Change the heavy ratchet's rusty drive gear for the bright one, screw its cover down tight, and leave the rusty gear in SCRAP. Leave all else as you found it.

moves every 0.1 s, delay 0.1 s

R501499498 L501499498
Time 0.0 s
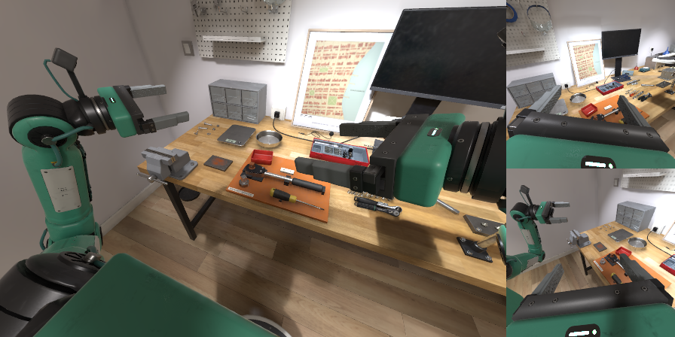C541 R521537304439536571573491567110e624577279 L449538351575508566563525426110e372618303

R501498498 L501497498
R500494499e500497499 L500494499e500495500
R500489499e500492499 L500489499e501491499
R500485498e500487499 L500484498e501486499
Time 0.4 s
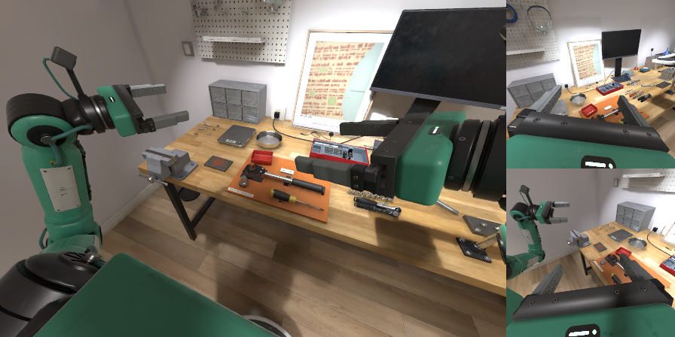C541 R521537304439536571573492567110e624577279 L449538351575508566563525426110e372617303

R501481498e501483499 L501480498e500481500
R501476498e500479500 L501476498e498476502
R501474498e500477501 L501474498e497474503
R500476498e500479500 L500476499e499477502
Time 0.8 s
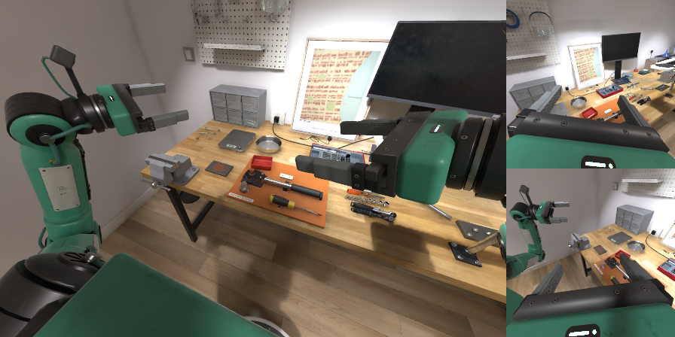C541 R521536304439536571573491567110e624577279 L449537351575508566563525426110e371617303

R500478498e500480500 L500478499e500479501
R501480499e500483499 L501479498e500481500
R501480499e501483499 L501479498e500481499
R501479498e501481499 L501479498e500480499
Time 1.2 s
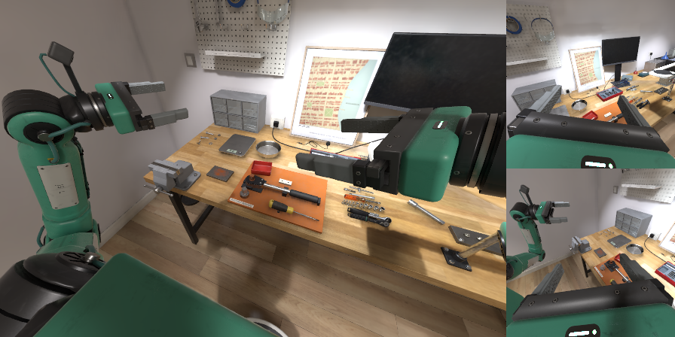C541 R521535304439536571573492567110e623577279 L449536351575508566563525426110e371617304

R500478498e500480500 L501478498e500479500
R500478498e500480500 L500477498e500479501
R501479498e501482499 L500479499e501480500
R501480498e501482499 L501480499e500481499
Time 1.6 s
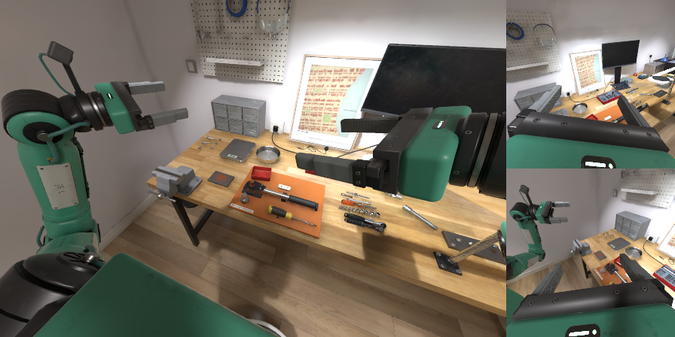C541 R521535303439536571573491567110e623577279 L449536351575508566563525426110e371617304

R501479499e500481499 L501478498e500479500
R500478498e500481499 L501478498e500479500
R500479498e500482499 L501479498e501480500
R501479498e500481499 L500478498e500480500
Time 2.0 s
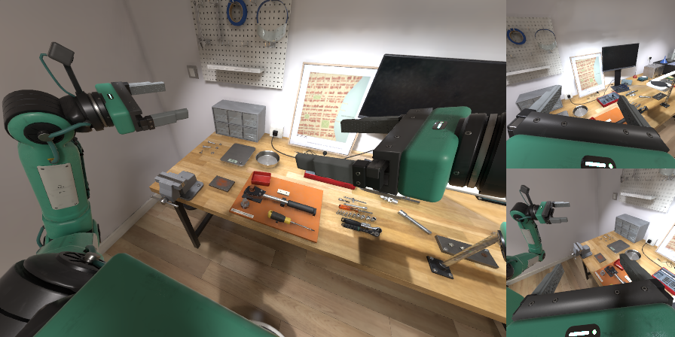C541 R521535304439536571573492567110e623576279 L449536351575508566563525426110e371616304

R501478498e501481499 L500477498e500479500
R501477498e501480499 L501477498e500479500
R501478498e501481499 L501479498e501480500
R501480498e500482499 L501480498e500481500
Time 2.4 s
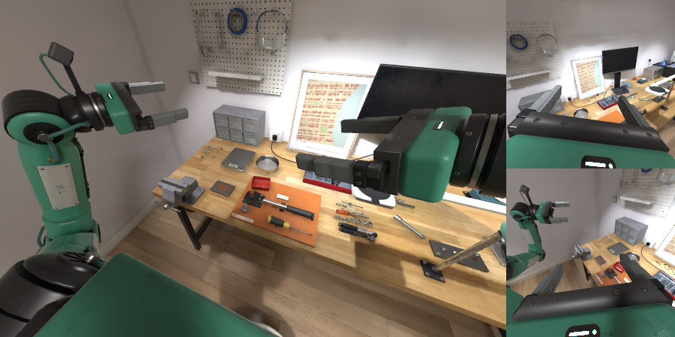C541 R521535303439536571573491567110e624577279 L449536351575508566563525426110e371617304

R500482499e500484499 L501481498e500482499
R500484499e501486498 L501483499e503485497
R501489498e501491497 L500488499e504491497
R501494498 L500494498
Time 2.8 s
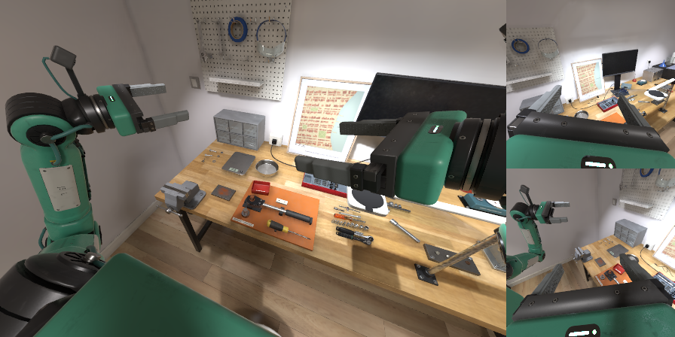C541 R521536304439536571573492567110e624577279 L449537351575508566563525426110e371617303

R501498498
hold
hold
hold
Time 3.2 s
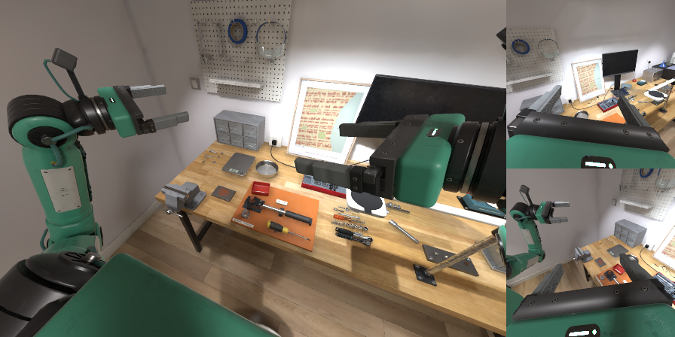C541 R521537304439536571573491567110e624577278 L449538351575508566563525426110e372618303

hold
B500504499
B500513498
B500526495
B500538493
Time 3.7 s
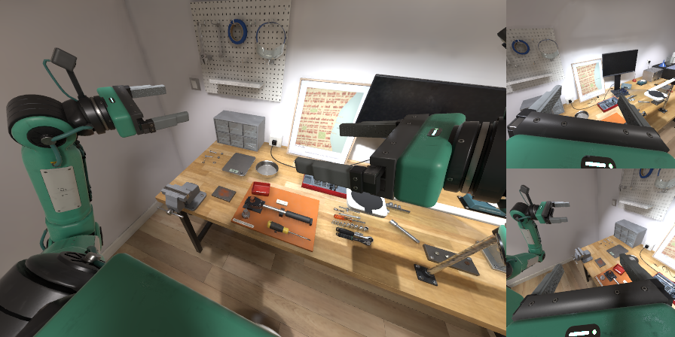C541 R521537304439536571573492567110e622577279 L449538351575508566563526426110e370618304

B500548491
B500555490
B500559490
B500560489
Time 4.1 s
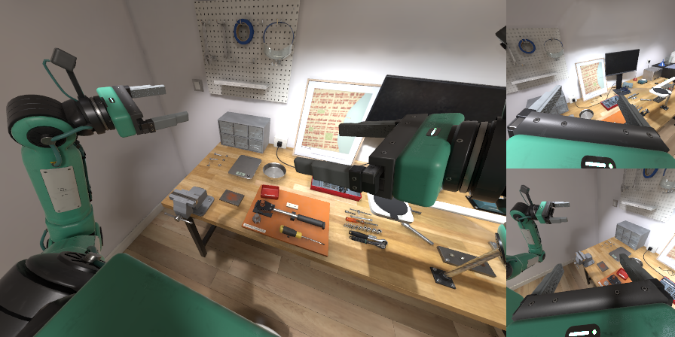C541 R521537304439536571573492567110e620577280 L449538351575508566563525426110e369618305

B500558489
B500554490
B500548492
B500538494
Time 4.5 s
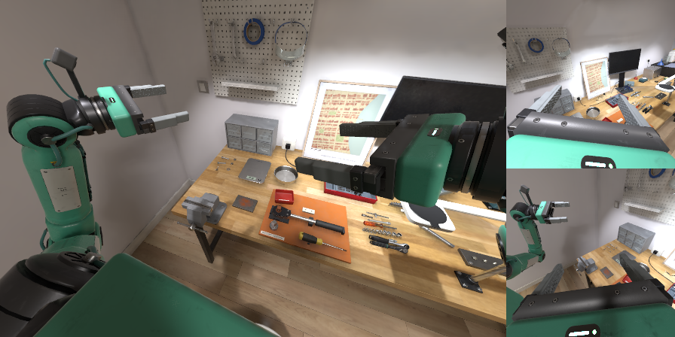C541 R521537304439536571573491567110e622577279 L449538351575508566563525426110e370618304

B499526495
B499513497
hold
hold
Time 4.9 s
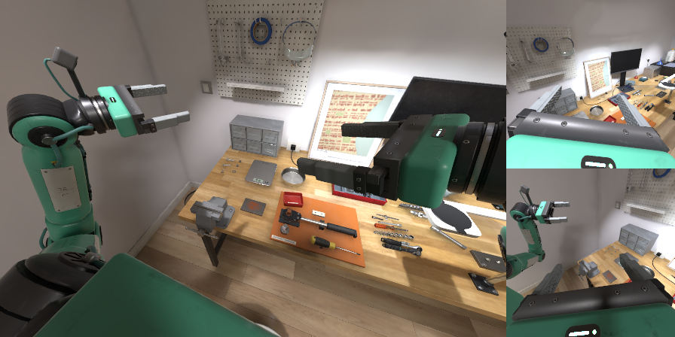C541 R522537303439536571573491567110e626578277 L450538351575507566563525426110e373617302

hold
hold
hold
hold
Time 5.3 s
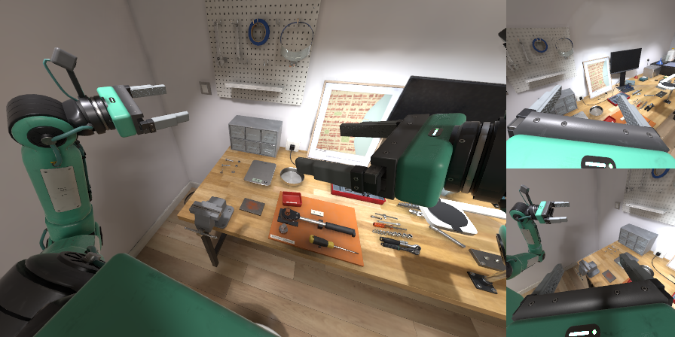C541 R521537304439536571573492567110e623577279 L449538351575508566563525426110e371618303

hold
hold
hold
R501500499500500500460 L502499499
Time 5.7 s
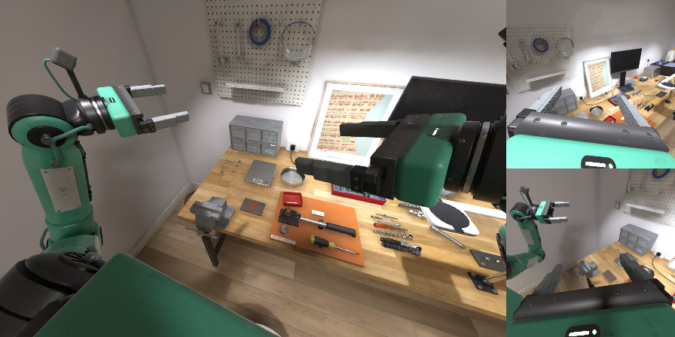C541 R521537303439536571573491567110e624577278 L449538351575508566563525426110e372618303

R504506501500500498460 L508499499501502501500
R509514503500500495460 L517499500503504503500
R517525507499500491467 L532499502506506506500
R524535510499500488500 L545501503508508508500
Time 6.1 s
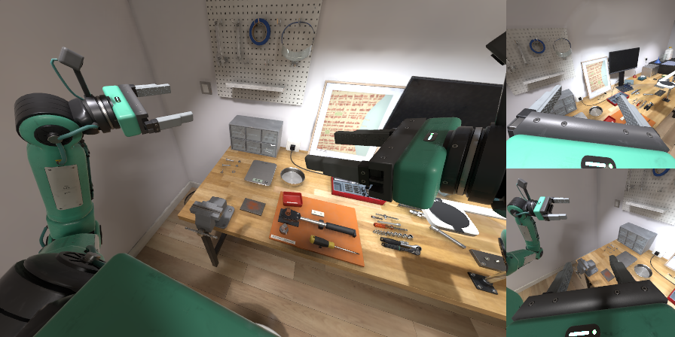C541 R523539304440538571573490567072e626579276 L452538351576508565561527425110e372616304

R527542510499499487500 L551506504509510509500
R527546508499498486500 L552512504509511510500e506482522
R525547506498497485500 L549517504509511511500e512488523
R524547504498496486500 L546522504509511512500e517493523
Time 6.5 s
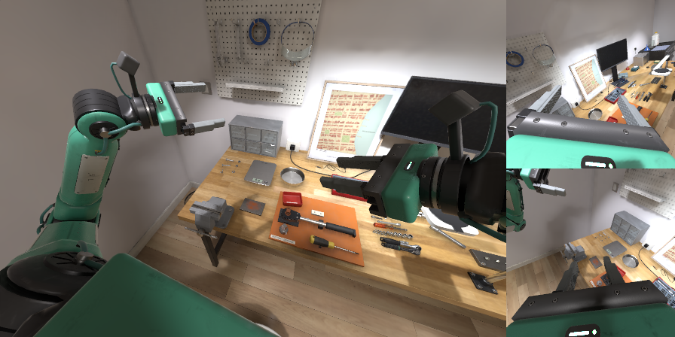C541 R534558310448551569568476569050e633589263 L474541354583512554544545422110e371607312

R523548502499495487500 L543527503509511512500
R523549501501494487500 L541531503508511512500
R521549501503493488500 L538534503507512513500
R518548501505492489500 L536536503507512512500
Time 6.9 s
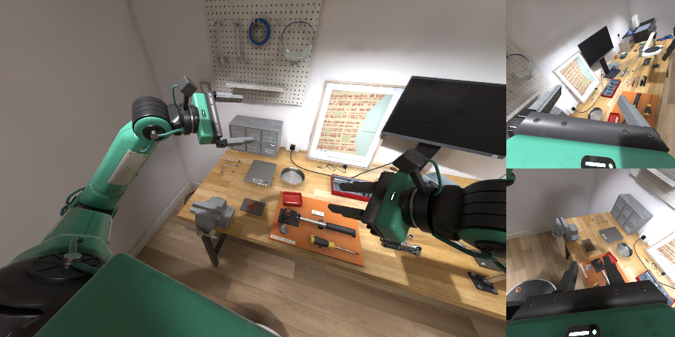C541 R543577312454561565558465573050e640598246 L491552356588520543524560424110e379605321

R515546504508491491500 L534540502507512512500
R512544506511491494500 L531542501507513512500
R509543505512491499500 L529544501506513511500
R507544502510492503500 L527545501505513510500
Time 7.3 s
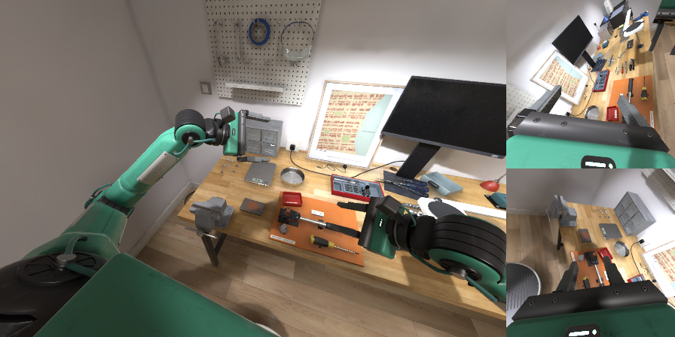C541 R551601314455560566541448575050e642606225 L509571358590534527494571430110e387609326

R507546498507493505500 L525547499504514509500
R508547494502494507500e503497464 L523548498504515508500
R510547491497497509500e504492472 L520549498504515507500
R512548490494499510500 L519550498503515506500
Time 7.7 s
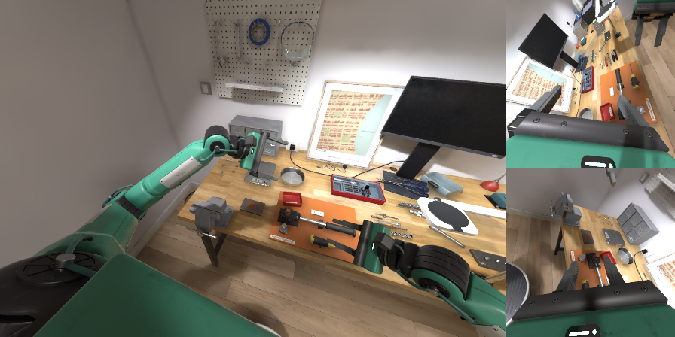C541 R554622314443550566536443574050e643608206 L520593358589545510470573439110e394614328

R514548492491500509500 L517550497502515505500
R518548495490501508500 L516551496501515503500
R521546500489501506500 L515550496501515500500e520521493
R524544504488500504500 L514550497501515498500
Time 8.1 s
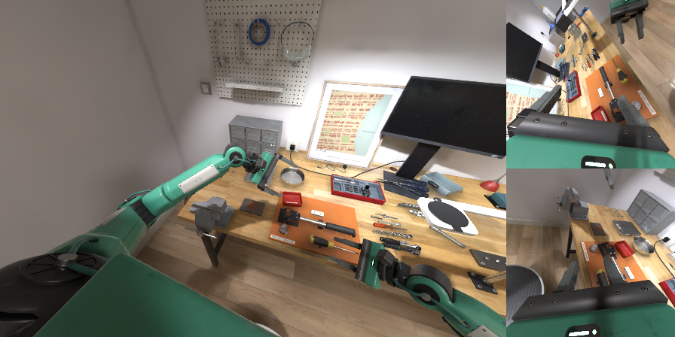C541 R561644311436549560543458580050e643607199 L528616357585551491451572451110e401620327

R526541508487499503500 L513547500501512496500
R530537513487497502500 L511542503501510495500
R534530517487495501500 L507531504501507496500
R536522520487494500500 L504519504501503498500
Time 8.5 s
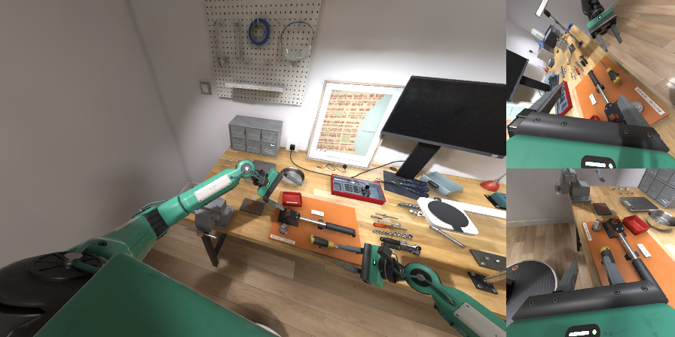C541 R573663315432555548543477587050e641611203 L535637357585547475447575462110e410629323

R537512521487493499500 L501509502501501499500
R535505520488493499500 L499502500
R526500515491495500500
R516498509494496500500
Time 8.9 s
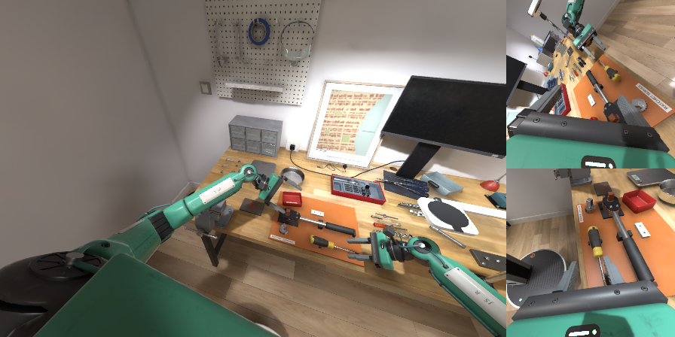C541 R590670324428563529534495594050e639614217 L536643358585545472447577464110e412631321

R507498503 L499498499
R502499500
hold
hold
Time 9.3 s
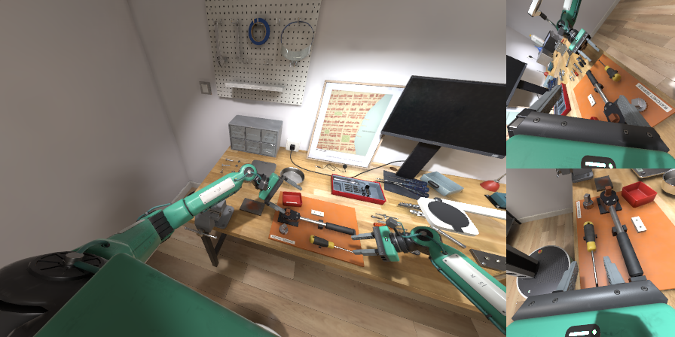C541 R595669327427564523530500595050e638613223 L536643358585545472447577464110e412631321

hold
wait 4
R498498499 L498498499
hold
hold
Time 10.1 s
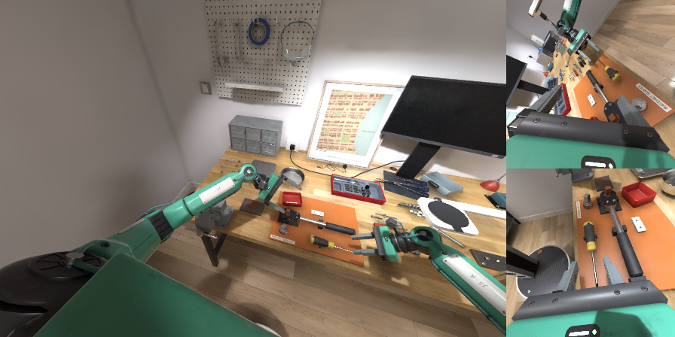C541 R594669327427564524530500595050e638613223 L536642358585545473447577464110e412631321

hold
R495502501
R489506503
R480511506
R474515508 L499499499
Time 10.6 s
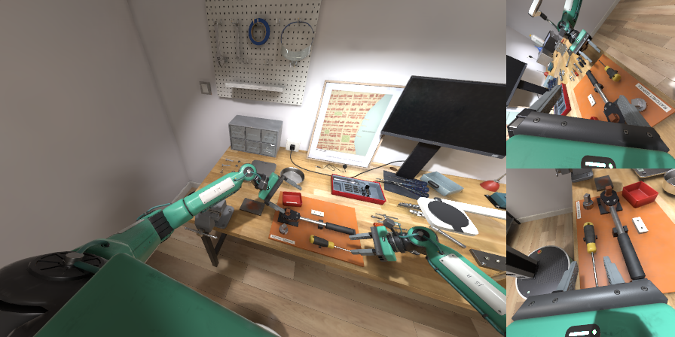C541 R593670327427564523530500595050e638614224 L536642358585545472447577464110e412631322

R473518509
R475518508499500499500
R480516506
R486512504
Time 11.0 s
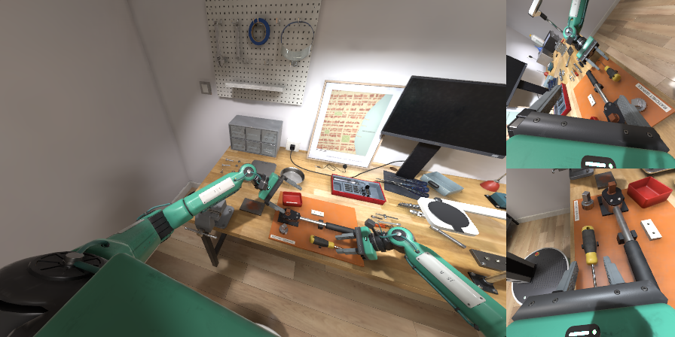C541 R581679331427564523530501595050e633620229 L536642358585545472447577464110e412631321

R491508501
R494505500
hold
hold
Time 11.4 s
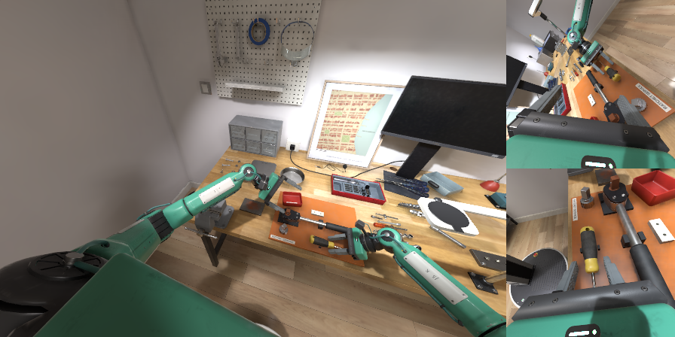C541 R577683333427565523530501595050e630622231 L536642358585545472447577464110e412631321

hold
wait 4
R500499500500500500460
R500499499500500500460
R499499499501500500460
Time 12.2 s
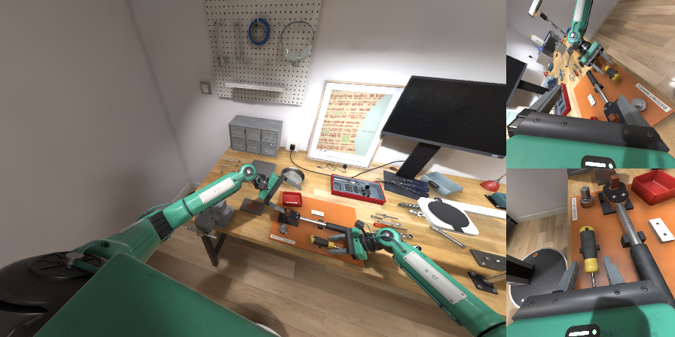C541 R577683333427565523530501595050e630622231 L536642358585545472447577464110e412631321

hold
hold
R500499499500500500460
R499500499500500500474
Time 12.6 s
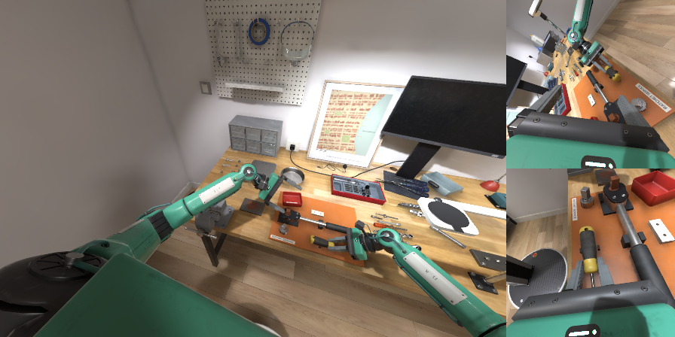C541 R577683333427565523530500595026e630623231 L536642358585545472447577464110e412631321

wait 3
R499497500
R499492500
R497483503501500502500
R494474508502500506500
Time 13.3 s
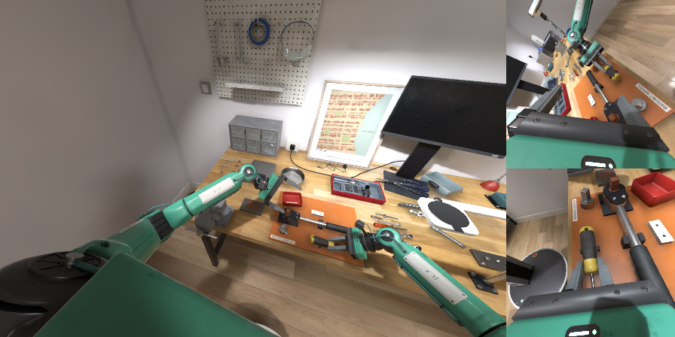C541 R576682333427565523530500595026e630622231 L536642358585545472447577464110e412631321

R490469514503500511500
R486467519504500515500
R485468522505500516500
R485469522506500516500
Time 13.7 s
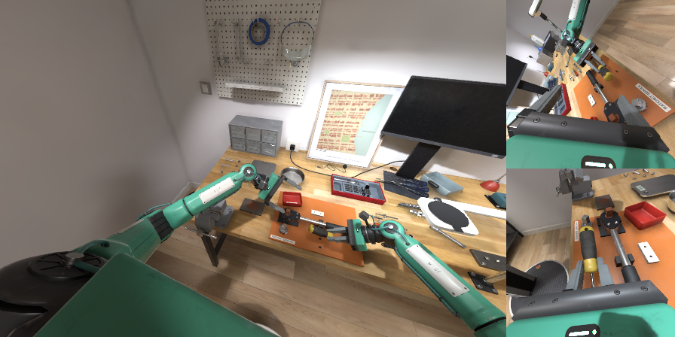C541 R573669339418552526530501595026e629623234 L536642358585545472447577464110e412631321

R487473518505500513500
R491481512503500509500
R495489506502500506500
hold
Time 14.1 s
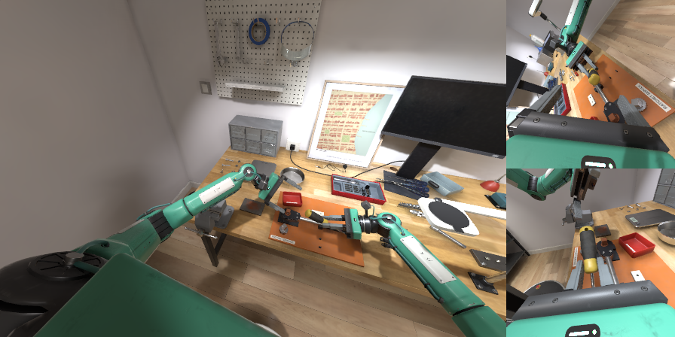C541 R567658347410533528530500595026e623626239 L536642357585545472447577464110e412631321

hold
R500498499
hold
hold
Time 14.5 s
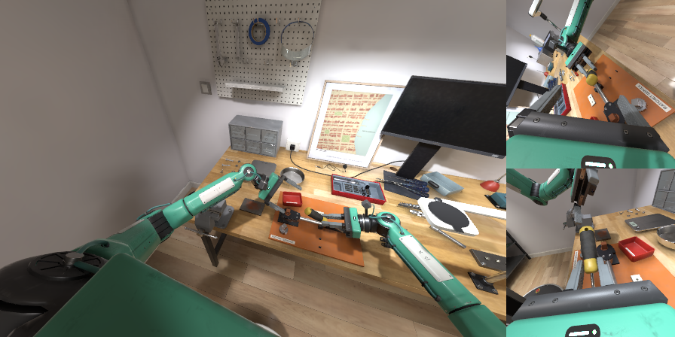C541 R567658348409531528530500595026e623627240 L536642357585545472447577464110e412631321

hold
hold
L505502497502501499460
L511505494505503499460
L520509490509504499460
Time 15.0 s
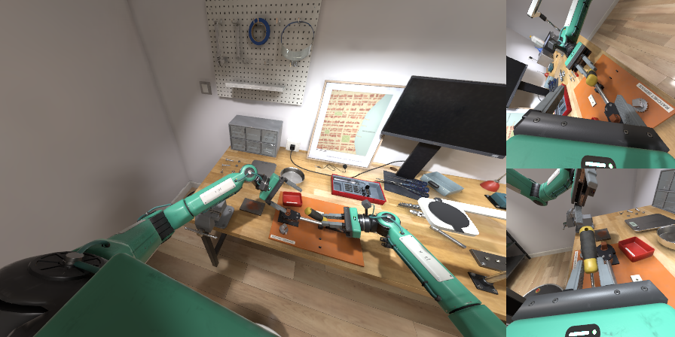C541 R567657348409531528530500595026e623627240 L537643357585545472447578467089e413631321

L529513488512505498500
L532515487512506497500
L532515487511506497500
L529514489508504498500
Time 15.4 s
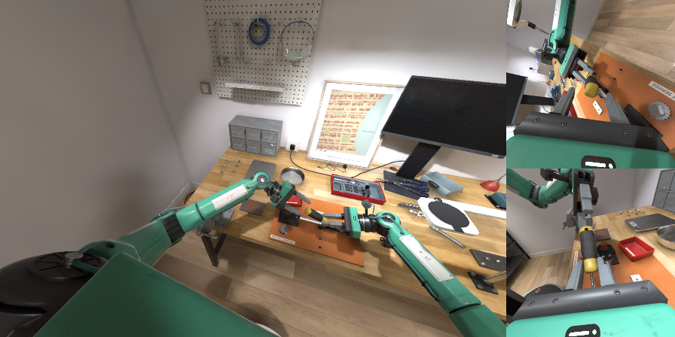C541 R567658348409531528530500595026e623627240 L550649352584547473448584485060e421634321

L525513490504502499500
L522511491502500500500
L519510493
L513507495500500500500
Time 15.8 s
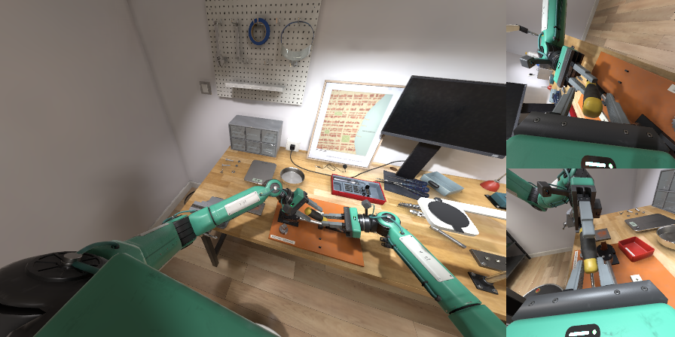C541 R567657348409531528530500595026e623627240 L560655348584548473449585491060e431636320

L508504496
hold
L500500499
L499499499500500500460
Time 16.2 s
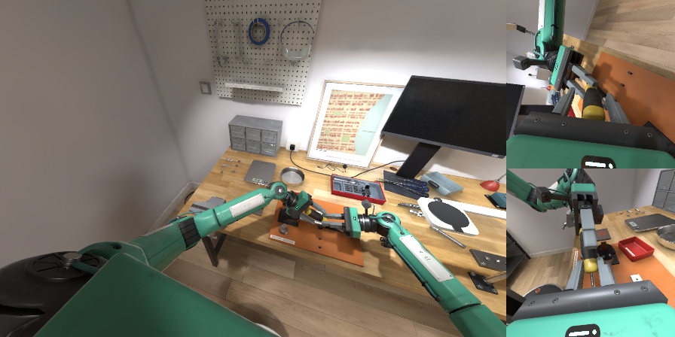C541 R567658348409531528530500595026e622627240 L564657347584548473449585491060e435637320

L499499499500500500460
L499499499500500500460
L499498499500500500470
hold
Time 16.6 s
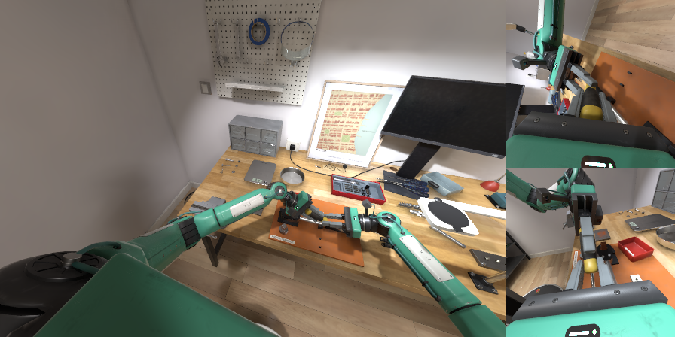C541 R567657348409530529530500595026e623627240 L564657347584548473448585491029e435637320

hold
hold
hold
R499500499500500499529
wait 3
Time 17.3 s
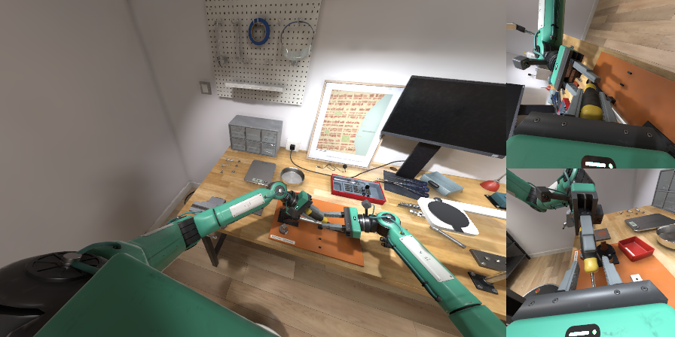C541 R567658348409531529530500595055e623627239 L564657347584548473448585491029e435637320

R503498498
R510495496
R518493493501501500475
R525491489502502501500
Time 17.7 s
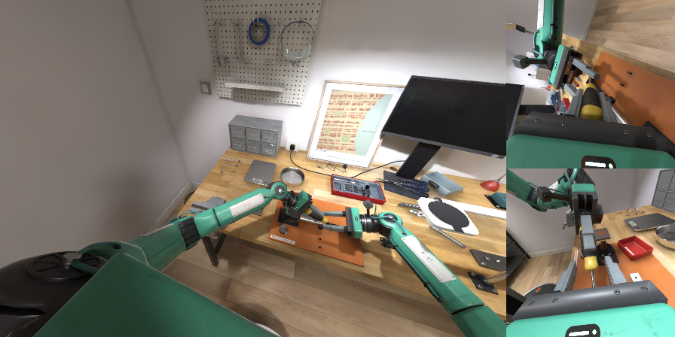C541 R569657347409531529530500595055e624626239 L564657347584548473448585491029e435637320

R523494485504505501500 L499498499500499501500
R514499484508508502500 L497495500500498503500
R506502485510511503500 L495491501500496506500
R501503486510514503500 L492486502500495510500e498490510
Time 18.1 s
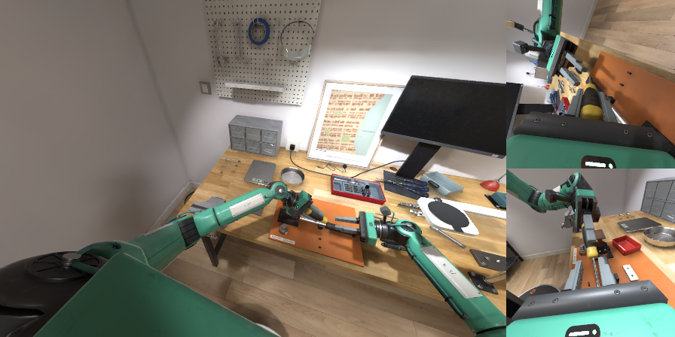C541 R578655342411527537537494593030e627627228 L564657347583550474447584490029e434636321

R499503487510516502500 L490483503500493513500e499486514
R499501488509516501500 L491483502499492514500
R500499490508516501500 L492483503499492514500
R501499491507517501500 L492484504499492515500
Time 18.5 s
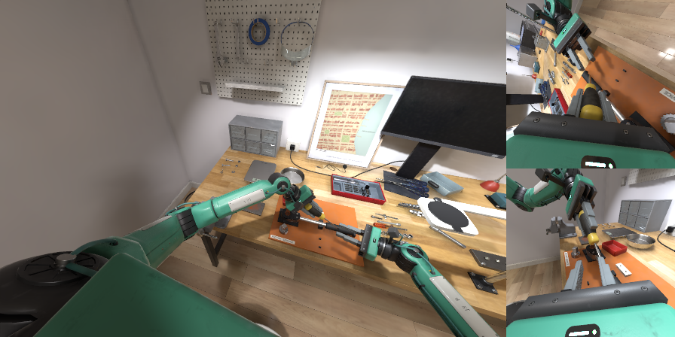C541 R579657337420518557555484582030e625632211 L561651348576562481435575485029e433631327

R502498493506517501500 L493486504499491515500
R502497495505517501500 L494486505500491514500
R503497496504518501500 L495487505500492514500
R503497498503518502500 L495488506499492515500
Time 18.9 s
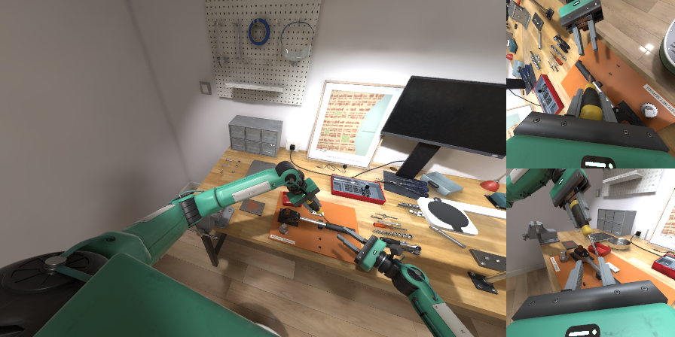C541 R580656333440509579576477560030e619637197 L558644351560580491421556473029e437622334

R503497499502518503500 L496491506499491515500
R504497500501518503500 L497492507500491515500
R504498501500518503500 L498493507500492515500
R503499503499518504500 L498495507499492514500
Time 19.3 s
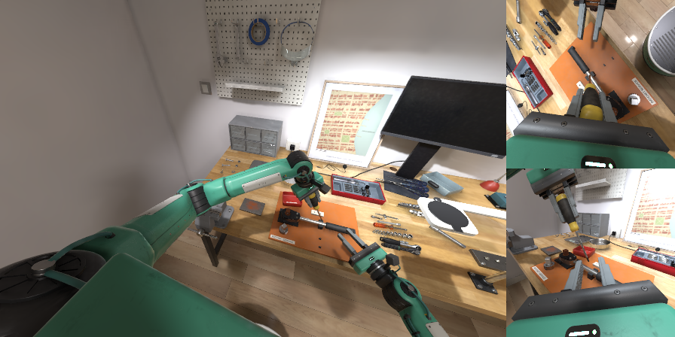C541 R582655333464505593591479536030e611642189 L557641354540591497415536462029e446614339

R502502504498518505500 L499497507499492514500
R501504504497517505500 L499498509499492515500e528486502
R500507505496516506500e496505510 L499498509500492515500
R499510505494516506500e494507513 L499499508500492513500
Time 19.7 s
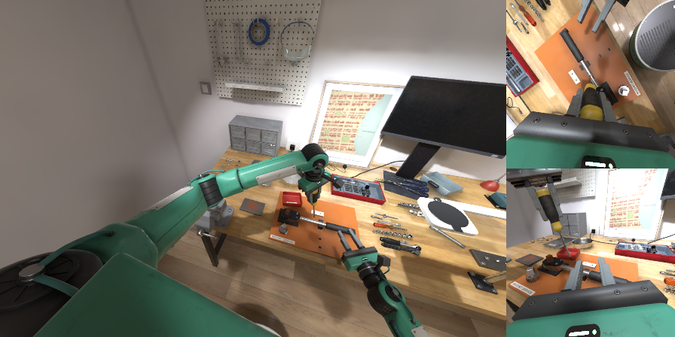C541 R584656335490506599599486510030e608644189 L556639358518598499414516451029e457607342

R495513506492516506500e493507517 L499500507500493511500
R491516507491514506500e492508521 L498500505500496508500
R486518508489513506500e488510524 L498500502500498504500
R480520509487512506500
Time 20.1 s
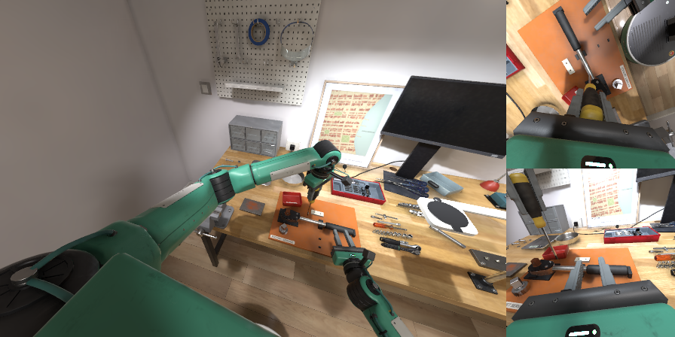C541 R582662338512517598599496488030e604647195 L556640361501600500418501442029e466602342

R473519511486509506500
R466518512485507506500
R460514514484506506500 L499498500
R454509516484504505500
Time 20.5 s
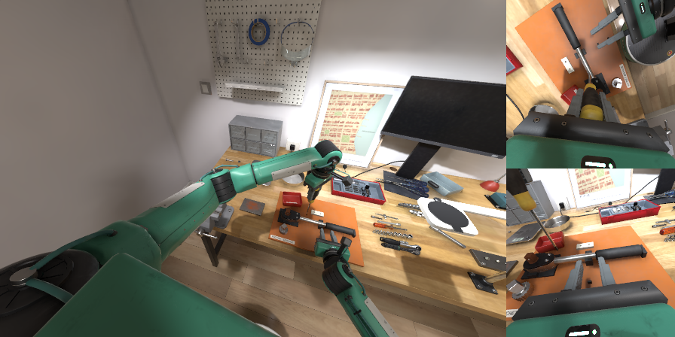C541 R571671343524539589596501473030e595653209 L556640361500600500419500442029e466601341

R451504516486502504500e465508541
R452500514487500503500e464506539 L499499499
R460497512490500502500
R472496508494500502500
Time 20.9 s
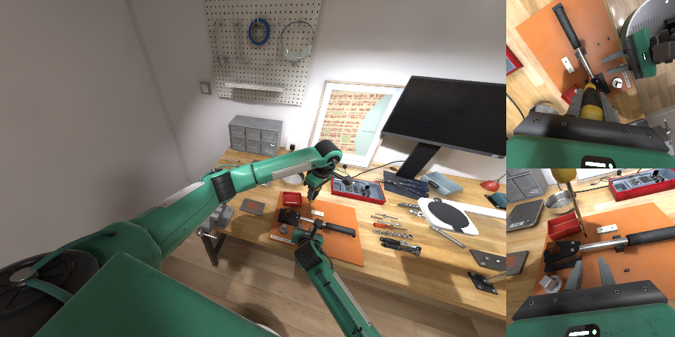C541 R553674349525557578595501469030e581656226 L556640362500600500419500442029e467601341

R485498504496499501500
R494498501
R499499499500500500500
hold
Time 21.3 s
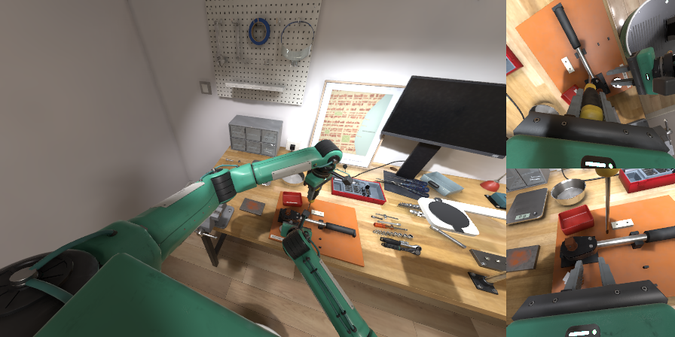C541 R543673353523564573595500470030e575656233 L557640361500600500419500442029e467601341

hold
hold
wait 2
Le500493503
Le497479510
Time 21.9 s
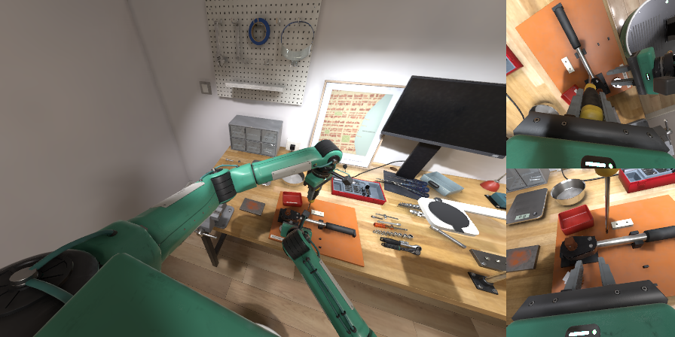C541 R543673353523564573595500470030e575656232 L556640362500600500419500442029e467601341

L500498499e495470513
Le496466513
L500498498e498467511
Le500467509
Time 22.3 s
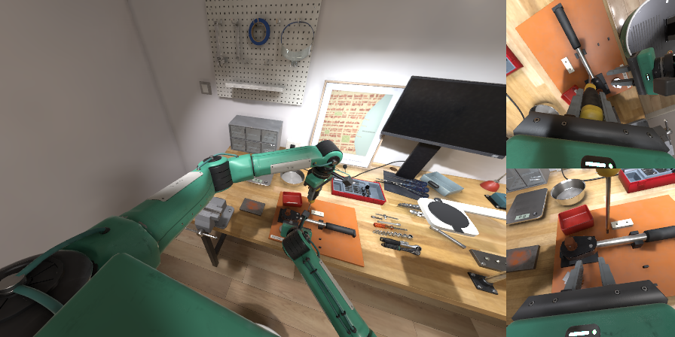C541 R543674352523564573595500470030e575656232 L557640361500600500419500442029e464590346

Le501467507
L500498499e503467505
L500499498e506466503
Le505473501
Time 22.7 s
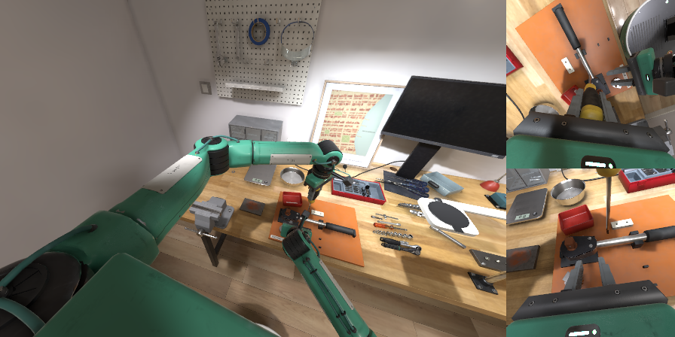C541 R543673352523564573595500470030e575656232 L556640361500600500419500442029e464575350

Re500502502
Le504497500
hold
hold
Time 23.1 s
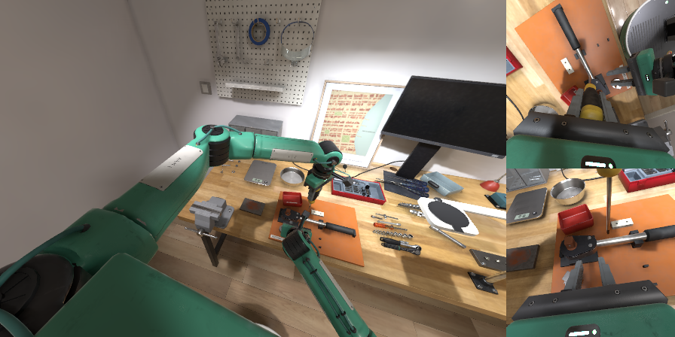C541 R543673352523564573595500470030e575656232 L556640361500600500419500442029e465567350

L499499498500503500500
L499498499500519500500
L499499499500536500500
L500499499500544500500
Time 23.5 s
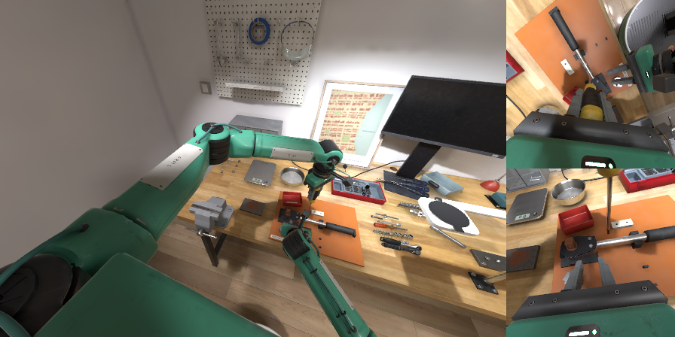C541 R543673353523564573595500470030e575656232 L556640361500600500415500447029e465567350

L500499499501545500500
L500499499501544500500
L499499499500544500500
L499498499500544500500
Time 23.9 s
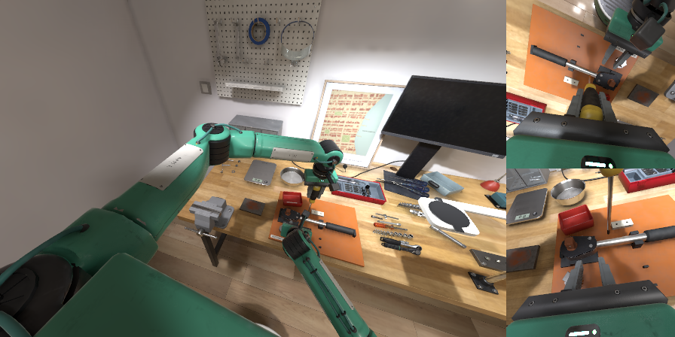C541 R543673352523564573595500470030e575656232 L557640362500600500402500518029e465567350

L499499499500544499500
L500499499500544499500
L500499499501541500500
L500498499501526500500
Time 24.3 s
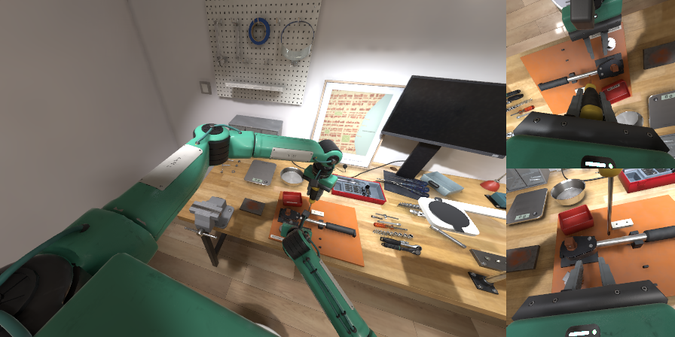C541 R543673352523564573595500470030e575656232 L557640362500600500435501576029e465568350

hold
L499499499500501500500
hold
hold
hold
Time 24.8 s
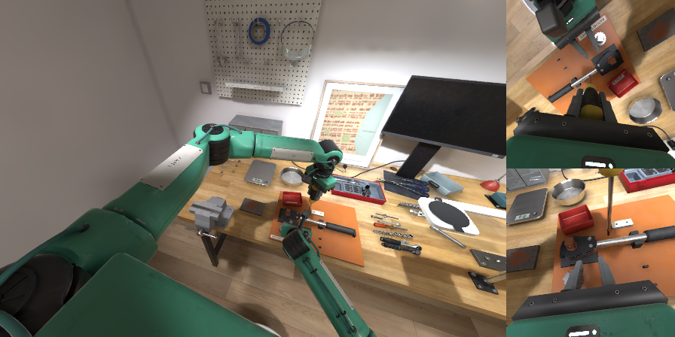C541 R543673352523564573595500470030e575656232 L556640362500600500454500589029e465568350

hold
L495500499
L489501500
L482503501501500500500
L478505502
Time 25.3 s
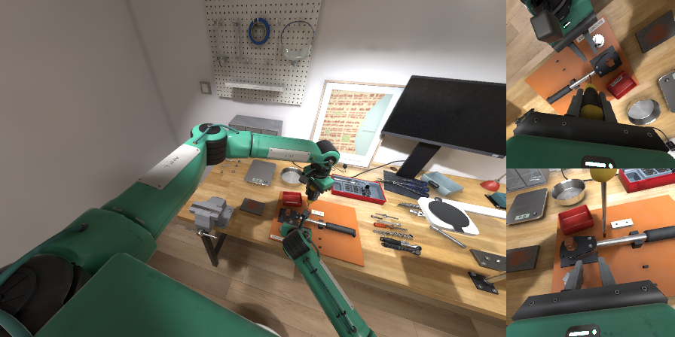C541 R543673352523564573595500470030e575656232 L553640362500600500454500589029e463568351

L481504502500500501500
L487503501
L494503500
L498503498
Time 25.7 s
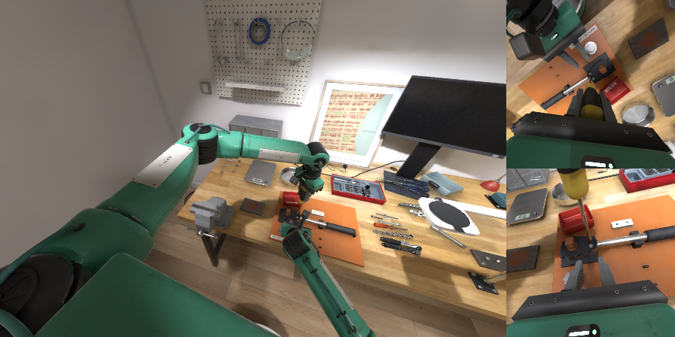C541 R543673352523564573595500470030e575656232 L547642363499600501454499589029e456568352

L500503498
L500503499
L500503499
L500502499501497500500
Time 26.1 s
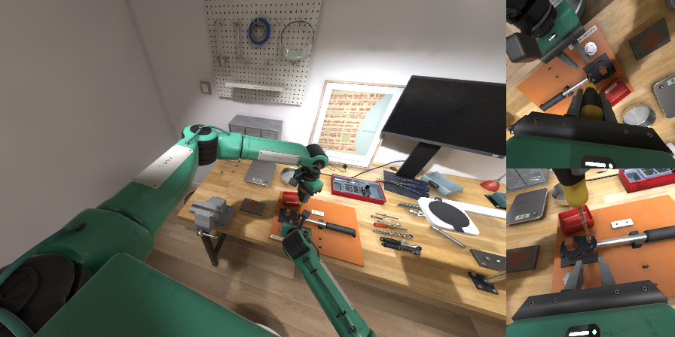C541 R543673352523564573595500470030e575656232 L546645363499600501454499589029e456569352

L499501499500479500500
L499501499500459501500e503501499
L499501499499451501500
L499501499499449501500
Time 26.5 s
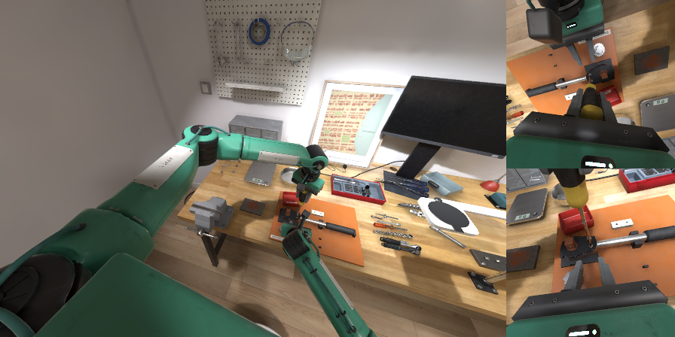C541 R543673353523564573595500470030e575656233 L546645363499600501422499563029e456570352

L499501499500449500500
L499501499500449500500
L500500499500449500500
L500500499500449501500e502500499
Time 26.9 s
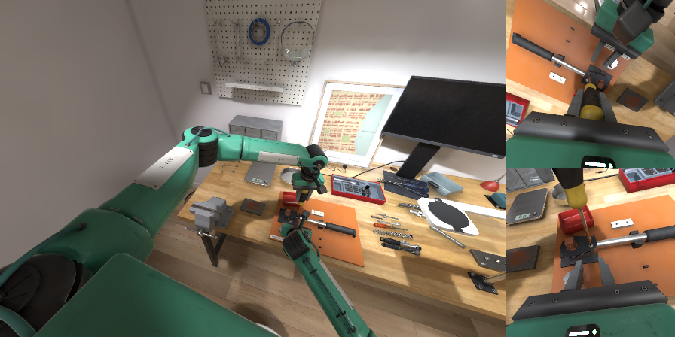C541 R543673353523564573595500470030e575656232 L546645363499600499401499490029e456571352

L500500499500450500500
L500500499500450500500
L500500499500449500500
L500500499500449500500
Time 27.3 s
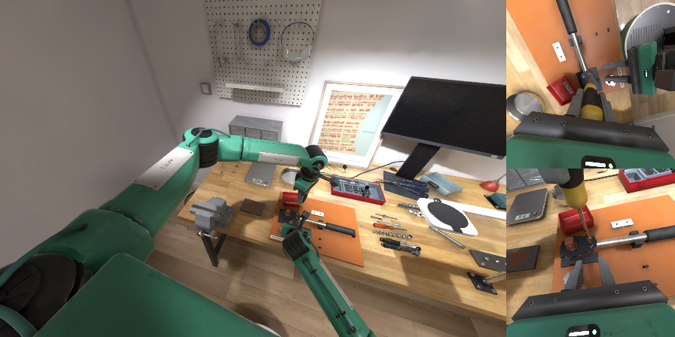C541 R543674353523564573595500470030e575656232 L546646363499600498436498423029e456571352

L500500499500449500500
L500500499500450500500
L500500499500450500500
L500500500500450500500
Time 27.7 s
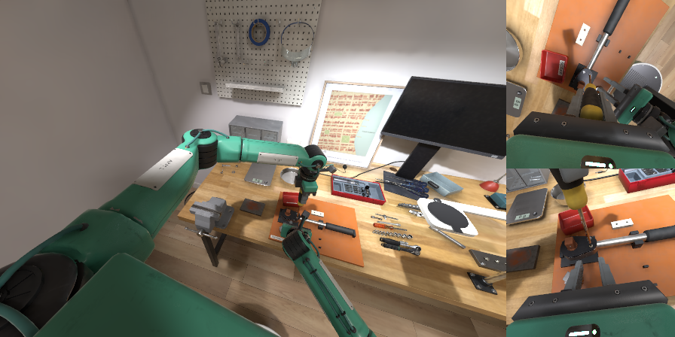C541 R543674353523564573595500470030e575656232 L546646363500600498509498400029e455572352

L500500500500449500500e499500500
L500500500501449500500
L500500499501449500500
L500500500500450500500
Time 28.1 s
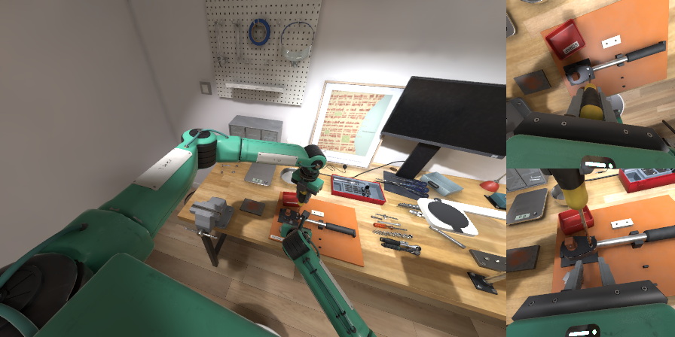C541 R543674353523564573595500470030e575656232 L547646363501600499576498435029e455572352

L499500500500450500500
L499500500500449500500
L499500500500449501500
L500500500500450501500
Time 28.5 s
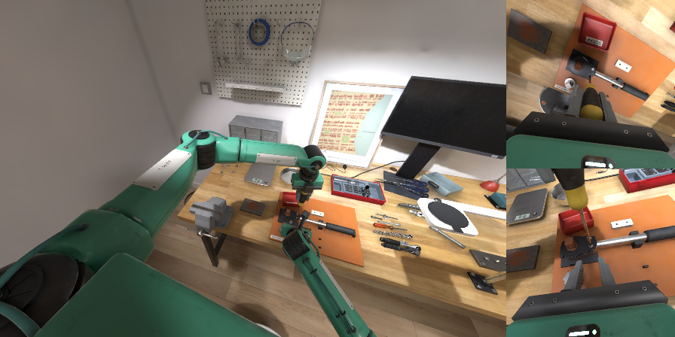C541 R543674353523564573595500470030e575656232 L547646363502600499600498498029e454573352

L499500500501449501500
L499500500501449501500e503499500
L499500500500450500500
L499500500500453500500
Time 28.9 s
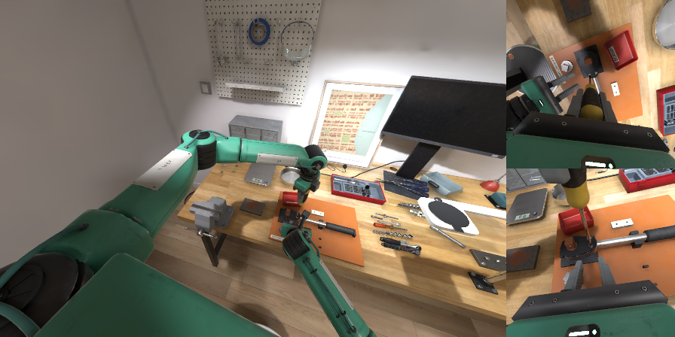C541 R543673353523564573595500470030e575656233 L547645363501600501566499575029e455573352

L499500499500471501500
L499500499501490501500
L499500499
hold
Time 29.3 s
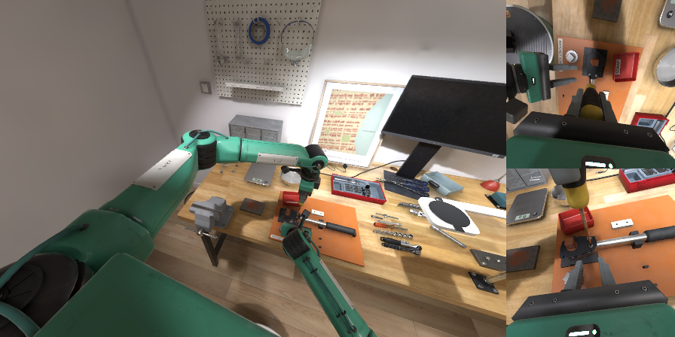C541 R543673353523564573595500470030e575656233 L547645363500600501535499594029e455573352

L499499500500501500500
L499497499500506500500
L500494499500514500500
L500493498501530500500
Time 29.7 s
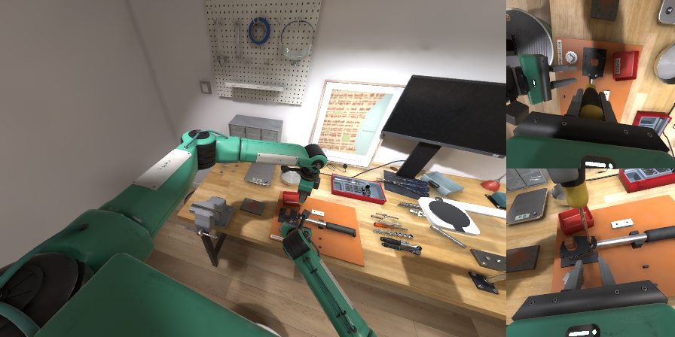C541 R543673352523564573595500470030e575656232 L546644363501600501542499591029e454573352

L500495498501545500500
L500498499501551500500
L500499499500552500500
L500499499500552500500
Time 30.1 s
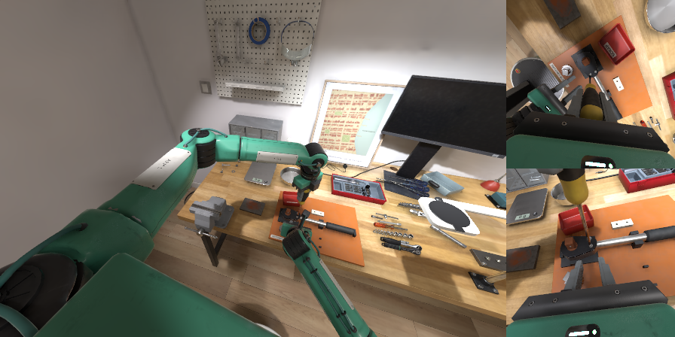C541 R543673353523564573595500470030e575656233 L547643363501600501589499545029e454572352

L500498499501552499500
L500498499501552499500
L500498499500552500500
L500499498500552500500e503497499
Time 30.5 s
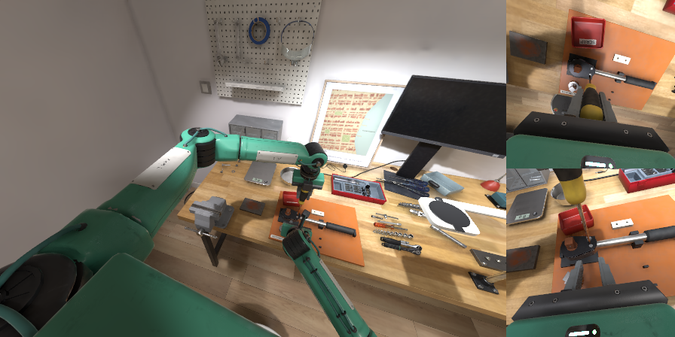C541 R543673352523564573595500470030e575656232 L547643363501600500597499477029e454571352

L500499498501552499500
L499499499501552499500
L499500499500552500500
L499499499500552500500
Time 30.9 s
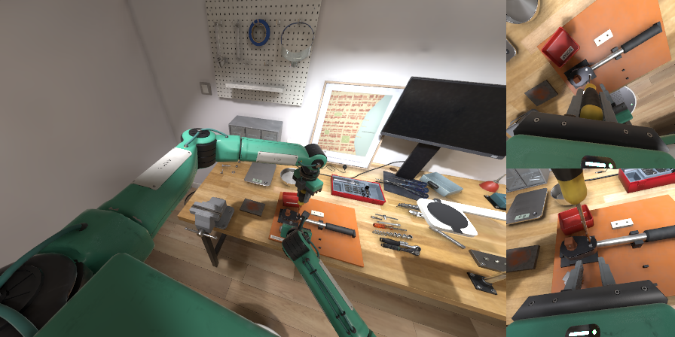C541 R543674352523564573595500470030e575656232 L547644363501600499542499409029e455572352

L500500499501552500500
L500500499501552500500
L500500499500553500500
L499501499500552500500
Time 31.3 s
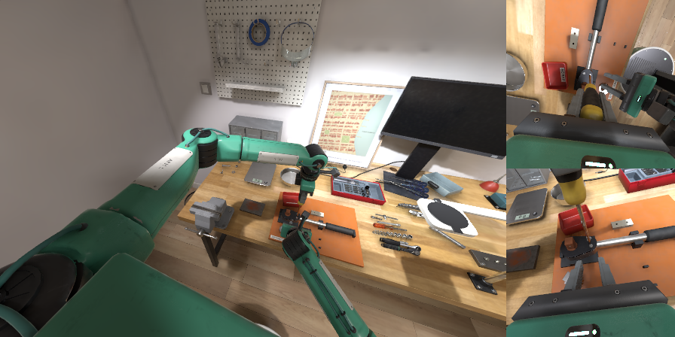C541 R543674352523564573595500470030e575656232 L547645363499600499464499407029e455572352

L499501499501552500500
L500501499501552499500
L500501499500552500500
L499501499501552500500
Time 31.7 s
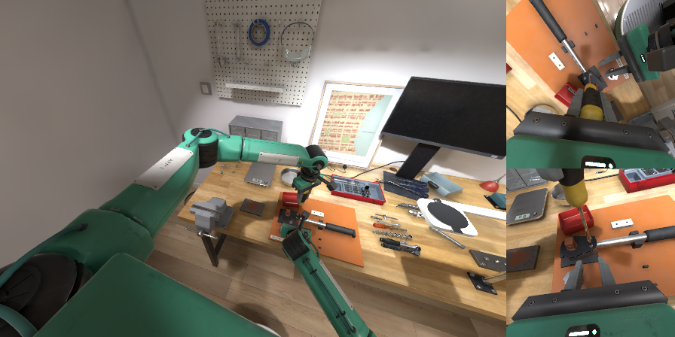C541 R543674353523564573595500470030e575656232 L546646363499600499408499461029e456572352

L500501499501552500500
L500502500501552500500
L500502500501545500500
L499502499500508500500
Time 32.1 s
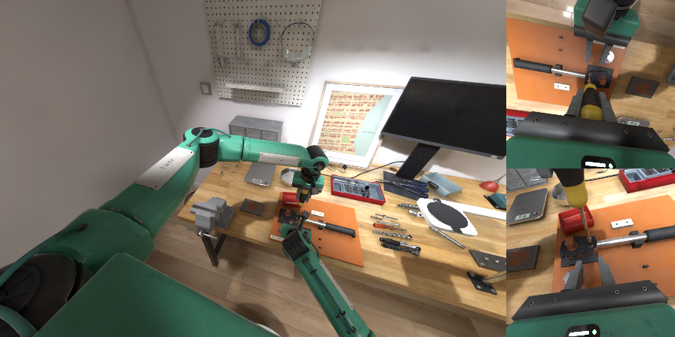C541 R543674353523564573595500470030e575656232 L547646363499600500407499537029e457571352

L499501499500468500500
L499501499500449500500e501501500
L499501499500446500500
L500501499500446500500
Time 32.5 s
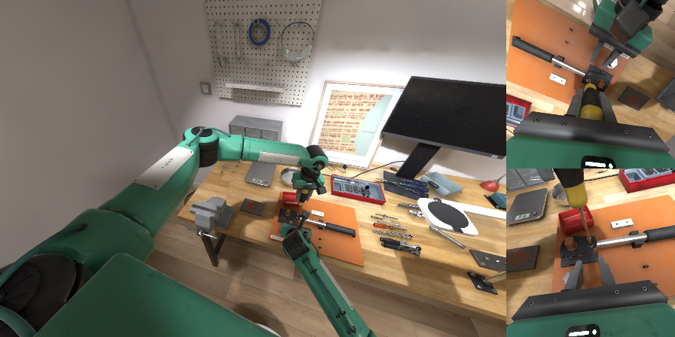C541 R543674353523564573595500470030e575656232 L547645363499600500400499493029e456570352

L500501499500445500500
L500501499500445500500
L499501499500445500500
L499501499500445500500
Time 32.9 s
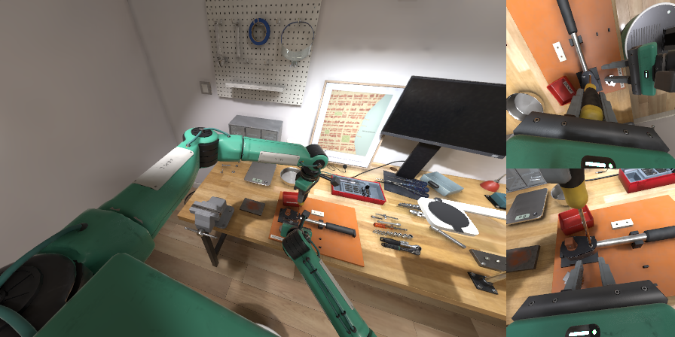C541 R543673353523564573595500470030e575656233 L547645363499600499437498422029e456571352

L500501499500445500500
L500501499500446500500
L500501499500446500500e500501500
L500501499500445500500
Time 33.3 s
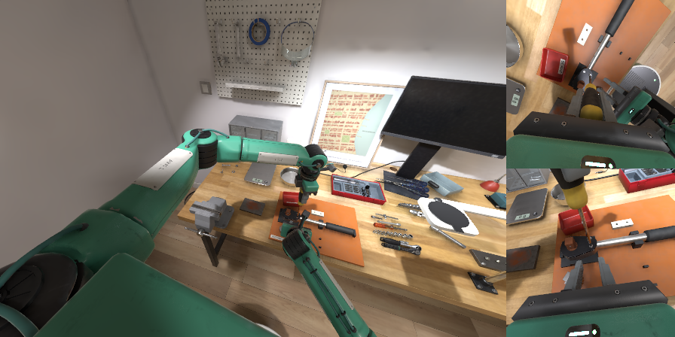C541 R543673353523564573595500470030e575656233 L547645363500600498514498401029e455572352

L500501499500445500500
L500501499500445500500
L500501499500446500500
L499501500500446500500
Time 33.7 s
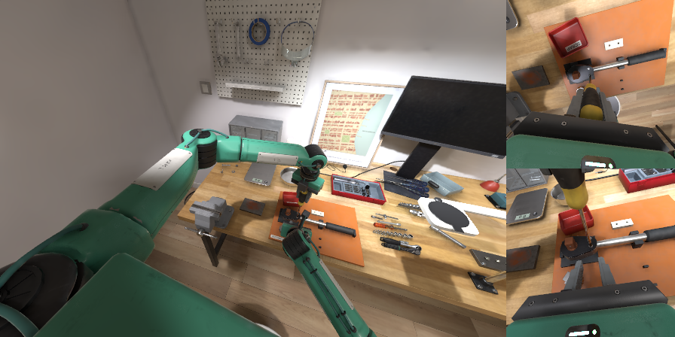C541 R543673353523564573595500470030e575656233 L547645363501600499582499442029e455572352

L499501500500445500500
L499501500500445500500
L500501499500445500500
L500501499500445500500
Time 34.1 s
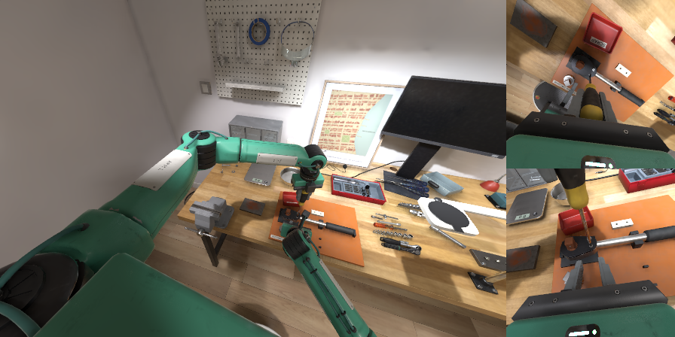C541 R543673353523564573595500470030e575656233 L547645363501600500599499511029e454574352

L499501499500445500500e502500500
L499501500500446500500
L499501500500449500500
L500501499500468500500
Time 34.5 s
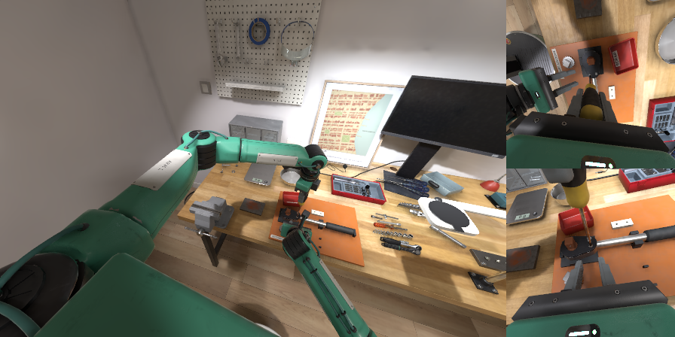C541 R543673353523564573595500470030e575656233 L547645363501600501552499585029e455573352

L500501499501488500500
hold
hold
L499497499500505500500
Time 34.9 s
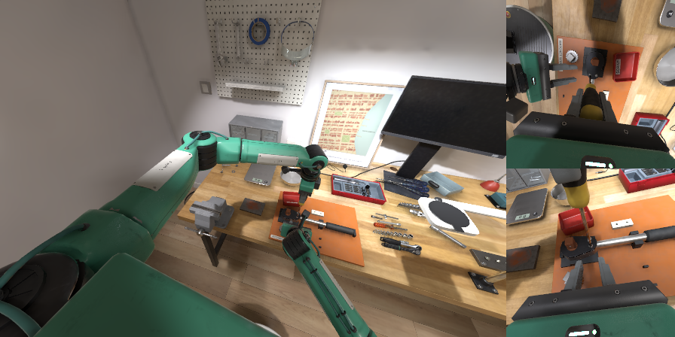C541 R543673353523564573595500470030e575656233 L547645363500600501536499593029e455574352

L499494499500514500500
L499493499500530500500
L499496498500544499500
L500498498501550499500
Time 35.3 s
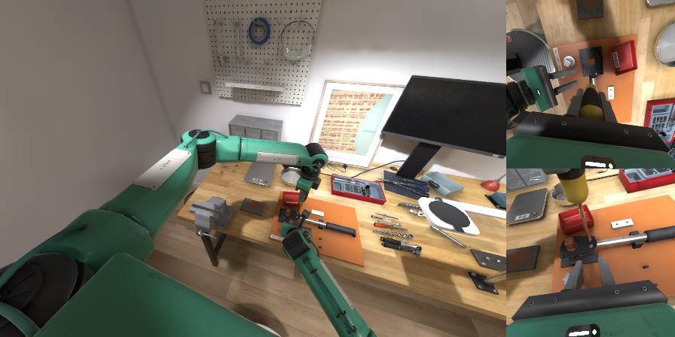C541 R543673352523564573595500470030e575656232 L547643363501600500565499576029e454573352

L500499499501552500500
L500498499501552500500
L500498499500552500500
L500499499500552500500
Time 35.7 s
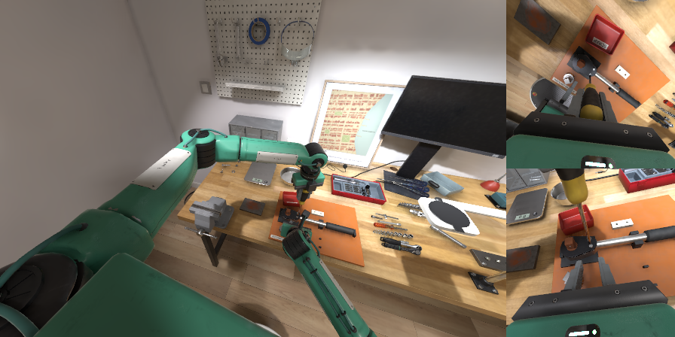C541 R543673352523564573595500470030e575656232 L547643363501600500599499517029e454572352

L500499499501552499500
L499499499501552499500
L499498499501552500500
L500498499500552500500
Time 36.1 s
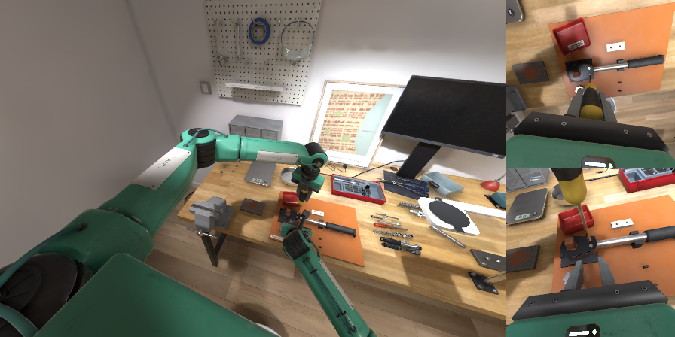C541 R543673352523564573595500470030e575656232 L547643363501600499581499441029e454572352

L500499498500552500500e504496500
L500500498501553500500
L500500499501553500500
L499500499500552500500
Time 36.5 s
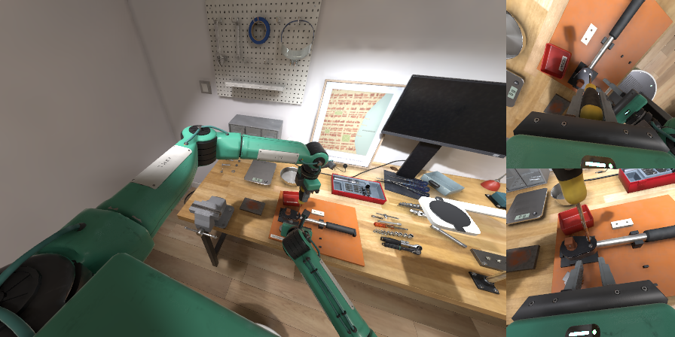C541 R543672352523564573595500470030e575656233 L547643362500600499503499400029e455570352

L499501499500551499500
L500501499500552499500
L500501499500552500500
L500501499501552500500
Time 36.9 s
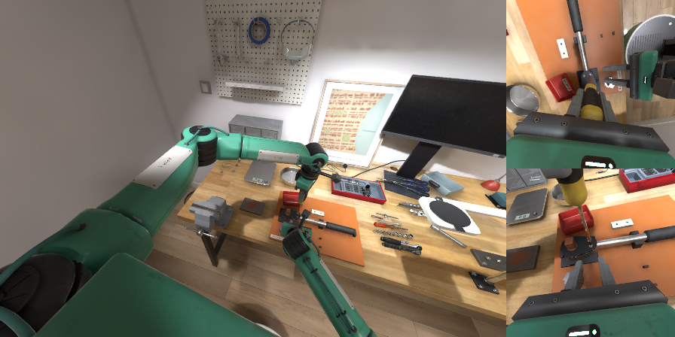C541 R543672352523564573595500470030e575656233 L547643363499600499430499428029e455570352

L500501499501552500500
L499501499501552500500
L499501499500552500500e501499499
L500502500500552500500
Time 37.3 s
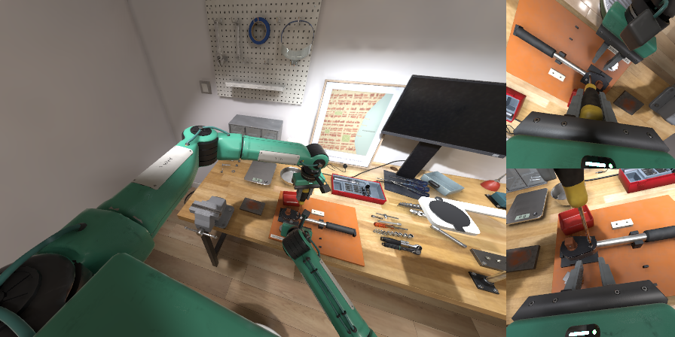C541 R543673353523564573595500470030e575656233 L546644363499600500400499500029e456570352

L500502499500545500500
L499502499501507500500
L499501499500467500500
L499501499500449500500
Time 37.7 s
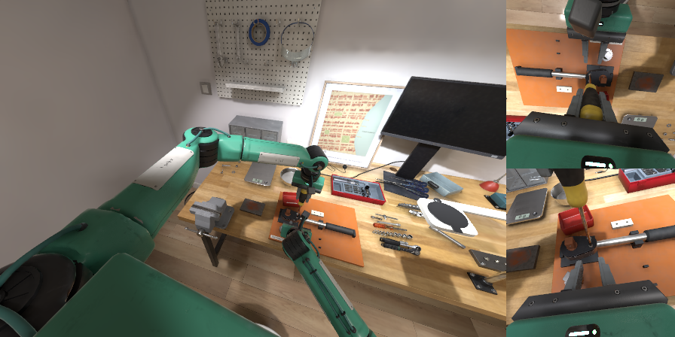C541 R543674353523564573595500470030e575656232 L547646363499600500405499533029e456571352

L499501499500446500500
L499501499500445500500e501501500
L500501499500445500500
L500501499500445500500
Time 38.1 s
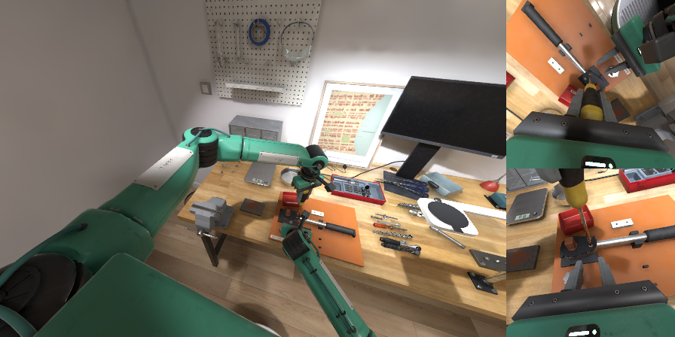C541 R543674353523564573595500470030e575656232 L547645363499600499411499454029e456571352

L500501499500445500500
L499501499500445500500
L499501499500445500500
L500501499500445500500
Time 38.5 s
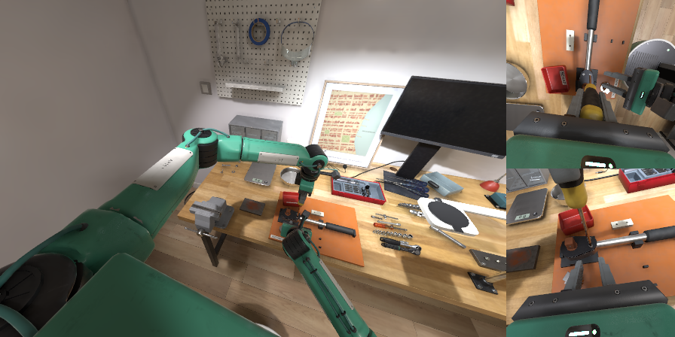C541 R543673353523564573595500470030e575656233 L547645363500600499473499404029e456572352

L500501499500446500500
L500501500499445500500
L499501500499445500500
L499501499500445500500e500501500
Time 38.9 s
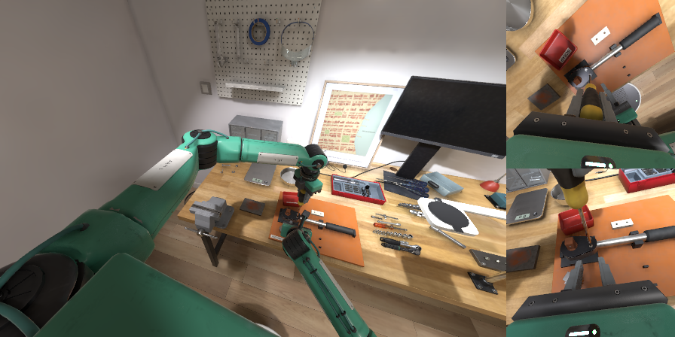C541 R543673353523564573595500470030e575656233 L547645363500600498552498415029e455573352

L500501499500446500500
L500501499500445500500
L500501499500445500500
L499501500500446500500
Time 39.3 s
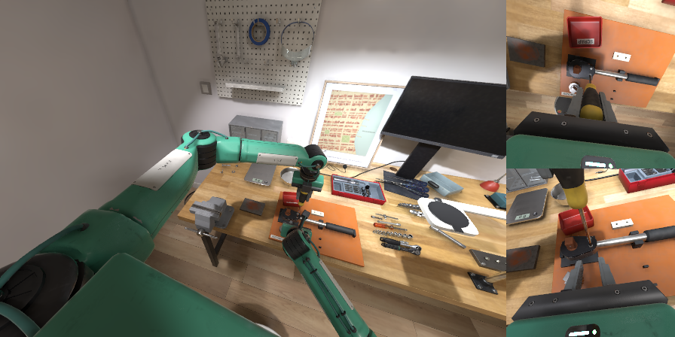C541 R543673353523564573595500470030e575656233 L547645363501600500598499480029e455573352

L499501500500446500500
L499501499500445500500
L499501499500445500500
L499501500499445500500
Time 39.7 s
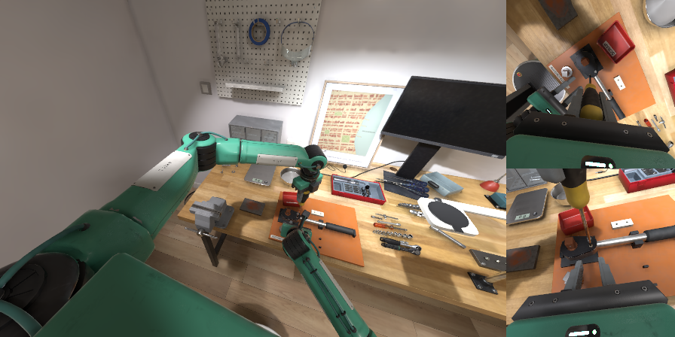C541 R543673353523564573595500470030e575656233 L547645363501600501582499558029e454575352

L499501500499449500500
L500501499500468500500
Le503499500
L500501499500497500500
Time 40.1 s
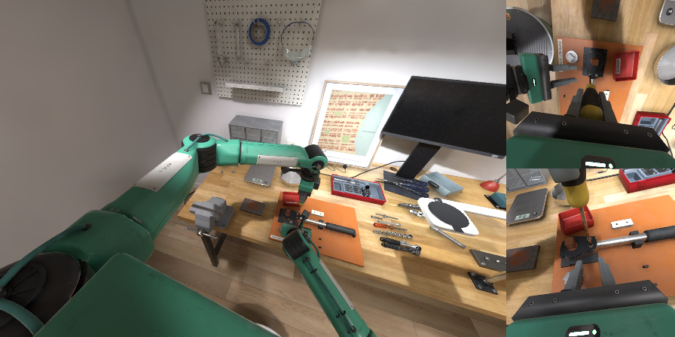C541 R543673353523564573595500470030e575656232 L547645363501600501538499593029e454576352

hold
L499501499500500500500
L499497499500505500500
L499494499500513500500
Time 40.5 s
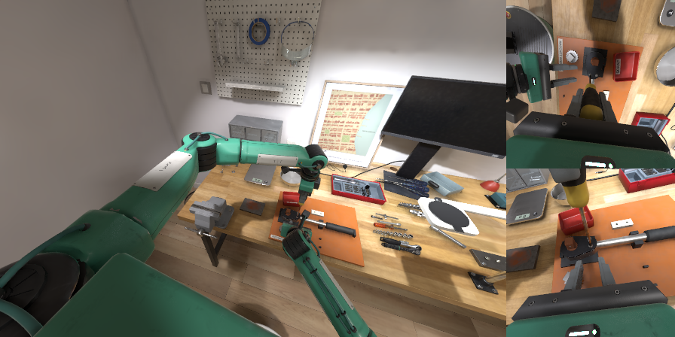C541 R543673353523564573595500470030e575656233 L547645363500600501537499593029e455575352

L500493499500529500500
L500495498501544499500
L500498498501550499500
L499499499501552500500
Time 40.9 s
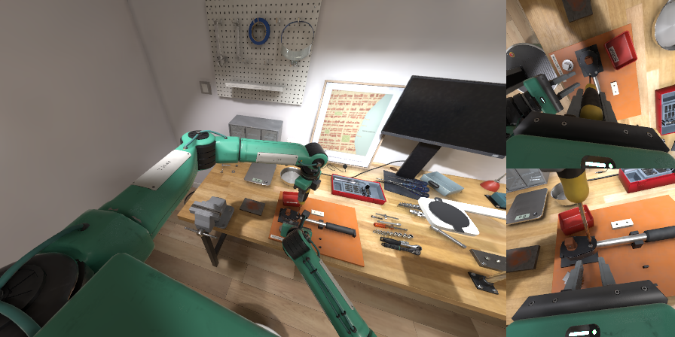C541 R543673353523564573595500470030e575656232 L547643363501600500578499562029e454574352

L499499499500552500500
L500499499500552500500
L500499499501552500500
L500498498501552500500
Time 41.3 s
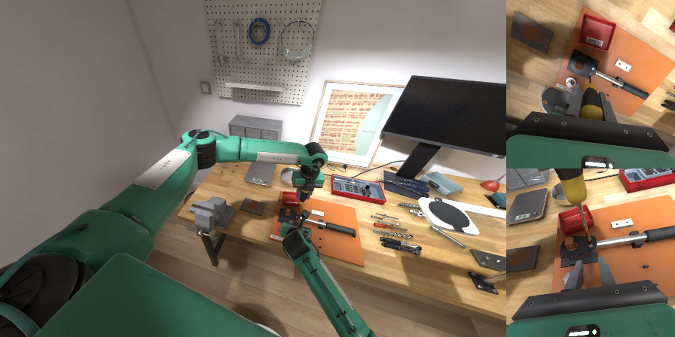C541 R543673352523564573595500470030e575656232 L547643363501600499599499487029e454573352

L499498498500553499500
L499499499500552499500e501497500
L499499499501552500500
L500499499501552500500
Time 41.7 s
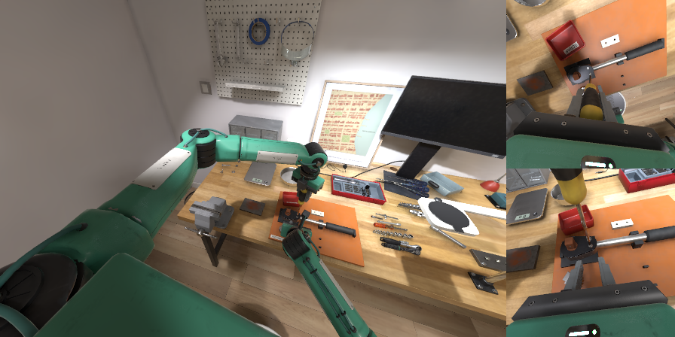C541 R543673352523564573595500470030e575656232 L546643363500600499559499420029e454572352

L500499499500552500500
L500500499500552500500
L500500499501552499500
L500501499501552499500
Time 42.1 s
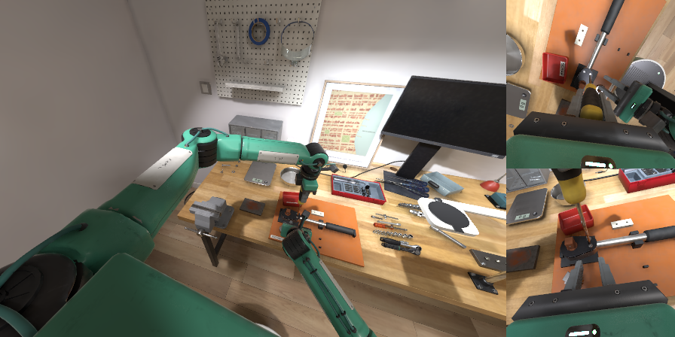C541 R543673352523564573595500470030e575656232 L546643363499600499493499400029e455571352

L499501499500553500500
L499501499500552500500
L500501499501552500500
L500501499501552500500
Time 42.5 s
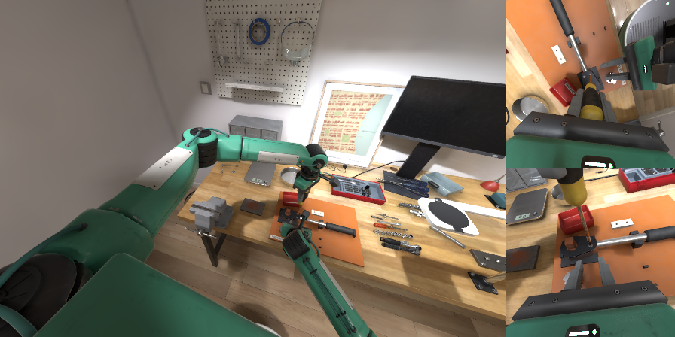C541 R543673352523564573595500470030e575656232 L546644363499600499418499443029e455571352

L500501499501552500500
L500501499501552500500
L500502499501552500500
L500502499500544500500
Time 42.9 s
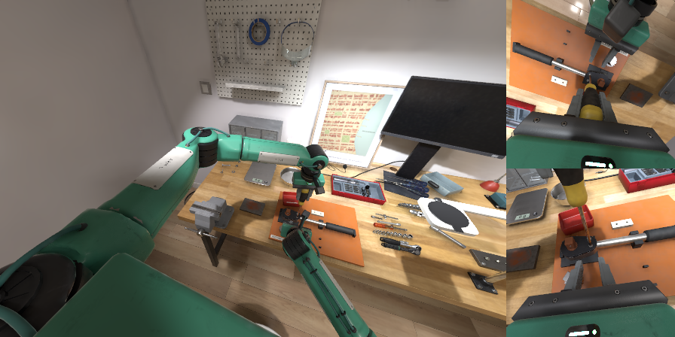C541 R543673353523564573595500470030e575656233 L547645363499600500401499510029e456571352

L500502499500507500500e503498500
L499501499500468500500
L499501499500450500500
L499501499500446500500
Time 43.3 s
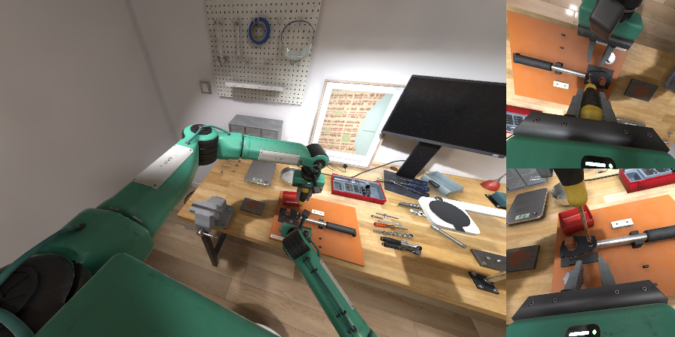C541 R543673353523564573595500470030e575656233 L547644363499600500403499524029e456569352

L500501499500445500500
L500501499500445500500
L499501499500445500500
L499501499500445500500
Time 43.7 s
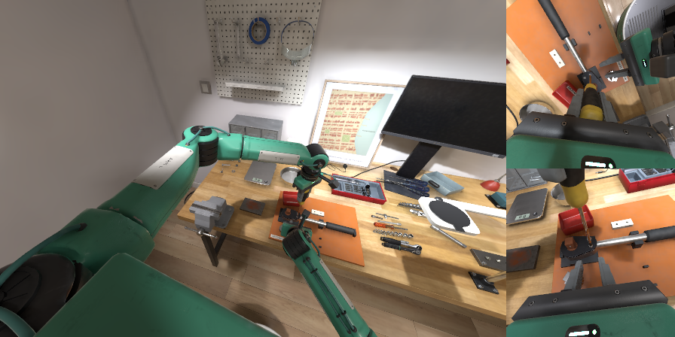C541 R543673353523564573595500470030e575656233 L547644363499600500416499445029e456570352

L499501499500445500500
L500501499500446500500
L500501499500446500500
L500501499500445500500
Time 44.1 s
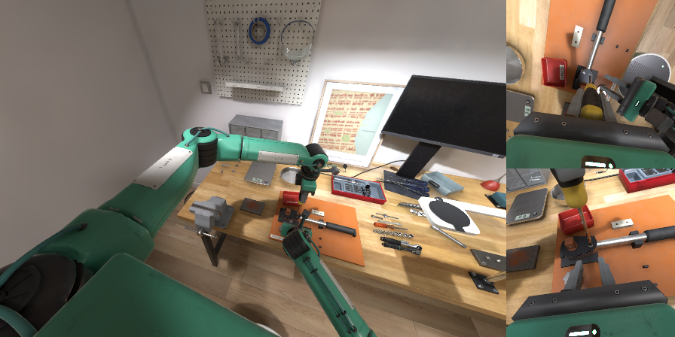C541 R543673353523564573595500470030e575656233 L547644363500600499493499400029e456571352

L499501499500445500500
L499501499500445500500
L500501499499445500500
L500501500499445500500
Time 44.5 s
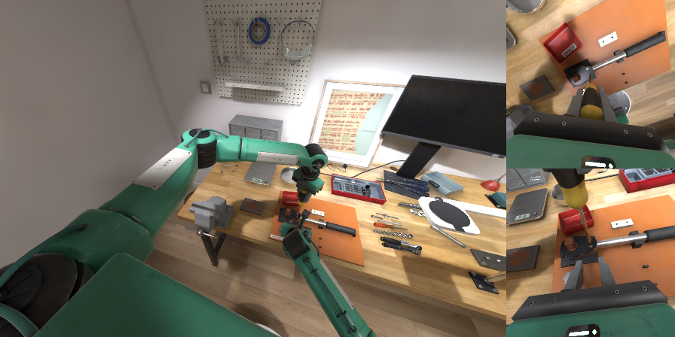C541 R543673353523564573595500470030e575656233 L547644363501600499568499427029e455572352

L500501499500445500500
L499501499500445500500
L499501499500446500500
L499501499499446500500
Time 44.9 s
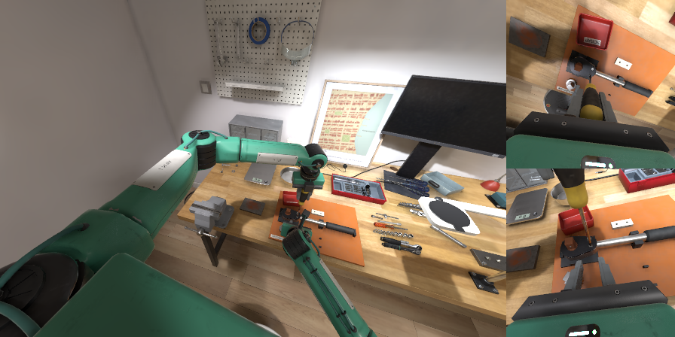C541 R543673353523564573595500470030e575656233 L547644363501600500600499500029e454574352

L499501499499445500500
L500501499500445500500e502502499
L500501499500445500500
L500501499500449500500
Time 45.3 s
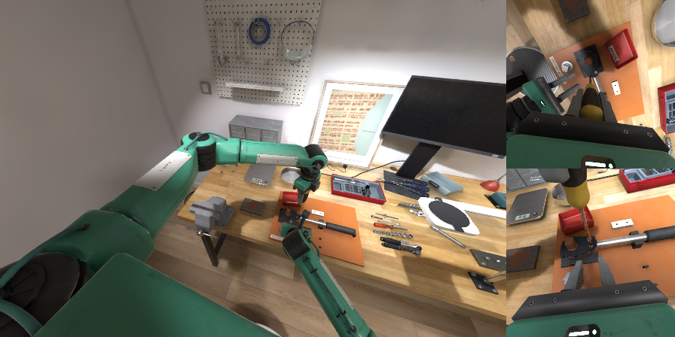C541 R543673353523564573595500470030e575657233 L547645363501600501568499574029e454575352

L499501500500469500500
L499501500500489500500
hold
hold
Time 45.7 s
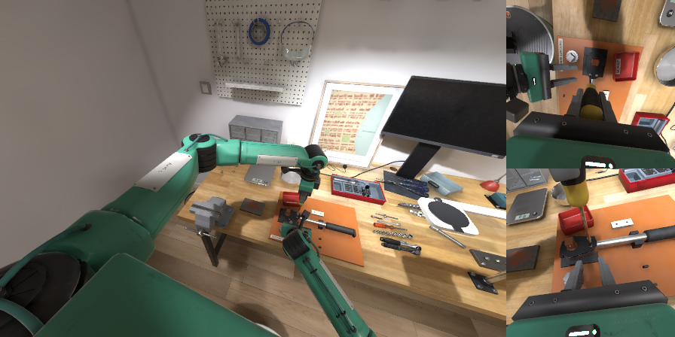C541 R543673353523564573595500470030e575656233 L547645363500600501536499593029e454576352

L500497499500505500500
L500494499500514500500
L500493499500529500500
L499495498501544500500
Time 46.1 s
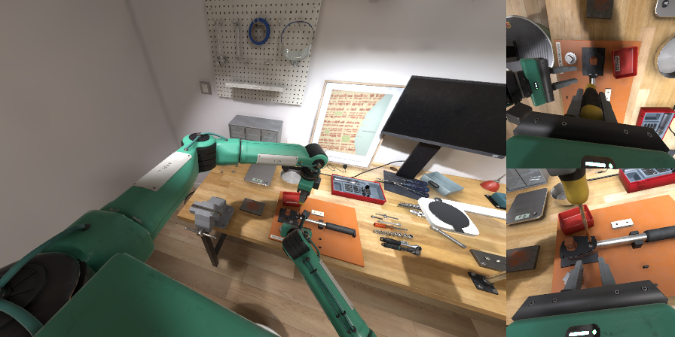C541 R543673352523564573595500470030e575656232 L547644363501600500551500586029e454575352

L499498498501551500500
L499499499500552500500
L500499499500552499500
L500499499501552499500
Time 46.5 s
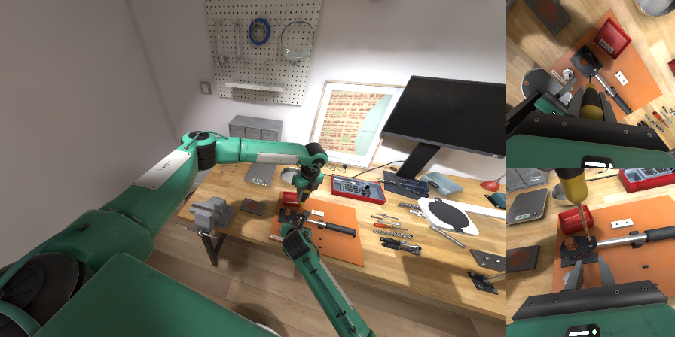C541 R543673353523564573595500470030e575656232 L547643363500600500596500527029e454574352

L500498499501552500500
L500498499500552500500
L500499498500552500500e504495500
L500499498501552499500
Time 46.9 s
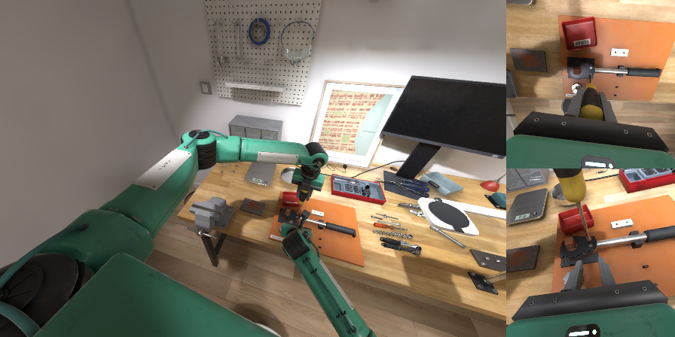C541 R543673352523564573595500470030e575656232 L547643363500600499586499449029e455573352

L499498499501553499500
L499499499500552500500
L499500499500552500500
L500500499501552500500
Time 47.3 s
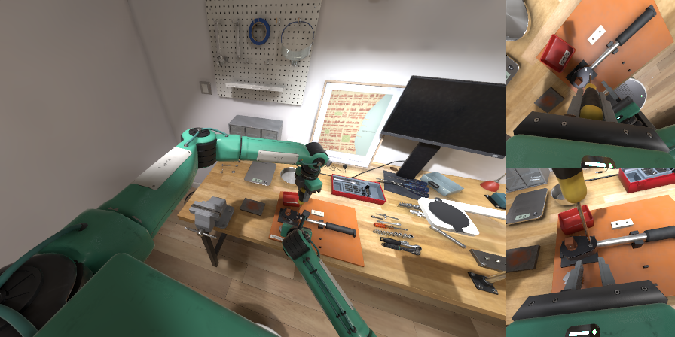C541 R543673352523564573595500470030e575656232 L547643362500600499523499403029e455571352

L500500499501552500500
L500500499500552500500
L499501499500552500500
L499501499500553500500
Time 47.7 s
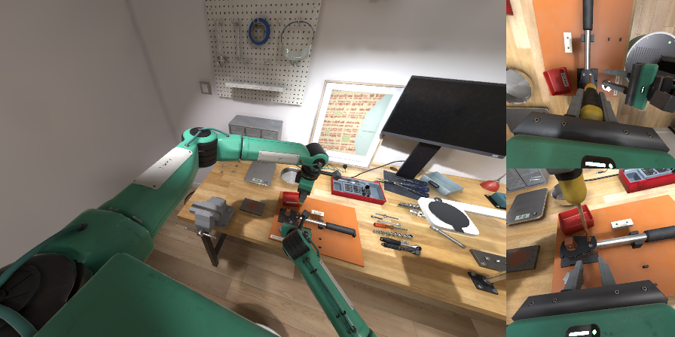C541 R543673353523564573595500470030e575656232 L547644363499600499446499416029e455571352

L500501499500552500500
L500501499501552499500
L500501499501552499500
L500501499501552500500
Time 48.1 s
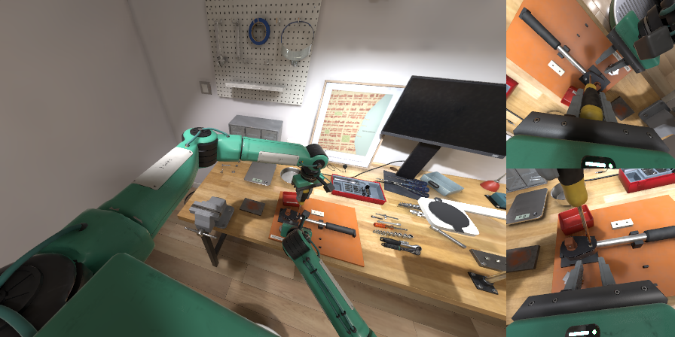C541 R543673353523564573595500470030e575656232 L546644363499600500402499480029e456571352

L500502499501552500500
L500502499500545500500
L500502499500507500500e503498500
L500501499500467500500
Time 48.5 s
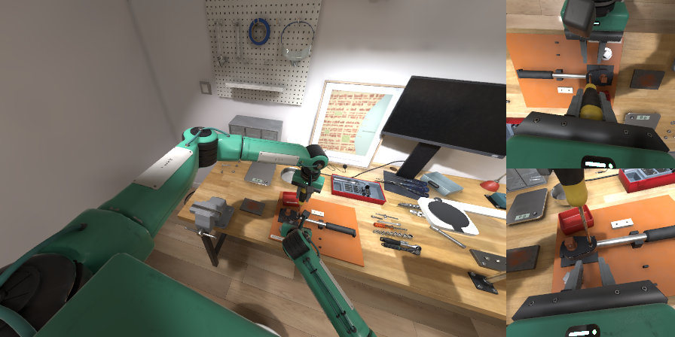C541 R543673353523564573595500470030e575656233 L547645363499600500410499544029e456571352

L500501499500450500500
L499501499500447500500
L499501499500445500500
L499501499500445500500
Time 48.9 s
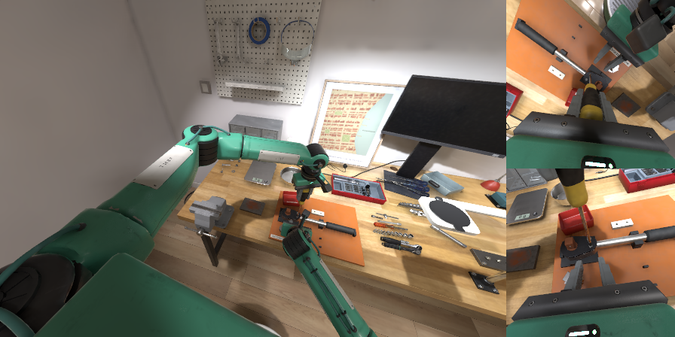C541 R543672353523564573595500470030e575656233 L547644363499600500401499483029e456569352

L500501499500446500500
L500501499500446500500
L500501499500445500500
L499501499500445500500
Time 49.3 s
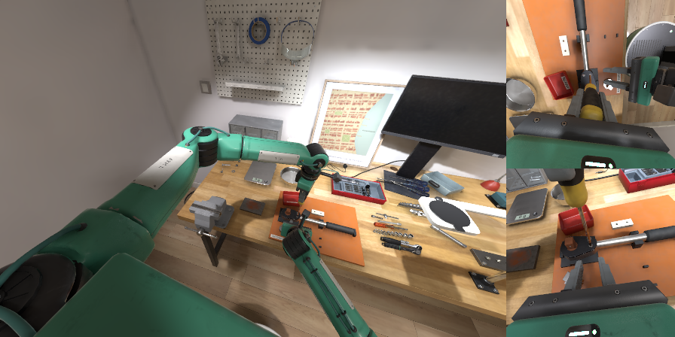C541 R543672353523564573595500470030e575656233 L547644363499600499445499416029e456570352

L499501499500445500500
L499501499500445500500
L500501499500445500500
L500501499500446500500
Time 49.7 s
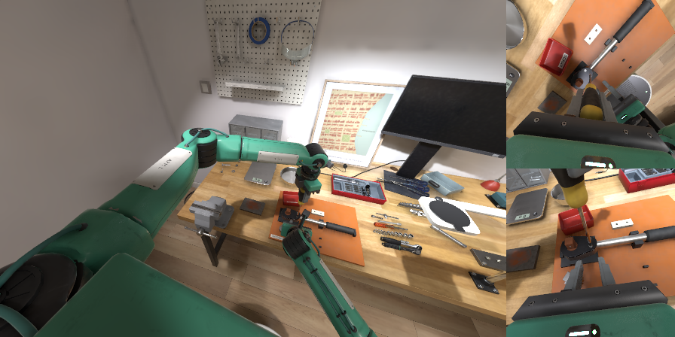C541 R543672353523564573595500470030e575656233 L547644363500600499524499403029e455572352

L500501499499445500500
L499501499499445500500
L499501499500445500500
L500501499500445500500
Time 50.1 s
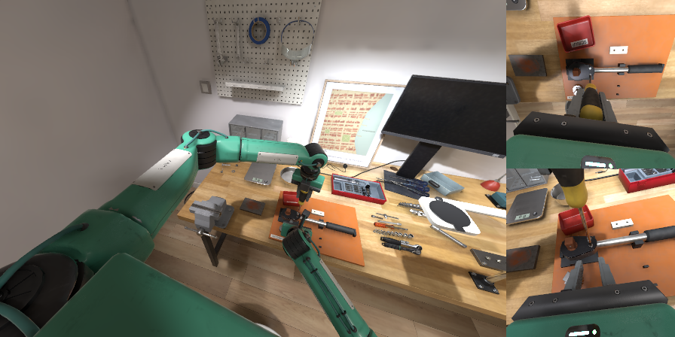C541 R543672353523564573595500470030e575656233 L547644363501600499592499461029e455573352

L500501499499446500500
L500501499499446500500
L499501499500445500500
L499501499500445500500
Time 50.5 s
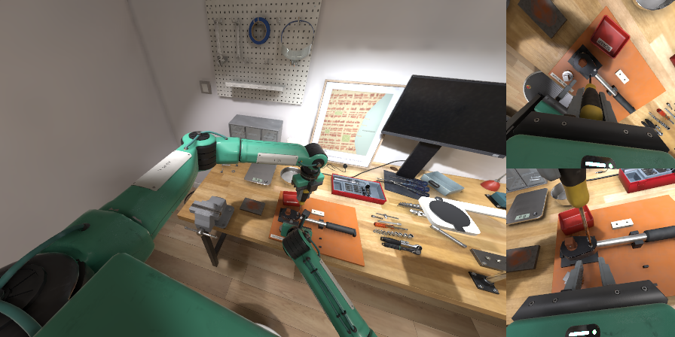C541 R543672353523564573595500470030e575656233 L547644363501600500592499540029e455574352

L499501499499445500500
L500501500499449500500
L500501499500468500500
hold
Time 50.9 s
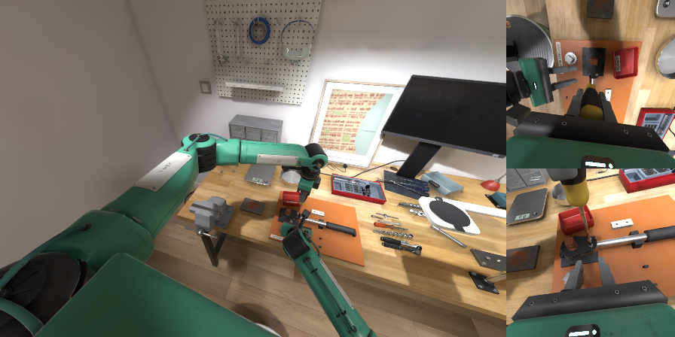C541 R543672353523564573595500470030e575656233 L547644363500600500540500592029e454576352

hold
hold
L499497499500505500500
L499494499500513500500
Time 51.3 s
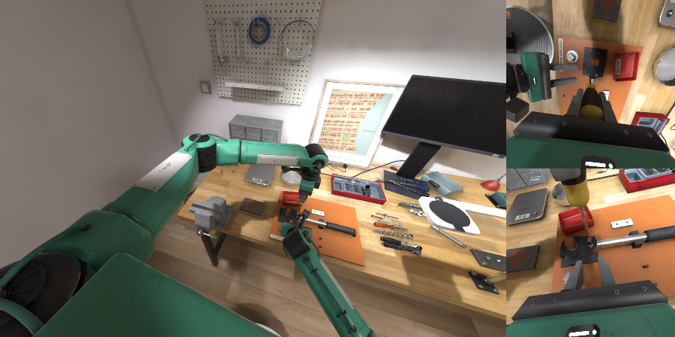C541 R543672353523564573595500470030e575656233 L547644363500600501536499593029e455576352

L500493499500529500500
L500495498500544500500e502493500
L500498499500551500500
L500499499501552499500
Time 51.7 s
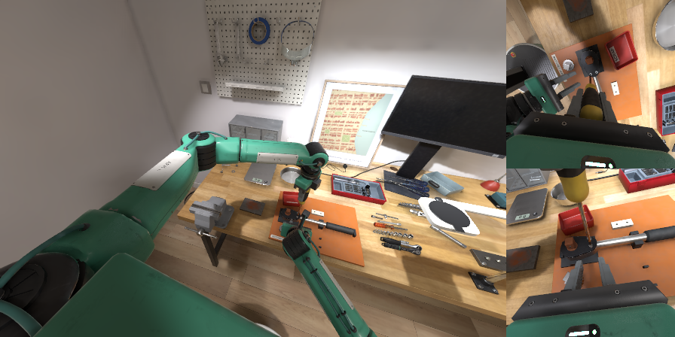C541 R543673353523564573595500470030e575657232 L547643362500600500578500562029e454575352

L499499499501552499500
L499498499501552500500
L500499499500552500500
L500499498500552500500
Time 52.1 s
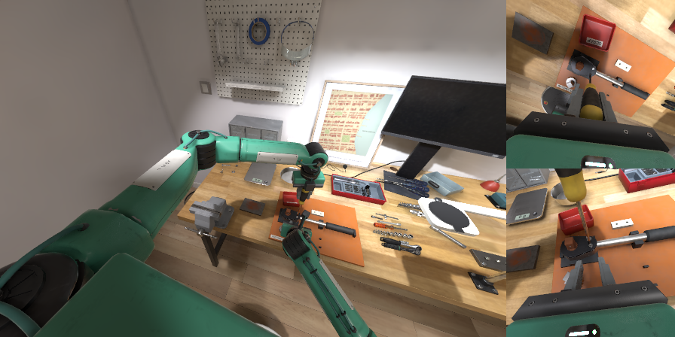C541 R543673352523564573595500470030e575656232 L547643362500600500599500487029e454573352

L500499498501552499500
L500499499501552499500
L499499499500552500500
L499499499500552500500
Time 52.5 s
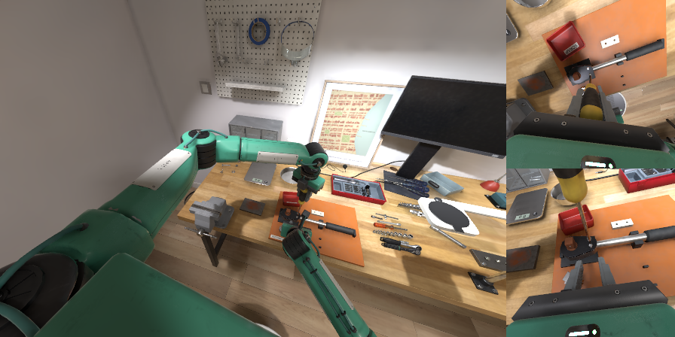C541 R543673352523564573595500470030e575656232 L547643362500600499560499420029e455573352

L500499499501553500500
L500499499501552500500
L500500499500552500500
L499501499500552500500e503496500
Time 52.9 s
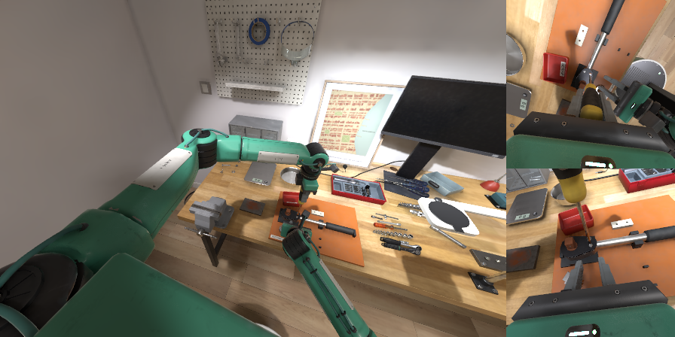C541 R543673352523564573595500470030e575656232 L547643362499600499483499401029e455572352

L499501499501552499500
L500500499500552499500
L500501499500552500500
L500501499501552500500
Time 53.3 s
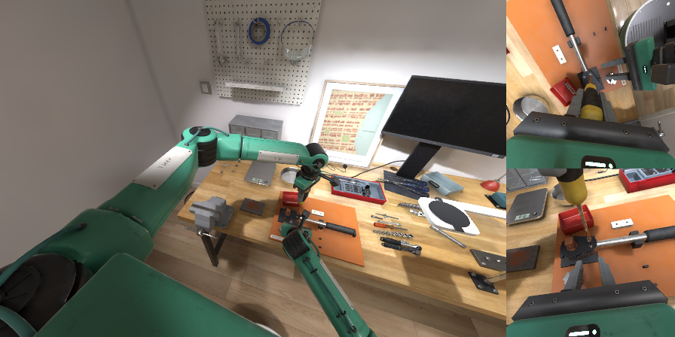C541 R543673352523564573595500470030e575656232 L546644363500600500424499435029e455571352

L500501499501552500500
L500501499501553500500
L500502499500552500500
L500502499500545500500
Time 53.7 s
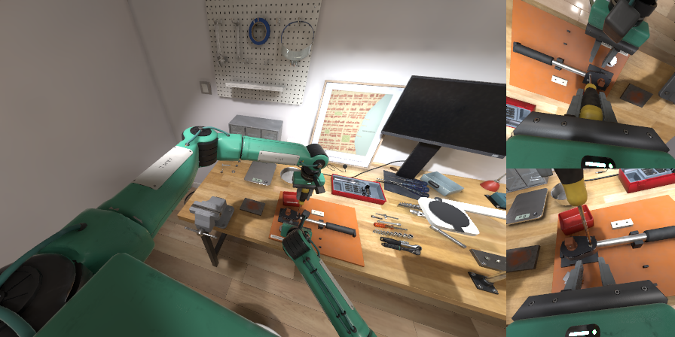C541 R543673353523564573595500470030e575656233 L547644363499600500402499520029e456570352

L500502499500507500500
L499501499500467500500
L499501499500449500500
L499501499500446500500
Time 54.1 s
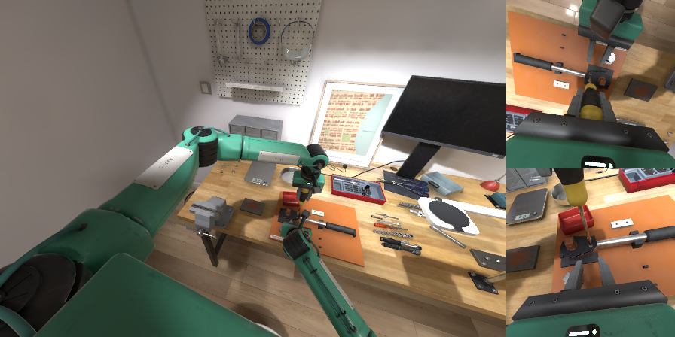C541 R543673353523564573595500470030e575656233 L547644363499600500401499513029e456571352

L500501499500446500500
L500501499500446500500
L500501499500445500500e501502499
L499501499500445500500
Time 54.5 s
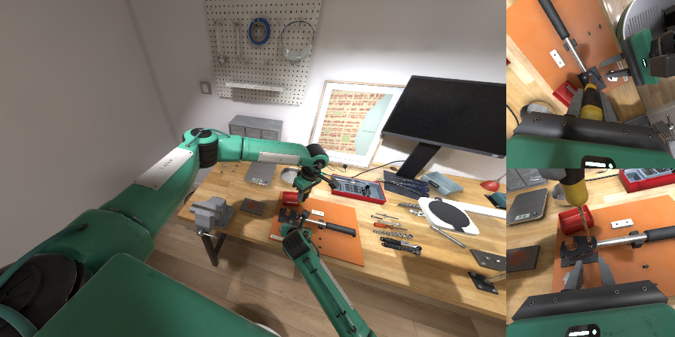C541 R543673353523564573595500470030e575656233 L547644363499600500422499437029e456572352

L499501499500446500500
L499501499500446500500
L500501499500446500500
L500501499500446500500
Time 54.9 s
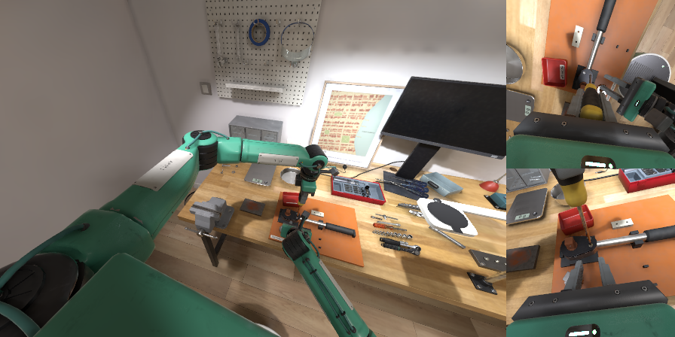C541 R543674353523564573595500470030e575656232 L547645363500600499494499400029e455573352

L500501499500445500500
L499501499500446500500e499503500
L499501499500446500500
L499501499500446500500
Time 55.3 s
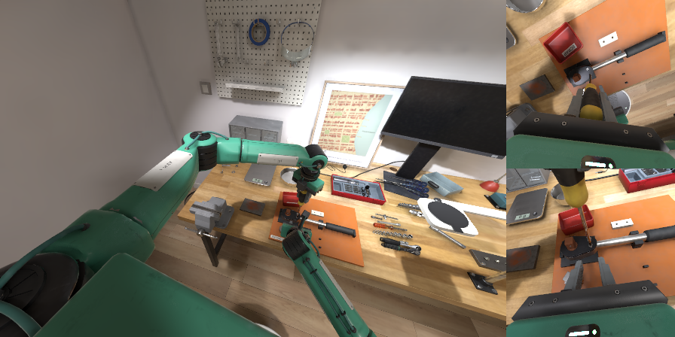C541 R543674353523564573595500470030e575656232 L547645363500600499569499427029e455574352

L499501499500446500500
L499501499499446500500
L500501500499446500500
L500501499499446500500
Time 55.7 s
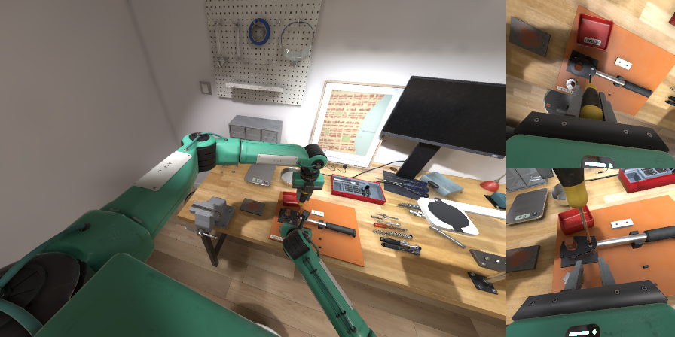C541 R543673353523564573595500470030e575656233 L547645363501600500600499501029e454575352

L500501499500446500500e500503499
L499501499500446500500
L499501499499446500500
L499501499499450500500
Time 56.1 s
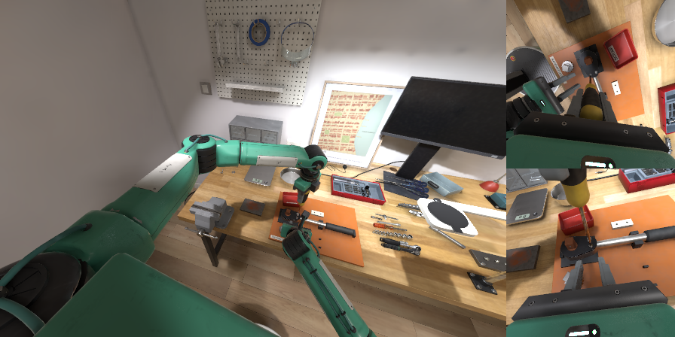C541 R543674353523564573595500470030e575656232 L547645363501600500575499566029e454577352

L500501499500468500500
hold
L500501499500498500500
hold
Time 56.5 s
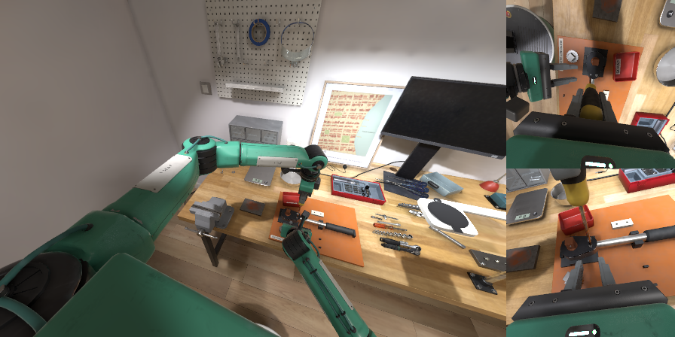C541 R543674353523564573595500470030e575656232 L547645363500600500535499593029e454578352

L499501499500501500500
L499497499500506500500
L499494499500513500500
L500493499500529500500
L500495498500545499500
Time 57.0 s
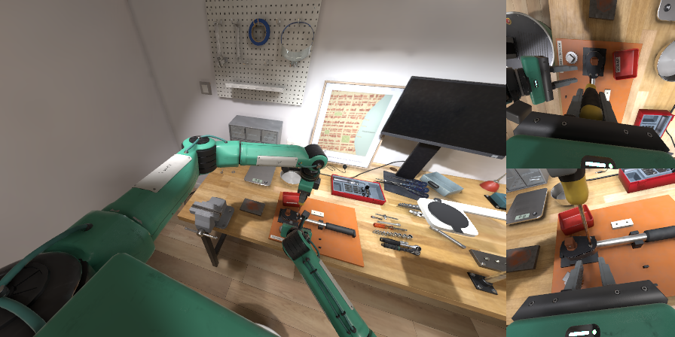C541 R543674352523564573595500470030e575656232 L547644363500600500545500589029e454577351

L500498498500551499500
L499499499501552500500
L499499499501552500500
L500498499501552500500
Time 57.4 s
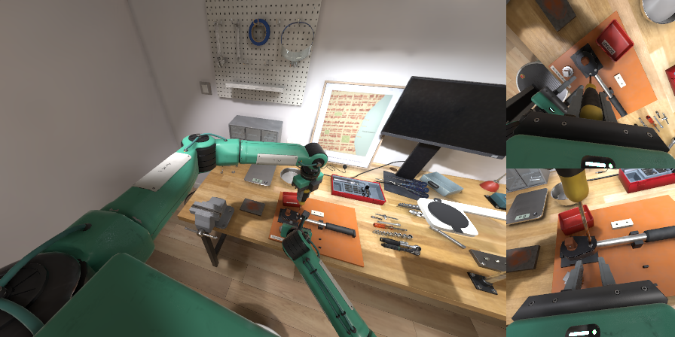C541 R543674352523564573595500470030e575656232 L547643363501600500593500536029e454576352

L500498499501552500500
L500499499500552500500
L499499499500552500500
L499499499500552499500e503494501
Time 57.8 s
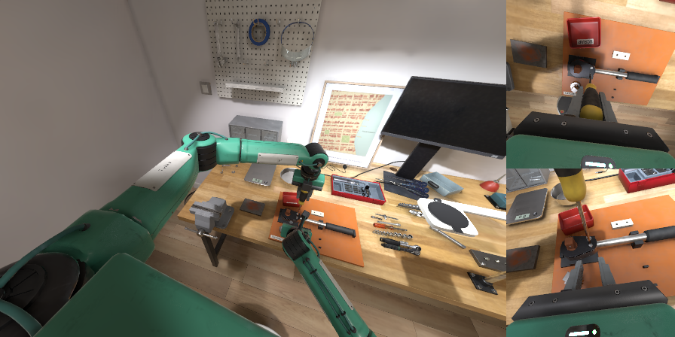C541 R543674353523564573595500470030e575656232 L547643362500600499591500458029e455575352

L500499499500552499500
L500498499501552499500
L500499499501552500500
L499500499501552500500
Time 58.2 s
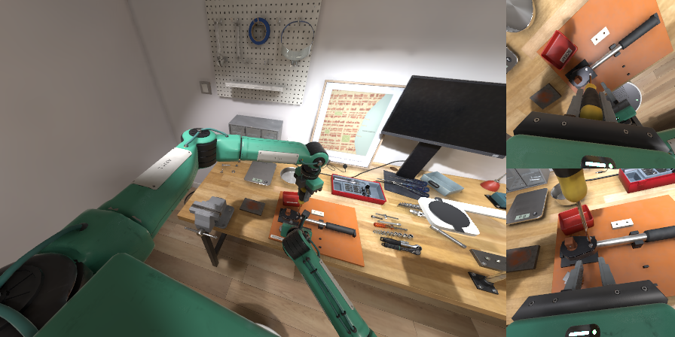C541 R543673352523564573595500470030e575656232 L547642363500600499533499406029e455572352

L500500498500552500500
L500500499500552500500
L500501499500552500500
L499501499501552500500
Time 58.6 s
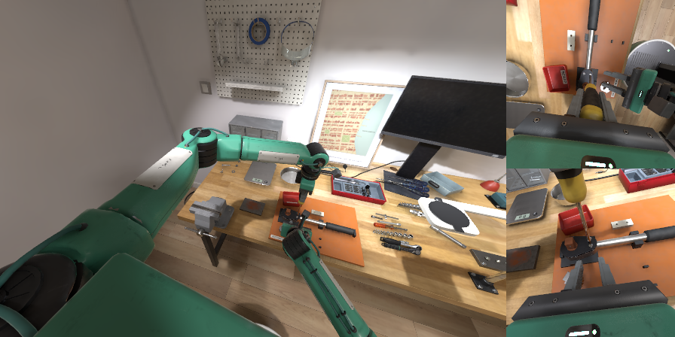C541 R543673353523564573595500470030e575656232 L547643362499600500464499407029e455571352

L499501499501552500500
L500501499500553500500
L500501499500553500500
L500501499501552500500
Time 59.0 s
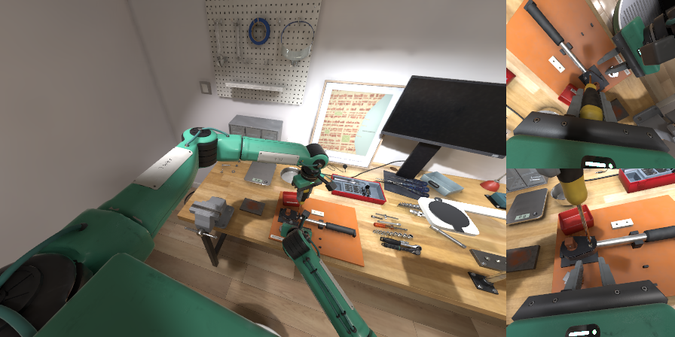C541 R543673353523564573595500470030e575656232 L547644363499600500404499471029e456571352

L500502499501552499500
L500502499500545499500
L500502499500509500500
L500501499500470500500
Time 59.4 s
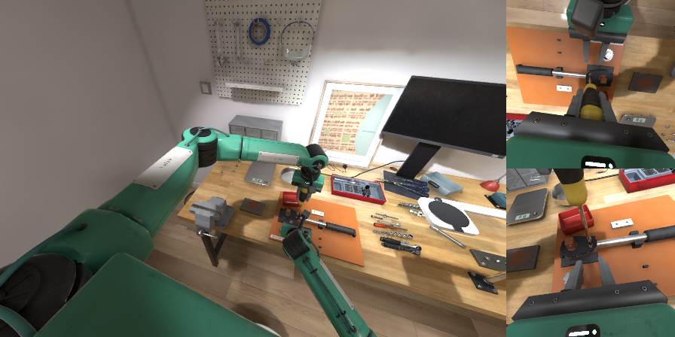C541 R543673353523564573595500470030e575656233 L547644363500600501407499538029e456571352

L500501499500452500500
L500501499500449500500e501502499
L499501499500449500500
L499501499500449500500
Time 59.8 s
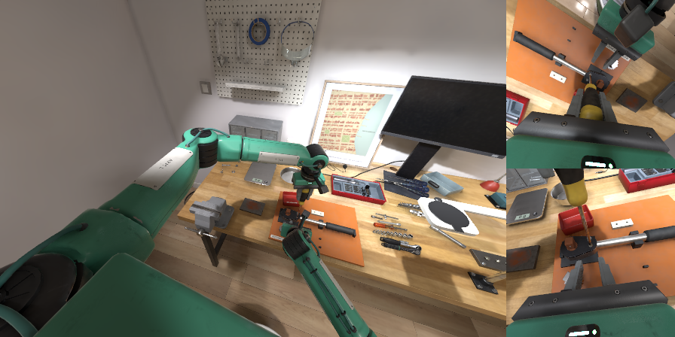C541 R543673353523564573595500470030e575656233 L547644363499600500400499497029e456571352

L500501499500449500500
L500501499500449500500
L499501499500448500500
L499501499500449500500
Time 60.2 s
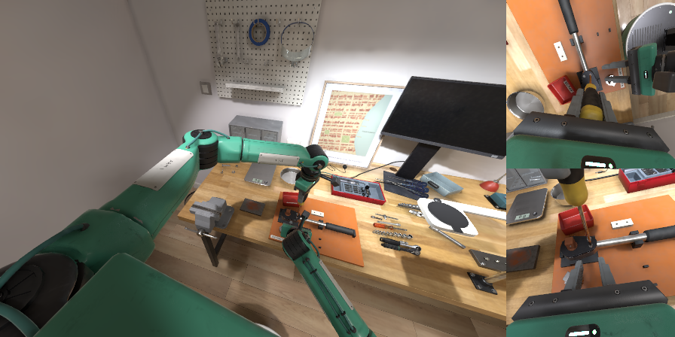C541 R543674353523564573595500470030e575656232 L547645363499600500437499422029e456573352

L499501499500449500500e501502500
L500501499500449500500
L500501499500449500500
L500501499500449500500
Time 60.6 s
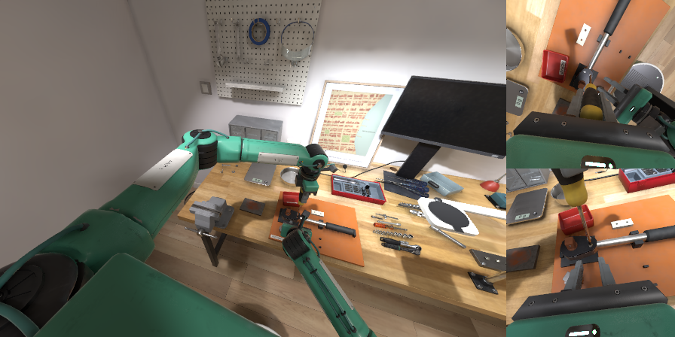C541 R543673353523564573595500470030e575656233 L547644363500600499509499400029e455573352

L499501499500449500500
L499501499500449500500
L499501499500449500500
L499501499499449500500
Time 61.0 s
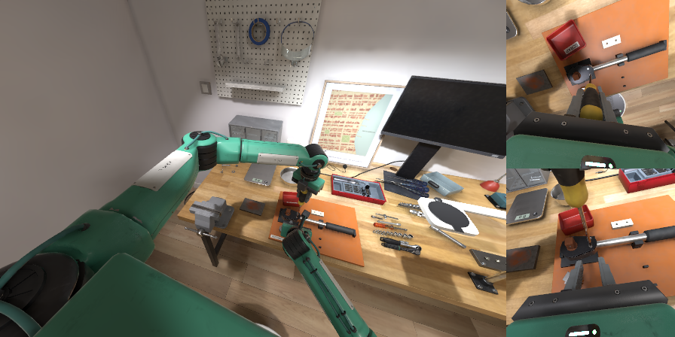C541 R543673353523564573595500470030e575656233 L547644363500600500576500435029e455574352

L499501500499449500500
L500501499499449500500
L500501499500449501500
L499501499500449501500
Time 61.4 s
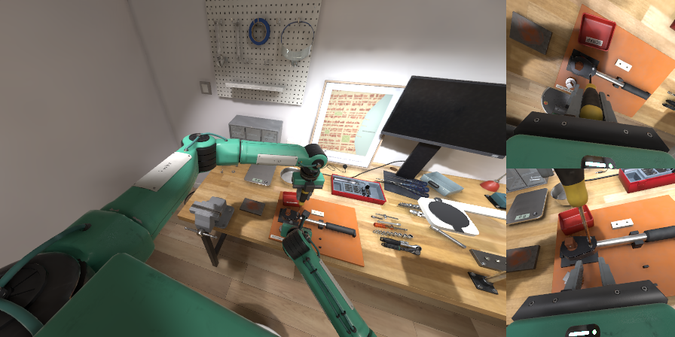C541 R543673353523564573595500470030e575656232 L547644363501600499600499505029e454576352

L499501499499449500500e501501500
L499501499499452500500
L499501499500470500500
L499501499500489500500
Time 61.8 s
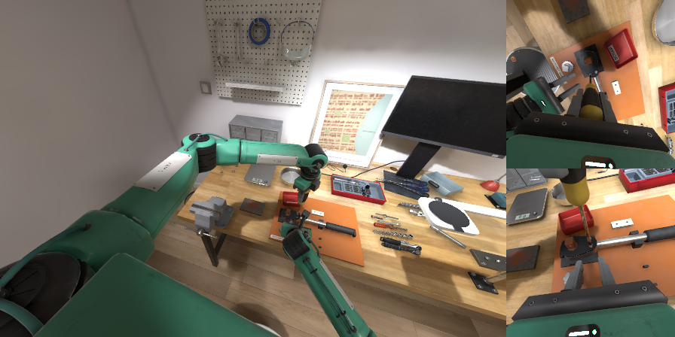C541 R543673353523564573595500470030e575656233 L547644363501600500570500572029e454576352

hold
hold
L500497499
L500493499500503500500
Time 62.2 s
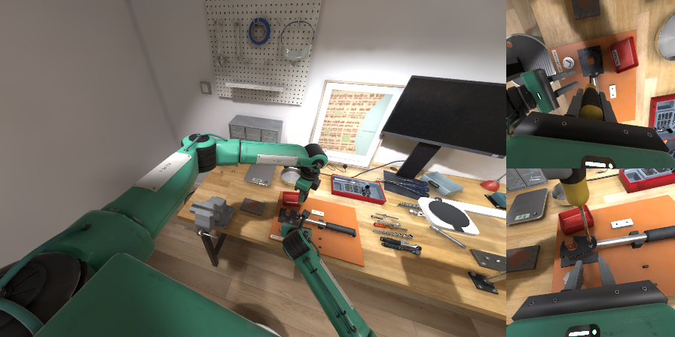C541 R543673353523564573595500470030e575656233 L547644363501600500563500578029e454576352

L500493499500521500500
L500496500501541500500
L500498500501549500500
L500499501500550500500
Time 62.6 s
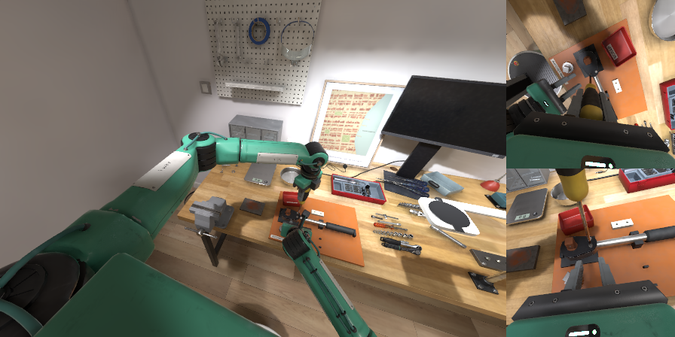C541 R543673353523564573595500470030e575656232 L547642363500600500579500561029e454575352

L500499501500551500500
L500499501501551499500
L500499500501550499500
L500499500500551500500
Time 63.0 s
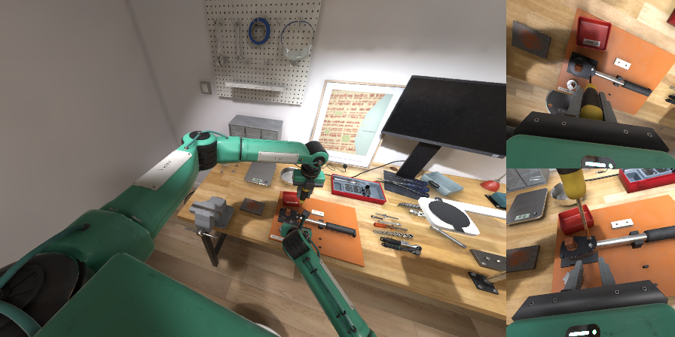C541 R543673352523564573595500470030e575656232 L547642364500600499599500489029e455574352

L501499501500551500500
L501499501501551500500
L500499500501551499500
L500498500500551499500
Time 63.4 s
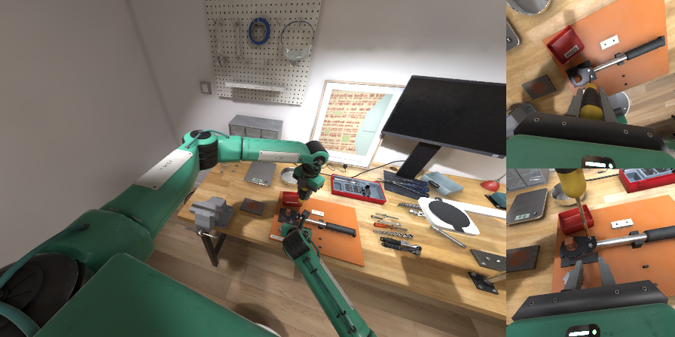C541 R543673352523564573595500470030e575656232 L547643364500600499555500416029e456573352

L500498501500551500500
L501499501501551500500
L501499501501550500500
L500499501500550500500
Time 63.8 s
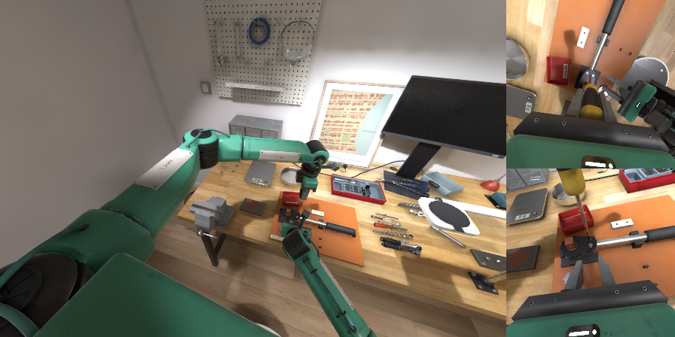C541 R543673352523564573595500470030e575656232 L547642365499600499489499401029e456572352

L500499501500551500500
L500499501501551500500
L500499501501551500500
L500499500500551500500
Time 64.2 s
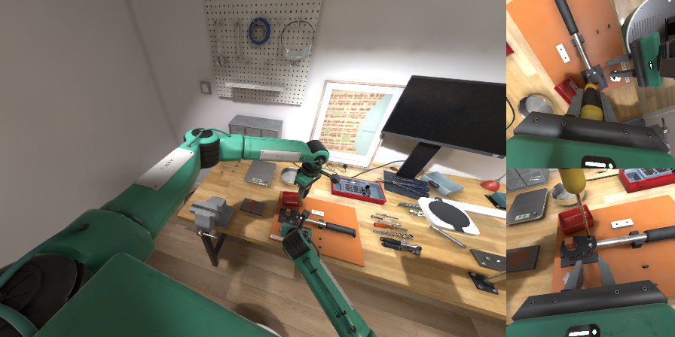C541 R543673352523564573595500470030e575656232 L548643366499600500417499445029e457572352

L500498500500550500500e503495500
L500498501500550500500
L500499501500551500500
L500499501500551499500
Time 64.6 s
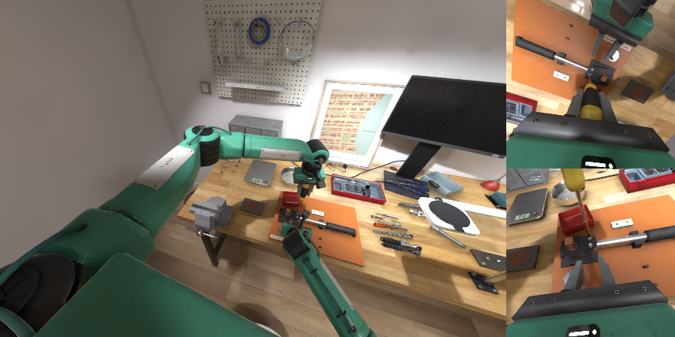C541 R543673352523564573595500470030e575656232 L548642367499600500402499520029e457570352

L501499501501551499500
L500499501501547500500
L500501500501529500500
L500503499500510500500
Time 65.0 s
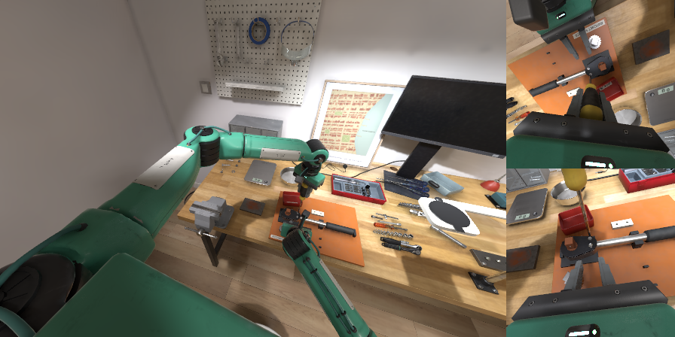C541 R543673352523564573595500470030e575656232 L548643368500600501443500582029e457570352

L500504498
L500504499
L499504499
L499503499500496500500
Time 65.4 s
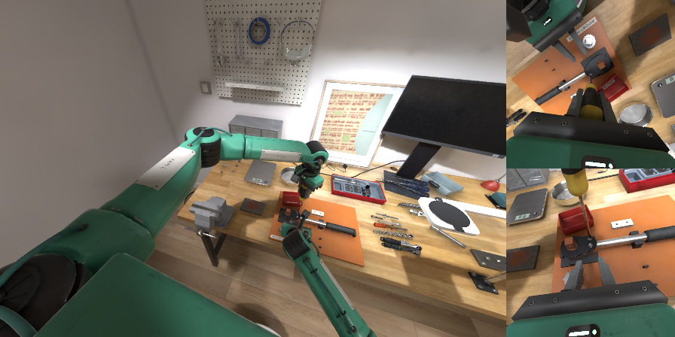C541 R543673352523564573595500470030e575656232 L548644368500600500450500587029e458571352

L500502498500478500500
L500502499500459500500
L500502499500451500500
L500502499500449500500
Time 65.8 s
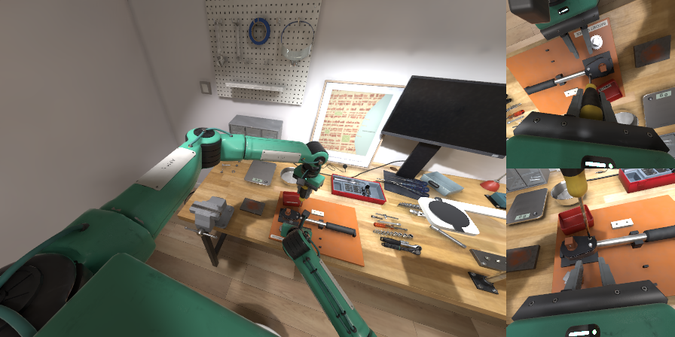C541 R543673353523564573595500470030e575656233 L548645368499600501425499566029e458571352

L499502499500449499500
L499502499500449499500
L500501499500449500500
L500501498500449500500
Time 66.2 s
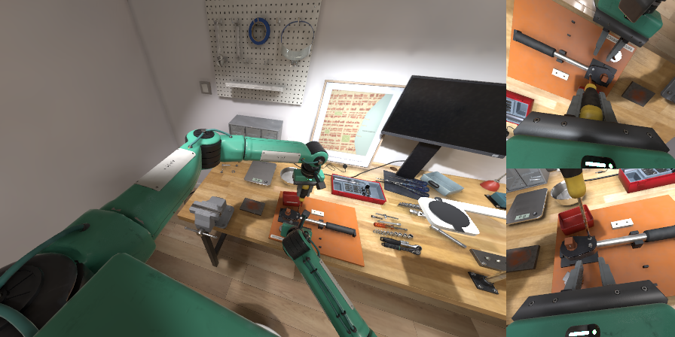C541 R543673353523564573595500470030e575656233 L548645368499600500400499505029e458572352

L500501498500449500500
L500501499500449500500
L500501499500449500500
L499501499500448499500
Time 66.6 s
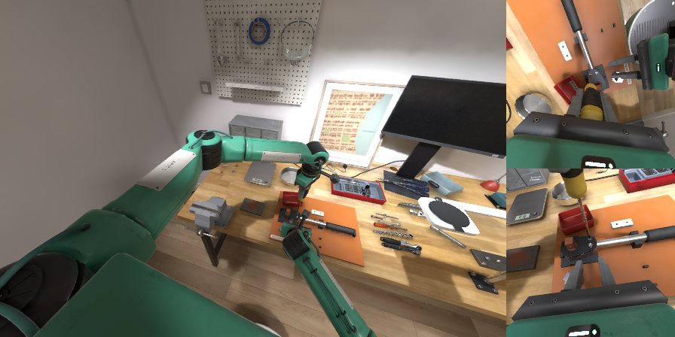C541 R543673353523564573595500470030e575656233 L548645368499600500432499427029e458573351

L499501499500448499500
L500501499500449500500
L500501499500449500500e501502499
L500501499500449500500
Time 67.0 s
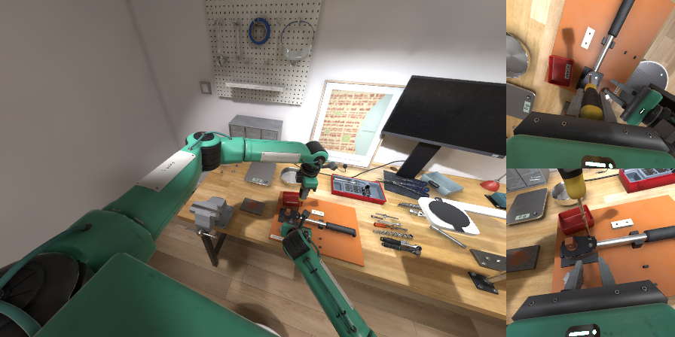C541 R543673353523564573595500470030e575656233 L548645368499600500494500400029e458574351

L500501499500449500500
L500501499500449500500
L500501499500449500500
L500501499500449500500
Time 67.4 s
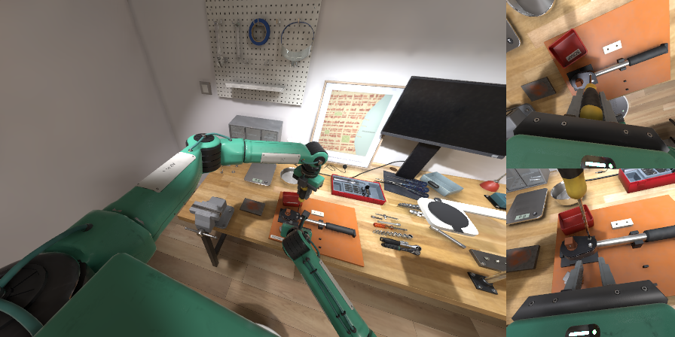C541 R543674353523564573595500470030e575656232 L548645368500600499573500431029e458576351

L499501499500449500500
L499501499500449499500
L499501499500449500500
L500501499500449500500
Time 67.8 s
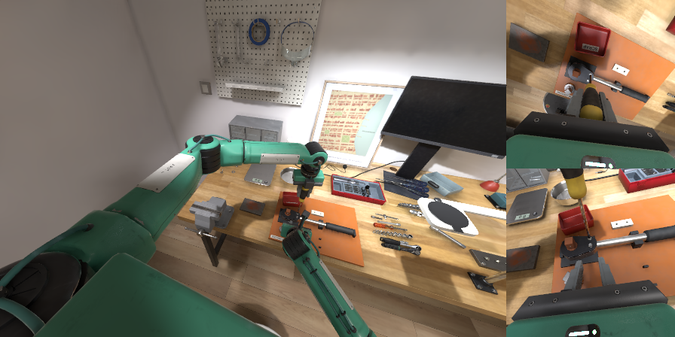C541 R543674353523564573595500470030e575656232 L548645368500600500600500502029e457577351

L500501499500449500500e502501500
L500501499499449500500
L499501500499449500500
L499501499500452500500
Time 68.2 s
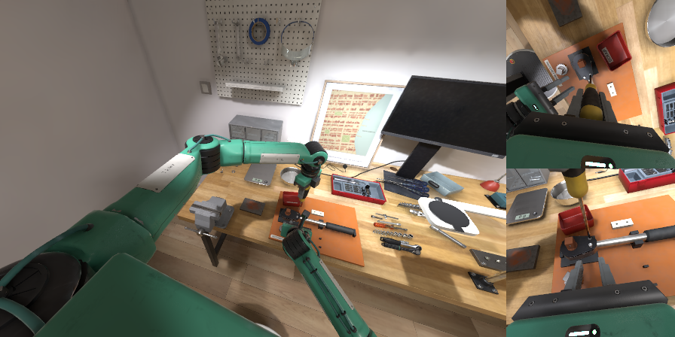C541 R543673353523564573595500470030e575656233 L548645368500600500570500571029e457577351

L499501499500470500500
L500501499500490500500
hold
hold
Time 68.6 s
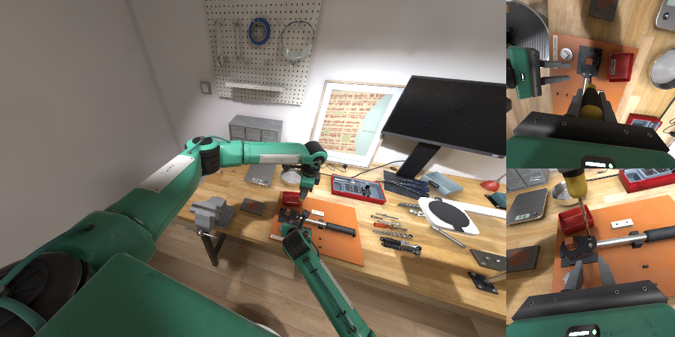C541 R543673353523564573595500470030e575656233 L548645368501600500531500595029e457578351

L499497499500506500500
L499494499500514500500
L499493499500530500500
L500495498501545500500
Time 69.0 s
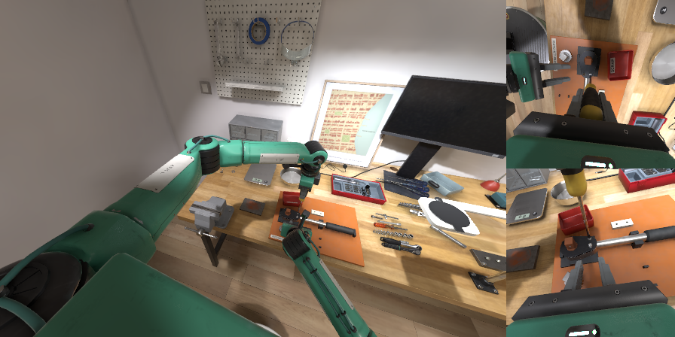C541 R543673352523564573595500470030e575656232 L548644368500600500541500591029e456577351

L500498498501551499500
L500499498500551499500
L499499499500552500500
L500499499501552500500
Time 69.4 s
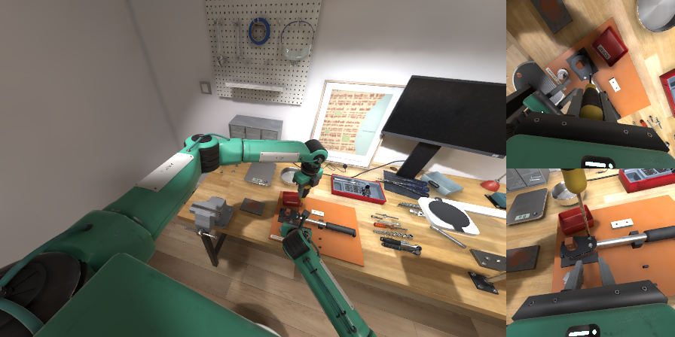C541 R543673352523564573595500470030e575656232 L548643368501600499591500540029e456576351

L500499499501552500500
L500498499501552500500
L499498499500552499500
L499498499500552499500
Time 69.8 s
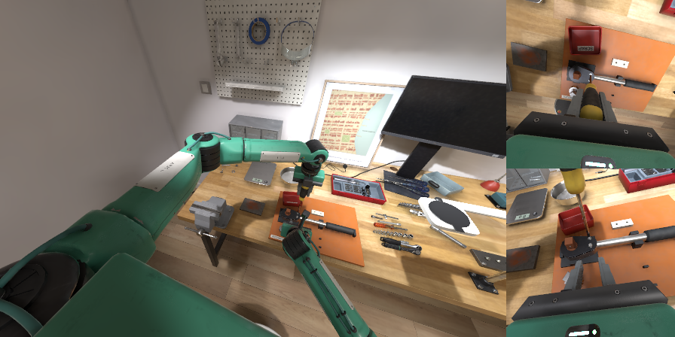C541 R543673352523564573595500470030e575656232 L548643368500600500593500462029e457575351

L499499499501552500500
L500499499501552500500
L500499498500552500500
L500500499500552500500
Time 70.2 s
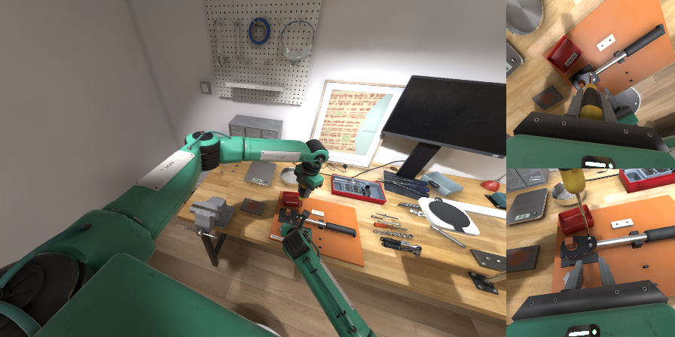C541 R543673352523564573595500470030e575656232 L548643368500600500547500411029e457574351

L500501499501552500500
L499501499501552499500
L499500499500552499500
L499501499500552500500
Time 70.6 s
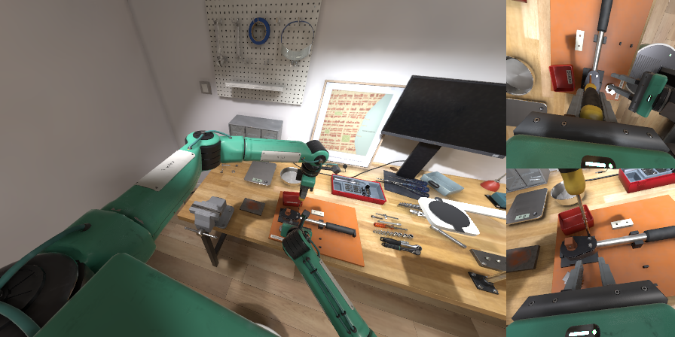C541 R543673352523564573595500470030e575656232 L548644368500600500459500409029e457573351

L500501499501553500500
L500501499501553500500e505495500
L500501499501552500500
L500501499500552500500
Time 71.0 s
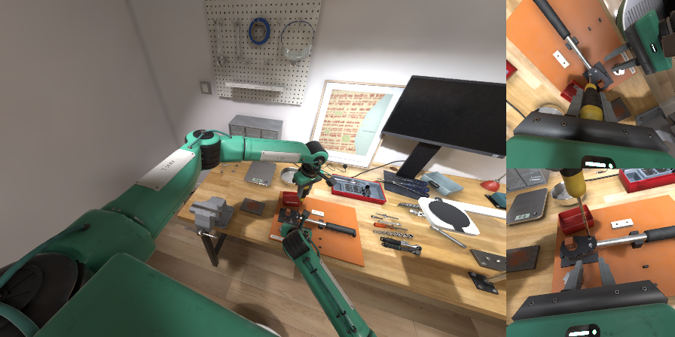C541 R543673352523564573595500470030e575656232 L548645368500600500410500457029e458572352

L500502499500552500500
L500502499500545499500
L500502499500507500500
L500501499500467500500
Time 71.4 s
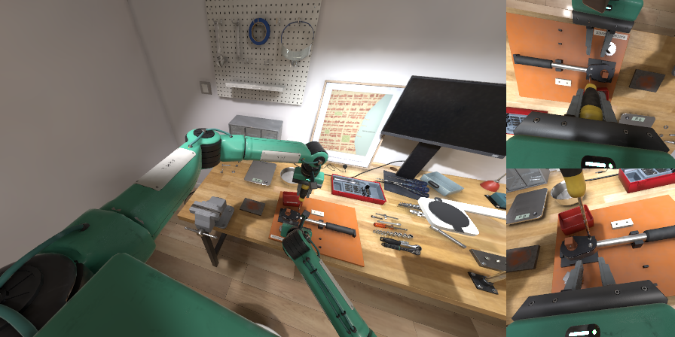C541 R543673353523564573595500470030e575656233 L548645368500600500408500540029e458572352

L500501498500449500500
L499501499500446500500
L499501499500446500500
L499501499500446500500
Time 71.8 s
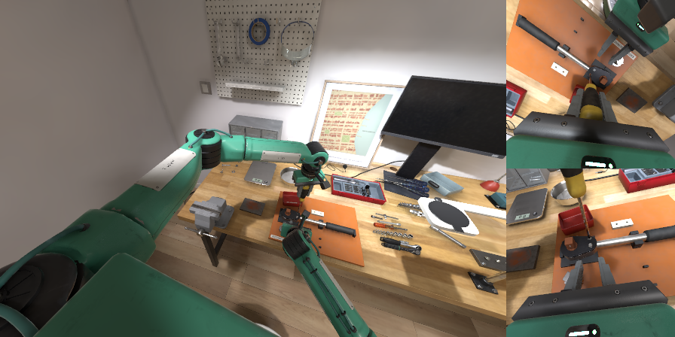C541 R543673353523564573595500470030e575656233 L548645368499600500402499478029e458572352

L500501499500445500500
L500501499500445500500
L500501499500445500500
L499501499500446500500
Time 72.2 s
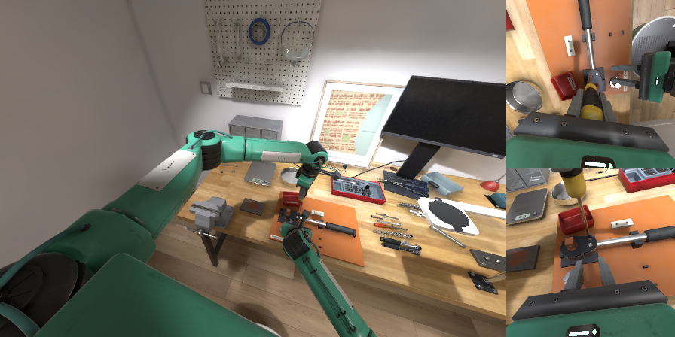C541 R543673353523564573595500470030e575656233 L548645368499600500449499414029e458573351

L499501499500446500500
L499501499500445500500
L500501499500445500500
L500501499500445500500
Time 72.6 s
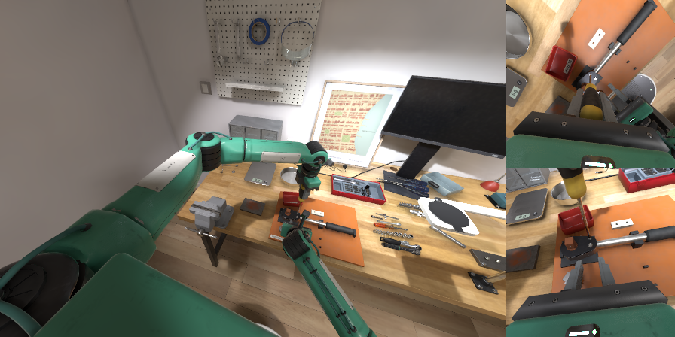C541 R543673353523564573595500470030e575656233 L548645368499600499528500404029e458575351

L500501499500445500500
L499501499500446500500
L499501499500445500500
L499501500499445500500
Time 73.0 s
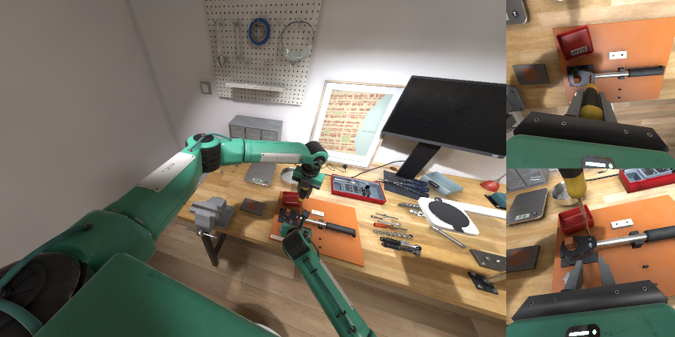C541 R543673353523564573595500470030e575656233 L548645368500600499589500455029e457576351

L499501500499445500500
L500501499500446500500
L500501499500446500500
L500501499500445500500
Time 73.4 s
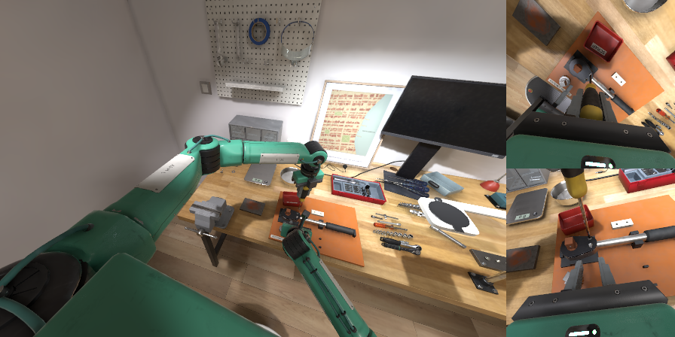C541 R543673353523564573595500470030e575656233 L548645368501600499594500535029e457578351

L499501499500445500500
L499501499500449500500
L499501499500468500500
hold
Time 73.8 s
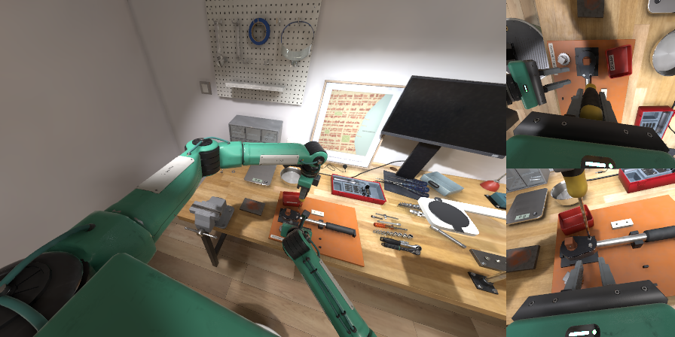C541 R543673353523564573595500470030e575656233 L548645368501600500548500588029e456579351

hold
hold
L500497499500505500500e502496500
L500494499500513500500
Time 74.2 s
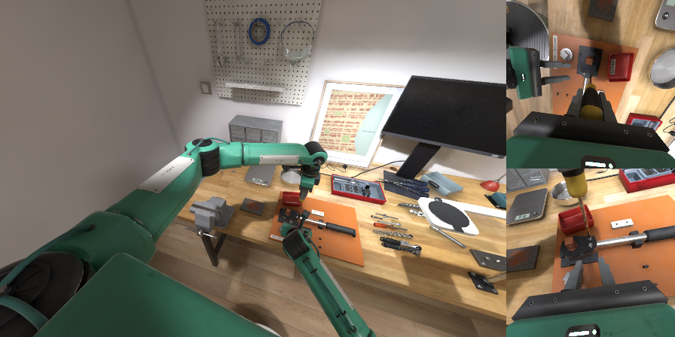C541 R543673353523564573595500470030e575656233 L548645368501600500532499595029e456580351

L500493499500529500500
L499496499500544500500
L499497499500550500500
L500498499501552500500
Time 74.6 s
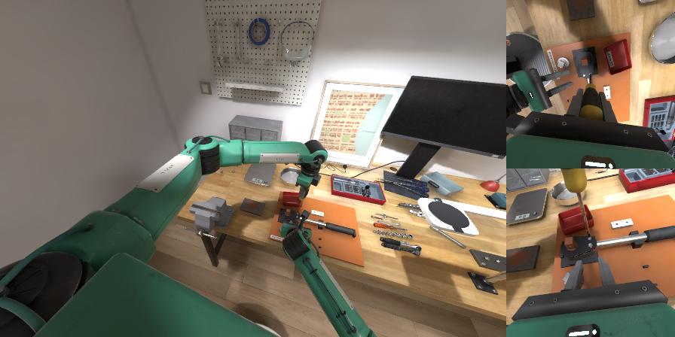C541 R543674352523564573595500470030e575656232 L548644368500600499568500573029e456578351

L500499499501552499500
L500499498500553499500
L499499498500552500500
L499499499501552500500
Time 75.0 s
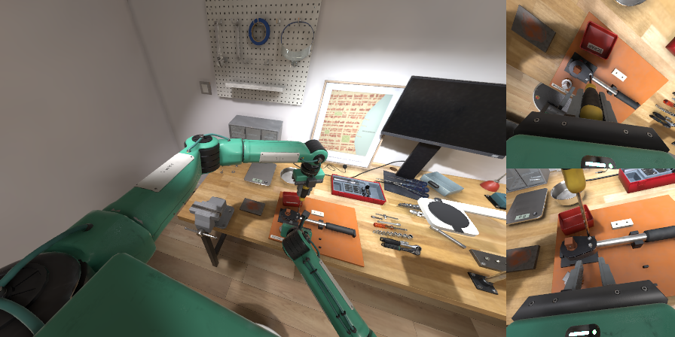C541 R543674352523564573595500470030e575656232 L548644368500600499600500501029e457576351

L500499499501552500500
L500498499501552500500
L500498499500552500500
L499499499500552499500
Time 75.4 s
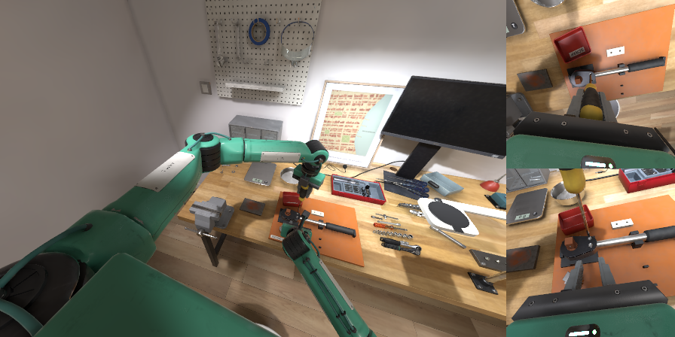C541 R543674352523564573595500470030e575656232 L548644368499600500571500429029e457575351

L499500499500552499500
L499500499501552500500
L500500499501552500500
L500500499500552500500
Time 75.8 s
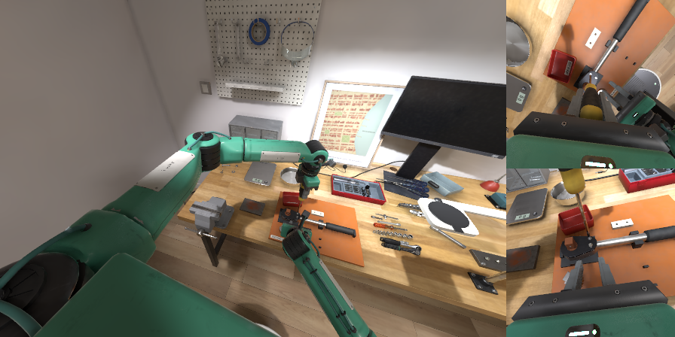C541 R543674352523564573595500470030e575656232 L548644368499600500508500400029e457574351

L500501499500552500500
L500501499500552500500
L500501499501552499500
L500501499501553499500
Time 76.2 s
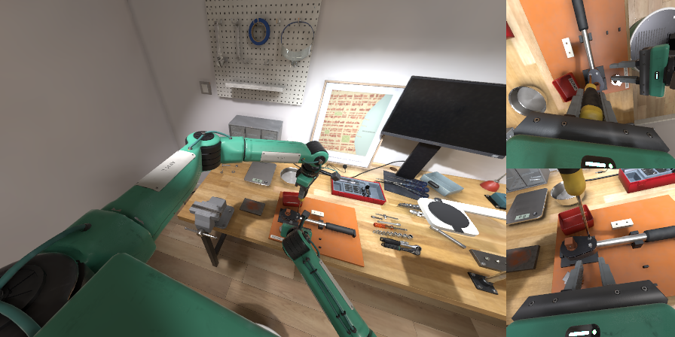C541 R543674352523564573595500470030e575656232 L548645368499600500427499432029e458574351

L500501499500553500500
L500501499500552500500
L500502499501552499500
L500502499501544499500
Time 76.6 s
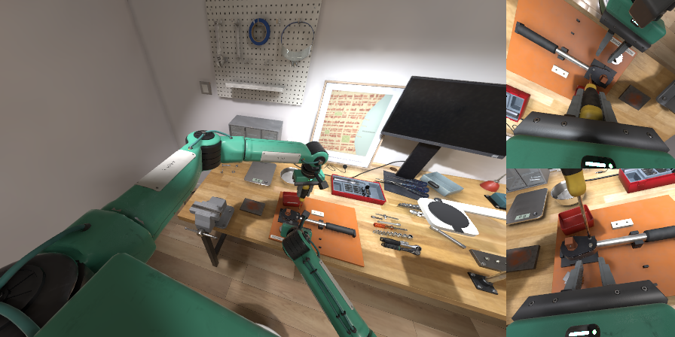C541 R543674353523564573595500470030e575656232 L548645368499600500400499506029e458573352

L500502499500507500500
L500501499500467500500
L500501499500450500500e500501499
L499501499500446500500
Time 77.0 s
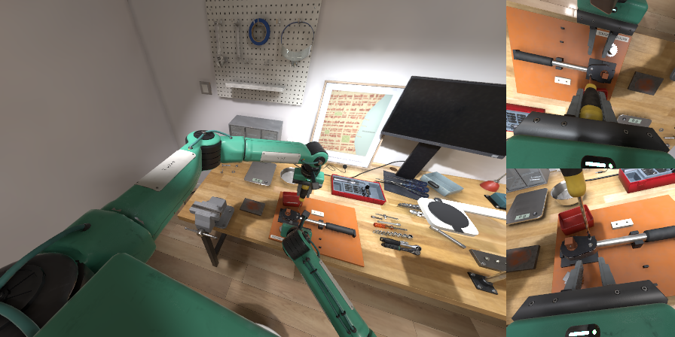C541 R543674353523564573595500470030e575656232 L548645368499600501402499519029e458573352

L499501499500445500500
L499501499500445500500
L499501499500446500500
L499501499500445500500
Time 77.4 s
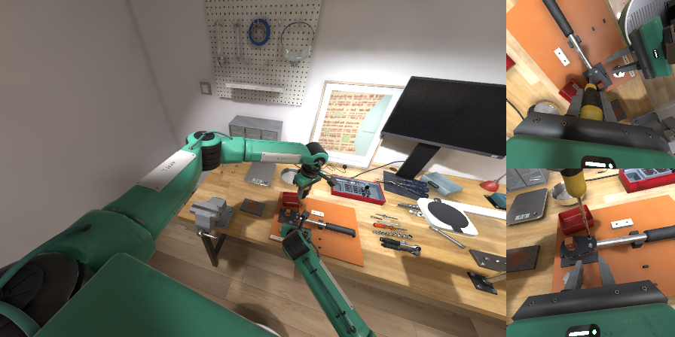C541 R543674353523564573595500470030e575656232 L548646368499600500419500441029e458574351

L499501499500445500500
L500501499500445500500
L500501499500446500500
L499501499500446500500
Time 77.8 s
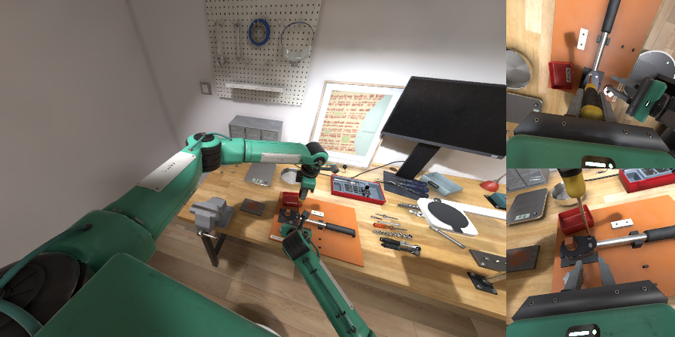C541 R543674353523564573595500470030e575656232 L548646368499600500488500401029e458575351

L499501499500445500500
L499501499499445500500
L499501499499445500500e501502500
L499501499500445500500
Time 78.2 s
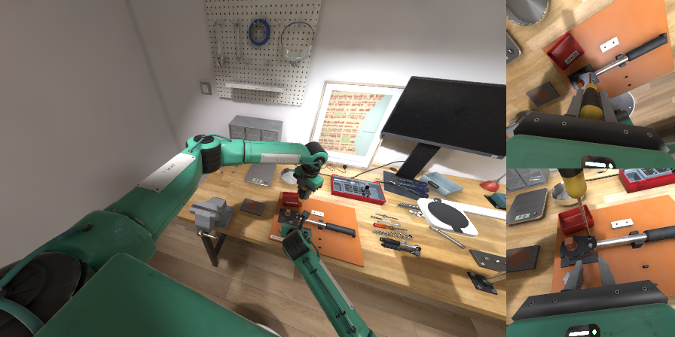C541 R543674353523564573595500470030e575656232 L548646368500600499564500423029e457577351

L500501499500446501500
L500501499499446501500
L499501499499445500500
L499501499500445500500
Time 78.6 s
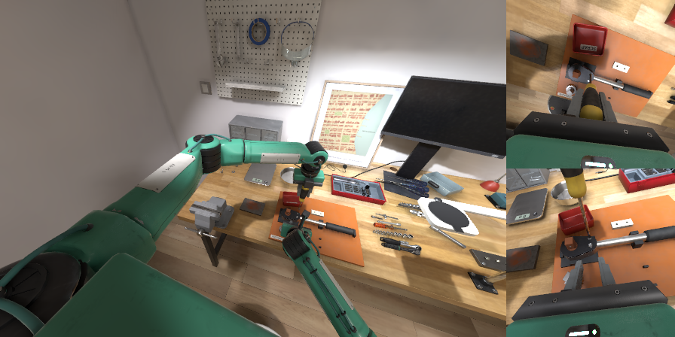C541 R543673353523564573595500470030e575656233 L548645368500600499600500494029e457577351

L499501499500445500500
L499501499499445500500
L500501499499445500500
L500501499499450501500
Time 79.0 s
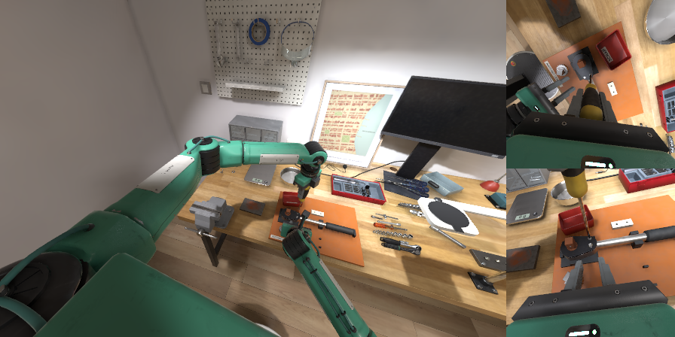C541 R543673353523564573595500470030e575656233 L548645368501600500572500570029e456579351

L500501499500468500500
L499501499500488500500
hold
hold
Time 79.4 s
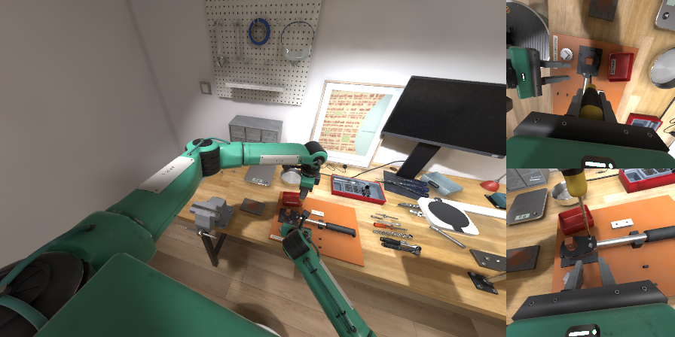C541 R543673353523564573595500470030e575656233 L548645368501600500532500595029e457580351

L499497499500505500500
L499494498500513500500
L500493498500529500500
L500496498501545500500
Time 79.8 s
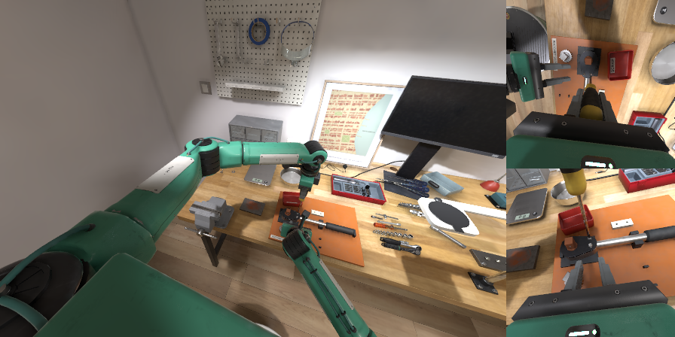C541 R543673352523564573595500470030e575656232 L548644368501600499541500591029e456579351

L500498499501551500500
L499498499501551500500
L499498499500552499500
L500499499500552499500
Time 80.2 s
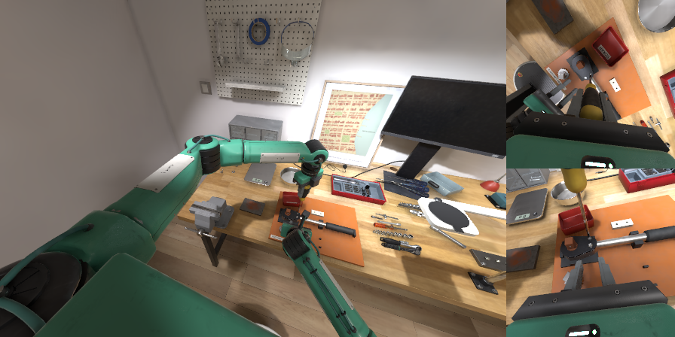C541 R543673352523564573595500470030e575656232 L548643368500600500591500541029e457577351

L500499499501552500500
L500498499501552500500
L500499499500552500500
L499499499500552499500
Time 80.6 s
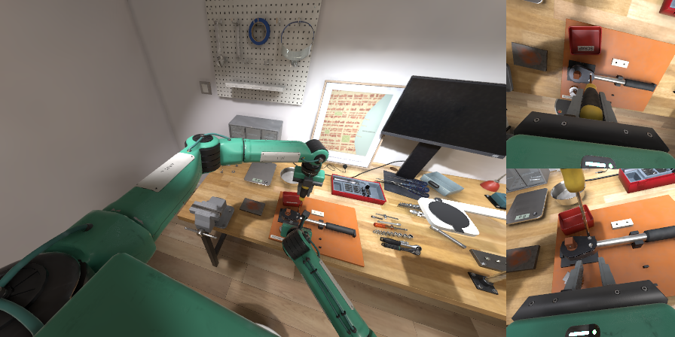C541 R543673352523564573595500470030e575656232 L548643368499600499593500462029e457576351

L499499499501552499500
L499499499501552500500
L500499499500552500500
L500499499500552500500
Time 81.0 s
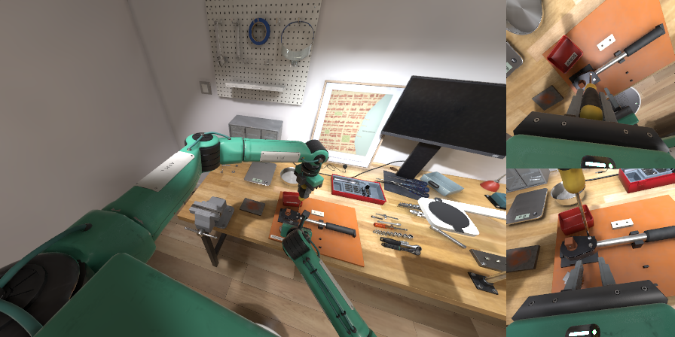C541 R543673352523564573595500470030e575656232 L548643368499600500537500407029e457575351

L500500499501552500500
L500501499501552500500
L499501498500553500500
L499501498500553500500
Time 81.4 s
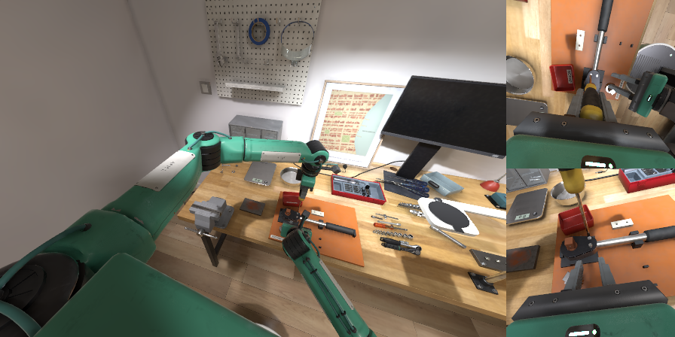C541 R543673352523564573595500470030e575656232 L548644368499600501460500409029e458574351

L500501499500552499500
L500501499500552500500
L500501499500552500500
L500501499501552499500
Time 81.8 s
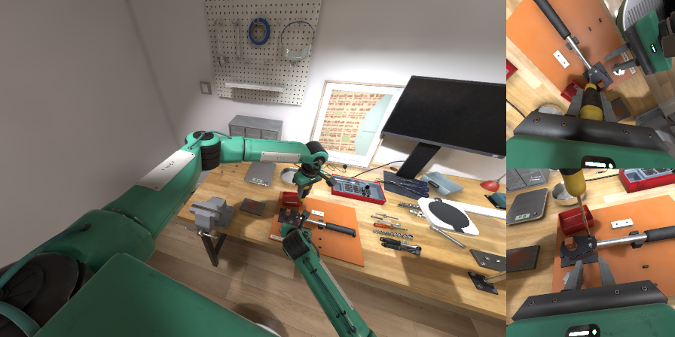C541 R543673352523564573595500470030e575656232 L548645368499600500406500466029e458574351

L500502499501552499500
L500502499500545500500
L500502499500507500500
L500501499500467500500e501500499
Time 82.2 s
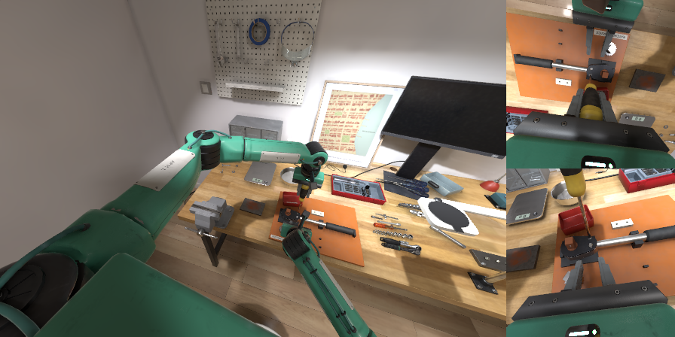C541 R543673353523564573595500470030e575656233 L548645368500600501406500533029e458573352

L500501499500450500500
L500501499500446500500
L499501499500446500500
L499501499500446500500
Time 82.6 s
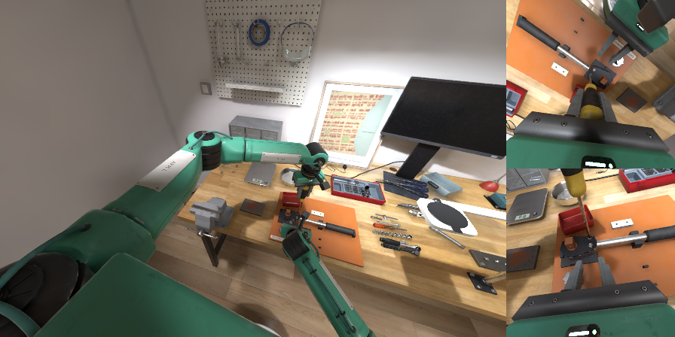C541 R543674353523564573595500470030e575656232 L548646368499600501402499478029e458574352

L499501499500446500500
L499501499500446500500
L499501499500446500500
L499501499500446500500
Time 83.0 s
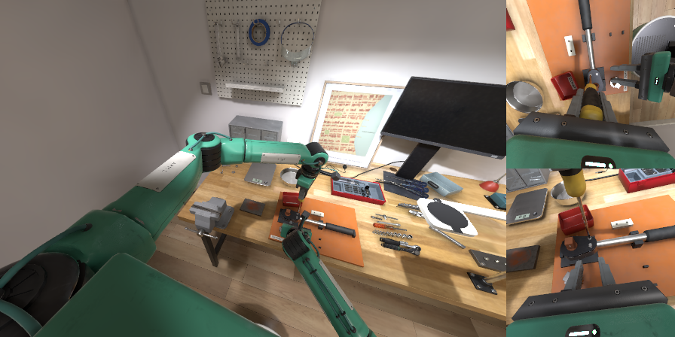C541 R543674353523564573595500470030e575656232 L548646368499600500441500419029e458575351

L499501499499445500500
L499501499499445500500
L500501499500446500500
L500501499500446500500e502502500
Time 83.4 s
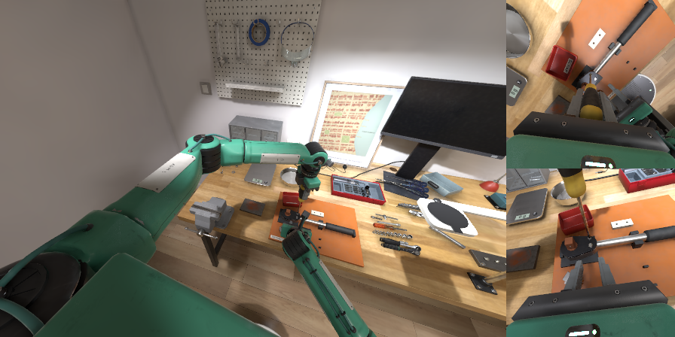C541 R543674353523564573595500470030e575656232 L548646368500600499529500404029e457577351

L500501499499446500500
L499501499499446500500
L499501499500446500500
L500501499500445500500
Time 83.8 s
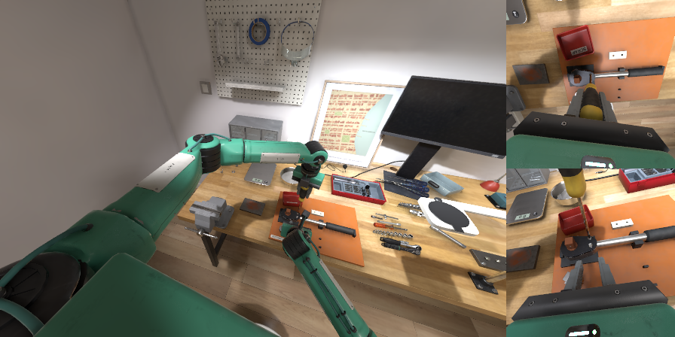C541 R543673353523564573595500470030e575656232 L548645368500600499589500455029e457576351

L500501499499446500500
L500501499499446500500
L500501499499446500500
L500501499500446500500
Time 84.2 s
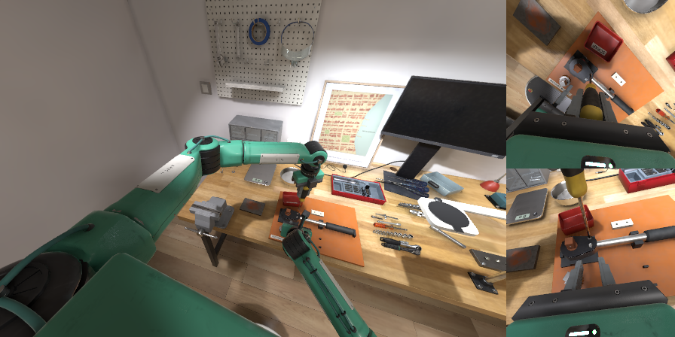C541 R543673353523564573595500470030e575656233 L548645368501600499593500536029e457578351

L499501499500446500500
L499501499499450500500
L500501499499468500500
L500501499500488500500
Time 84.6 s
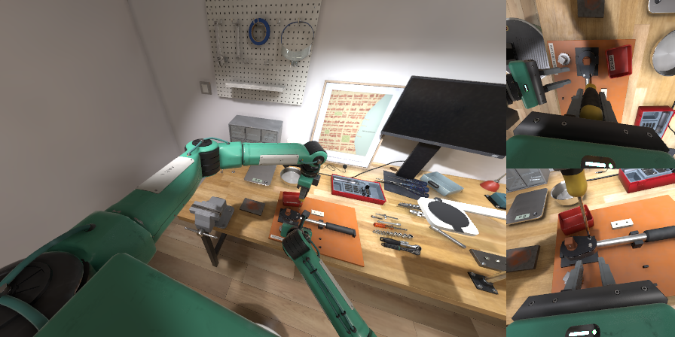C541 R543673353523564573595500470030e575656233 L548645368501600500540500591029e456580351

hold
hold
hold
L500497499500506500500
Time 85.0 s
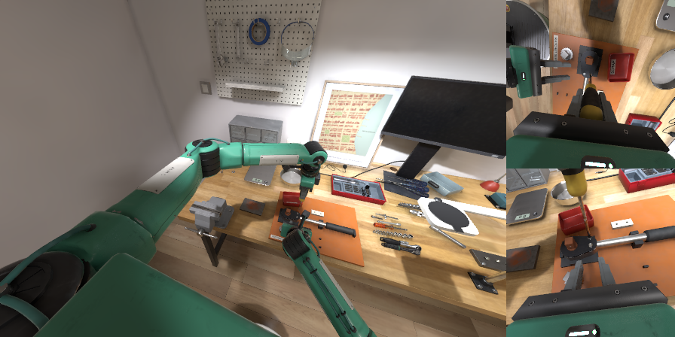C541 R543673353523564573595500470030e575656233 L548645368501600500531500595029e456580351

L500494499500514500500
L500493499500529500500
L499495498500545500500
L499498498501551500500
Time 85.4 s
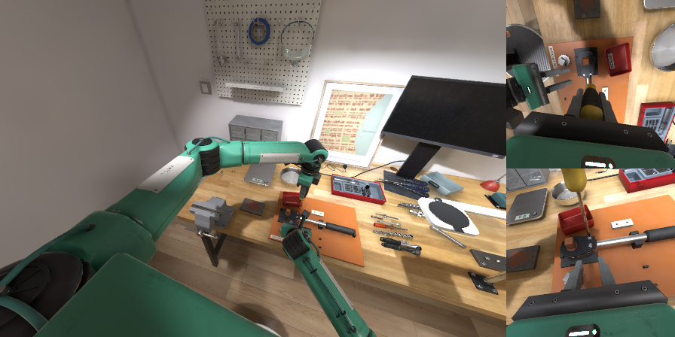C541 R543673352523564573595500470030e575656232 L548643368500600499561501579029e456579351

L500499499501552499500
L500498499500552499500
L499498499501551500500
L499499499501552500500
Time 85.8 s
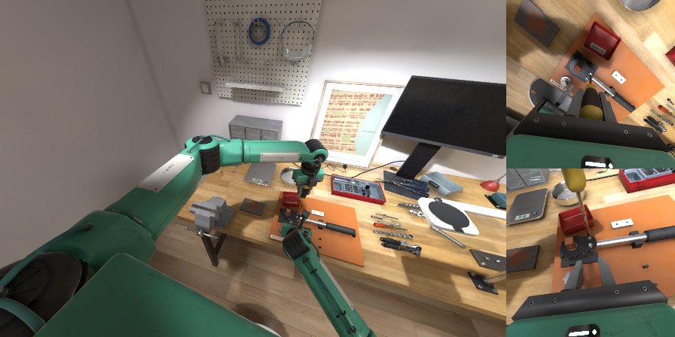C541 R543673352523564573595500470030e575656232 L548643368500600499599500511029e457577351

L500499499500552500500
L500499499500552500500
L500499499501552499500
L499499499501552499500
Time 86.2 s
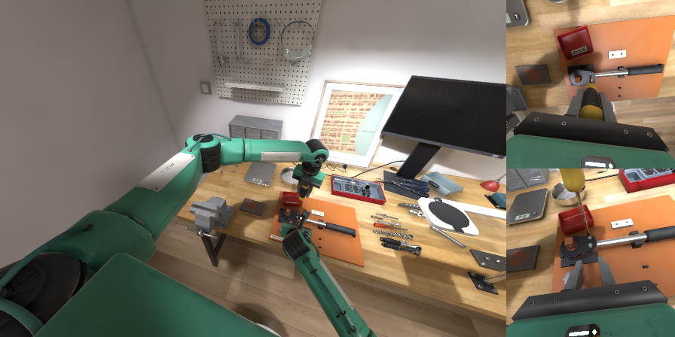C541 R543673352523564573595500470030e575656232 L548643368499600499583500445029e457576351

L499499499501552500500
L500499499500552500500
L500499499500552500500
L500500499500552500500
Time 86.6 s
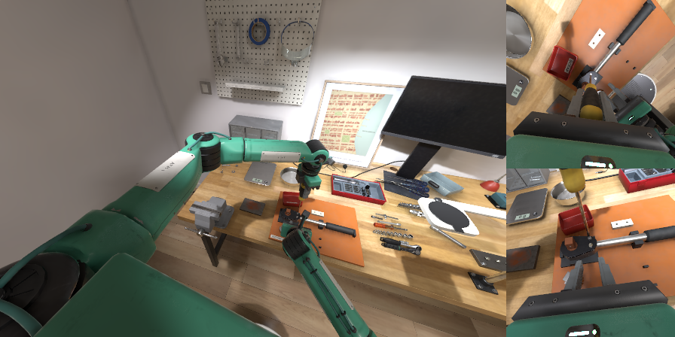C541 R543673352523564573595500470030e575656232 L548643368499600500509500400029e457575351

L499501499500553500500
L499501498501552499500
L500500498501552499500
L500500499500552500500
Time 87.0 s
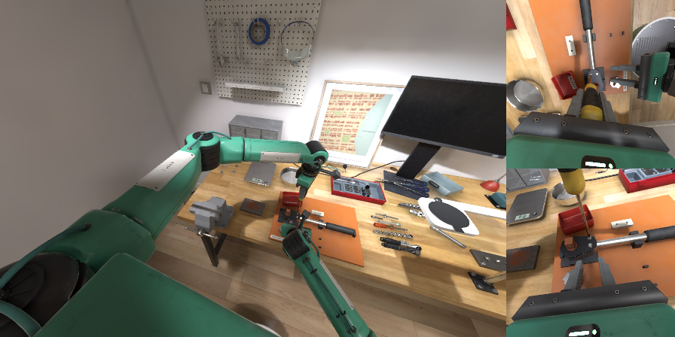C541 R543673352523564573595500470030e575656232 L548644368500600501434500425029e457574351

L500501499500552500500
L500501499500552500500
L500501499501552500500
L500502499501552499500
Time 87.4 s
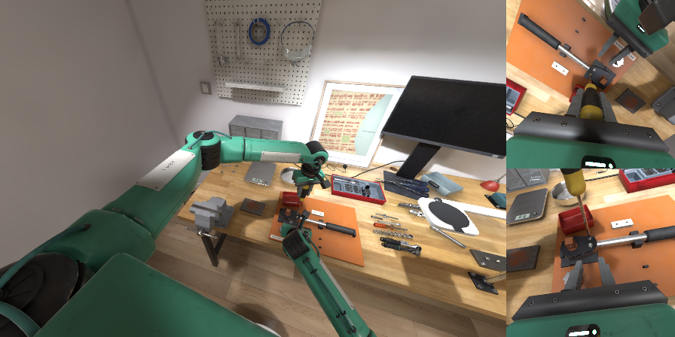C541 R543673353523564573595500470030e575656232 L548645368500600500400500495029e458574351

L500502499500545499500
L500502499500507500500e503498500
L500501499500467500500
L500501499500450500500
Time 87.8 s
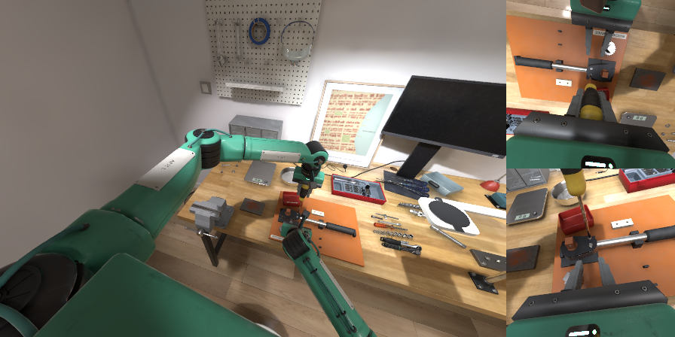C541 R543673353523564573595500470030e575656233 L548644368500600501404500528029e458572352

L500501499500446500500
L499501499500445500500
L499501499500445499500
L499501499500446500500
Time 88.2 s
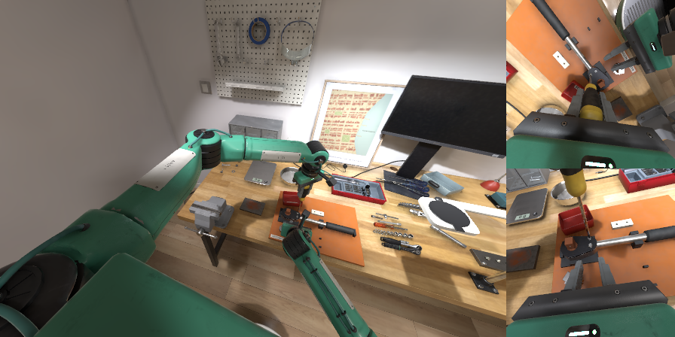C541 R543673353523564573595500470030e575656233 L548644368499600500414500450029e458572352

L500501499500446500500
L500501499500445500500
L499501499500445500500
L499501499500445500500
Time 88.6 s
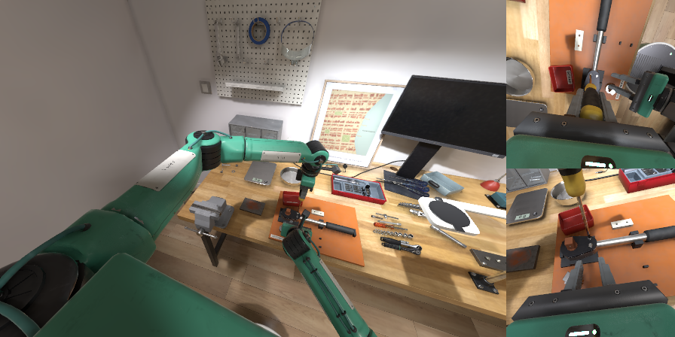C541 R543673353523564573595500470030e575656233 L548644368499600500477500403029e458573352

L499501499500445500500
L499501499500445500500
L500501499500445500500
L500501499500445500500
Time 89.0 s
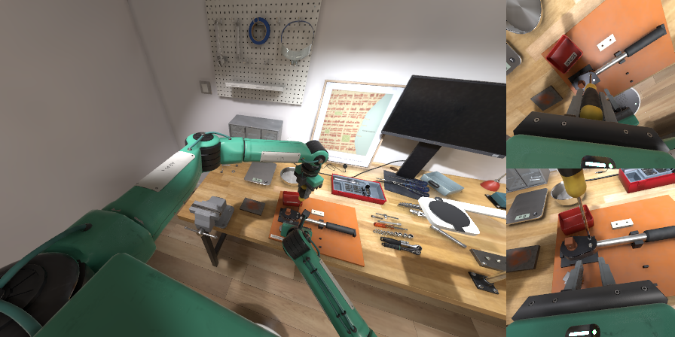C541 R543673353523564573595500470030e575656233 L548644368500600500556500417029e457575351

L499501499499446500500
L499501499499446500500
L499501499500445501500
L500501499500445501500
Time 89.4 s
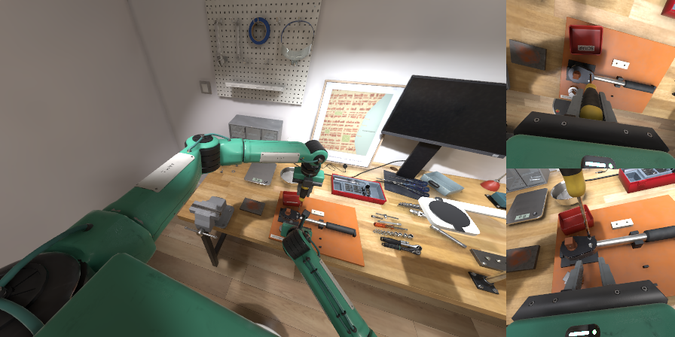C541 R543673353523564573595500470030e575656233 L548644368500600499599500484029e457576351

L499501499499446500500
L499501499499446500500
L499501499500445500500
L500501499500445501500
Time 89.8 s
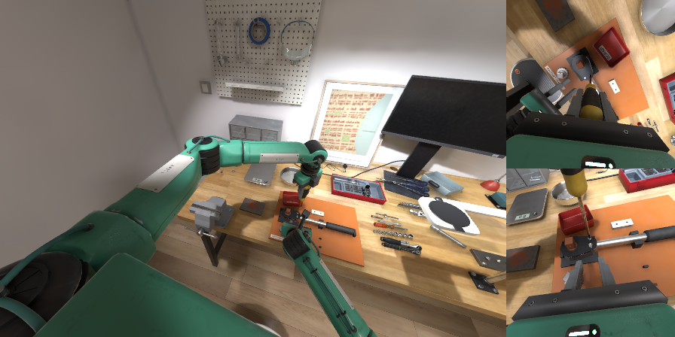C541 R543673353523564573595500470030e575656233 L548644368501600499585500553029e457578351

L500501499499449500500
L499501499500468500500
L499501499500488500500
hold
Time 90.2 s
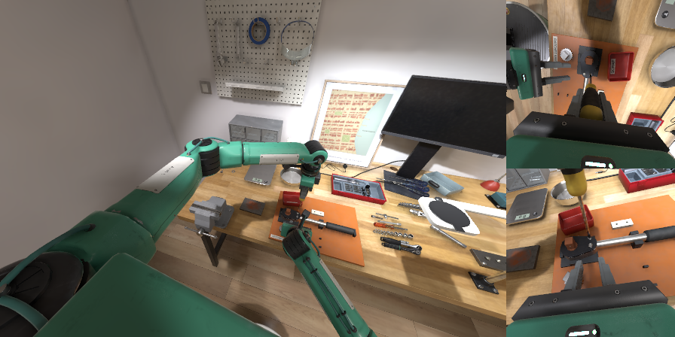C541 R543673353523564573595500470030e575656233 L548644368501600500532500595029e456579351

hold
L500497499500505500500
L500494499500514500500
L499493498500529500500
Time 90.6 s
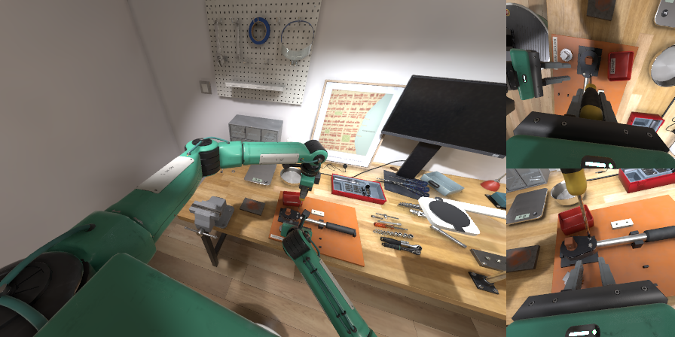C541 R543673353523564573595500470030e575656233 L548643368501600499538500593029e456579351

L499496498501544500500
L500498499501551500500
L500498499500552500500
L500498499500552499500
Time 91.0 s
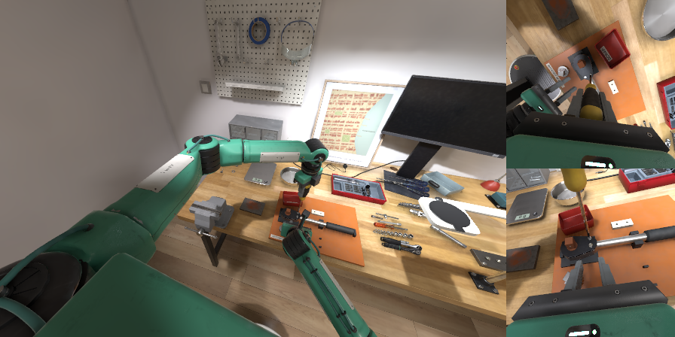C541 R543673352523564573595500470030e575656233 L548642368500600499587501549029e457577351

L499499499501552499500
L499499499501552500500
L500499499500552500500
L500499498500552500500
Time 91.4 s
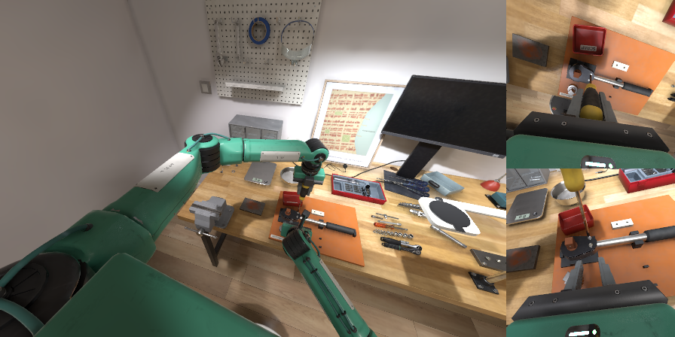C541 R543673352523564573595500470030e575656232 L548642368499600499596500472029e457576351

L499499499501552500500
L499498499501552499500
L500498499500552499500
L500499499500552500500
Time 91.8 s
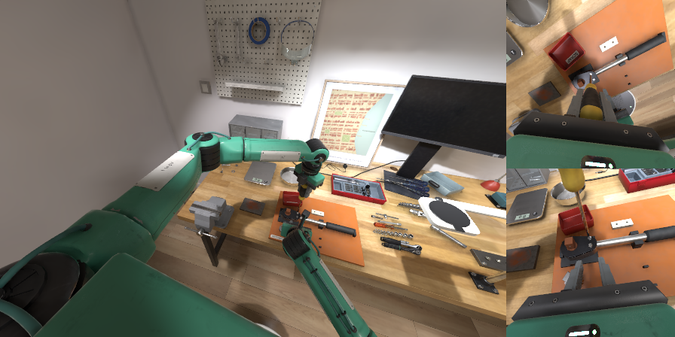C541 R543673352523564573595500470030e575656232 L548642368499600500546500411029e457575351

L500500499501552500500
L500500499501552499500
L499501499500552500500
L499501499500552500500
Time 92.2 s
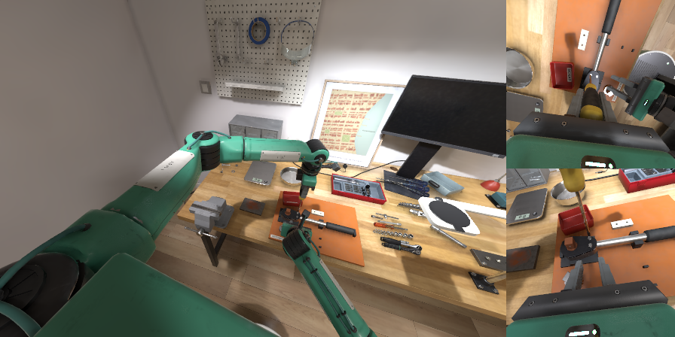C541 R543673352523564573595500470030e575656232 L548643368500600501469500405029e457574351

L500501499500552500500
L500501499501552500500e503495500
L500501499501552500500
L500501499501553500500
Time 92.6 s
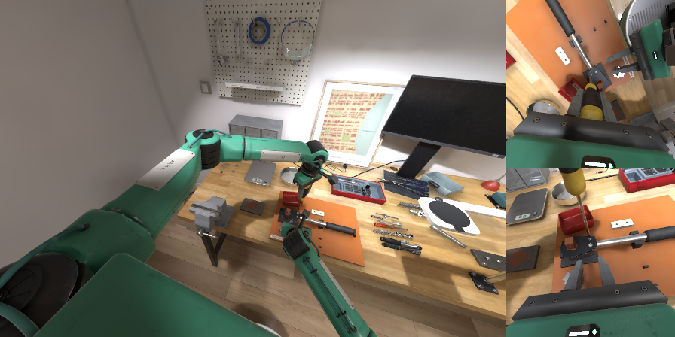C541 R543673352523564573595500470030e575656232 L548644368500600501415500448029e457573351

L500501499501553499500
L500502499500552499500
L500502499500544500500
L500502499500507500500
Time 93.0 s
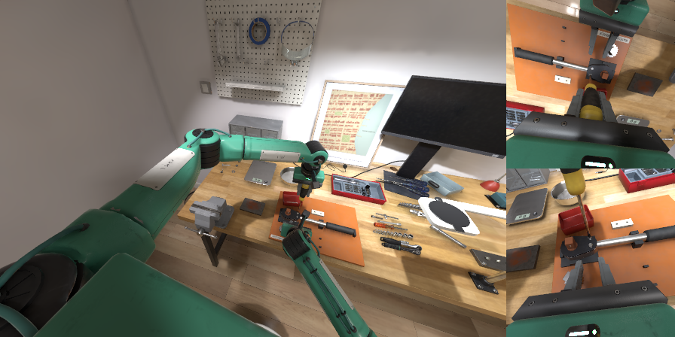C541 R543673353523564573595500470030e575656233 L548644368500600501406500533029e457572352

L500501499500467500500
L500501499500450500500
L500501499500446500500
L499501499500445500500
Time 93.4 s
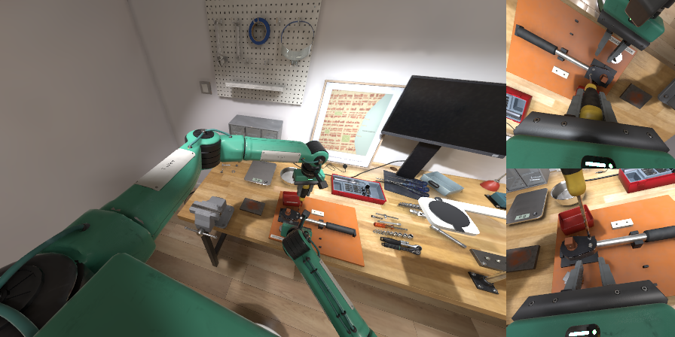C541 R543673353523564573595500470030e575656233 L548644368500600501400500499029e458572352

L499501499500445500500
L499501499500446500500
L499501499500446500500
L499501499500445500500
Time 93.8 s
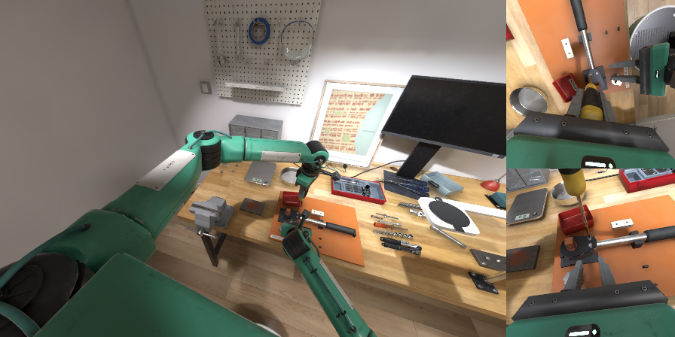C541 R543673353523564573595500470030e575656233 L548644368499600500441500420029e458573352

L499501499500445500500
L499501499500446500500
L499501499500446500500
L500501499500445500500
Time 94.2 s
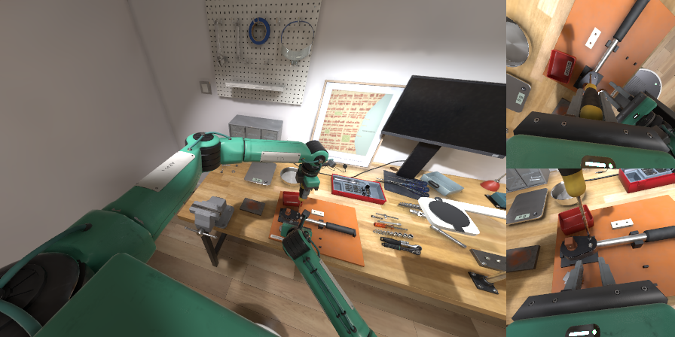C541 R543673353523564573595500470030e575656233 L548644368499600500508500400029e457575351

L500501499500445501500
L499501499500445501500
L499501499500446500500
L499501499499445500500
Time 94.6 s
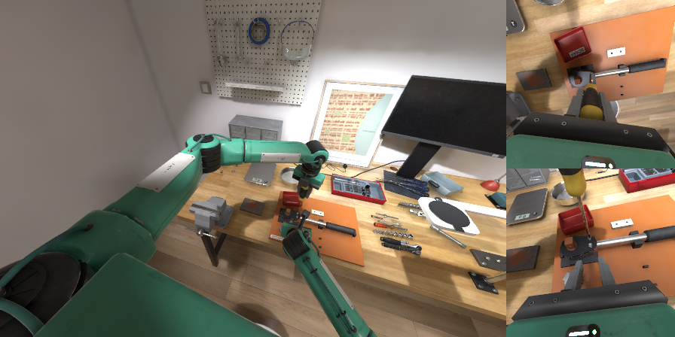C541 R543673353523564573595500470030e575656233 L548644368499600499584500446029e457576351

L499501499499445500500
L499501499500445500500
L499501499500446501500
L500501499499446501500
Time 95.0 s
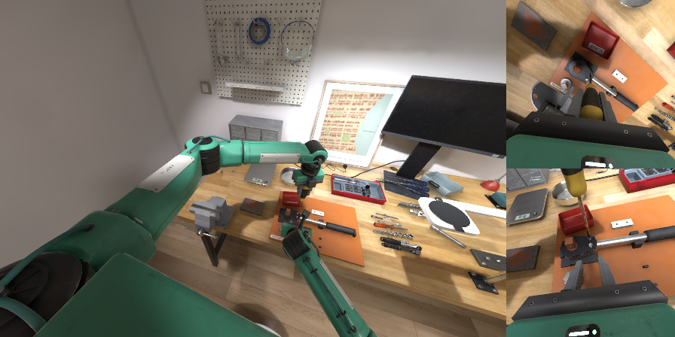C541 R543673353523564573595500470030e575656233 L548644368500600499597500525029e457578351

L499501499499445500500
L499501499500445500500
L499501499500449500500
L500501499500468500500
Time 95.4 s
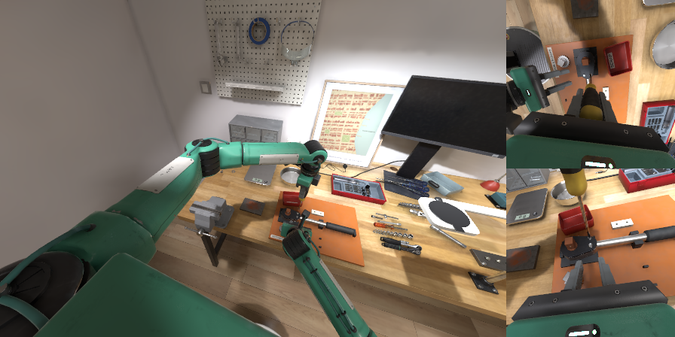C541 R543673353523564573595500470030e575656233 L548644368501600499556500583029e456580351

hold
hold
L500501499500499500500
L500501499500500500500
L500497499500505500500
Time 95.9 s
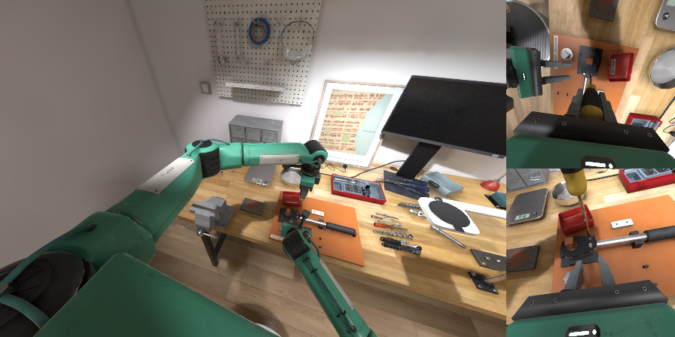C541 R543673353523564573595500470030e575656233 L548644368501600500532500595029e456581351

L499494499500513500500
L499493499500529500500
L500496498501544500500
L500498498501550500500
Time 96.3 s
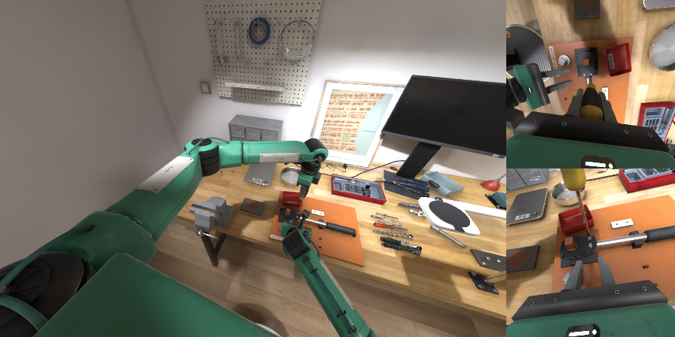C541 R543673352523564573595500470030e575656232 L548642368500600499561500579029e456579351

L500499498500552500500
L500498499500552499500
L499498499501552499500
L499499499501552500500
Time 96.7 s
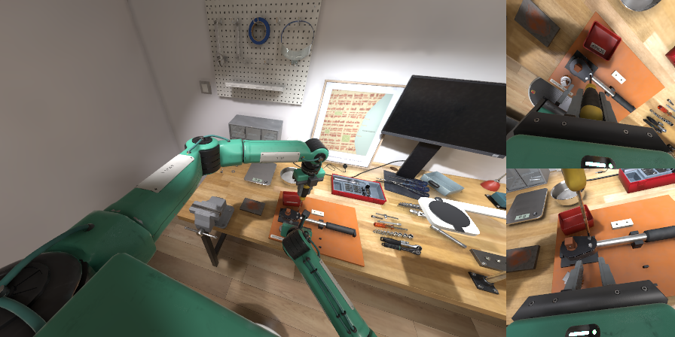C541 R543673352523564573595500470030e575656232 L548642368500600499599500512029e457578351

L499499499500552500500
L500499499500552500500
L500499499501553500500
L500499499501552499500
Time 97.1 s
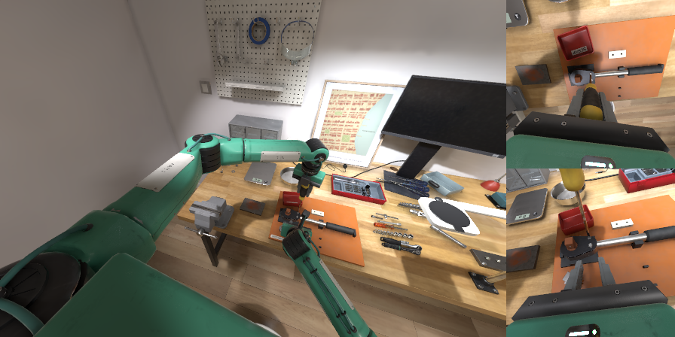C541 R543673352523564573595500470030e575656232 L548642368499600499583500445029e457576351

L499498499500552499500
L499499499500552500500e503494500
L500500499501552500500
L500500499501552500500
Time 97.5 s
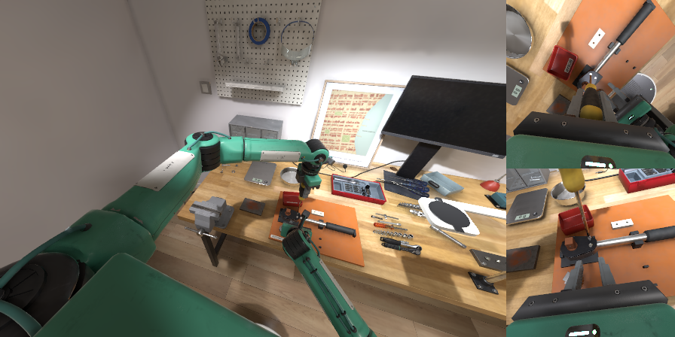C541 R543673352523564573595500470030e575656232 L548643368499600500508500400029e457575351

L499501499500552500500
L500501499500552500500
L500501499500552500500
L500500499500553499500
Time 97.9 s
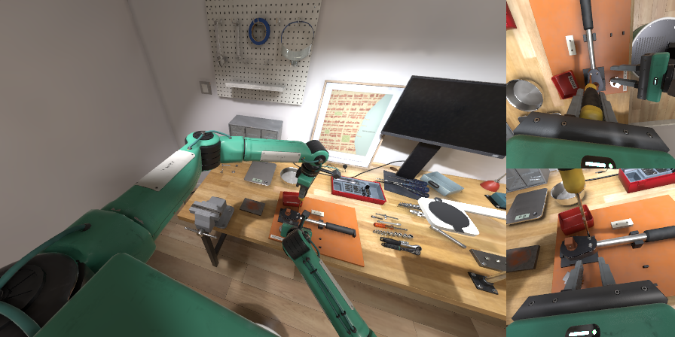C541 R543673352523564573595500470030e575656232 L548644368499600500442500418029e458574351

L500500499501552499500
L500501498501552500500
L500502499501552500500
L500502499500552499500
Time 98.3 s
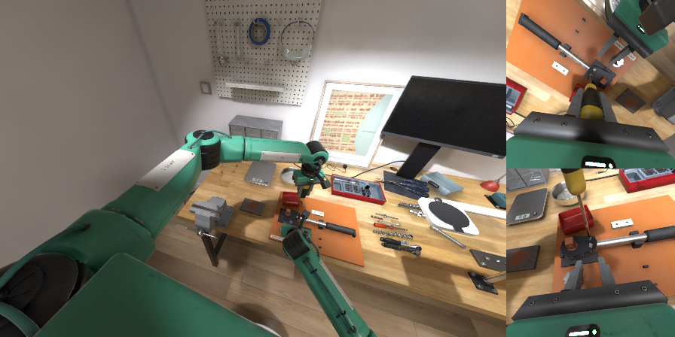C541 R543673353523564573595500470030e575656232 L548644368500600501400500495029e458573352

L500502499500545499500
L500502499500509500500
L500501499500470500500
L500501499500453500500
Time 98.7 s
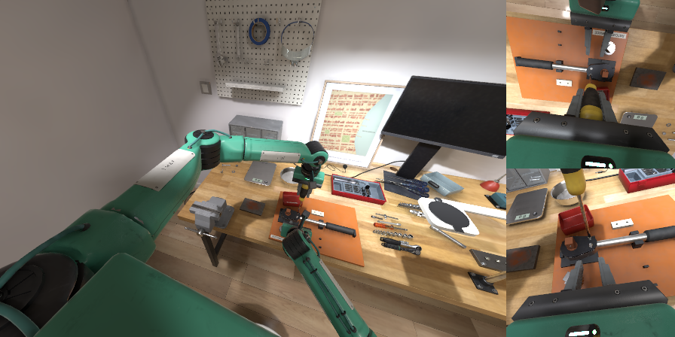C541 R543673353523564573595500470030e575656232 L548644368500600501404500529029e458573352

L500501499500450500500
L499501499500449499500
L499501499500448499500
L499501499500448500500
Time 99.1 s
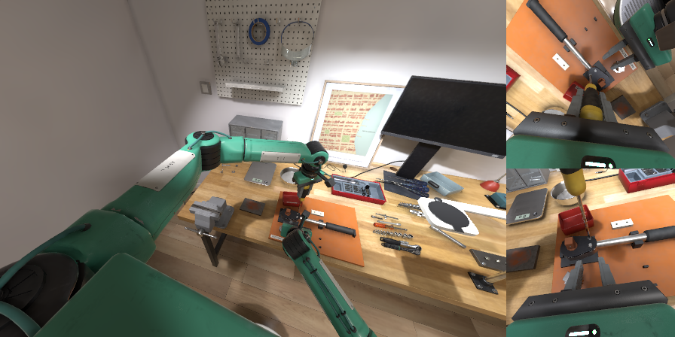C541 R543673353523564573595500470030e575656233 L548644368500600501410500456029e458574352

L500501499500449500500
L500501499500449500500
L499501499500449500500
L499501499500448500500
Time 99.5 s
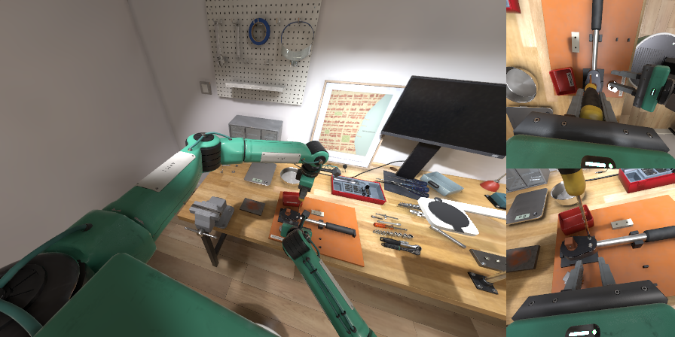C541 R543673353523564573595500470030e575656233 L548644368499600500466500406029e458575351

L499501499500448500500
L499501499500449500500
L499501499499449500500e501503499
L499501499499448500500
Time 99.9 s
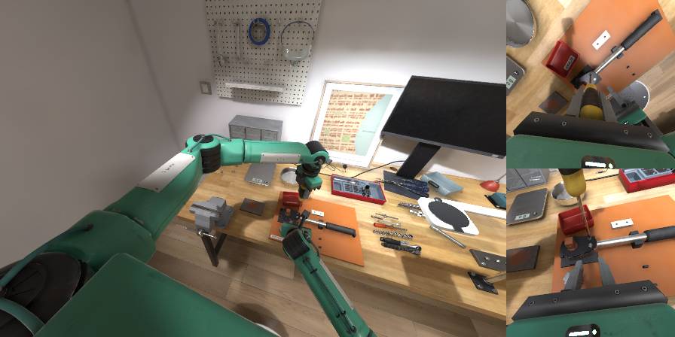C541 R543673353523564573595500470030e575656233 L548644368499600500541500409029e457576351

L500501499500448501500
L500501499500449501500
L499501499499449500500
L499501499499449500500
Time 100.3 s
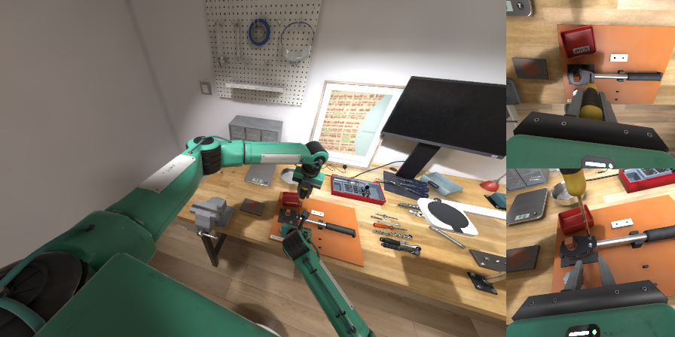C541 R543674353523564573595500470030e575656232 L548645368499600499593500463029e458578351

L499501499499449500500
L499501499500449500500
L499501499500449501500
L500501499499449501500
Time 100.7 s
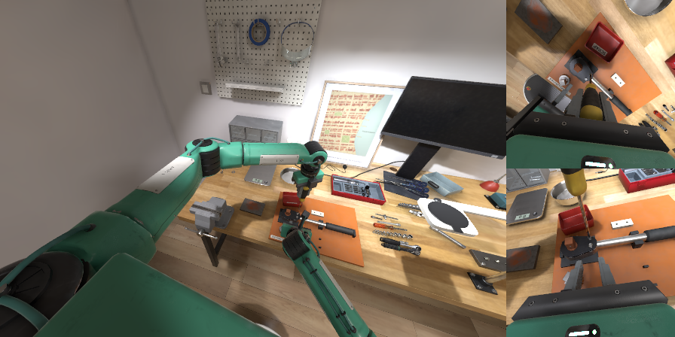C541 R543674353523564573595500470030e575656232 L548645368501600499593500538029e457580351

L500501499499452500500
L499501499500470500500
hold
hold
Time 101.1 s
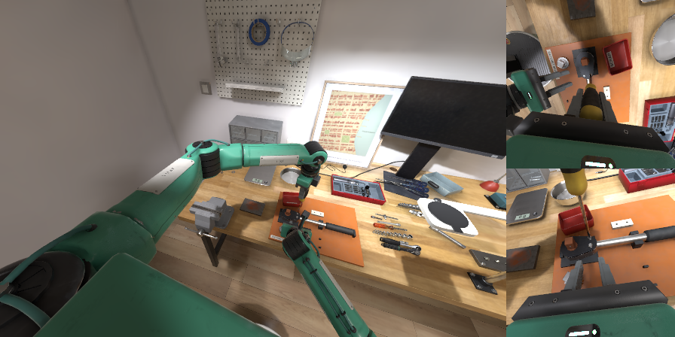C541 R543674353523564573595500470030e575656232 L548645368501600500559500580029e457581350

hold
L500498499
L500495499
L500493499
L499491498
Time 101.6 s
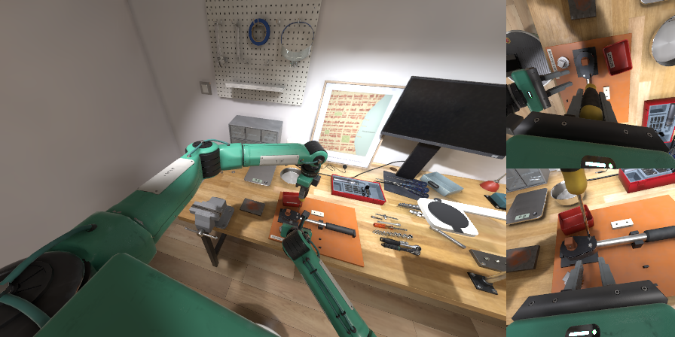C541 R543674352523564573595500470030e575656232 L548644368500600499559500581029e457581350

L499487498
L497482499
L490478502
R500499500500500500490 L480476504
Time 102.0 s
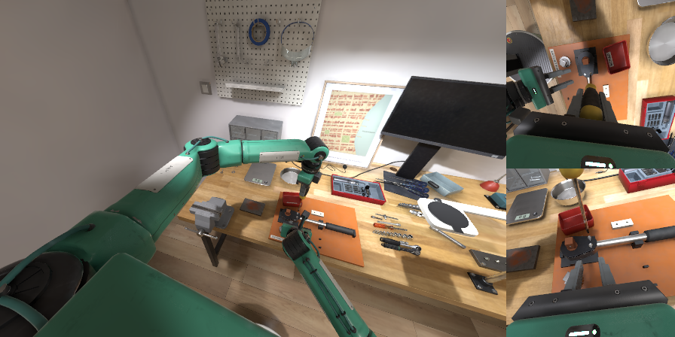C541 R543674352523564573595500470030e575656232 L548640368500600499559500581029e456578351

R502499505 L467480506
R504498512 L457487508
R507498520 L452491510e457492503
R510498525 L450492511e455494500
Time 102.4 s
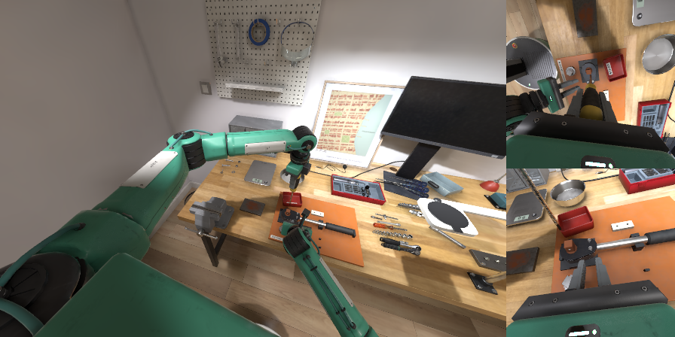C541 R544674355523564573595500470020e575656235 L534631371501600500559500581029e442575353

R509498521 L450492511e455497497
R506498514 L451492510e456495495
R504501506 L451492509
R502503500 L451492509
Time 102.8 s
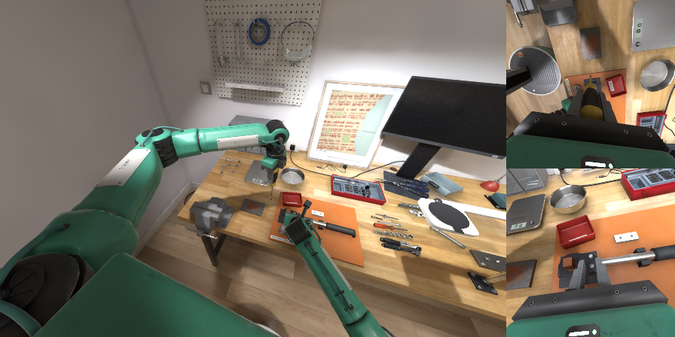C541 R548673364523564573595500470020e576653241 L512628376501600499559500581029e422572352

R501504498 L453492509
R500504498 L458493508
R500502499 L469495506
L481496503
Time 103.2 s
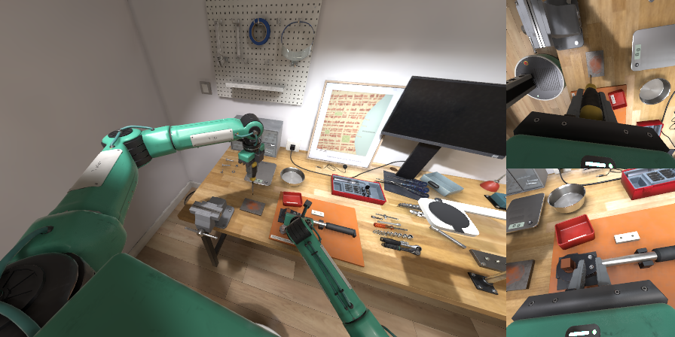C541 R548675365523564573595500470020e576653242 L492625381501600499559500581029e404570347

L492497501
hold
hold
hold
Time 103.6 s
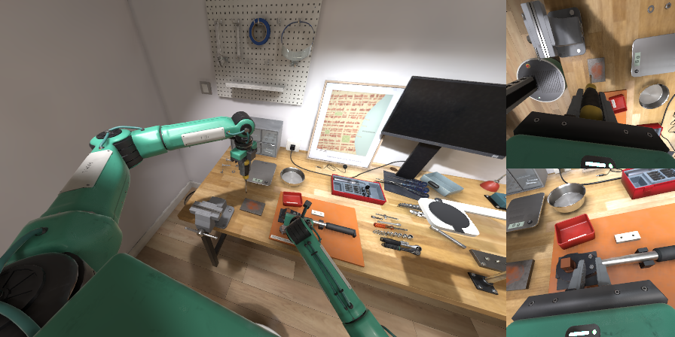C541 R548675365523564573595500470020e576653241 L486624382501600499559501581029e400569346

hold
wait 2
R501499498 L502499498
R502499498
hold
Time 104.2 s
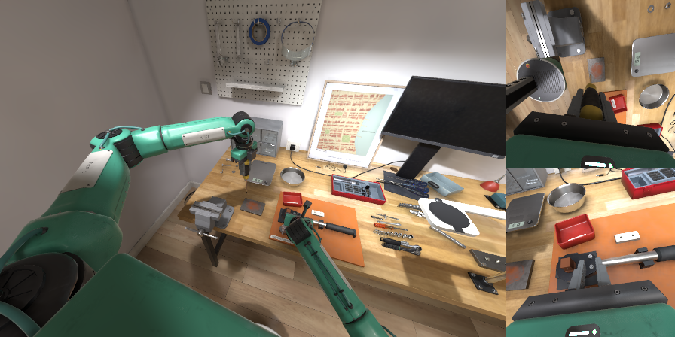C541 R548675365523564573595500470020e576653241 L487624382501600499559501581029e400569346

hold
R500499499
R500499499500500500480
hold
hold
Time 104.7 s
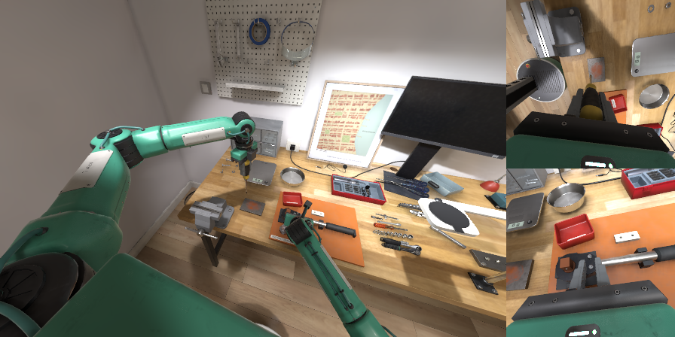C541 R548675365523564573595500470009e576653241 L487624382500600499559501581029e400569346

hold
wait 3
R501498499
R501497499
R500497499
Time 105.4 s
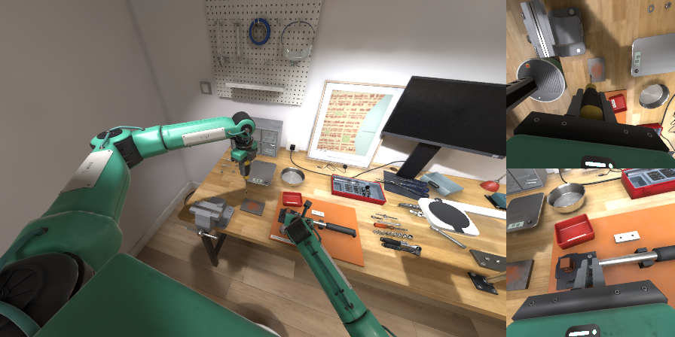C541 R548675365523564573595500470008e576653241 L487624382500600499559501581029e400569346

R500497499
hold
hold
hold
R501495499
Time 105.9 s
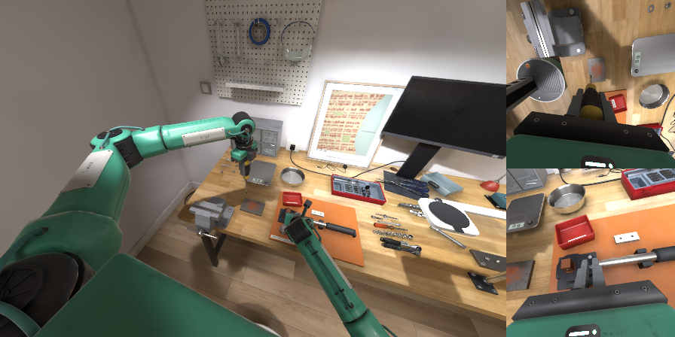C541 R548674365523564573595500470008e576653242 L487624382500600499559501581029e400569346

R502492499
R508494502
R517498506
R529500512
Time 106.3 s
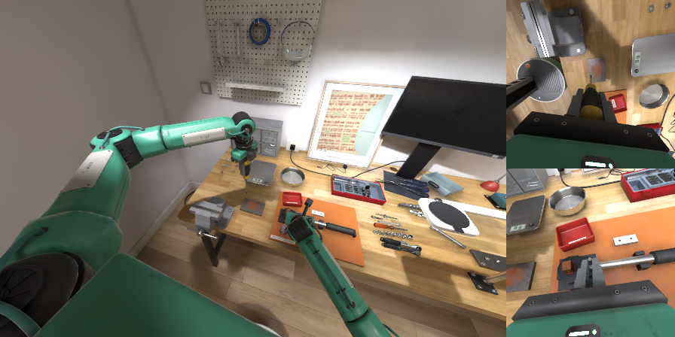C541 R549672365523564573595500470008e577652242 L487624382501600499559501581029e400569346

R539501517
R543507518e517492508
R540511516
R529511511
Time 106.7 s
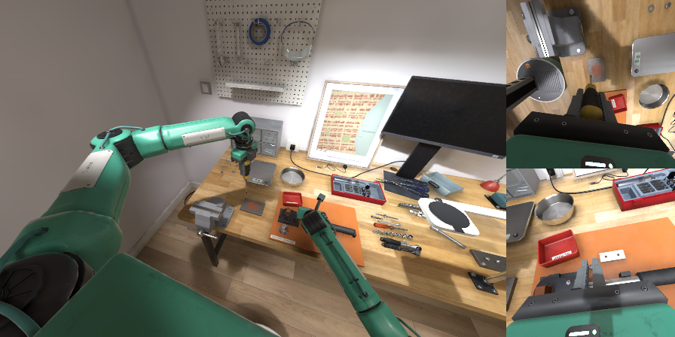C541 R565674373523565573595500470008e585649245 L487624382500600499559501581029e400569346

R519507507
R509504502
hold
hold
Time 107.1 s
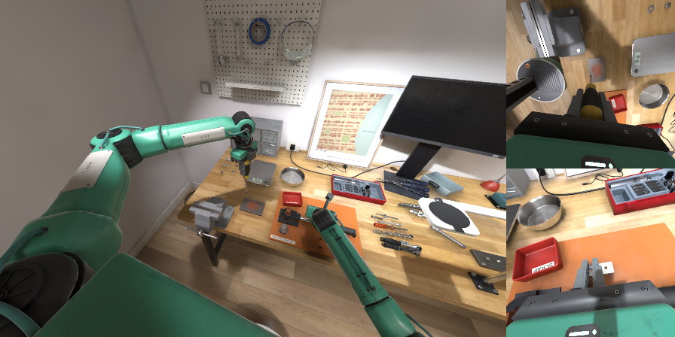C541 R574678377523564573595500470008e588647247 L487624382500600499559501581029e400569346

R500499499
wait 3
R499499498
R499500498
R499503499
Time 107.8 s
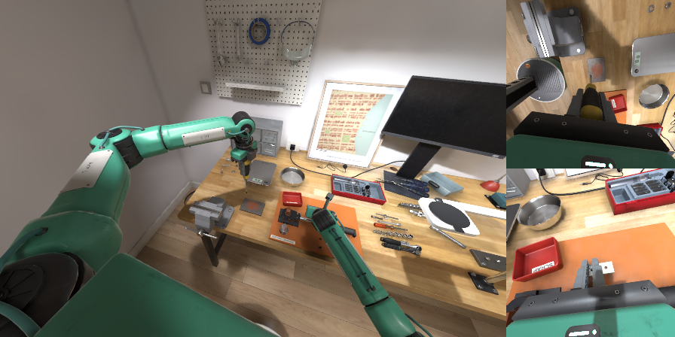C541 R574678377523564573595500470008e588647247 L487624382500600499559501581029e400569346

R500506499
R500507499
R500506499
R500503498
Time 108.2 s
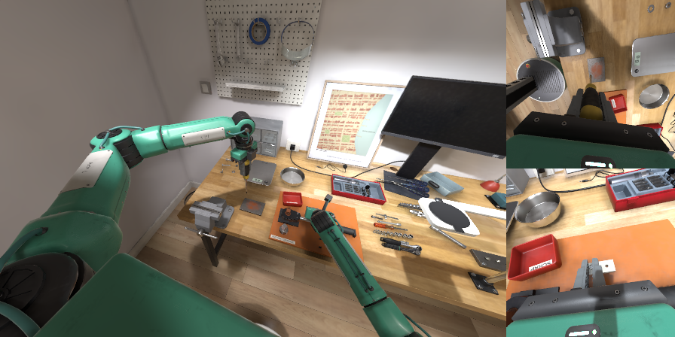C541 R574680377523564573595500470008e587647247 L487624382500600499559501581029e400569346

hold
hold
hold
R501501499500500500512
hold
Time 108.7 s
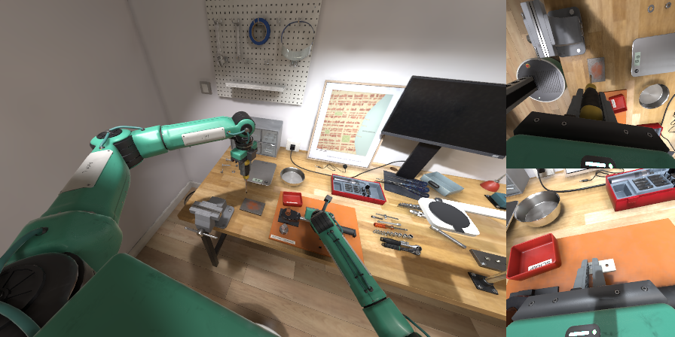C541 R574681377523564573595500470008e587648247 L487624382500600499559501581029e400569346

hold
hold
R500499499
R500497498
R500494499
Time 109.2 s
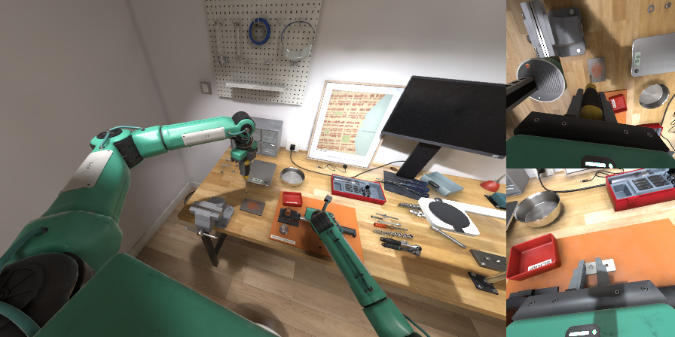C541 R574681377523564573595500470020e587648246 L487624382500600499559501581029e400569346

R500492499
R498491498 L500498498
R494489497
R485487495
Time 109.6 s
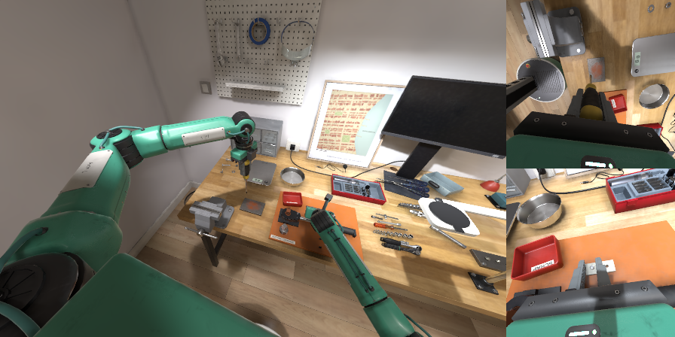C541 R573679377523564573595500470020e588647247 L487624382500600499559501581029e400569346

R473485491
R464487489e480506500
R460493488
R464497489
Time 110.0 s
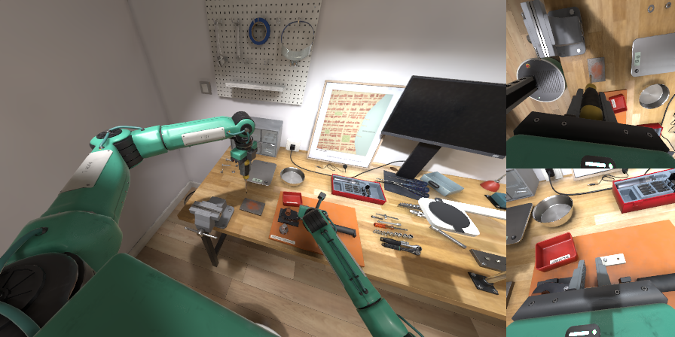C541 R562673373523564573595500470020e583649246 L487624382500600499559501581029e400569346

R475499492
R486500495
R495503497
R500504499
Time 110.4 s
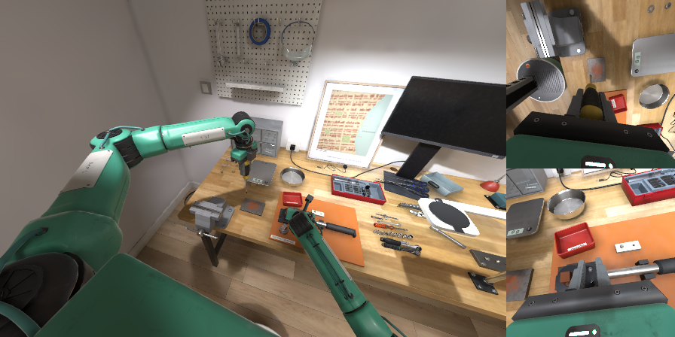C541 R551673370523564573595500470020e577651246 L487624382501600499559501581029e400569346

R501504499
R500502499
R500501499
hold
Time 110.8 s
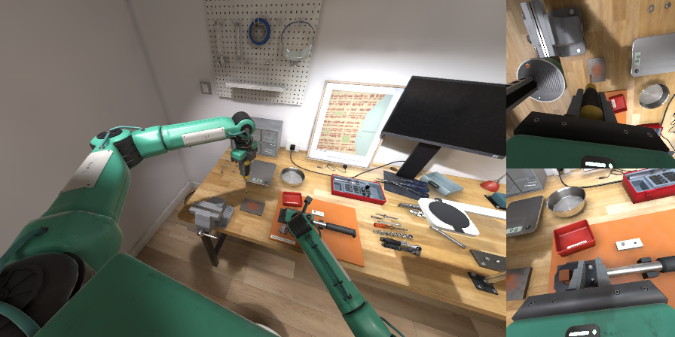C541 R550675370523564573595500470020e576651245 L487624382500600499559501581029e400569346

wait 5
R501499498500500500480
hold
hold
R500499499
hold
hold
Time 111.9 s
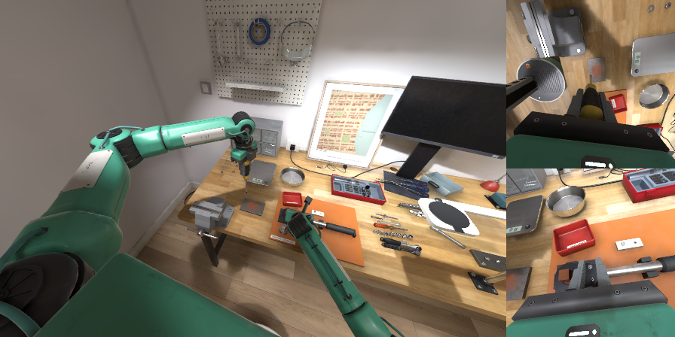C541 R550675370523564573595500470020e576651245 L487624382500600499559501581029e400569346

hold
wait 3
R501498499
R501497499
R501497499
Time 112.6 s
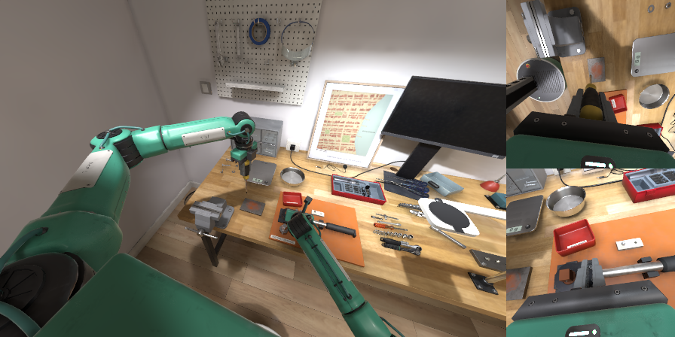C541 R550675370523564573595500470008e576651245 L487624382500600499559501581029e400569346

R501497499
R500497499
hold
hold
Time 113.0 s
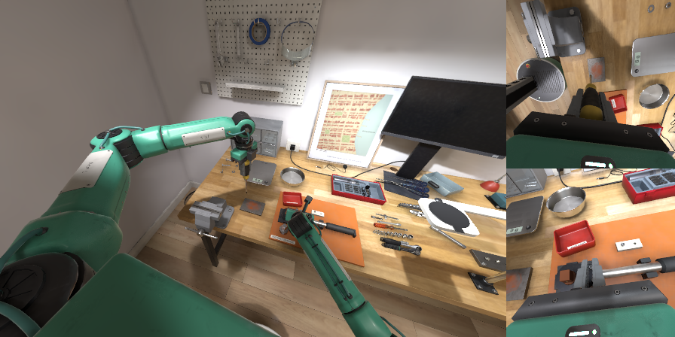C541 R550674370523564573595500470008e576651246 L487624382500600499559501581029e400569346

hold
R500495498
R502493499
R507494500
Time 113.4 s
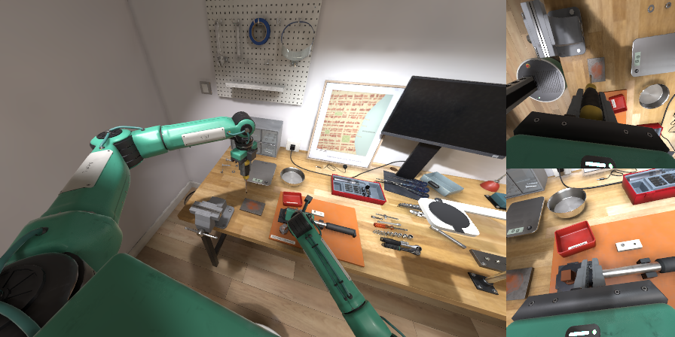C541 R550673370523564573595500470008e576651246 L487624382500600499559501581029e400569346

R513497501
R524499502
R534500503e516496499
R539502504
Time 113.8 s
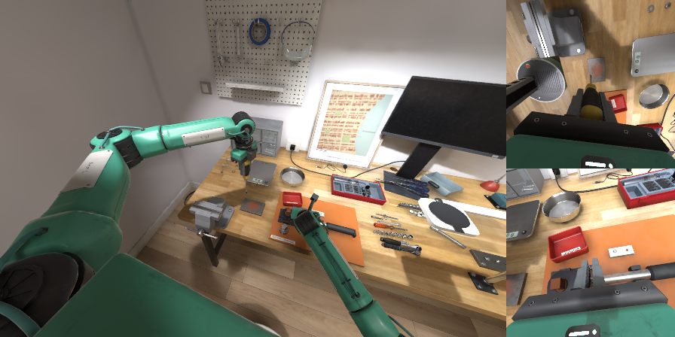C541 R558672371523564573595500470008e580650246 L487624382501600499559501581029e400569346

R541505504
R539508504
R534510504
R524509503
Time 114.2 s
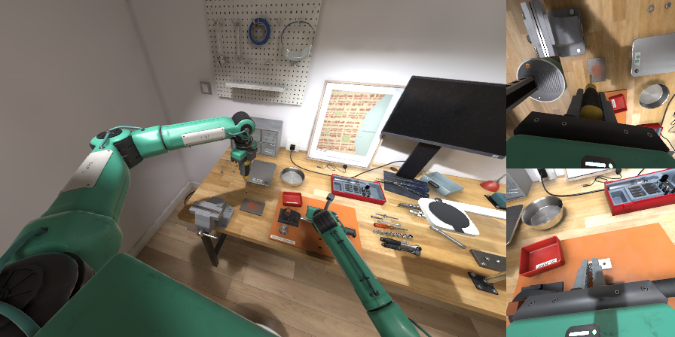C541 R575675374523564573595500470008e589648244 L487624382500600499559501581029e400569346

R515506501
R507502499
hold
hold
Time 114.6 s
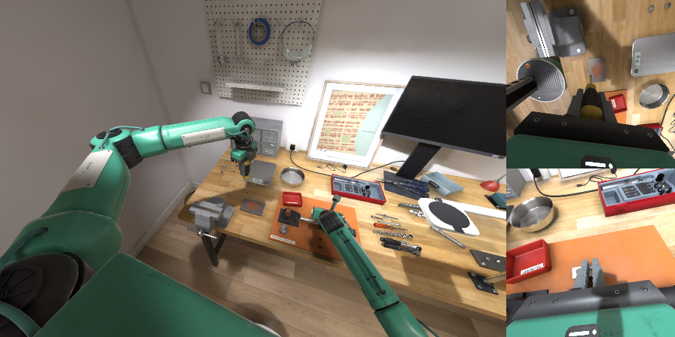C541 R581678375523564573595500470008e593646244 L487624382500600499559501581029e400569346

R500499499
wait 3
R501500498
hold
R501502498
R500503499
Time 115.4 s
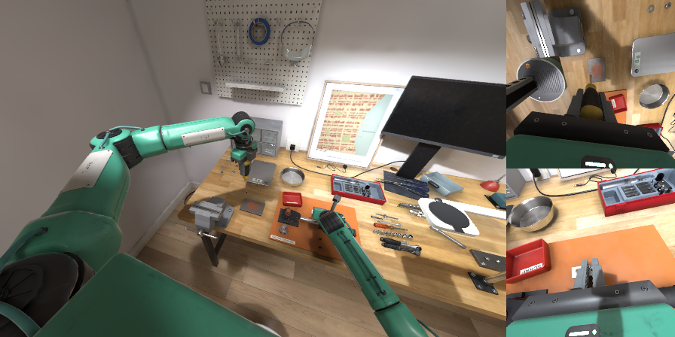C541 R581678375523564573595500470008e593646244 L487624382500600499559501581029e400569346

R500504499
R500505499
R500505498
R500504498
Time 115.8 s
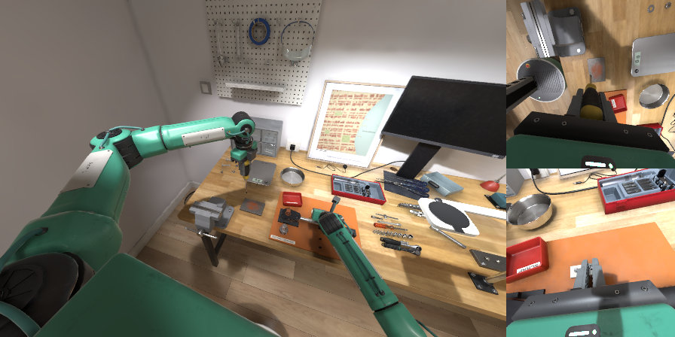C541 R581681375523564573595500470008e592647244 L487624382500600499559501581029e400569346

hold
hold
hold
R501501499500501500512
hold
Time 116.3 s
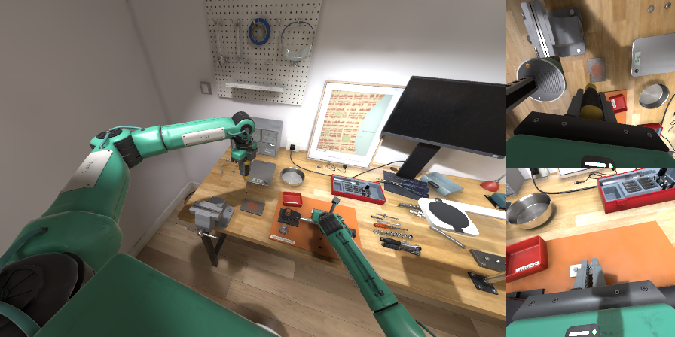C541 R581681375523564573595500470008e592647244 L487624382500600499559501581029e400569346

hold
hold
R500499499
R500497498
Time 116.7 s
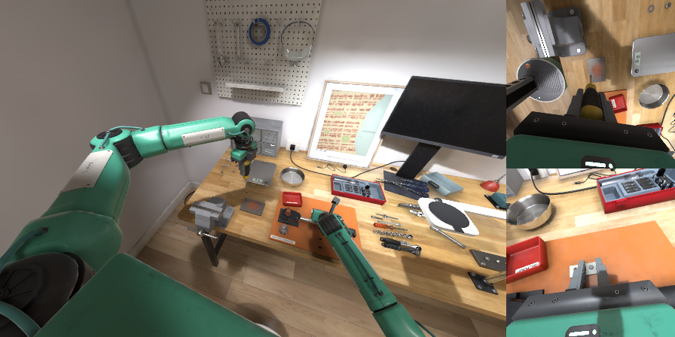C541 R581681375524564573595500469020e592647244 L487624382500600499559501581029e400569346

R501494499e499500502
R501492499e499500502
R497491498500500500540e499499502
R493488498500500500540e498499503
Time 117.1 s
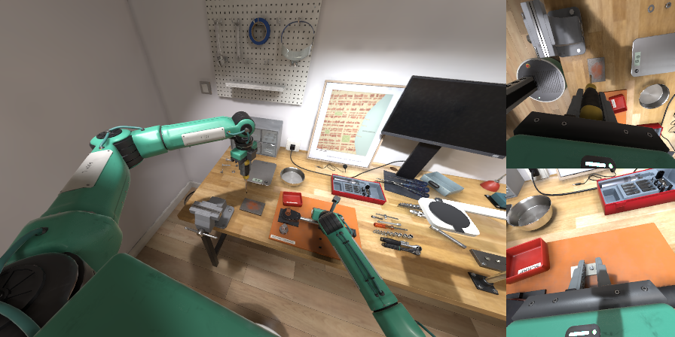C541 R581679374524564573595500469021e592647244 L487624382500600499559501581029e400569346

R484482497500500500540e494500505
R473475496500500500540e490501506
R463476495500500500540e484503508
R455483494500500500523e478505508
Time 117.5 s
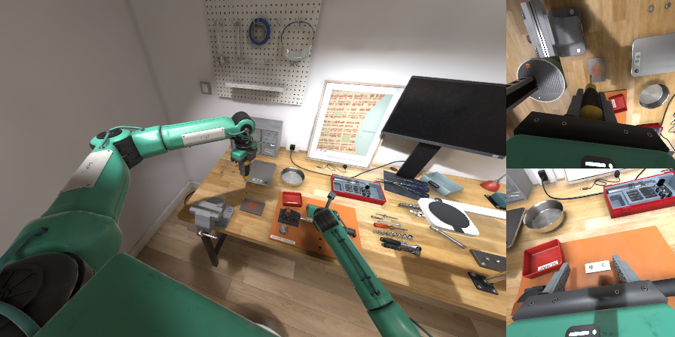C541 R572671373524564573595500469094e589648245 L487624382500600499559501581029e400569346

R451491493e473506507
R450496493e470506506
R455503494e472505505
R465509495e478504503
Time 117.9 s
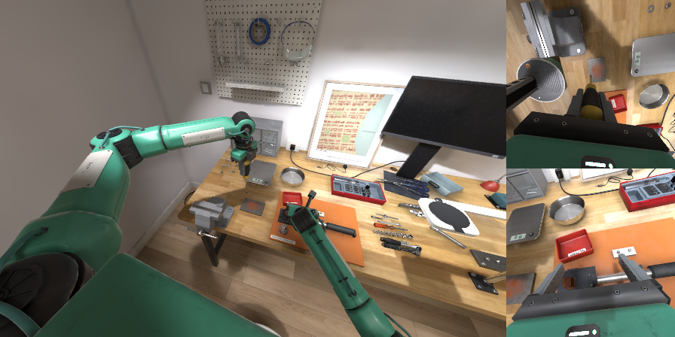C541 R550668371524564573595500469106e578650247 L487624382500600499559501581029e400569346

R478512496e485503500
R491511497
R499510498
R501508499
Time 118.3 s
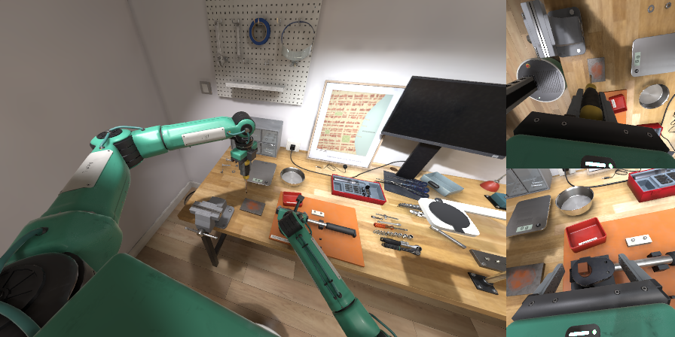C541 R542673370524564573595500469106e571652247 L487624382501600499559501581029e400569346

R500506499
R500505499
R500504498
R501502498
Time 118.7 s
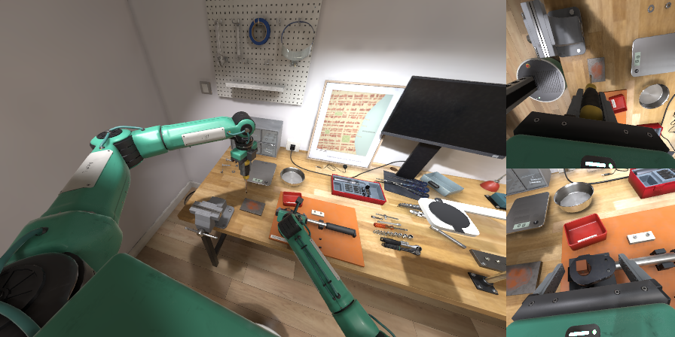C541 R542676370524564573595500469106e571652247 L487624382500600499559501581029e400569346

hold
hold
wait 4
R500499499500500500460
R500499499500500500460
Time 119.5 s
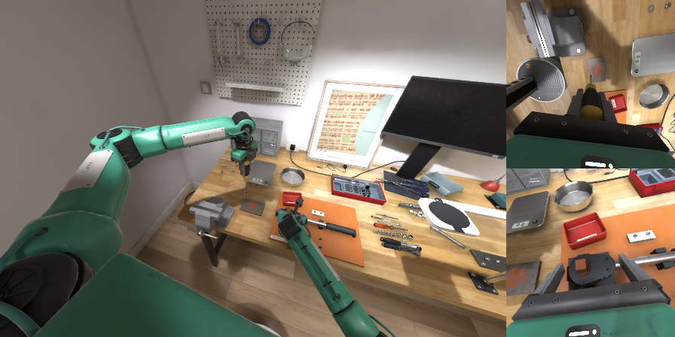C541 R542677370524564573595500469106e571652247 L487624382500600499559501581029e400569346

R500499499500500500460
R501499499500500500490
R501499499501500500490
R501499499501500500490
R500498498
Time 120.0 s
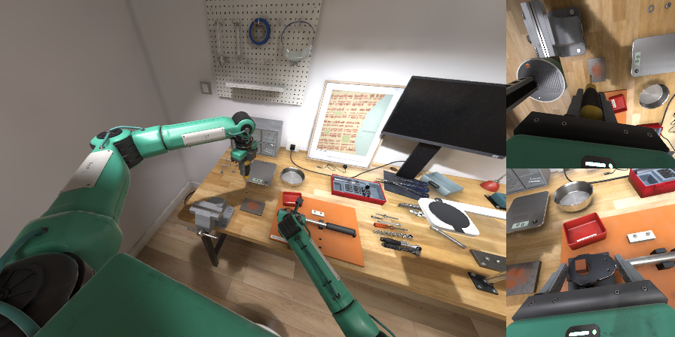C541 R542677370524564573595500469092e571652247 L487624382500600499559501581029e400569346

R500497498
R500494499
R501490499
R501486499500499501500
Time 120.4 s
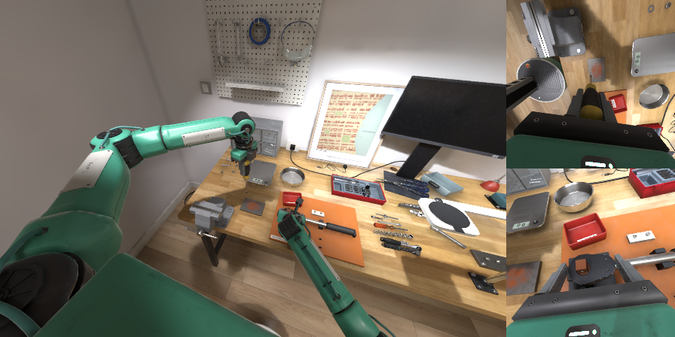C541 R542676370524564573595500469092e571652247 L487624382500600499559501581029e400569346

R500484499
R500485499500500500500
R500488499
R502492495
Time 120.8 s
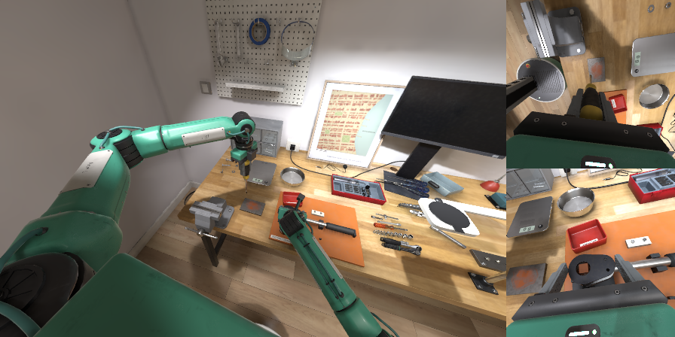C541 R542670370523564573595500470092e572651248 L487624382500600499559501581029e400569346

R505495489
R510497479
R515498467e514508472
R518499459e517509464
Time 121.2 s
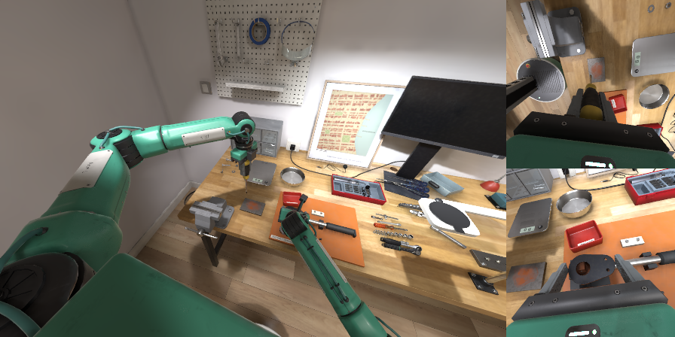C541 R543668367523564573595500470092e575652244 L487624382501600499559501581029e400569346

R519501457
R516510464
R511522476
R506529486
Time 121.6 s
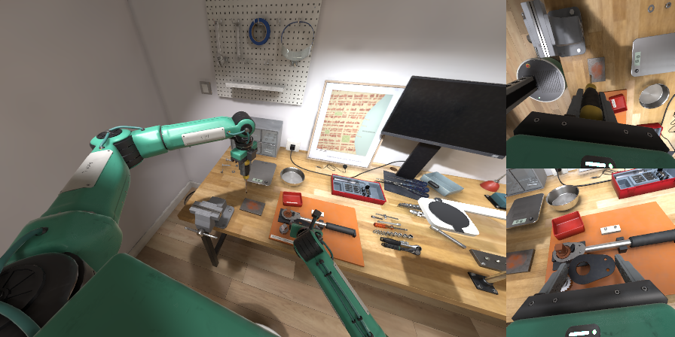C541 R551669350523564573595500470092e583655228 L487624382501600499559501581029e400569346

R502530494
R500523498
R500513498
R500505498
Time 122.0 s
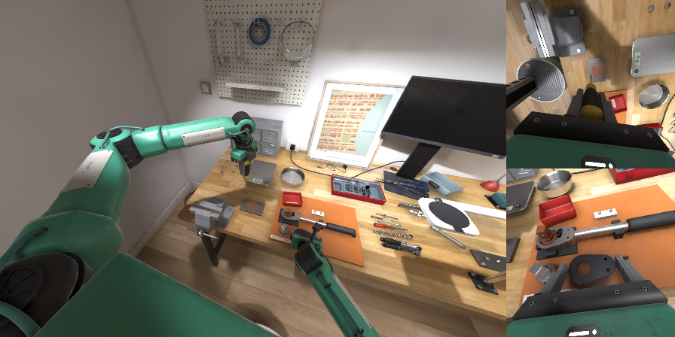C541 R553682345523564573595500470092e584656222 L487624382500600499559501581029e400569346

hold
hold
hold
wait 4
R500499499500500500512
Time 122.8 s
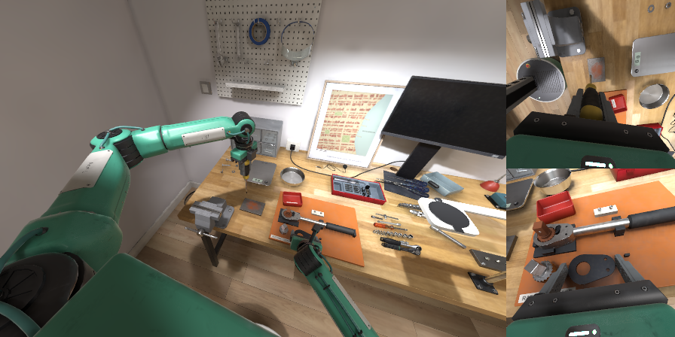C541 R553684345523564573595500470092e584656222 L487624382500600499559501581029e400569346

hold
hold
hold
R501497499
R501493499
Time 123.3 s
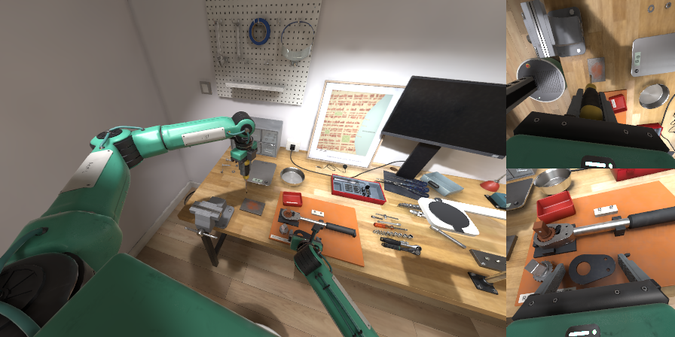C541 R553684345523564573595500470104e584656222 L487624382500600499559501581029e400569346

R501489500500500500460e498500503
R501487502500500500460
R501482505500500500460
R500474510500500500466
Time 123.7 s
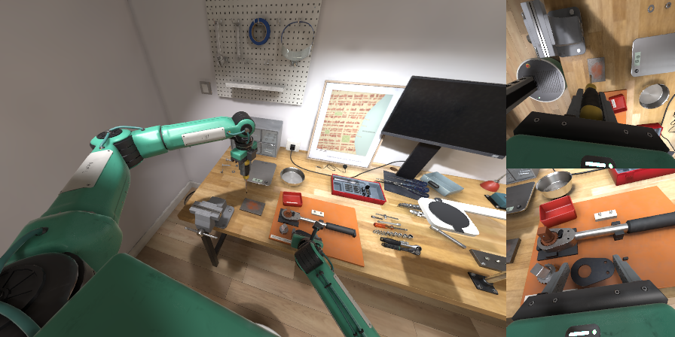C541 R553680346523564573595500470074e583656223 L487624382500600499559501581029e400569346

R495473515
R486478518
R477485522
R470494525e472498529
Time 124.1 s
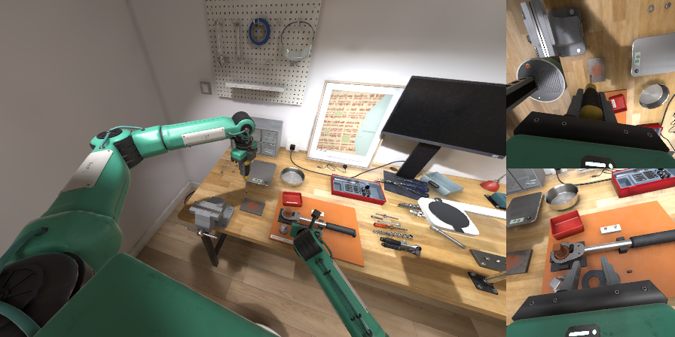C541 R550669352523564573595500470040e581655232 L487624382500600499559501581029e400569346

R471501525
R478504524
R488508522
R498511519
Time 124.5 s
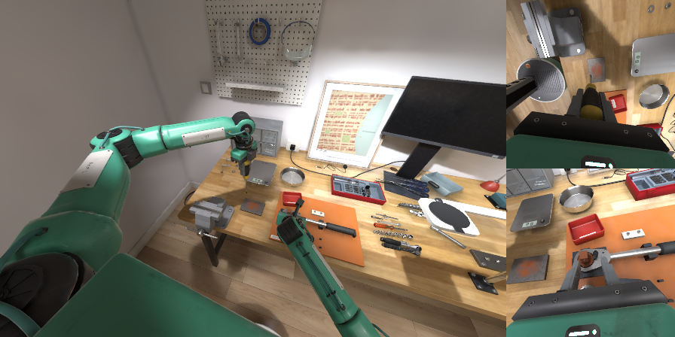C541 R539669364523565573595500470040e571653244 L487624382501600499559501581029e400569346

R503511514
R503507508
R502504504
hold
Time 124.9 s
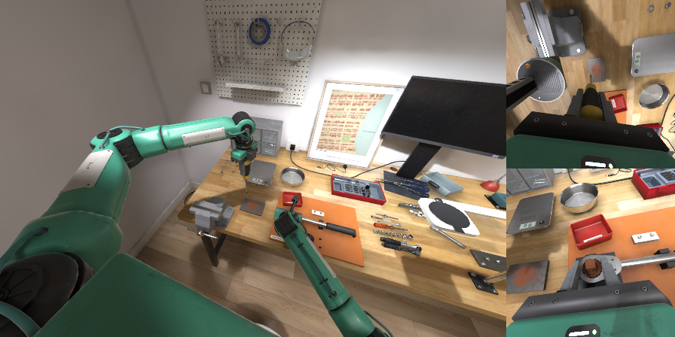C541 R538674370523565573595500470040e569652248 L487624382500600499559501581029e400569346

hold
hold
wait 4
R501499499501500500460
hold
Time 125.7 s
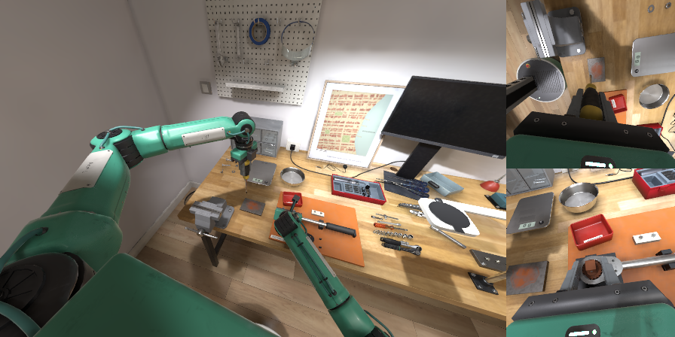C541 R538675371523564573595500470040e569651249 L487624382500600499559501581029e400569346

R500499498
hold
hold
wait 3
R500496499
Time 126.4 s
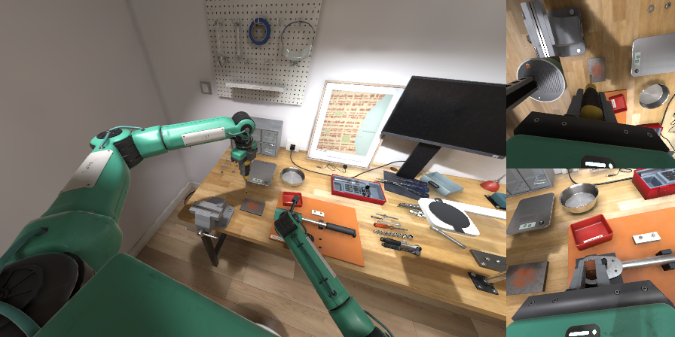C541 R538675371523564573595500470019e569652248 L487624382500600499559501581029e400569346

R500491499
R501487499
R501486499
R502485501
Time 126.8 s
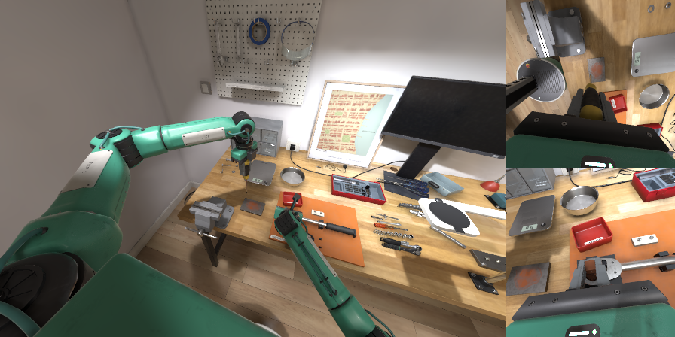C541 R538671371523564573595500470019e569651249 L487624382500600499559501581029e400569346

R504486507
R507488517
R512489528
R516490537e497483529
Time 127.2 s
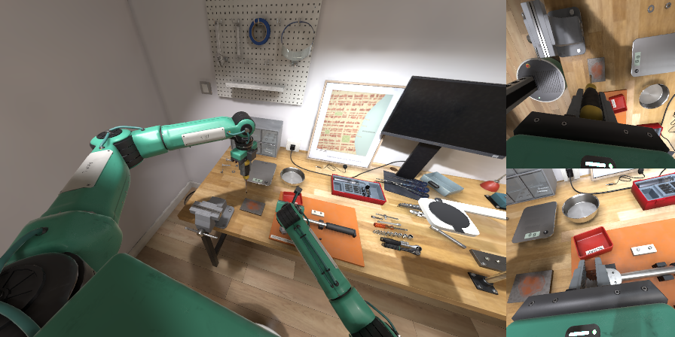C541 R540667375523564573595500470019e570649253 L487624382500600499559501581029e400569346

R518495541
R516498535
R511498524
R506498512
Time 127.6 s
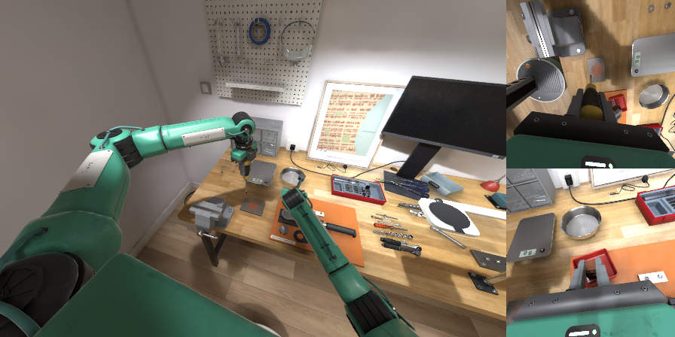C541 R547665394523564573595500470019e569641265 L487624381500600499559501581029e400569345

R502498503
R500498499
hold
hold
hold
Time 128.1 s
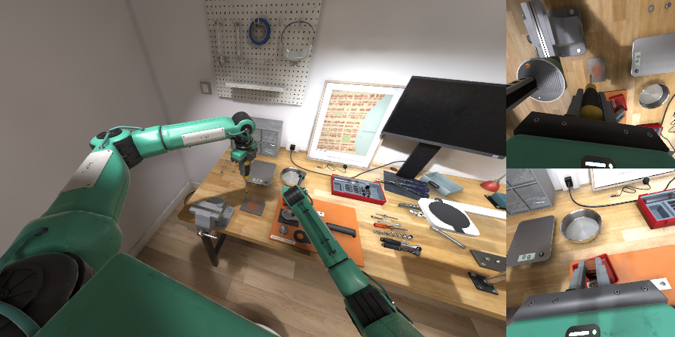C541 R548665396523564573595500470019e569639268 L487624381500600499559501581029e400569346

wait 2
R501502498
R501507499
R501514498
R500518498
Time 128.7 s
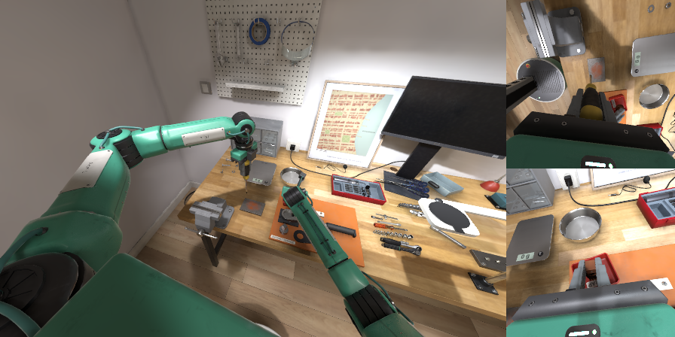C541 R549667396523564573595500470019e569639268 L487624381500600499559501581029e400569346

R500518498
R500514498
R500509498
R500503498
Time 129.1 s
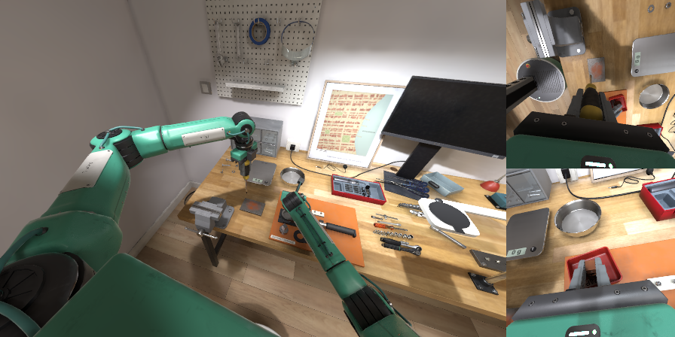C541 R549675396523564573595500470019e568640267 L487624381500600499559501581029e400569345

R501500498
hold
hold
R501500499499501500522
hold
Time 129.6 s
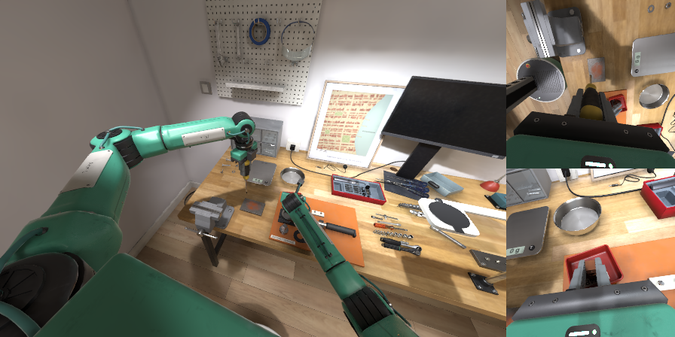C541 R548676396523564574595500470019e568640267 L487624382501600499559501581029e400569346

R501500499500500500500
hold
R500495498
R500490498
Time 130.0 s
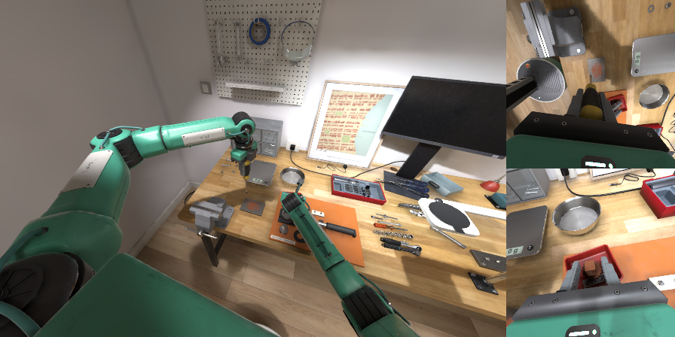C541 R549677396524564573595500469041e567640268 L487624381500600499559501581029e400569346

R500487499
R501486499
R499489495500501500495
R497494489500504500500
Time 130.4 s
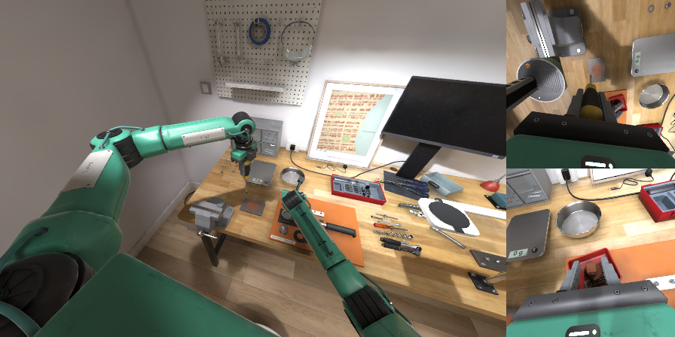C541 R549672396524564573595500469041e568640268 L487624381501600499559501581029e400569346

R493498479500509500500e487510490
R489498468500513500500e480514484
R486498460501516500500
R486498457501518500500
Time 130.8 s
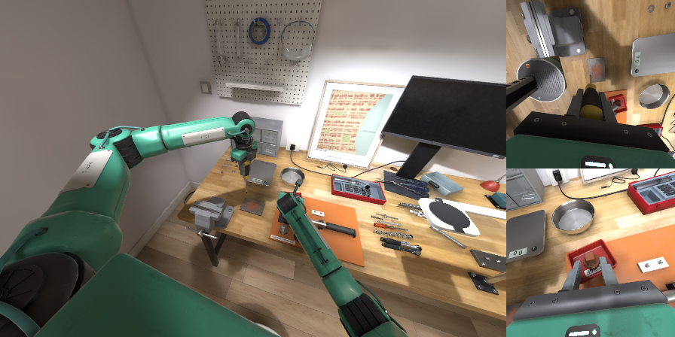C541 R546671389530565570592500461036e564644263 L487624381500600499559501581029e400569345

R485499455500519500500
R485499454500520499500e480508488
R484498455500519499500e487505492
R485498457500518500500e493502496
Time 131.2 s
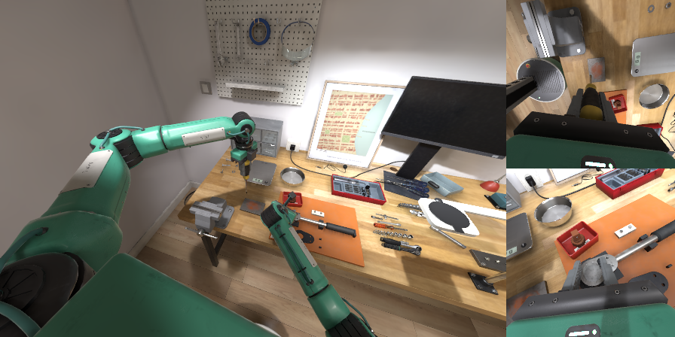C541 R539671368550564558576500435036e555650255 L487624382500600499559501581029e400569346

R488499464499515500500e498499501
R492499474499511500500e499499503
R496499485500506500500e498499502
R499500493
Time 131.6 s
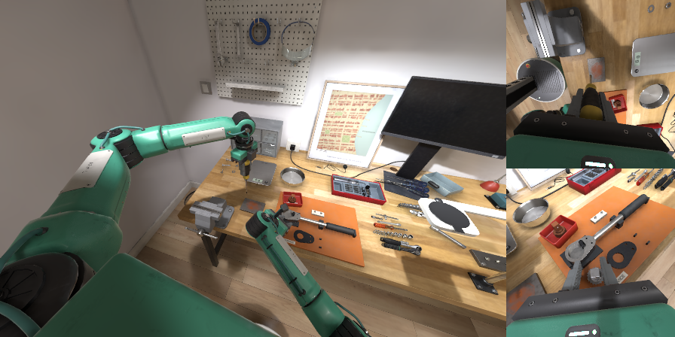C541 R533670353561564546560500420036e553650253 L487624382500600499559501581029e401569346

R501500497500501500500
hold
hold
hold
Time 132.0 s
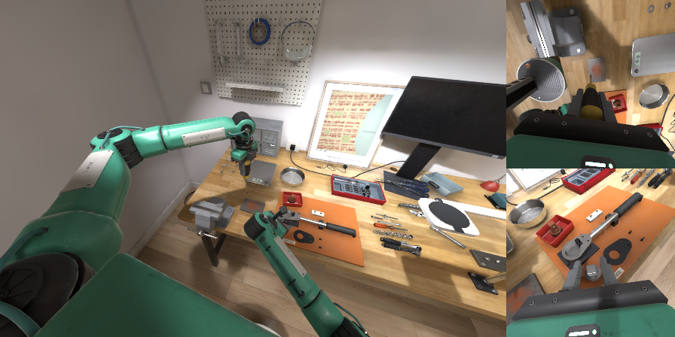C541 R533671352563564544558500418036e553651253 L487624382500600499559501581029e401569346

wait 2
R500505499
R499512500e503498504
R499514500e503498505
R501513500
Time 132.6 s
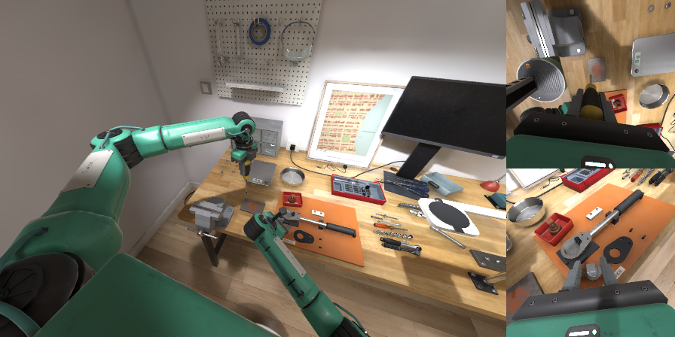C541 R532673352563564544558500418036e554650253 L487624382500600499559501581029e401569346

R501508499500500500500
hold
R500499498500500500500
R500499498500500500465
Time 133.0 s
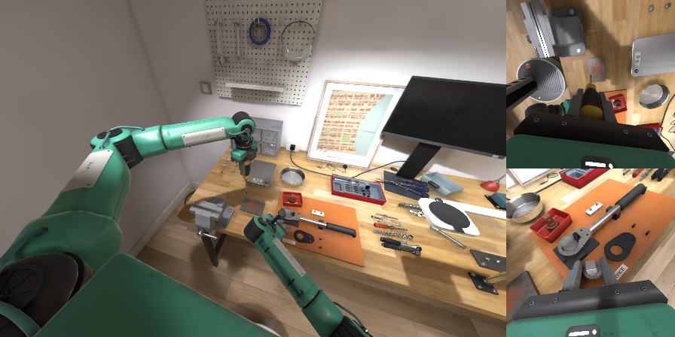C541 R532677352563564544557500418036e554650253 L487624382500600499559501581029e400569346

R500499499
hold
hold
hold
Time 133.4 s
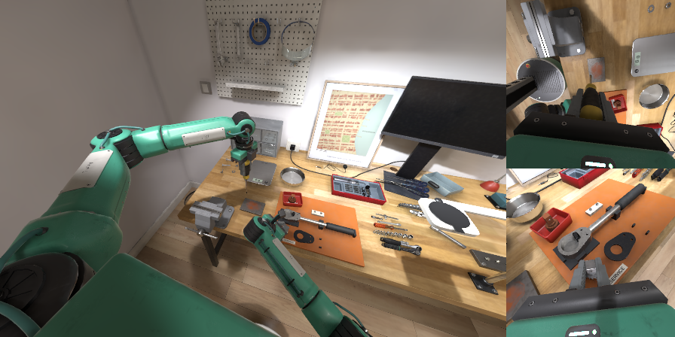C541 R532677352563564544557500418019e554650253 L487624382500600499559501581029e400569346

hold
R501498499
R501491499
R501484499
R500481499
R500481499
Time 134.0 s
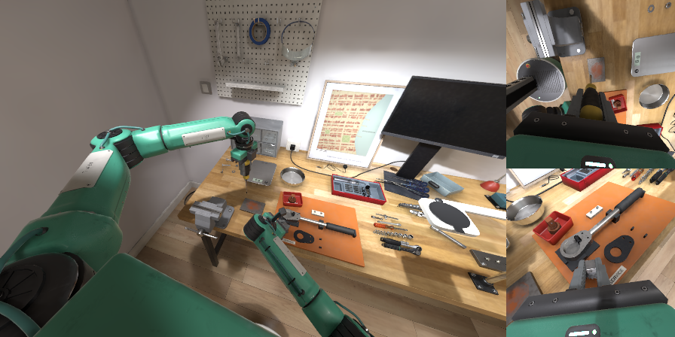C541 R532673352563564544558500418019e554650253 L487624382500600499559501581029e400569346

R502485502500499500500
R503491506500497500500
R505493511501494500500
R506494514501490500500
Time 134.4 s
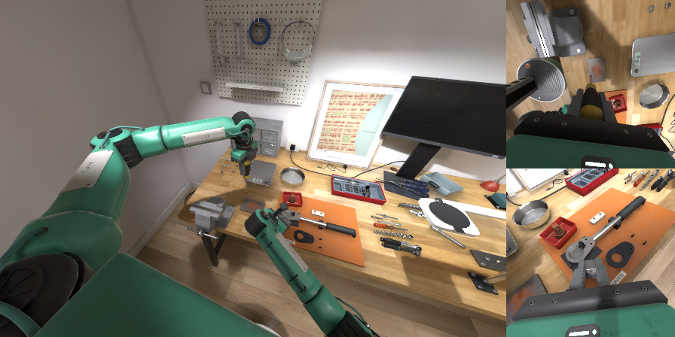C541 R533668354561564546560500420019e555649255 L487624382501600499559501581029e400569346

R506496513500486500500
R505498512500484500500
R504498512500483500500
R505498513500483500500
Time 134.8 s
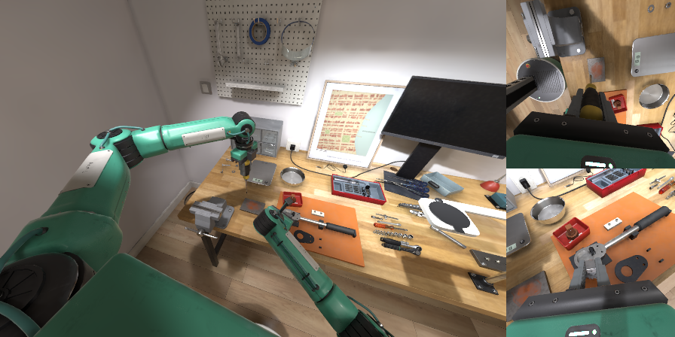C541 R535667361550564558576500435019e563649256 L487624382500600499559501581029e400569346

R505499513501483500500
R505500512501483500500
R504501512500484500500
R504502511500486500500
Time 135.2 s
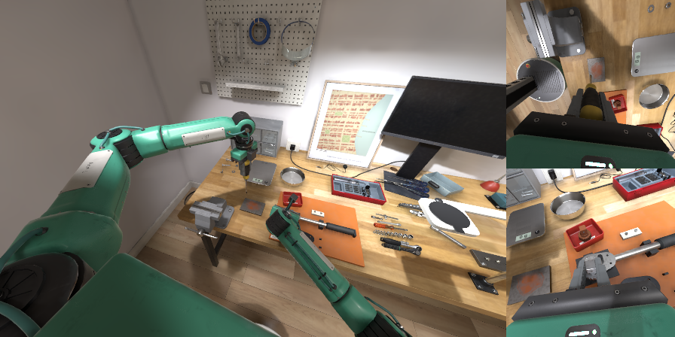C541 R537668367533564569590500457019e573647255 L487624382500600499559501581029e400569346

R504503508500490500500
R502502505500494500500
R501499502501497500500
R501498499
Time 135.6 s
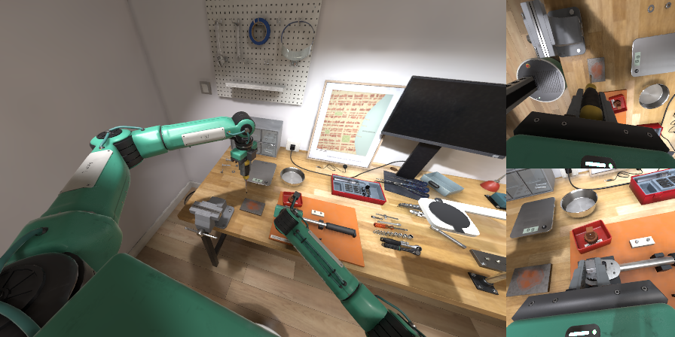C541 R538669371524564573595499469019e580645256 L487624382500600499559501581029e400569346

hold
hold
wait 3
R500502498
R500505498
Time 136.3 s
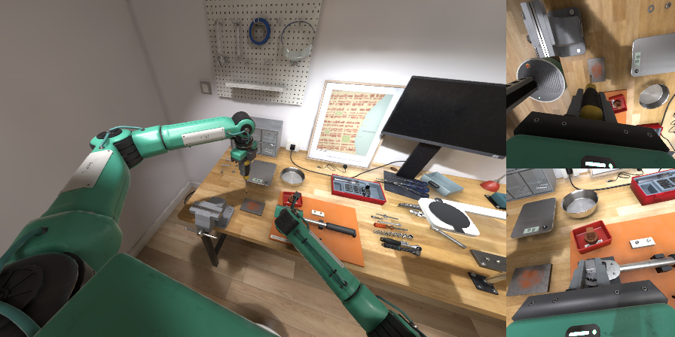C541 R538669371524564573595500470019e580645256 L487624382500600499559501581029e400569346

R500507498
R500508499500500501500
R500508499
R500506498
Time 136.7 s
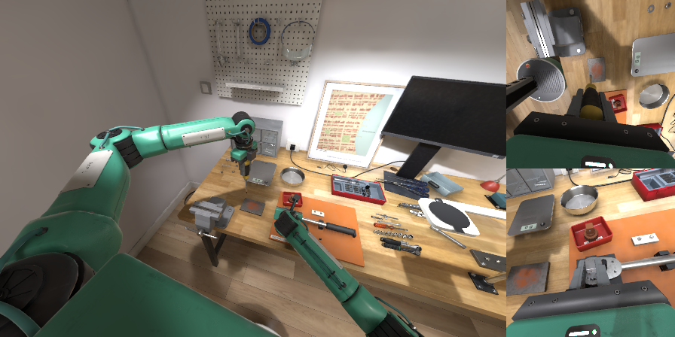C541 R538673371523564573595500470019e580646255 L487624382500600499559501581029e400569346

hold
R501501498
hold
hold
R501502499499500500522
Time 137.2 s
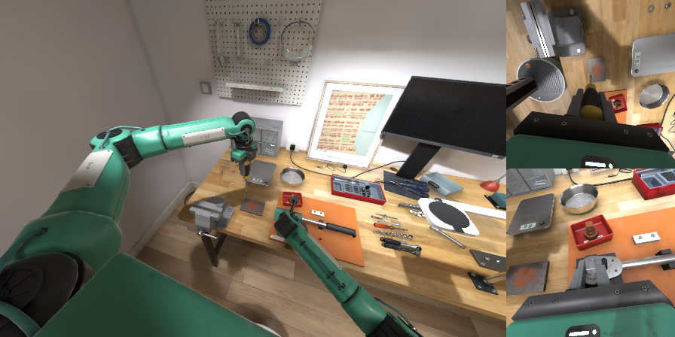C541 R538674371523564573595500470019e580646255 L487624382501600499559501581029e400569346

hold
hold
hold
R499498495500500500540
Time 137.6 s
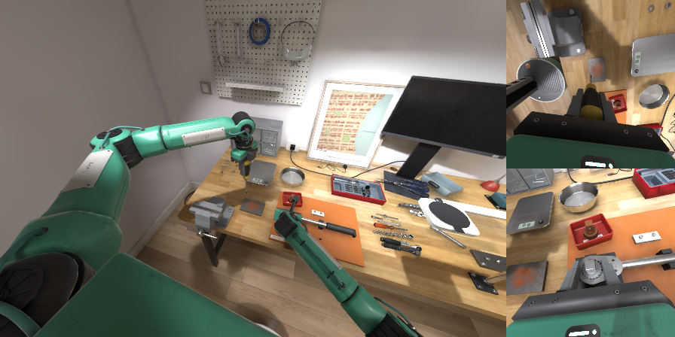C541 R538675371523564573595500470041e580646255 L487624382500600499559501581029e400569346

R498497489500500500540
R500497480500500500540
R504496470501500500522
R513497464e517508472
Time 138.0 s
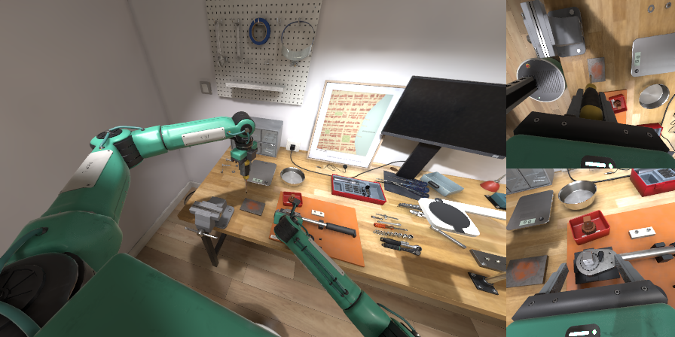C541 R538674365523564573595500470101e581647252 L487624382501600499559501581029e400569346

R523499463e523506467
R528503466
R528508470
R522514478
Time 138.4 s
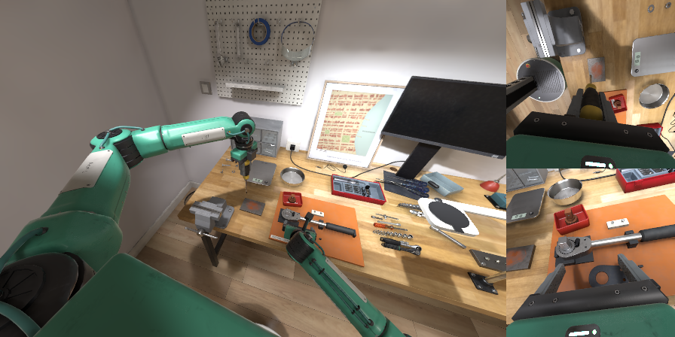C541 R546674351523564573595500470103e591650238 L487624382501600499559501581029e400569346

R513519487
R506518493
R502512497
R501506499
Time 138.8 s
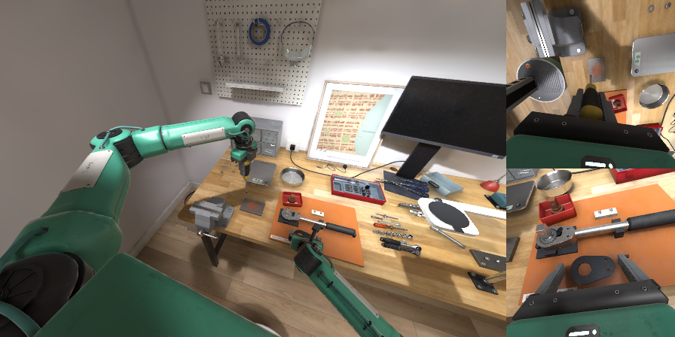C541 R553683345523564573595500470103e596650230 L487624382500600499559501581029e400569346

hold
hold
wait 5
R500499499500500500460
R500499499500500500460
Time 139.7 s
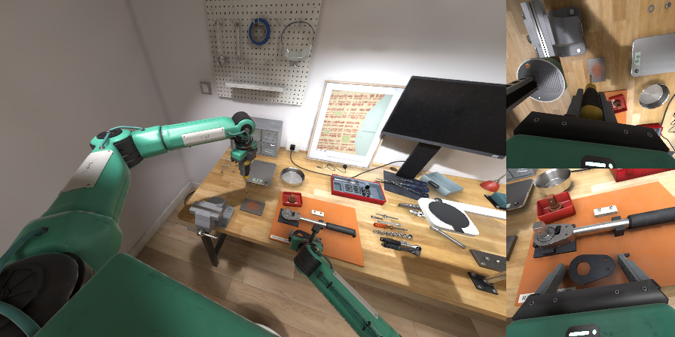C541 R553684345523564573595500470103e596650229 L487624382500600499559501581029e400569346

R500499499500500500460
R500499499500500501490
R500499499500500501490
R501499499500500500490
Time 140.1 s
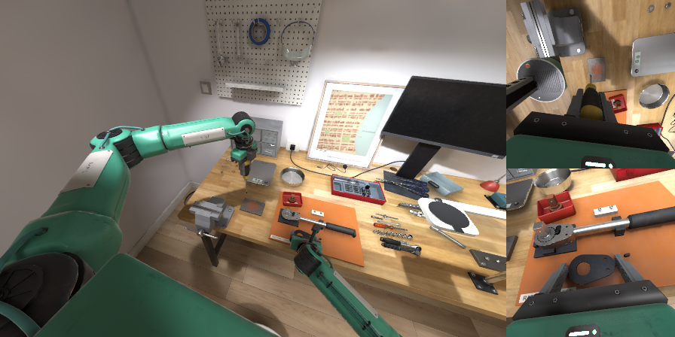C541 R553684345523564573595500470092e596650230 L487624382500600499559501581029e400569346

R501498499
R501496499
R500488499
R500477499
R499469503
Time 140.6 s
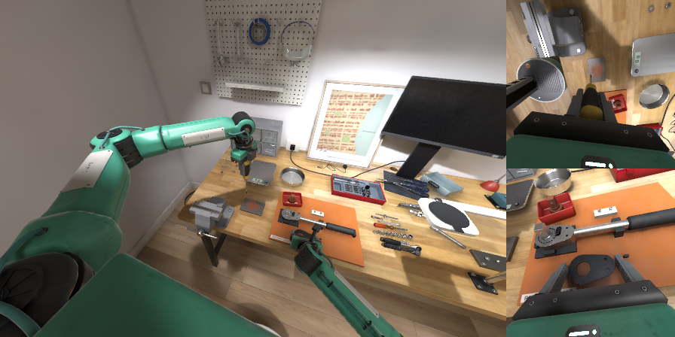C541 R553683345523565573595500470092e596650230 L487624382500600499559501581029e400569346

R496468509
R491474519
R486485531e481498532
R483493538e475497535
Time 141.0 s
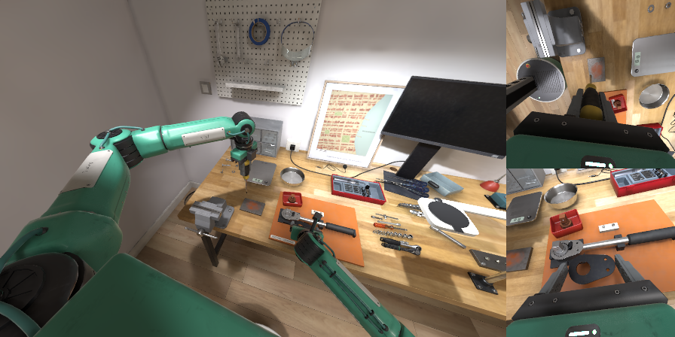C541 R551670348523564573595500470092e595648237 L487624382500600499559501581029e400569346

R482498539
R485499533
R490499522
R495499511
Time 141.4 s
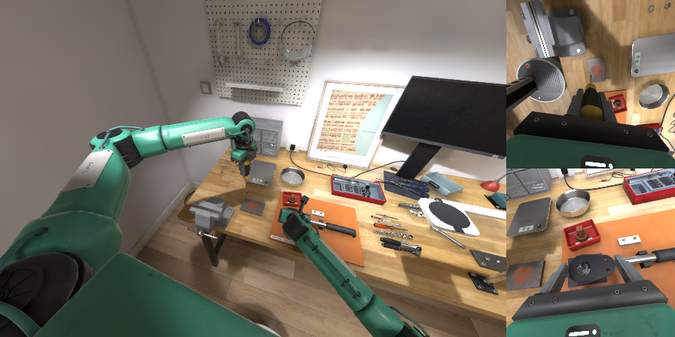C541 R543668366523565573595500470092e585646251 L487624382500600499559501581029e400569346

hold
hold
R501498499
hold
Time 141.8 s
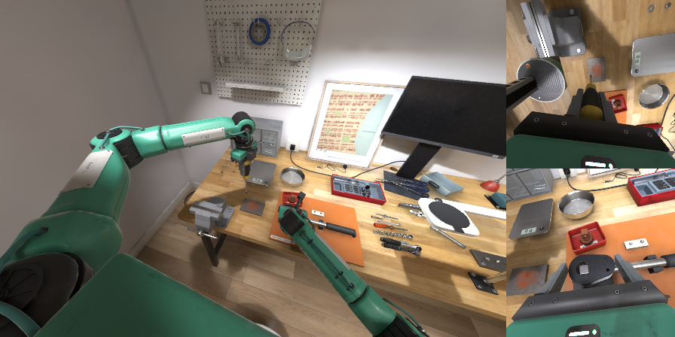C541 R542668369523564573595500470092e583645254 L487624382500600499559501581029e400569346

hold
hold
hold
R500501498
R500504498
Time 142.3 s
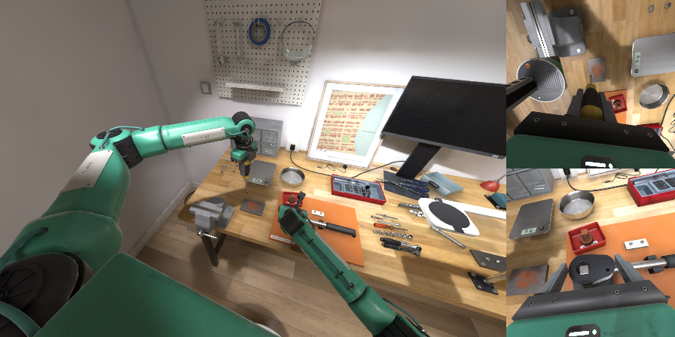C541 R542668370523564573595500470092e583645254 L487624382500600499559501581029e400569346

R500508499
R500512499
R500513498
R500511498
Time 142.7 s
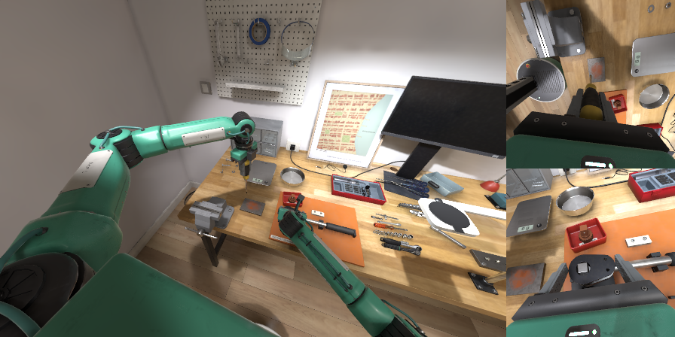C541 R542673370523564573595500470092e583646253 L487624382500600499559501581029e400569346

R501508498
R501505499
R500503499
R500501498
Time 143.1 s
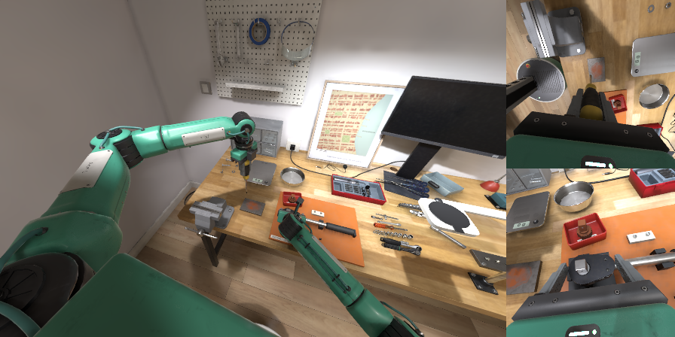C541 R542677370523564573595500470092e582646253 L487624382500600499559501581029e400569346

hold
hold
hold
R501501499500500500515
hold
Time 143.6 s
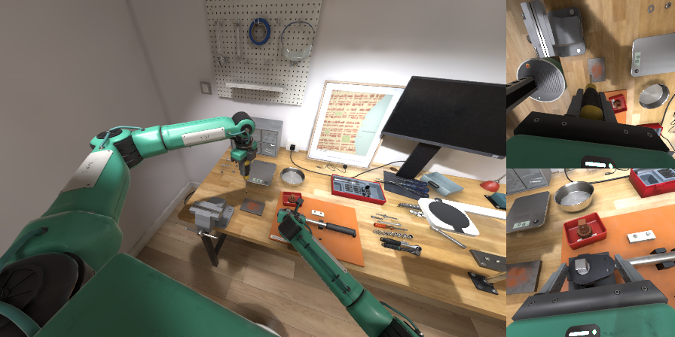C541 R542677370523564573595500470092e582646253 L487624382500600499559501581029e400569346

hold
hold
R500494499
R500487499
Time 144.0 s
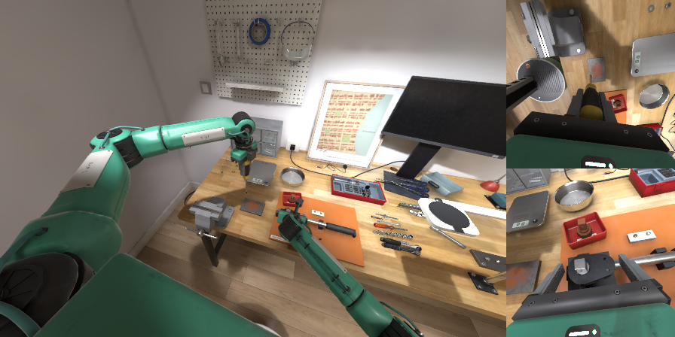C541 R542677370523564573595500470107e582646252 L487624382500600499559501581029e400569346

R500482499
R500480499
R505485499500500500460
R512494500500500500460
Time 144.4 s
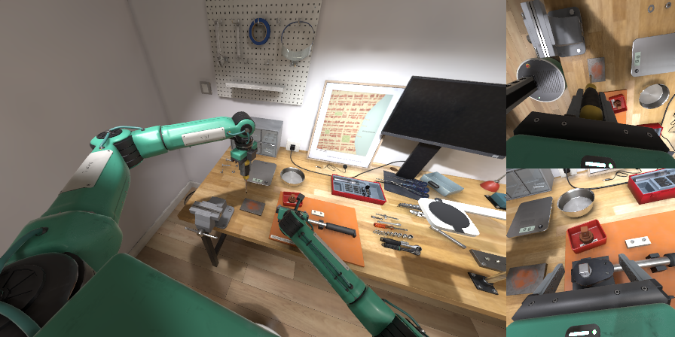C541 R542670370523564573595500470107e583645254 L487624382500600499559501581029e400569346

R524502502500500500460
R537505503500500500460e519497493
R547508504500500500460e523495491
R550510505500500500477e525493491
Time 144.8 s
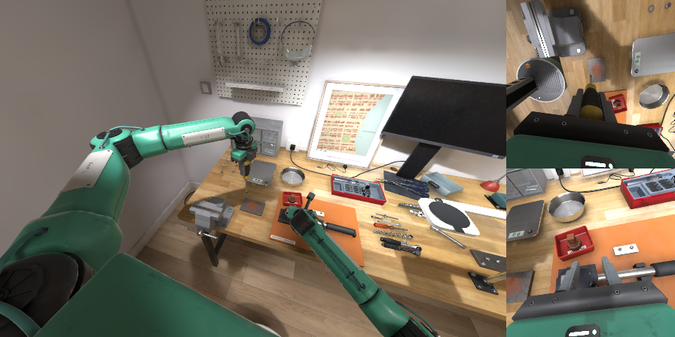C541 R552670371523564573595500470043e589644252 L487624382501600499559501581029e400569346

R550511505
R546514504
R538513503
R527509502
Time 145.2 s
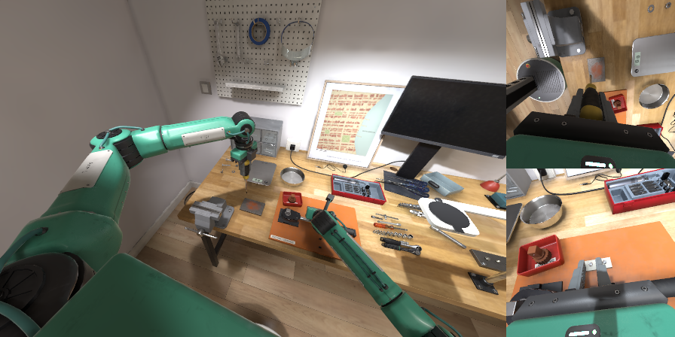C541 R575677374523565573595500470020e600641248 L487624382500600499559501581029e400569346

R515505500
R506504499
R500504499
R499505499
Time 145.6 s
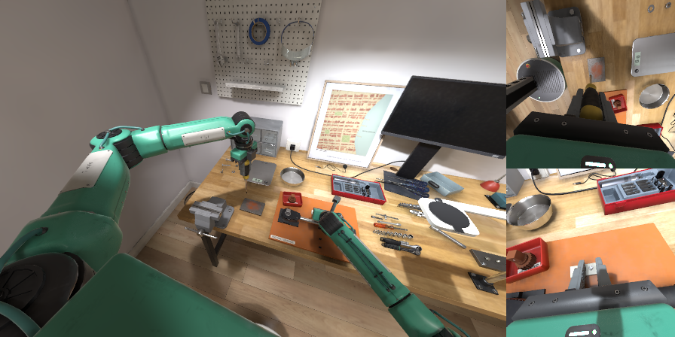C541 R581680374523565573595500470020e603640247 L487624382500600499559501581029e400569346

R500504499
hold
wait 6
R500499499500500500480
hold
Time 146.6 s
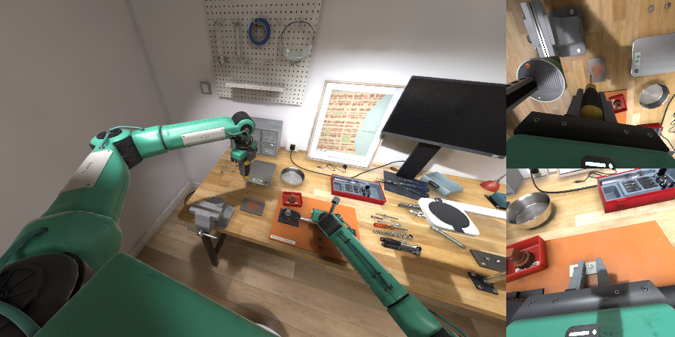C541 R581681374523564573595500470020e602640247 L487624382500600499559501581029e400569346

hold
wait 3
R501498499
R501495499
R500493499
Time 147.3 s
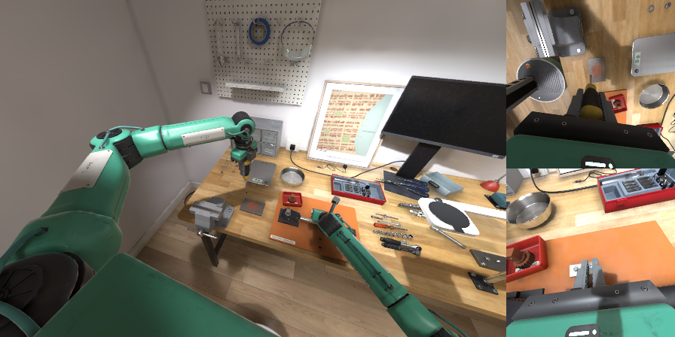C541 R581681374523565573595500470008e602640247 L487624382500600499559501581029e400569346

R500493499
R499490498
R496486498
R487483497
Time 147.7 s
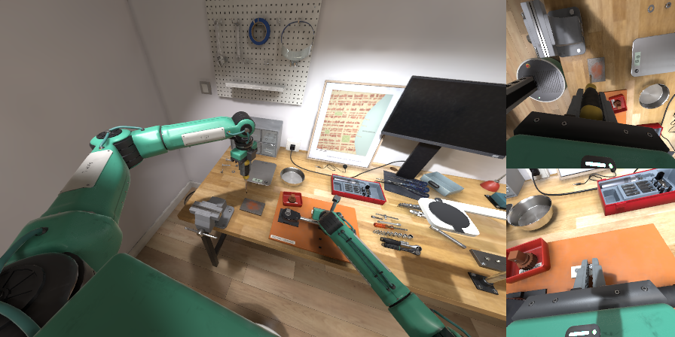C541 R581678374523565573595500470008e603639247 L487624382500600499559501581029e400569346

R476481496
R465484495501500500500e484506506
R457491493e477510506
R454497492e474510507
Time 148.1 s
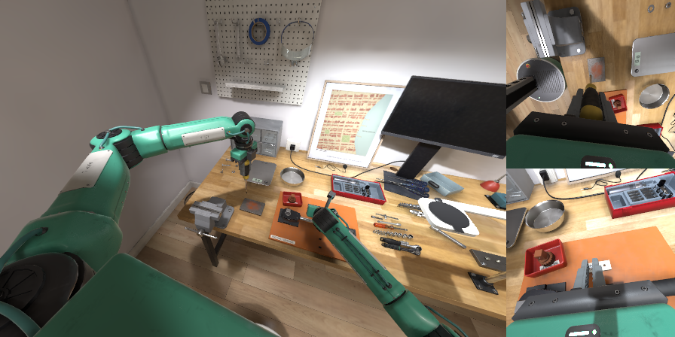C541 R573671373523564573595500470008e600640249 L486624382500600499559501581029e400569346

R457500493e475508507
R466502494e479506506
R480503496e487504504
R491502497e493502502
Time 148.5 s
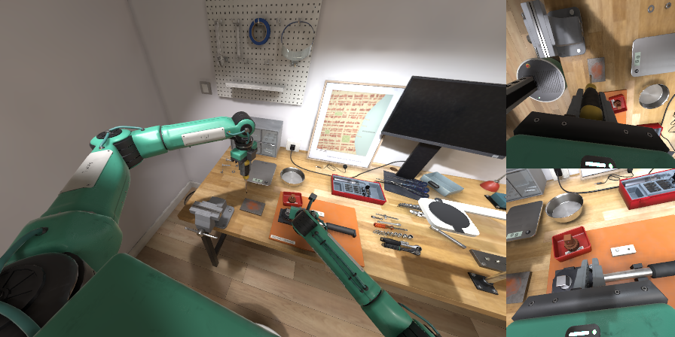C541 R553671370523564573595500470008e590644251 L487624382501600499559501581029e400569346

hold
R500499499
hold
hold
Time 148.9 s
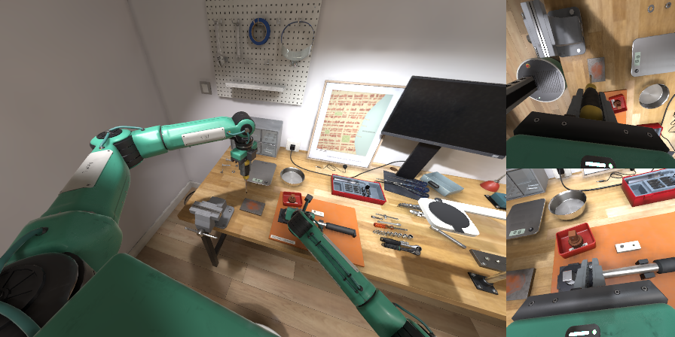C541 R550672370523564573595500470008e588645252 L487624382500600499559501581029e400569346

hold
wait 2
R500501499
R500503499
R500505498
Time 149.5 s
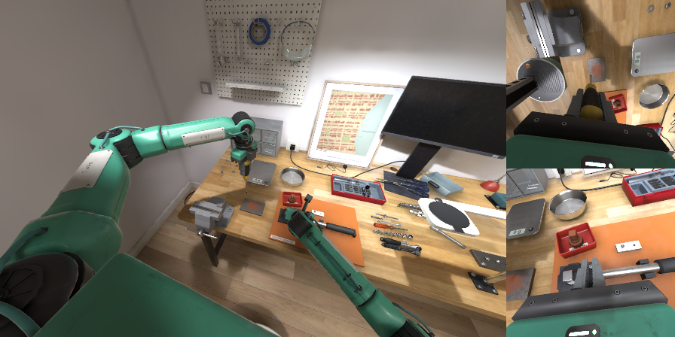C541 R550672370523564573595500470008e588645252 L487624382500600499559501581029e400569346

R501505498
R501505499
R500504499
hold
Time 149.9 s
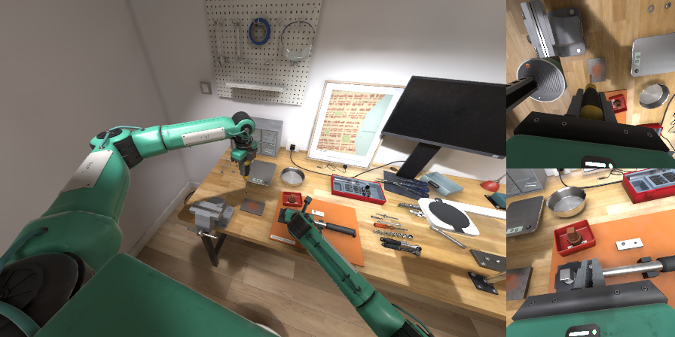C541 R550675370523564573595500470008e587645251 L487624382500600499559501581029e400569346

hold
R500500499500499501512
hold
hold
hold
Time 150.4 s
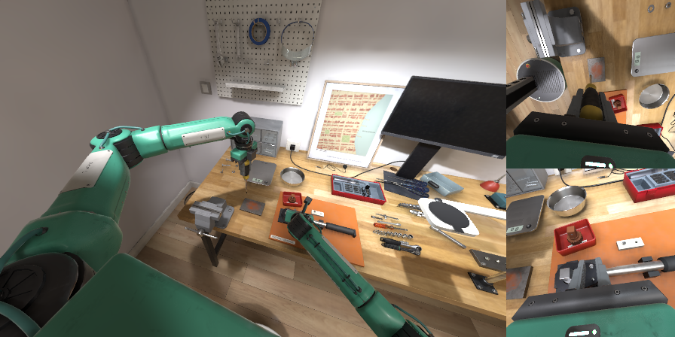C541 R550675370522564573596500471020e588645251 L487624382500600499559501581029e400569346

R501497499
R501495499
R501494498
R501493498
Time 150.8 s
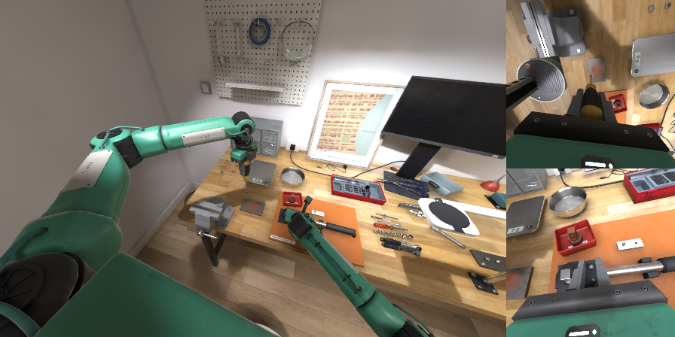C541 R550675370522564573596500470020e588645251 L487624382500600499559501581029e400569346

R503493499
R508494501
R515494504
R524491506
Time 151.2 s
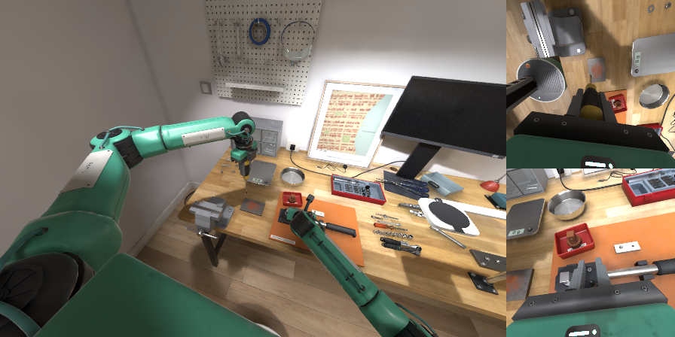C541 R552672371522564573596501470020e589644251 L487624382501600499559501581029e400569346

R530494507
R533502508
R532511508
R527516507
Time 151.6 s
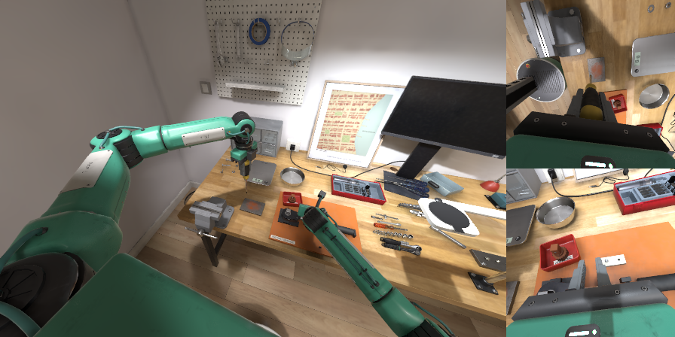C541 R563671374522564573596500470020e596641251 L487624382500600499559501581029e400569346

R521517504
R514513502
R508508500
R503506499
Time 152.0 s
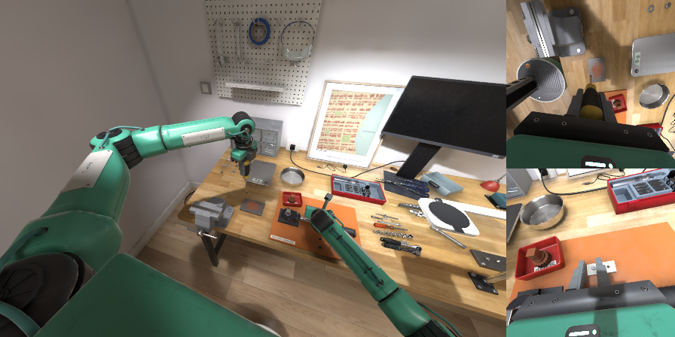C541 R573679377522564573596501471020e599640251 L487624382500600499559501581029e400569346

R500505499
R500504499
R500503498
hold
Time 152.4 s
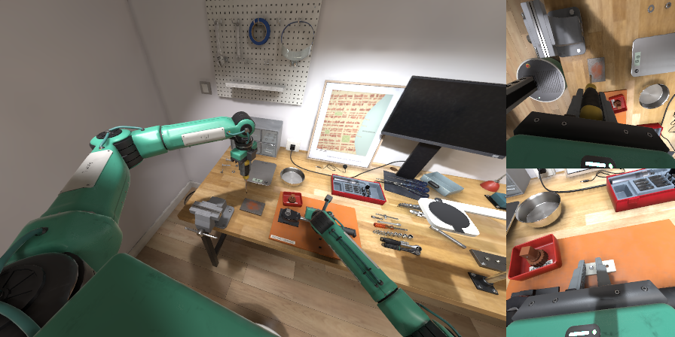C541 R574681377522564573596501470020e598640250 L487624382500600499559501581029e400569346

hold
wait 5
R501499499500501500500
R502499499499501499480
hold
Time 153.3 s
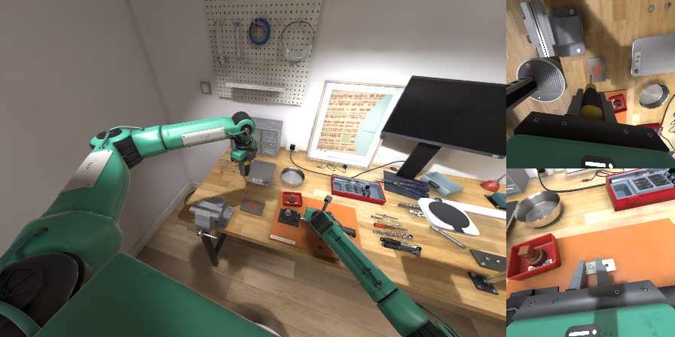C541 R574681377523564573595500470020e598641250 L487624382500600499559501581029e400569346

hold
hold
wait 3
R500497499
R500494499
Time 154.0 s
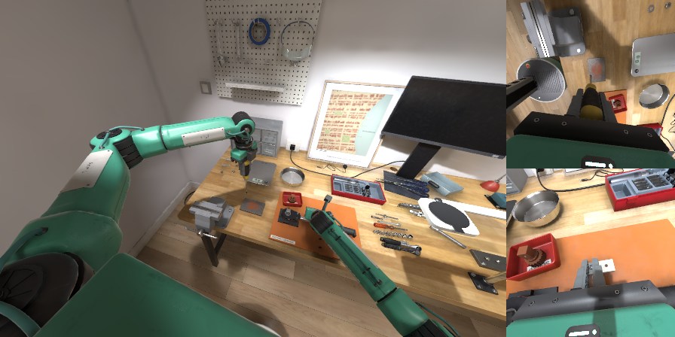C541 R574681377524565573595499470008e598640251 L487624382500600499559501581029e400569346

R501492499
R500492498e499501500
R498490497
R494486496
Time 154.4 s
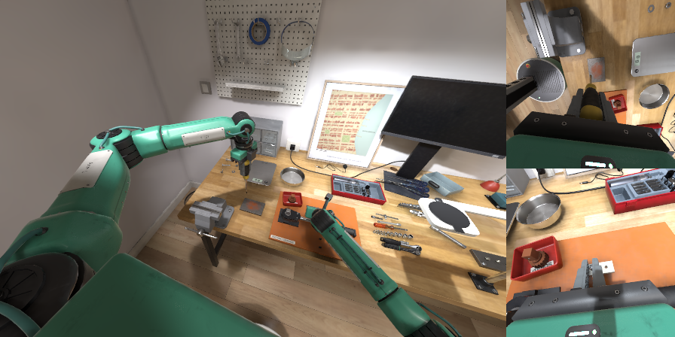C541 R574678376523565573595499470008e598640251 L487624382500600499559501581029e400569346

R487482493
R477481489
R467486484
R461493481
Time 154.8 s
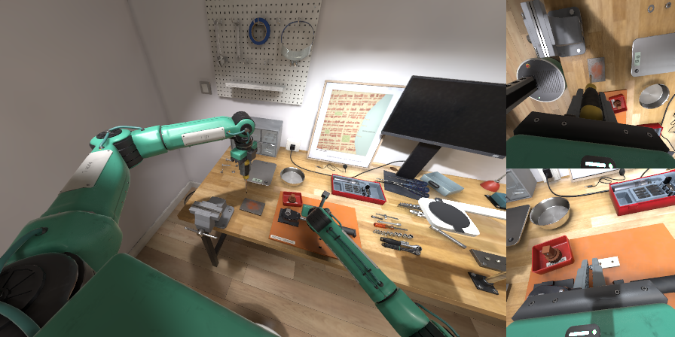C541 R566671373523565573595499470008e597641251 L487624382500600499559501581029e400569346

R462499482
R467501484
R478502489
R489503494
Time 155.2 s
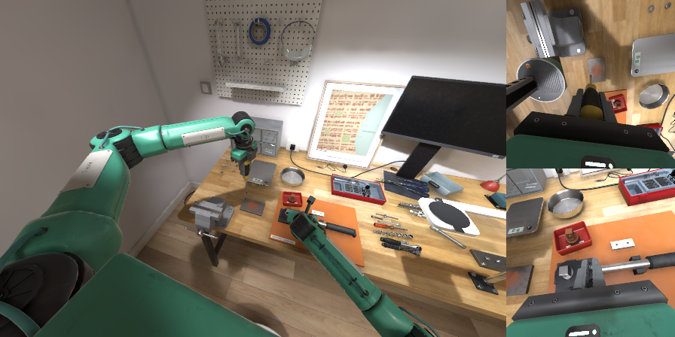C541 R551671366524565573595499470008e591645249 L487624382501600499559501581029e400569346

R496502497
R499500498
hold
hold
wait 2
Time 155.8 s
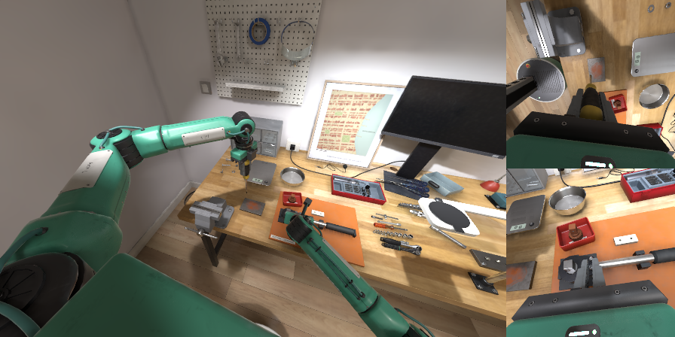C541 R548672365524565573595499470008e589646249 L487624382500600499559501581029e400569346

hold
R501499499501500501500
R502500499
R501503498
R501505498
R500506499
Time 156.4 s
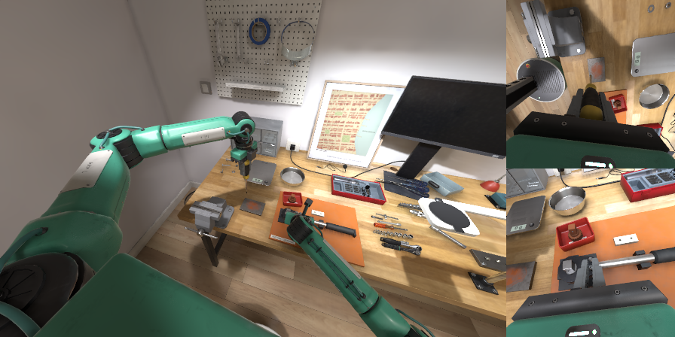C541 R548672365523564573595500470008e589646248 L487624382500600499559501581029e400569346

R500506499
hold
hold
hold
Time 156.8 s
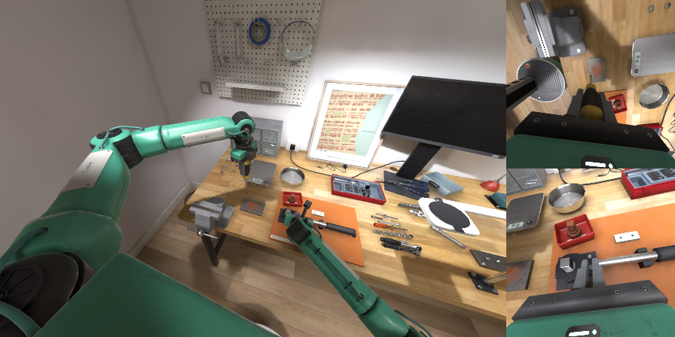C541 R548675365523564573595500470008e589646248 L487624382500600499559501581029e400569346

R501500499500500500512
hold
hold
R500499499
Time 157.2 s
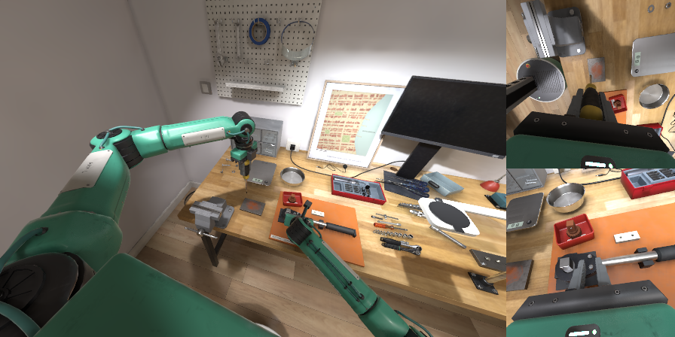C541 R548675365523564573595500470020e589646248 L487624382500600499559501581029e400569346

R500497499e497501499
R500495499
R500494498 L504499497
R501493499 L511500495500499500500
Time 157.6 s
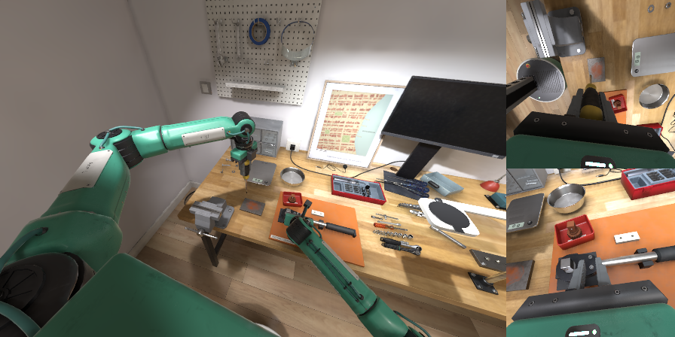C541 R548674365523564573595500470020e588647248 L487624382501600499559501581029e400569346

R500495496500500500510 L523501493500497500500
R498497490 L536502490500495500500
R495500482 L545503487501493500500
R491500475 L549503485501493500500
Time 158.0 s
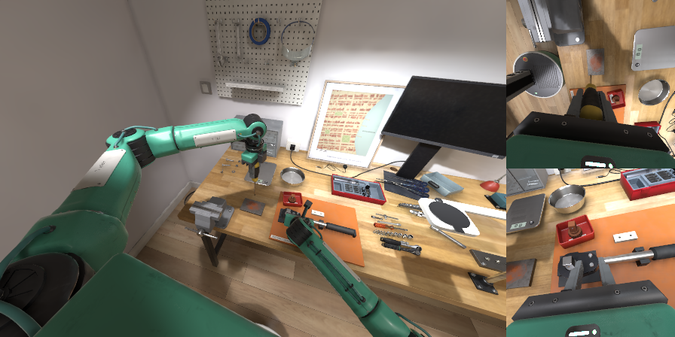C541 R548673362523564573595500470030e589647247 L499626378501600499554501584029e408570348

R490499475 L550503484500493500500e544503509
R492500480 L550504485500493499500e545502507
R496500488 L550504486500493499500
R498500494 L550505486500493500500
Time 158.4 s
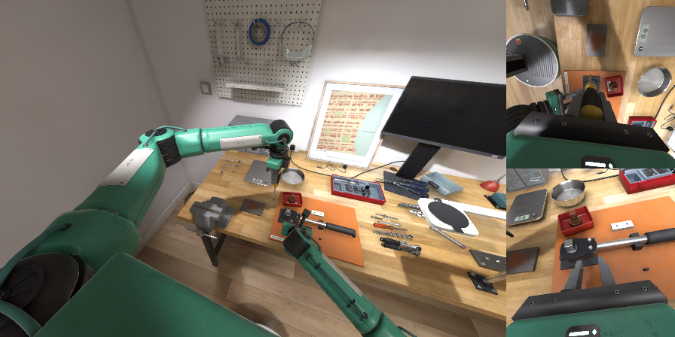C541 R543674353523564573595500470030e589649241 L521628373501600499544500590029e426572353

L549506486500494500500
L548510485500495500500
L544514485
L541518486500498499500
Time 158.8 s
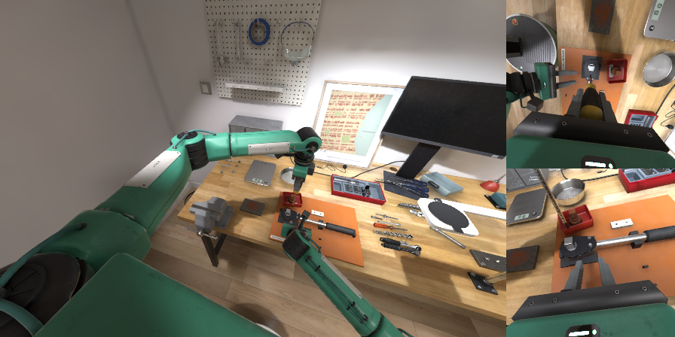C541 R543674352523564573595500470030e588650240 L540632367500600499537501593029e447575353

L533518489
L522513492
L511506495
hold
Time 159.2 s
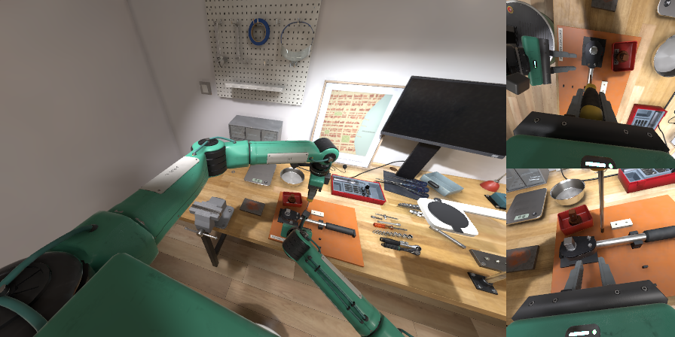C541 R543674352523564573595500470030e588650240 L555639363501600499535501594029e461579350

hold
L499499499
hold
hold
hold
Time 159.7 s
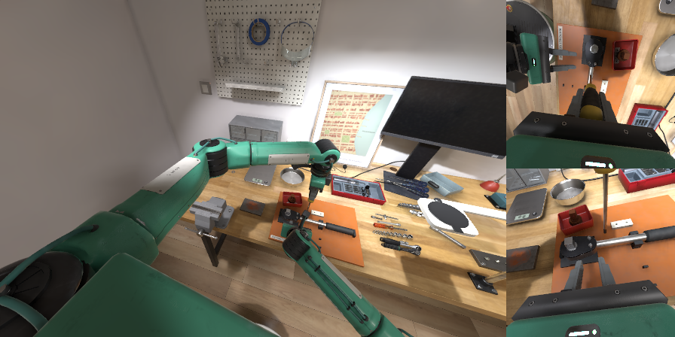C541 R543674352523564573595500470030e588650240 L556640362501600499535500594029e463579349

hold
hold
hold
L498499500
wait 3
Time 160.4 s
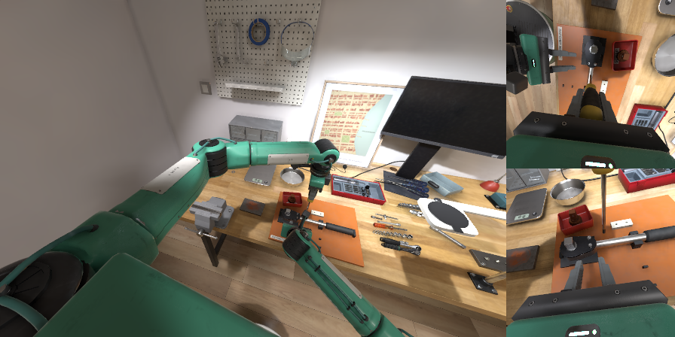C541 R543674352523564573595500470030e588650240 L555640363501600499535500594029e462579349

L495500499
L490501499
L485503499501500501500
L481504499
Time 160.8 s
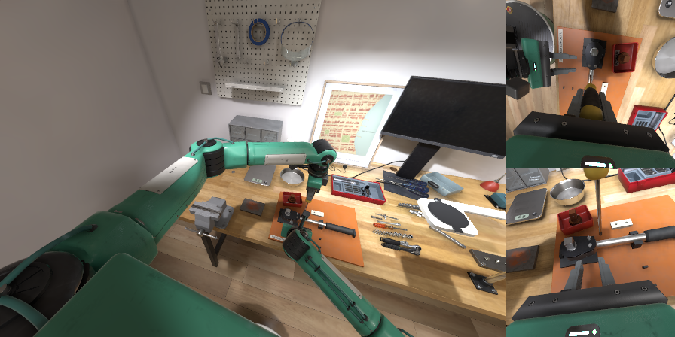C541 R543674352523564573595500470030e588650240 L553641363501600499535500594029e460579350

L483503498
L488502499
L494503499
L498504499
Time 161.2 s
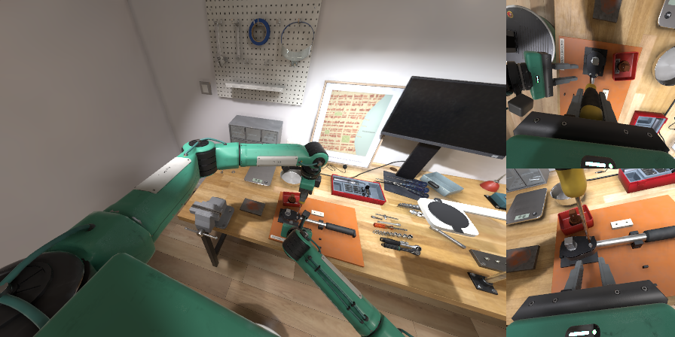C541 R543674352523564573595500470030e589650240 L547643363500600500535500594029e454580351

L500504499
L500503499
L500503498
L500504499500504500500
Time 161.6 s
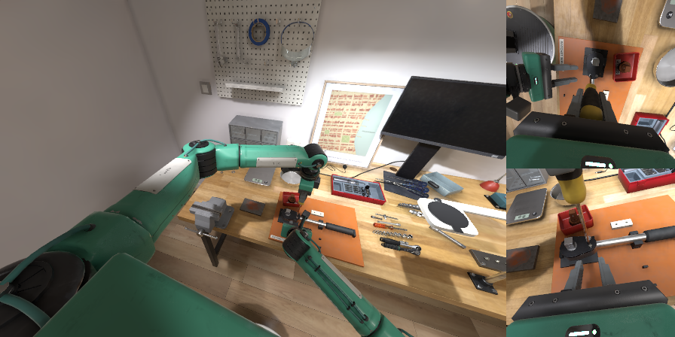C541 R543674353523564573595500470030e588650240 L546644363500600500535500594029e454581351

L499504499500522500500
L499504499500541500500
L499504499500549500500
R500499500 L499504499500550500500
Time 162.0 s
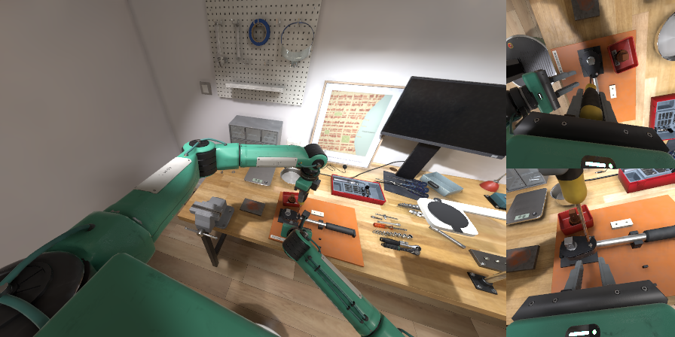C541 R543674353523564573595500470030e588650241 L547644363500600500571500571029e454580351

L499504498500551500500
L499504498500551500500
L499504498500551500500
L499504498500551501500
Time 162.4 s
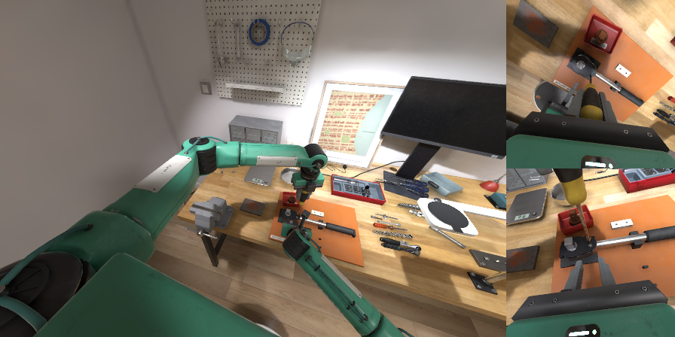C541 R543674353523564573595500470030e588650241 L547644363501600500600499501029e454579352

L499504498500551501500
L498504499500551501500
L498504499500551501500
L498504499500551501500
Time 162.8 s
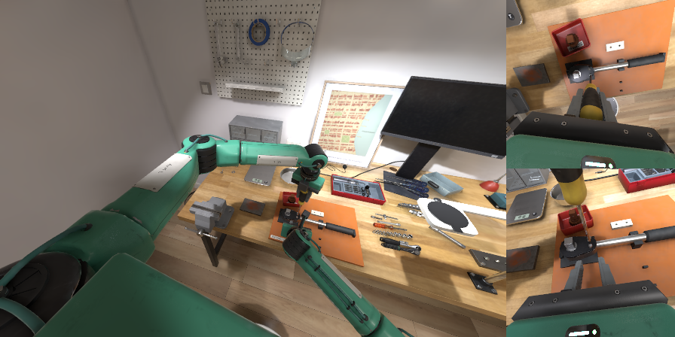C541 R543674353523564573595500470030e588650241 L547644363500600500572500431029e454577352

L498504499500551501500
L498504499500551501500
L498504499500552501500
L498504499501552501500
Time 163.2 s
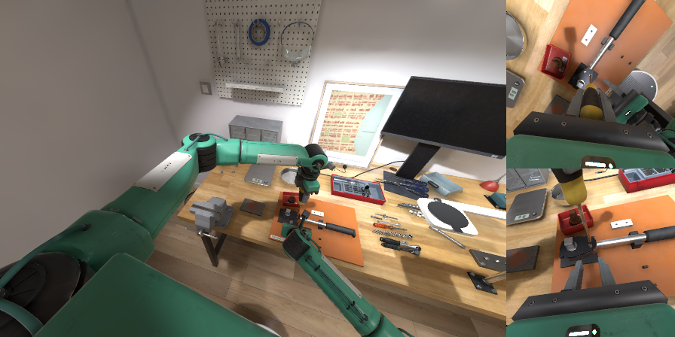C541 R543674353523564573595500470030e588650241 L547644363501600500513500401029e454576352

L498504499501551501500
L498504500501551501500
L498504500501551501500
L499504500501551501500
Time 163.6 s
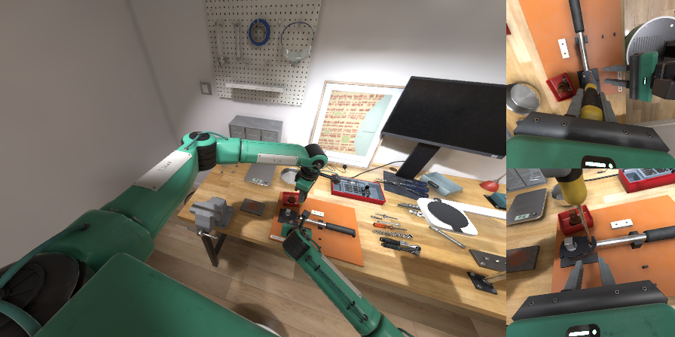C541 R543674353523564573595500470030e588650241 L547644363501600500432500427029e455575352

L499504500501551501500
L499504500501551500500
L498504500501551500500
L499504499502551500500e501498500
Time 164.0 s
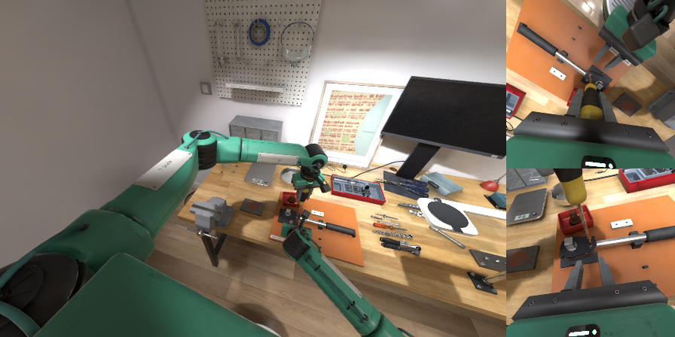C541 R543674353523564573595500470030e588650241 L547644363500600499401500486029e455573352

L499504499502551500500e501498500
L499504500501551500500e503498500
L500504500501551500500
L500504499501548500500
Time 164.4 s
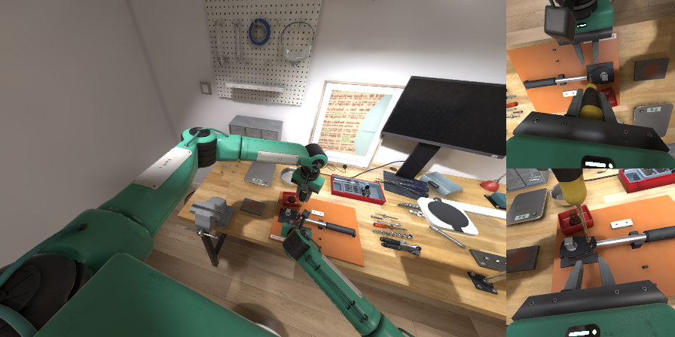C541 R543673353523564573595500470030e589650241 L547644363500600500419500559029e455571353

L500504499501530500500
hold
L499504499500502499500
hold
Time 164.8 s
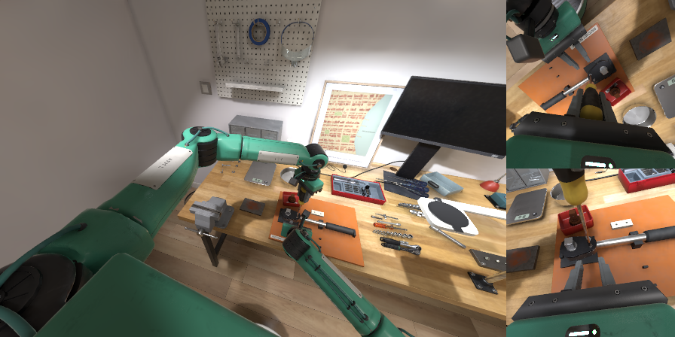C541 R543673353523564573595500470030e588650241 L547644363500600500454500589029e456571352

hold
L500499499500494500500
L499494498500486500500
L499493498500471500500
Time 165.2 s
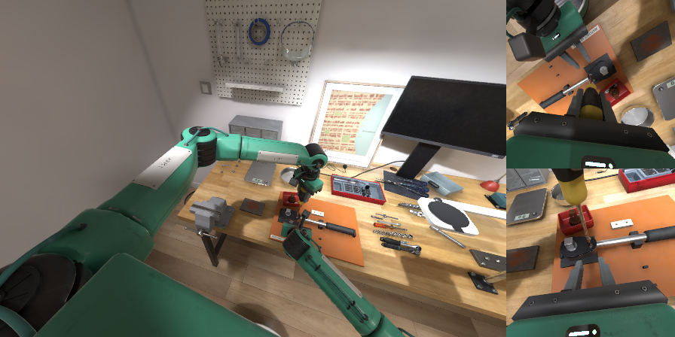C541 R543673353523564573595500470030e588650241 L546644363500600500451500587029e455571352

L499495498500456501500
L500497499500449501500
L500499499500448500500
L500499499500448500500
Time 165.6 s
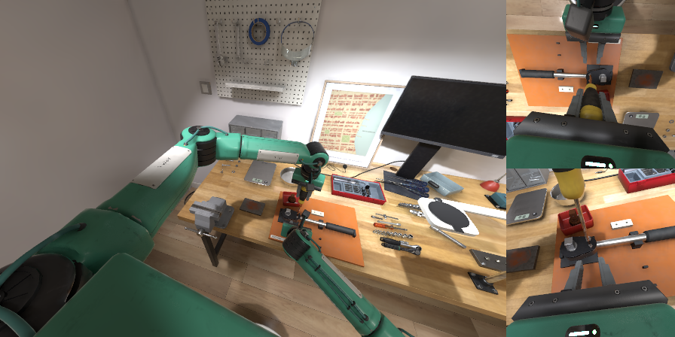C541 R543673353523564573595500470030e588650240 L546642363500600500406500535029e455570352

L499499499500448500500
L499499499500448500500
L499499499500448500500
L500499499500448500500
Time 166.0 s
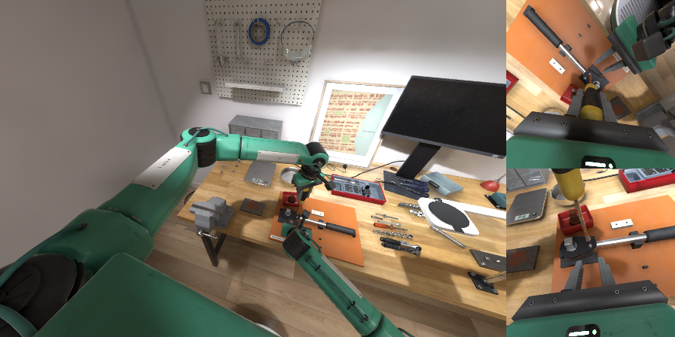C541 R543673353523564573595500470030e588650240 L546642362499600500406500466029e455571352

L500499499500448500500
L500499499500448500500
L499499499500448499500
L499499499500448500500
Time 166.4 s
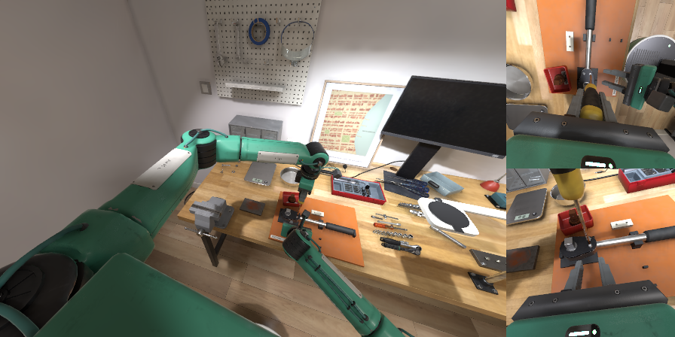C541 R543673353523564573595500470030e588650240 L546642362499600500468500405029e455572352

L500499499499448500500
L500500498500448500500e502500500
L499501498500448500500
L500501499500448500500
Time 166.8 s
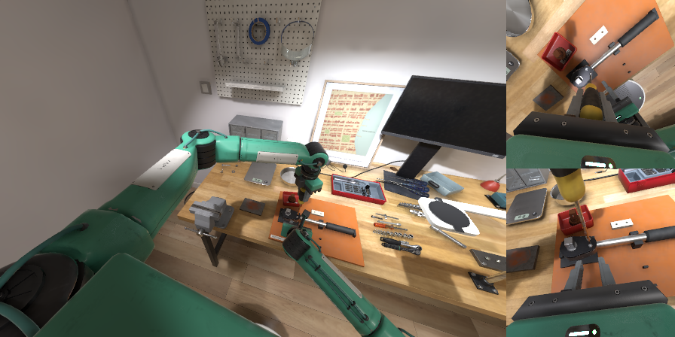C541 R543673353523564573595500470030e588649240 L546642362500600500546500411029e454573352

L500501500499447500500
L499501499499448500500
L499501499500448500500
L500501499500448501500
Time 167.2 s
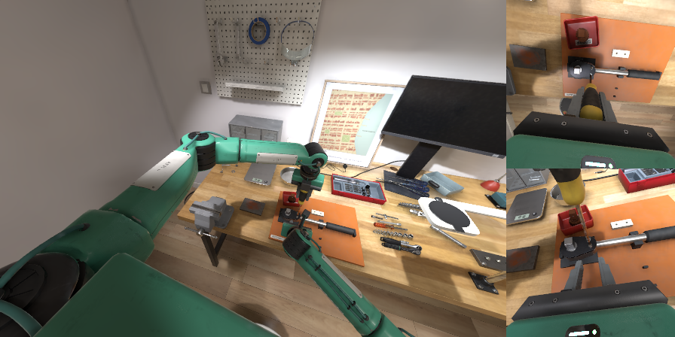C541 R543673353523564573595500470030e588650240 L546643362500600499596499471029e454575352

L500501499500448501500
L499501499500448500500
L499501499500455500500
L499500499500493501500
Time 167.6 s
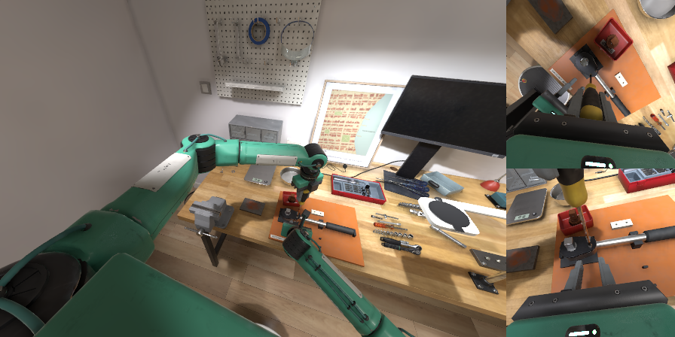C541 R543673353523564573595500470030e588650241 L546644362501600500588499548029e454577352

L499500499501533501500
R500499499 L499500499501550501500
L499500499501553500500
L499499499501553500500
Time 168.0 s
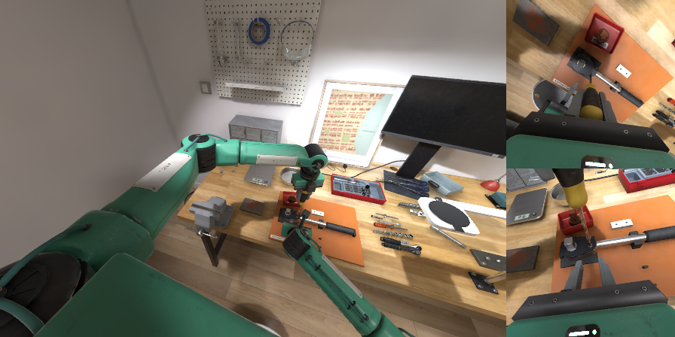C541 R543673353523564573595500470030e588650241 L546644362501600500600499503029e454576352

L499499499501553500500
L499499499501554501500
L499498499501553501500
L499499499500553500500
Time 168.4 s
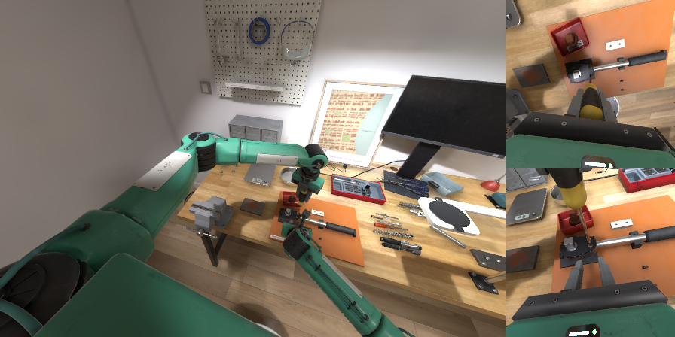C541 R543673353523564573595500470030e588650240 L546644362500600500570500429029e454575352

L499499499500553500500
L499499499500553500500
L500498499500553500500
L500499498500554500500e505494500
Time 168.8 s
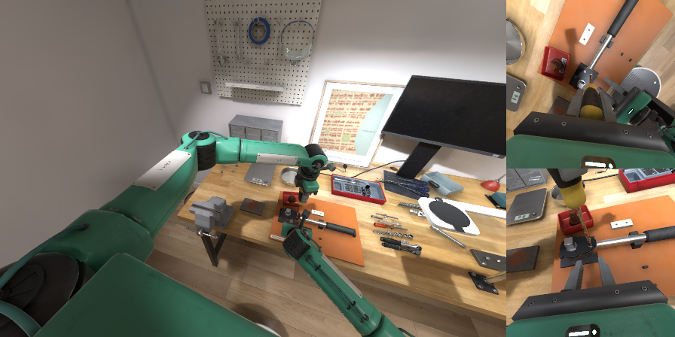C541 R543673353523564573595500470030e588650240 L546644363500600500497500400029e454574352

L499499498501554500500
L499499498500554500500
L499498499500553501500
L499499498500553501500
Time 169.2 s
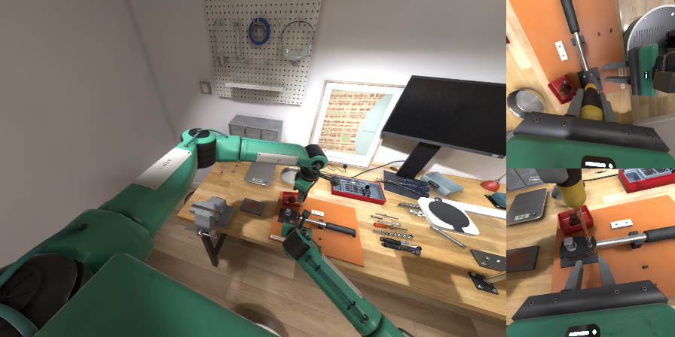C541 R543673353523564573595500470030e588650240 L546644363500600501431501427029e454572352

L499499498500553501500
L499499498500553501500
L499499499499553501500
L499499499499553501500
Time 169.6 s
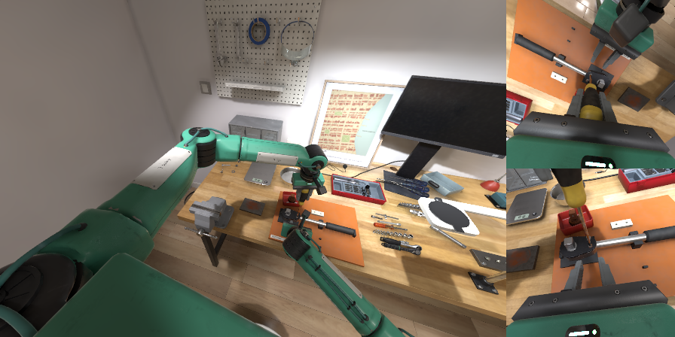C541 R543673353523564573595500470030e588650240 L546644362501600501401500511029e454571352

L499499498500553501500
L499499498500554501500
L499499498500550501500
L499499498500530501500
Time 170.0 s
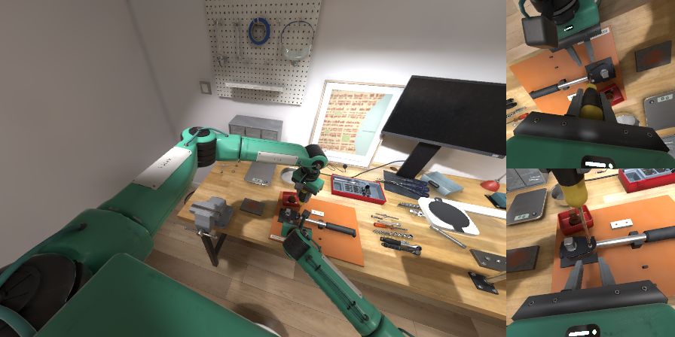C541 R543673353523564573595500470030e588650240 L546644363501600500440500580029e455571352

L499499498500510501500
hold
hold
L499496499499494501500
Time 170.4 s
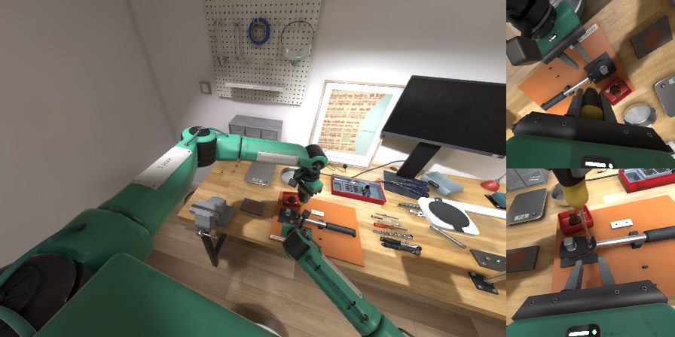C541 R543673353523564573595500470030e588650240 L546644362501600501455499589029e455571352

L499493499499486500500
L499494499500470500500
L499497499500455500500
L500498499499449500500
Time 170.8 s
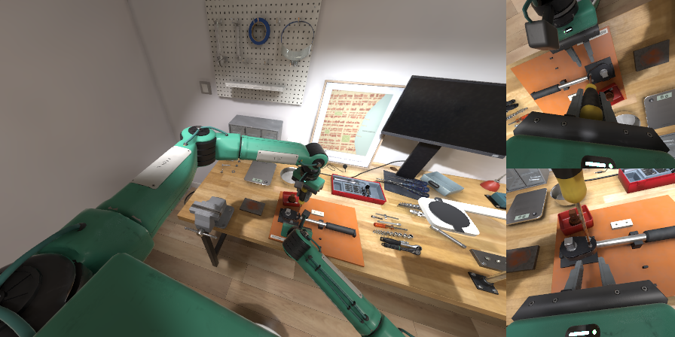C541 R543673353523564573595500470030e588650240 L546643362500600501434500575029e455570352

L500498500499448500500
L500499499500448500500e504498500
L499499499500448500500
L499498499500448500500
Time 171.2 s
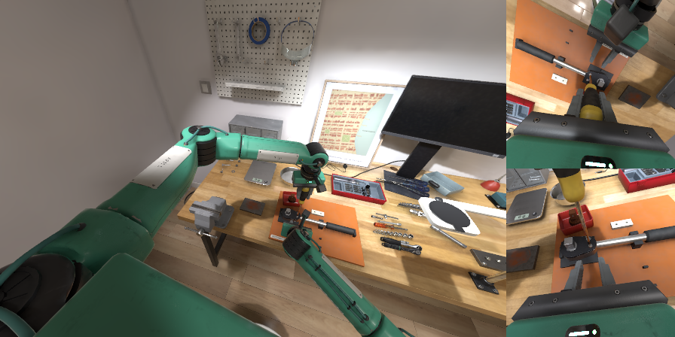C541 R543673353523564573595500470030e588649240 L546642362500600500400500496029e455570352

L500498499500448500500
L500499499500448500500
L499499499500448500500
L499499499499447500500
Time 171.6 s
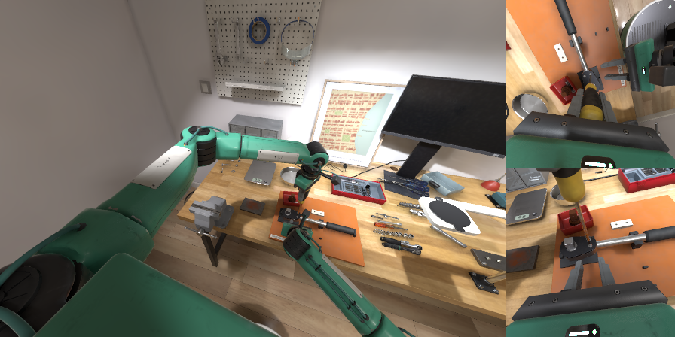C541 R543672353523564573595500470030e589650241 L546642363500600500426500433029e455570352

L500499498499448500500
L500499498500448500500
L499500499500448500500
L499500499500448500500
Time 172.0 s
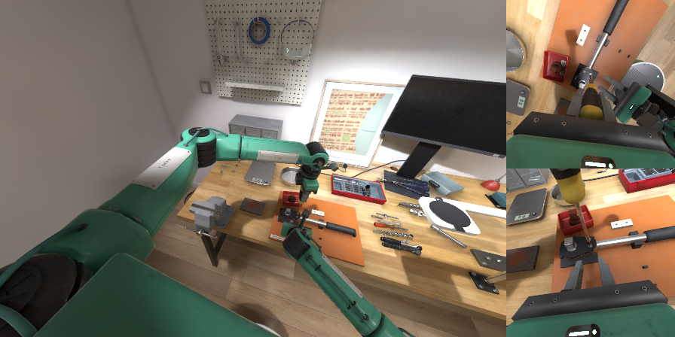C541 R543672353523564573595500470030e588650241 L546642362500600500508500400029e455571352

L500501499500448500500
L500501499500448500500
L499501499499448501500
L499501499499447500500
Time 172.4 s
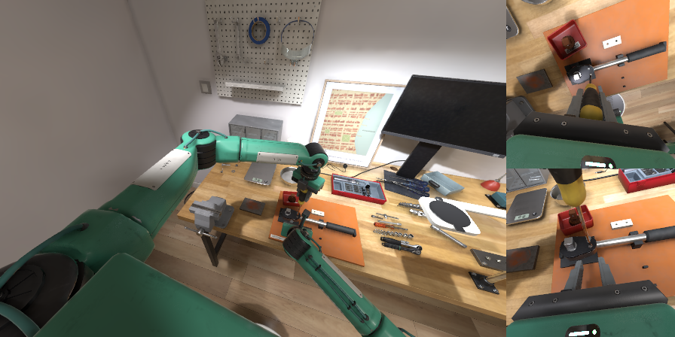C541 R543672353523564573595500470030e588650241 L546643362500600500577500436029e454573352

L500501499500448500500
L500501499500448500500
L499501499499448501500
L499501499499448501500
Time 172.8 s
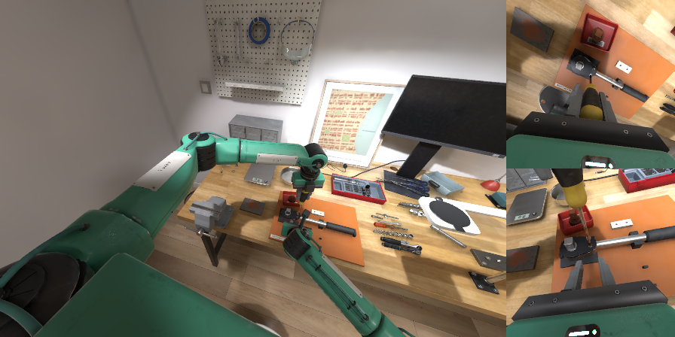C541 R543672353523564573595500470030e589650241 L546644363501600500599499511029e454575352

L499502499499455501500
L499502499500492501500
L499501498500533500500
L499501498501550500500
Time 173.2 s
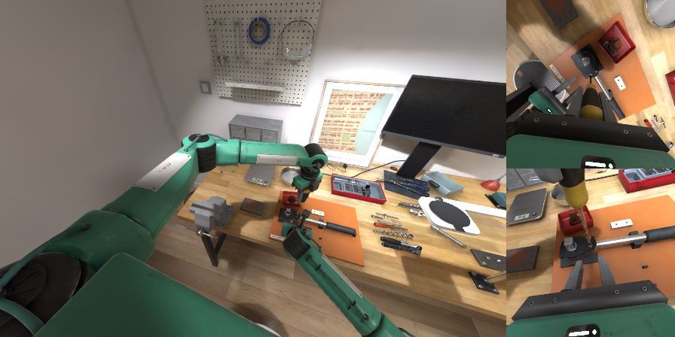C541 R543672353523564573595500470030e589650241 L547644363501600500590500543029e454576352

L499501498501554500500
L499501499500555501500
L499501499500555501500
L499501499500555500500
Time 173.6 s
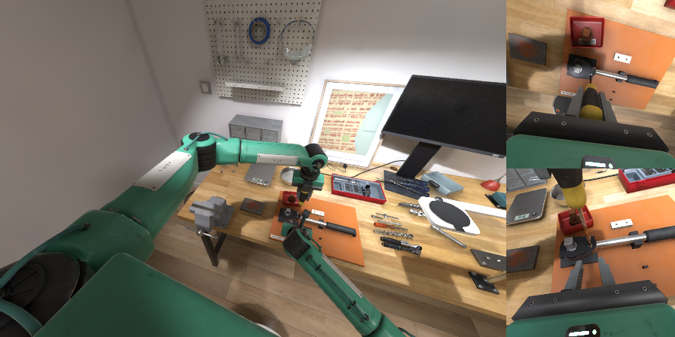C541 R543672353523564573595500470030e589650241 L547644363500600500597499474029e454575352

L499501499500554500500
L499501499500555500500
L499501498501555501500e504496499
L499501498501555501500
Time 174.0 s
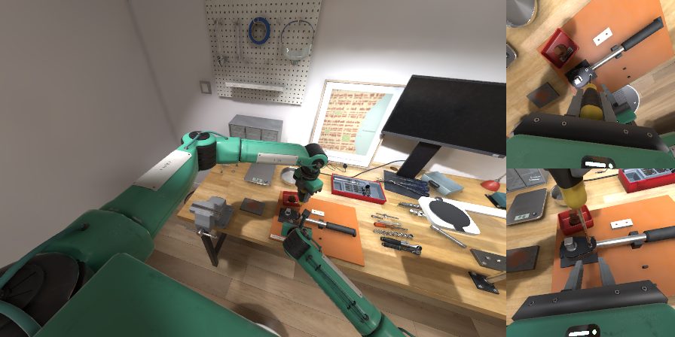C541 R543672353523564573595500470030e589650241 L547644363500600500547499412029e455574352

L499501499500554500500
L499501499500553500500
L499501499500554501500
L499501499501554501500
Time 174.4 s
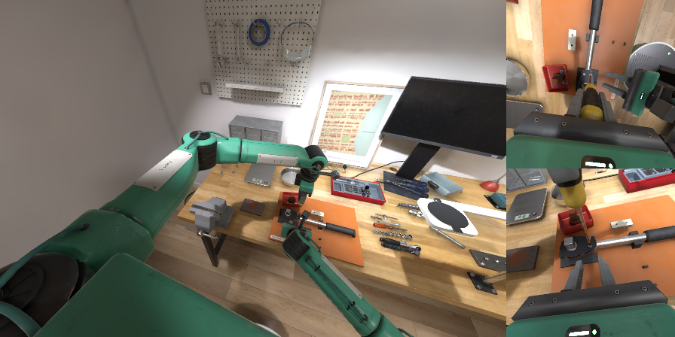C541 R543674353523564573595500470030e588650240 L547645363500600500467500406029e455574352

L499501499501554500500
L499501499500554500500
L499501499500554501500
L499501499501554501500
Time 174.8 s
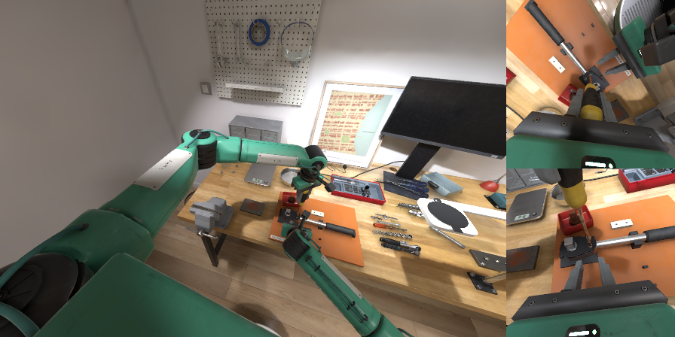C541 R543674353523564573595500470030e588650240 L547645363500600500405500470029e455573352

L499501499501554500500
L499501499500554500500
L499501499500554501500
L500501499501554501500
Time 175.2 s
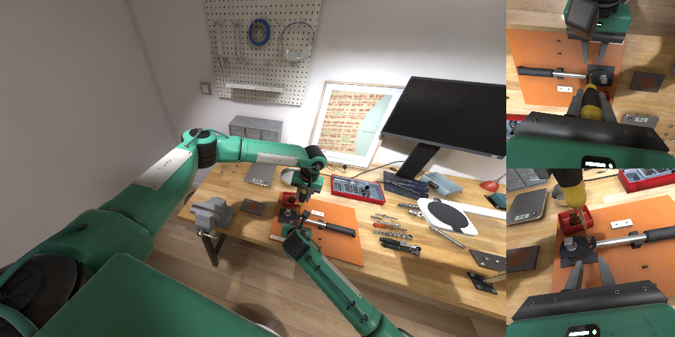C541 R543674353523564573595500470030e588650240 L546645363501600500408500540029e455572352

L499501499501550500500
L499501499500531500500
L499501499500511500500
hold
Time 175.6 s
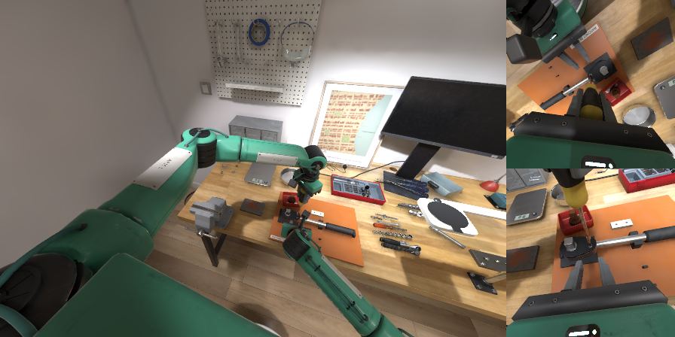C541 R543674353523564573595500470030e588650240 L546645363501600500454500589029e455572352

hold
L500497499500494501500
L500494499500486501500
L499493499500470500500
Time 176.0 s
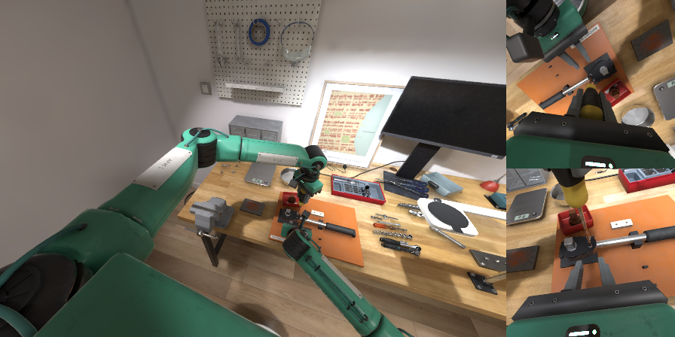C541 R543674353523564573595500470030e588650240 L546645363500600500449500586029e455571352

L499495498500455500500e500498500
L499497499499449500500e502498500
L500498499499448500500
L500499499500448500500
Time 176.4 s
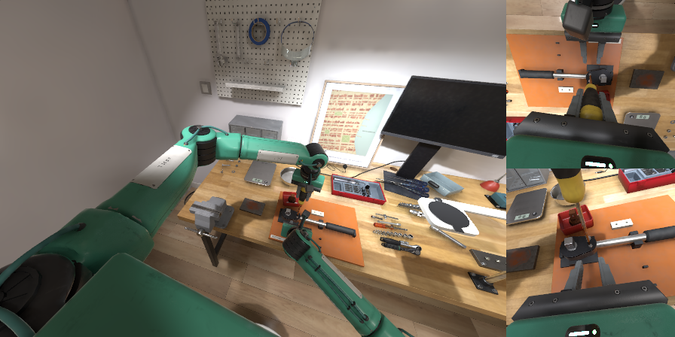C541 R543673353523564573595500470030e588650240 L546643363500600500406500535029e455570352

L500499499500448500500
L500499499500448500500
L499499499500448500500
L499499498500448500500
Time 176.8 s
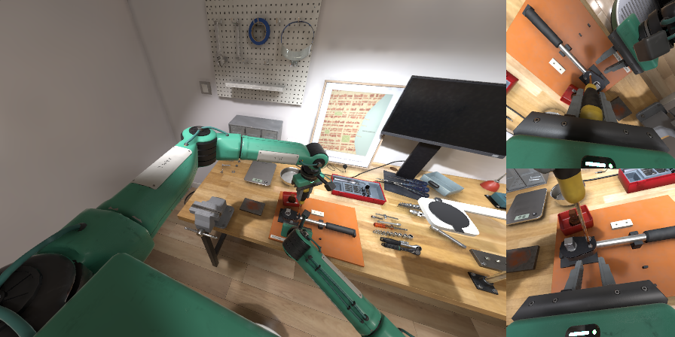C541 R543673353523564573595500470030e588650240 L546643363499600500410500457029e455570352

L500499498500448500500
L500499499499448500500
L499499499499448500500
L499499499500447500500
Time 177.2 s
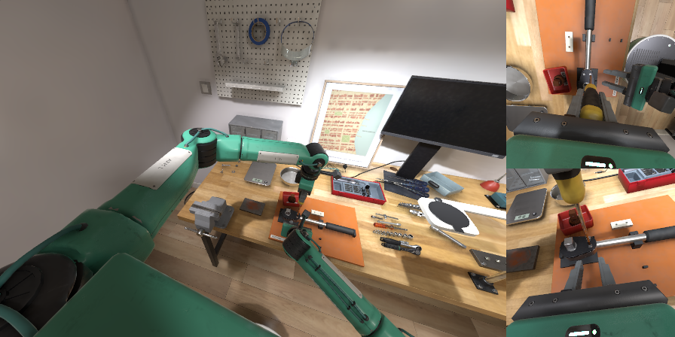C541 R543673353523564573595500470030e588650240 L546643362499600499468499405029e455572352

L500499499500448500500
L500500499500448500500
L499501499500448500500
L499501499500448500500
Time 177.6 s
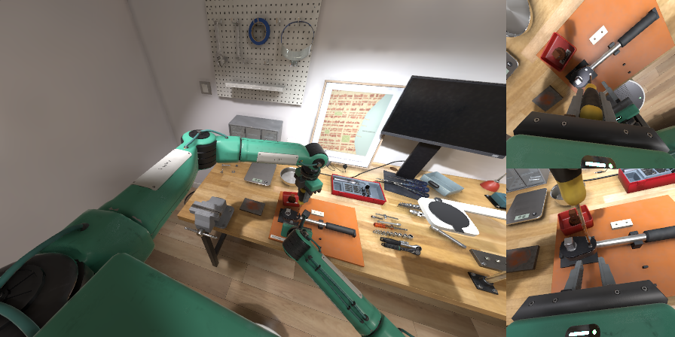C541 R543673353523564573595500470030e588650240 L546644362500600500546500411029e455573352

L500501499500448501500e503502499
L500501499499448501500
L500501499500448500500
L499501499500447500500
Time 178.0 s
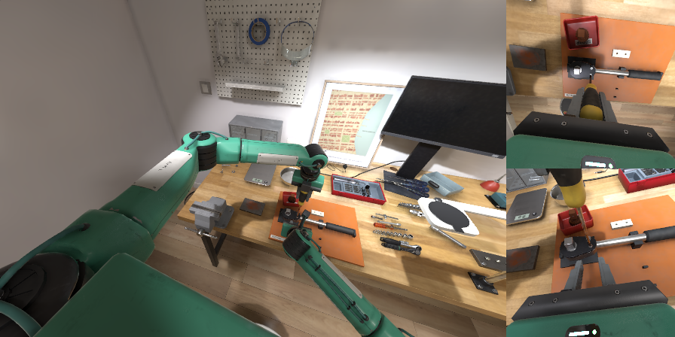C541 R543673353523564573595500470030e588650240 L546644363500600500596500471029e455574352

L499501499499448500500
L499502499499448500500
L499502499499455501500
L499502499500492501500
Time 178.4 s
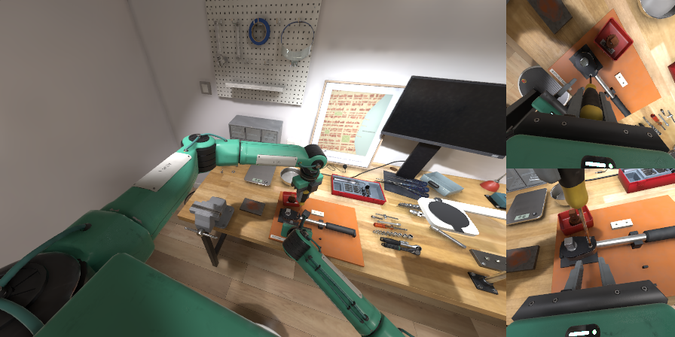C541 R543673353523564573595500470030e589650241 L547645363501600500588499548029e454576352

L499501498500533500500
L499501498500551500500
L499501498500554500500
L499501498501554501500e504495500
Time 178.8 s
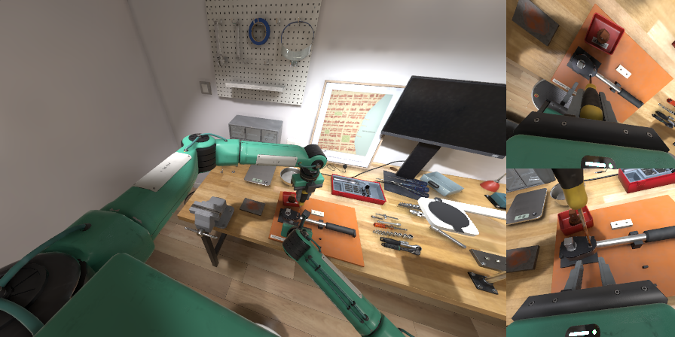C541 R543673353523564573595500470030e588650240 L546645363501600500599499514029e454576352

L499501498501555501500
L499501499500555501500
L499501499500554501500
L499501499500555500500
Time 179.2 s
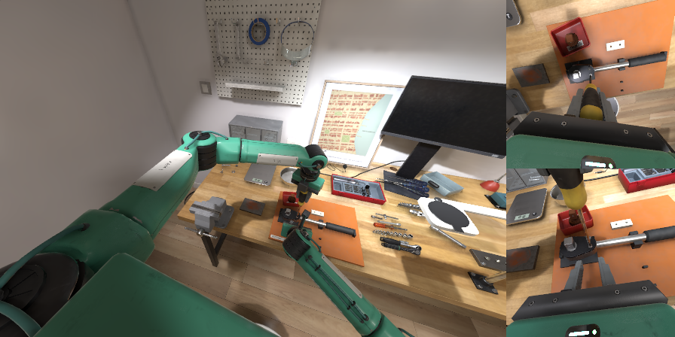C541 R543673353523564573595500470030e588650241 L547645363500600500571500430029e455574352

L499501499500555500500
L499501499500555500500
L499501498501555500500
L499501498501554501500
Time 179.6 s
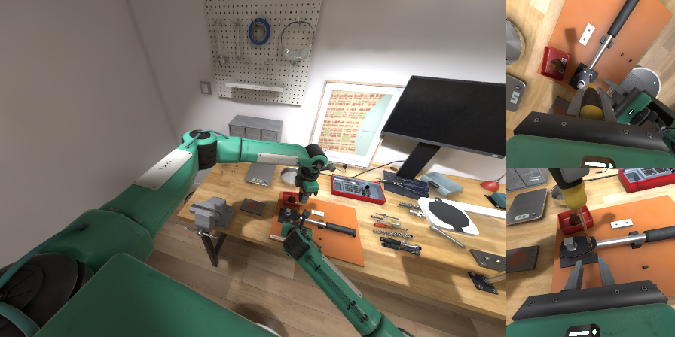C541 R543673353523564573595500470030e588650241 L547645363500600500497500400029e455573352

L499501499500555501500
L499501499500555501500
L499501499500554500500
L499501499500555500500
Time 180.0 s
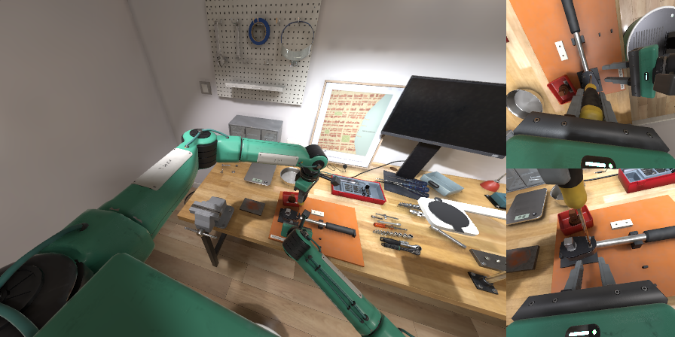C541 R543673353523564573595500470030e588650241 L546645363500600500432500427029e455572352

L499501499501555500500e503496500
L499501499501555500500
L499501499501554501500
L500501499501554501500
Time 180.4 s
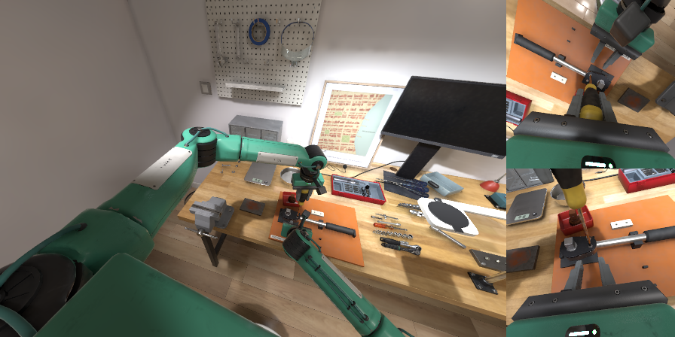C541 R543673353523564573595500470030e588650241 L546645363501600500400501510029e455571352

L499501499501555501500
L499501499500555500500
L499501499500551500500
L499501498501532500500
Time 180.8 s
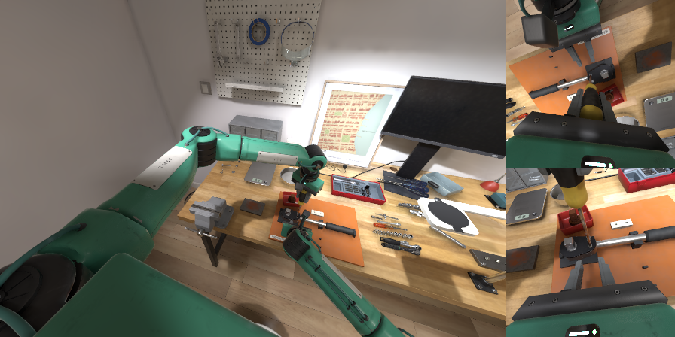C541 R543673353523564573595500470030e588650241 L546645363501600500432500573029e455571352

hold
L500501499
hold
hold
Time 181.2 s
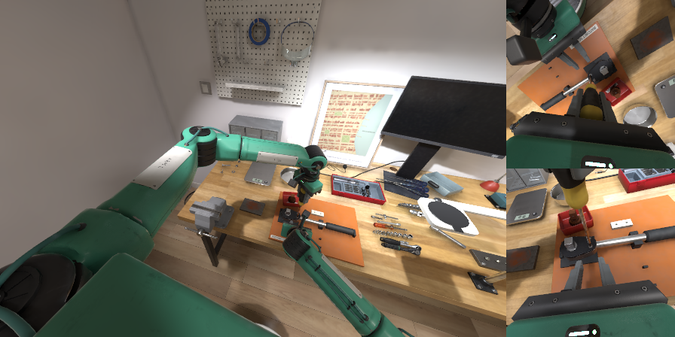C541 R543673353523564573595500470030e588650241 L547645363501600501454500589029e455570352

L499497499500495500500
L499494499500486500500
L500493499500471500500
L500495498499456500500
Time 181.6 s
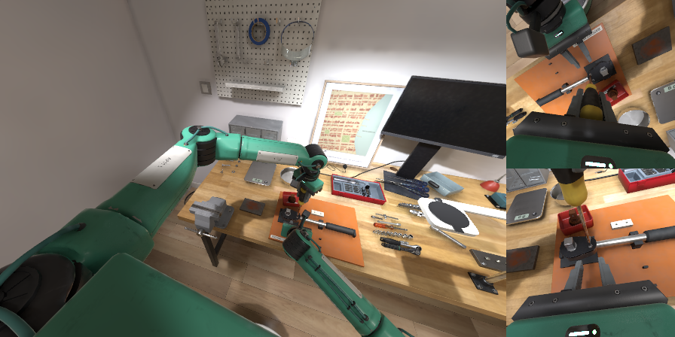C541 R543673353523564573595500470030e588650240 L546644362501600501440500580029e455570352

L499497498499449500500
L499499499500448501500
L500499500500448500500
L500499499500448500500e503499500
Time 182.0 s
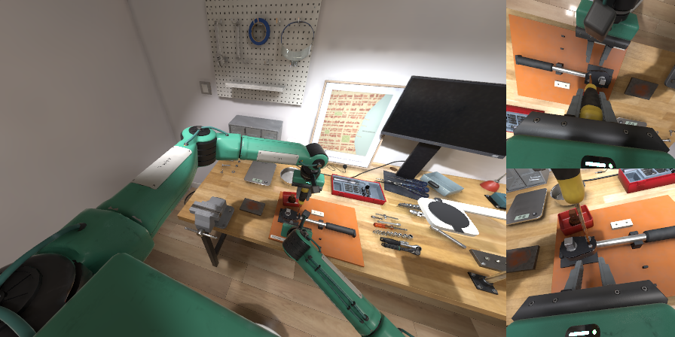C541 R543673353523564573595500470030e588650240 L546643362500600501401499516029e455570352

Re499500500 L499499498499448500500
L500498499499448500500
L500498499500448500500
L499500498500448500500
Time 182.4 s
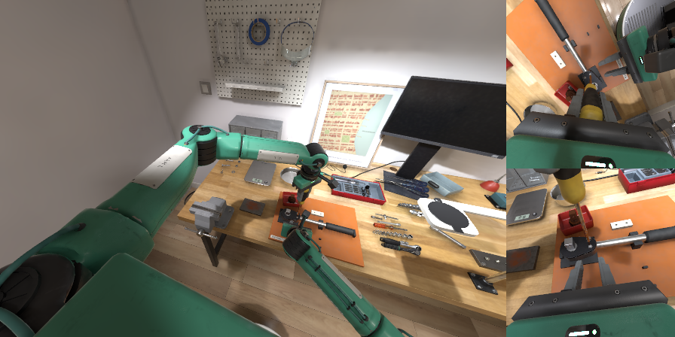C541 R543674353523564573595500470030e588650240 L546643363500600500420499440029e455569352

L499499499500447500500
L499499499500447500500
L500499499500448500500
L500500499500448500500
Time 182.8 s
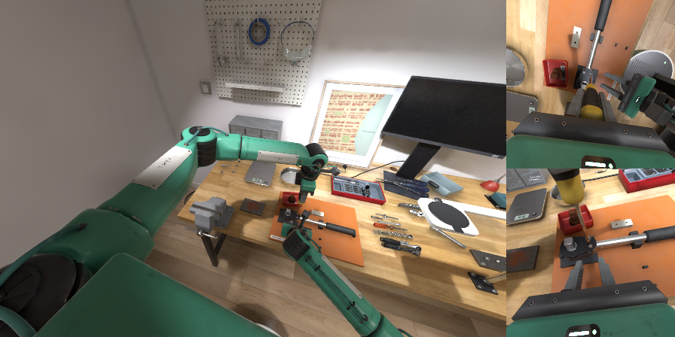C541 R543674353523564573595500470030e588650240 L546644362500600500488500401029e455570352

L500501499499448500500
L500501499499448500500
L499501499500448500500
L499500499500449501500
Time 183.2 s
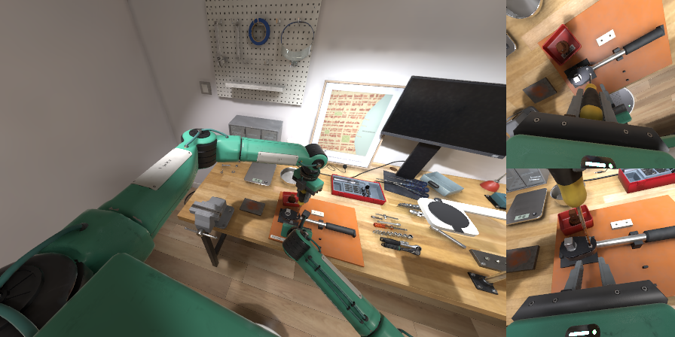C541 R543673353523564573595500470030e588650240 L546644362500600499555499417029e455572352

L500500499500448501500
L500501499500448500500
L499501499500448500500
L499501499499447500500
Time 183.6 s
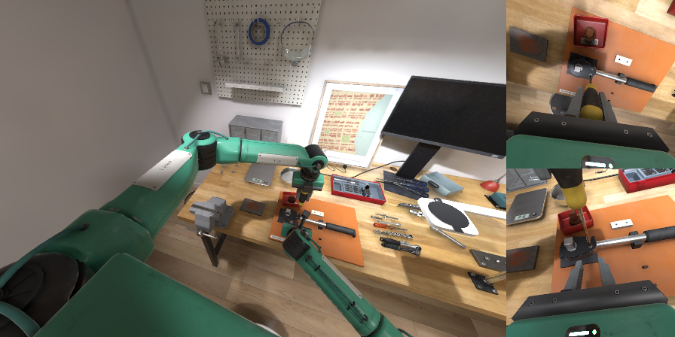C541 R543673353523564573595500470030e588650240 L546645363500600500600500491029e455574352

L499502499499448501500
L499502499499456501500
L499502498500492501500
L499501498500532500500
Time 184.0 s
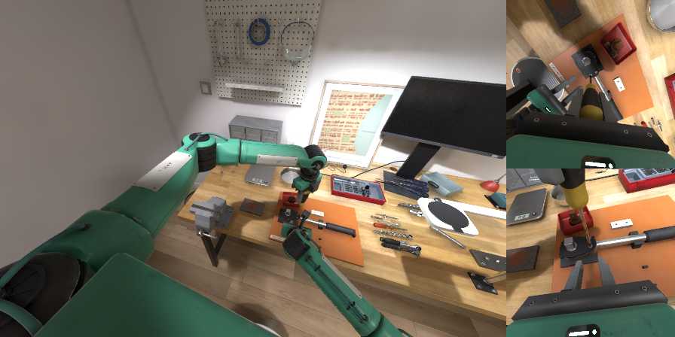C541 R543674353523564573595500470030e588650240 L547645363501600500584500554029e454575352

L499501499500551500500
L499501499500554500500
L499501498500555501500
L499501498500555501500
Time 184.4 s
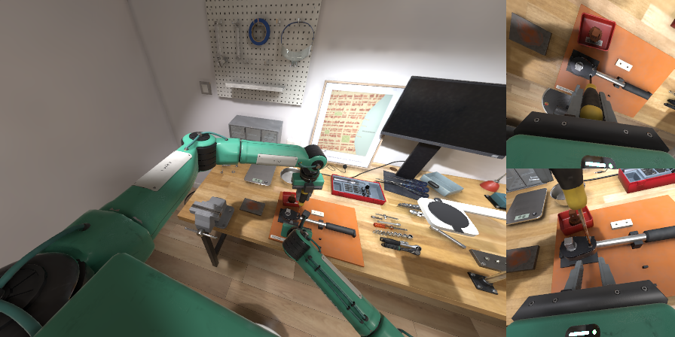C541 R543674353523564573595500470030e588650240 L547645363501600500599499484029e454575352

L499501498500554500500
L499501499500555500500
L499501499500555500500
L499501498500554500500
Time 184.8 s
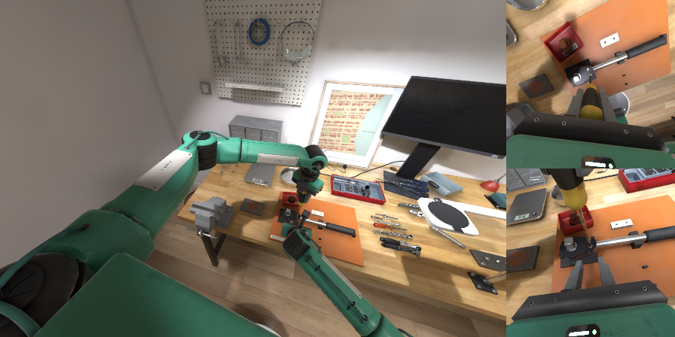C541 R543673353523564573595500470030e588650240 L547645363500600500555500417029e455574352

L499501498501554500500
L499501498500555501500e505495500
L499501499500555501500
L499501499500555501500
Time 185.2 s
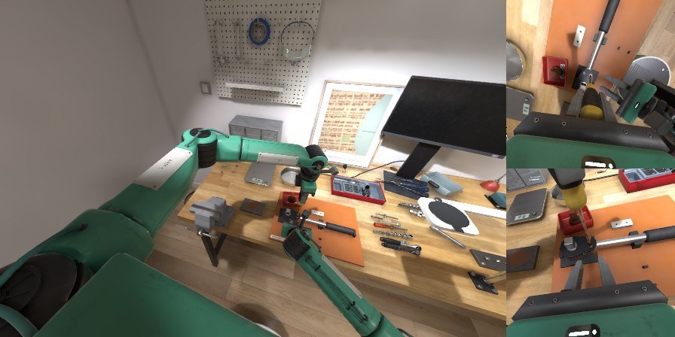C541 R543673353523564573595500470030e588650240 L547645363500600500487500401029e455572352

L499501499500554500500
L499501499500554500500
L499501498501555500500
L499501498501555500500
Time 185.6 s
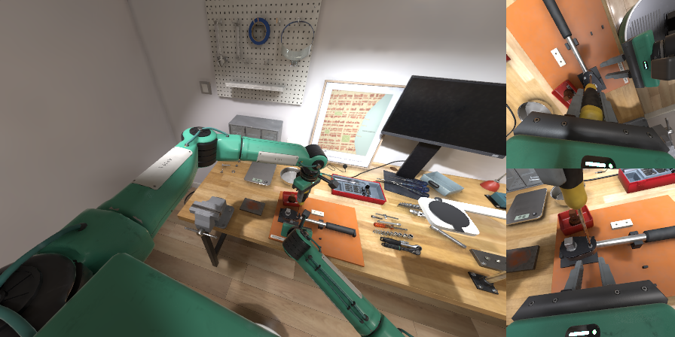C541 R543673353523564573595500470030e588650240 L547645363500600500413500451029e455571352

L499501499500554501500
L499501499500554501500
L499501499501555500500
L499501499501554500500
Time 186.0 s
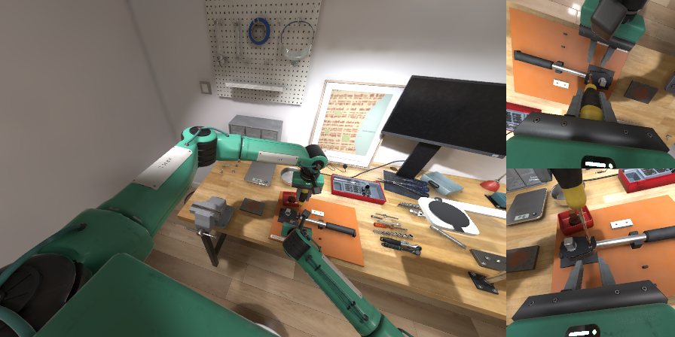C541 R543673353523564573595500470030e588650240 L546645363500600500405500530029e455570352

L499501499500554500500
L500501499500551501500
L500501498501532501500
L499501498500512500500
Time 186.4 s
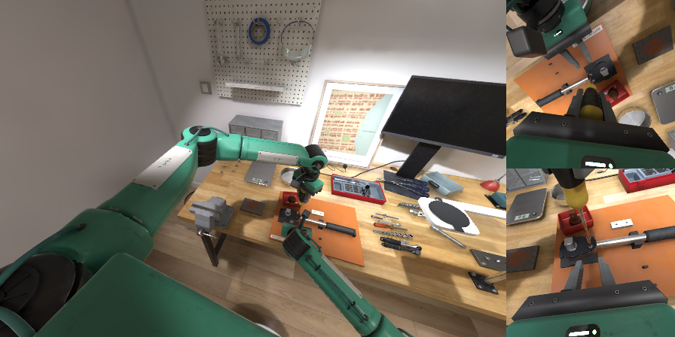C541 R543673353523564573595500470030e588650240 L547645363500600500450500587029e455570352

L499501499500503500500
hold
L499500499500499500500
L499497499500495500500e502496500
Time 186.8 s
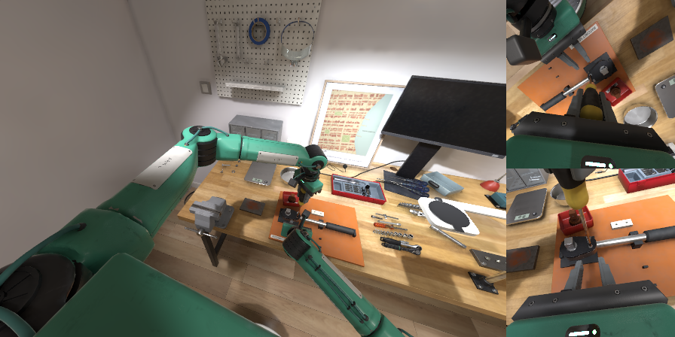C541 R543673353523564573595500470030e588650240 L546645363501600500454500589029e455570352

L500494499500487501500
L500493499500470501500
L500495498500455500500
L499497498500450500500
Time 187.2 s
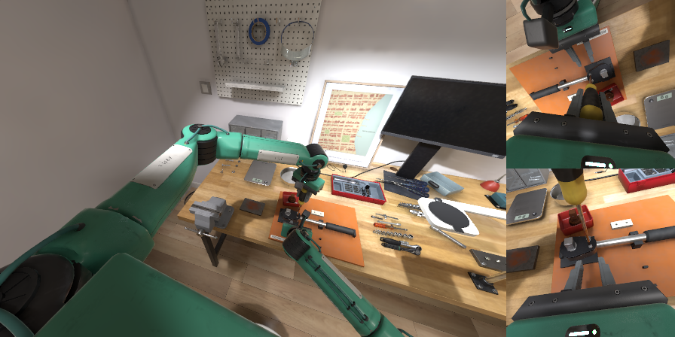C541 R543673353523564573595500470030e588650240 L546644363500600501427499568029e455569352

L499499499499449500500
L500499499499448500500
L500499499500448500500
L499499499500448500500
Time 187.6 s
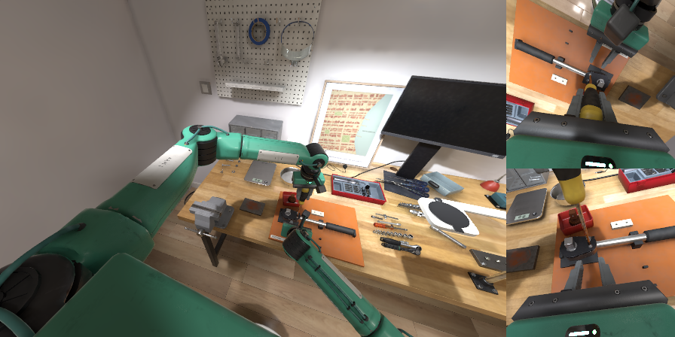C541 R543673353523564573595500470030e588650240 L546643362500600500400500506029e455569352

L499499499500448500500
L500499499500448500500
L500499499500448500500
L500499499500448500500
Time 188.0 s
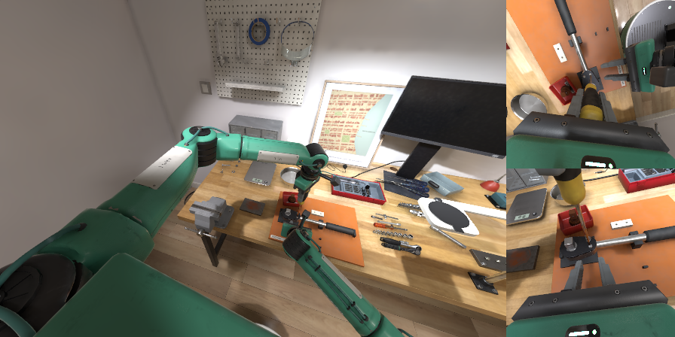C541 R543673353523564573595500470030e588650240 L546644362499600500426500432029e455570352

L499499499500448500500
L499499498500448500500e503499500
L499500498500448500500
L500500499500448500500
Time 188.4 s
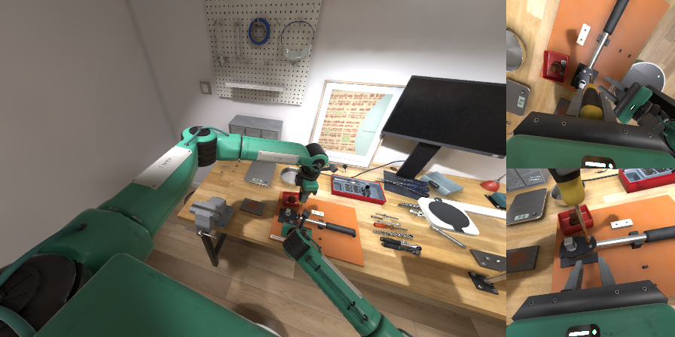C541 R543673353523564573595500470030e588650240 L546644362499600500498500400029e455570352

L500500499499448500500
L500501499499448500500
L499501499500448500500
L499501499500448500500
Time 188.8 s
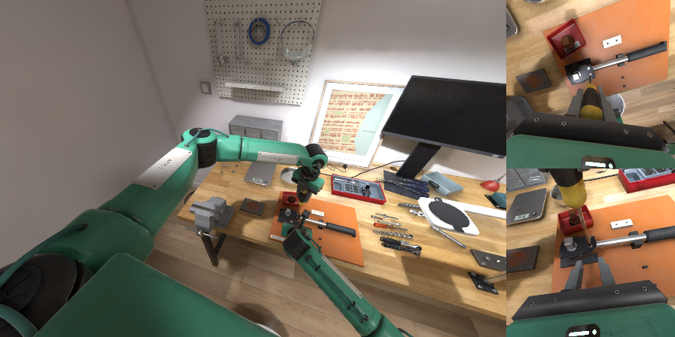C541 R543673353523564573595500470030e588650240 L546644362500600499577500436029e455572352

L500501499500447500500
L500501499499448501500
L499501499499448501500
L499502498499448500500
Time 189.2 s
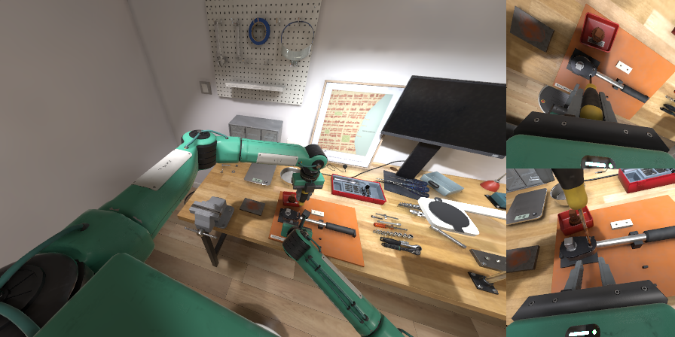C541 R543673353523564573595500470030e588650240 L547645363500600500599500511029e455573352

L499502498499455500500
L499502499500493500500
L499501499500533501500
L499501499500550501500
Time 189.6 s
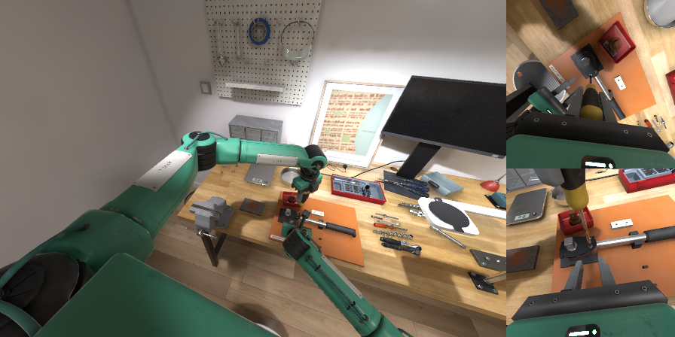C541 R543673353523564573595500470030e588650240 L547645363501600500587499549029e454574352

L499501498500554500500
L499501498500555500500
L499501498500554500500e504495500
L499501498500554500500
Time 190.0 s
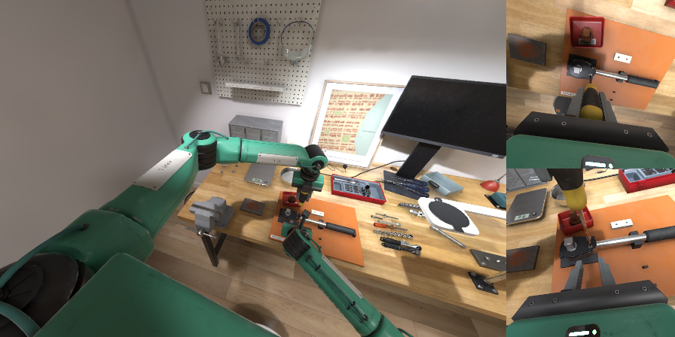C541 R543673353523564573595500470030e588650240 L547645363500600500593500464029e455574352

L499501498500555500500
L499501499500555501500
L499501499500555501500
L499501498500555500500
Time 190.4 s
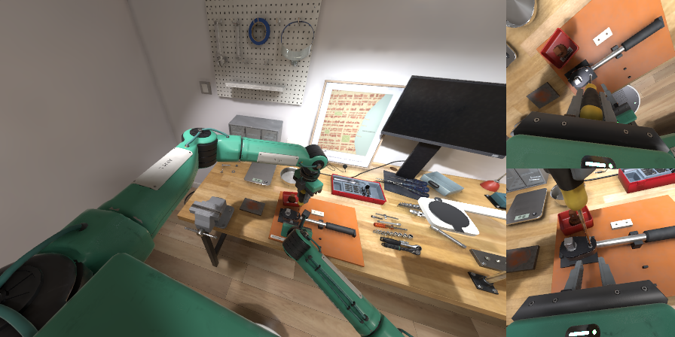C541 R543673353523564573595500470030e588650240 L547645363500600500537500407029e455572352

L499501498500555500500
L499501499500555500500
L499501499500555500500
L499501499500554500500
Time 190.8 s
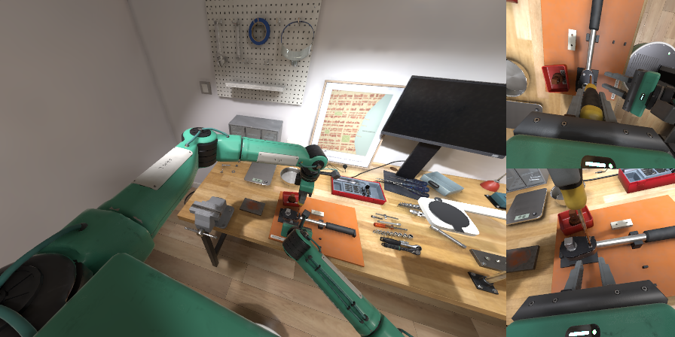C541 R543673353523564573595500470030e588650240 L547645363500600500457500410029e455571352

L499501498501554501500
L499501498501555501500
L499501499500555500500
L499501499500554500500
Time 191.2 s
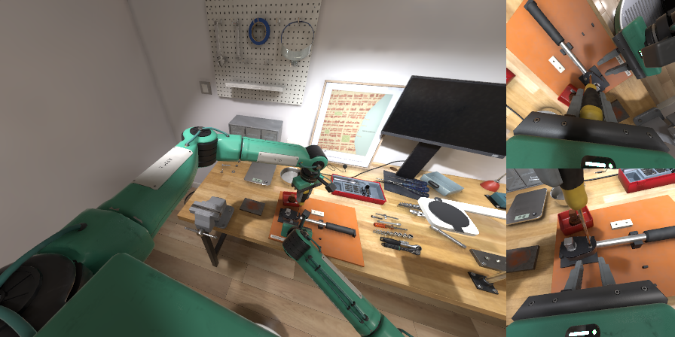C541 R543673353523564573595500470030e588650240 L546645363500600501405500469029e455571352

L499501499500555500500e504496500
L499501499501555500500
L500501498501554501500
L500501499501554501500
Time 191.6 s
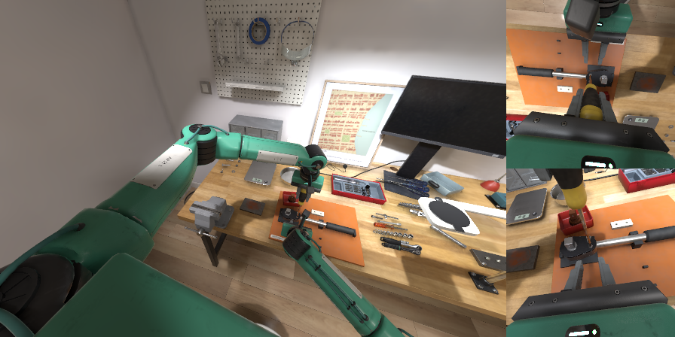C541 R543673353523564573595500470030e588650240 L546645363501600501413500549029e455569352

L499501499500551500500
L499501499500532500500
hold
hold
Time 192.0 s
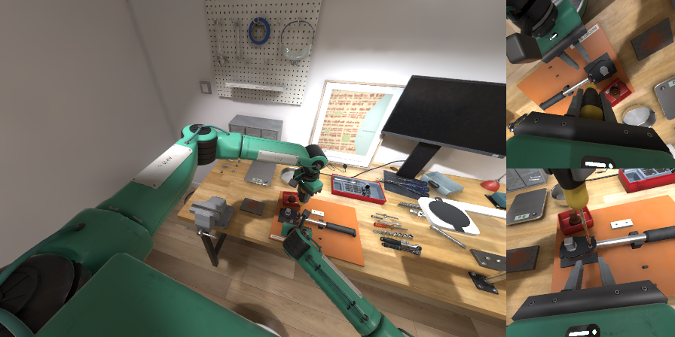C541 R543673353523564573595500470030e588650240 L547645363501600500452500588029e455569352

L499501499500501500500
L499501499500500500500
L499497499500495500500
L499494499500487500500
L499493499500471501500
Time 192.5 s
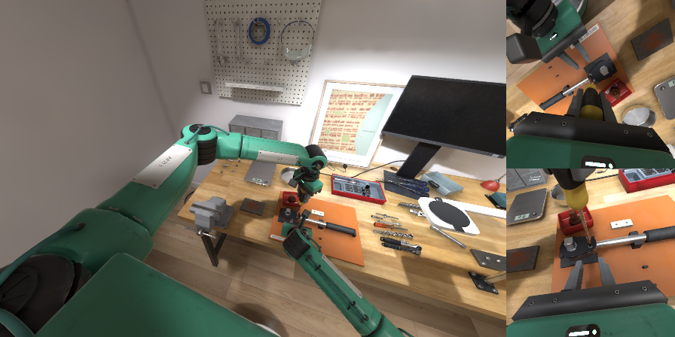C541 R543673353523564573595500470030e588650240 L546645363501600500451500587029e455569352

L500495498500456501500
L500497498500449500500
L500499499499448499500
L499500499499448499500
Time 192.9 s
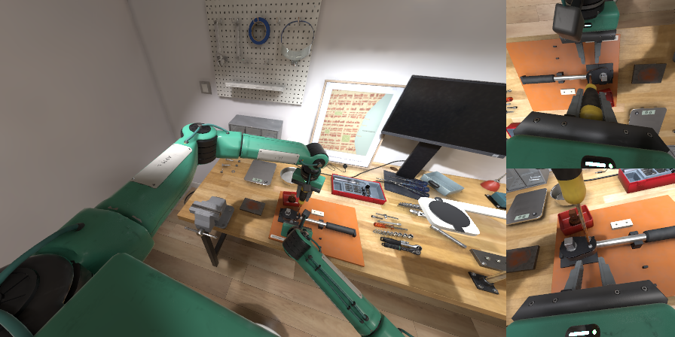C541 R543673353523564573595500470030e588650240 L546643362500600501410499544029e455568352

L499499499500448500500
L500498499500448501500
L500498499500448500500
L499499499500448500500
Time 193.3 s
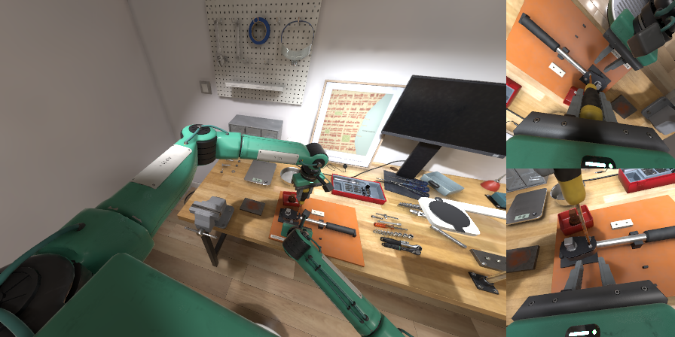C541 R543673353523564573595500470030e588650240 L546643362500600500406500466029e455569352

L499499499500448500500e502500499
Re500497500 L500499499500448500500
L500499498500448500500
L499501498499448500500
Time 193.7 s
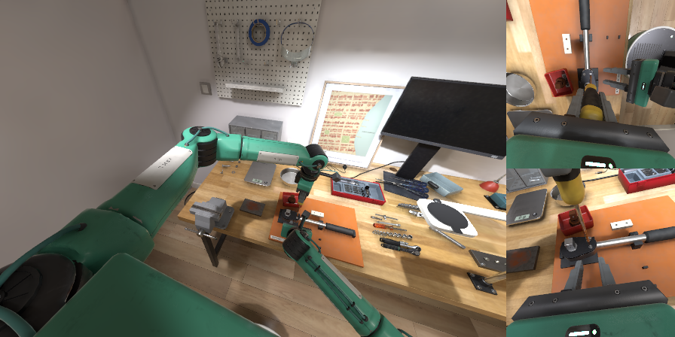C541 R543674353523564573595500470030e588650240 L546644362499600500450500413029e455571352

L500499499499448500500e502499500
L499500499500448500500
L500500499500448500500
L500501499500447500500
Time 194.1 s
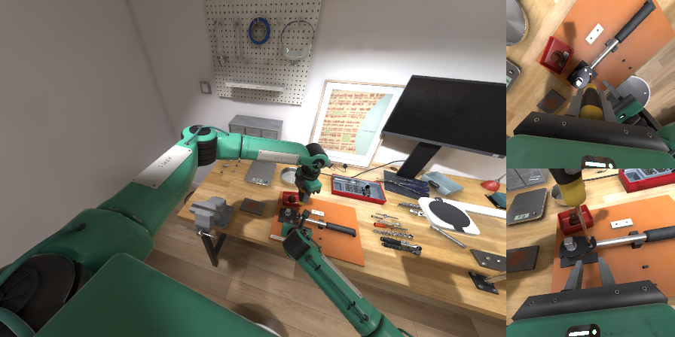C541 R543673352523565573595500470030e588650240 L546644362500600500537500407029e455570352

L499501499500448501500
L499501499500448500500
L500501499500448500500
L500501499499448500500
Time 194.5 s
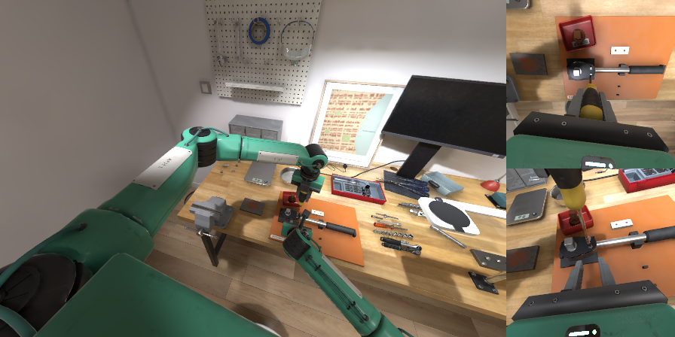C541 R543673353523564573595500470030e588650240 L546644362500600500593500462029e455571352

L499501499499448501500
L499502499499448501500
L499502499499455500500
L499502498500492500500
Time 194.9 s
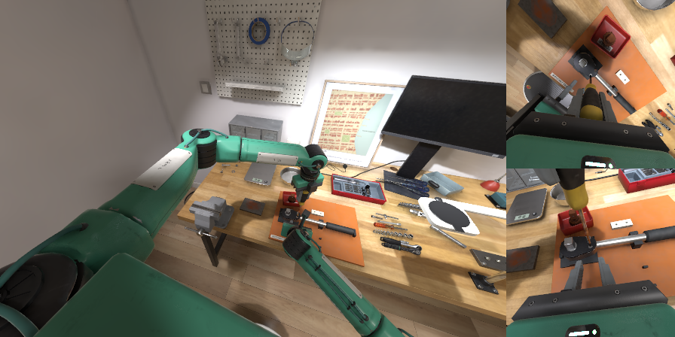C541 R543673353523564573595500470030e588650240 L547645363500600500592500540029e455572352

L499501498500533501500
L499501499500551501500
L499501499500554500500
L499501499500554500500
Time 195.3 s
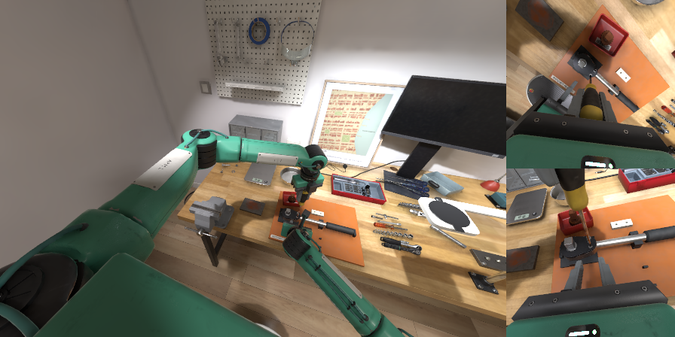C541 R543673353523564573595500470030e588650240 L546645363500600500599500514029e455573352

L499501498500554500500
L499501498500555500500
L499501498500555501500e503498499
L499501499500555501500
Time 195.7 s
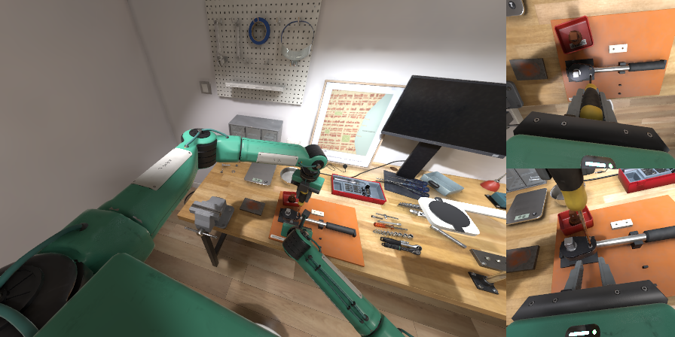C541 R543673353523564573595500470030e588650240 L546645363500600500578500438029e455572352

L499501499500555500500
L499501499500554500500
L499501499500554501500
L499501499500554501500
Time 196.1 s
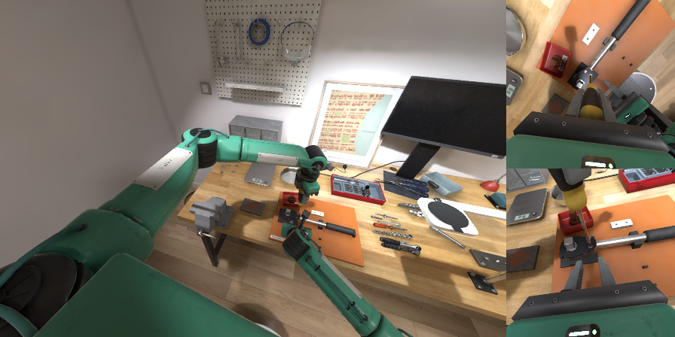C541 R543674353523564573595500470030e588650240 L546646363500600500517500401029e455572352

L499501498500554500500
L498501498500554500500e502497500
L499501499500554500500
L499501499500554501500
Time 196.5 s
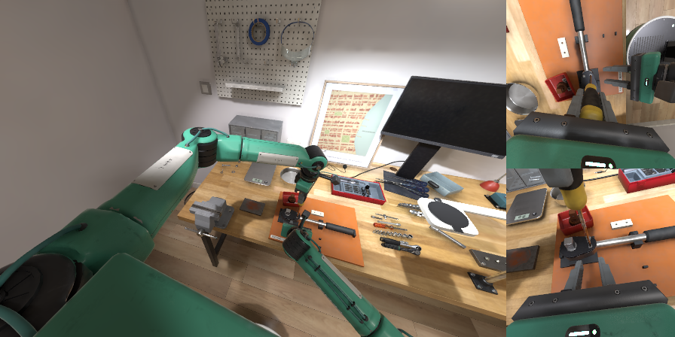C541 R543674353523564573595500470030e588650240 L546646363500600500440500420029e455571352

L499501498501554501500
L499501498501555500500
L499501499500555501500
L499501499500555501500
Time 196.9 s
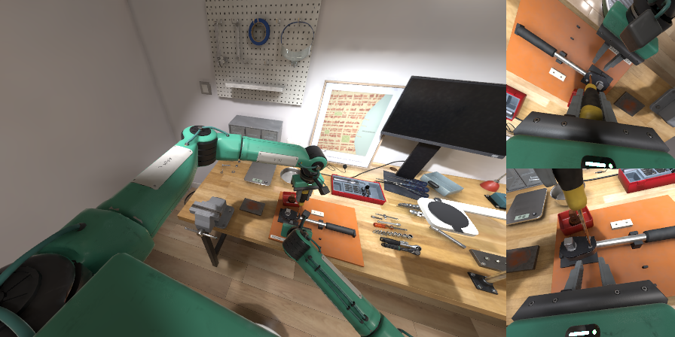C541 R543673353523564573595500470030e588650240 L546646363501600501400501499029e455570352

L499501499500555500500
L499501499501556500500
L500501498501553500500
L500501499500533501500
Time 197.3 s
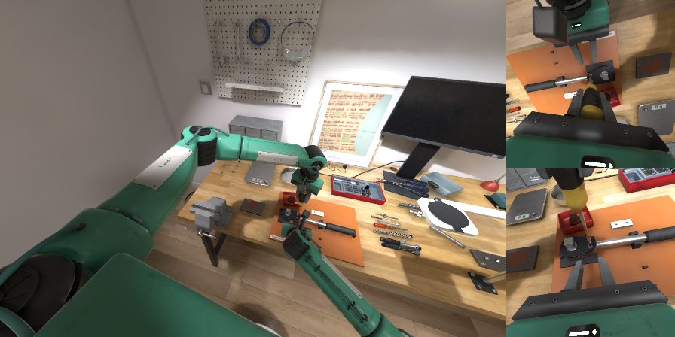C541 R543673353523564573595500470030e588650240 L546646363501600500431500572029e455570352

L500501499500513501500
hold
hold
L499501498500497500500
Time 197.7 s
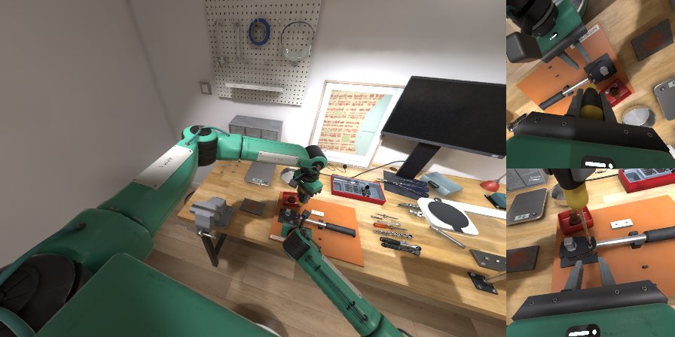C541 R543673353523564573595500470030e588650240 L546646363500600500452500588029e455570352

L499500498500492500500
L499495499500493500500
L499489499500494500500
L500490499500478500500
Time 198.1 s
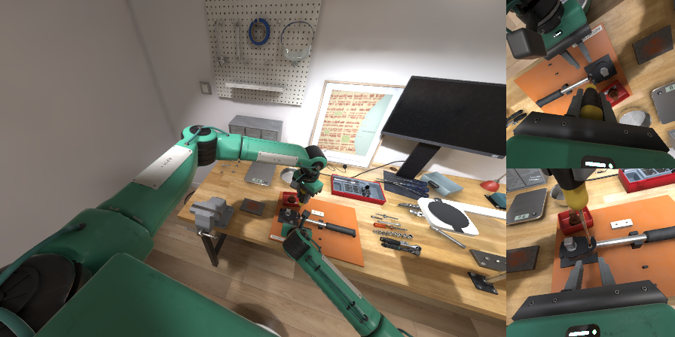C541 R543673353523564573595500470030e588650240 L546646362501600501446500584029e455570352

L500495500500460500500e505496500
L500498501499452500500
L501498501499450500500
L500499501499450500500
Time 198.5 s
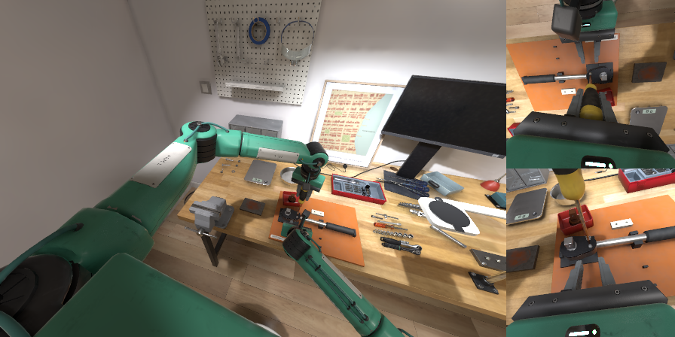C541 R543673353523564573595500470030e588650240 L546642363500600500411500546029e455567352

L500499500500450500500
L500499500500450500500
L501499500500450500500
L500499501500450500500
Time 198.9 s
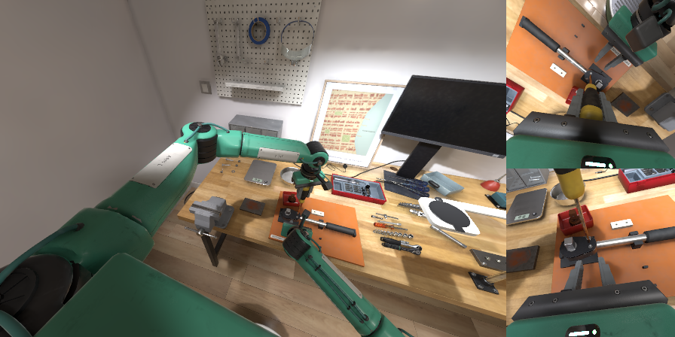C541 R543673353523564573595500470030e588650240 L547642364500600500404500471029e456567352

L500499501500450500500
L500499501499450500500
L500499500499451500500
L500499500500451500500
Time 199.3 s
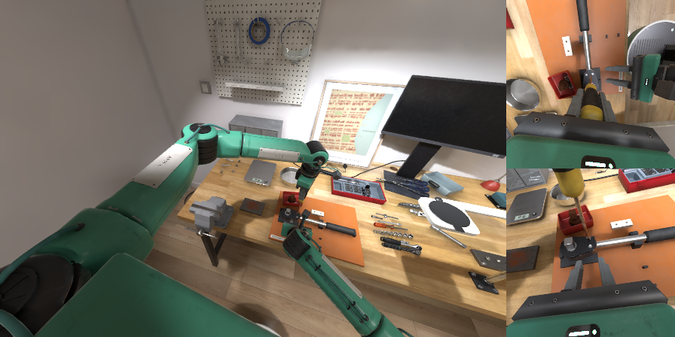C541 R543673353523564573595500470030e588650240 L547642365500600500452500412029e456568352

L500499500500450501500
L500499500500450500500
L500499501500450500500
L500499501500450500500e502500499
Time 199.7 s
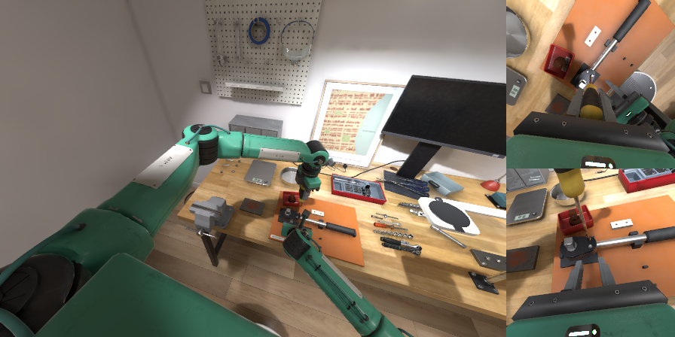C541 R543673353523564573595500470030e588650240 L547642365500600500526500403029e456569352

L501499500500450500500
L500499500500450500500
L500499501499450500500
L500498502499450500500
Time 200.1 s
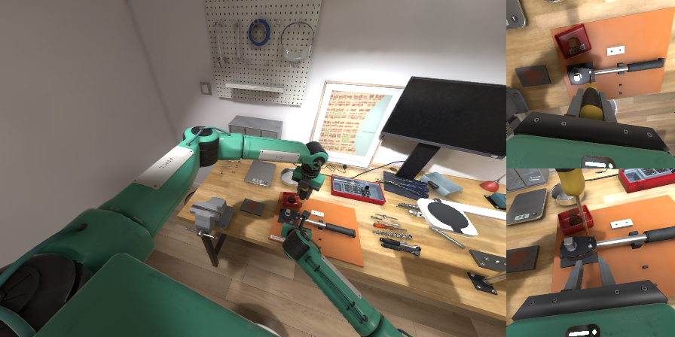C541 R543674353523564573595500470030e588650240 L548644366500600500580500440029e456570352

L500499501500450501500
L500499500500451501500e503499499
L500499500500450500500
L500499500500450500500
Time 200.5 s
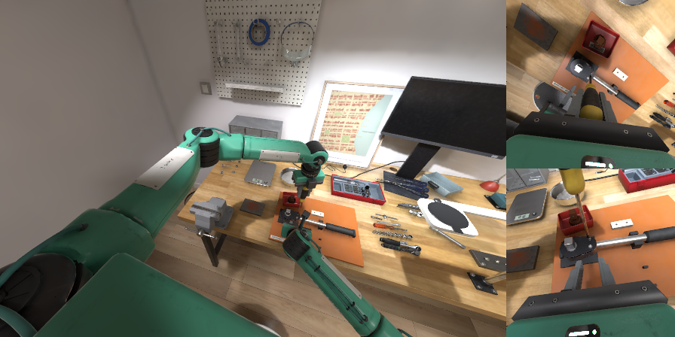C541 R543674353523564573595500470030e588650240 L548644367500600500597500522029e457571352

L500499501499450500500
L500499501499450500500
L500499501500454500500
L500501500500472500500
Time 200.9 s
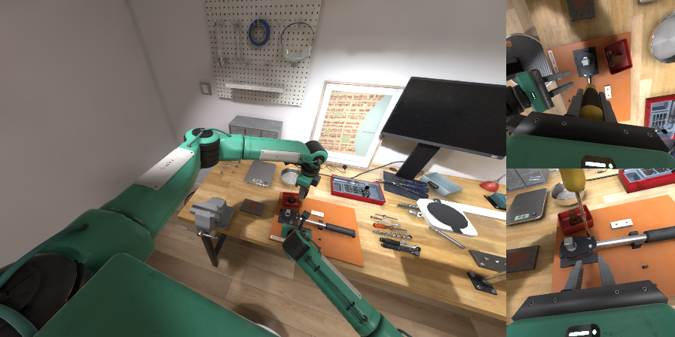C541 R543674353523564573595500470030e588650240 L548644367500600499554500584029e457572352

L500503499500490500500
L500503499
L500502498500504500500
L499502498500522500500
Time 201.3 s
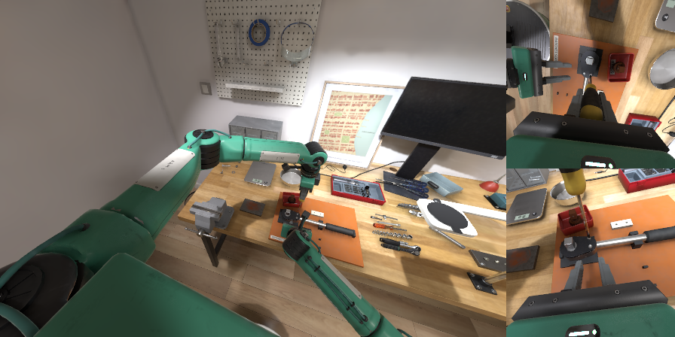C541 R543674353523564573595500470030e588650240 L548645368500600500531500595029e457573352

L499502498500541500500
L499502499500550500500
L499501499500551500500
L499501498500551500500
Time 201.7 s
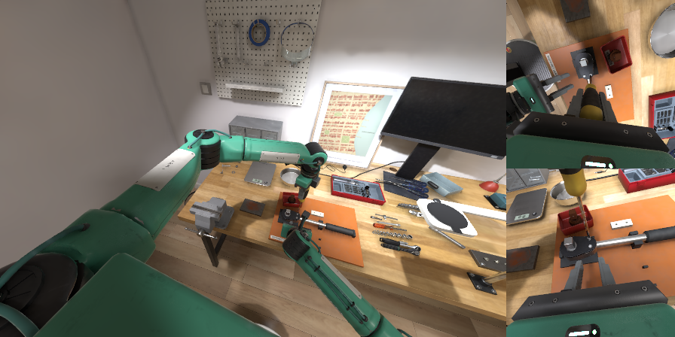C541 R543674353523564573595500470030e588650240 L548646368500600500574500567029e457573352

L499501498500551500500
L499501498500551500500e503499500
L499501498500551500500
L499501498500552500500
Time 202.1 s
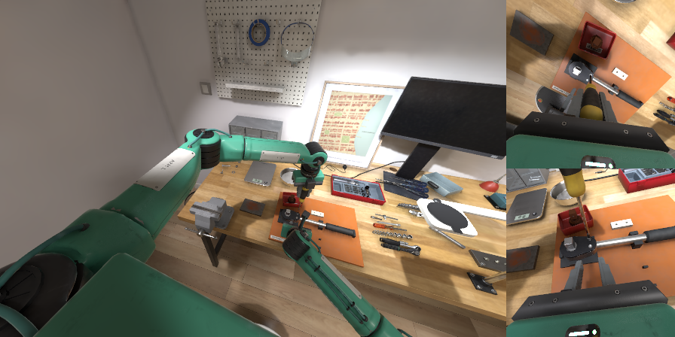C541 R543674353523564573595500470030e588650240 L548645368500600500600500497029e458571352

L499501498500551500500
L499501498500551500500
L499501498500552500500
L499501498500551500500
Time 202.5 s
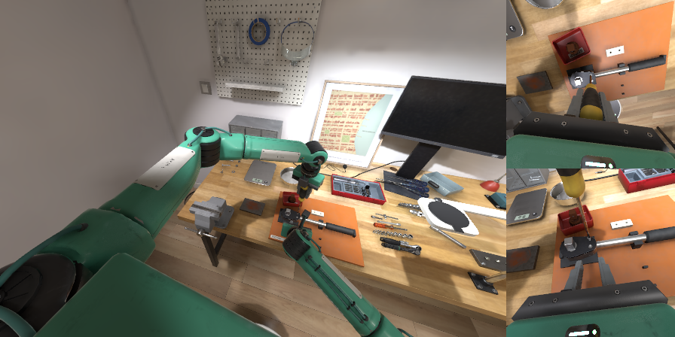C541 R543673353523564573595500470030e588650240 L548645368500600500575500434029e458570352

L499501498500551500500
L499501498500552500500
L499501498500552500500
L499501499500551500500e504498500
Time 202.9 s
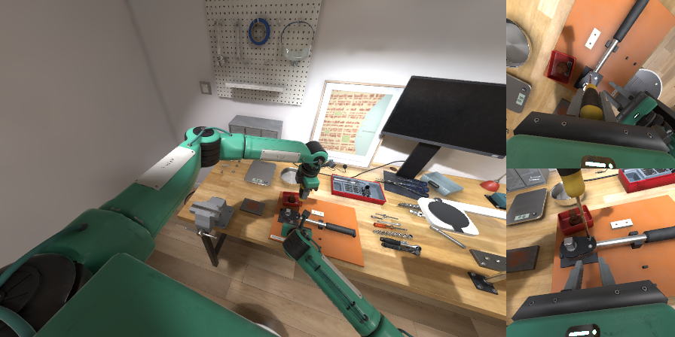C541 R543673353523564573595500470030e588650240 L548645368500600500508500400029e458570352

L499501499500551500500
L499501498500551500500
L499501498500551500500
L499501499500551500500
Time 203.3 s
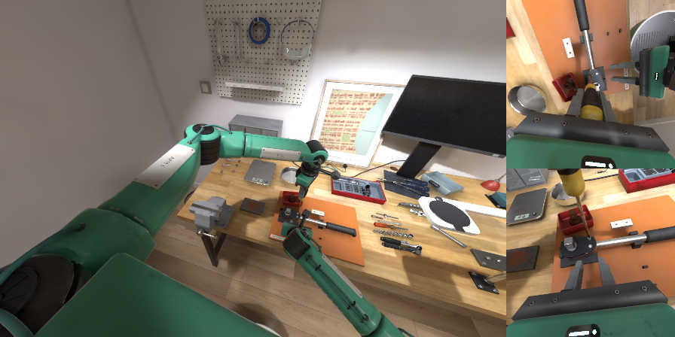C541 R543672353523564573595500470030e588650241 L548644368500600500436500424029e458568352

L499501499500551500500
L499501498500552500500
L499501498500551500500
L500501498500551501500
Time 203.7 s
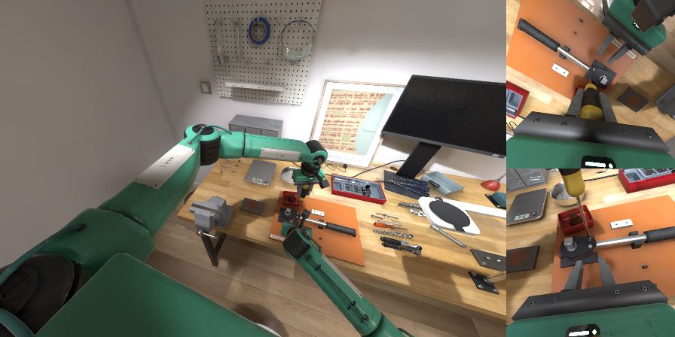C541 R543672353523564573595500470030e588650240 L548644368500600500400500501029e457569352

L500501499500552500500
L499501499500552500500e501500499
L499501499500548500500
L499501498500529500500
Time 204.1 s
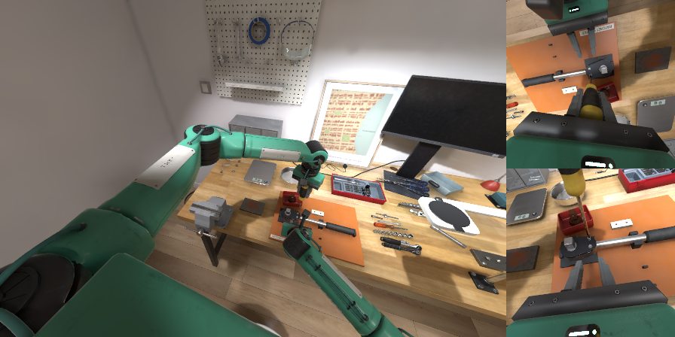C541 R543673353523564573595500470030e588650240 L548645368500600500430500571029e458569352

L499501498500510500500
hold
hold
L499497499500494500500
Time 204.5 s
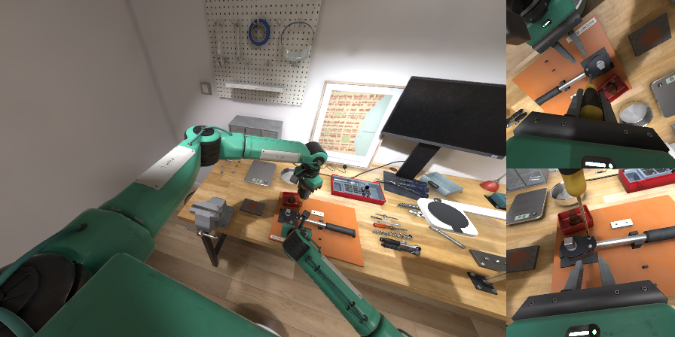C541 R543674353523564573595500470030e588650240 L548645368500600500451500587029e458570352

L499494499500485500500
L500493499500469501500
L500495498500455501500
L500497498500449500500
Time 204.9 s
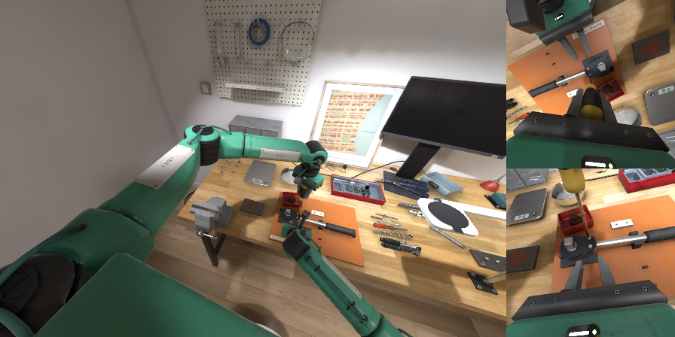C541 R543674353523564573595500470030e588650240 L548644368500600500437500577029e458569352

L499499499500448499500
L499499500499448500500
L499499499499448500500e504499500
L500499498500448500500
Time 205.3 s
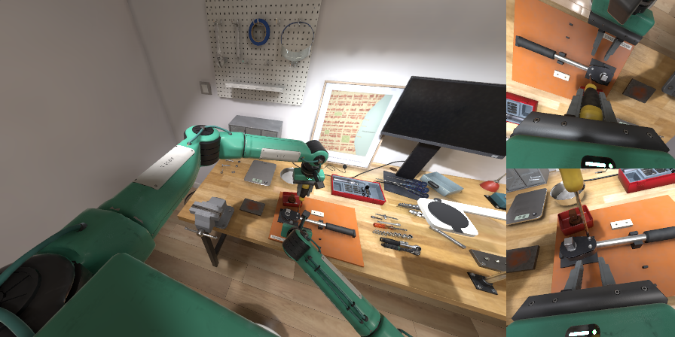C541 R543674353523564573595500470030e588650240 L548644368500600501401500511029e458569352

L500498499500448500500
L499498499500448500500
L499499499500448500500
L499499499500448500500
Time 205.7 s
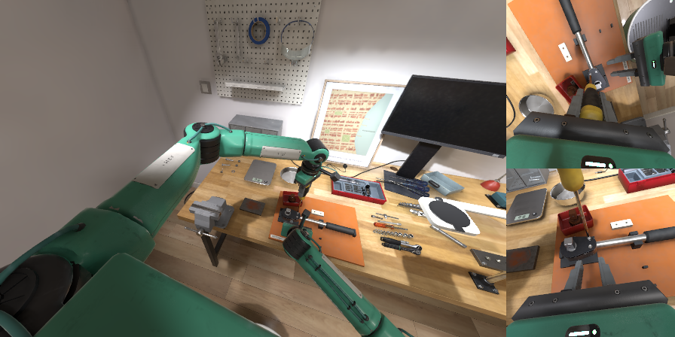C541 R543673353523564573595500470030e588650240 L548642368499600500430500429029e458567352

L500499499499448500500
L500500499499448500500
L499500498500448500500
L499500498500448500500
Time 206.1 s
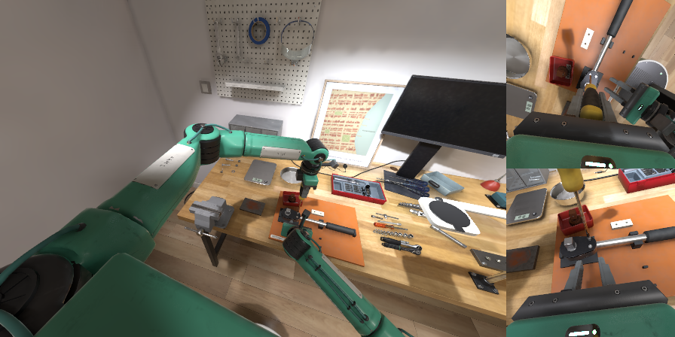C541 R543673353523564573595500470030e588650240 L548642368500600499492499400029e458568352

L500500499500448500500
L500501500500448501500
L500501499500448501500
L499501499500448500500
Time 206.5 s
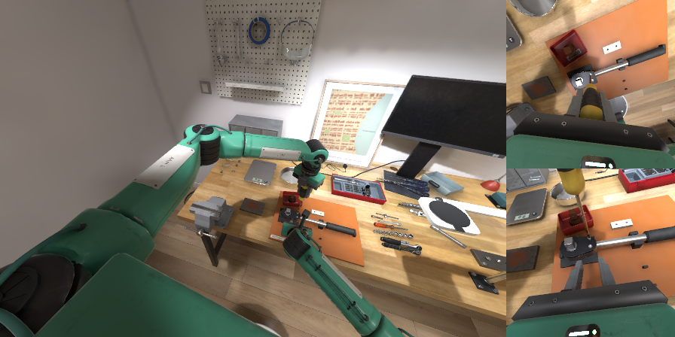C541 R543673353523564573595500470030e588650240 L548643368500600500574500432029e458569352

L499501499500448500500e500500499
L499501499499447500500
L499501498499447501500
L500502498499448501500
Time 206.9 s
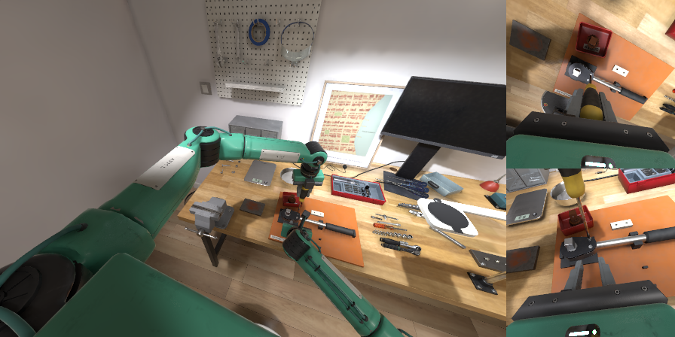C541 R543674353523564573595500470030e588650240 L548645368501600500600499506029e457571352

L500502498499456501500
L499501499499493500500
L499501498500533500500
L499501498500550500500
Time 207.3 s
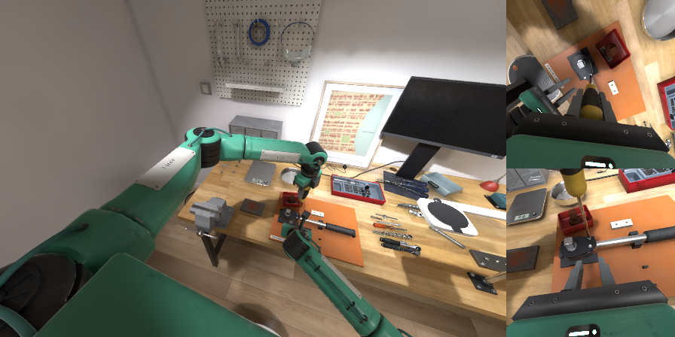C541 R543674353523564573595500470030e588650240 L548645368500600500584500553029e457571352

L499501498500554500500
L499501498500555500500
L499501498500555500500
L499501498500555500500
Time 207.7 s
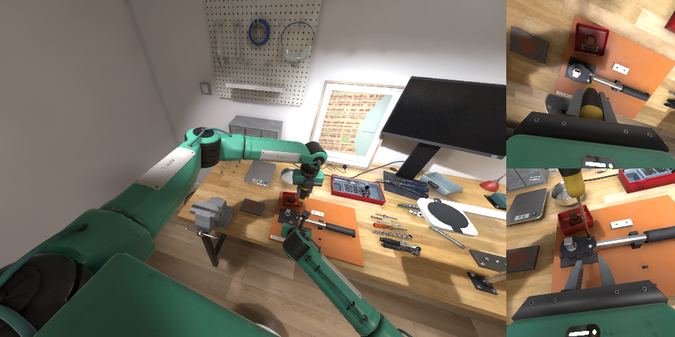C541 R543674353523564573595500470030e588650240 L548645368500600500598500479029e458571352

L499501498500555500500
L499501498500555500500e505497500
L499501498500554501500
L499501498500555501500
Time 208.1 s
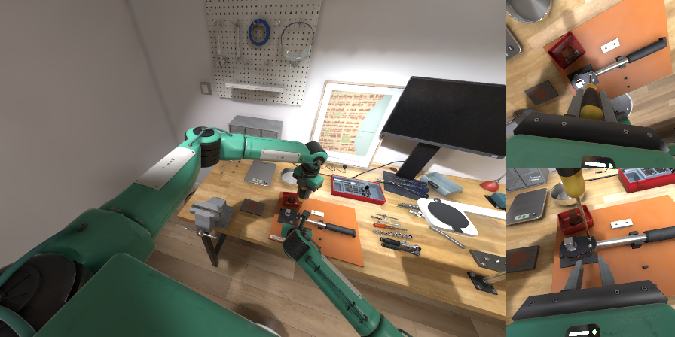C541 R543674353523564573595500470030e588650240 L548645368500600500551500414029e458570352

L499501498500555500500
L499501498500554500500
L499501498500555500500
L499501499500555501500
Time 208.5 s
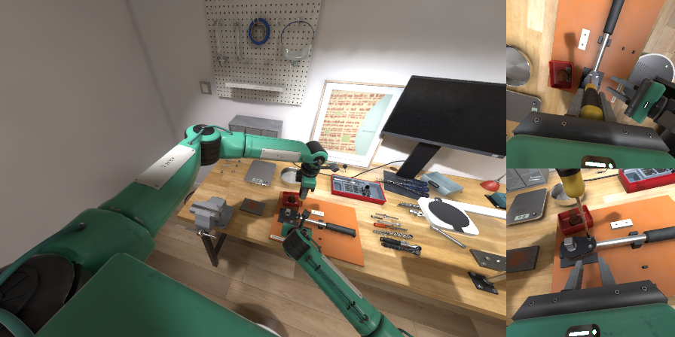C541 R543673353523564573595500470030e588650240 L548645368500600500482500402029e458569352

L499501499500554501500
L499501499500555501500
L499501498500555500500
L499501498500555500500
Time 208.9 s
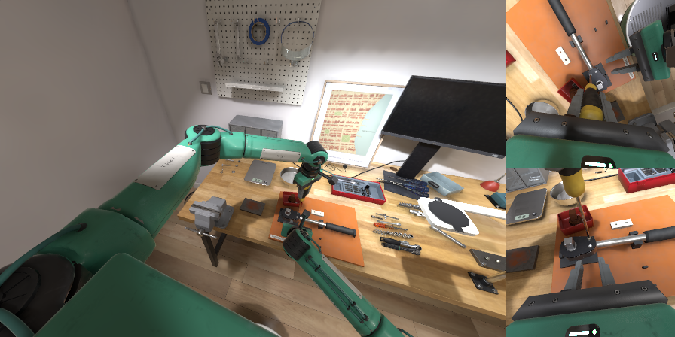C541 R543673353523564573595500470030e588650240 L548645368500600500411500455029e458569352

L499501499500554500500
L499501499500554501500
L499501499500555501500
L499501498501555500500e503499500
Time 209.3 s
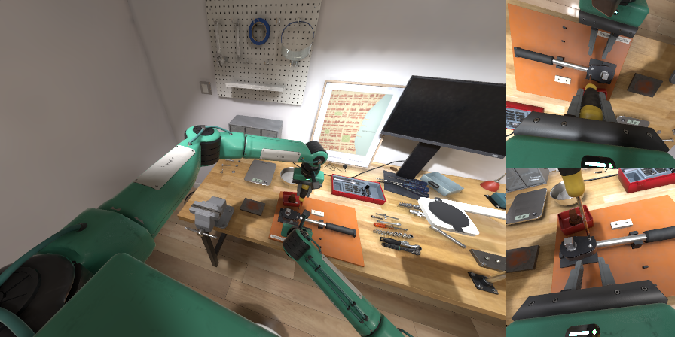C541 R543673353523564573595500470030e588650240 L548645368500600500403500525029e458569352

L499501498500551500500
L499501499500532500500
hold
L499501498500503501500
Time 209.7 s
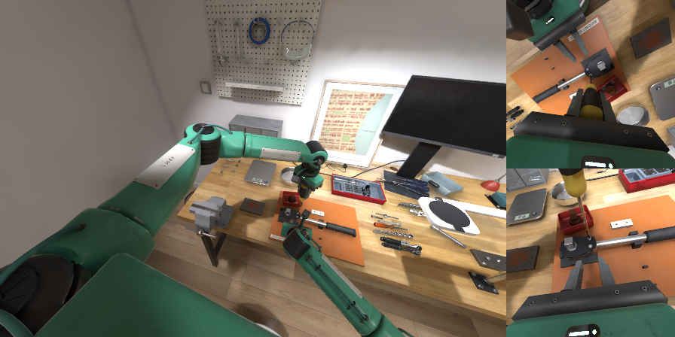C541 R543673353523564573595500470030e588650240 L548644368501600500448500586029e458568352

hold
hold
L499497499500495500500
L499494499500486500500
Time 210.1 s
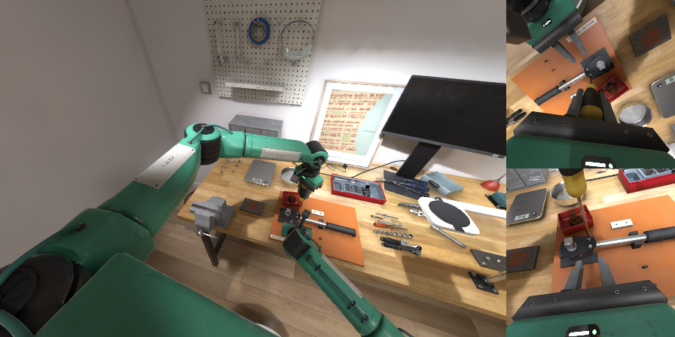C541 R543673353523564573595500470030e588650240 L548644368500600501450500587029e458568352

L499493499499471500500
L500495499499456500500
L500498499500449500500
L500499498500448500500
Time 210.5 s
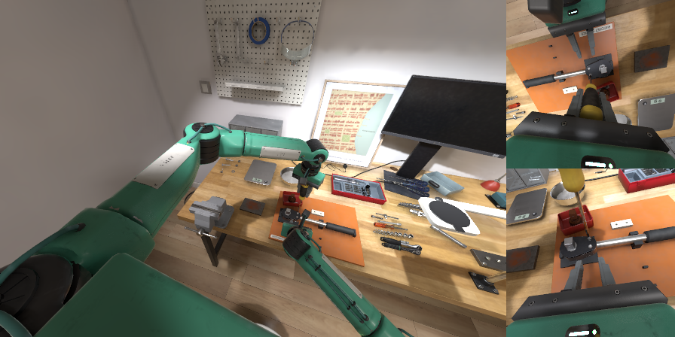C541 R543673353523564573595500470030e588650240 L548642368500600500418500557029e458568352

L499499498500448500500
L499499499500448500500
L499499499499448500500
L500498499499448500500e502500499
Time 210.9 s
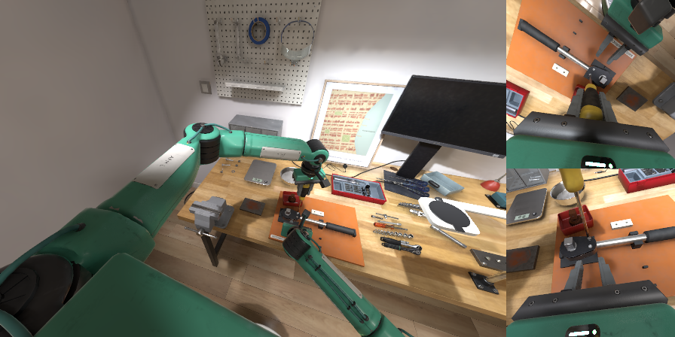C541 R543673353523564573595500470030e588650240 L548643368500600501400500491029e458568352

L500498499500448500500
L500499499500448500500
L499500499500448500500
L499499499500448500500
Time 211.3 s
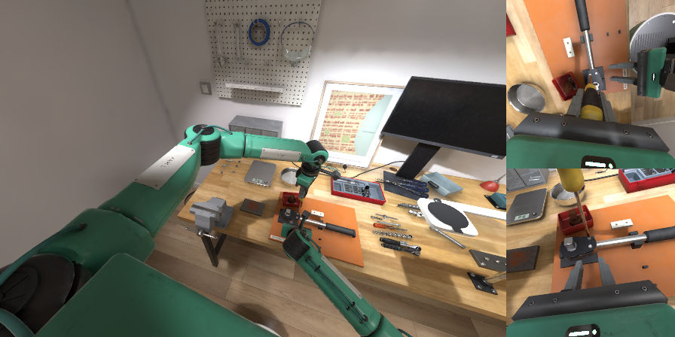C541 R543674353523564573595500470030e588650240 L548644368500600500445500416029e458569352

L499499499500448500500
L500499499499448500500e504499500
L500500499499447500500
L500500499500448501500
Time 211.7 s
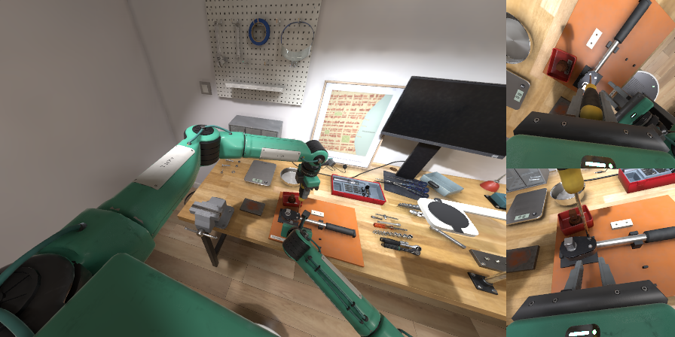C541 R543673353523564573595500470030e588650240 L548643368500600499522499402029e458568352

L499501499500448501500
L499501498500448500500
L500501498500448500500
L500501499499448500500
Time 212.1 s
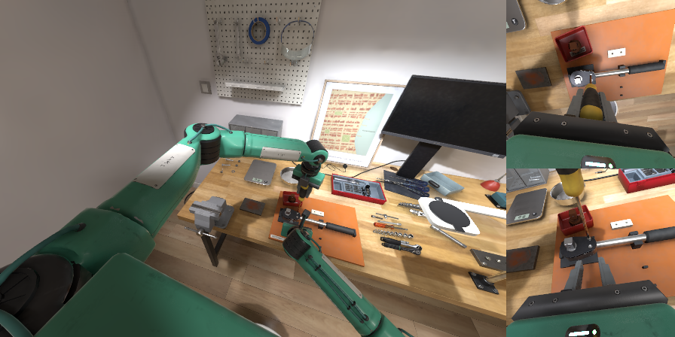C541 R543673353523564573595500470030e588650240 L548644368500600500586500448029e458568352

L500501499499448500500
L499501498499448500500
L499502498499448500500
L499502499499455500500
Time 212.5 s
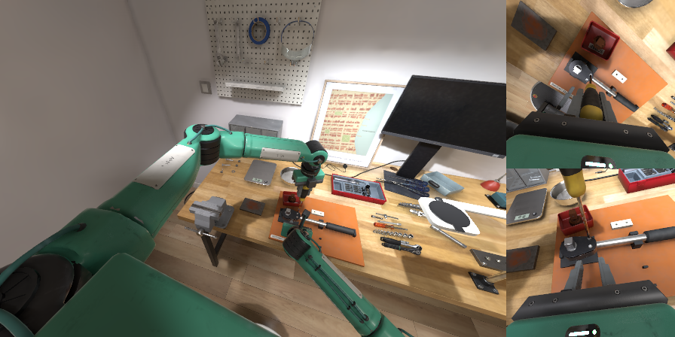C541 R543673353523564573595500470030e588650240 L548644368501600500597499525029e458569352

L500502499499493501500
L500501499500533500500
L499501498500550500500
L499501498500554500500
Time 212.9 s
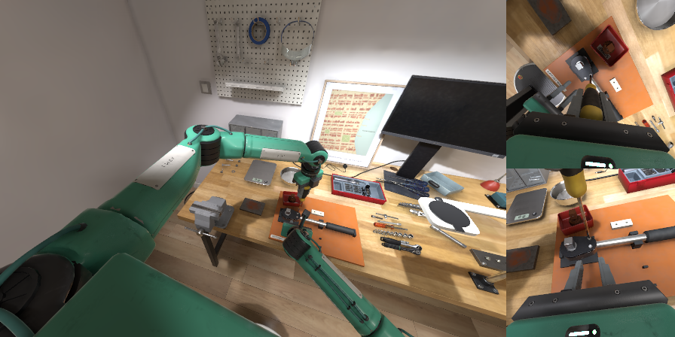C541 R543673353523564573595500470030e588650240 L548644368500600500592500538029e458569352

L499501498500555500500e503500499
L499501498500555500500
L499501498500554500500
L499501498500554500500
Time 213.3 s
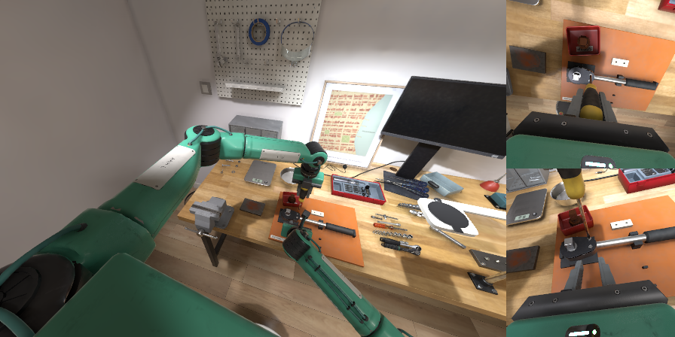C541 R543674353523564573595500470030e588650240 L548645368500600500591500459029e458570352

L499501499500554500500
L499501499500554501500
L499501499500554501500
L499501499500555500500
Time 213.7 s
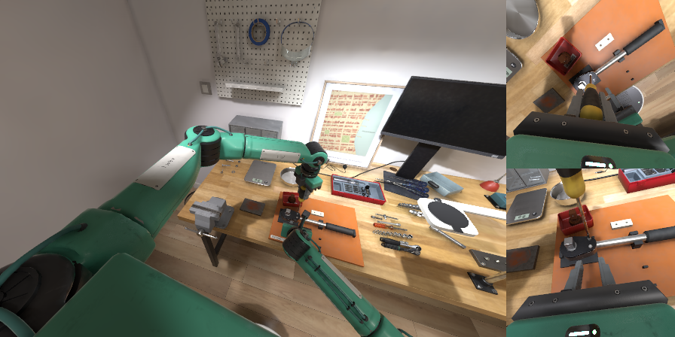C541 R543674353523564573595500470030e588650240 L548645368500600500532500405029e458570352

L499501499500554500500
L499501498500554500500
L499501498500554501500
L499501498500554501500e503500499
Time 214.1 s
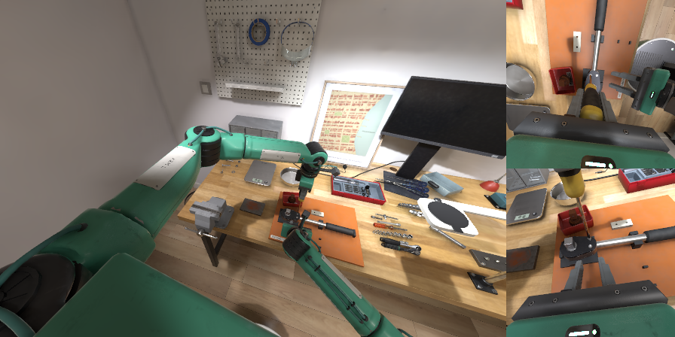C541 R543674353523564573595500470030e588650240 L548645368500600500452500412029e458570352

L499501499500554500500
L499501499500555500500
L499501499500554500500
L499501499500554501500
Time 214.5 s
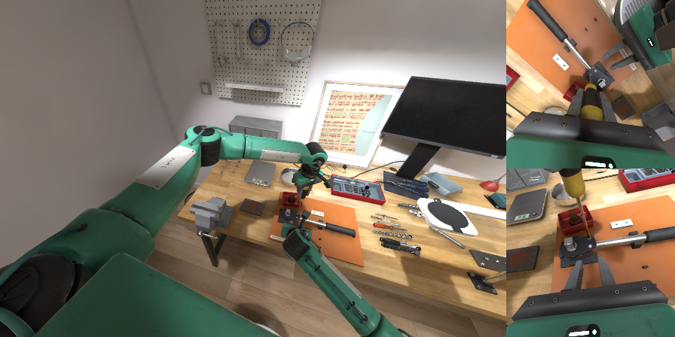C541 R543674353523564573595500470030e588650240 L548646368500600501403500475029e458570352

L499501498500555501500
L499501498501554500500
L499501499500554500500
L499501499500551500500
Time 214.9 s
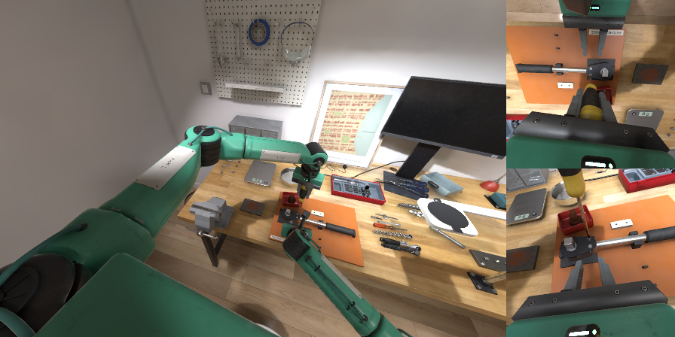C541 R543674353523564573595500470030e588650240 L548646368500600501415500553029e458570352

L499501499500532500500
hold
hold
hold
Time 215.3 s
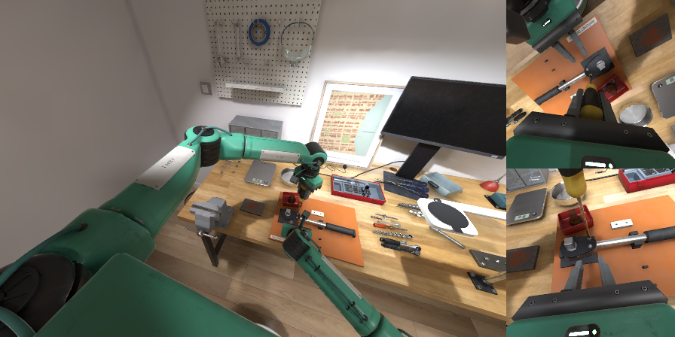C541 R543674353523564573595500470030e588650240 L548646368501600500450500587029e458570352

L499497498500495501500
L499494498500486501500e503496500
L499493499500470500500e502496500
L500495499500456500500e504497500
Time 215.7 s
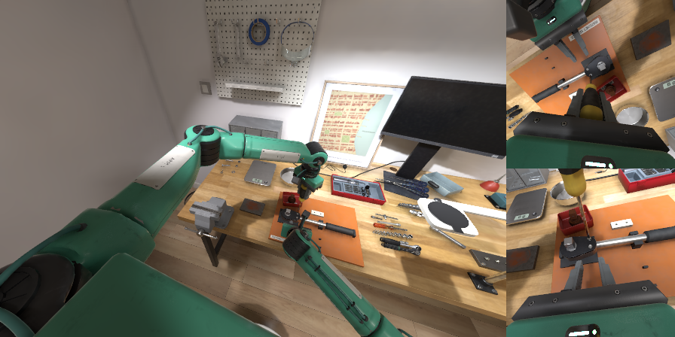C541 R543674353523564573595500470030e588650240 L548644367500600500441500581029e458569352

Re501501501 L499497499499450500500
L499499499499448500500
L500498500500447500500
L500500499500448500500
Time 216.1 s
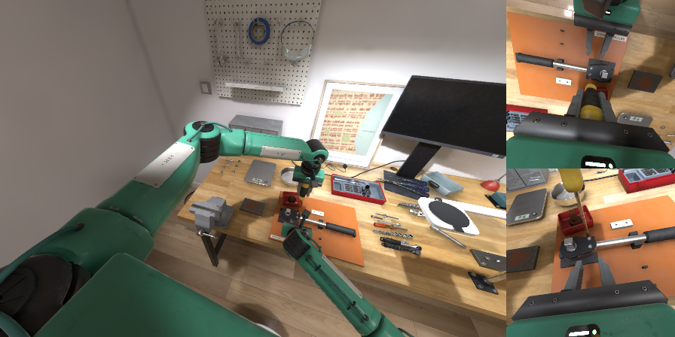C541 R543673353523564573595500470030e588650240 L548643368500600500402500521029e458567352

L500498499500448500500
L499498498500448500500
L499499498499448500500
L499499499499448500500
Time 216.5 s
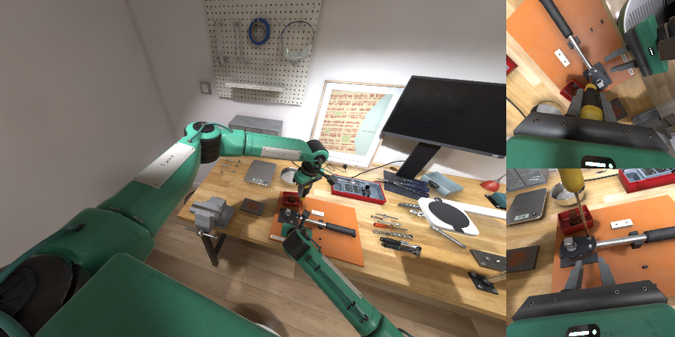C541 R543673353523564573595500470030e588650240 L548643368500600500417500444029e458567352

L500499499500448500500
L500499499500448500500
L500499499500448500500
L499500499500448500500
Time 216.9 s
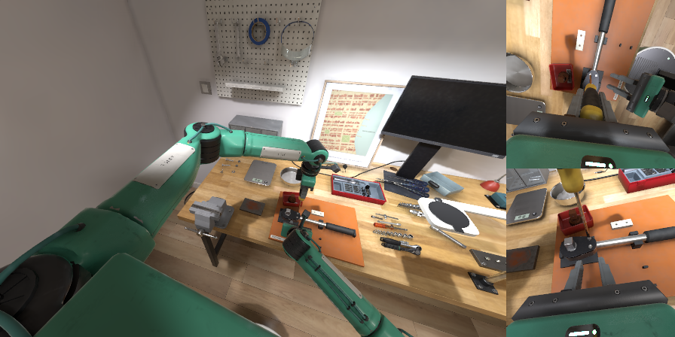C541 R543673353523564573595500470030e588650240 L548643368500600500482500402029e458567352

L499501498500448500500
L499501499499448500500
L500501499499448500500
L500501499500448501500
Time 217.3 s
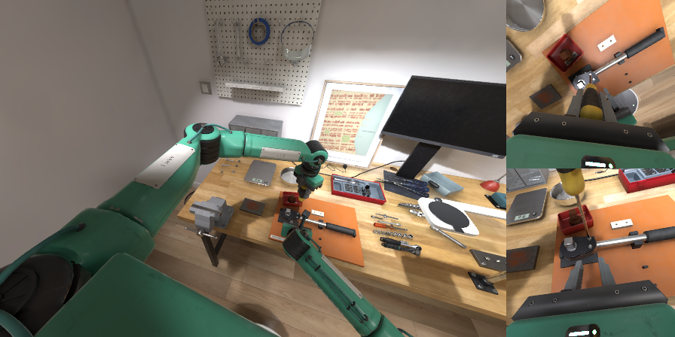C541 R543673353523564573595500470030e588650240 L548644368500600500558500419029e458568352

L500500499500448501500
L500500499499448500500
L499501499499447500500
L499501498499447500500
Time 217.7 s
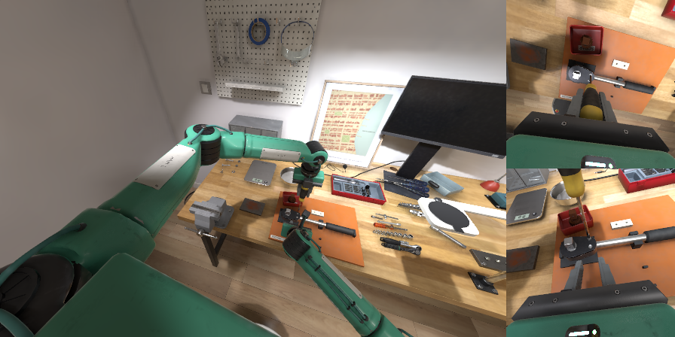C541 R543673353523564573595500470030e588650240 L548644368500600500597500476029e458569352

L499502498499448500500e504500500
L500502498499456501500
L500502498499493501500
L499501498500533500500
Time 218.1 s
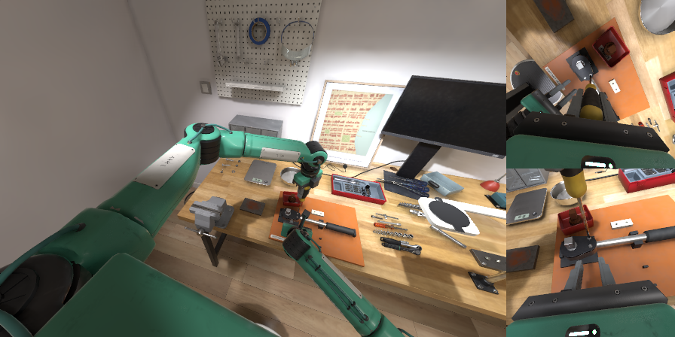C541 R543673353523564573595500470030e588650240 L548644368501600500582500558029e458568352

L499501498500551500500
L499501498500554500500
L499501498500554500500
L499501498500555500500
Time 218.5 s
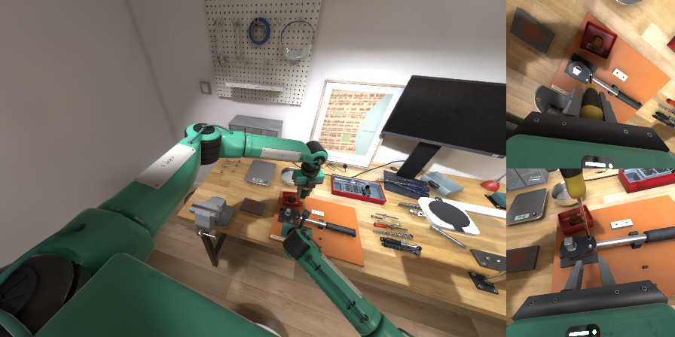C541 R543673353523564573595500470030e588650240 L548644368500600500600500509029e458568352

L499501499500555500500
L499501499500555500500
L499501498500555500500
L499501498500554500500
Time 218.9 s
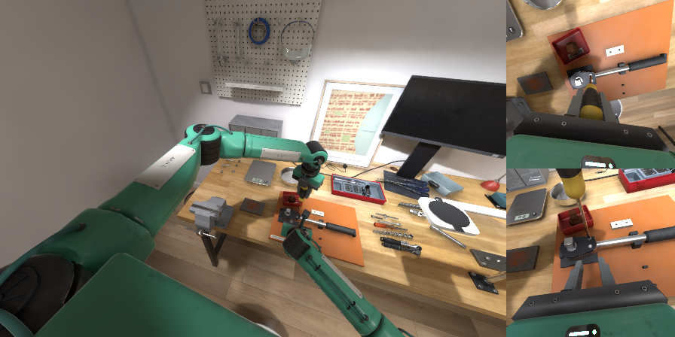C541 R543673353523564573595500470030e588650240 L548645368500600500567500426029e458569352

L499501498500554500500e503498499
L499501499500555500500
L499501499500555501500
L499501498500554501500
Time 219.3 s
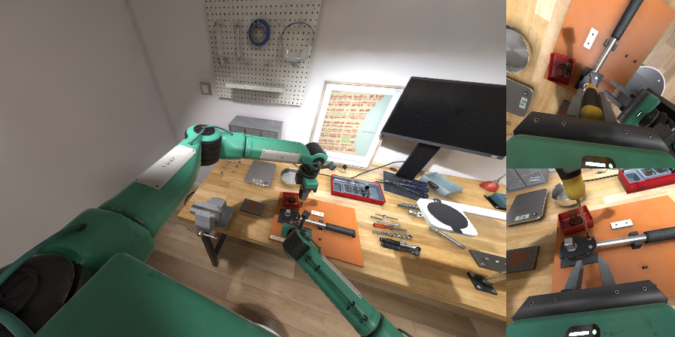C541 R543674353523564573595500470030e588650240 L548646368500600500491500400029e458569352

L499501499500553501500
L499501499500554500500
L499501499500554500500
L499501498500554500500
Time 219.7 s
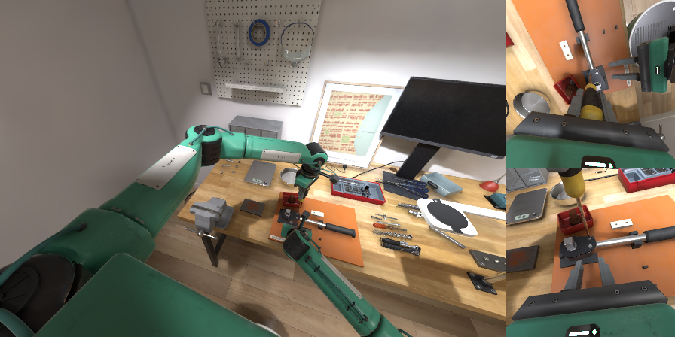C541 R543674353523564573595500470030e588650240 L548646368500600500421500438029e458569352

L499501499500554500500
L499501499500554500500
L499501499501554500500
L499501498501554500500
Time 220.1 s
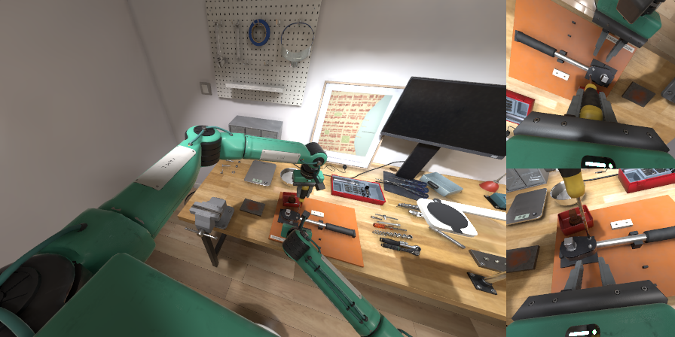C541 R543674353523564573595500470030e588650240 L548646368500600500401500515029e458570352

L499501499500554500500
L500501499500551501500
L500501499500531501500
L499501498500511500500
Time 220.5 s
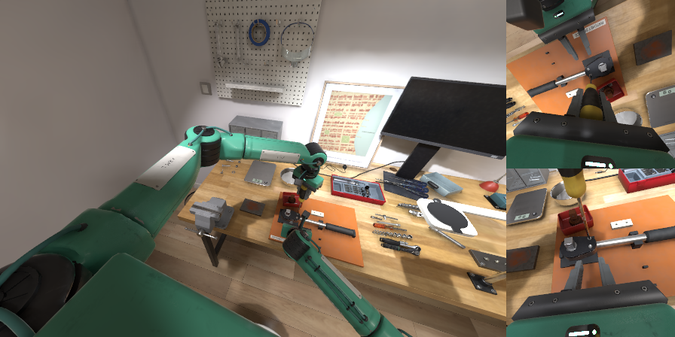C541 R543674353523564573595500470030e588650240 L548646368500600500443500582029e458570352

hold
hold
L499497499500494500500
L499494499500485500500
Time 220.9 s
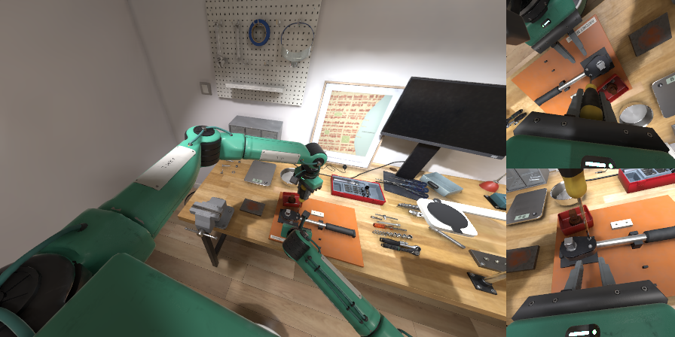C541 R543674353523564573595500470030e588650240 L548646368501600501451500587029e458570352

L499493499499470501500
L500495499499456500500e505497500
L500497499500449500500
L499498499500448500500
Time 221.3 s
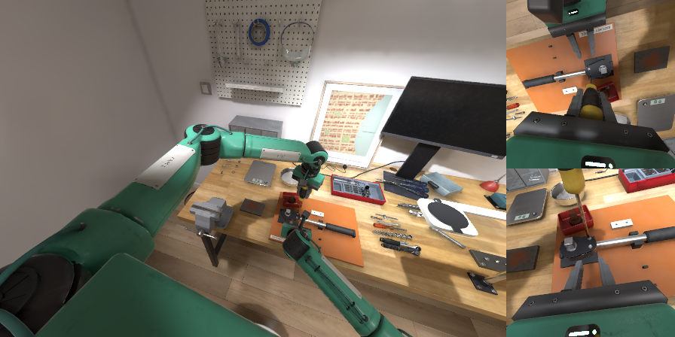C541 R543674353523564573595500470030e588650240 L548644368500600500418500557029e458568352

L499498499500448500500
L499499499499448500500
L500499499499448500500
L500499499500448500500
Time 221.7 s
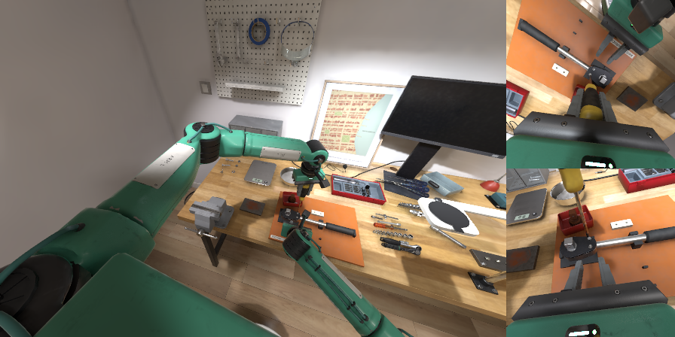C541 R543673353523564573595500470030e588650240 L548643368500600500402500481029e458567352

L500499498500448500500
L499499498500448500500
L499499499500448500500
L500499499500448500500
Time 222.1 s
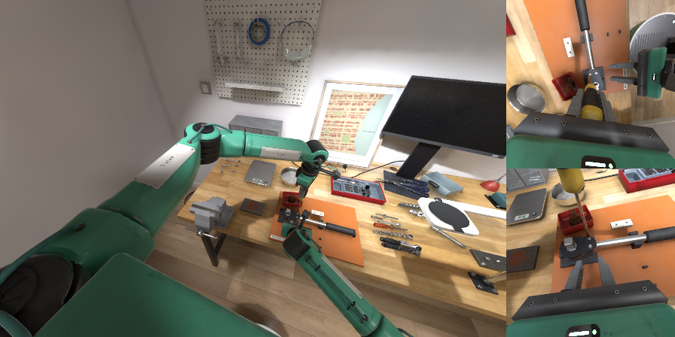C541 R543673353523564573595500470030e588650240 L548643368500600500437500422029e458568352

L500499499499448500500e505499500
Re500499501 L500500499499448500500
L499500499500448500500
L499500499500448500500
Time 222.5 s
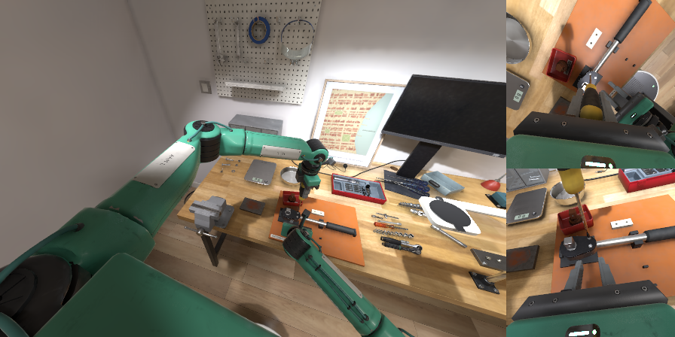C541 R543672353523565573595500470030e588649240 L548643368500600499512499401029e458566352

L499502498500448501500
L500500499500448501500
L500500499500447500500
L500501499500447500500
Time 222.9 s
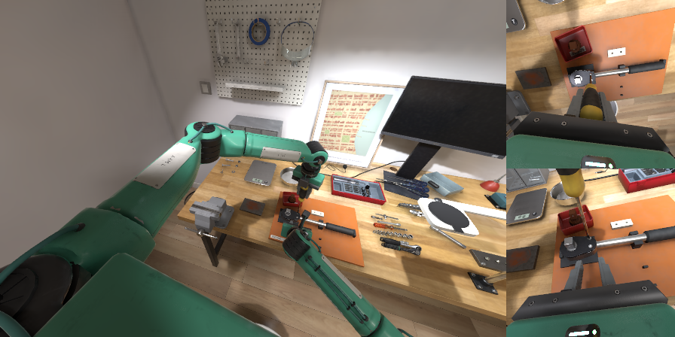C541 R543673353523564573595500470030e588650240 L548644368500600500585500448029e458567352

L500501499499448500500
L500501499499448500500
L499502498499448500500
L499502498499455500500
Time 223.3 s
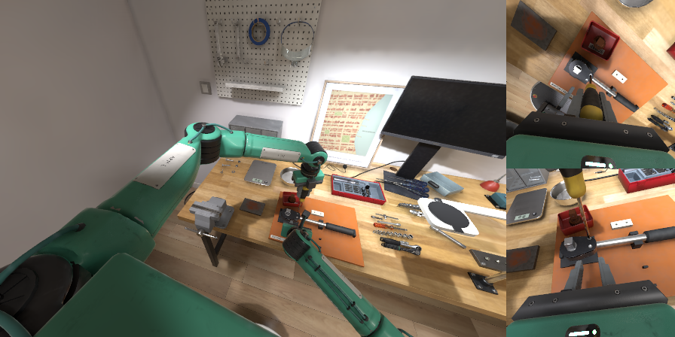C541 R543673353523564573595500470030e588650240 L548645368500600500597500526029e458567352

L499502498499493500500
L500501499500533500500
L500501498500551500500
L499501498500554500500
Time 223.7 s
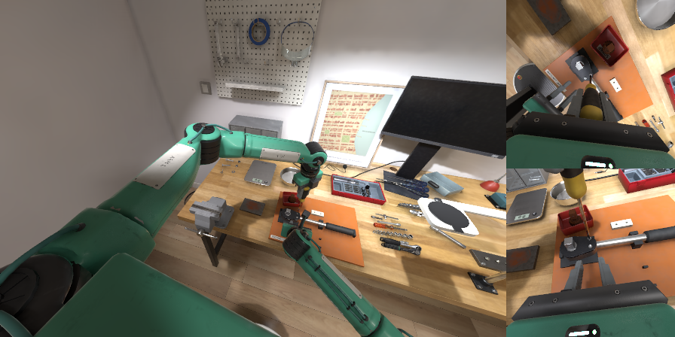C541 R543673353523564573595500470030e588650240 L548645368501600500592499538029e458568352

L499501498500554500500
L499501498500554500500
L499501498500554500500
L499501498500555500500
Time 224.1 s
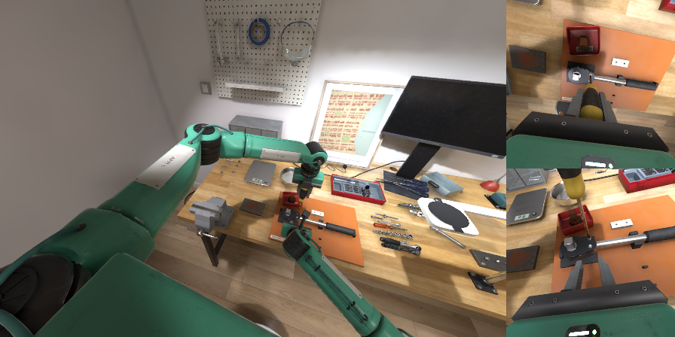C541 R543673353523564573595500470030e588650240 L548645368500600500595500469029e458568352

L499501498500555500500
L499501498500555500500
L499501499500555500500
L499501499500554500500
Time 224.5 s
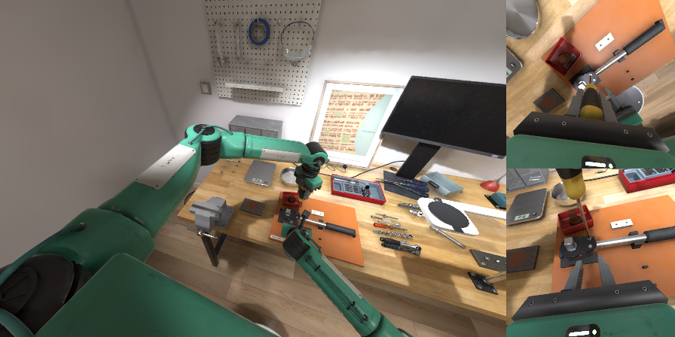C541 R543673353523564573595500470030e588650240 L548645368500600500532500405029e458569352

L499501499500555500500e505499500
Re500500501 L499501498500555500500
L499501498500555501500
L499501498500555501500
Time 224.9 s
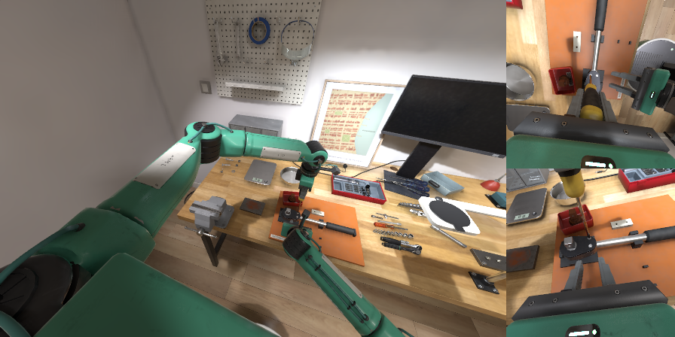C541 R543673353523564573595500470030e588650240 L548645368500600500453500412029e458567352

L499501499500554500500
L499501499500554500500
L499501499500554500500
L499501498500553500500
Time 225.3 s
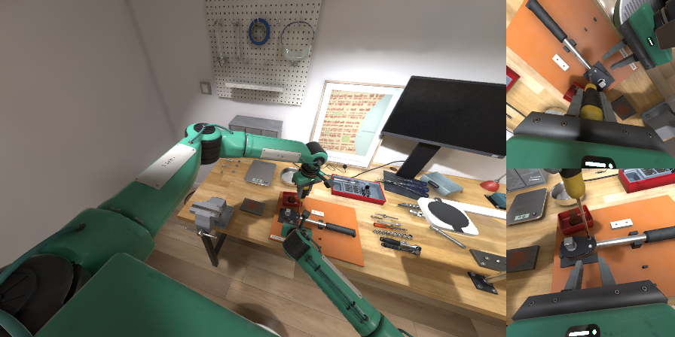C541 R543673353523564573595500470030e588650240 L548645368500600500406500466029e458568352

L499501498501554500500
L499501498501554500500
L499501499500554500500
L499501499500550501500
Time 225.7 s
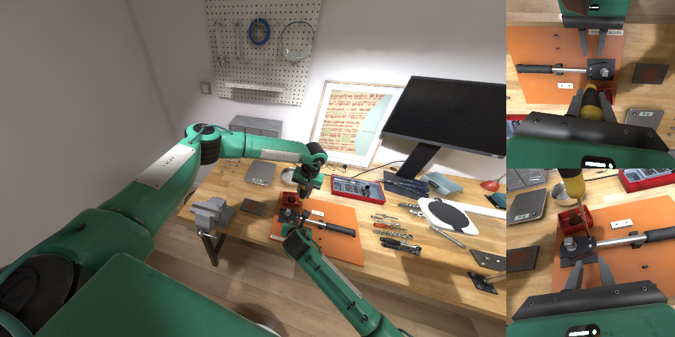C541 R543673353523564573595500470030e588650240 L548645368500600501411500545029e458568352

L499501499500531501500
L499501499500511500500
hold
hold
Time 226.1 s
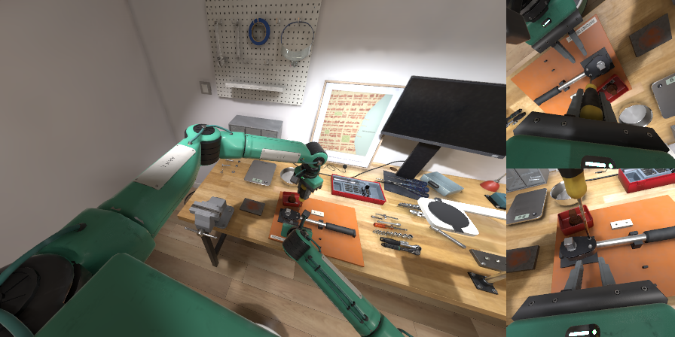C541 R543673353523564573595500470030e588650240 L548645368500600501450500587029e458569352

L499497499499495501500
L499494499499486501500
L499493499500470500500
L499495498500455500500
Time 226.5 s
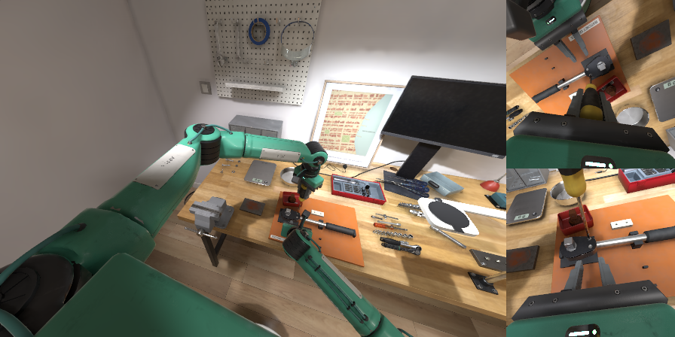C541 R543673353523564573595500470030e588650240 L548645368500600500445500583029e458568352

L499497499500449500500e504498500
Re500500501 L500499499500448500500
L500499499499448500500
L500498499499448500500
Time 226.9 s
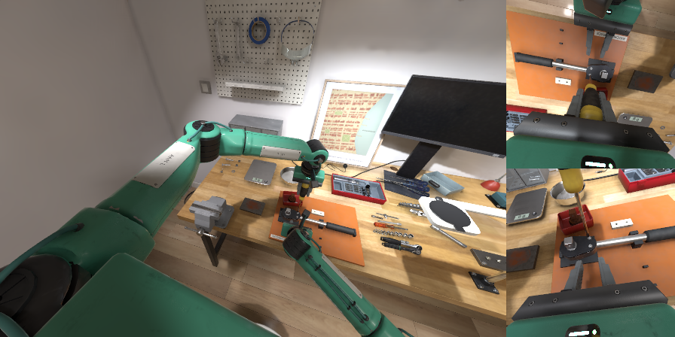C541 R543673353523564573595500470030e588650240 L548643368500600501402500521029e458566352

L499499499500448500500
L500498499500448500500
L500499499500448500500
L500499499500448500500
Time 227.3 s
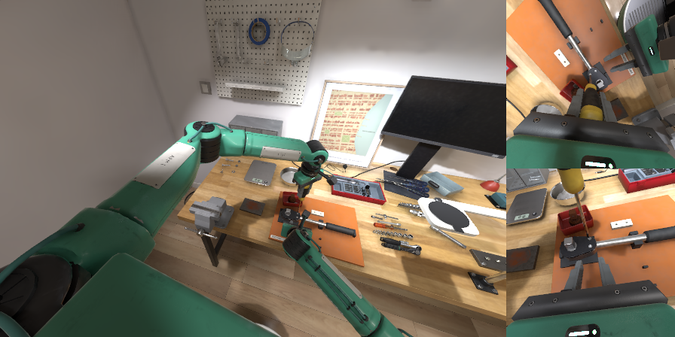C541 R543673353523564573595500470030e588650240 L548644368500600500412500453029e458567352

L499499499500448500500
L499499499500448500500
L499499498499447500500
L500499498499447500500
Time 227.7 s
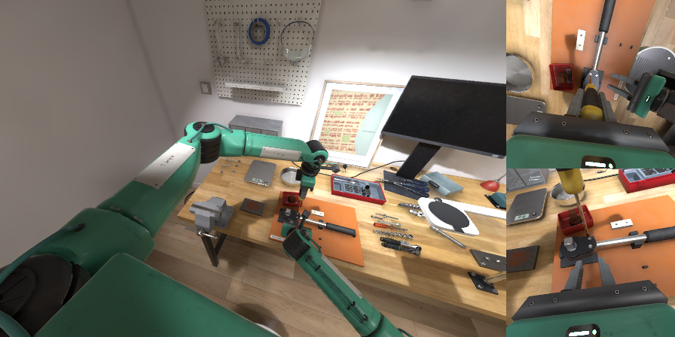C541 R543673353523564573595500470030e588650240 L548644368500600500482500402029e458567352

L500500499500448500500
L499501499500448501500
L499501499500448501500
L500501499500448500500e502500499
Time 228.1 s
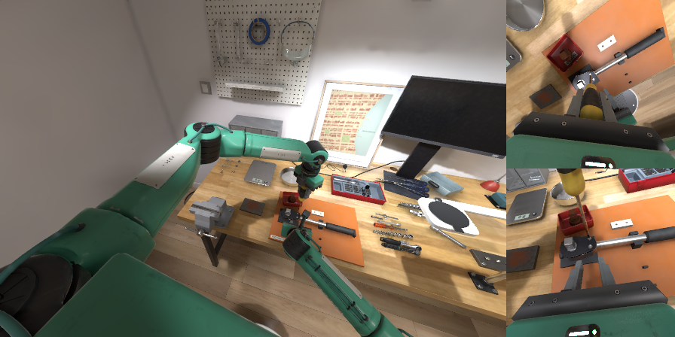C541 R543673353523564573595500470030e588650240 L548644368500600500559500419029e458567352

Re501499501 L500501499500448500500
L499501499499448500500e503501500
L500502498499448500500
L500501498499448500500
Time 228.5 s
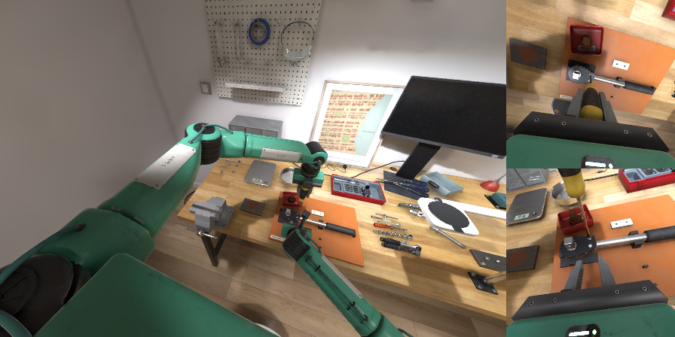C541 R543673352523564573595500470030e588650240 L548645368500600500599500486029e458567352

L499502498500448500500
L499502499499455500500
L500502499499493500500
L500501499500533500500
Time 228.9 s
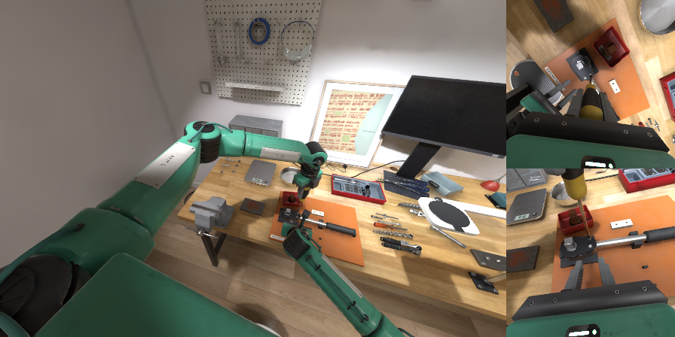C541 R543673353523564573595500470030e588650241 L548645368501600500582499558029e458567352

L499501499500550500500
L499501499500554500500
L499501498501555500500
L499501498501555500500
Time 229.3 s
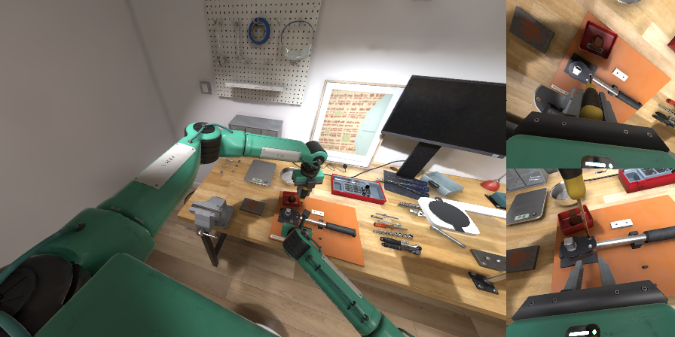C541 R543673353523564573595500470030e588650240 L548645368500600500600500509029e458567352

L499501499500555500500e503501499
L500501499500554500500
L500501498500554500500
L499501498500554500500
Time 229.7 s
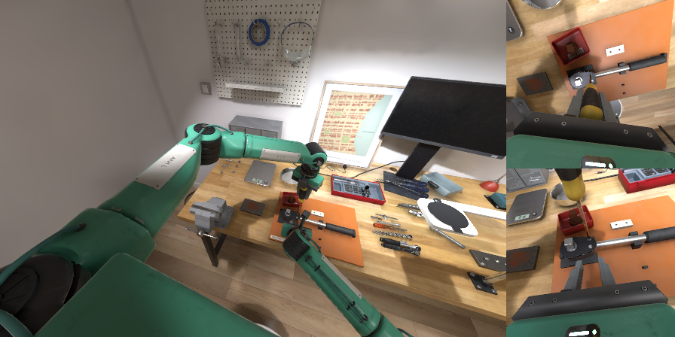C541 R543674353523564573595500470030e588650240 L548646368500600500574500433029e458568352

L499501498500554500500
L499501498500554500500
L499501499500554500500
L499501499500554501500
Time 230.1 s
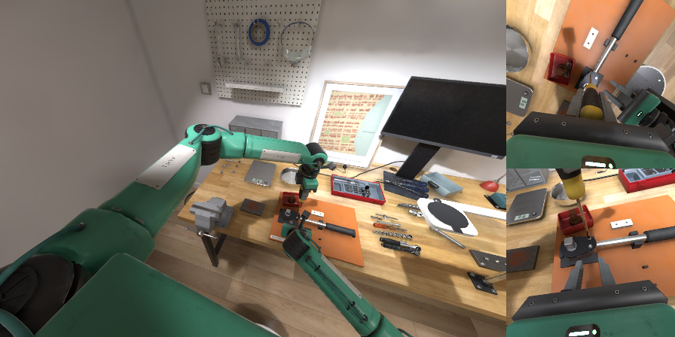C541 R543674353523564573595500470030e588650240 L548646368500600500491500400029e458569352

L499501498500554501500
L499501498500554500500
L499501499500554500500
L499501499500554501500
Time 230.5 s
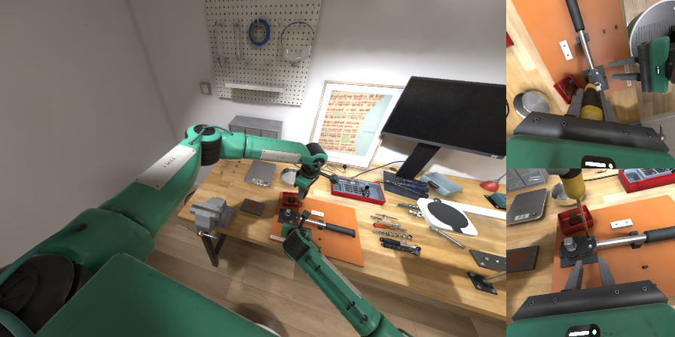C541 R543674353523564573595500470030e588650240 L548646368500600501428501431029e458569352

L499501499500555501500
L499501499500555501500e502499499
L499501499500553500500
L499501498500554500500
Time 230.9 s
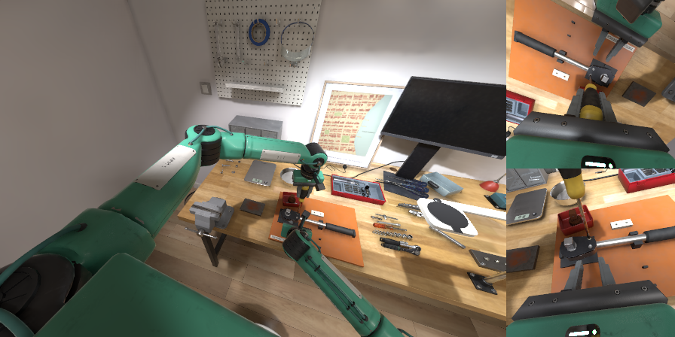C541 R543674353523564573595500470030e588650240 L548646368500600501400500506029e458569352

L499501498501554501500
L499501499500550501500
L499501499500531501500
L499501499500511500500
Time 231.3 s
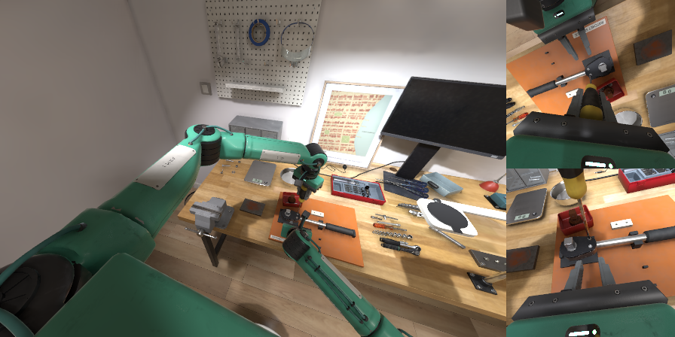C541 R543674353523564573595500470030e588650240 L548646368500600501442500582029e458569352

hold
L499501499
L499501499500499501500
L499497499500494501500
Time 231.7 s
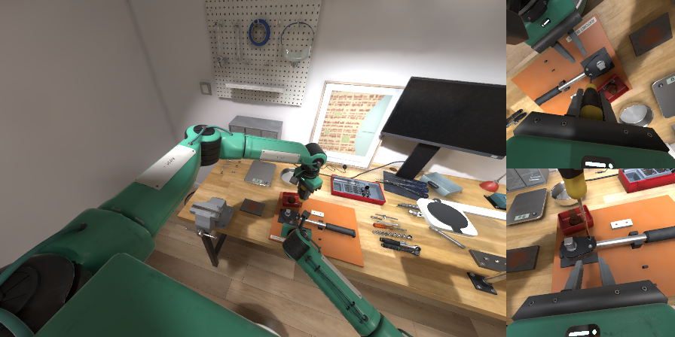C541 R543674353523564573595500470030e588650240 L548646368501600501450500587029e458569352

L499494499500486500500
L499493499499470500500
L499495499499456500500
L499497499500450500500
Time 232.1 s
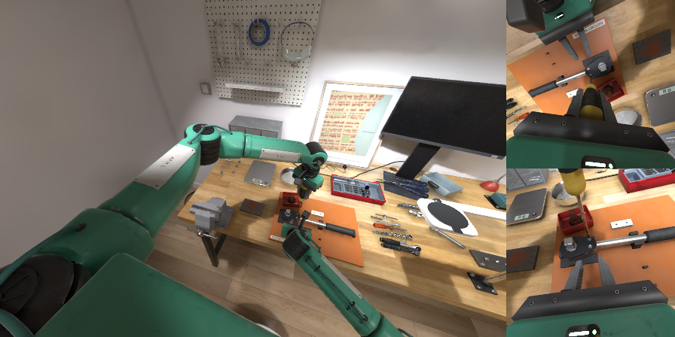C541 R543674353523564573595500470030e588650240 L548645368500600500430500571029e458568352

L499499499500448500500e503498500
L500499499500448500500
L500498499499448500500
L500498499499448500500
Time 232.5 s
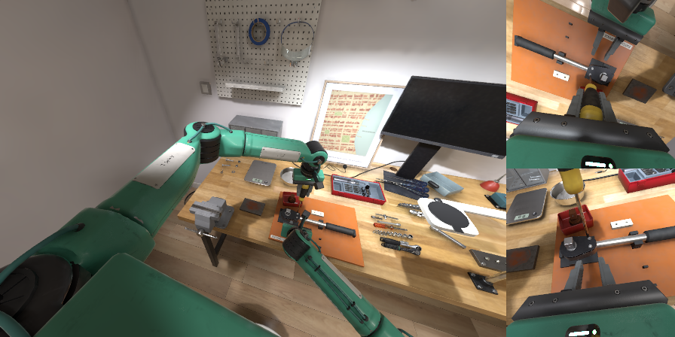C541 R543674353523564573595500470030e588650240 L548644368500600501400500501029e458567352

L499499499500448500500
L499499498500448500500
L499499498500448500500
L500499499499447500500
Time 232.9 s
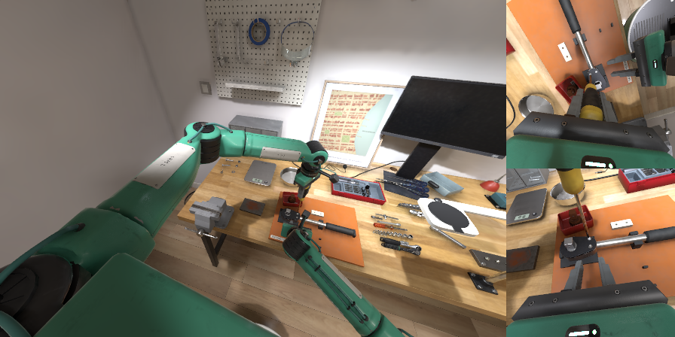C541 R543673353523564573595500470030e588650240 L548644368500600500429500429029e458567352

L500499499499448500500
L499499499500448500500e504498500
L499500498500448501500
L500500499500448500500
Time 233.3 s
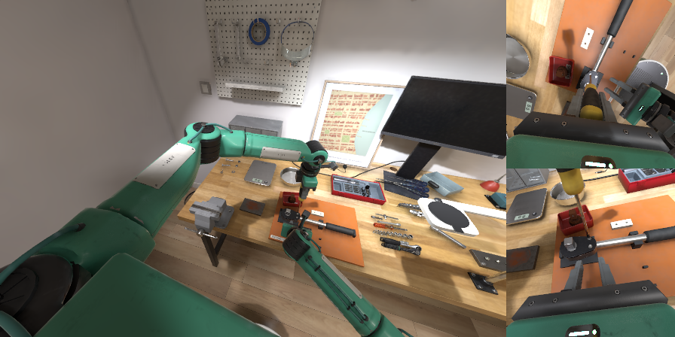C541 R543673352523564573595500470030e588650240 L548644368500600500502500400029e458567352

L500500499500447500500
L500501499499448500500
L500501499499448500500
L499501499500448500500
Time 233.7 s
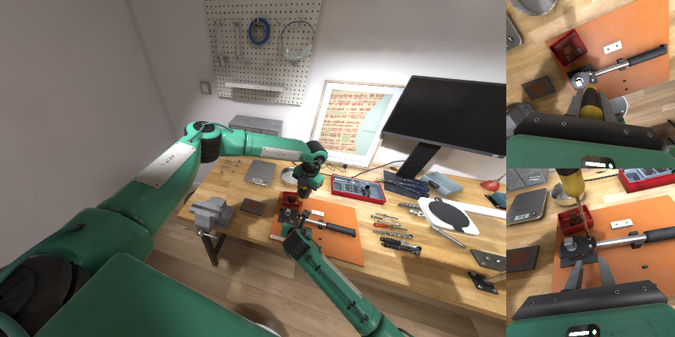C541 R543673353523564573595500470030e588650240 L548644368500600499574500432029e458567352

L499501498500448501500
L499501498499448501500
L499501499499448501500
L499502499499448501500e504499499
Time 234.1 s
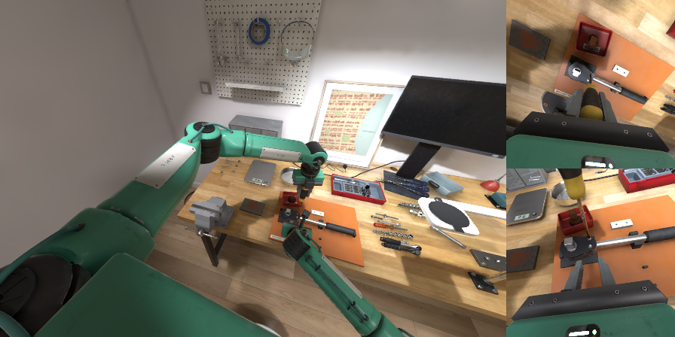C541 R543673353523564573595500470030e588650240 L548645368500600500600500506029e458567352

L499502499499455501500
L499502498500492500500
L499501498500532500500
L499501499500550500500
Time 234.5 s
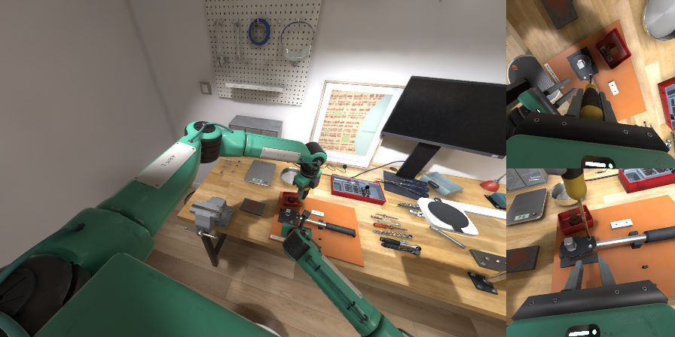C541 R543674353523564573595500470030e588650240 L548646368501600500584499554029e458567352

L499501499500555501500
L499501498500555500500
L499501498500555500500
L499501498500555500500
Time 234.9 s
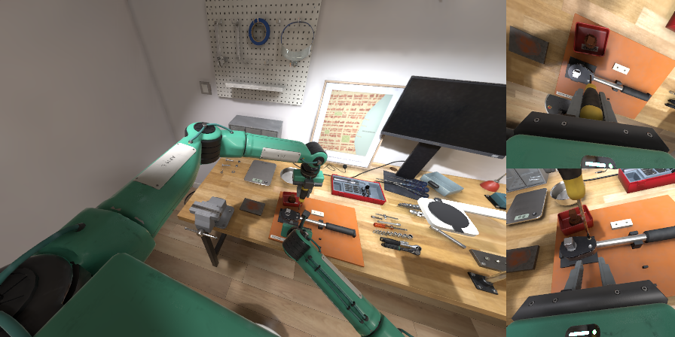C541 R543674353523564573595500470030e588650240 L548646368500600500598500479029e458567352

L499501498500554500500
L499501498500554500500
L499501498500555500500
L499501499500555501500e504500499
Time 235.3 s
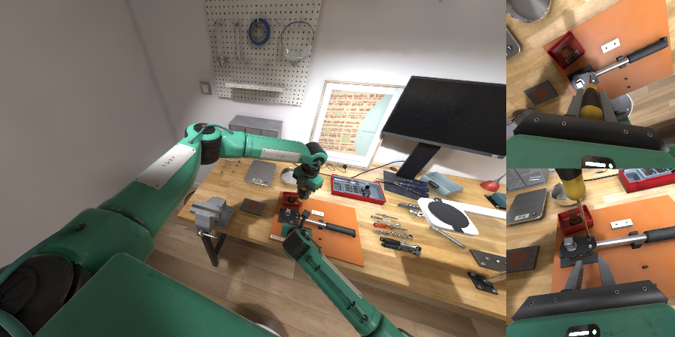C541 R543673353523564573595500470030e588650240 L548646368500600500560500420029e458568352

L499501499500554501500
L499501498500554500500
L499501498500555500500
L499501499500555500500
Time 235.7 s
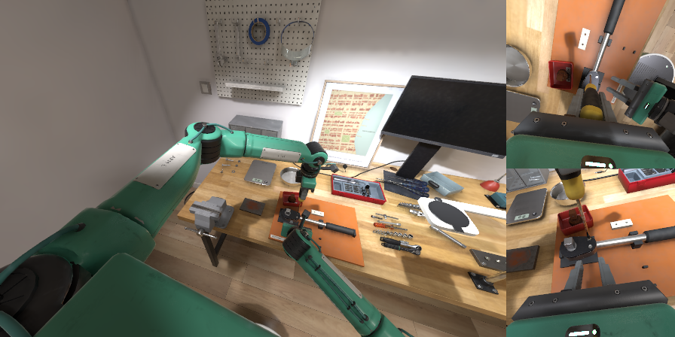C541 R543673353523564573595500470030e588650240 L548645368500600500472500404029e458567352

L499501499500555501500
L499501499500555501500
L499501498500554500500
L499501498500554500500e501500499
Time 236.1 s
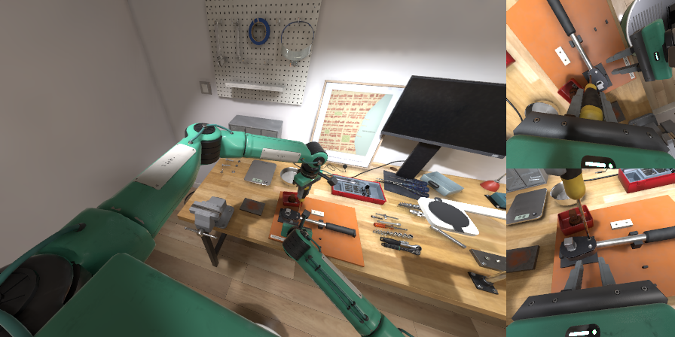C541 R543673353523564573595500470030e588650240 L548645368500600500410500455029e458568352

L499501498500556500500
L499501499500556501500
L499501498501555501500
L499501498501555500500
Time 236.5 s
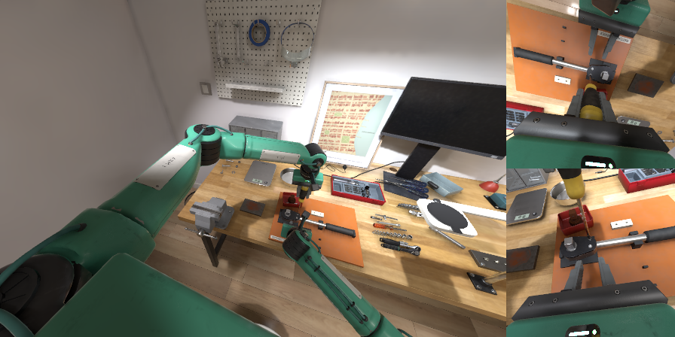C541 R543674353523564573595500470030e588650240 L548647368501600500406500534029e458569352

L499501499500552500500
L499501499500534501500
hold
hold
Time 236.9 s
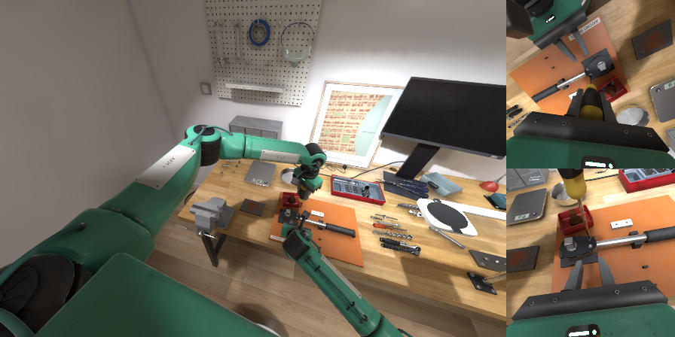C541 R543674353523564573595500470030e588650240 L548647368501600500447500585029e458569352

L499501499500504500500
hold
hold
R508499499503501501525 L499501499500497501500
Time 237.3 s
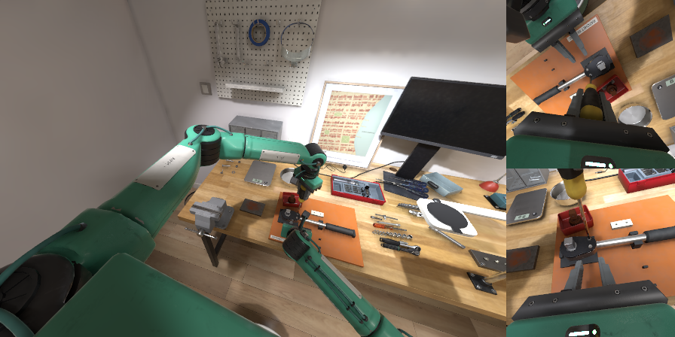C541 R543674353523564573595500470030e588650240 L548647368501600500448500586029e458569352

R518499498506502502500e512503488 L499501499500492501500
R531498496510503503500e519503479 L500497499500493500500
R542496494513503504500e526499470 L500493498e502495500
R547492493515502504500 L500489498
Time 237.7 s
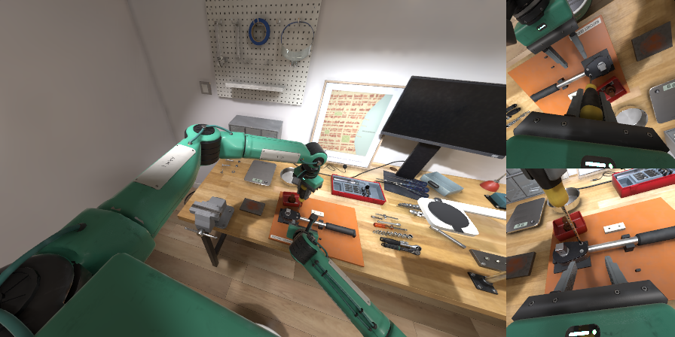C541 R549673352523560576595504468055e593650234 L548646368501600501443500582029e458569352

R547489492517500504500 L500489498499499500500
R544486492517497504500 L500488499498497498500
R538484492516493504500 L502487499496495495500
R530483493514490503500 L504490498493493492500
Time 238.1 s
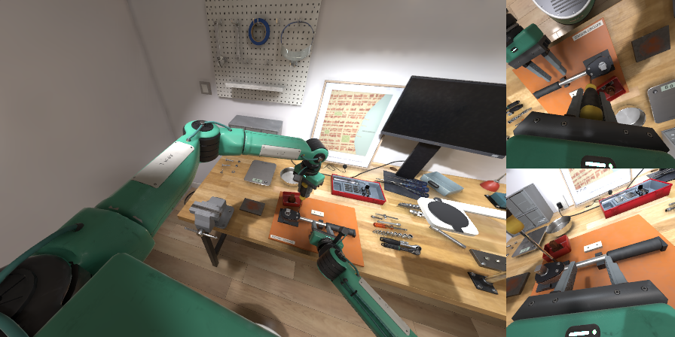C541 R569670350521542588593518469055e606646219 L548642367501600499441501581029e457566352

R522483493512488502500 L505495497491491490500
R516483494510486501500 L505498496490490489500
R511484495509484500500 L505499495490489489500
R505487495507483499500 L505500495490490489500
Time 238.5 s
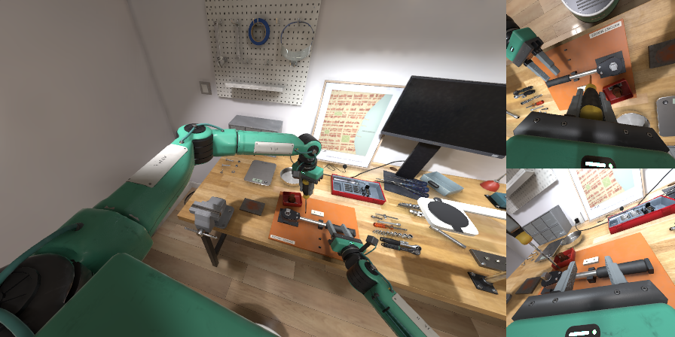C541 R582662347504524597596527489055e617639207 L550639367514598489433518572029e451570353

R501489494505483499500 L505502494490490489500
R500490495503482498500 L505504493490489489500
R498493496502482497500 L505505492490490489500
R497495496502482497500 L505507491490490489500
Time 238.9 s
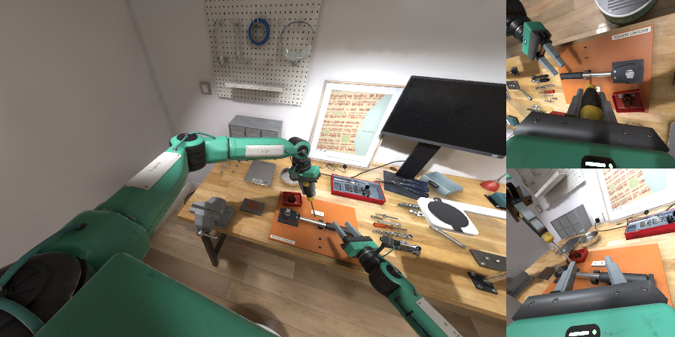C541 R584657344475515596595525521055e625632203 L554640364535591477427542553029e444577353

R497495496502482497500 L505508490490490488500
R497496496501482496500 L505509489490490488500
R496497496501482496500 L505510489490489489500
R497498497501483496500 L506511488490489489500
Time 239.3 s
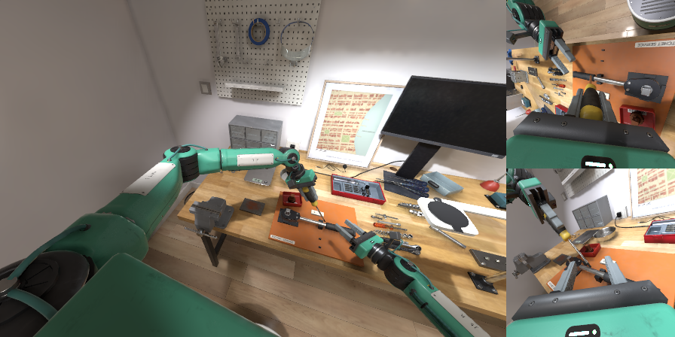C541 R584655343454515587588520543055e631626206 L556644360552580471428559536029e437588351

R496499498501483495500 L507513486490490489500
R497498499501482494500 L508513485490490489500
R496498499501482494500 L508514485490490489500
R496498500501483494500 L507515485491490489500
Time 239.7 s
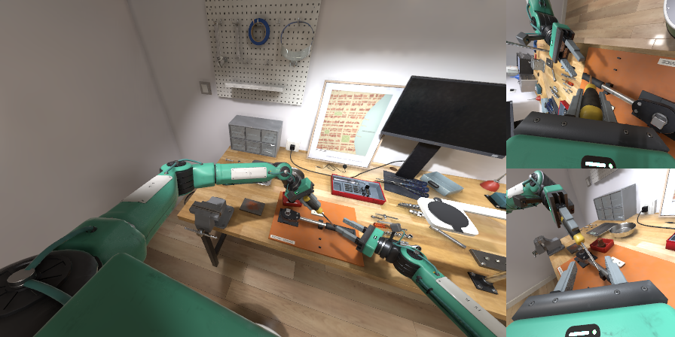C541 R583655342431519570572512568055e634621214 L560650354571564470437576512029e432600346

R496498501501483494500 L507514485491490490500
R497498502501483494500e501491530 L505510488493493493500
R496497503501483495500 L503506492496496495500
R496497503501483495500 L502502496
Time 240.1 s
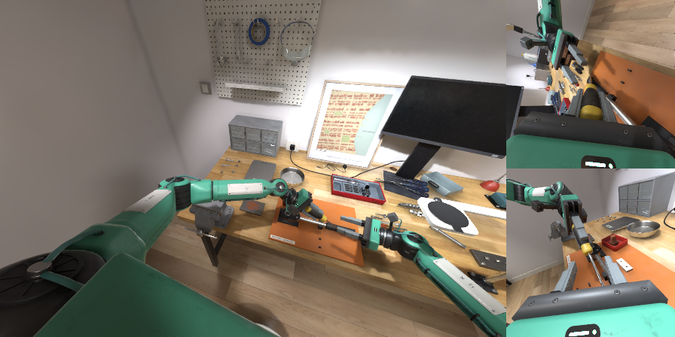C541 R581654342417524550553505585055e635618224 L564656348583549473447585493029e429611340

R495497503501485495500 L500500498500499499500
R496497502501489496500
R496497501501493497500
hold
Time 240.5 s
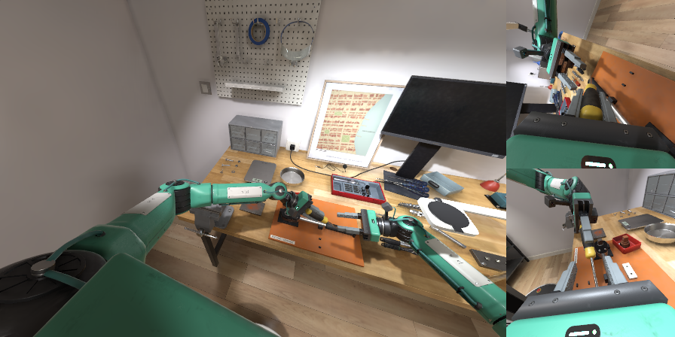C541 R580654344410529532534501594055e634615235 L564657347585547475450586491029e428613339

R499499500500499500500
R499500499
hold
hold
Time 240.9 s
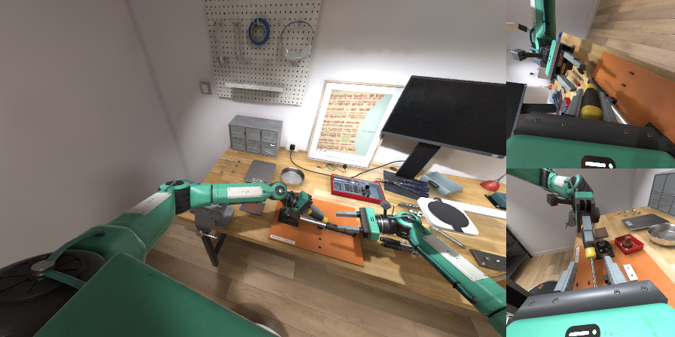C541 R580653344409531528530500595055e633615237 L564657347585547474450586491029e428613339

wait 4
R498499500
hold
hold
hold
R493498501500500499495
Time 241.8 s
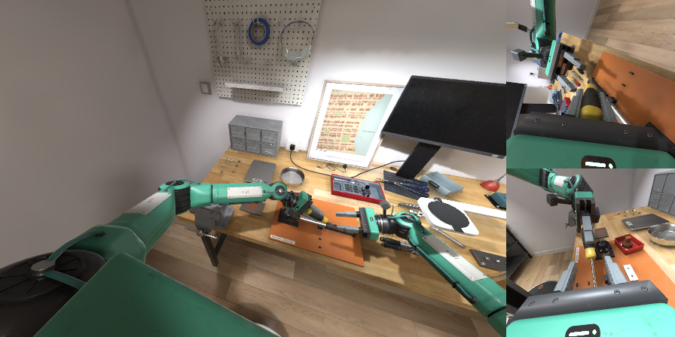C541 R579653344409531528530500595055e633615237 L564657347585547474450586491029e428613339

R486498503
R480500505
R477502507501500500500
R477503507
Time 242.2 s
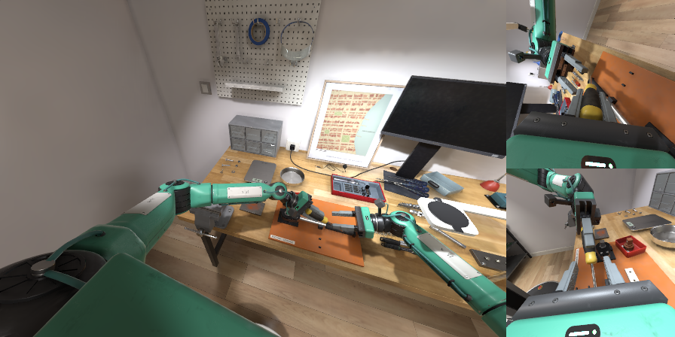C541 R574654346409531528530500595050e632616239 L564657347585547474450586491029e428613339

R480504506
R486503503
R491501501
R496500500
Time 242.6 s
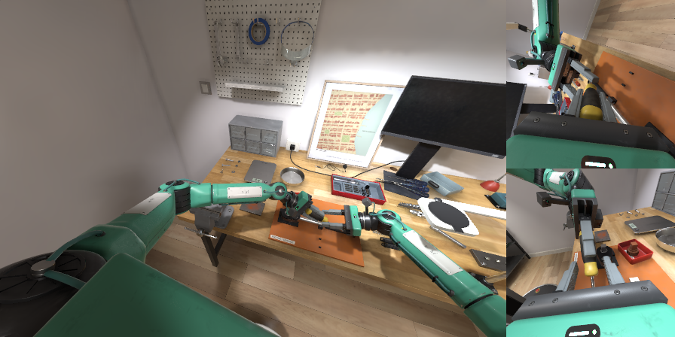C541 R566655349409531528530500596050e629618242 L564657347585547474450586491029e429613339

hold
hold
R499499499500500500460
R499499499500500500460
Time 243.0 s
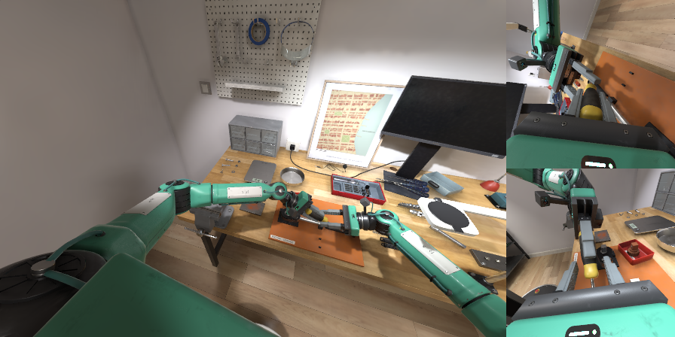C541 R565656349409531528530500595050e628619243 L564657347585547474450586491029e428613339

R499499499500500500465
hold
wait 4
L499499498500500500531
hold
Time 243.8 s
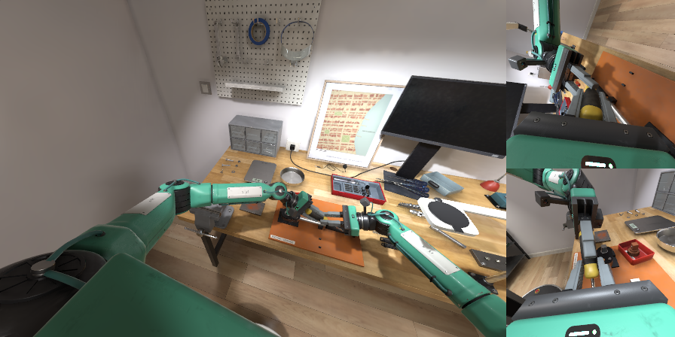C541 R565656349409531528530500595028e628619243 L564657347585547475450586491029e428613339

hold
hold
L496497501
L489493502e493496502
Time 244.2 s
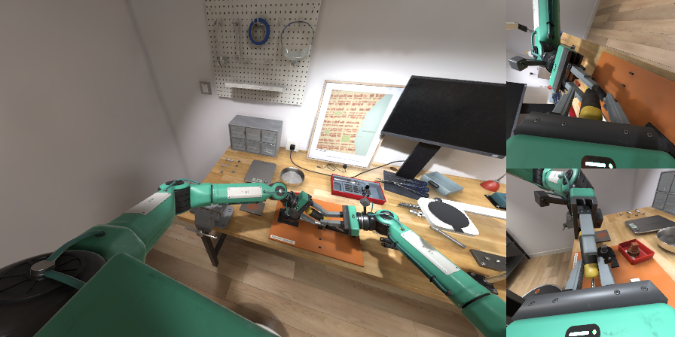C541 R565656349409531528530500595028e628619243 L564657347585547475450586491060e428613339

L478487505e482492502
L466481509e471489501
L460477511e466488499
L458476511e465488497
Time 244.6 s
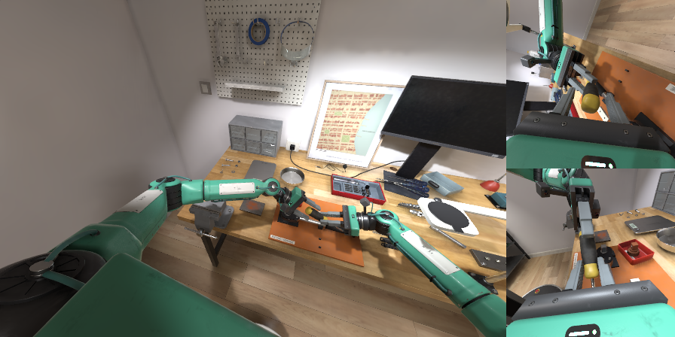C541 R565656349409531528530500595028e628619243 L555652350585547475449586491060e419609340

R501501497499500499500 L464480509500501499500e471489497
R503506494499500497500 L475486506e481493497
R507513489498500493500 L487491503e491497498
R511520483497500489500 L495496500e498500500
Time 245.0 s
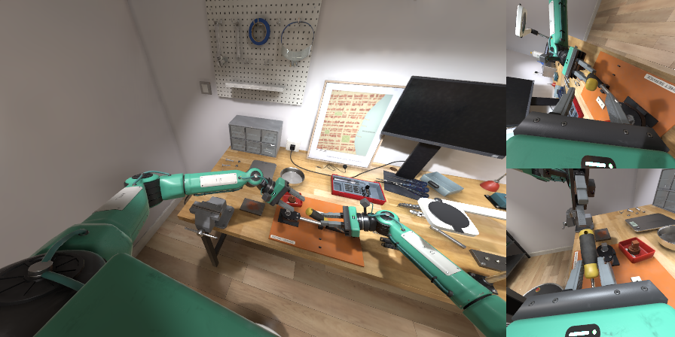C541 R566657348410533528530500595028e629618242 L541644354585546474450586491060e406604338

R514525479496500486500 Le502501501
R516529477495500484500
R516529478495500485500 L500499499
R513527481496500487500
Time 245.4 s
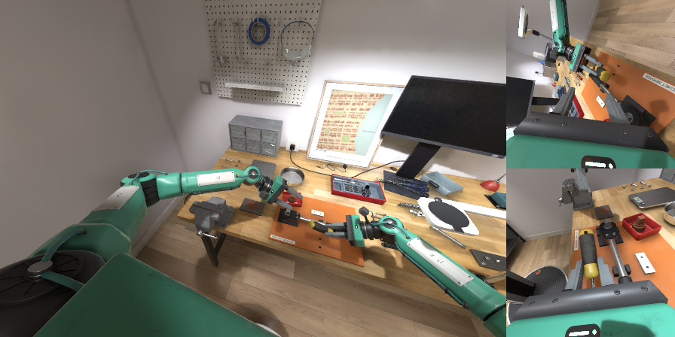C541 R572668340419552526530500595028e634614237 L539643355585546474450586491060e405603338

R509522486497500491500
R504515492498500495500
R502511496
R500508498500500499500e498501504
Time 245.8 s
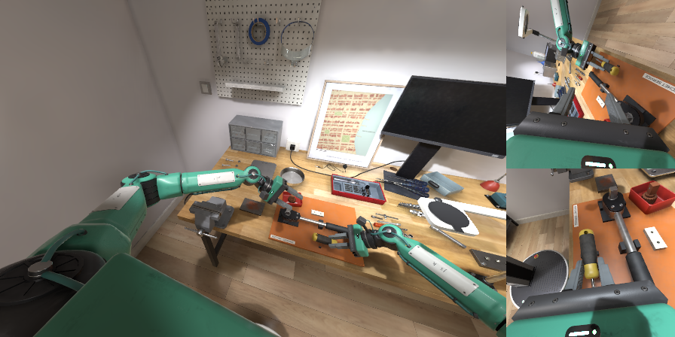C541 R576679334427564523530500595028e636612235 L539643355585546474450586491060e405603339

R499507498
R499507499
R499505499
hold
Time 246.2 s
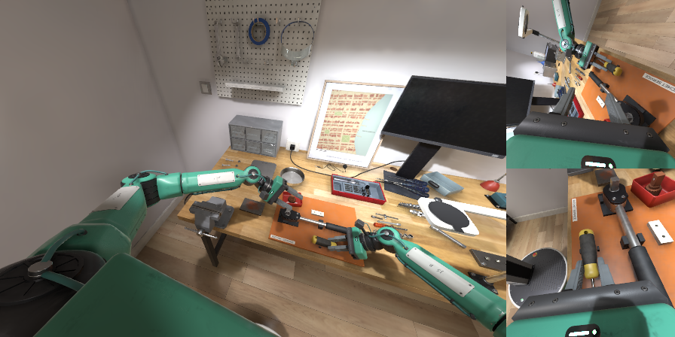C541 R577682333428565523530500595028e635613236 L539643355585546474450586491060e405603338

hold
R500500499500500500523
hold
hold
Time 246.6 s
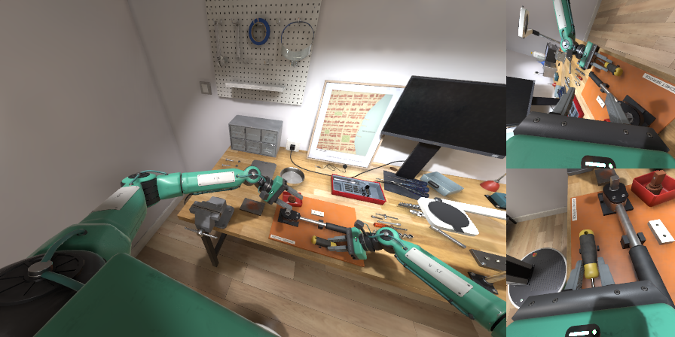C541 R577683333427565523530500595028e635613236 L539643355585546474450586491060e405604339

hold
R501497499
R503494499
R507489497
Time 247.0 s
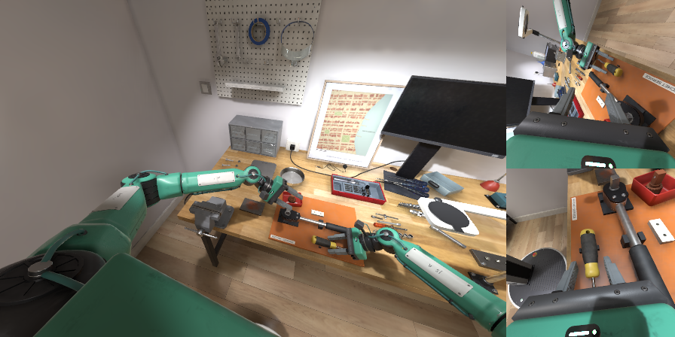C541 R577683333427565523530500595051e635613236 L539643355585546474450586491060e405603338

R513482495
R519477493
R521474492
R520476493
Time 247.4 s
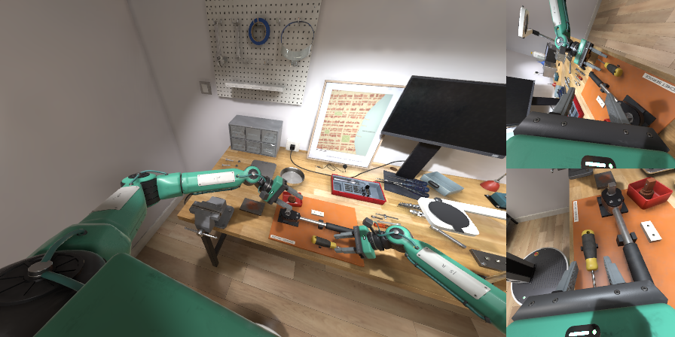C541 R582676332428565523530500595051e639609232 L539643355585546474450586491060e405603338

R514482495
R507490496
R503495498
hold
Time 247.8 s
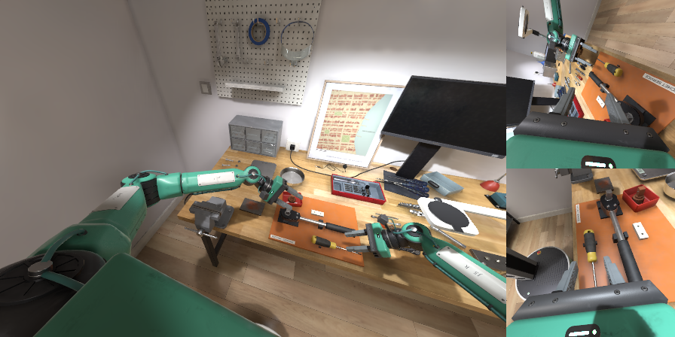C541 R589668329428565523530500595051e642604228 L539643355585546474450586491060e405603339

hold
hold
hold
hold
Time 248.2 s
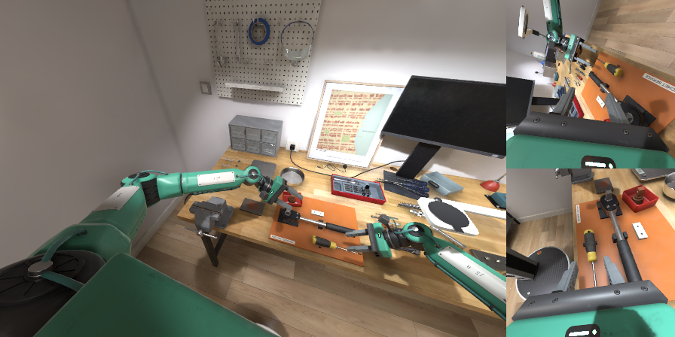C541 R589668329427565523530500595051e642604228 L539643355585546474450586491060e405603339

hold
hold
hold
hold
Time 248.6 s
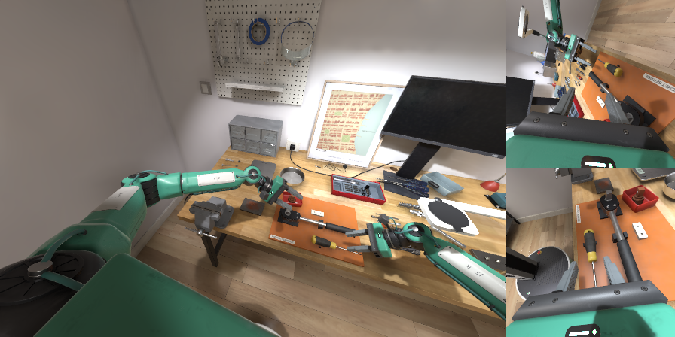C541 R589668329427565523530500595051e642604228 L539643355585546474450586491060e405603339

done
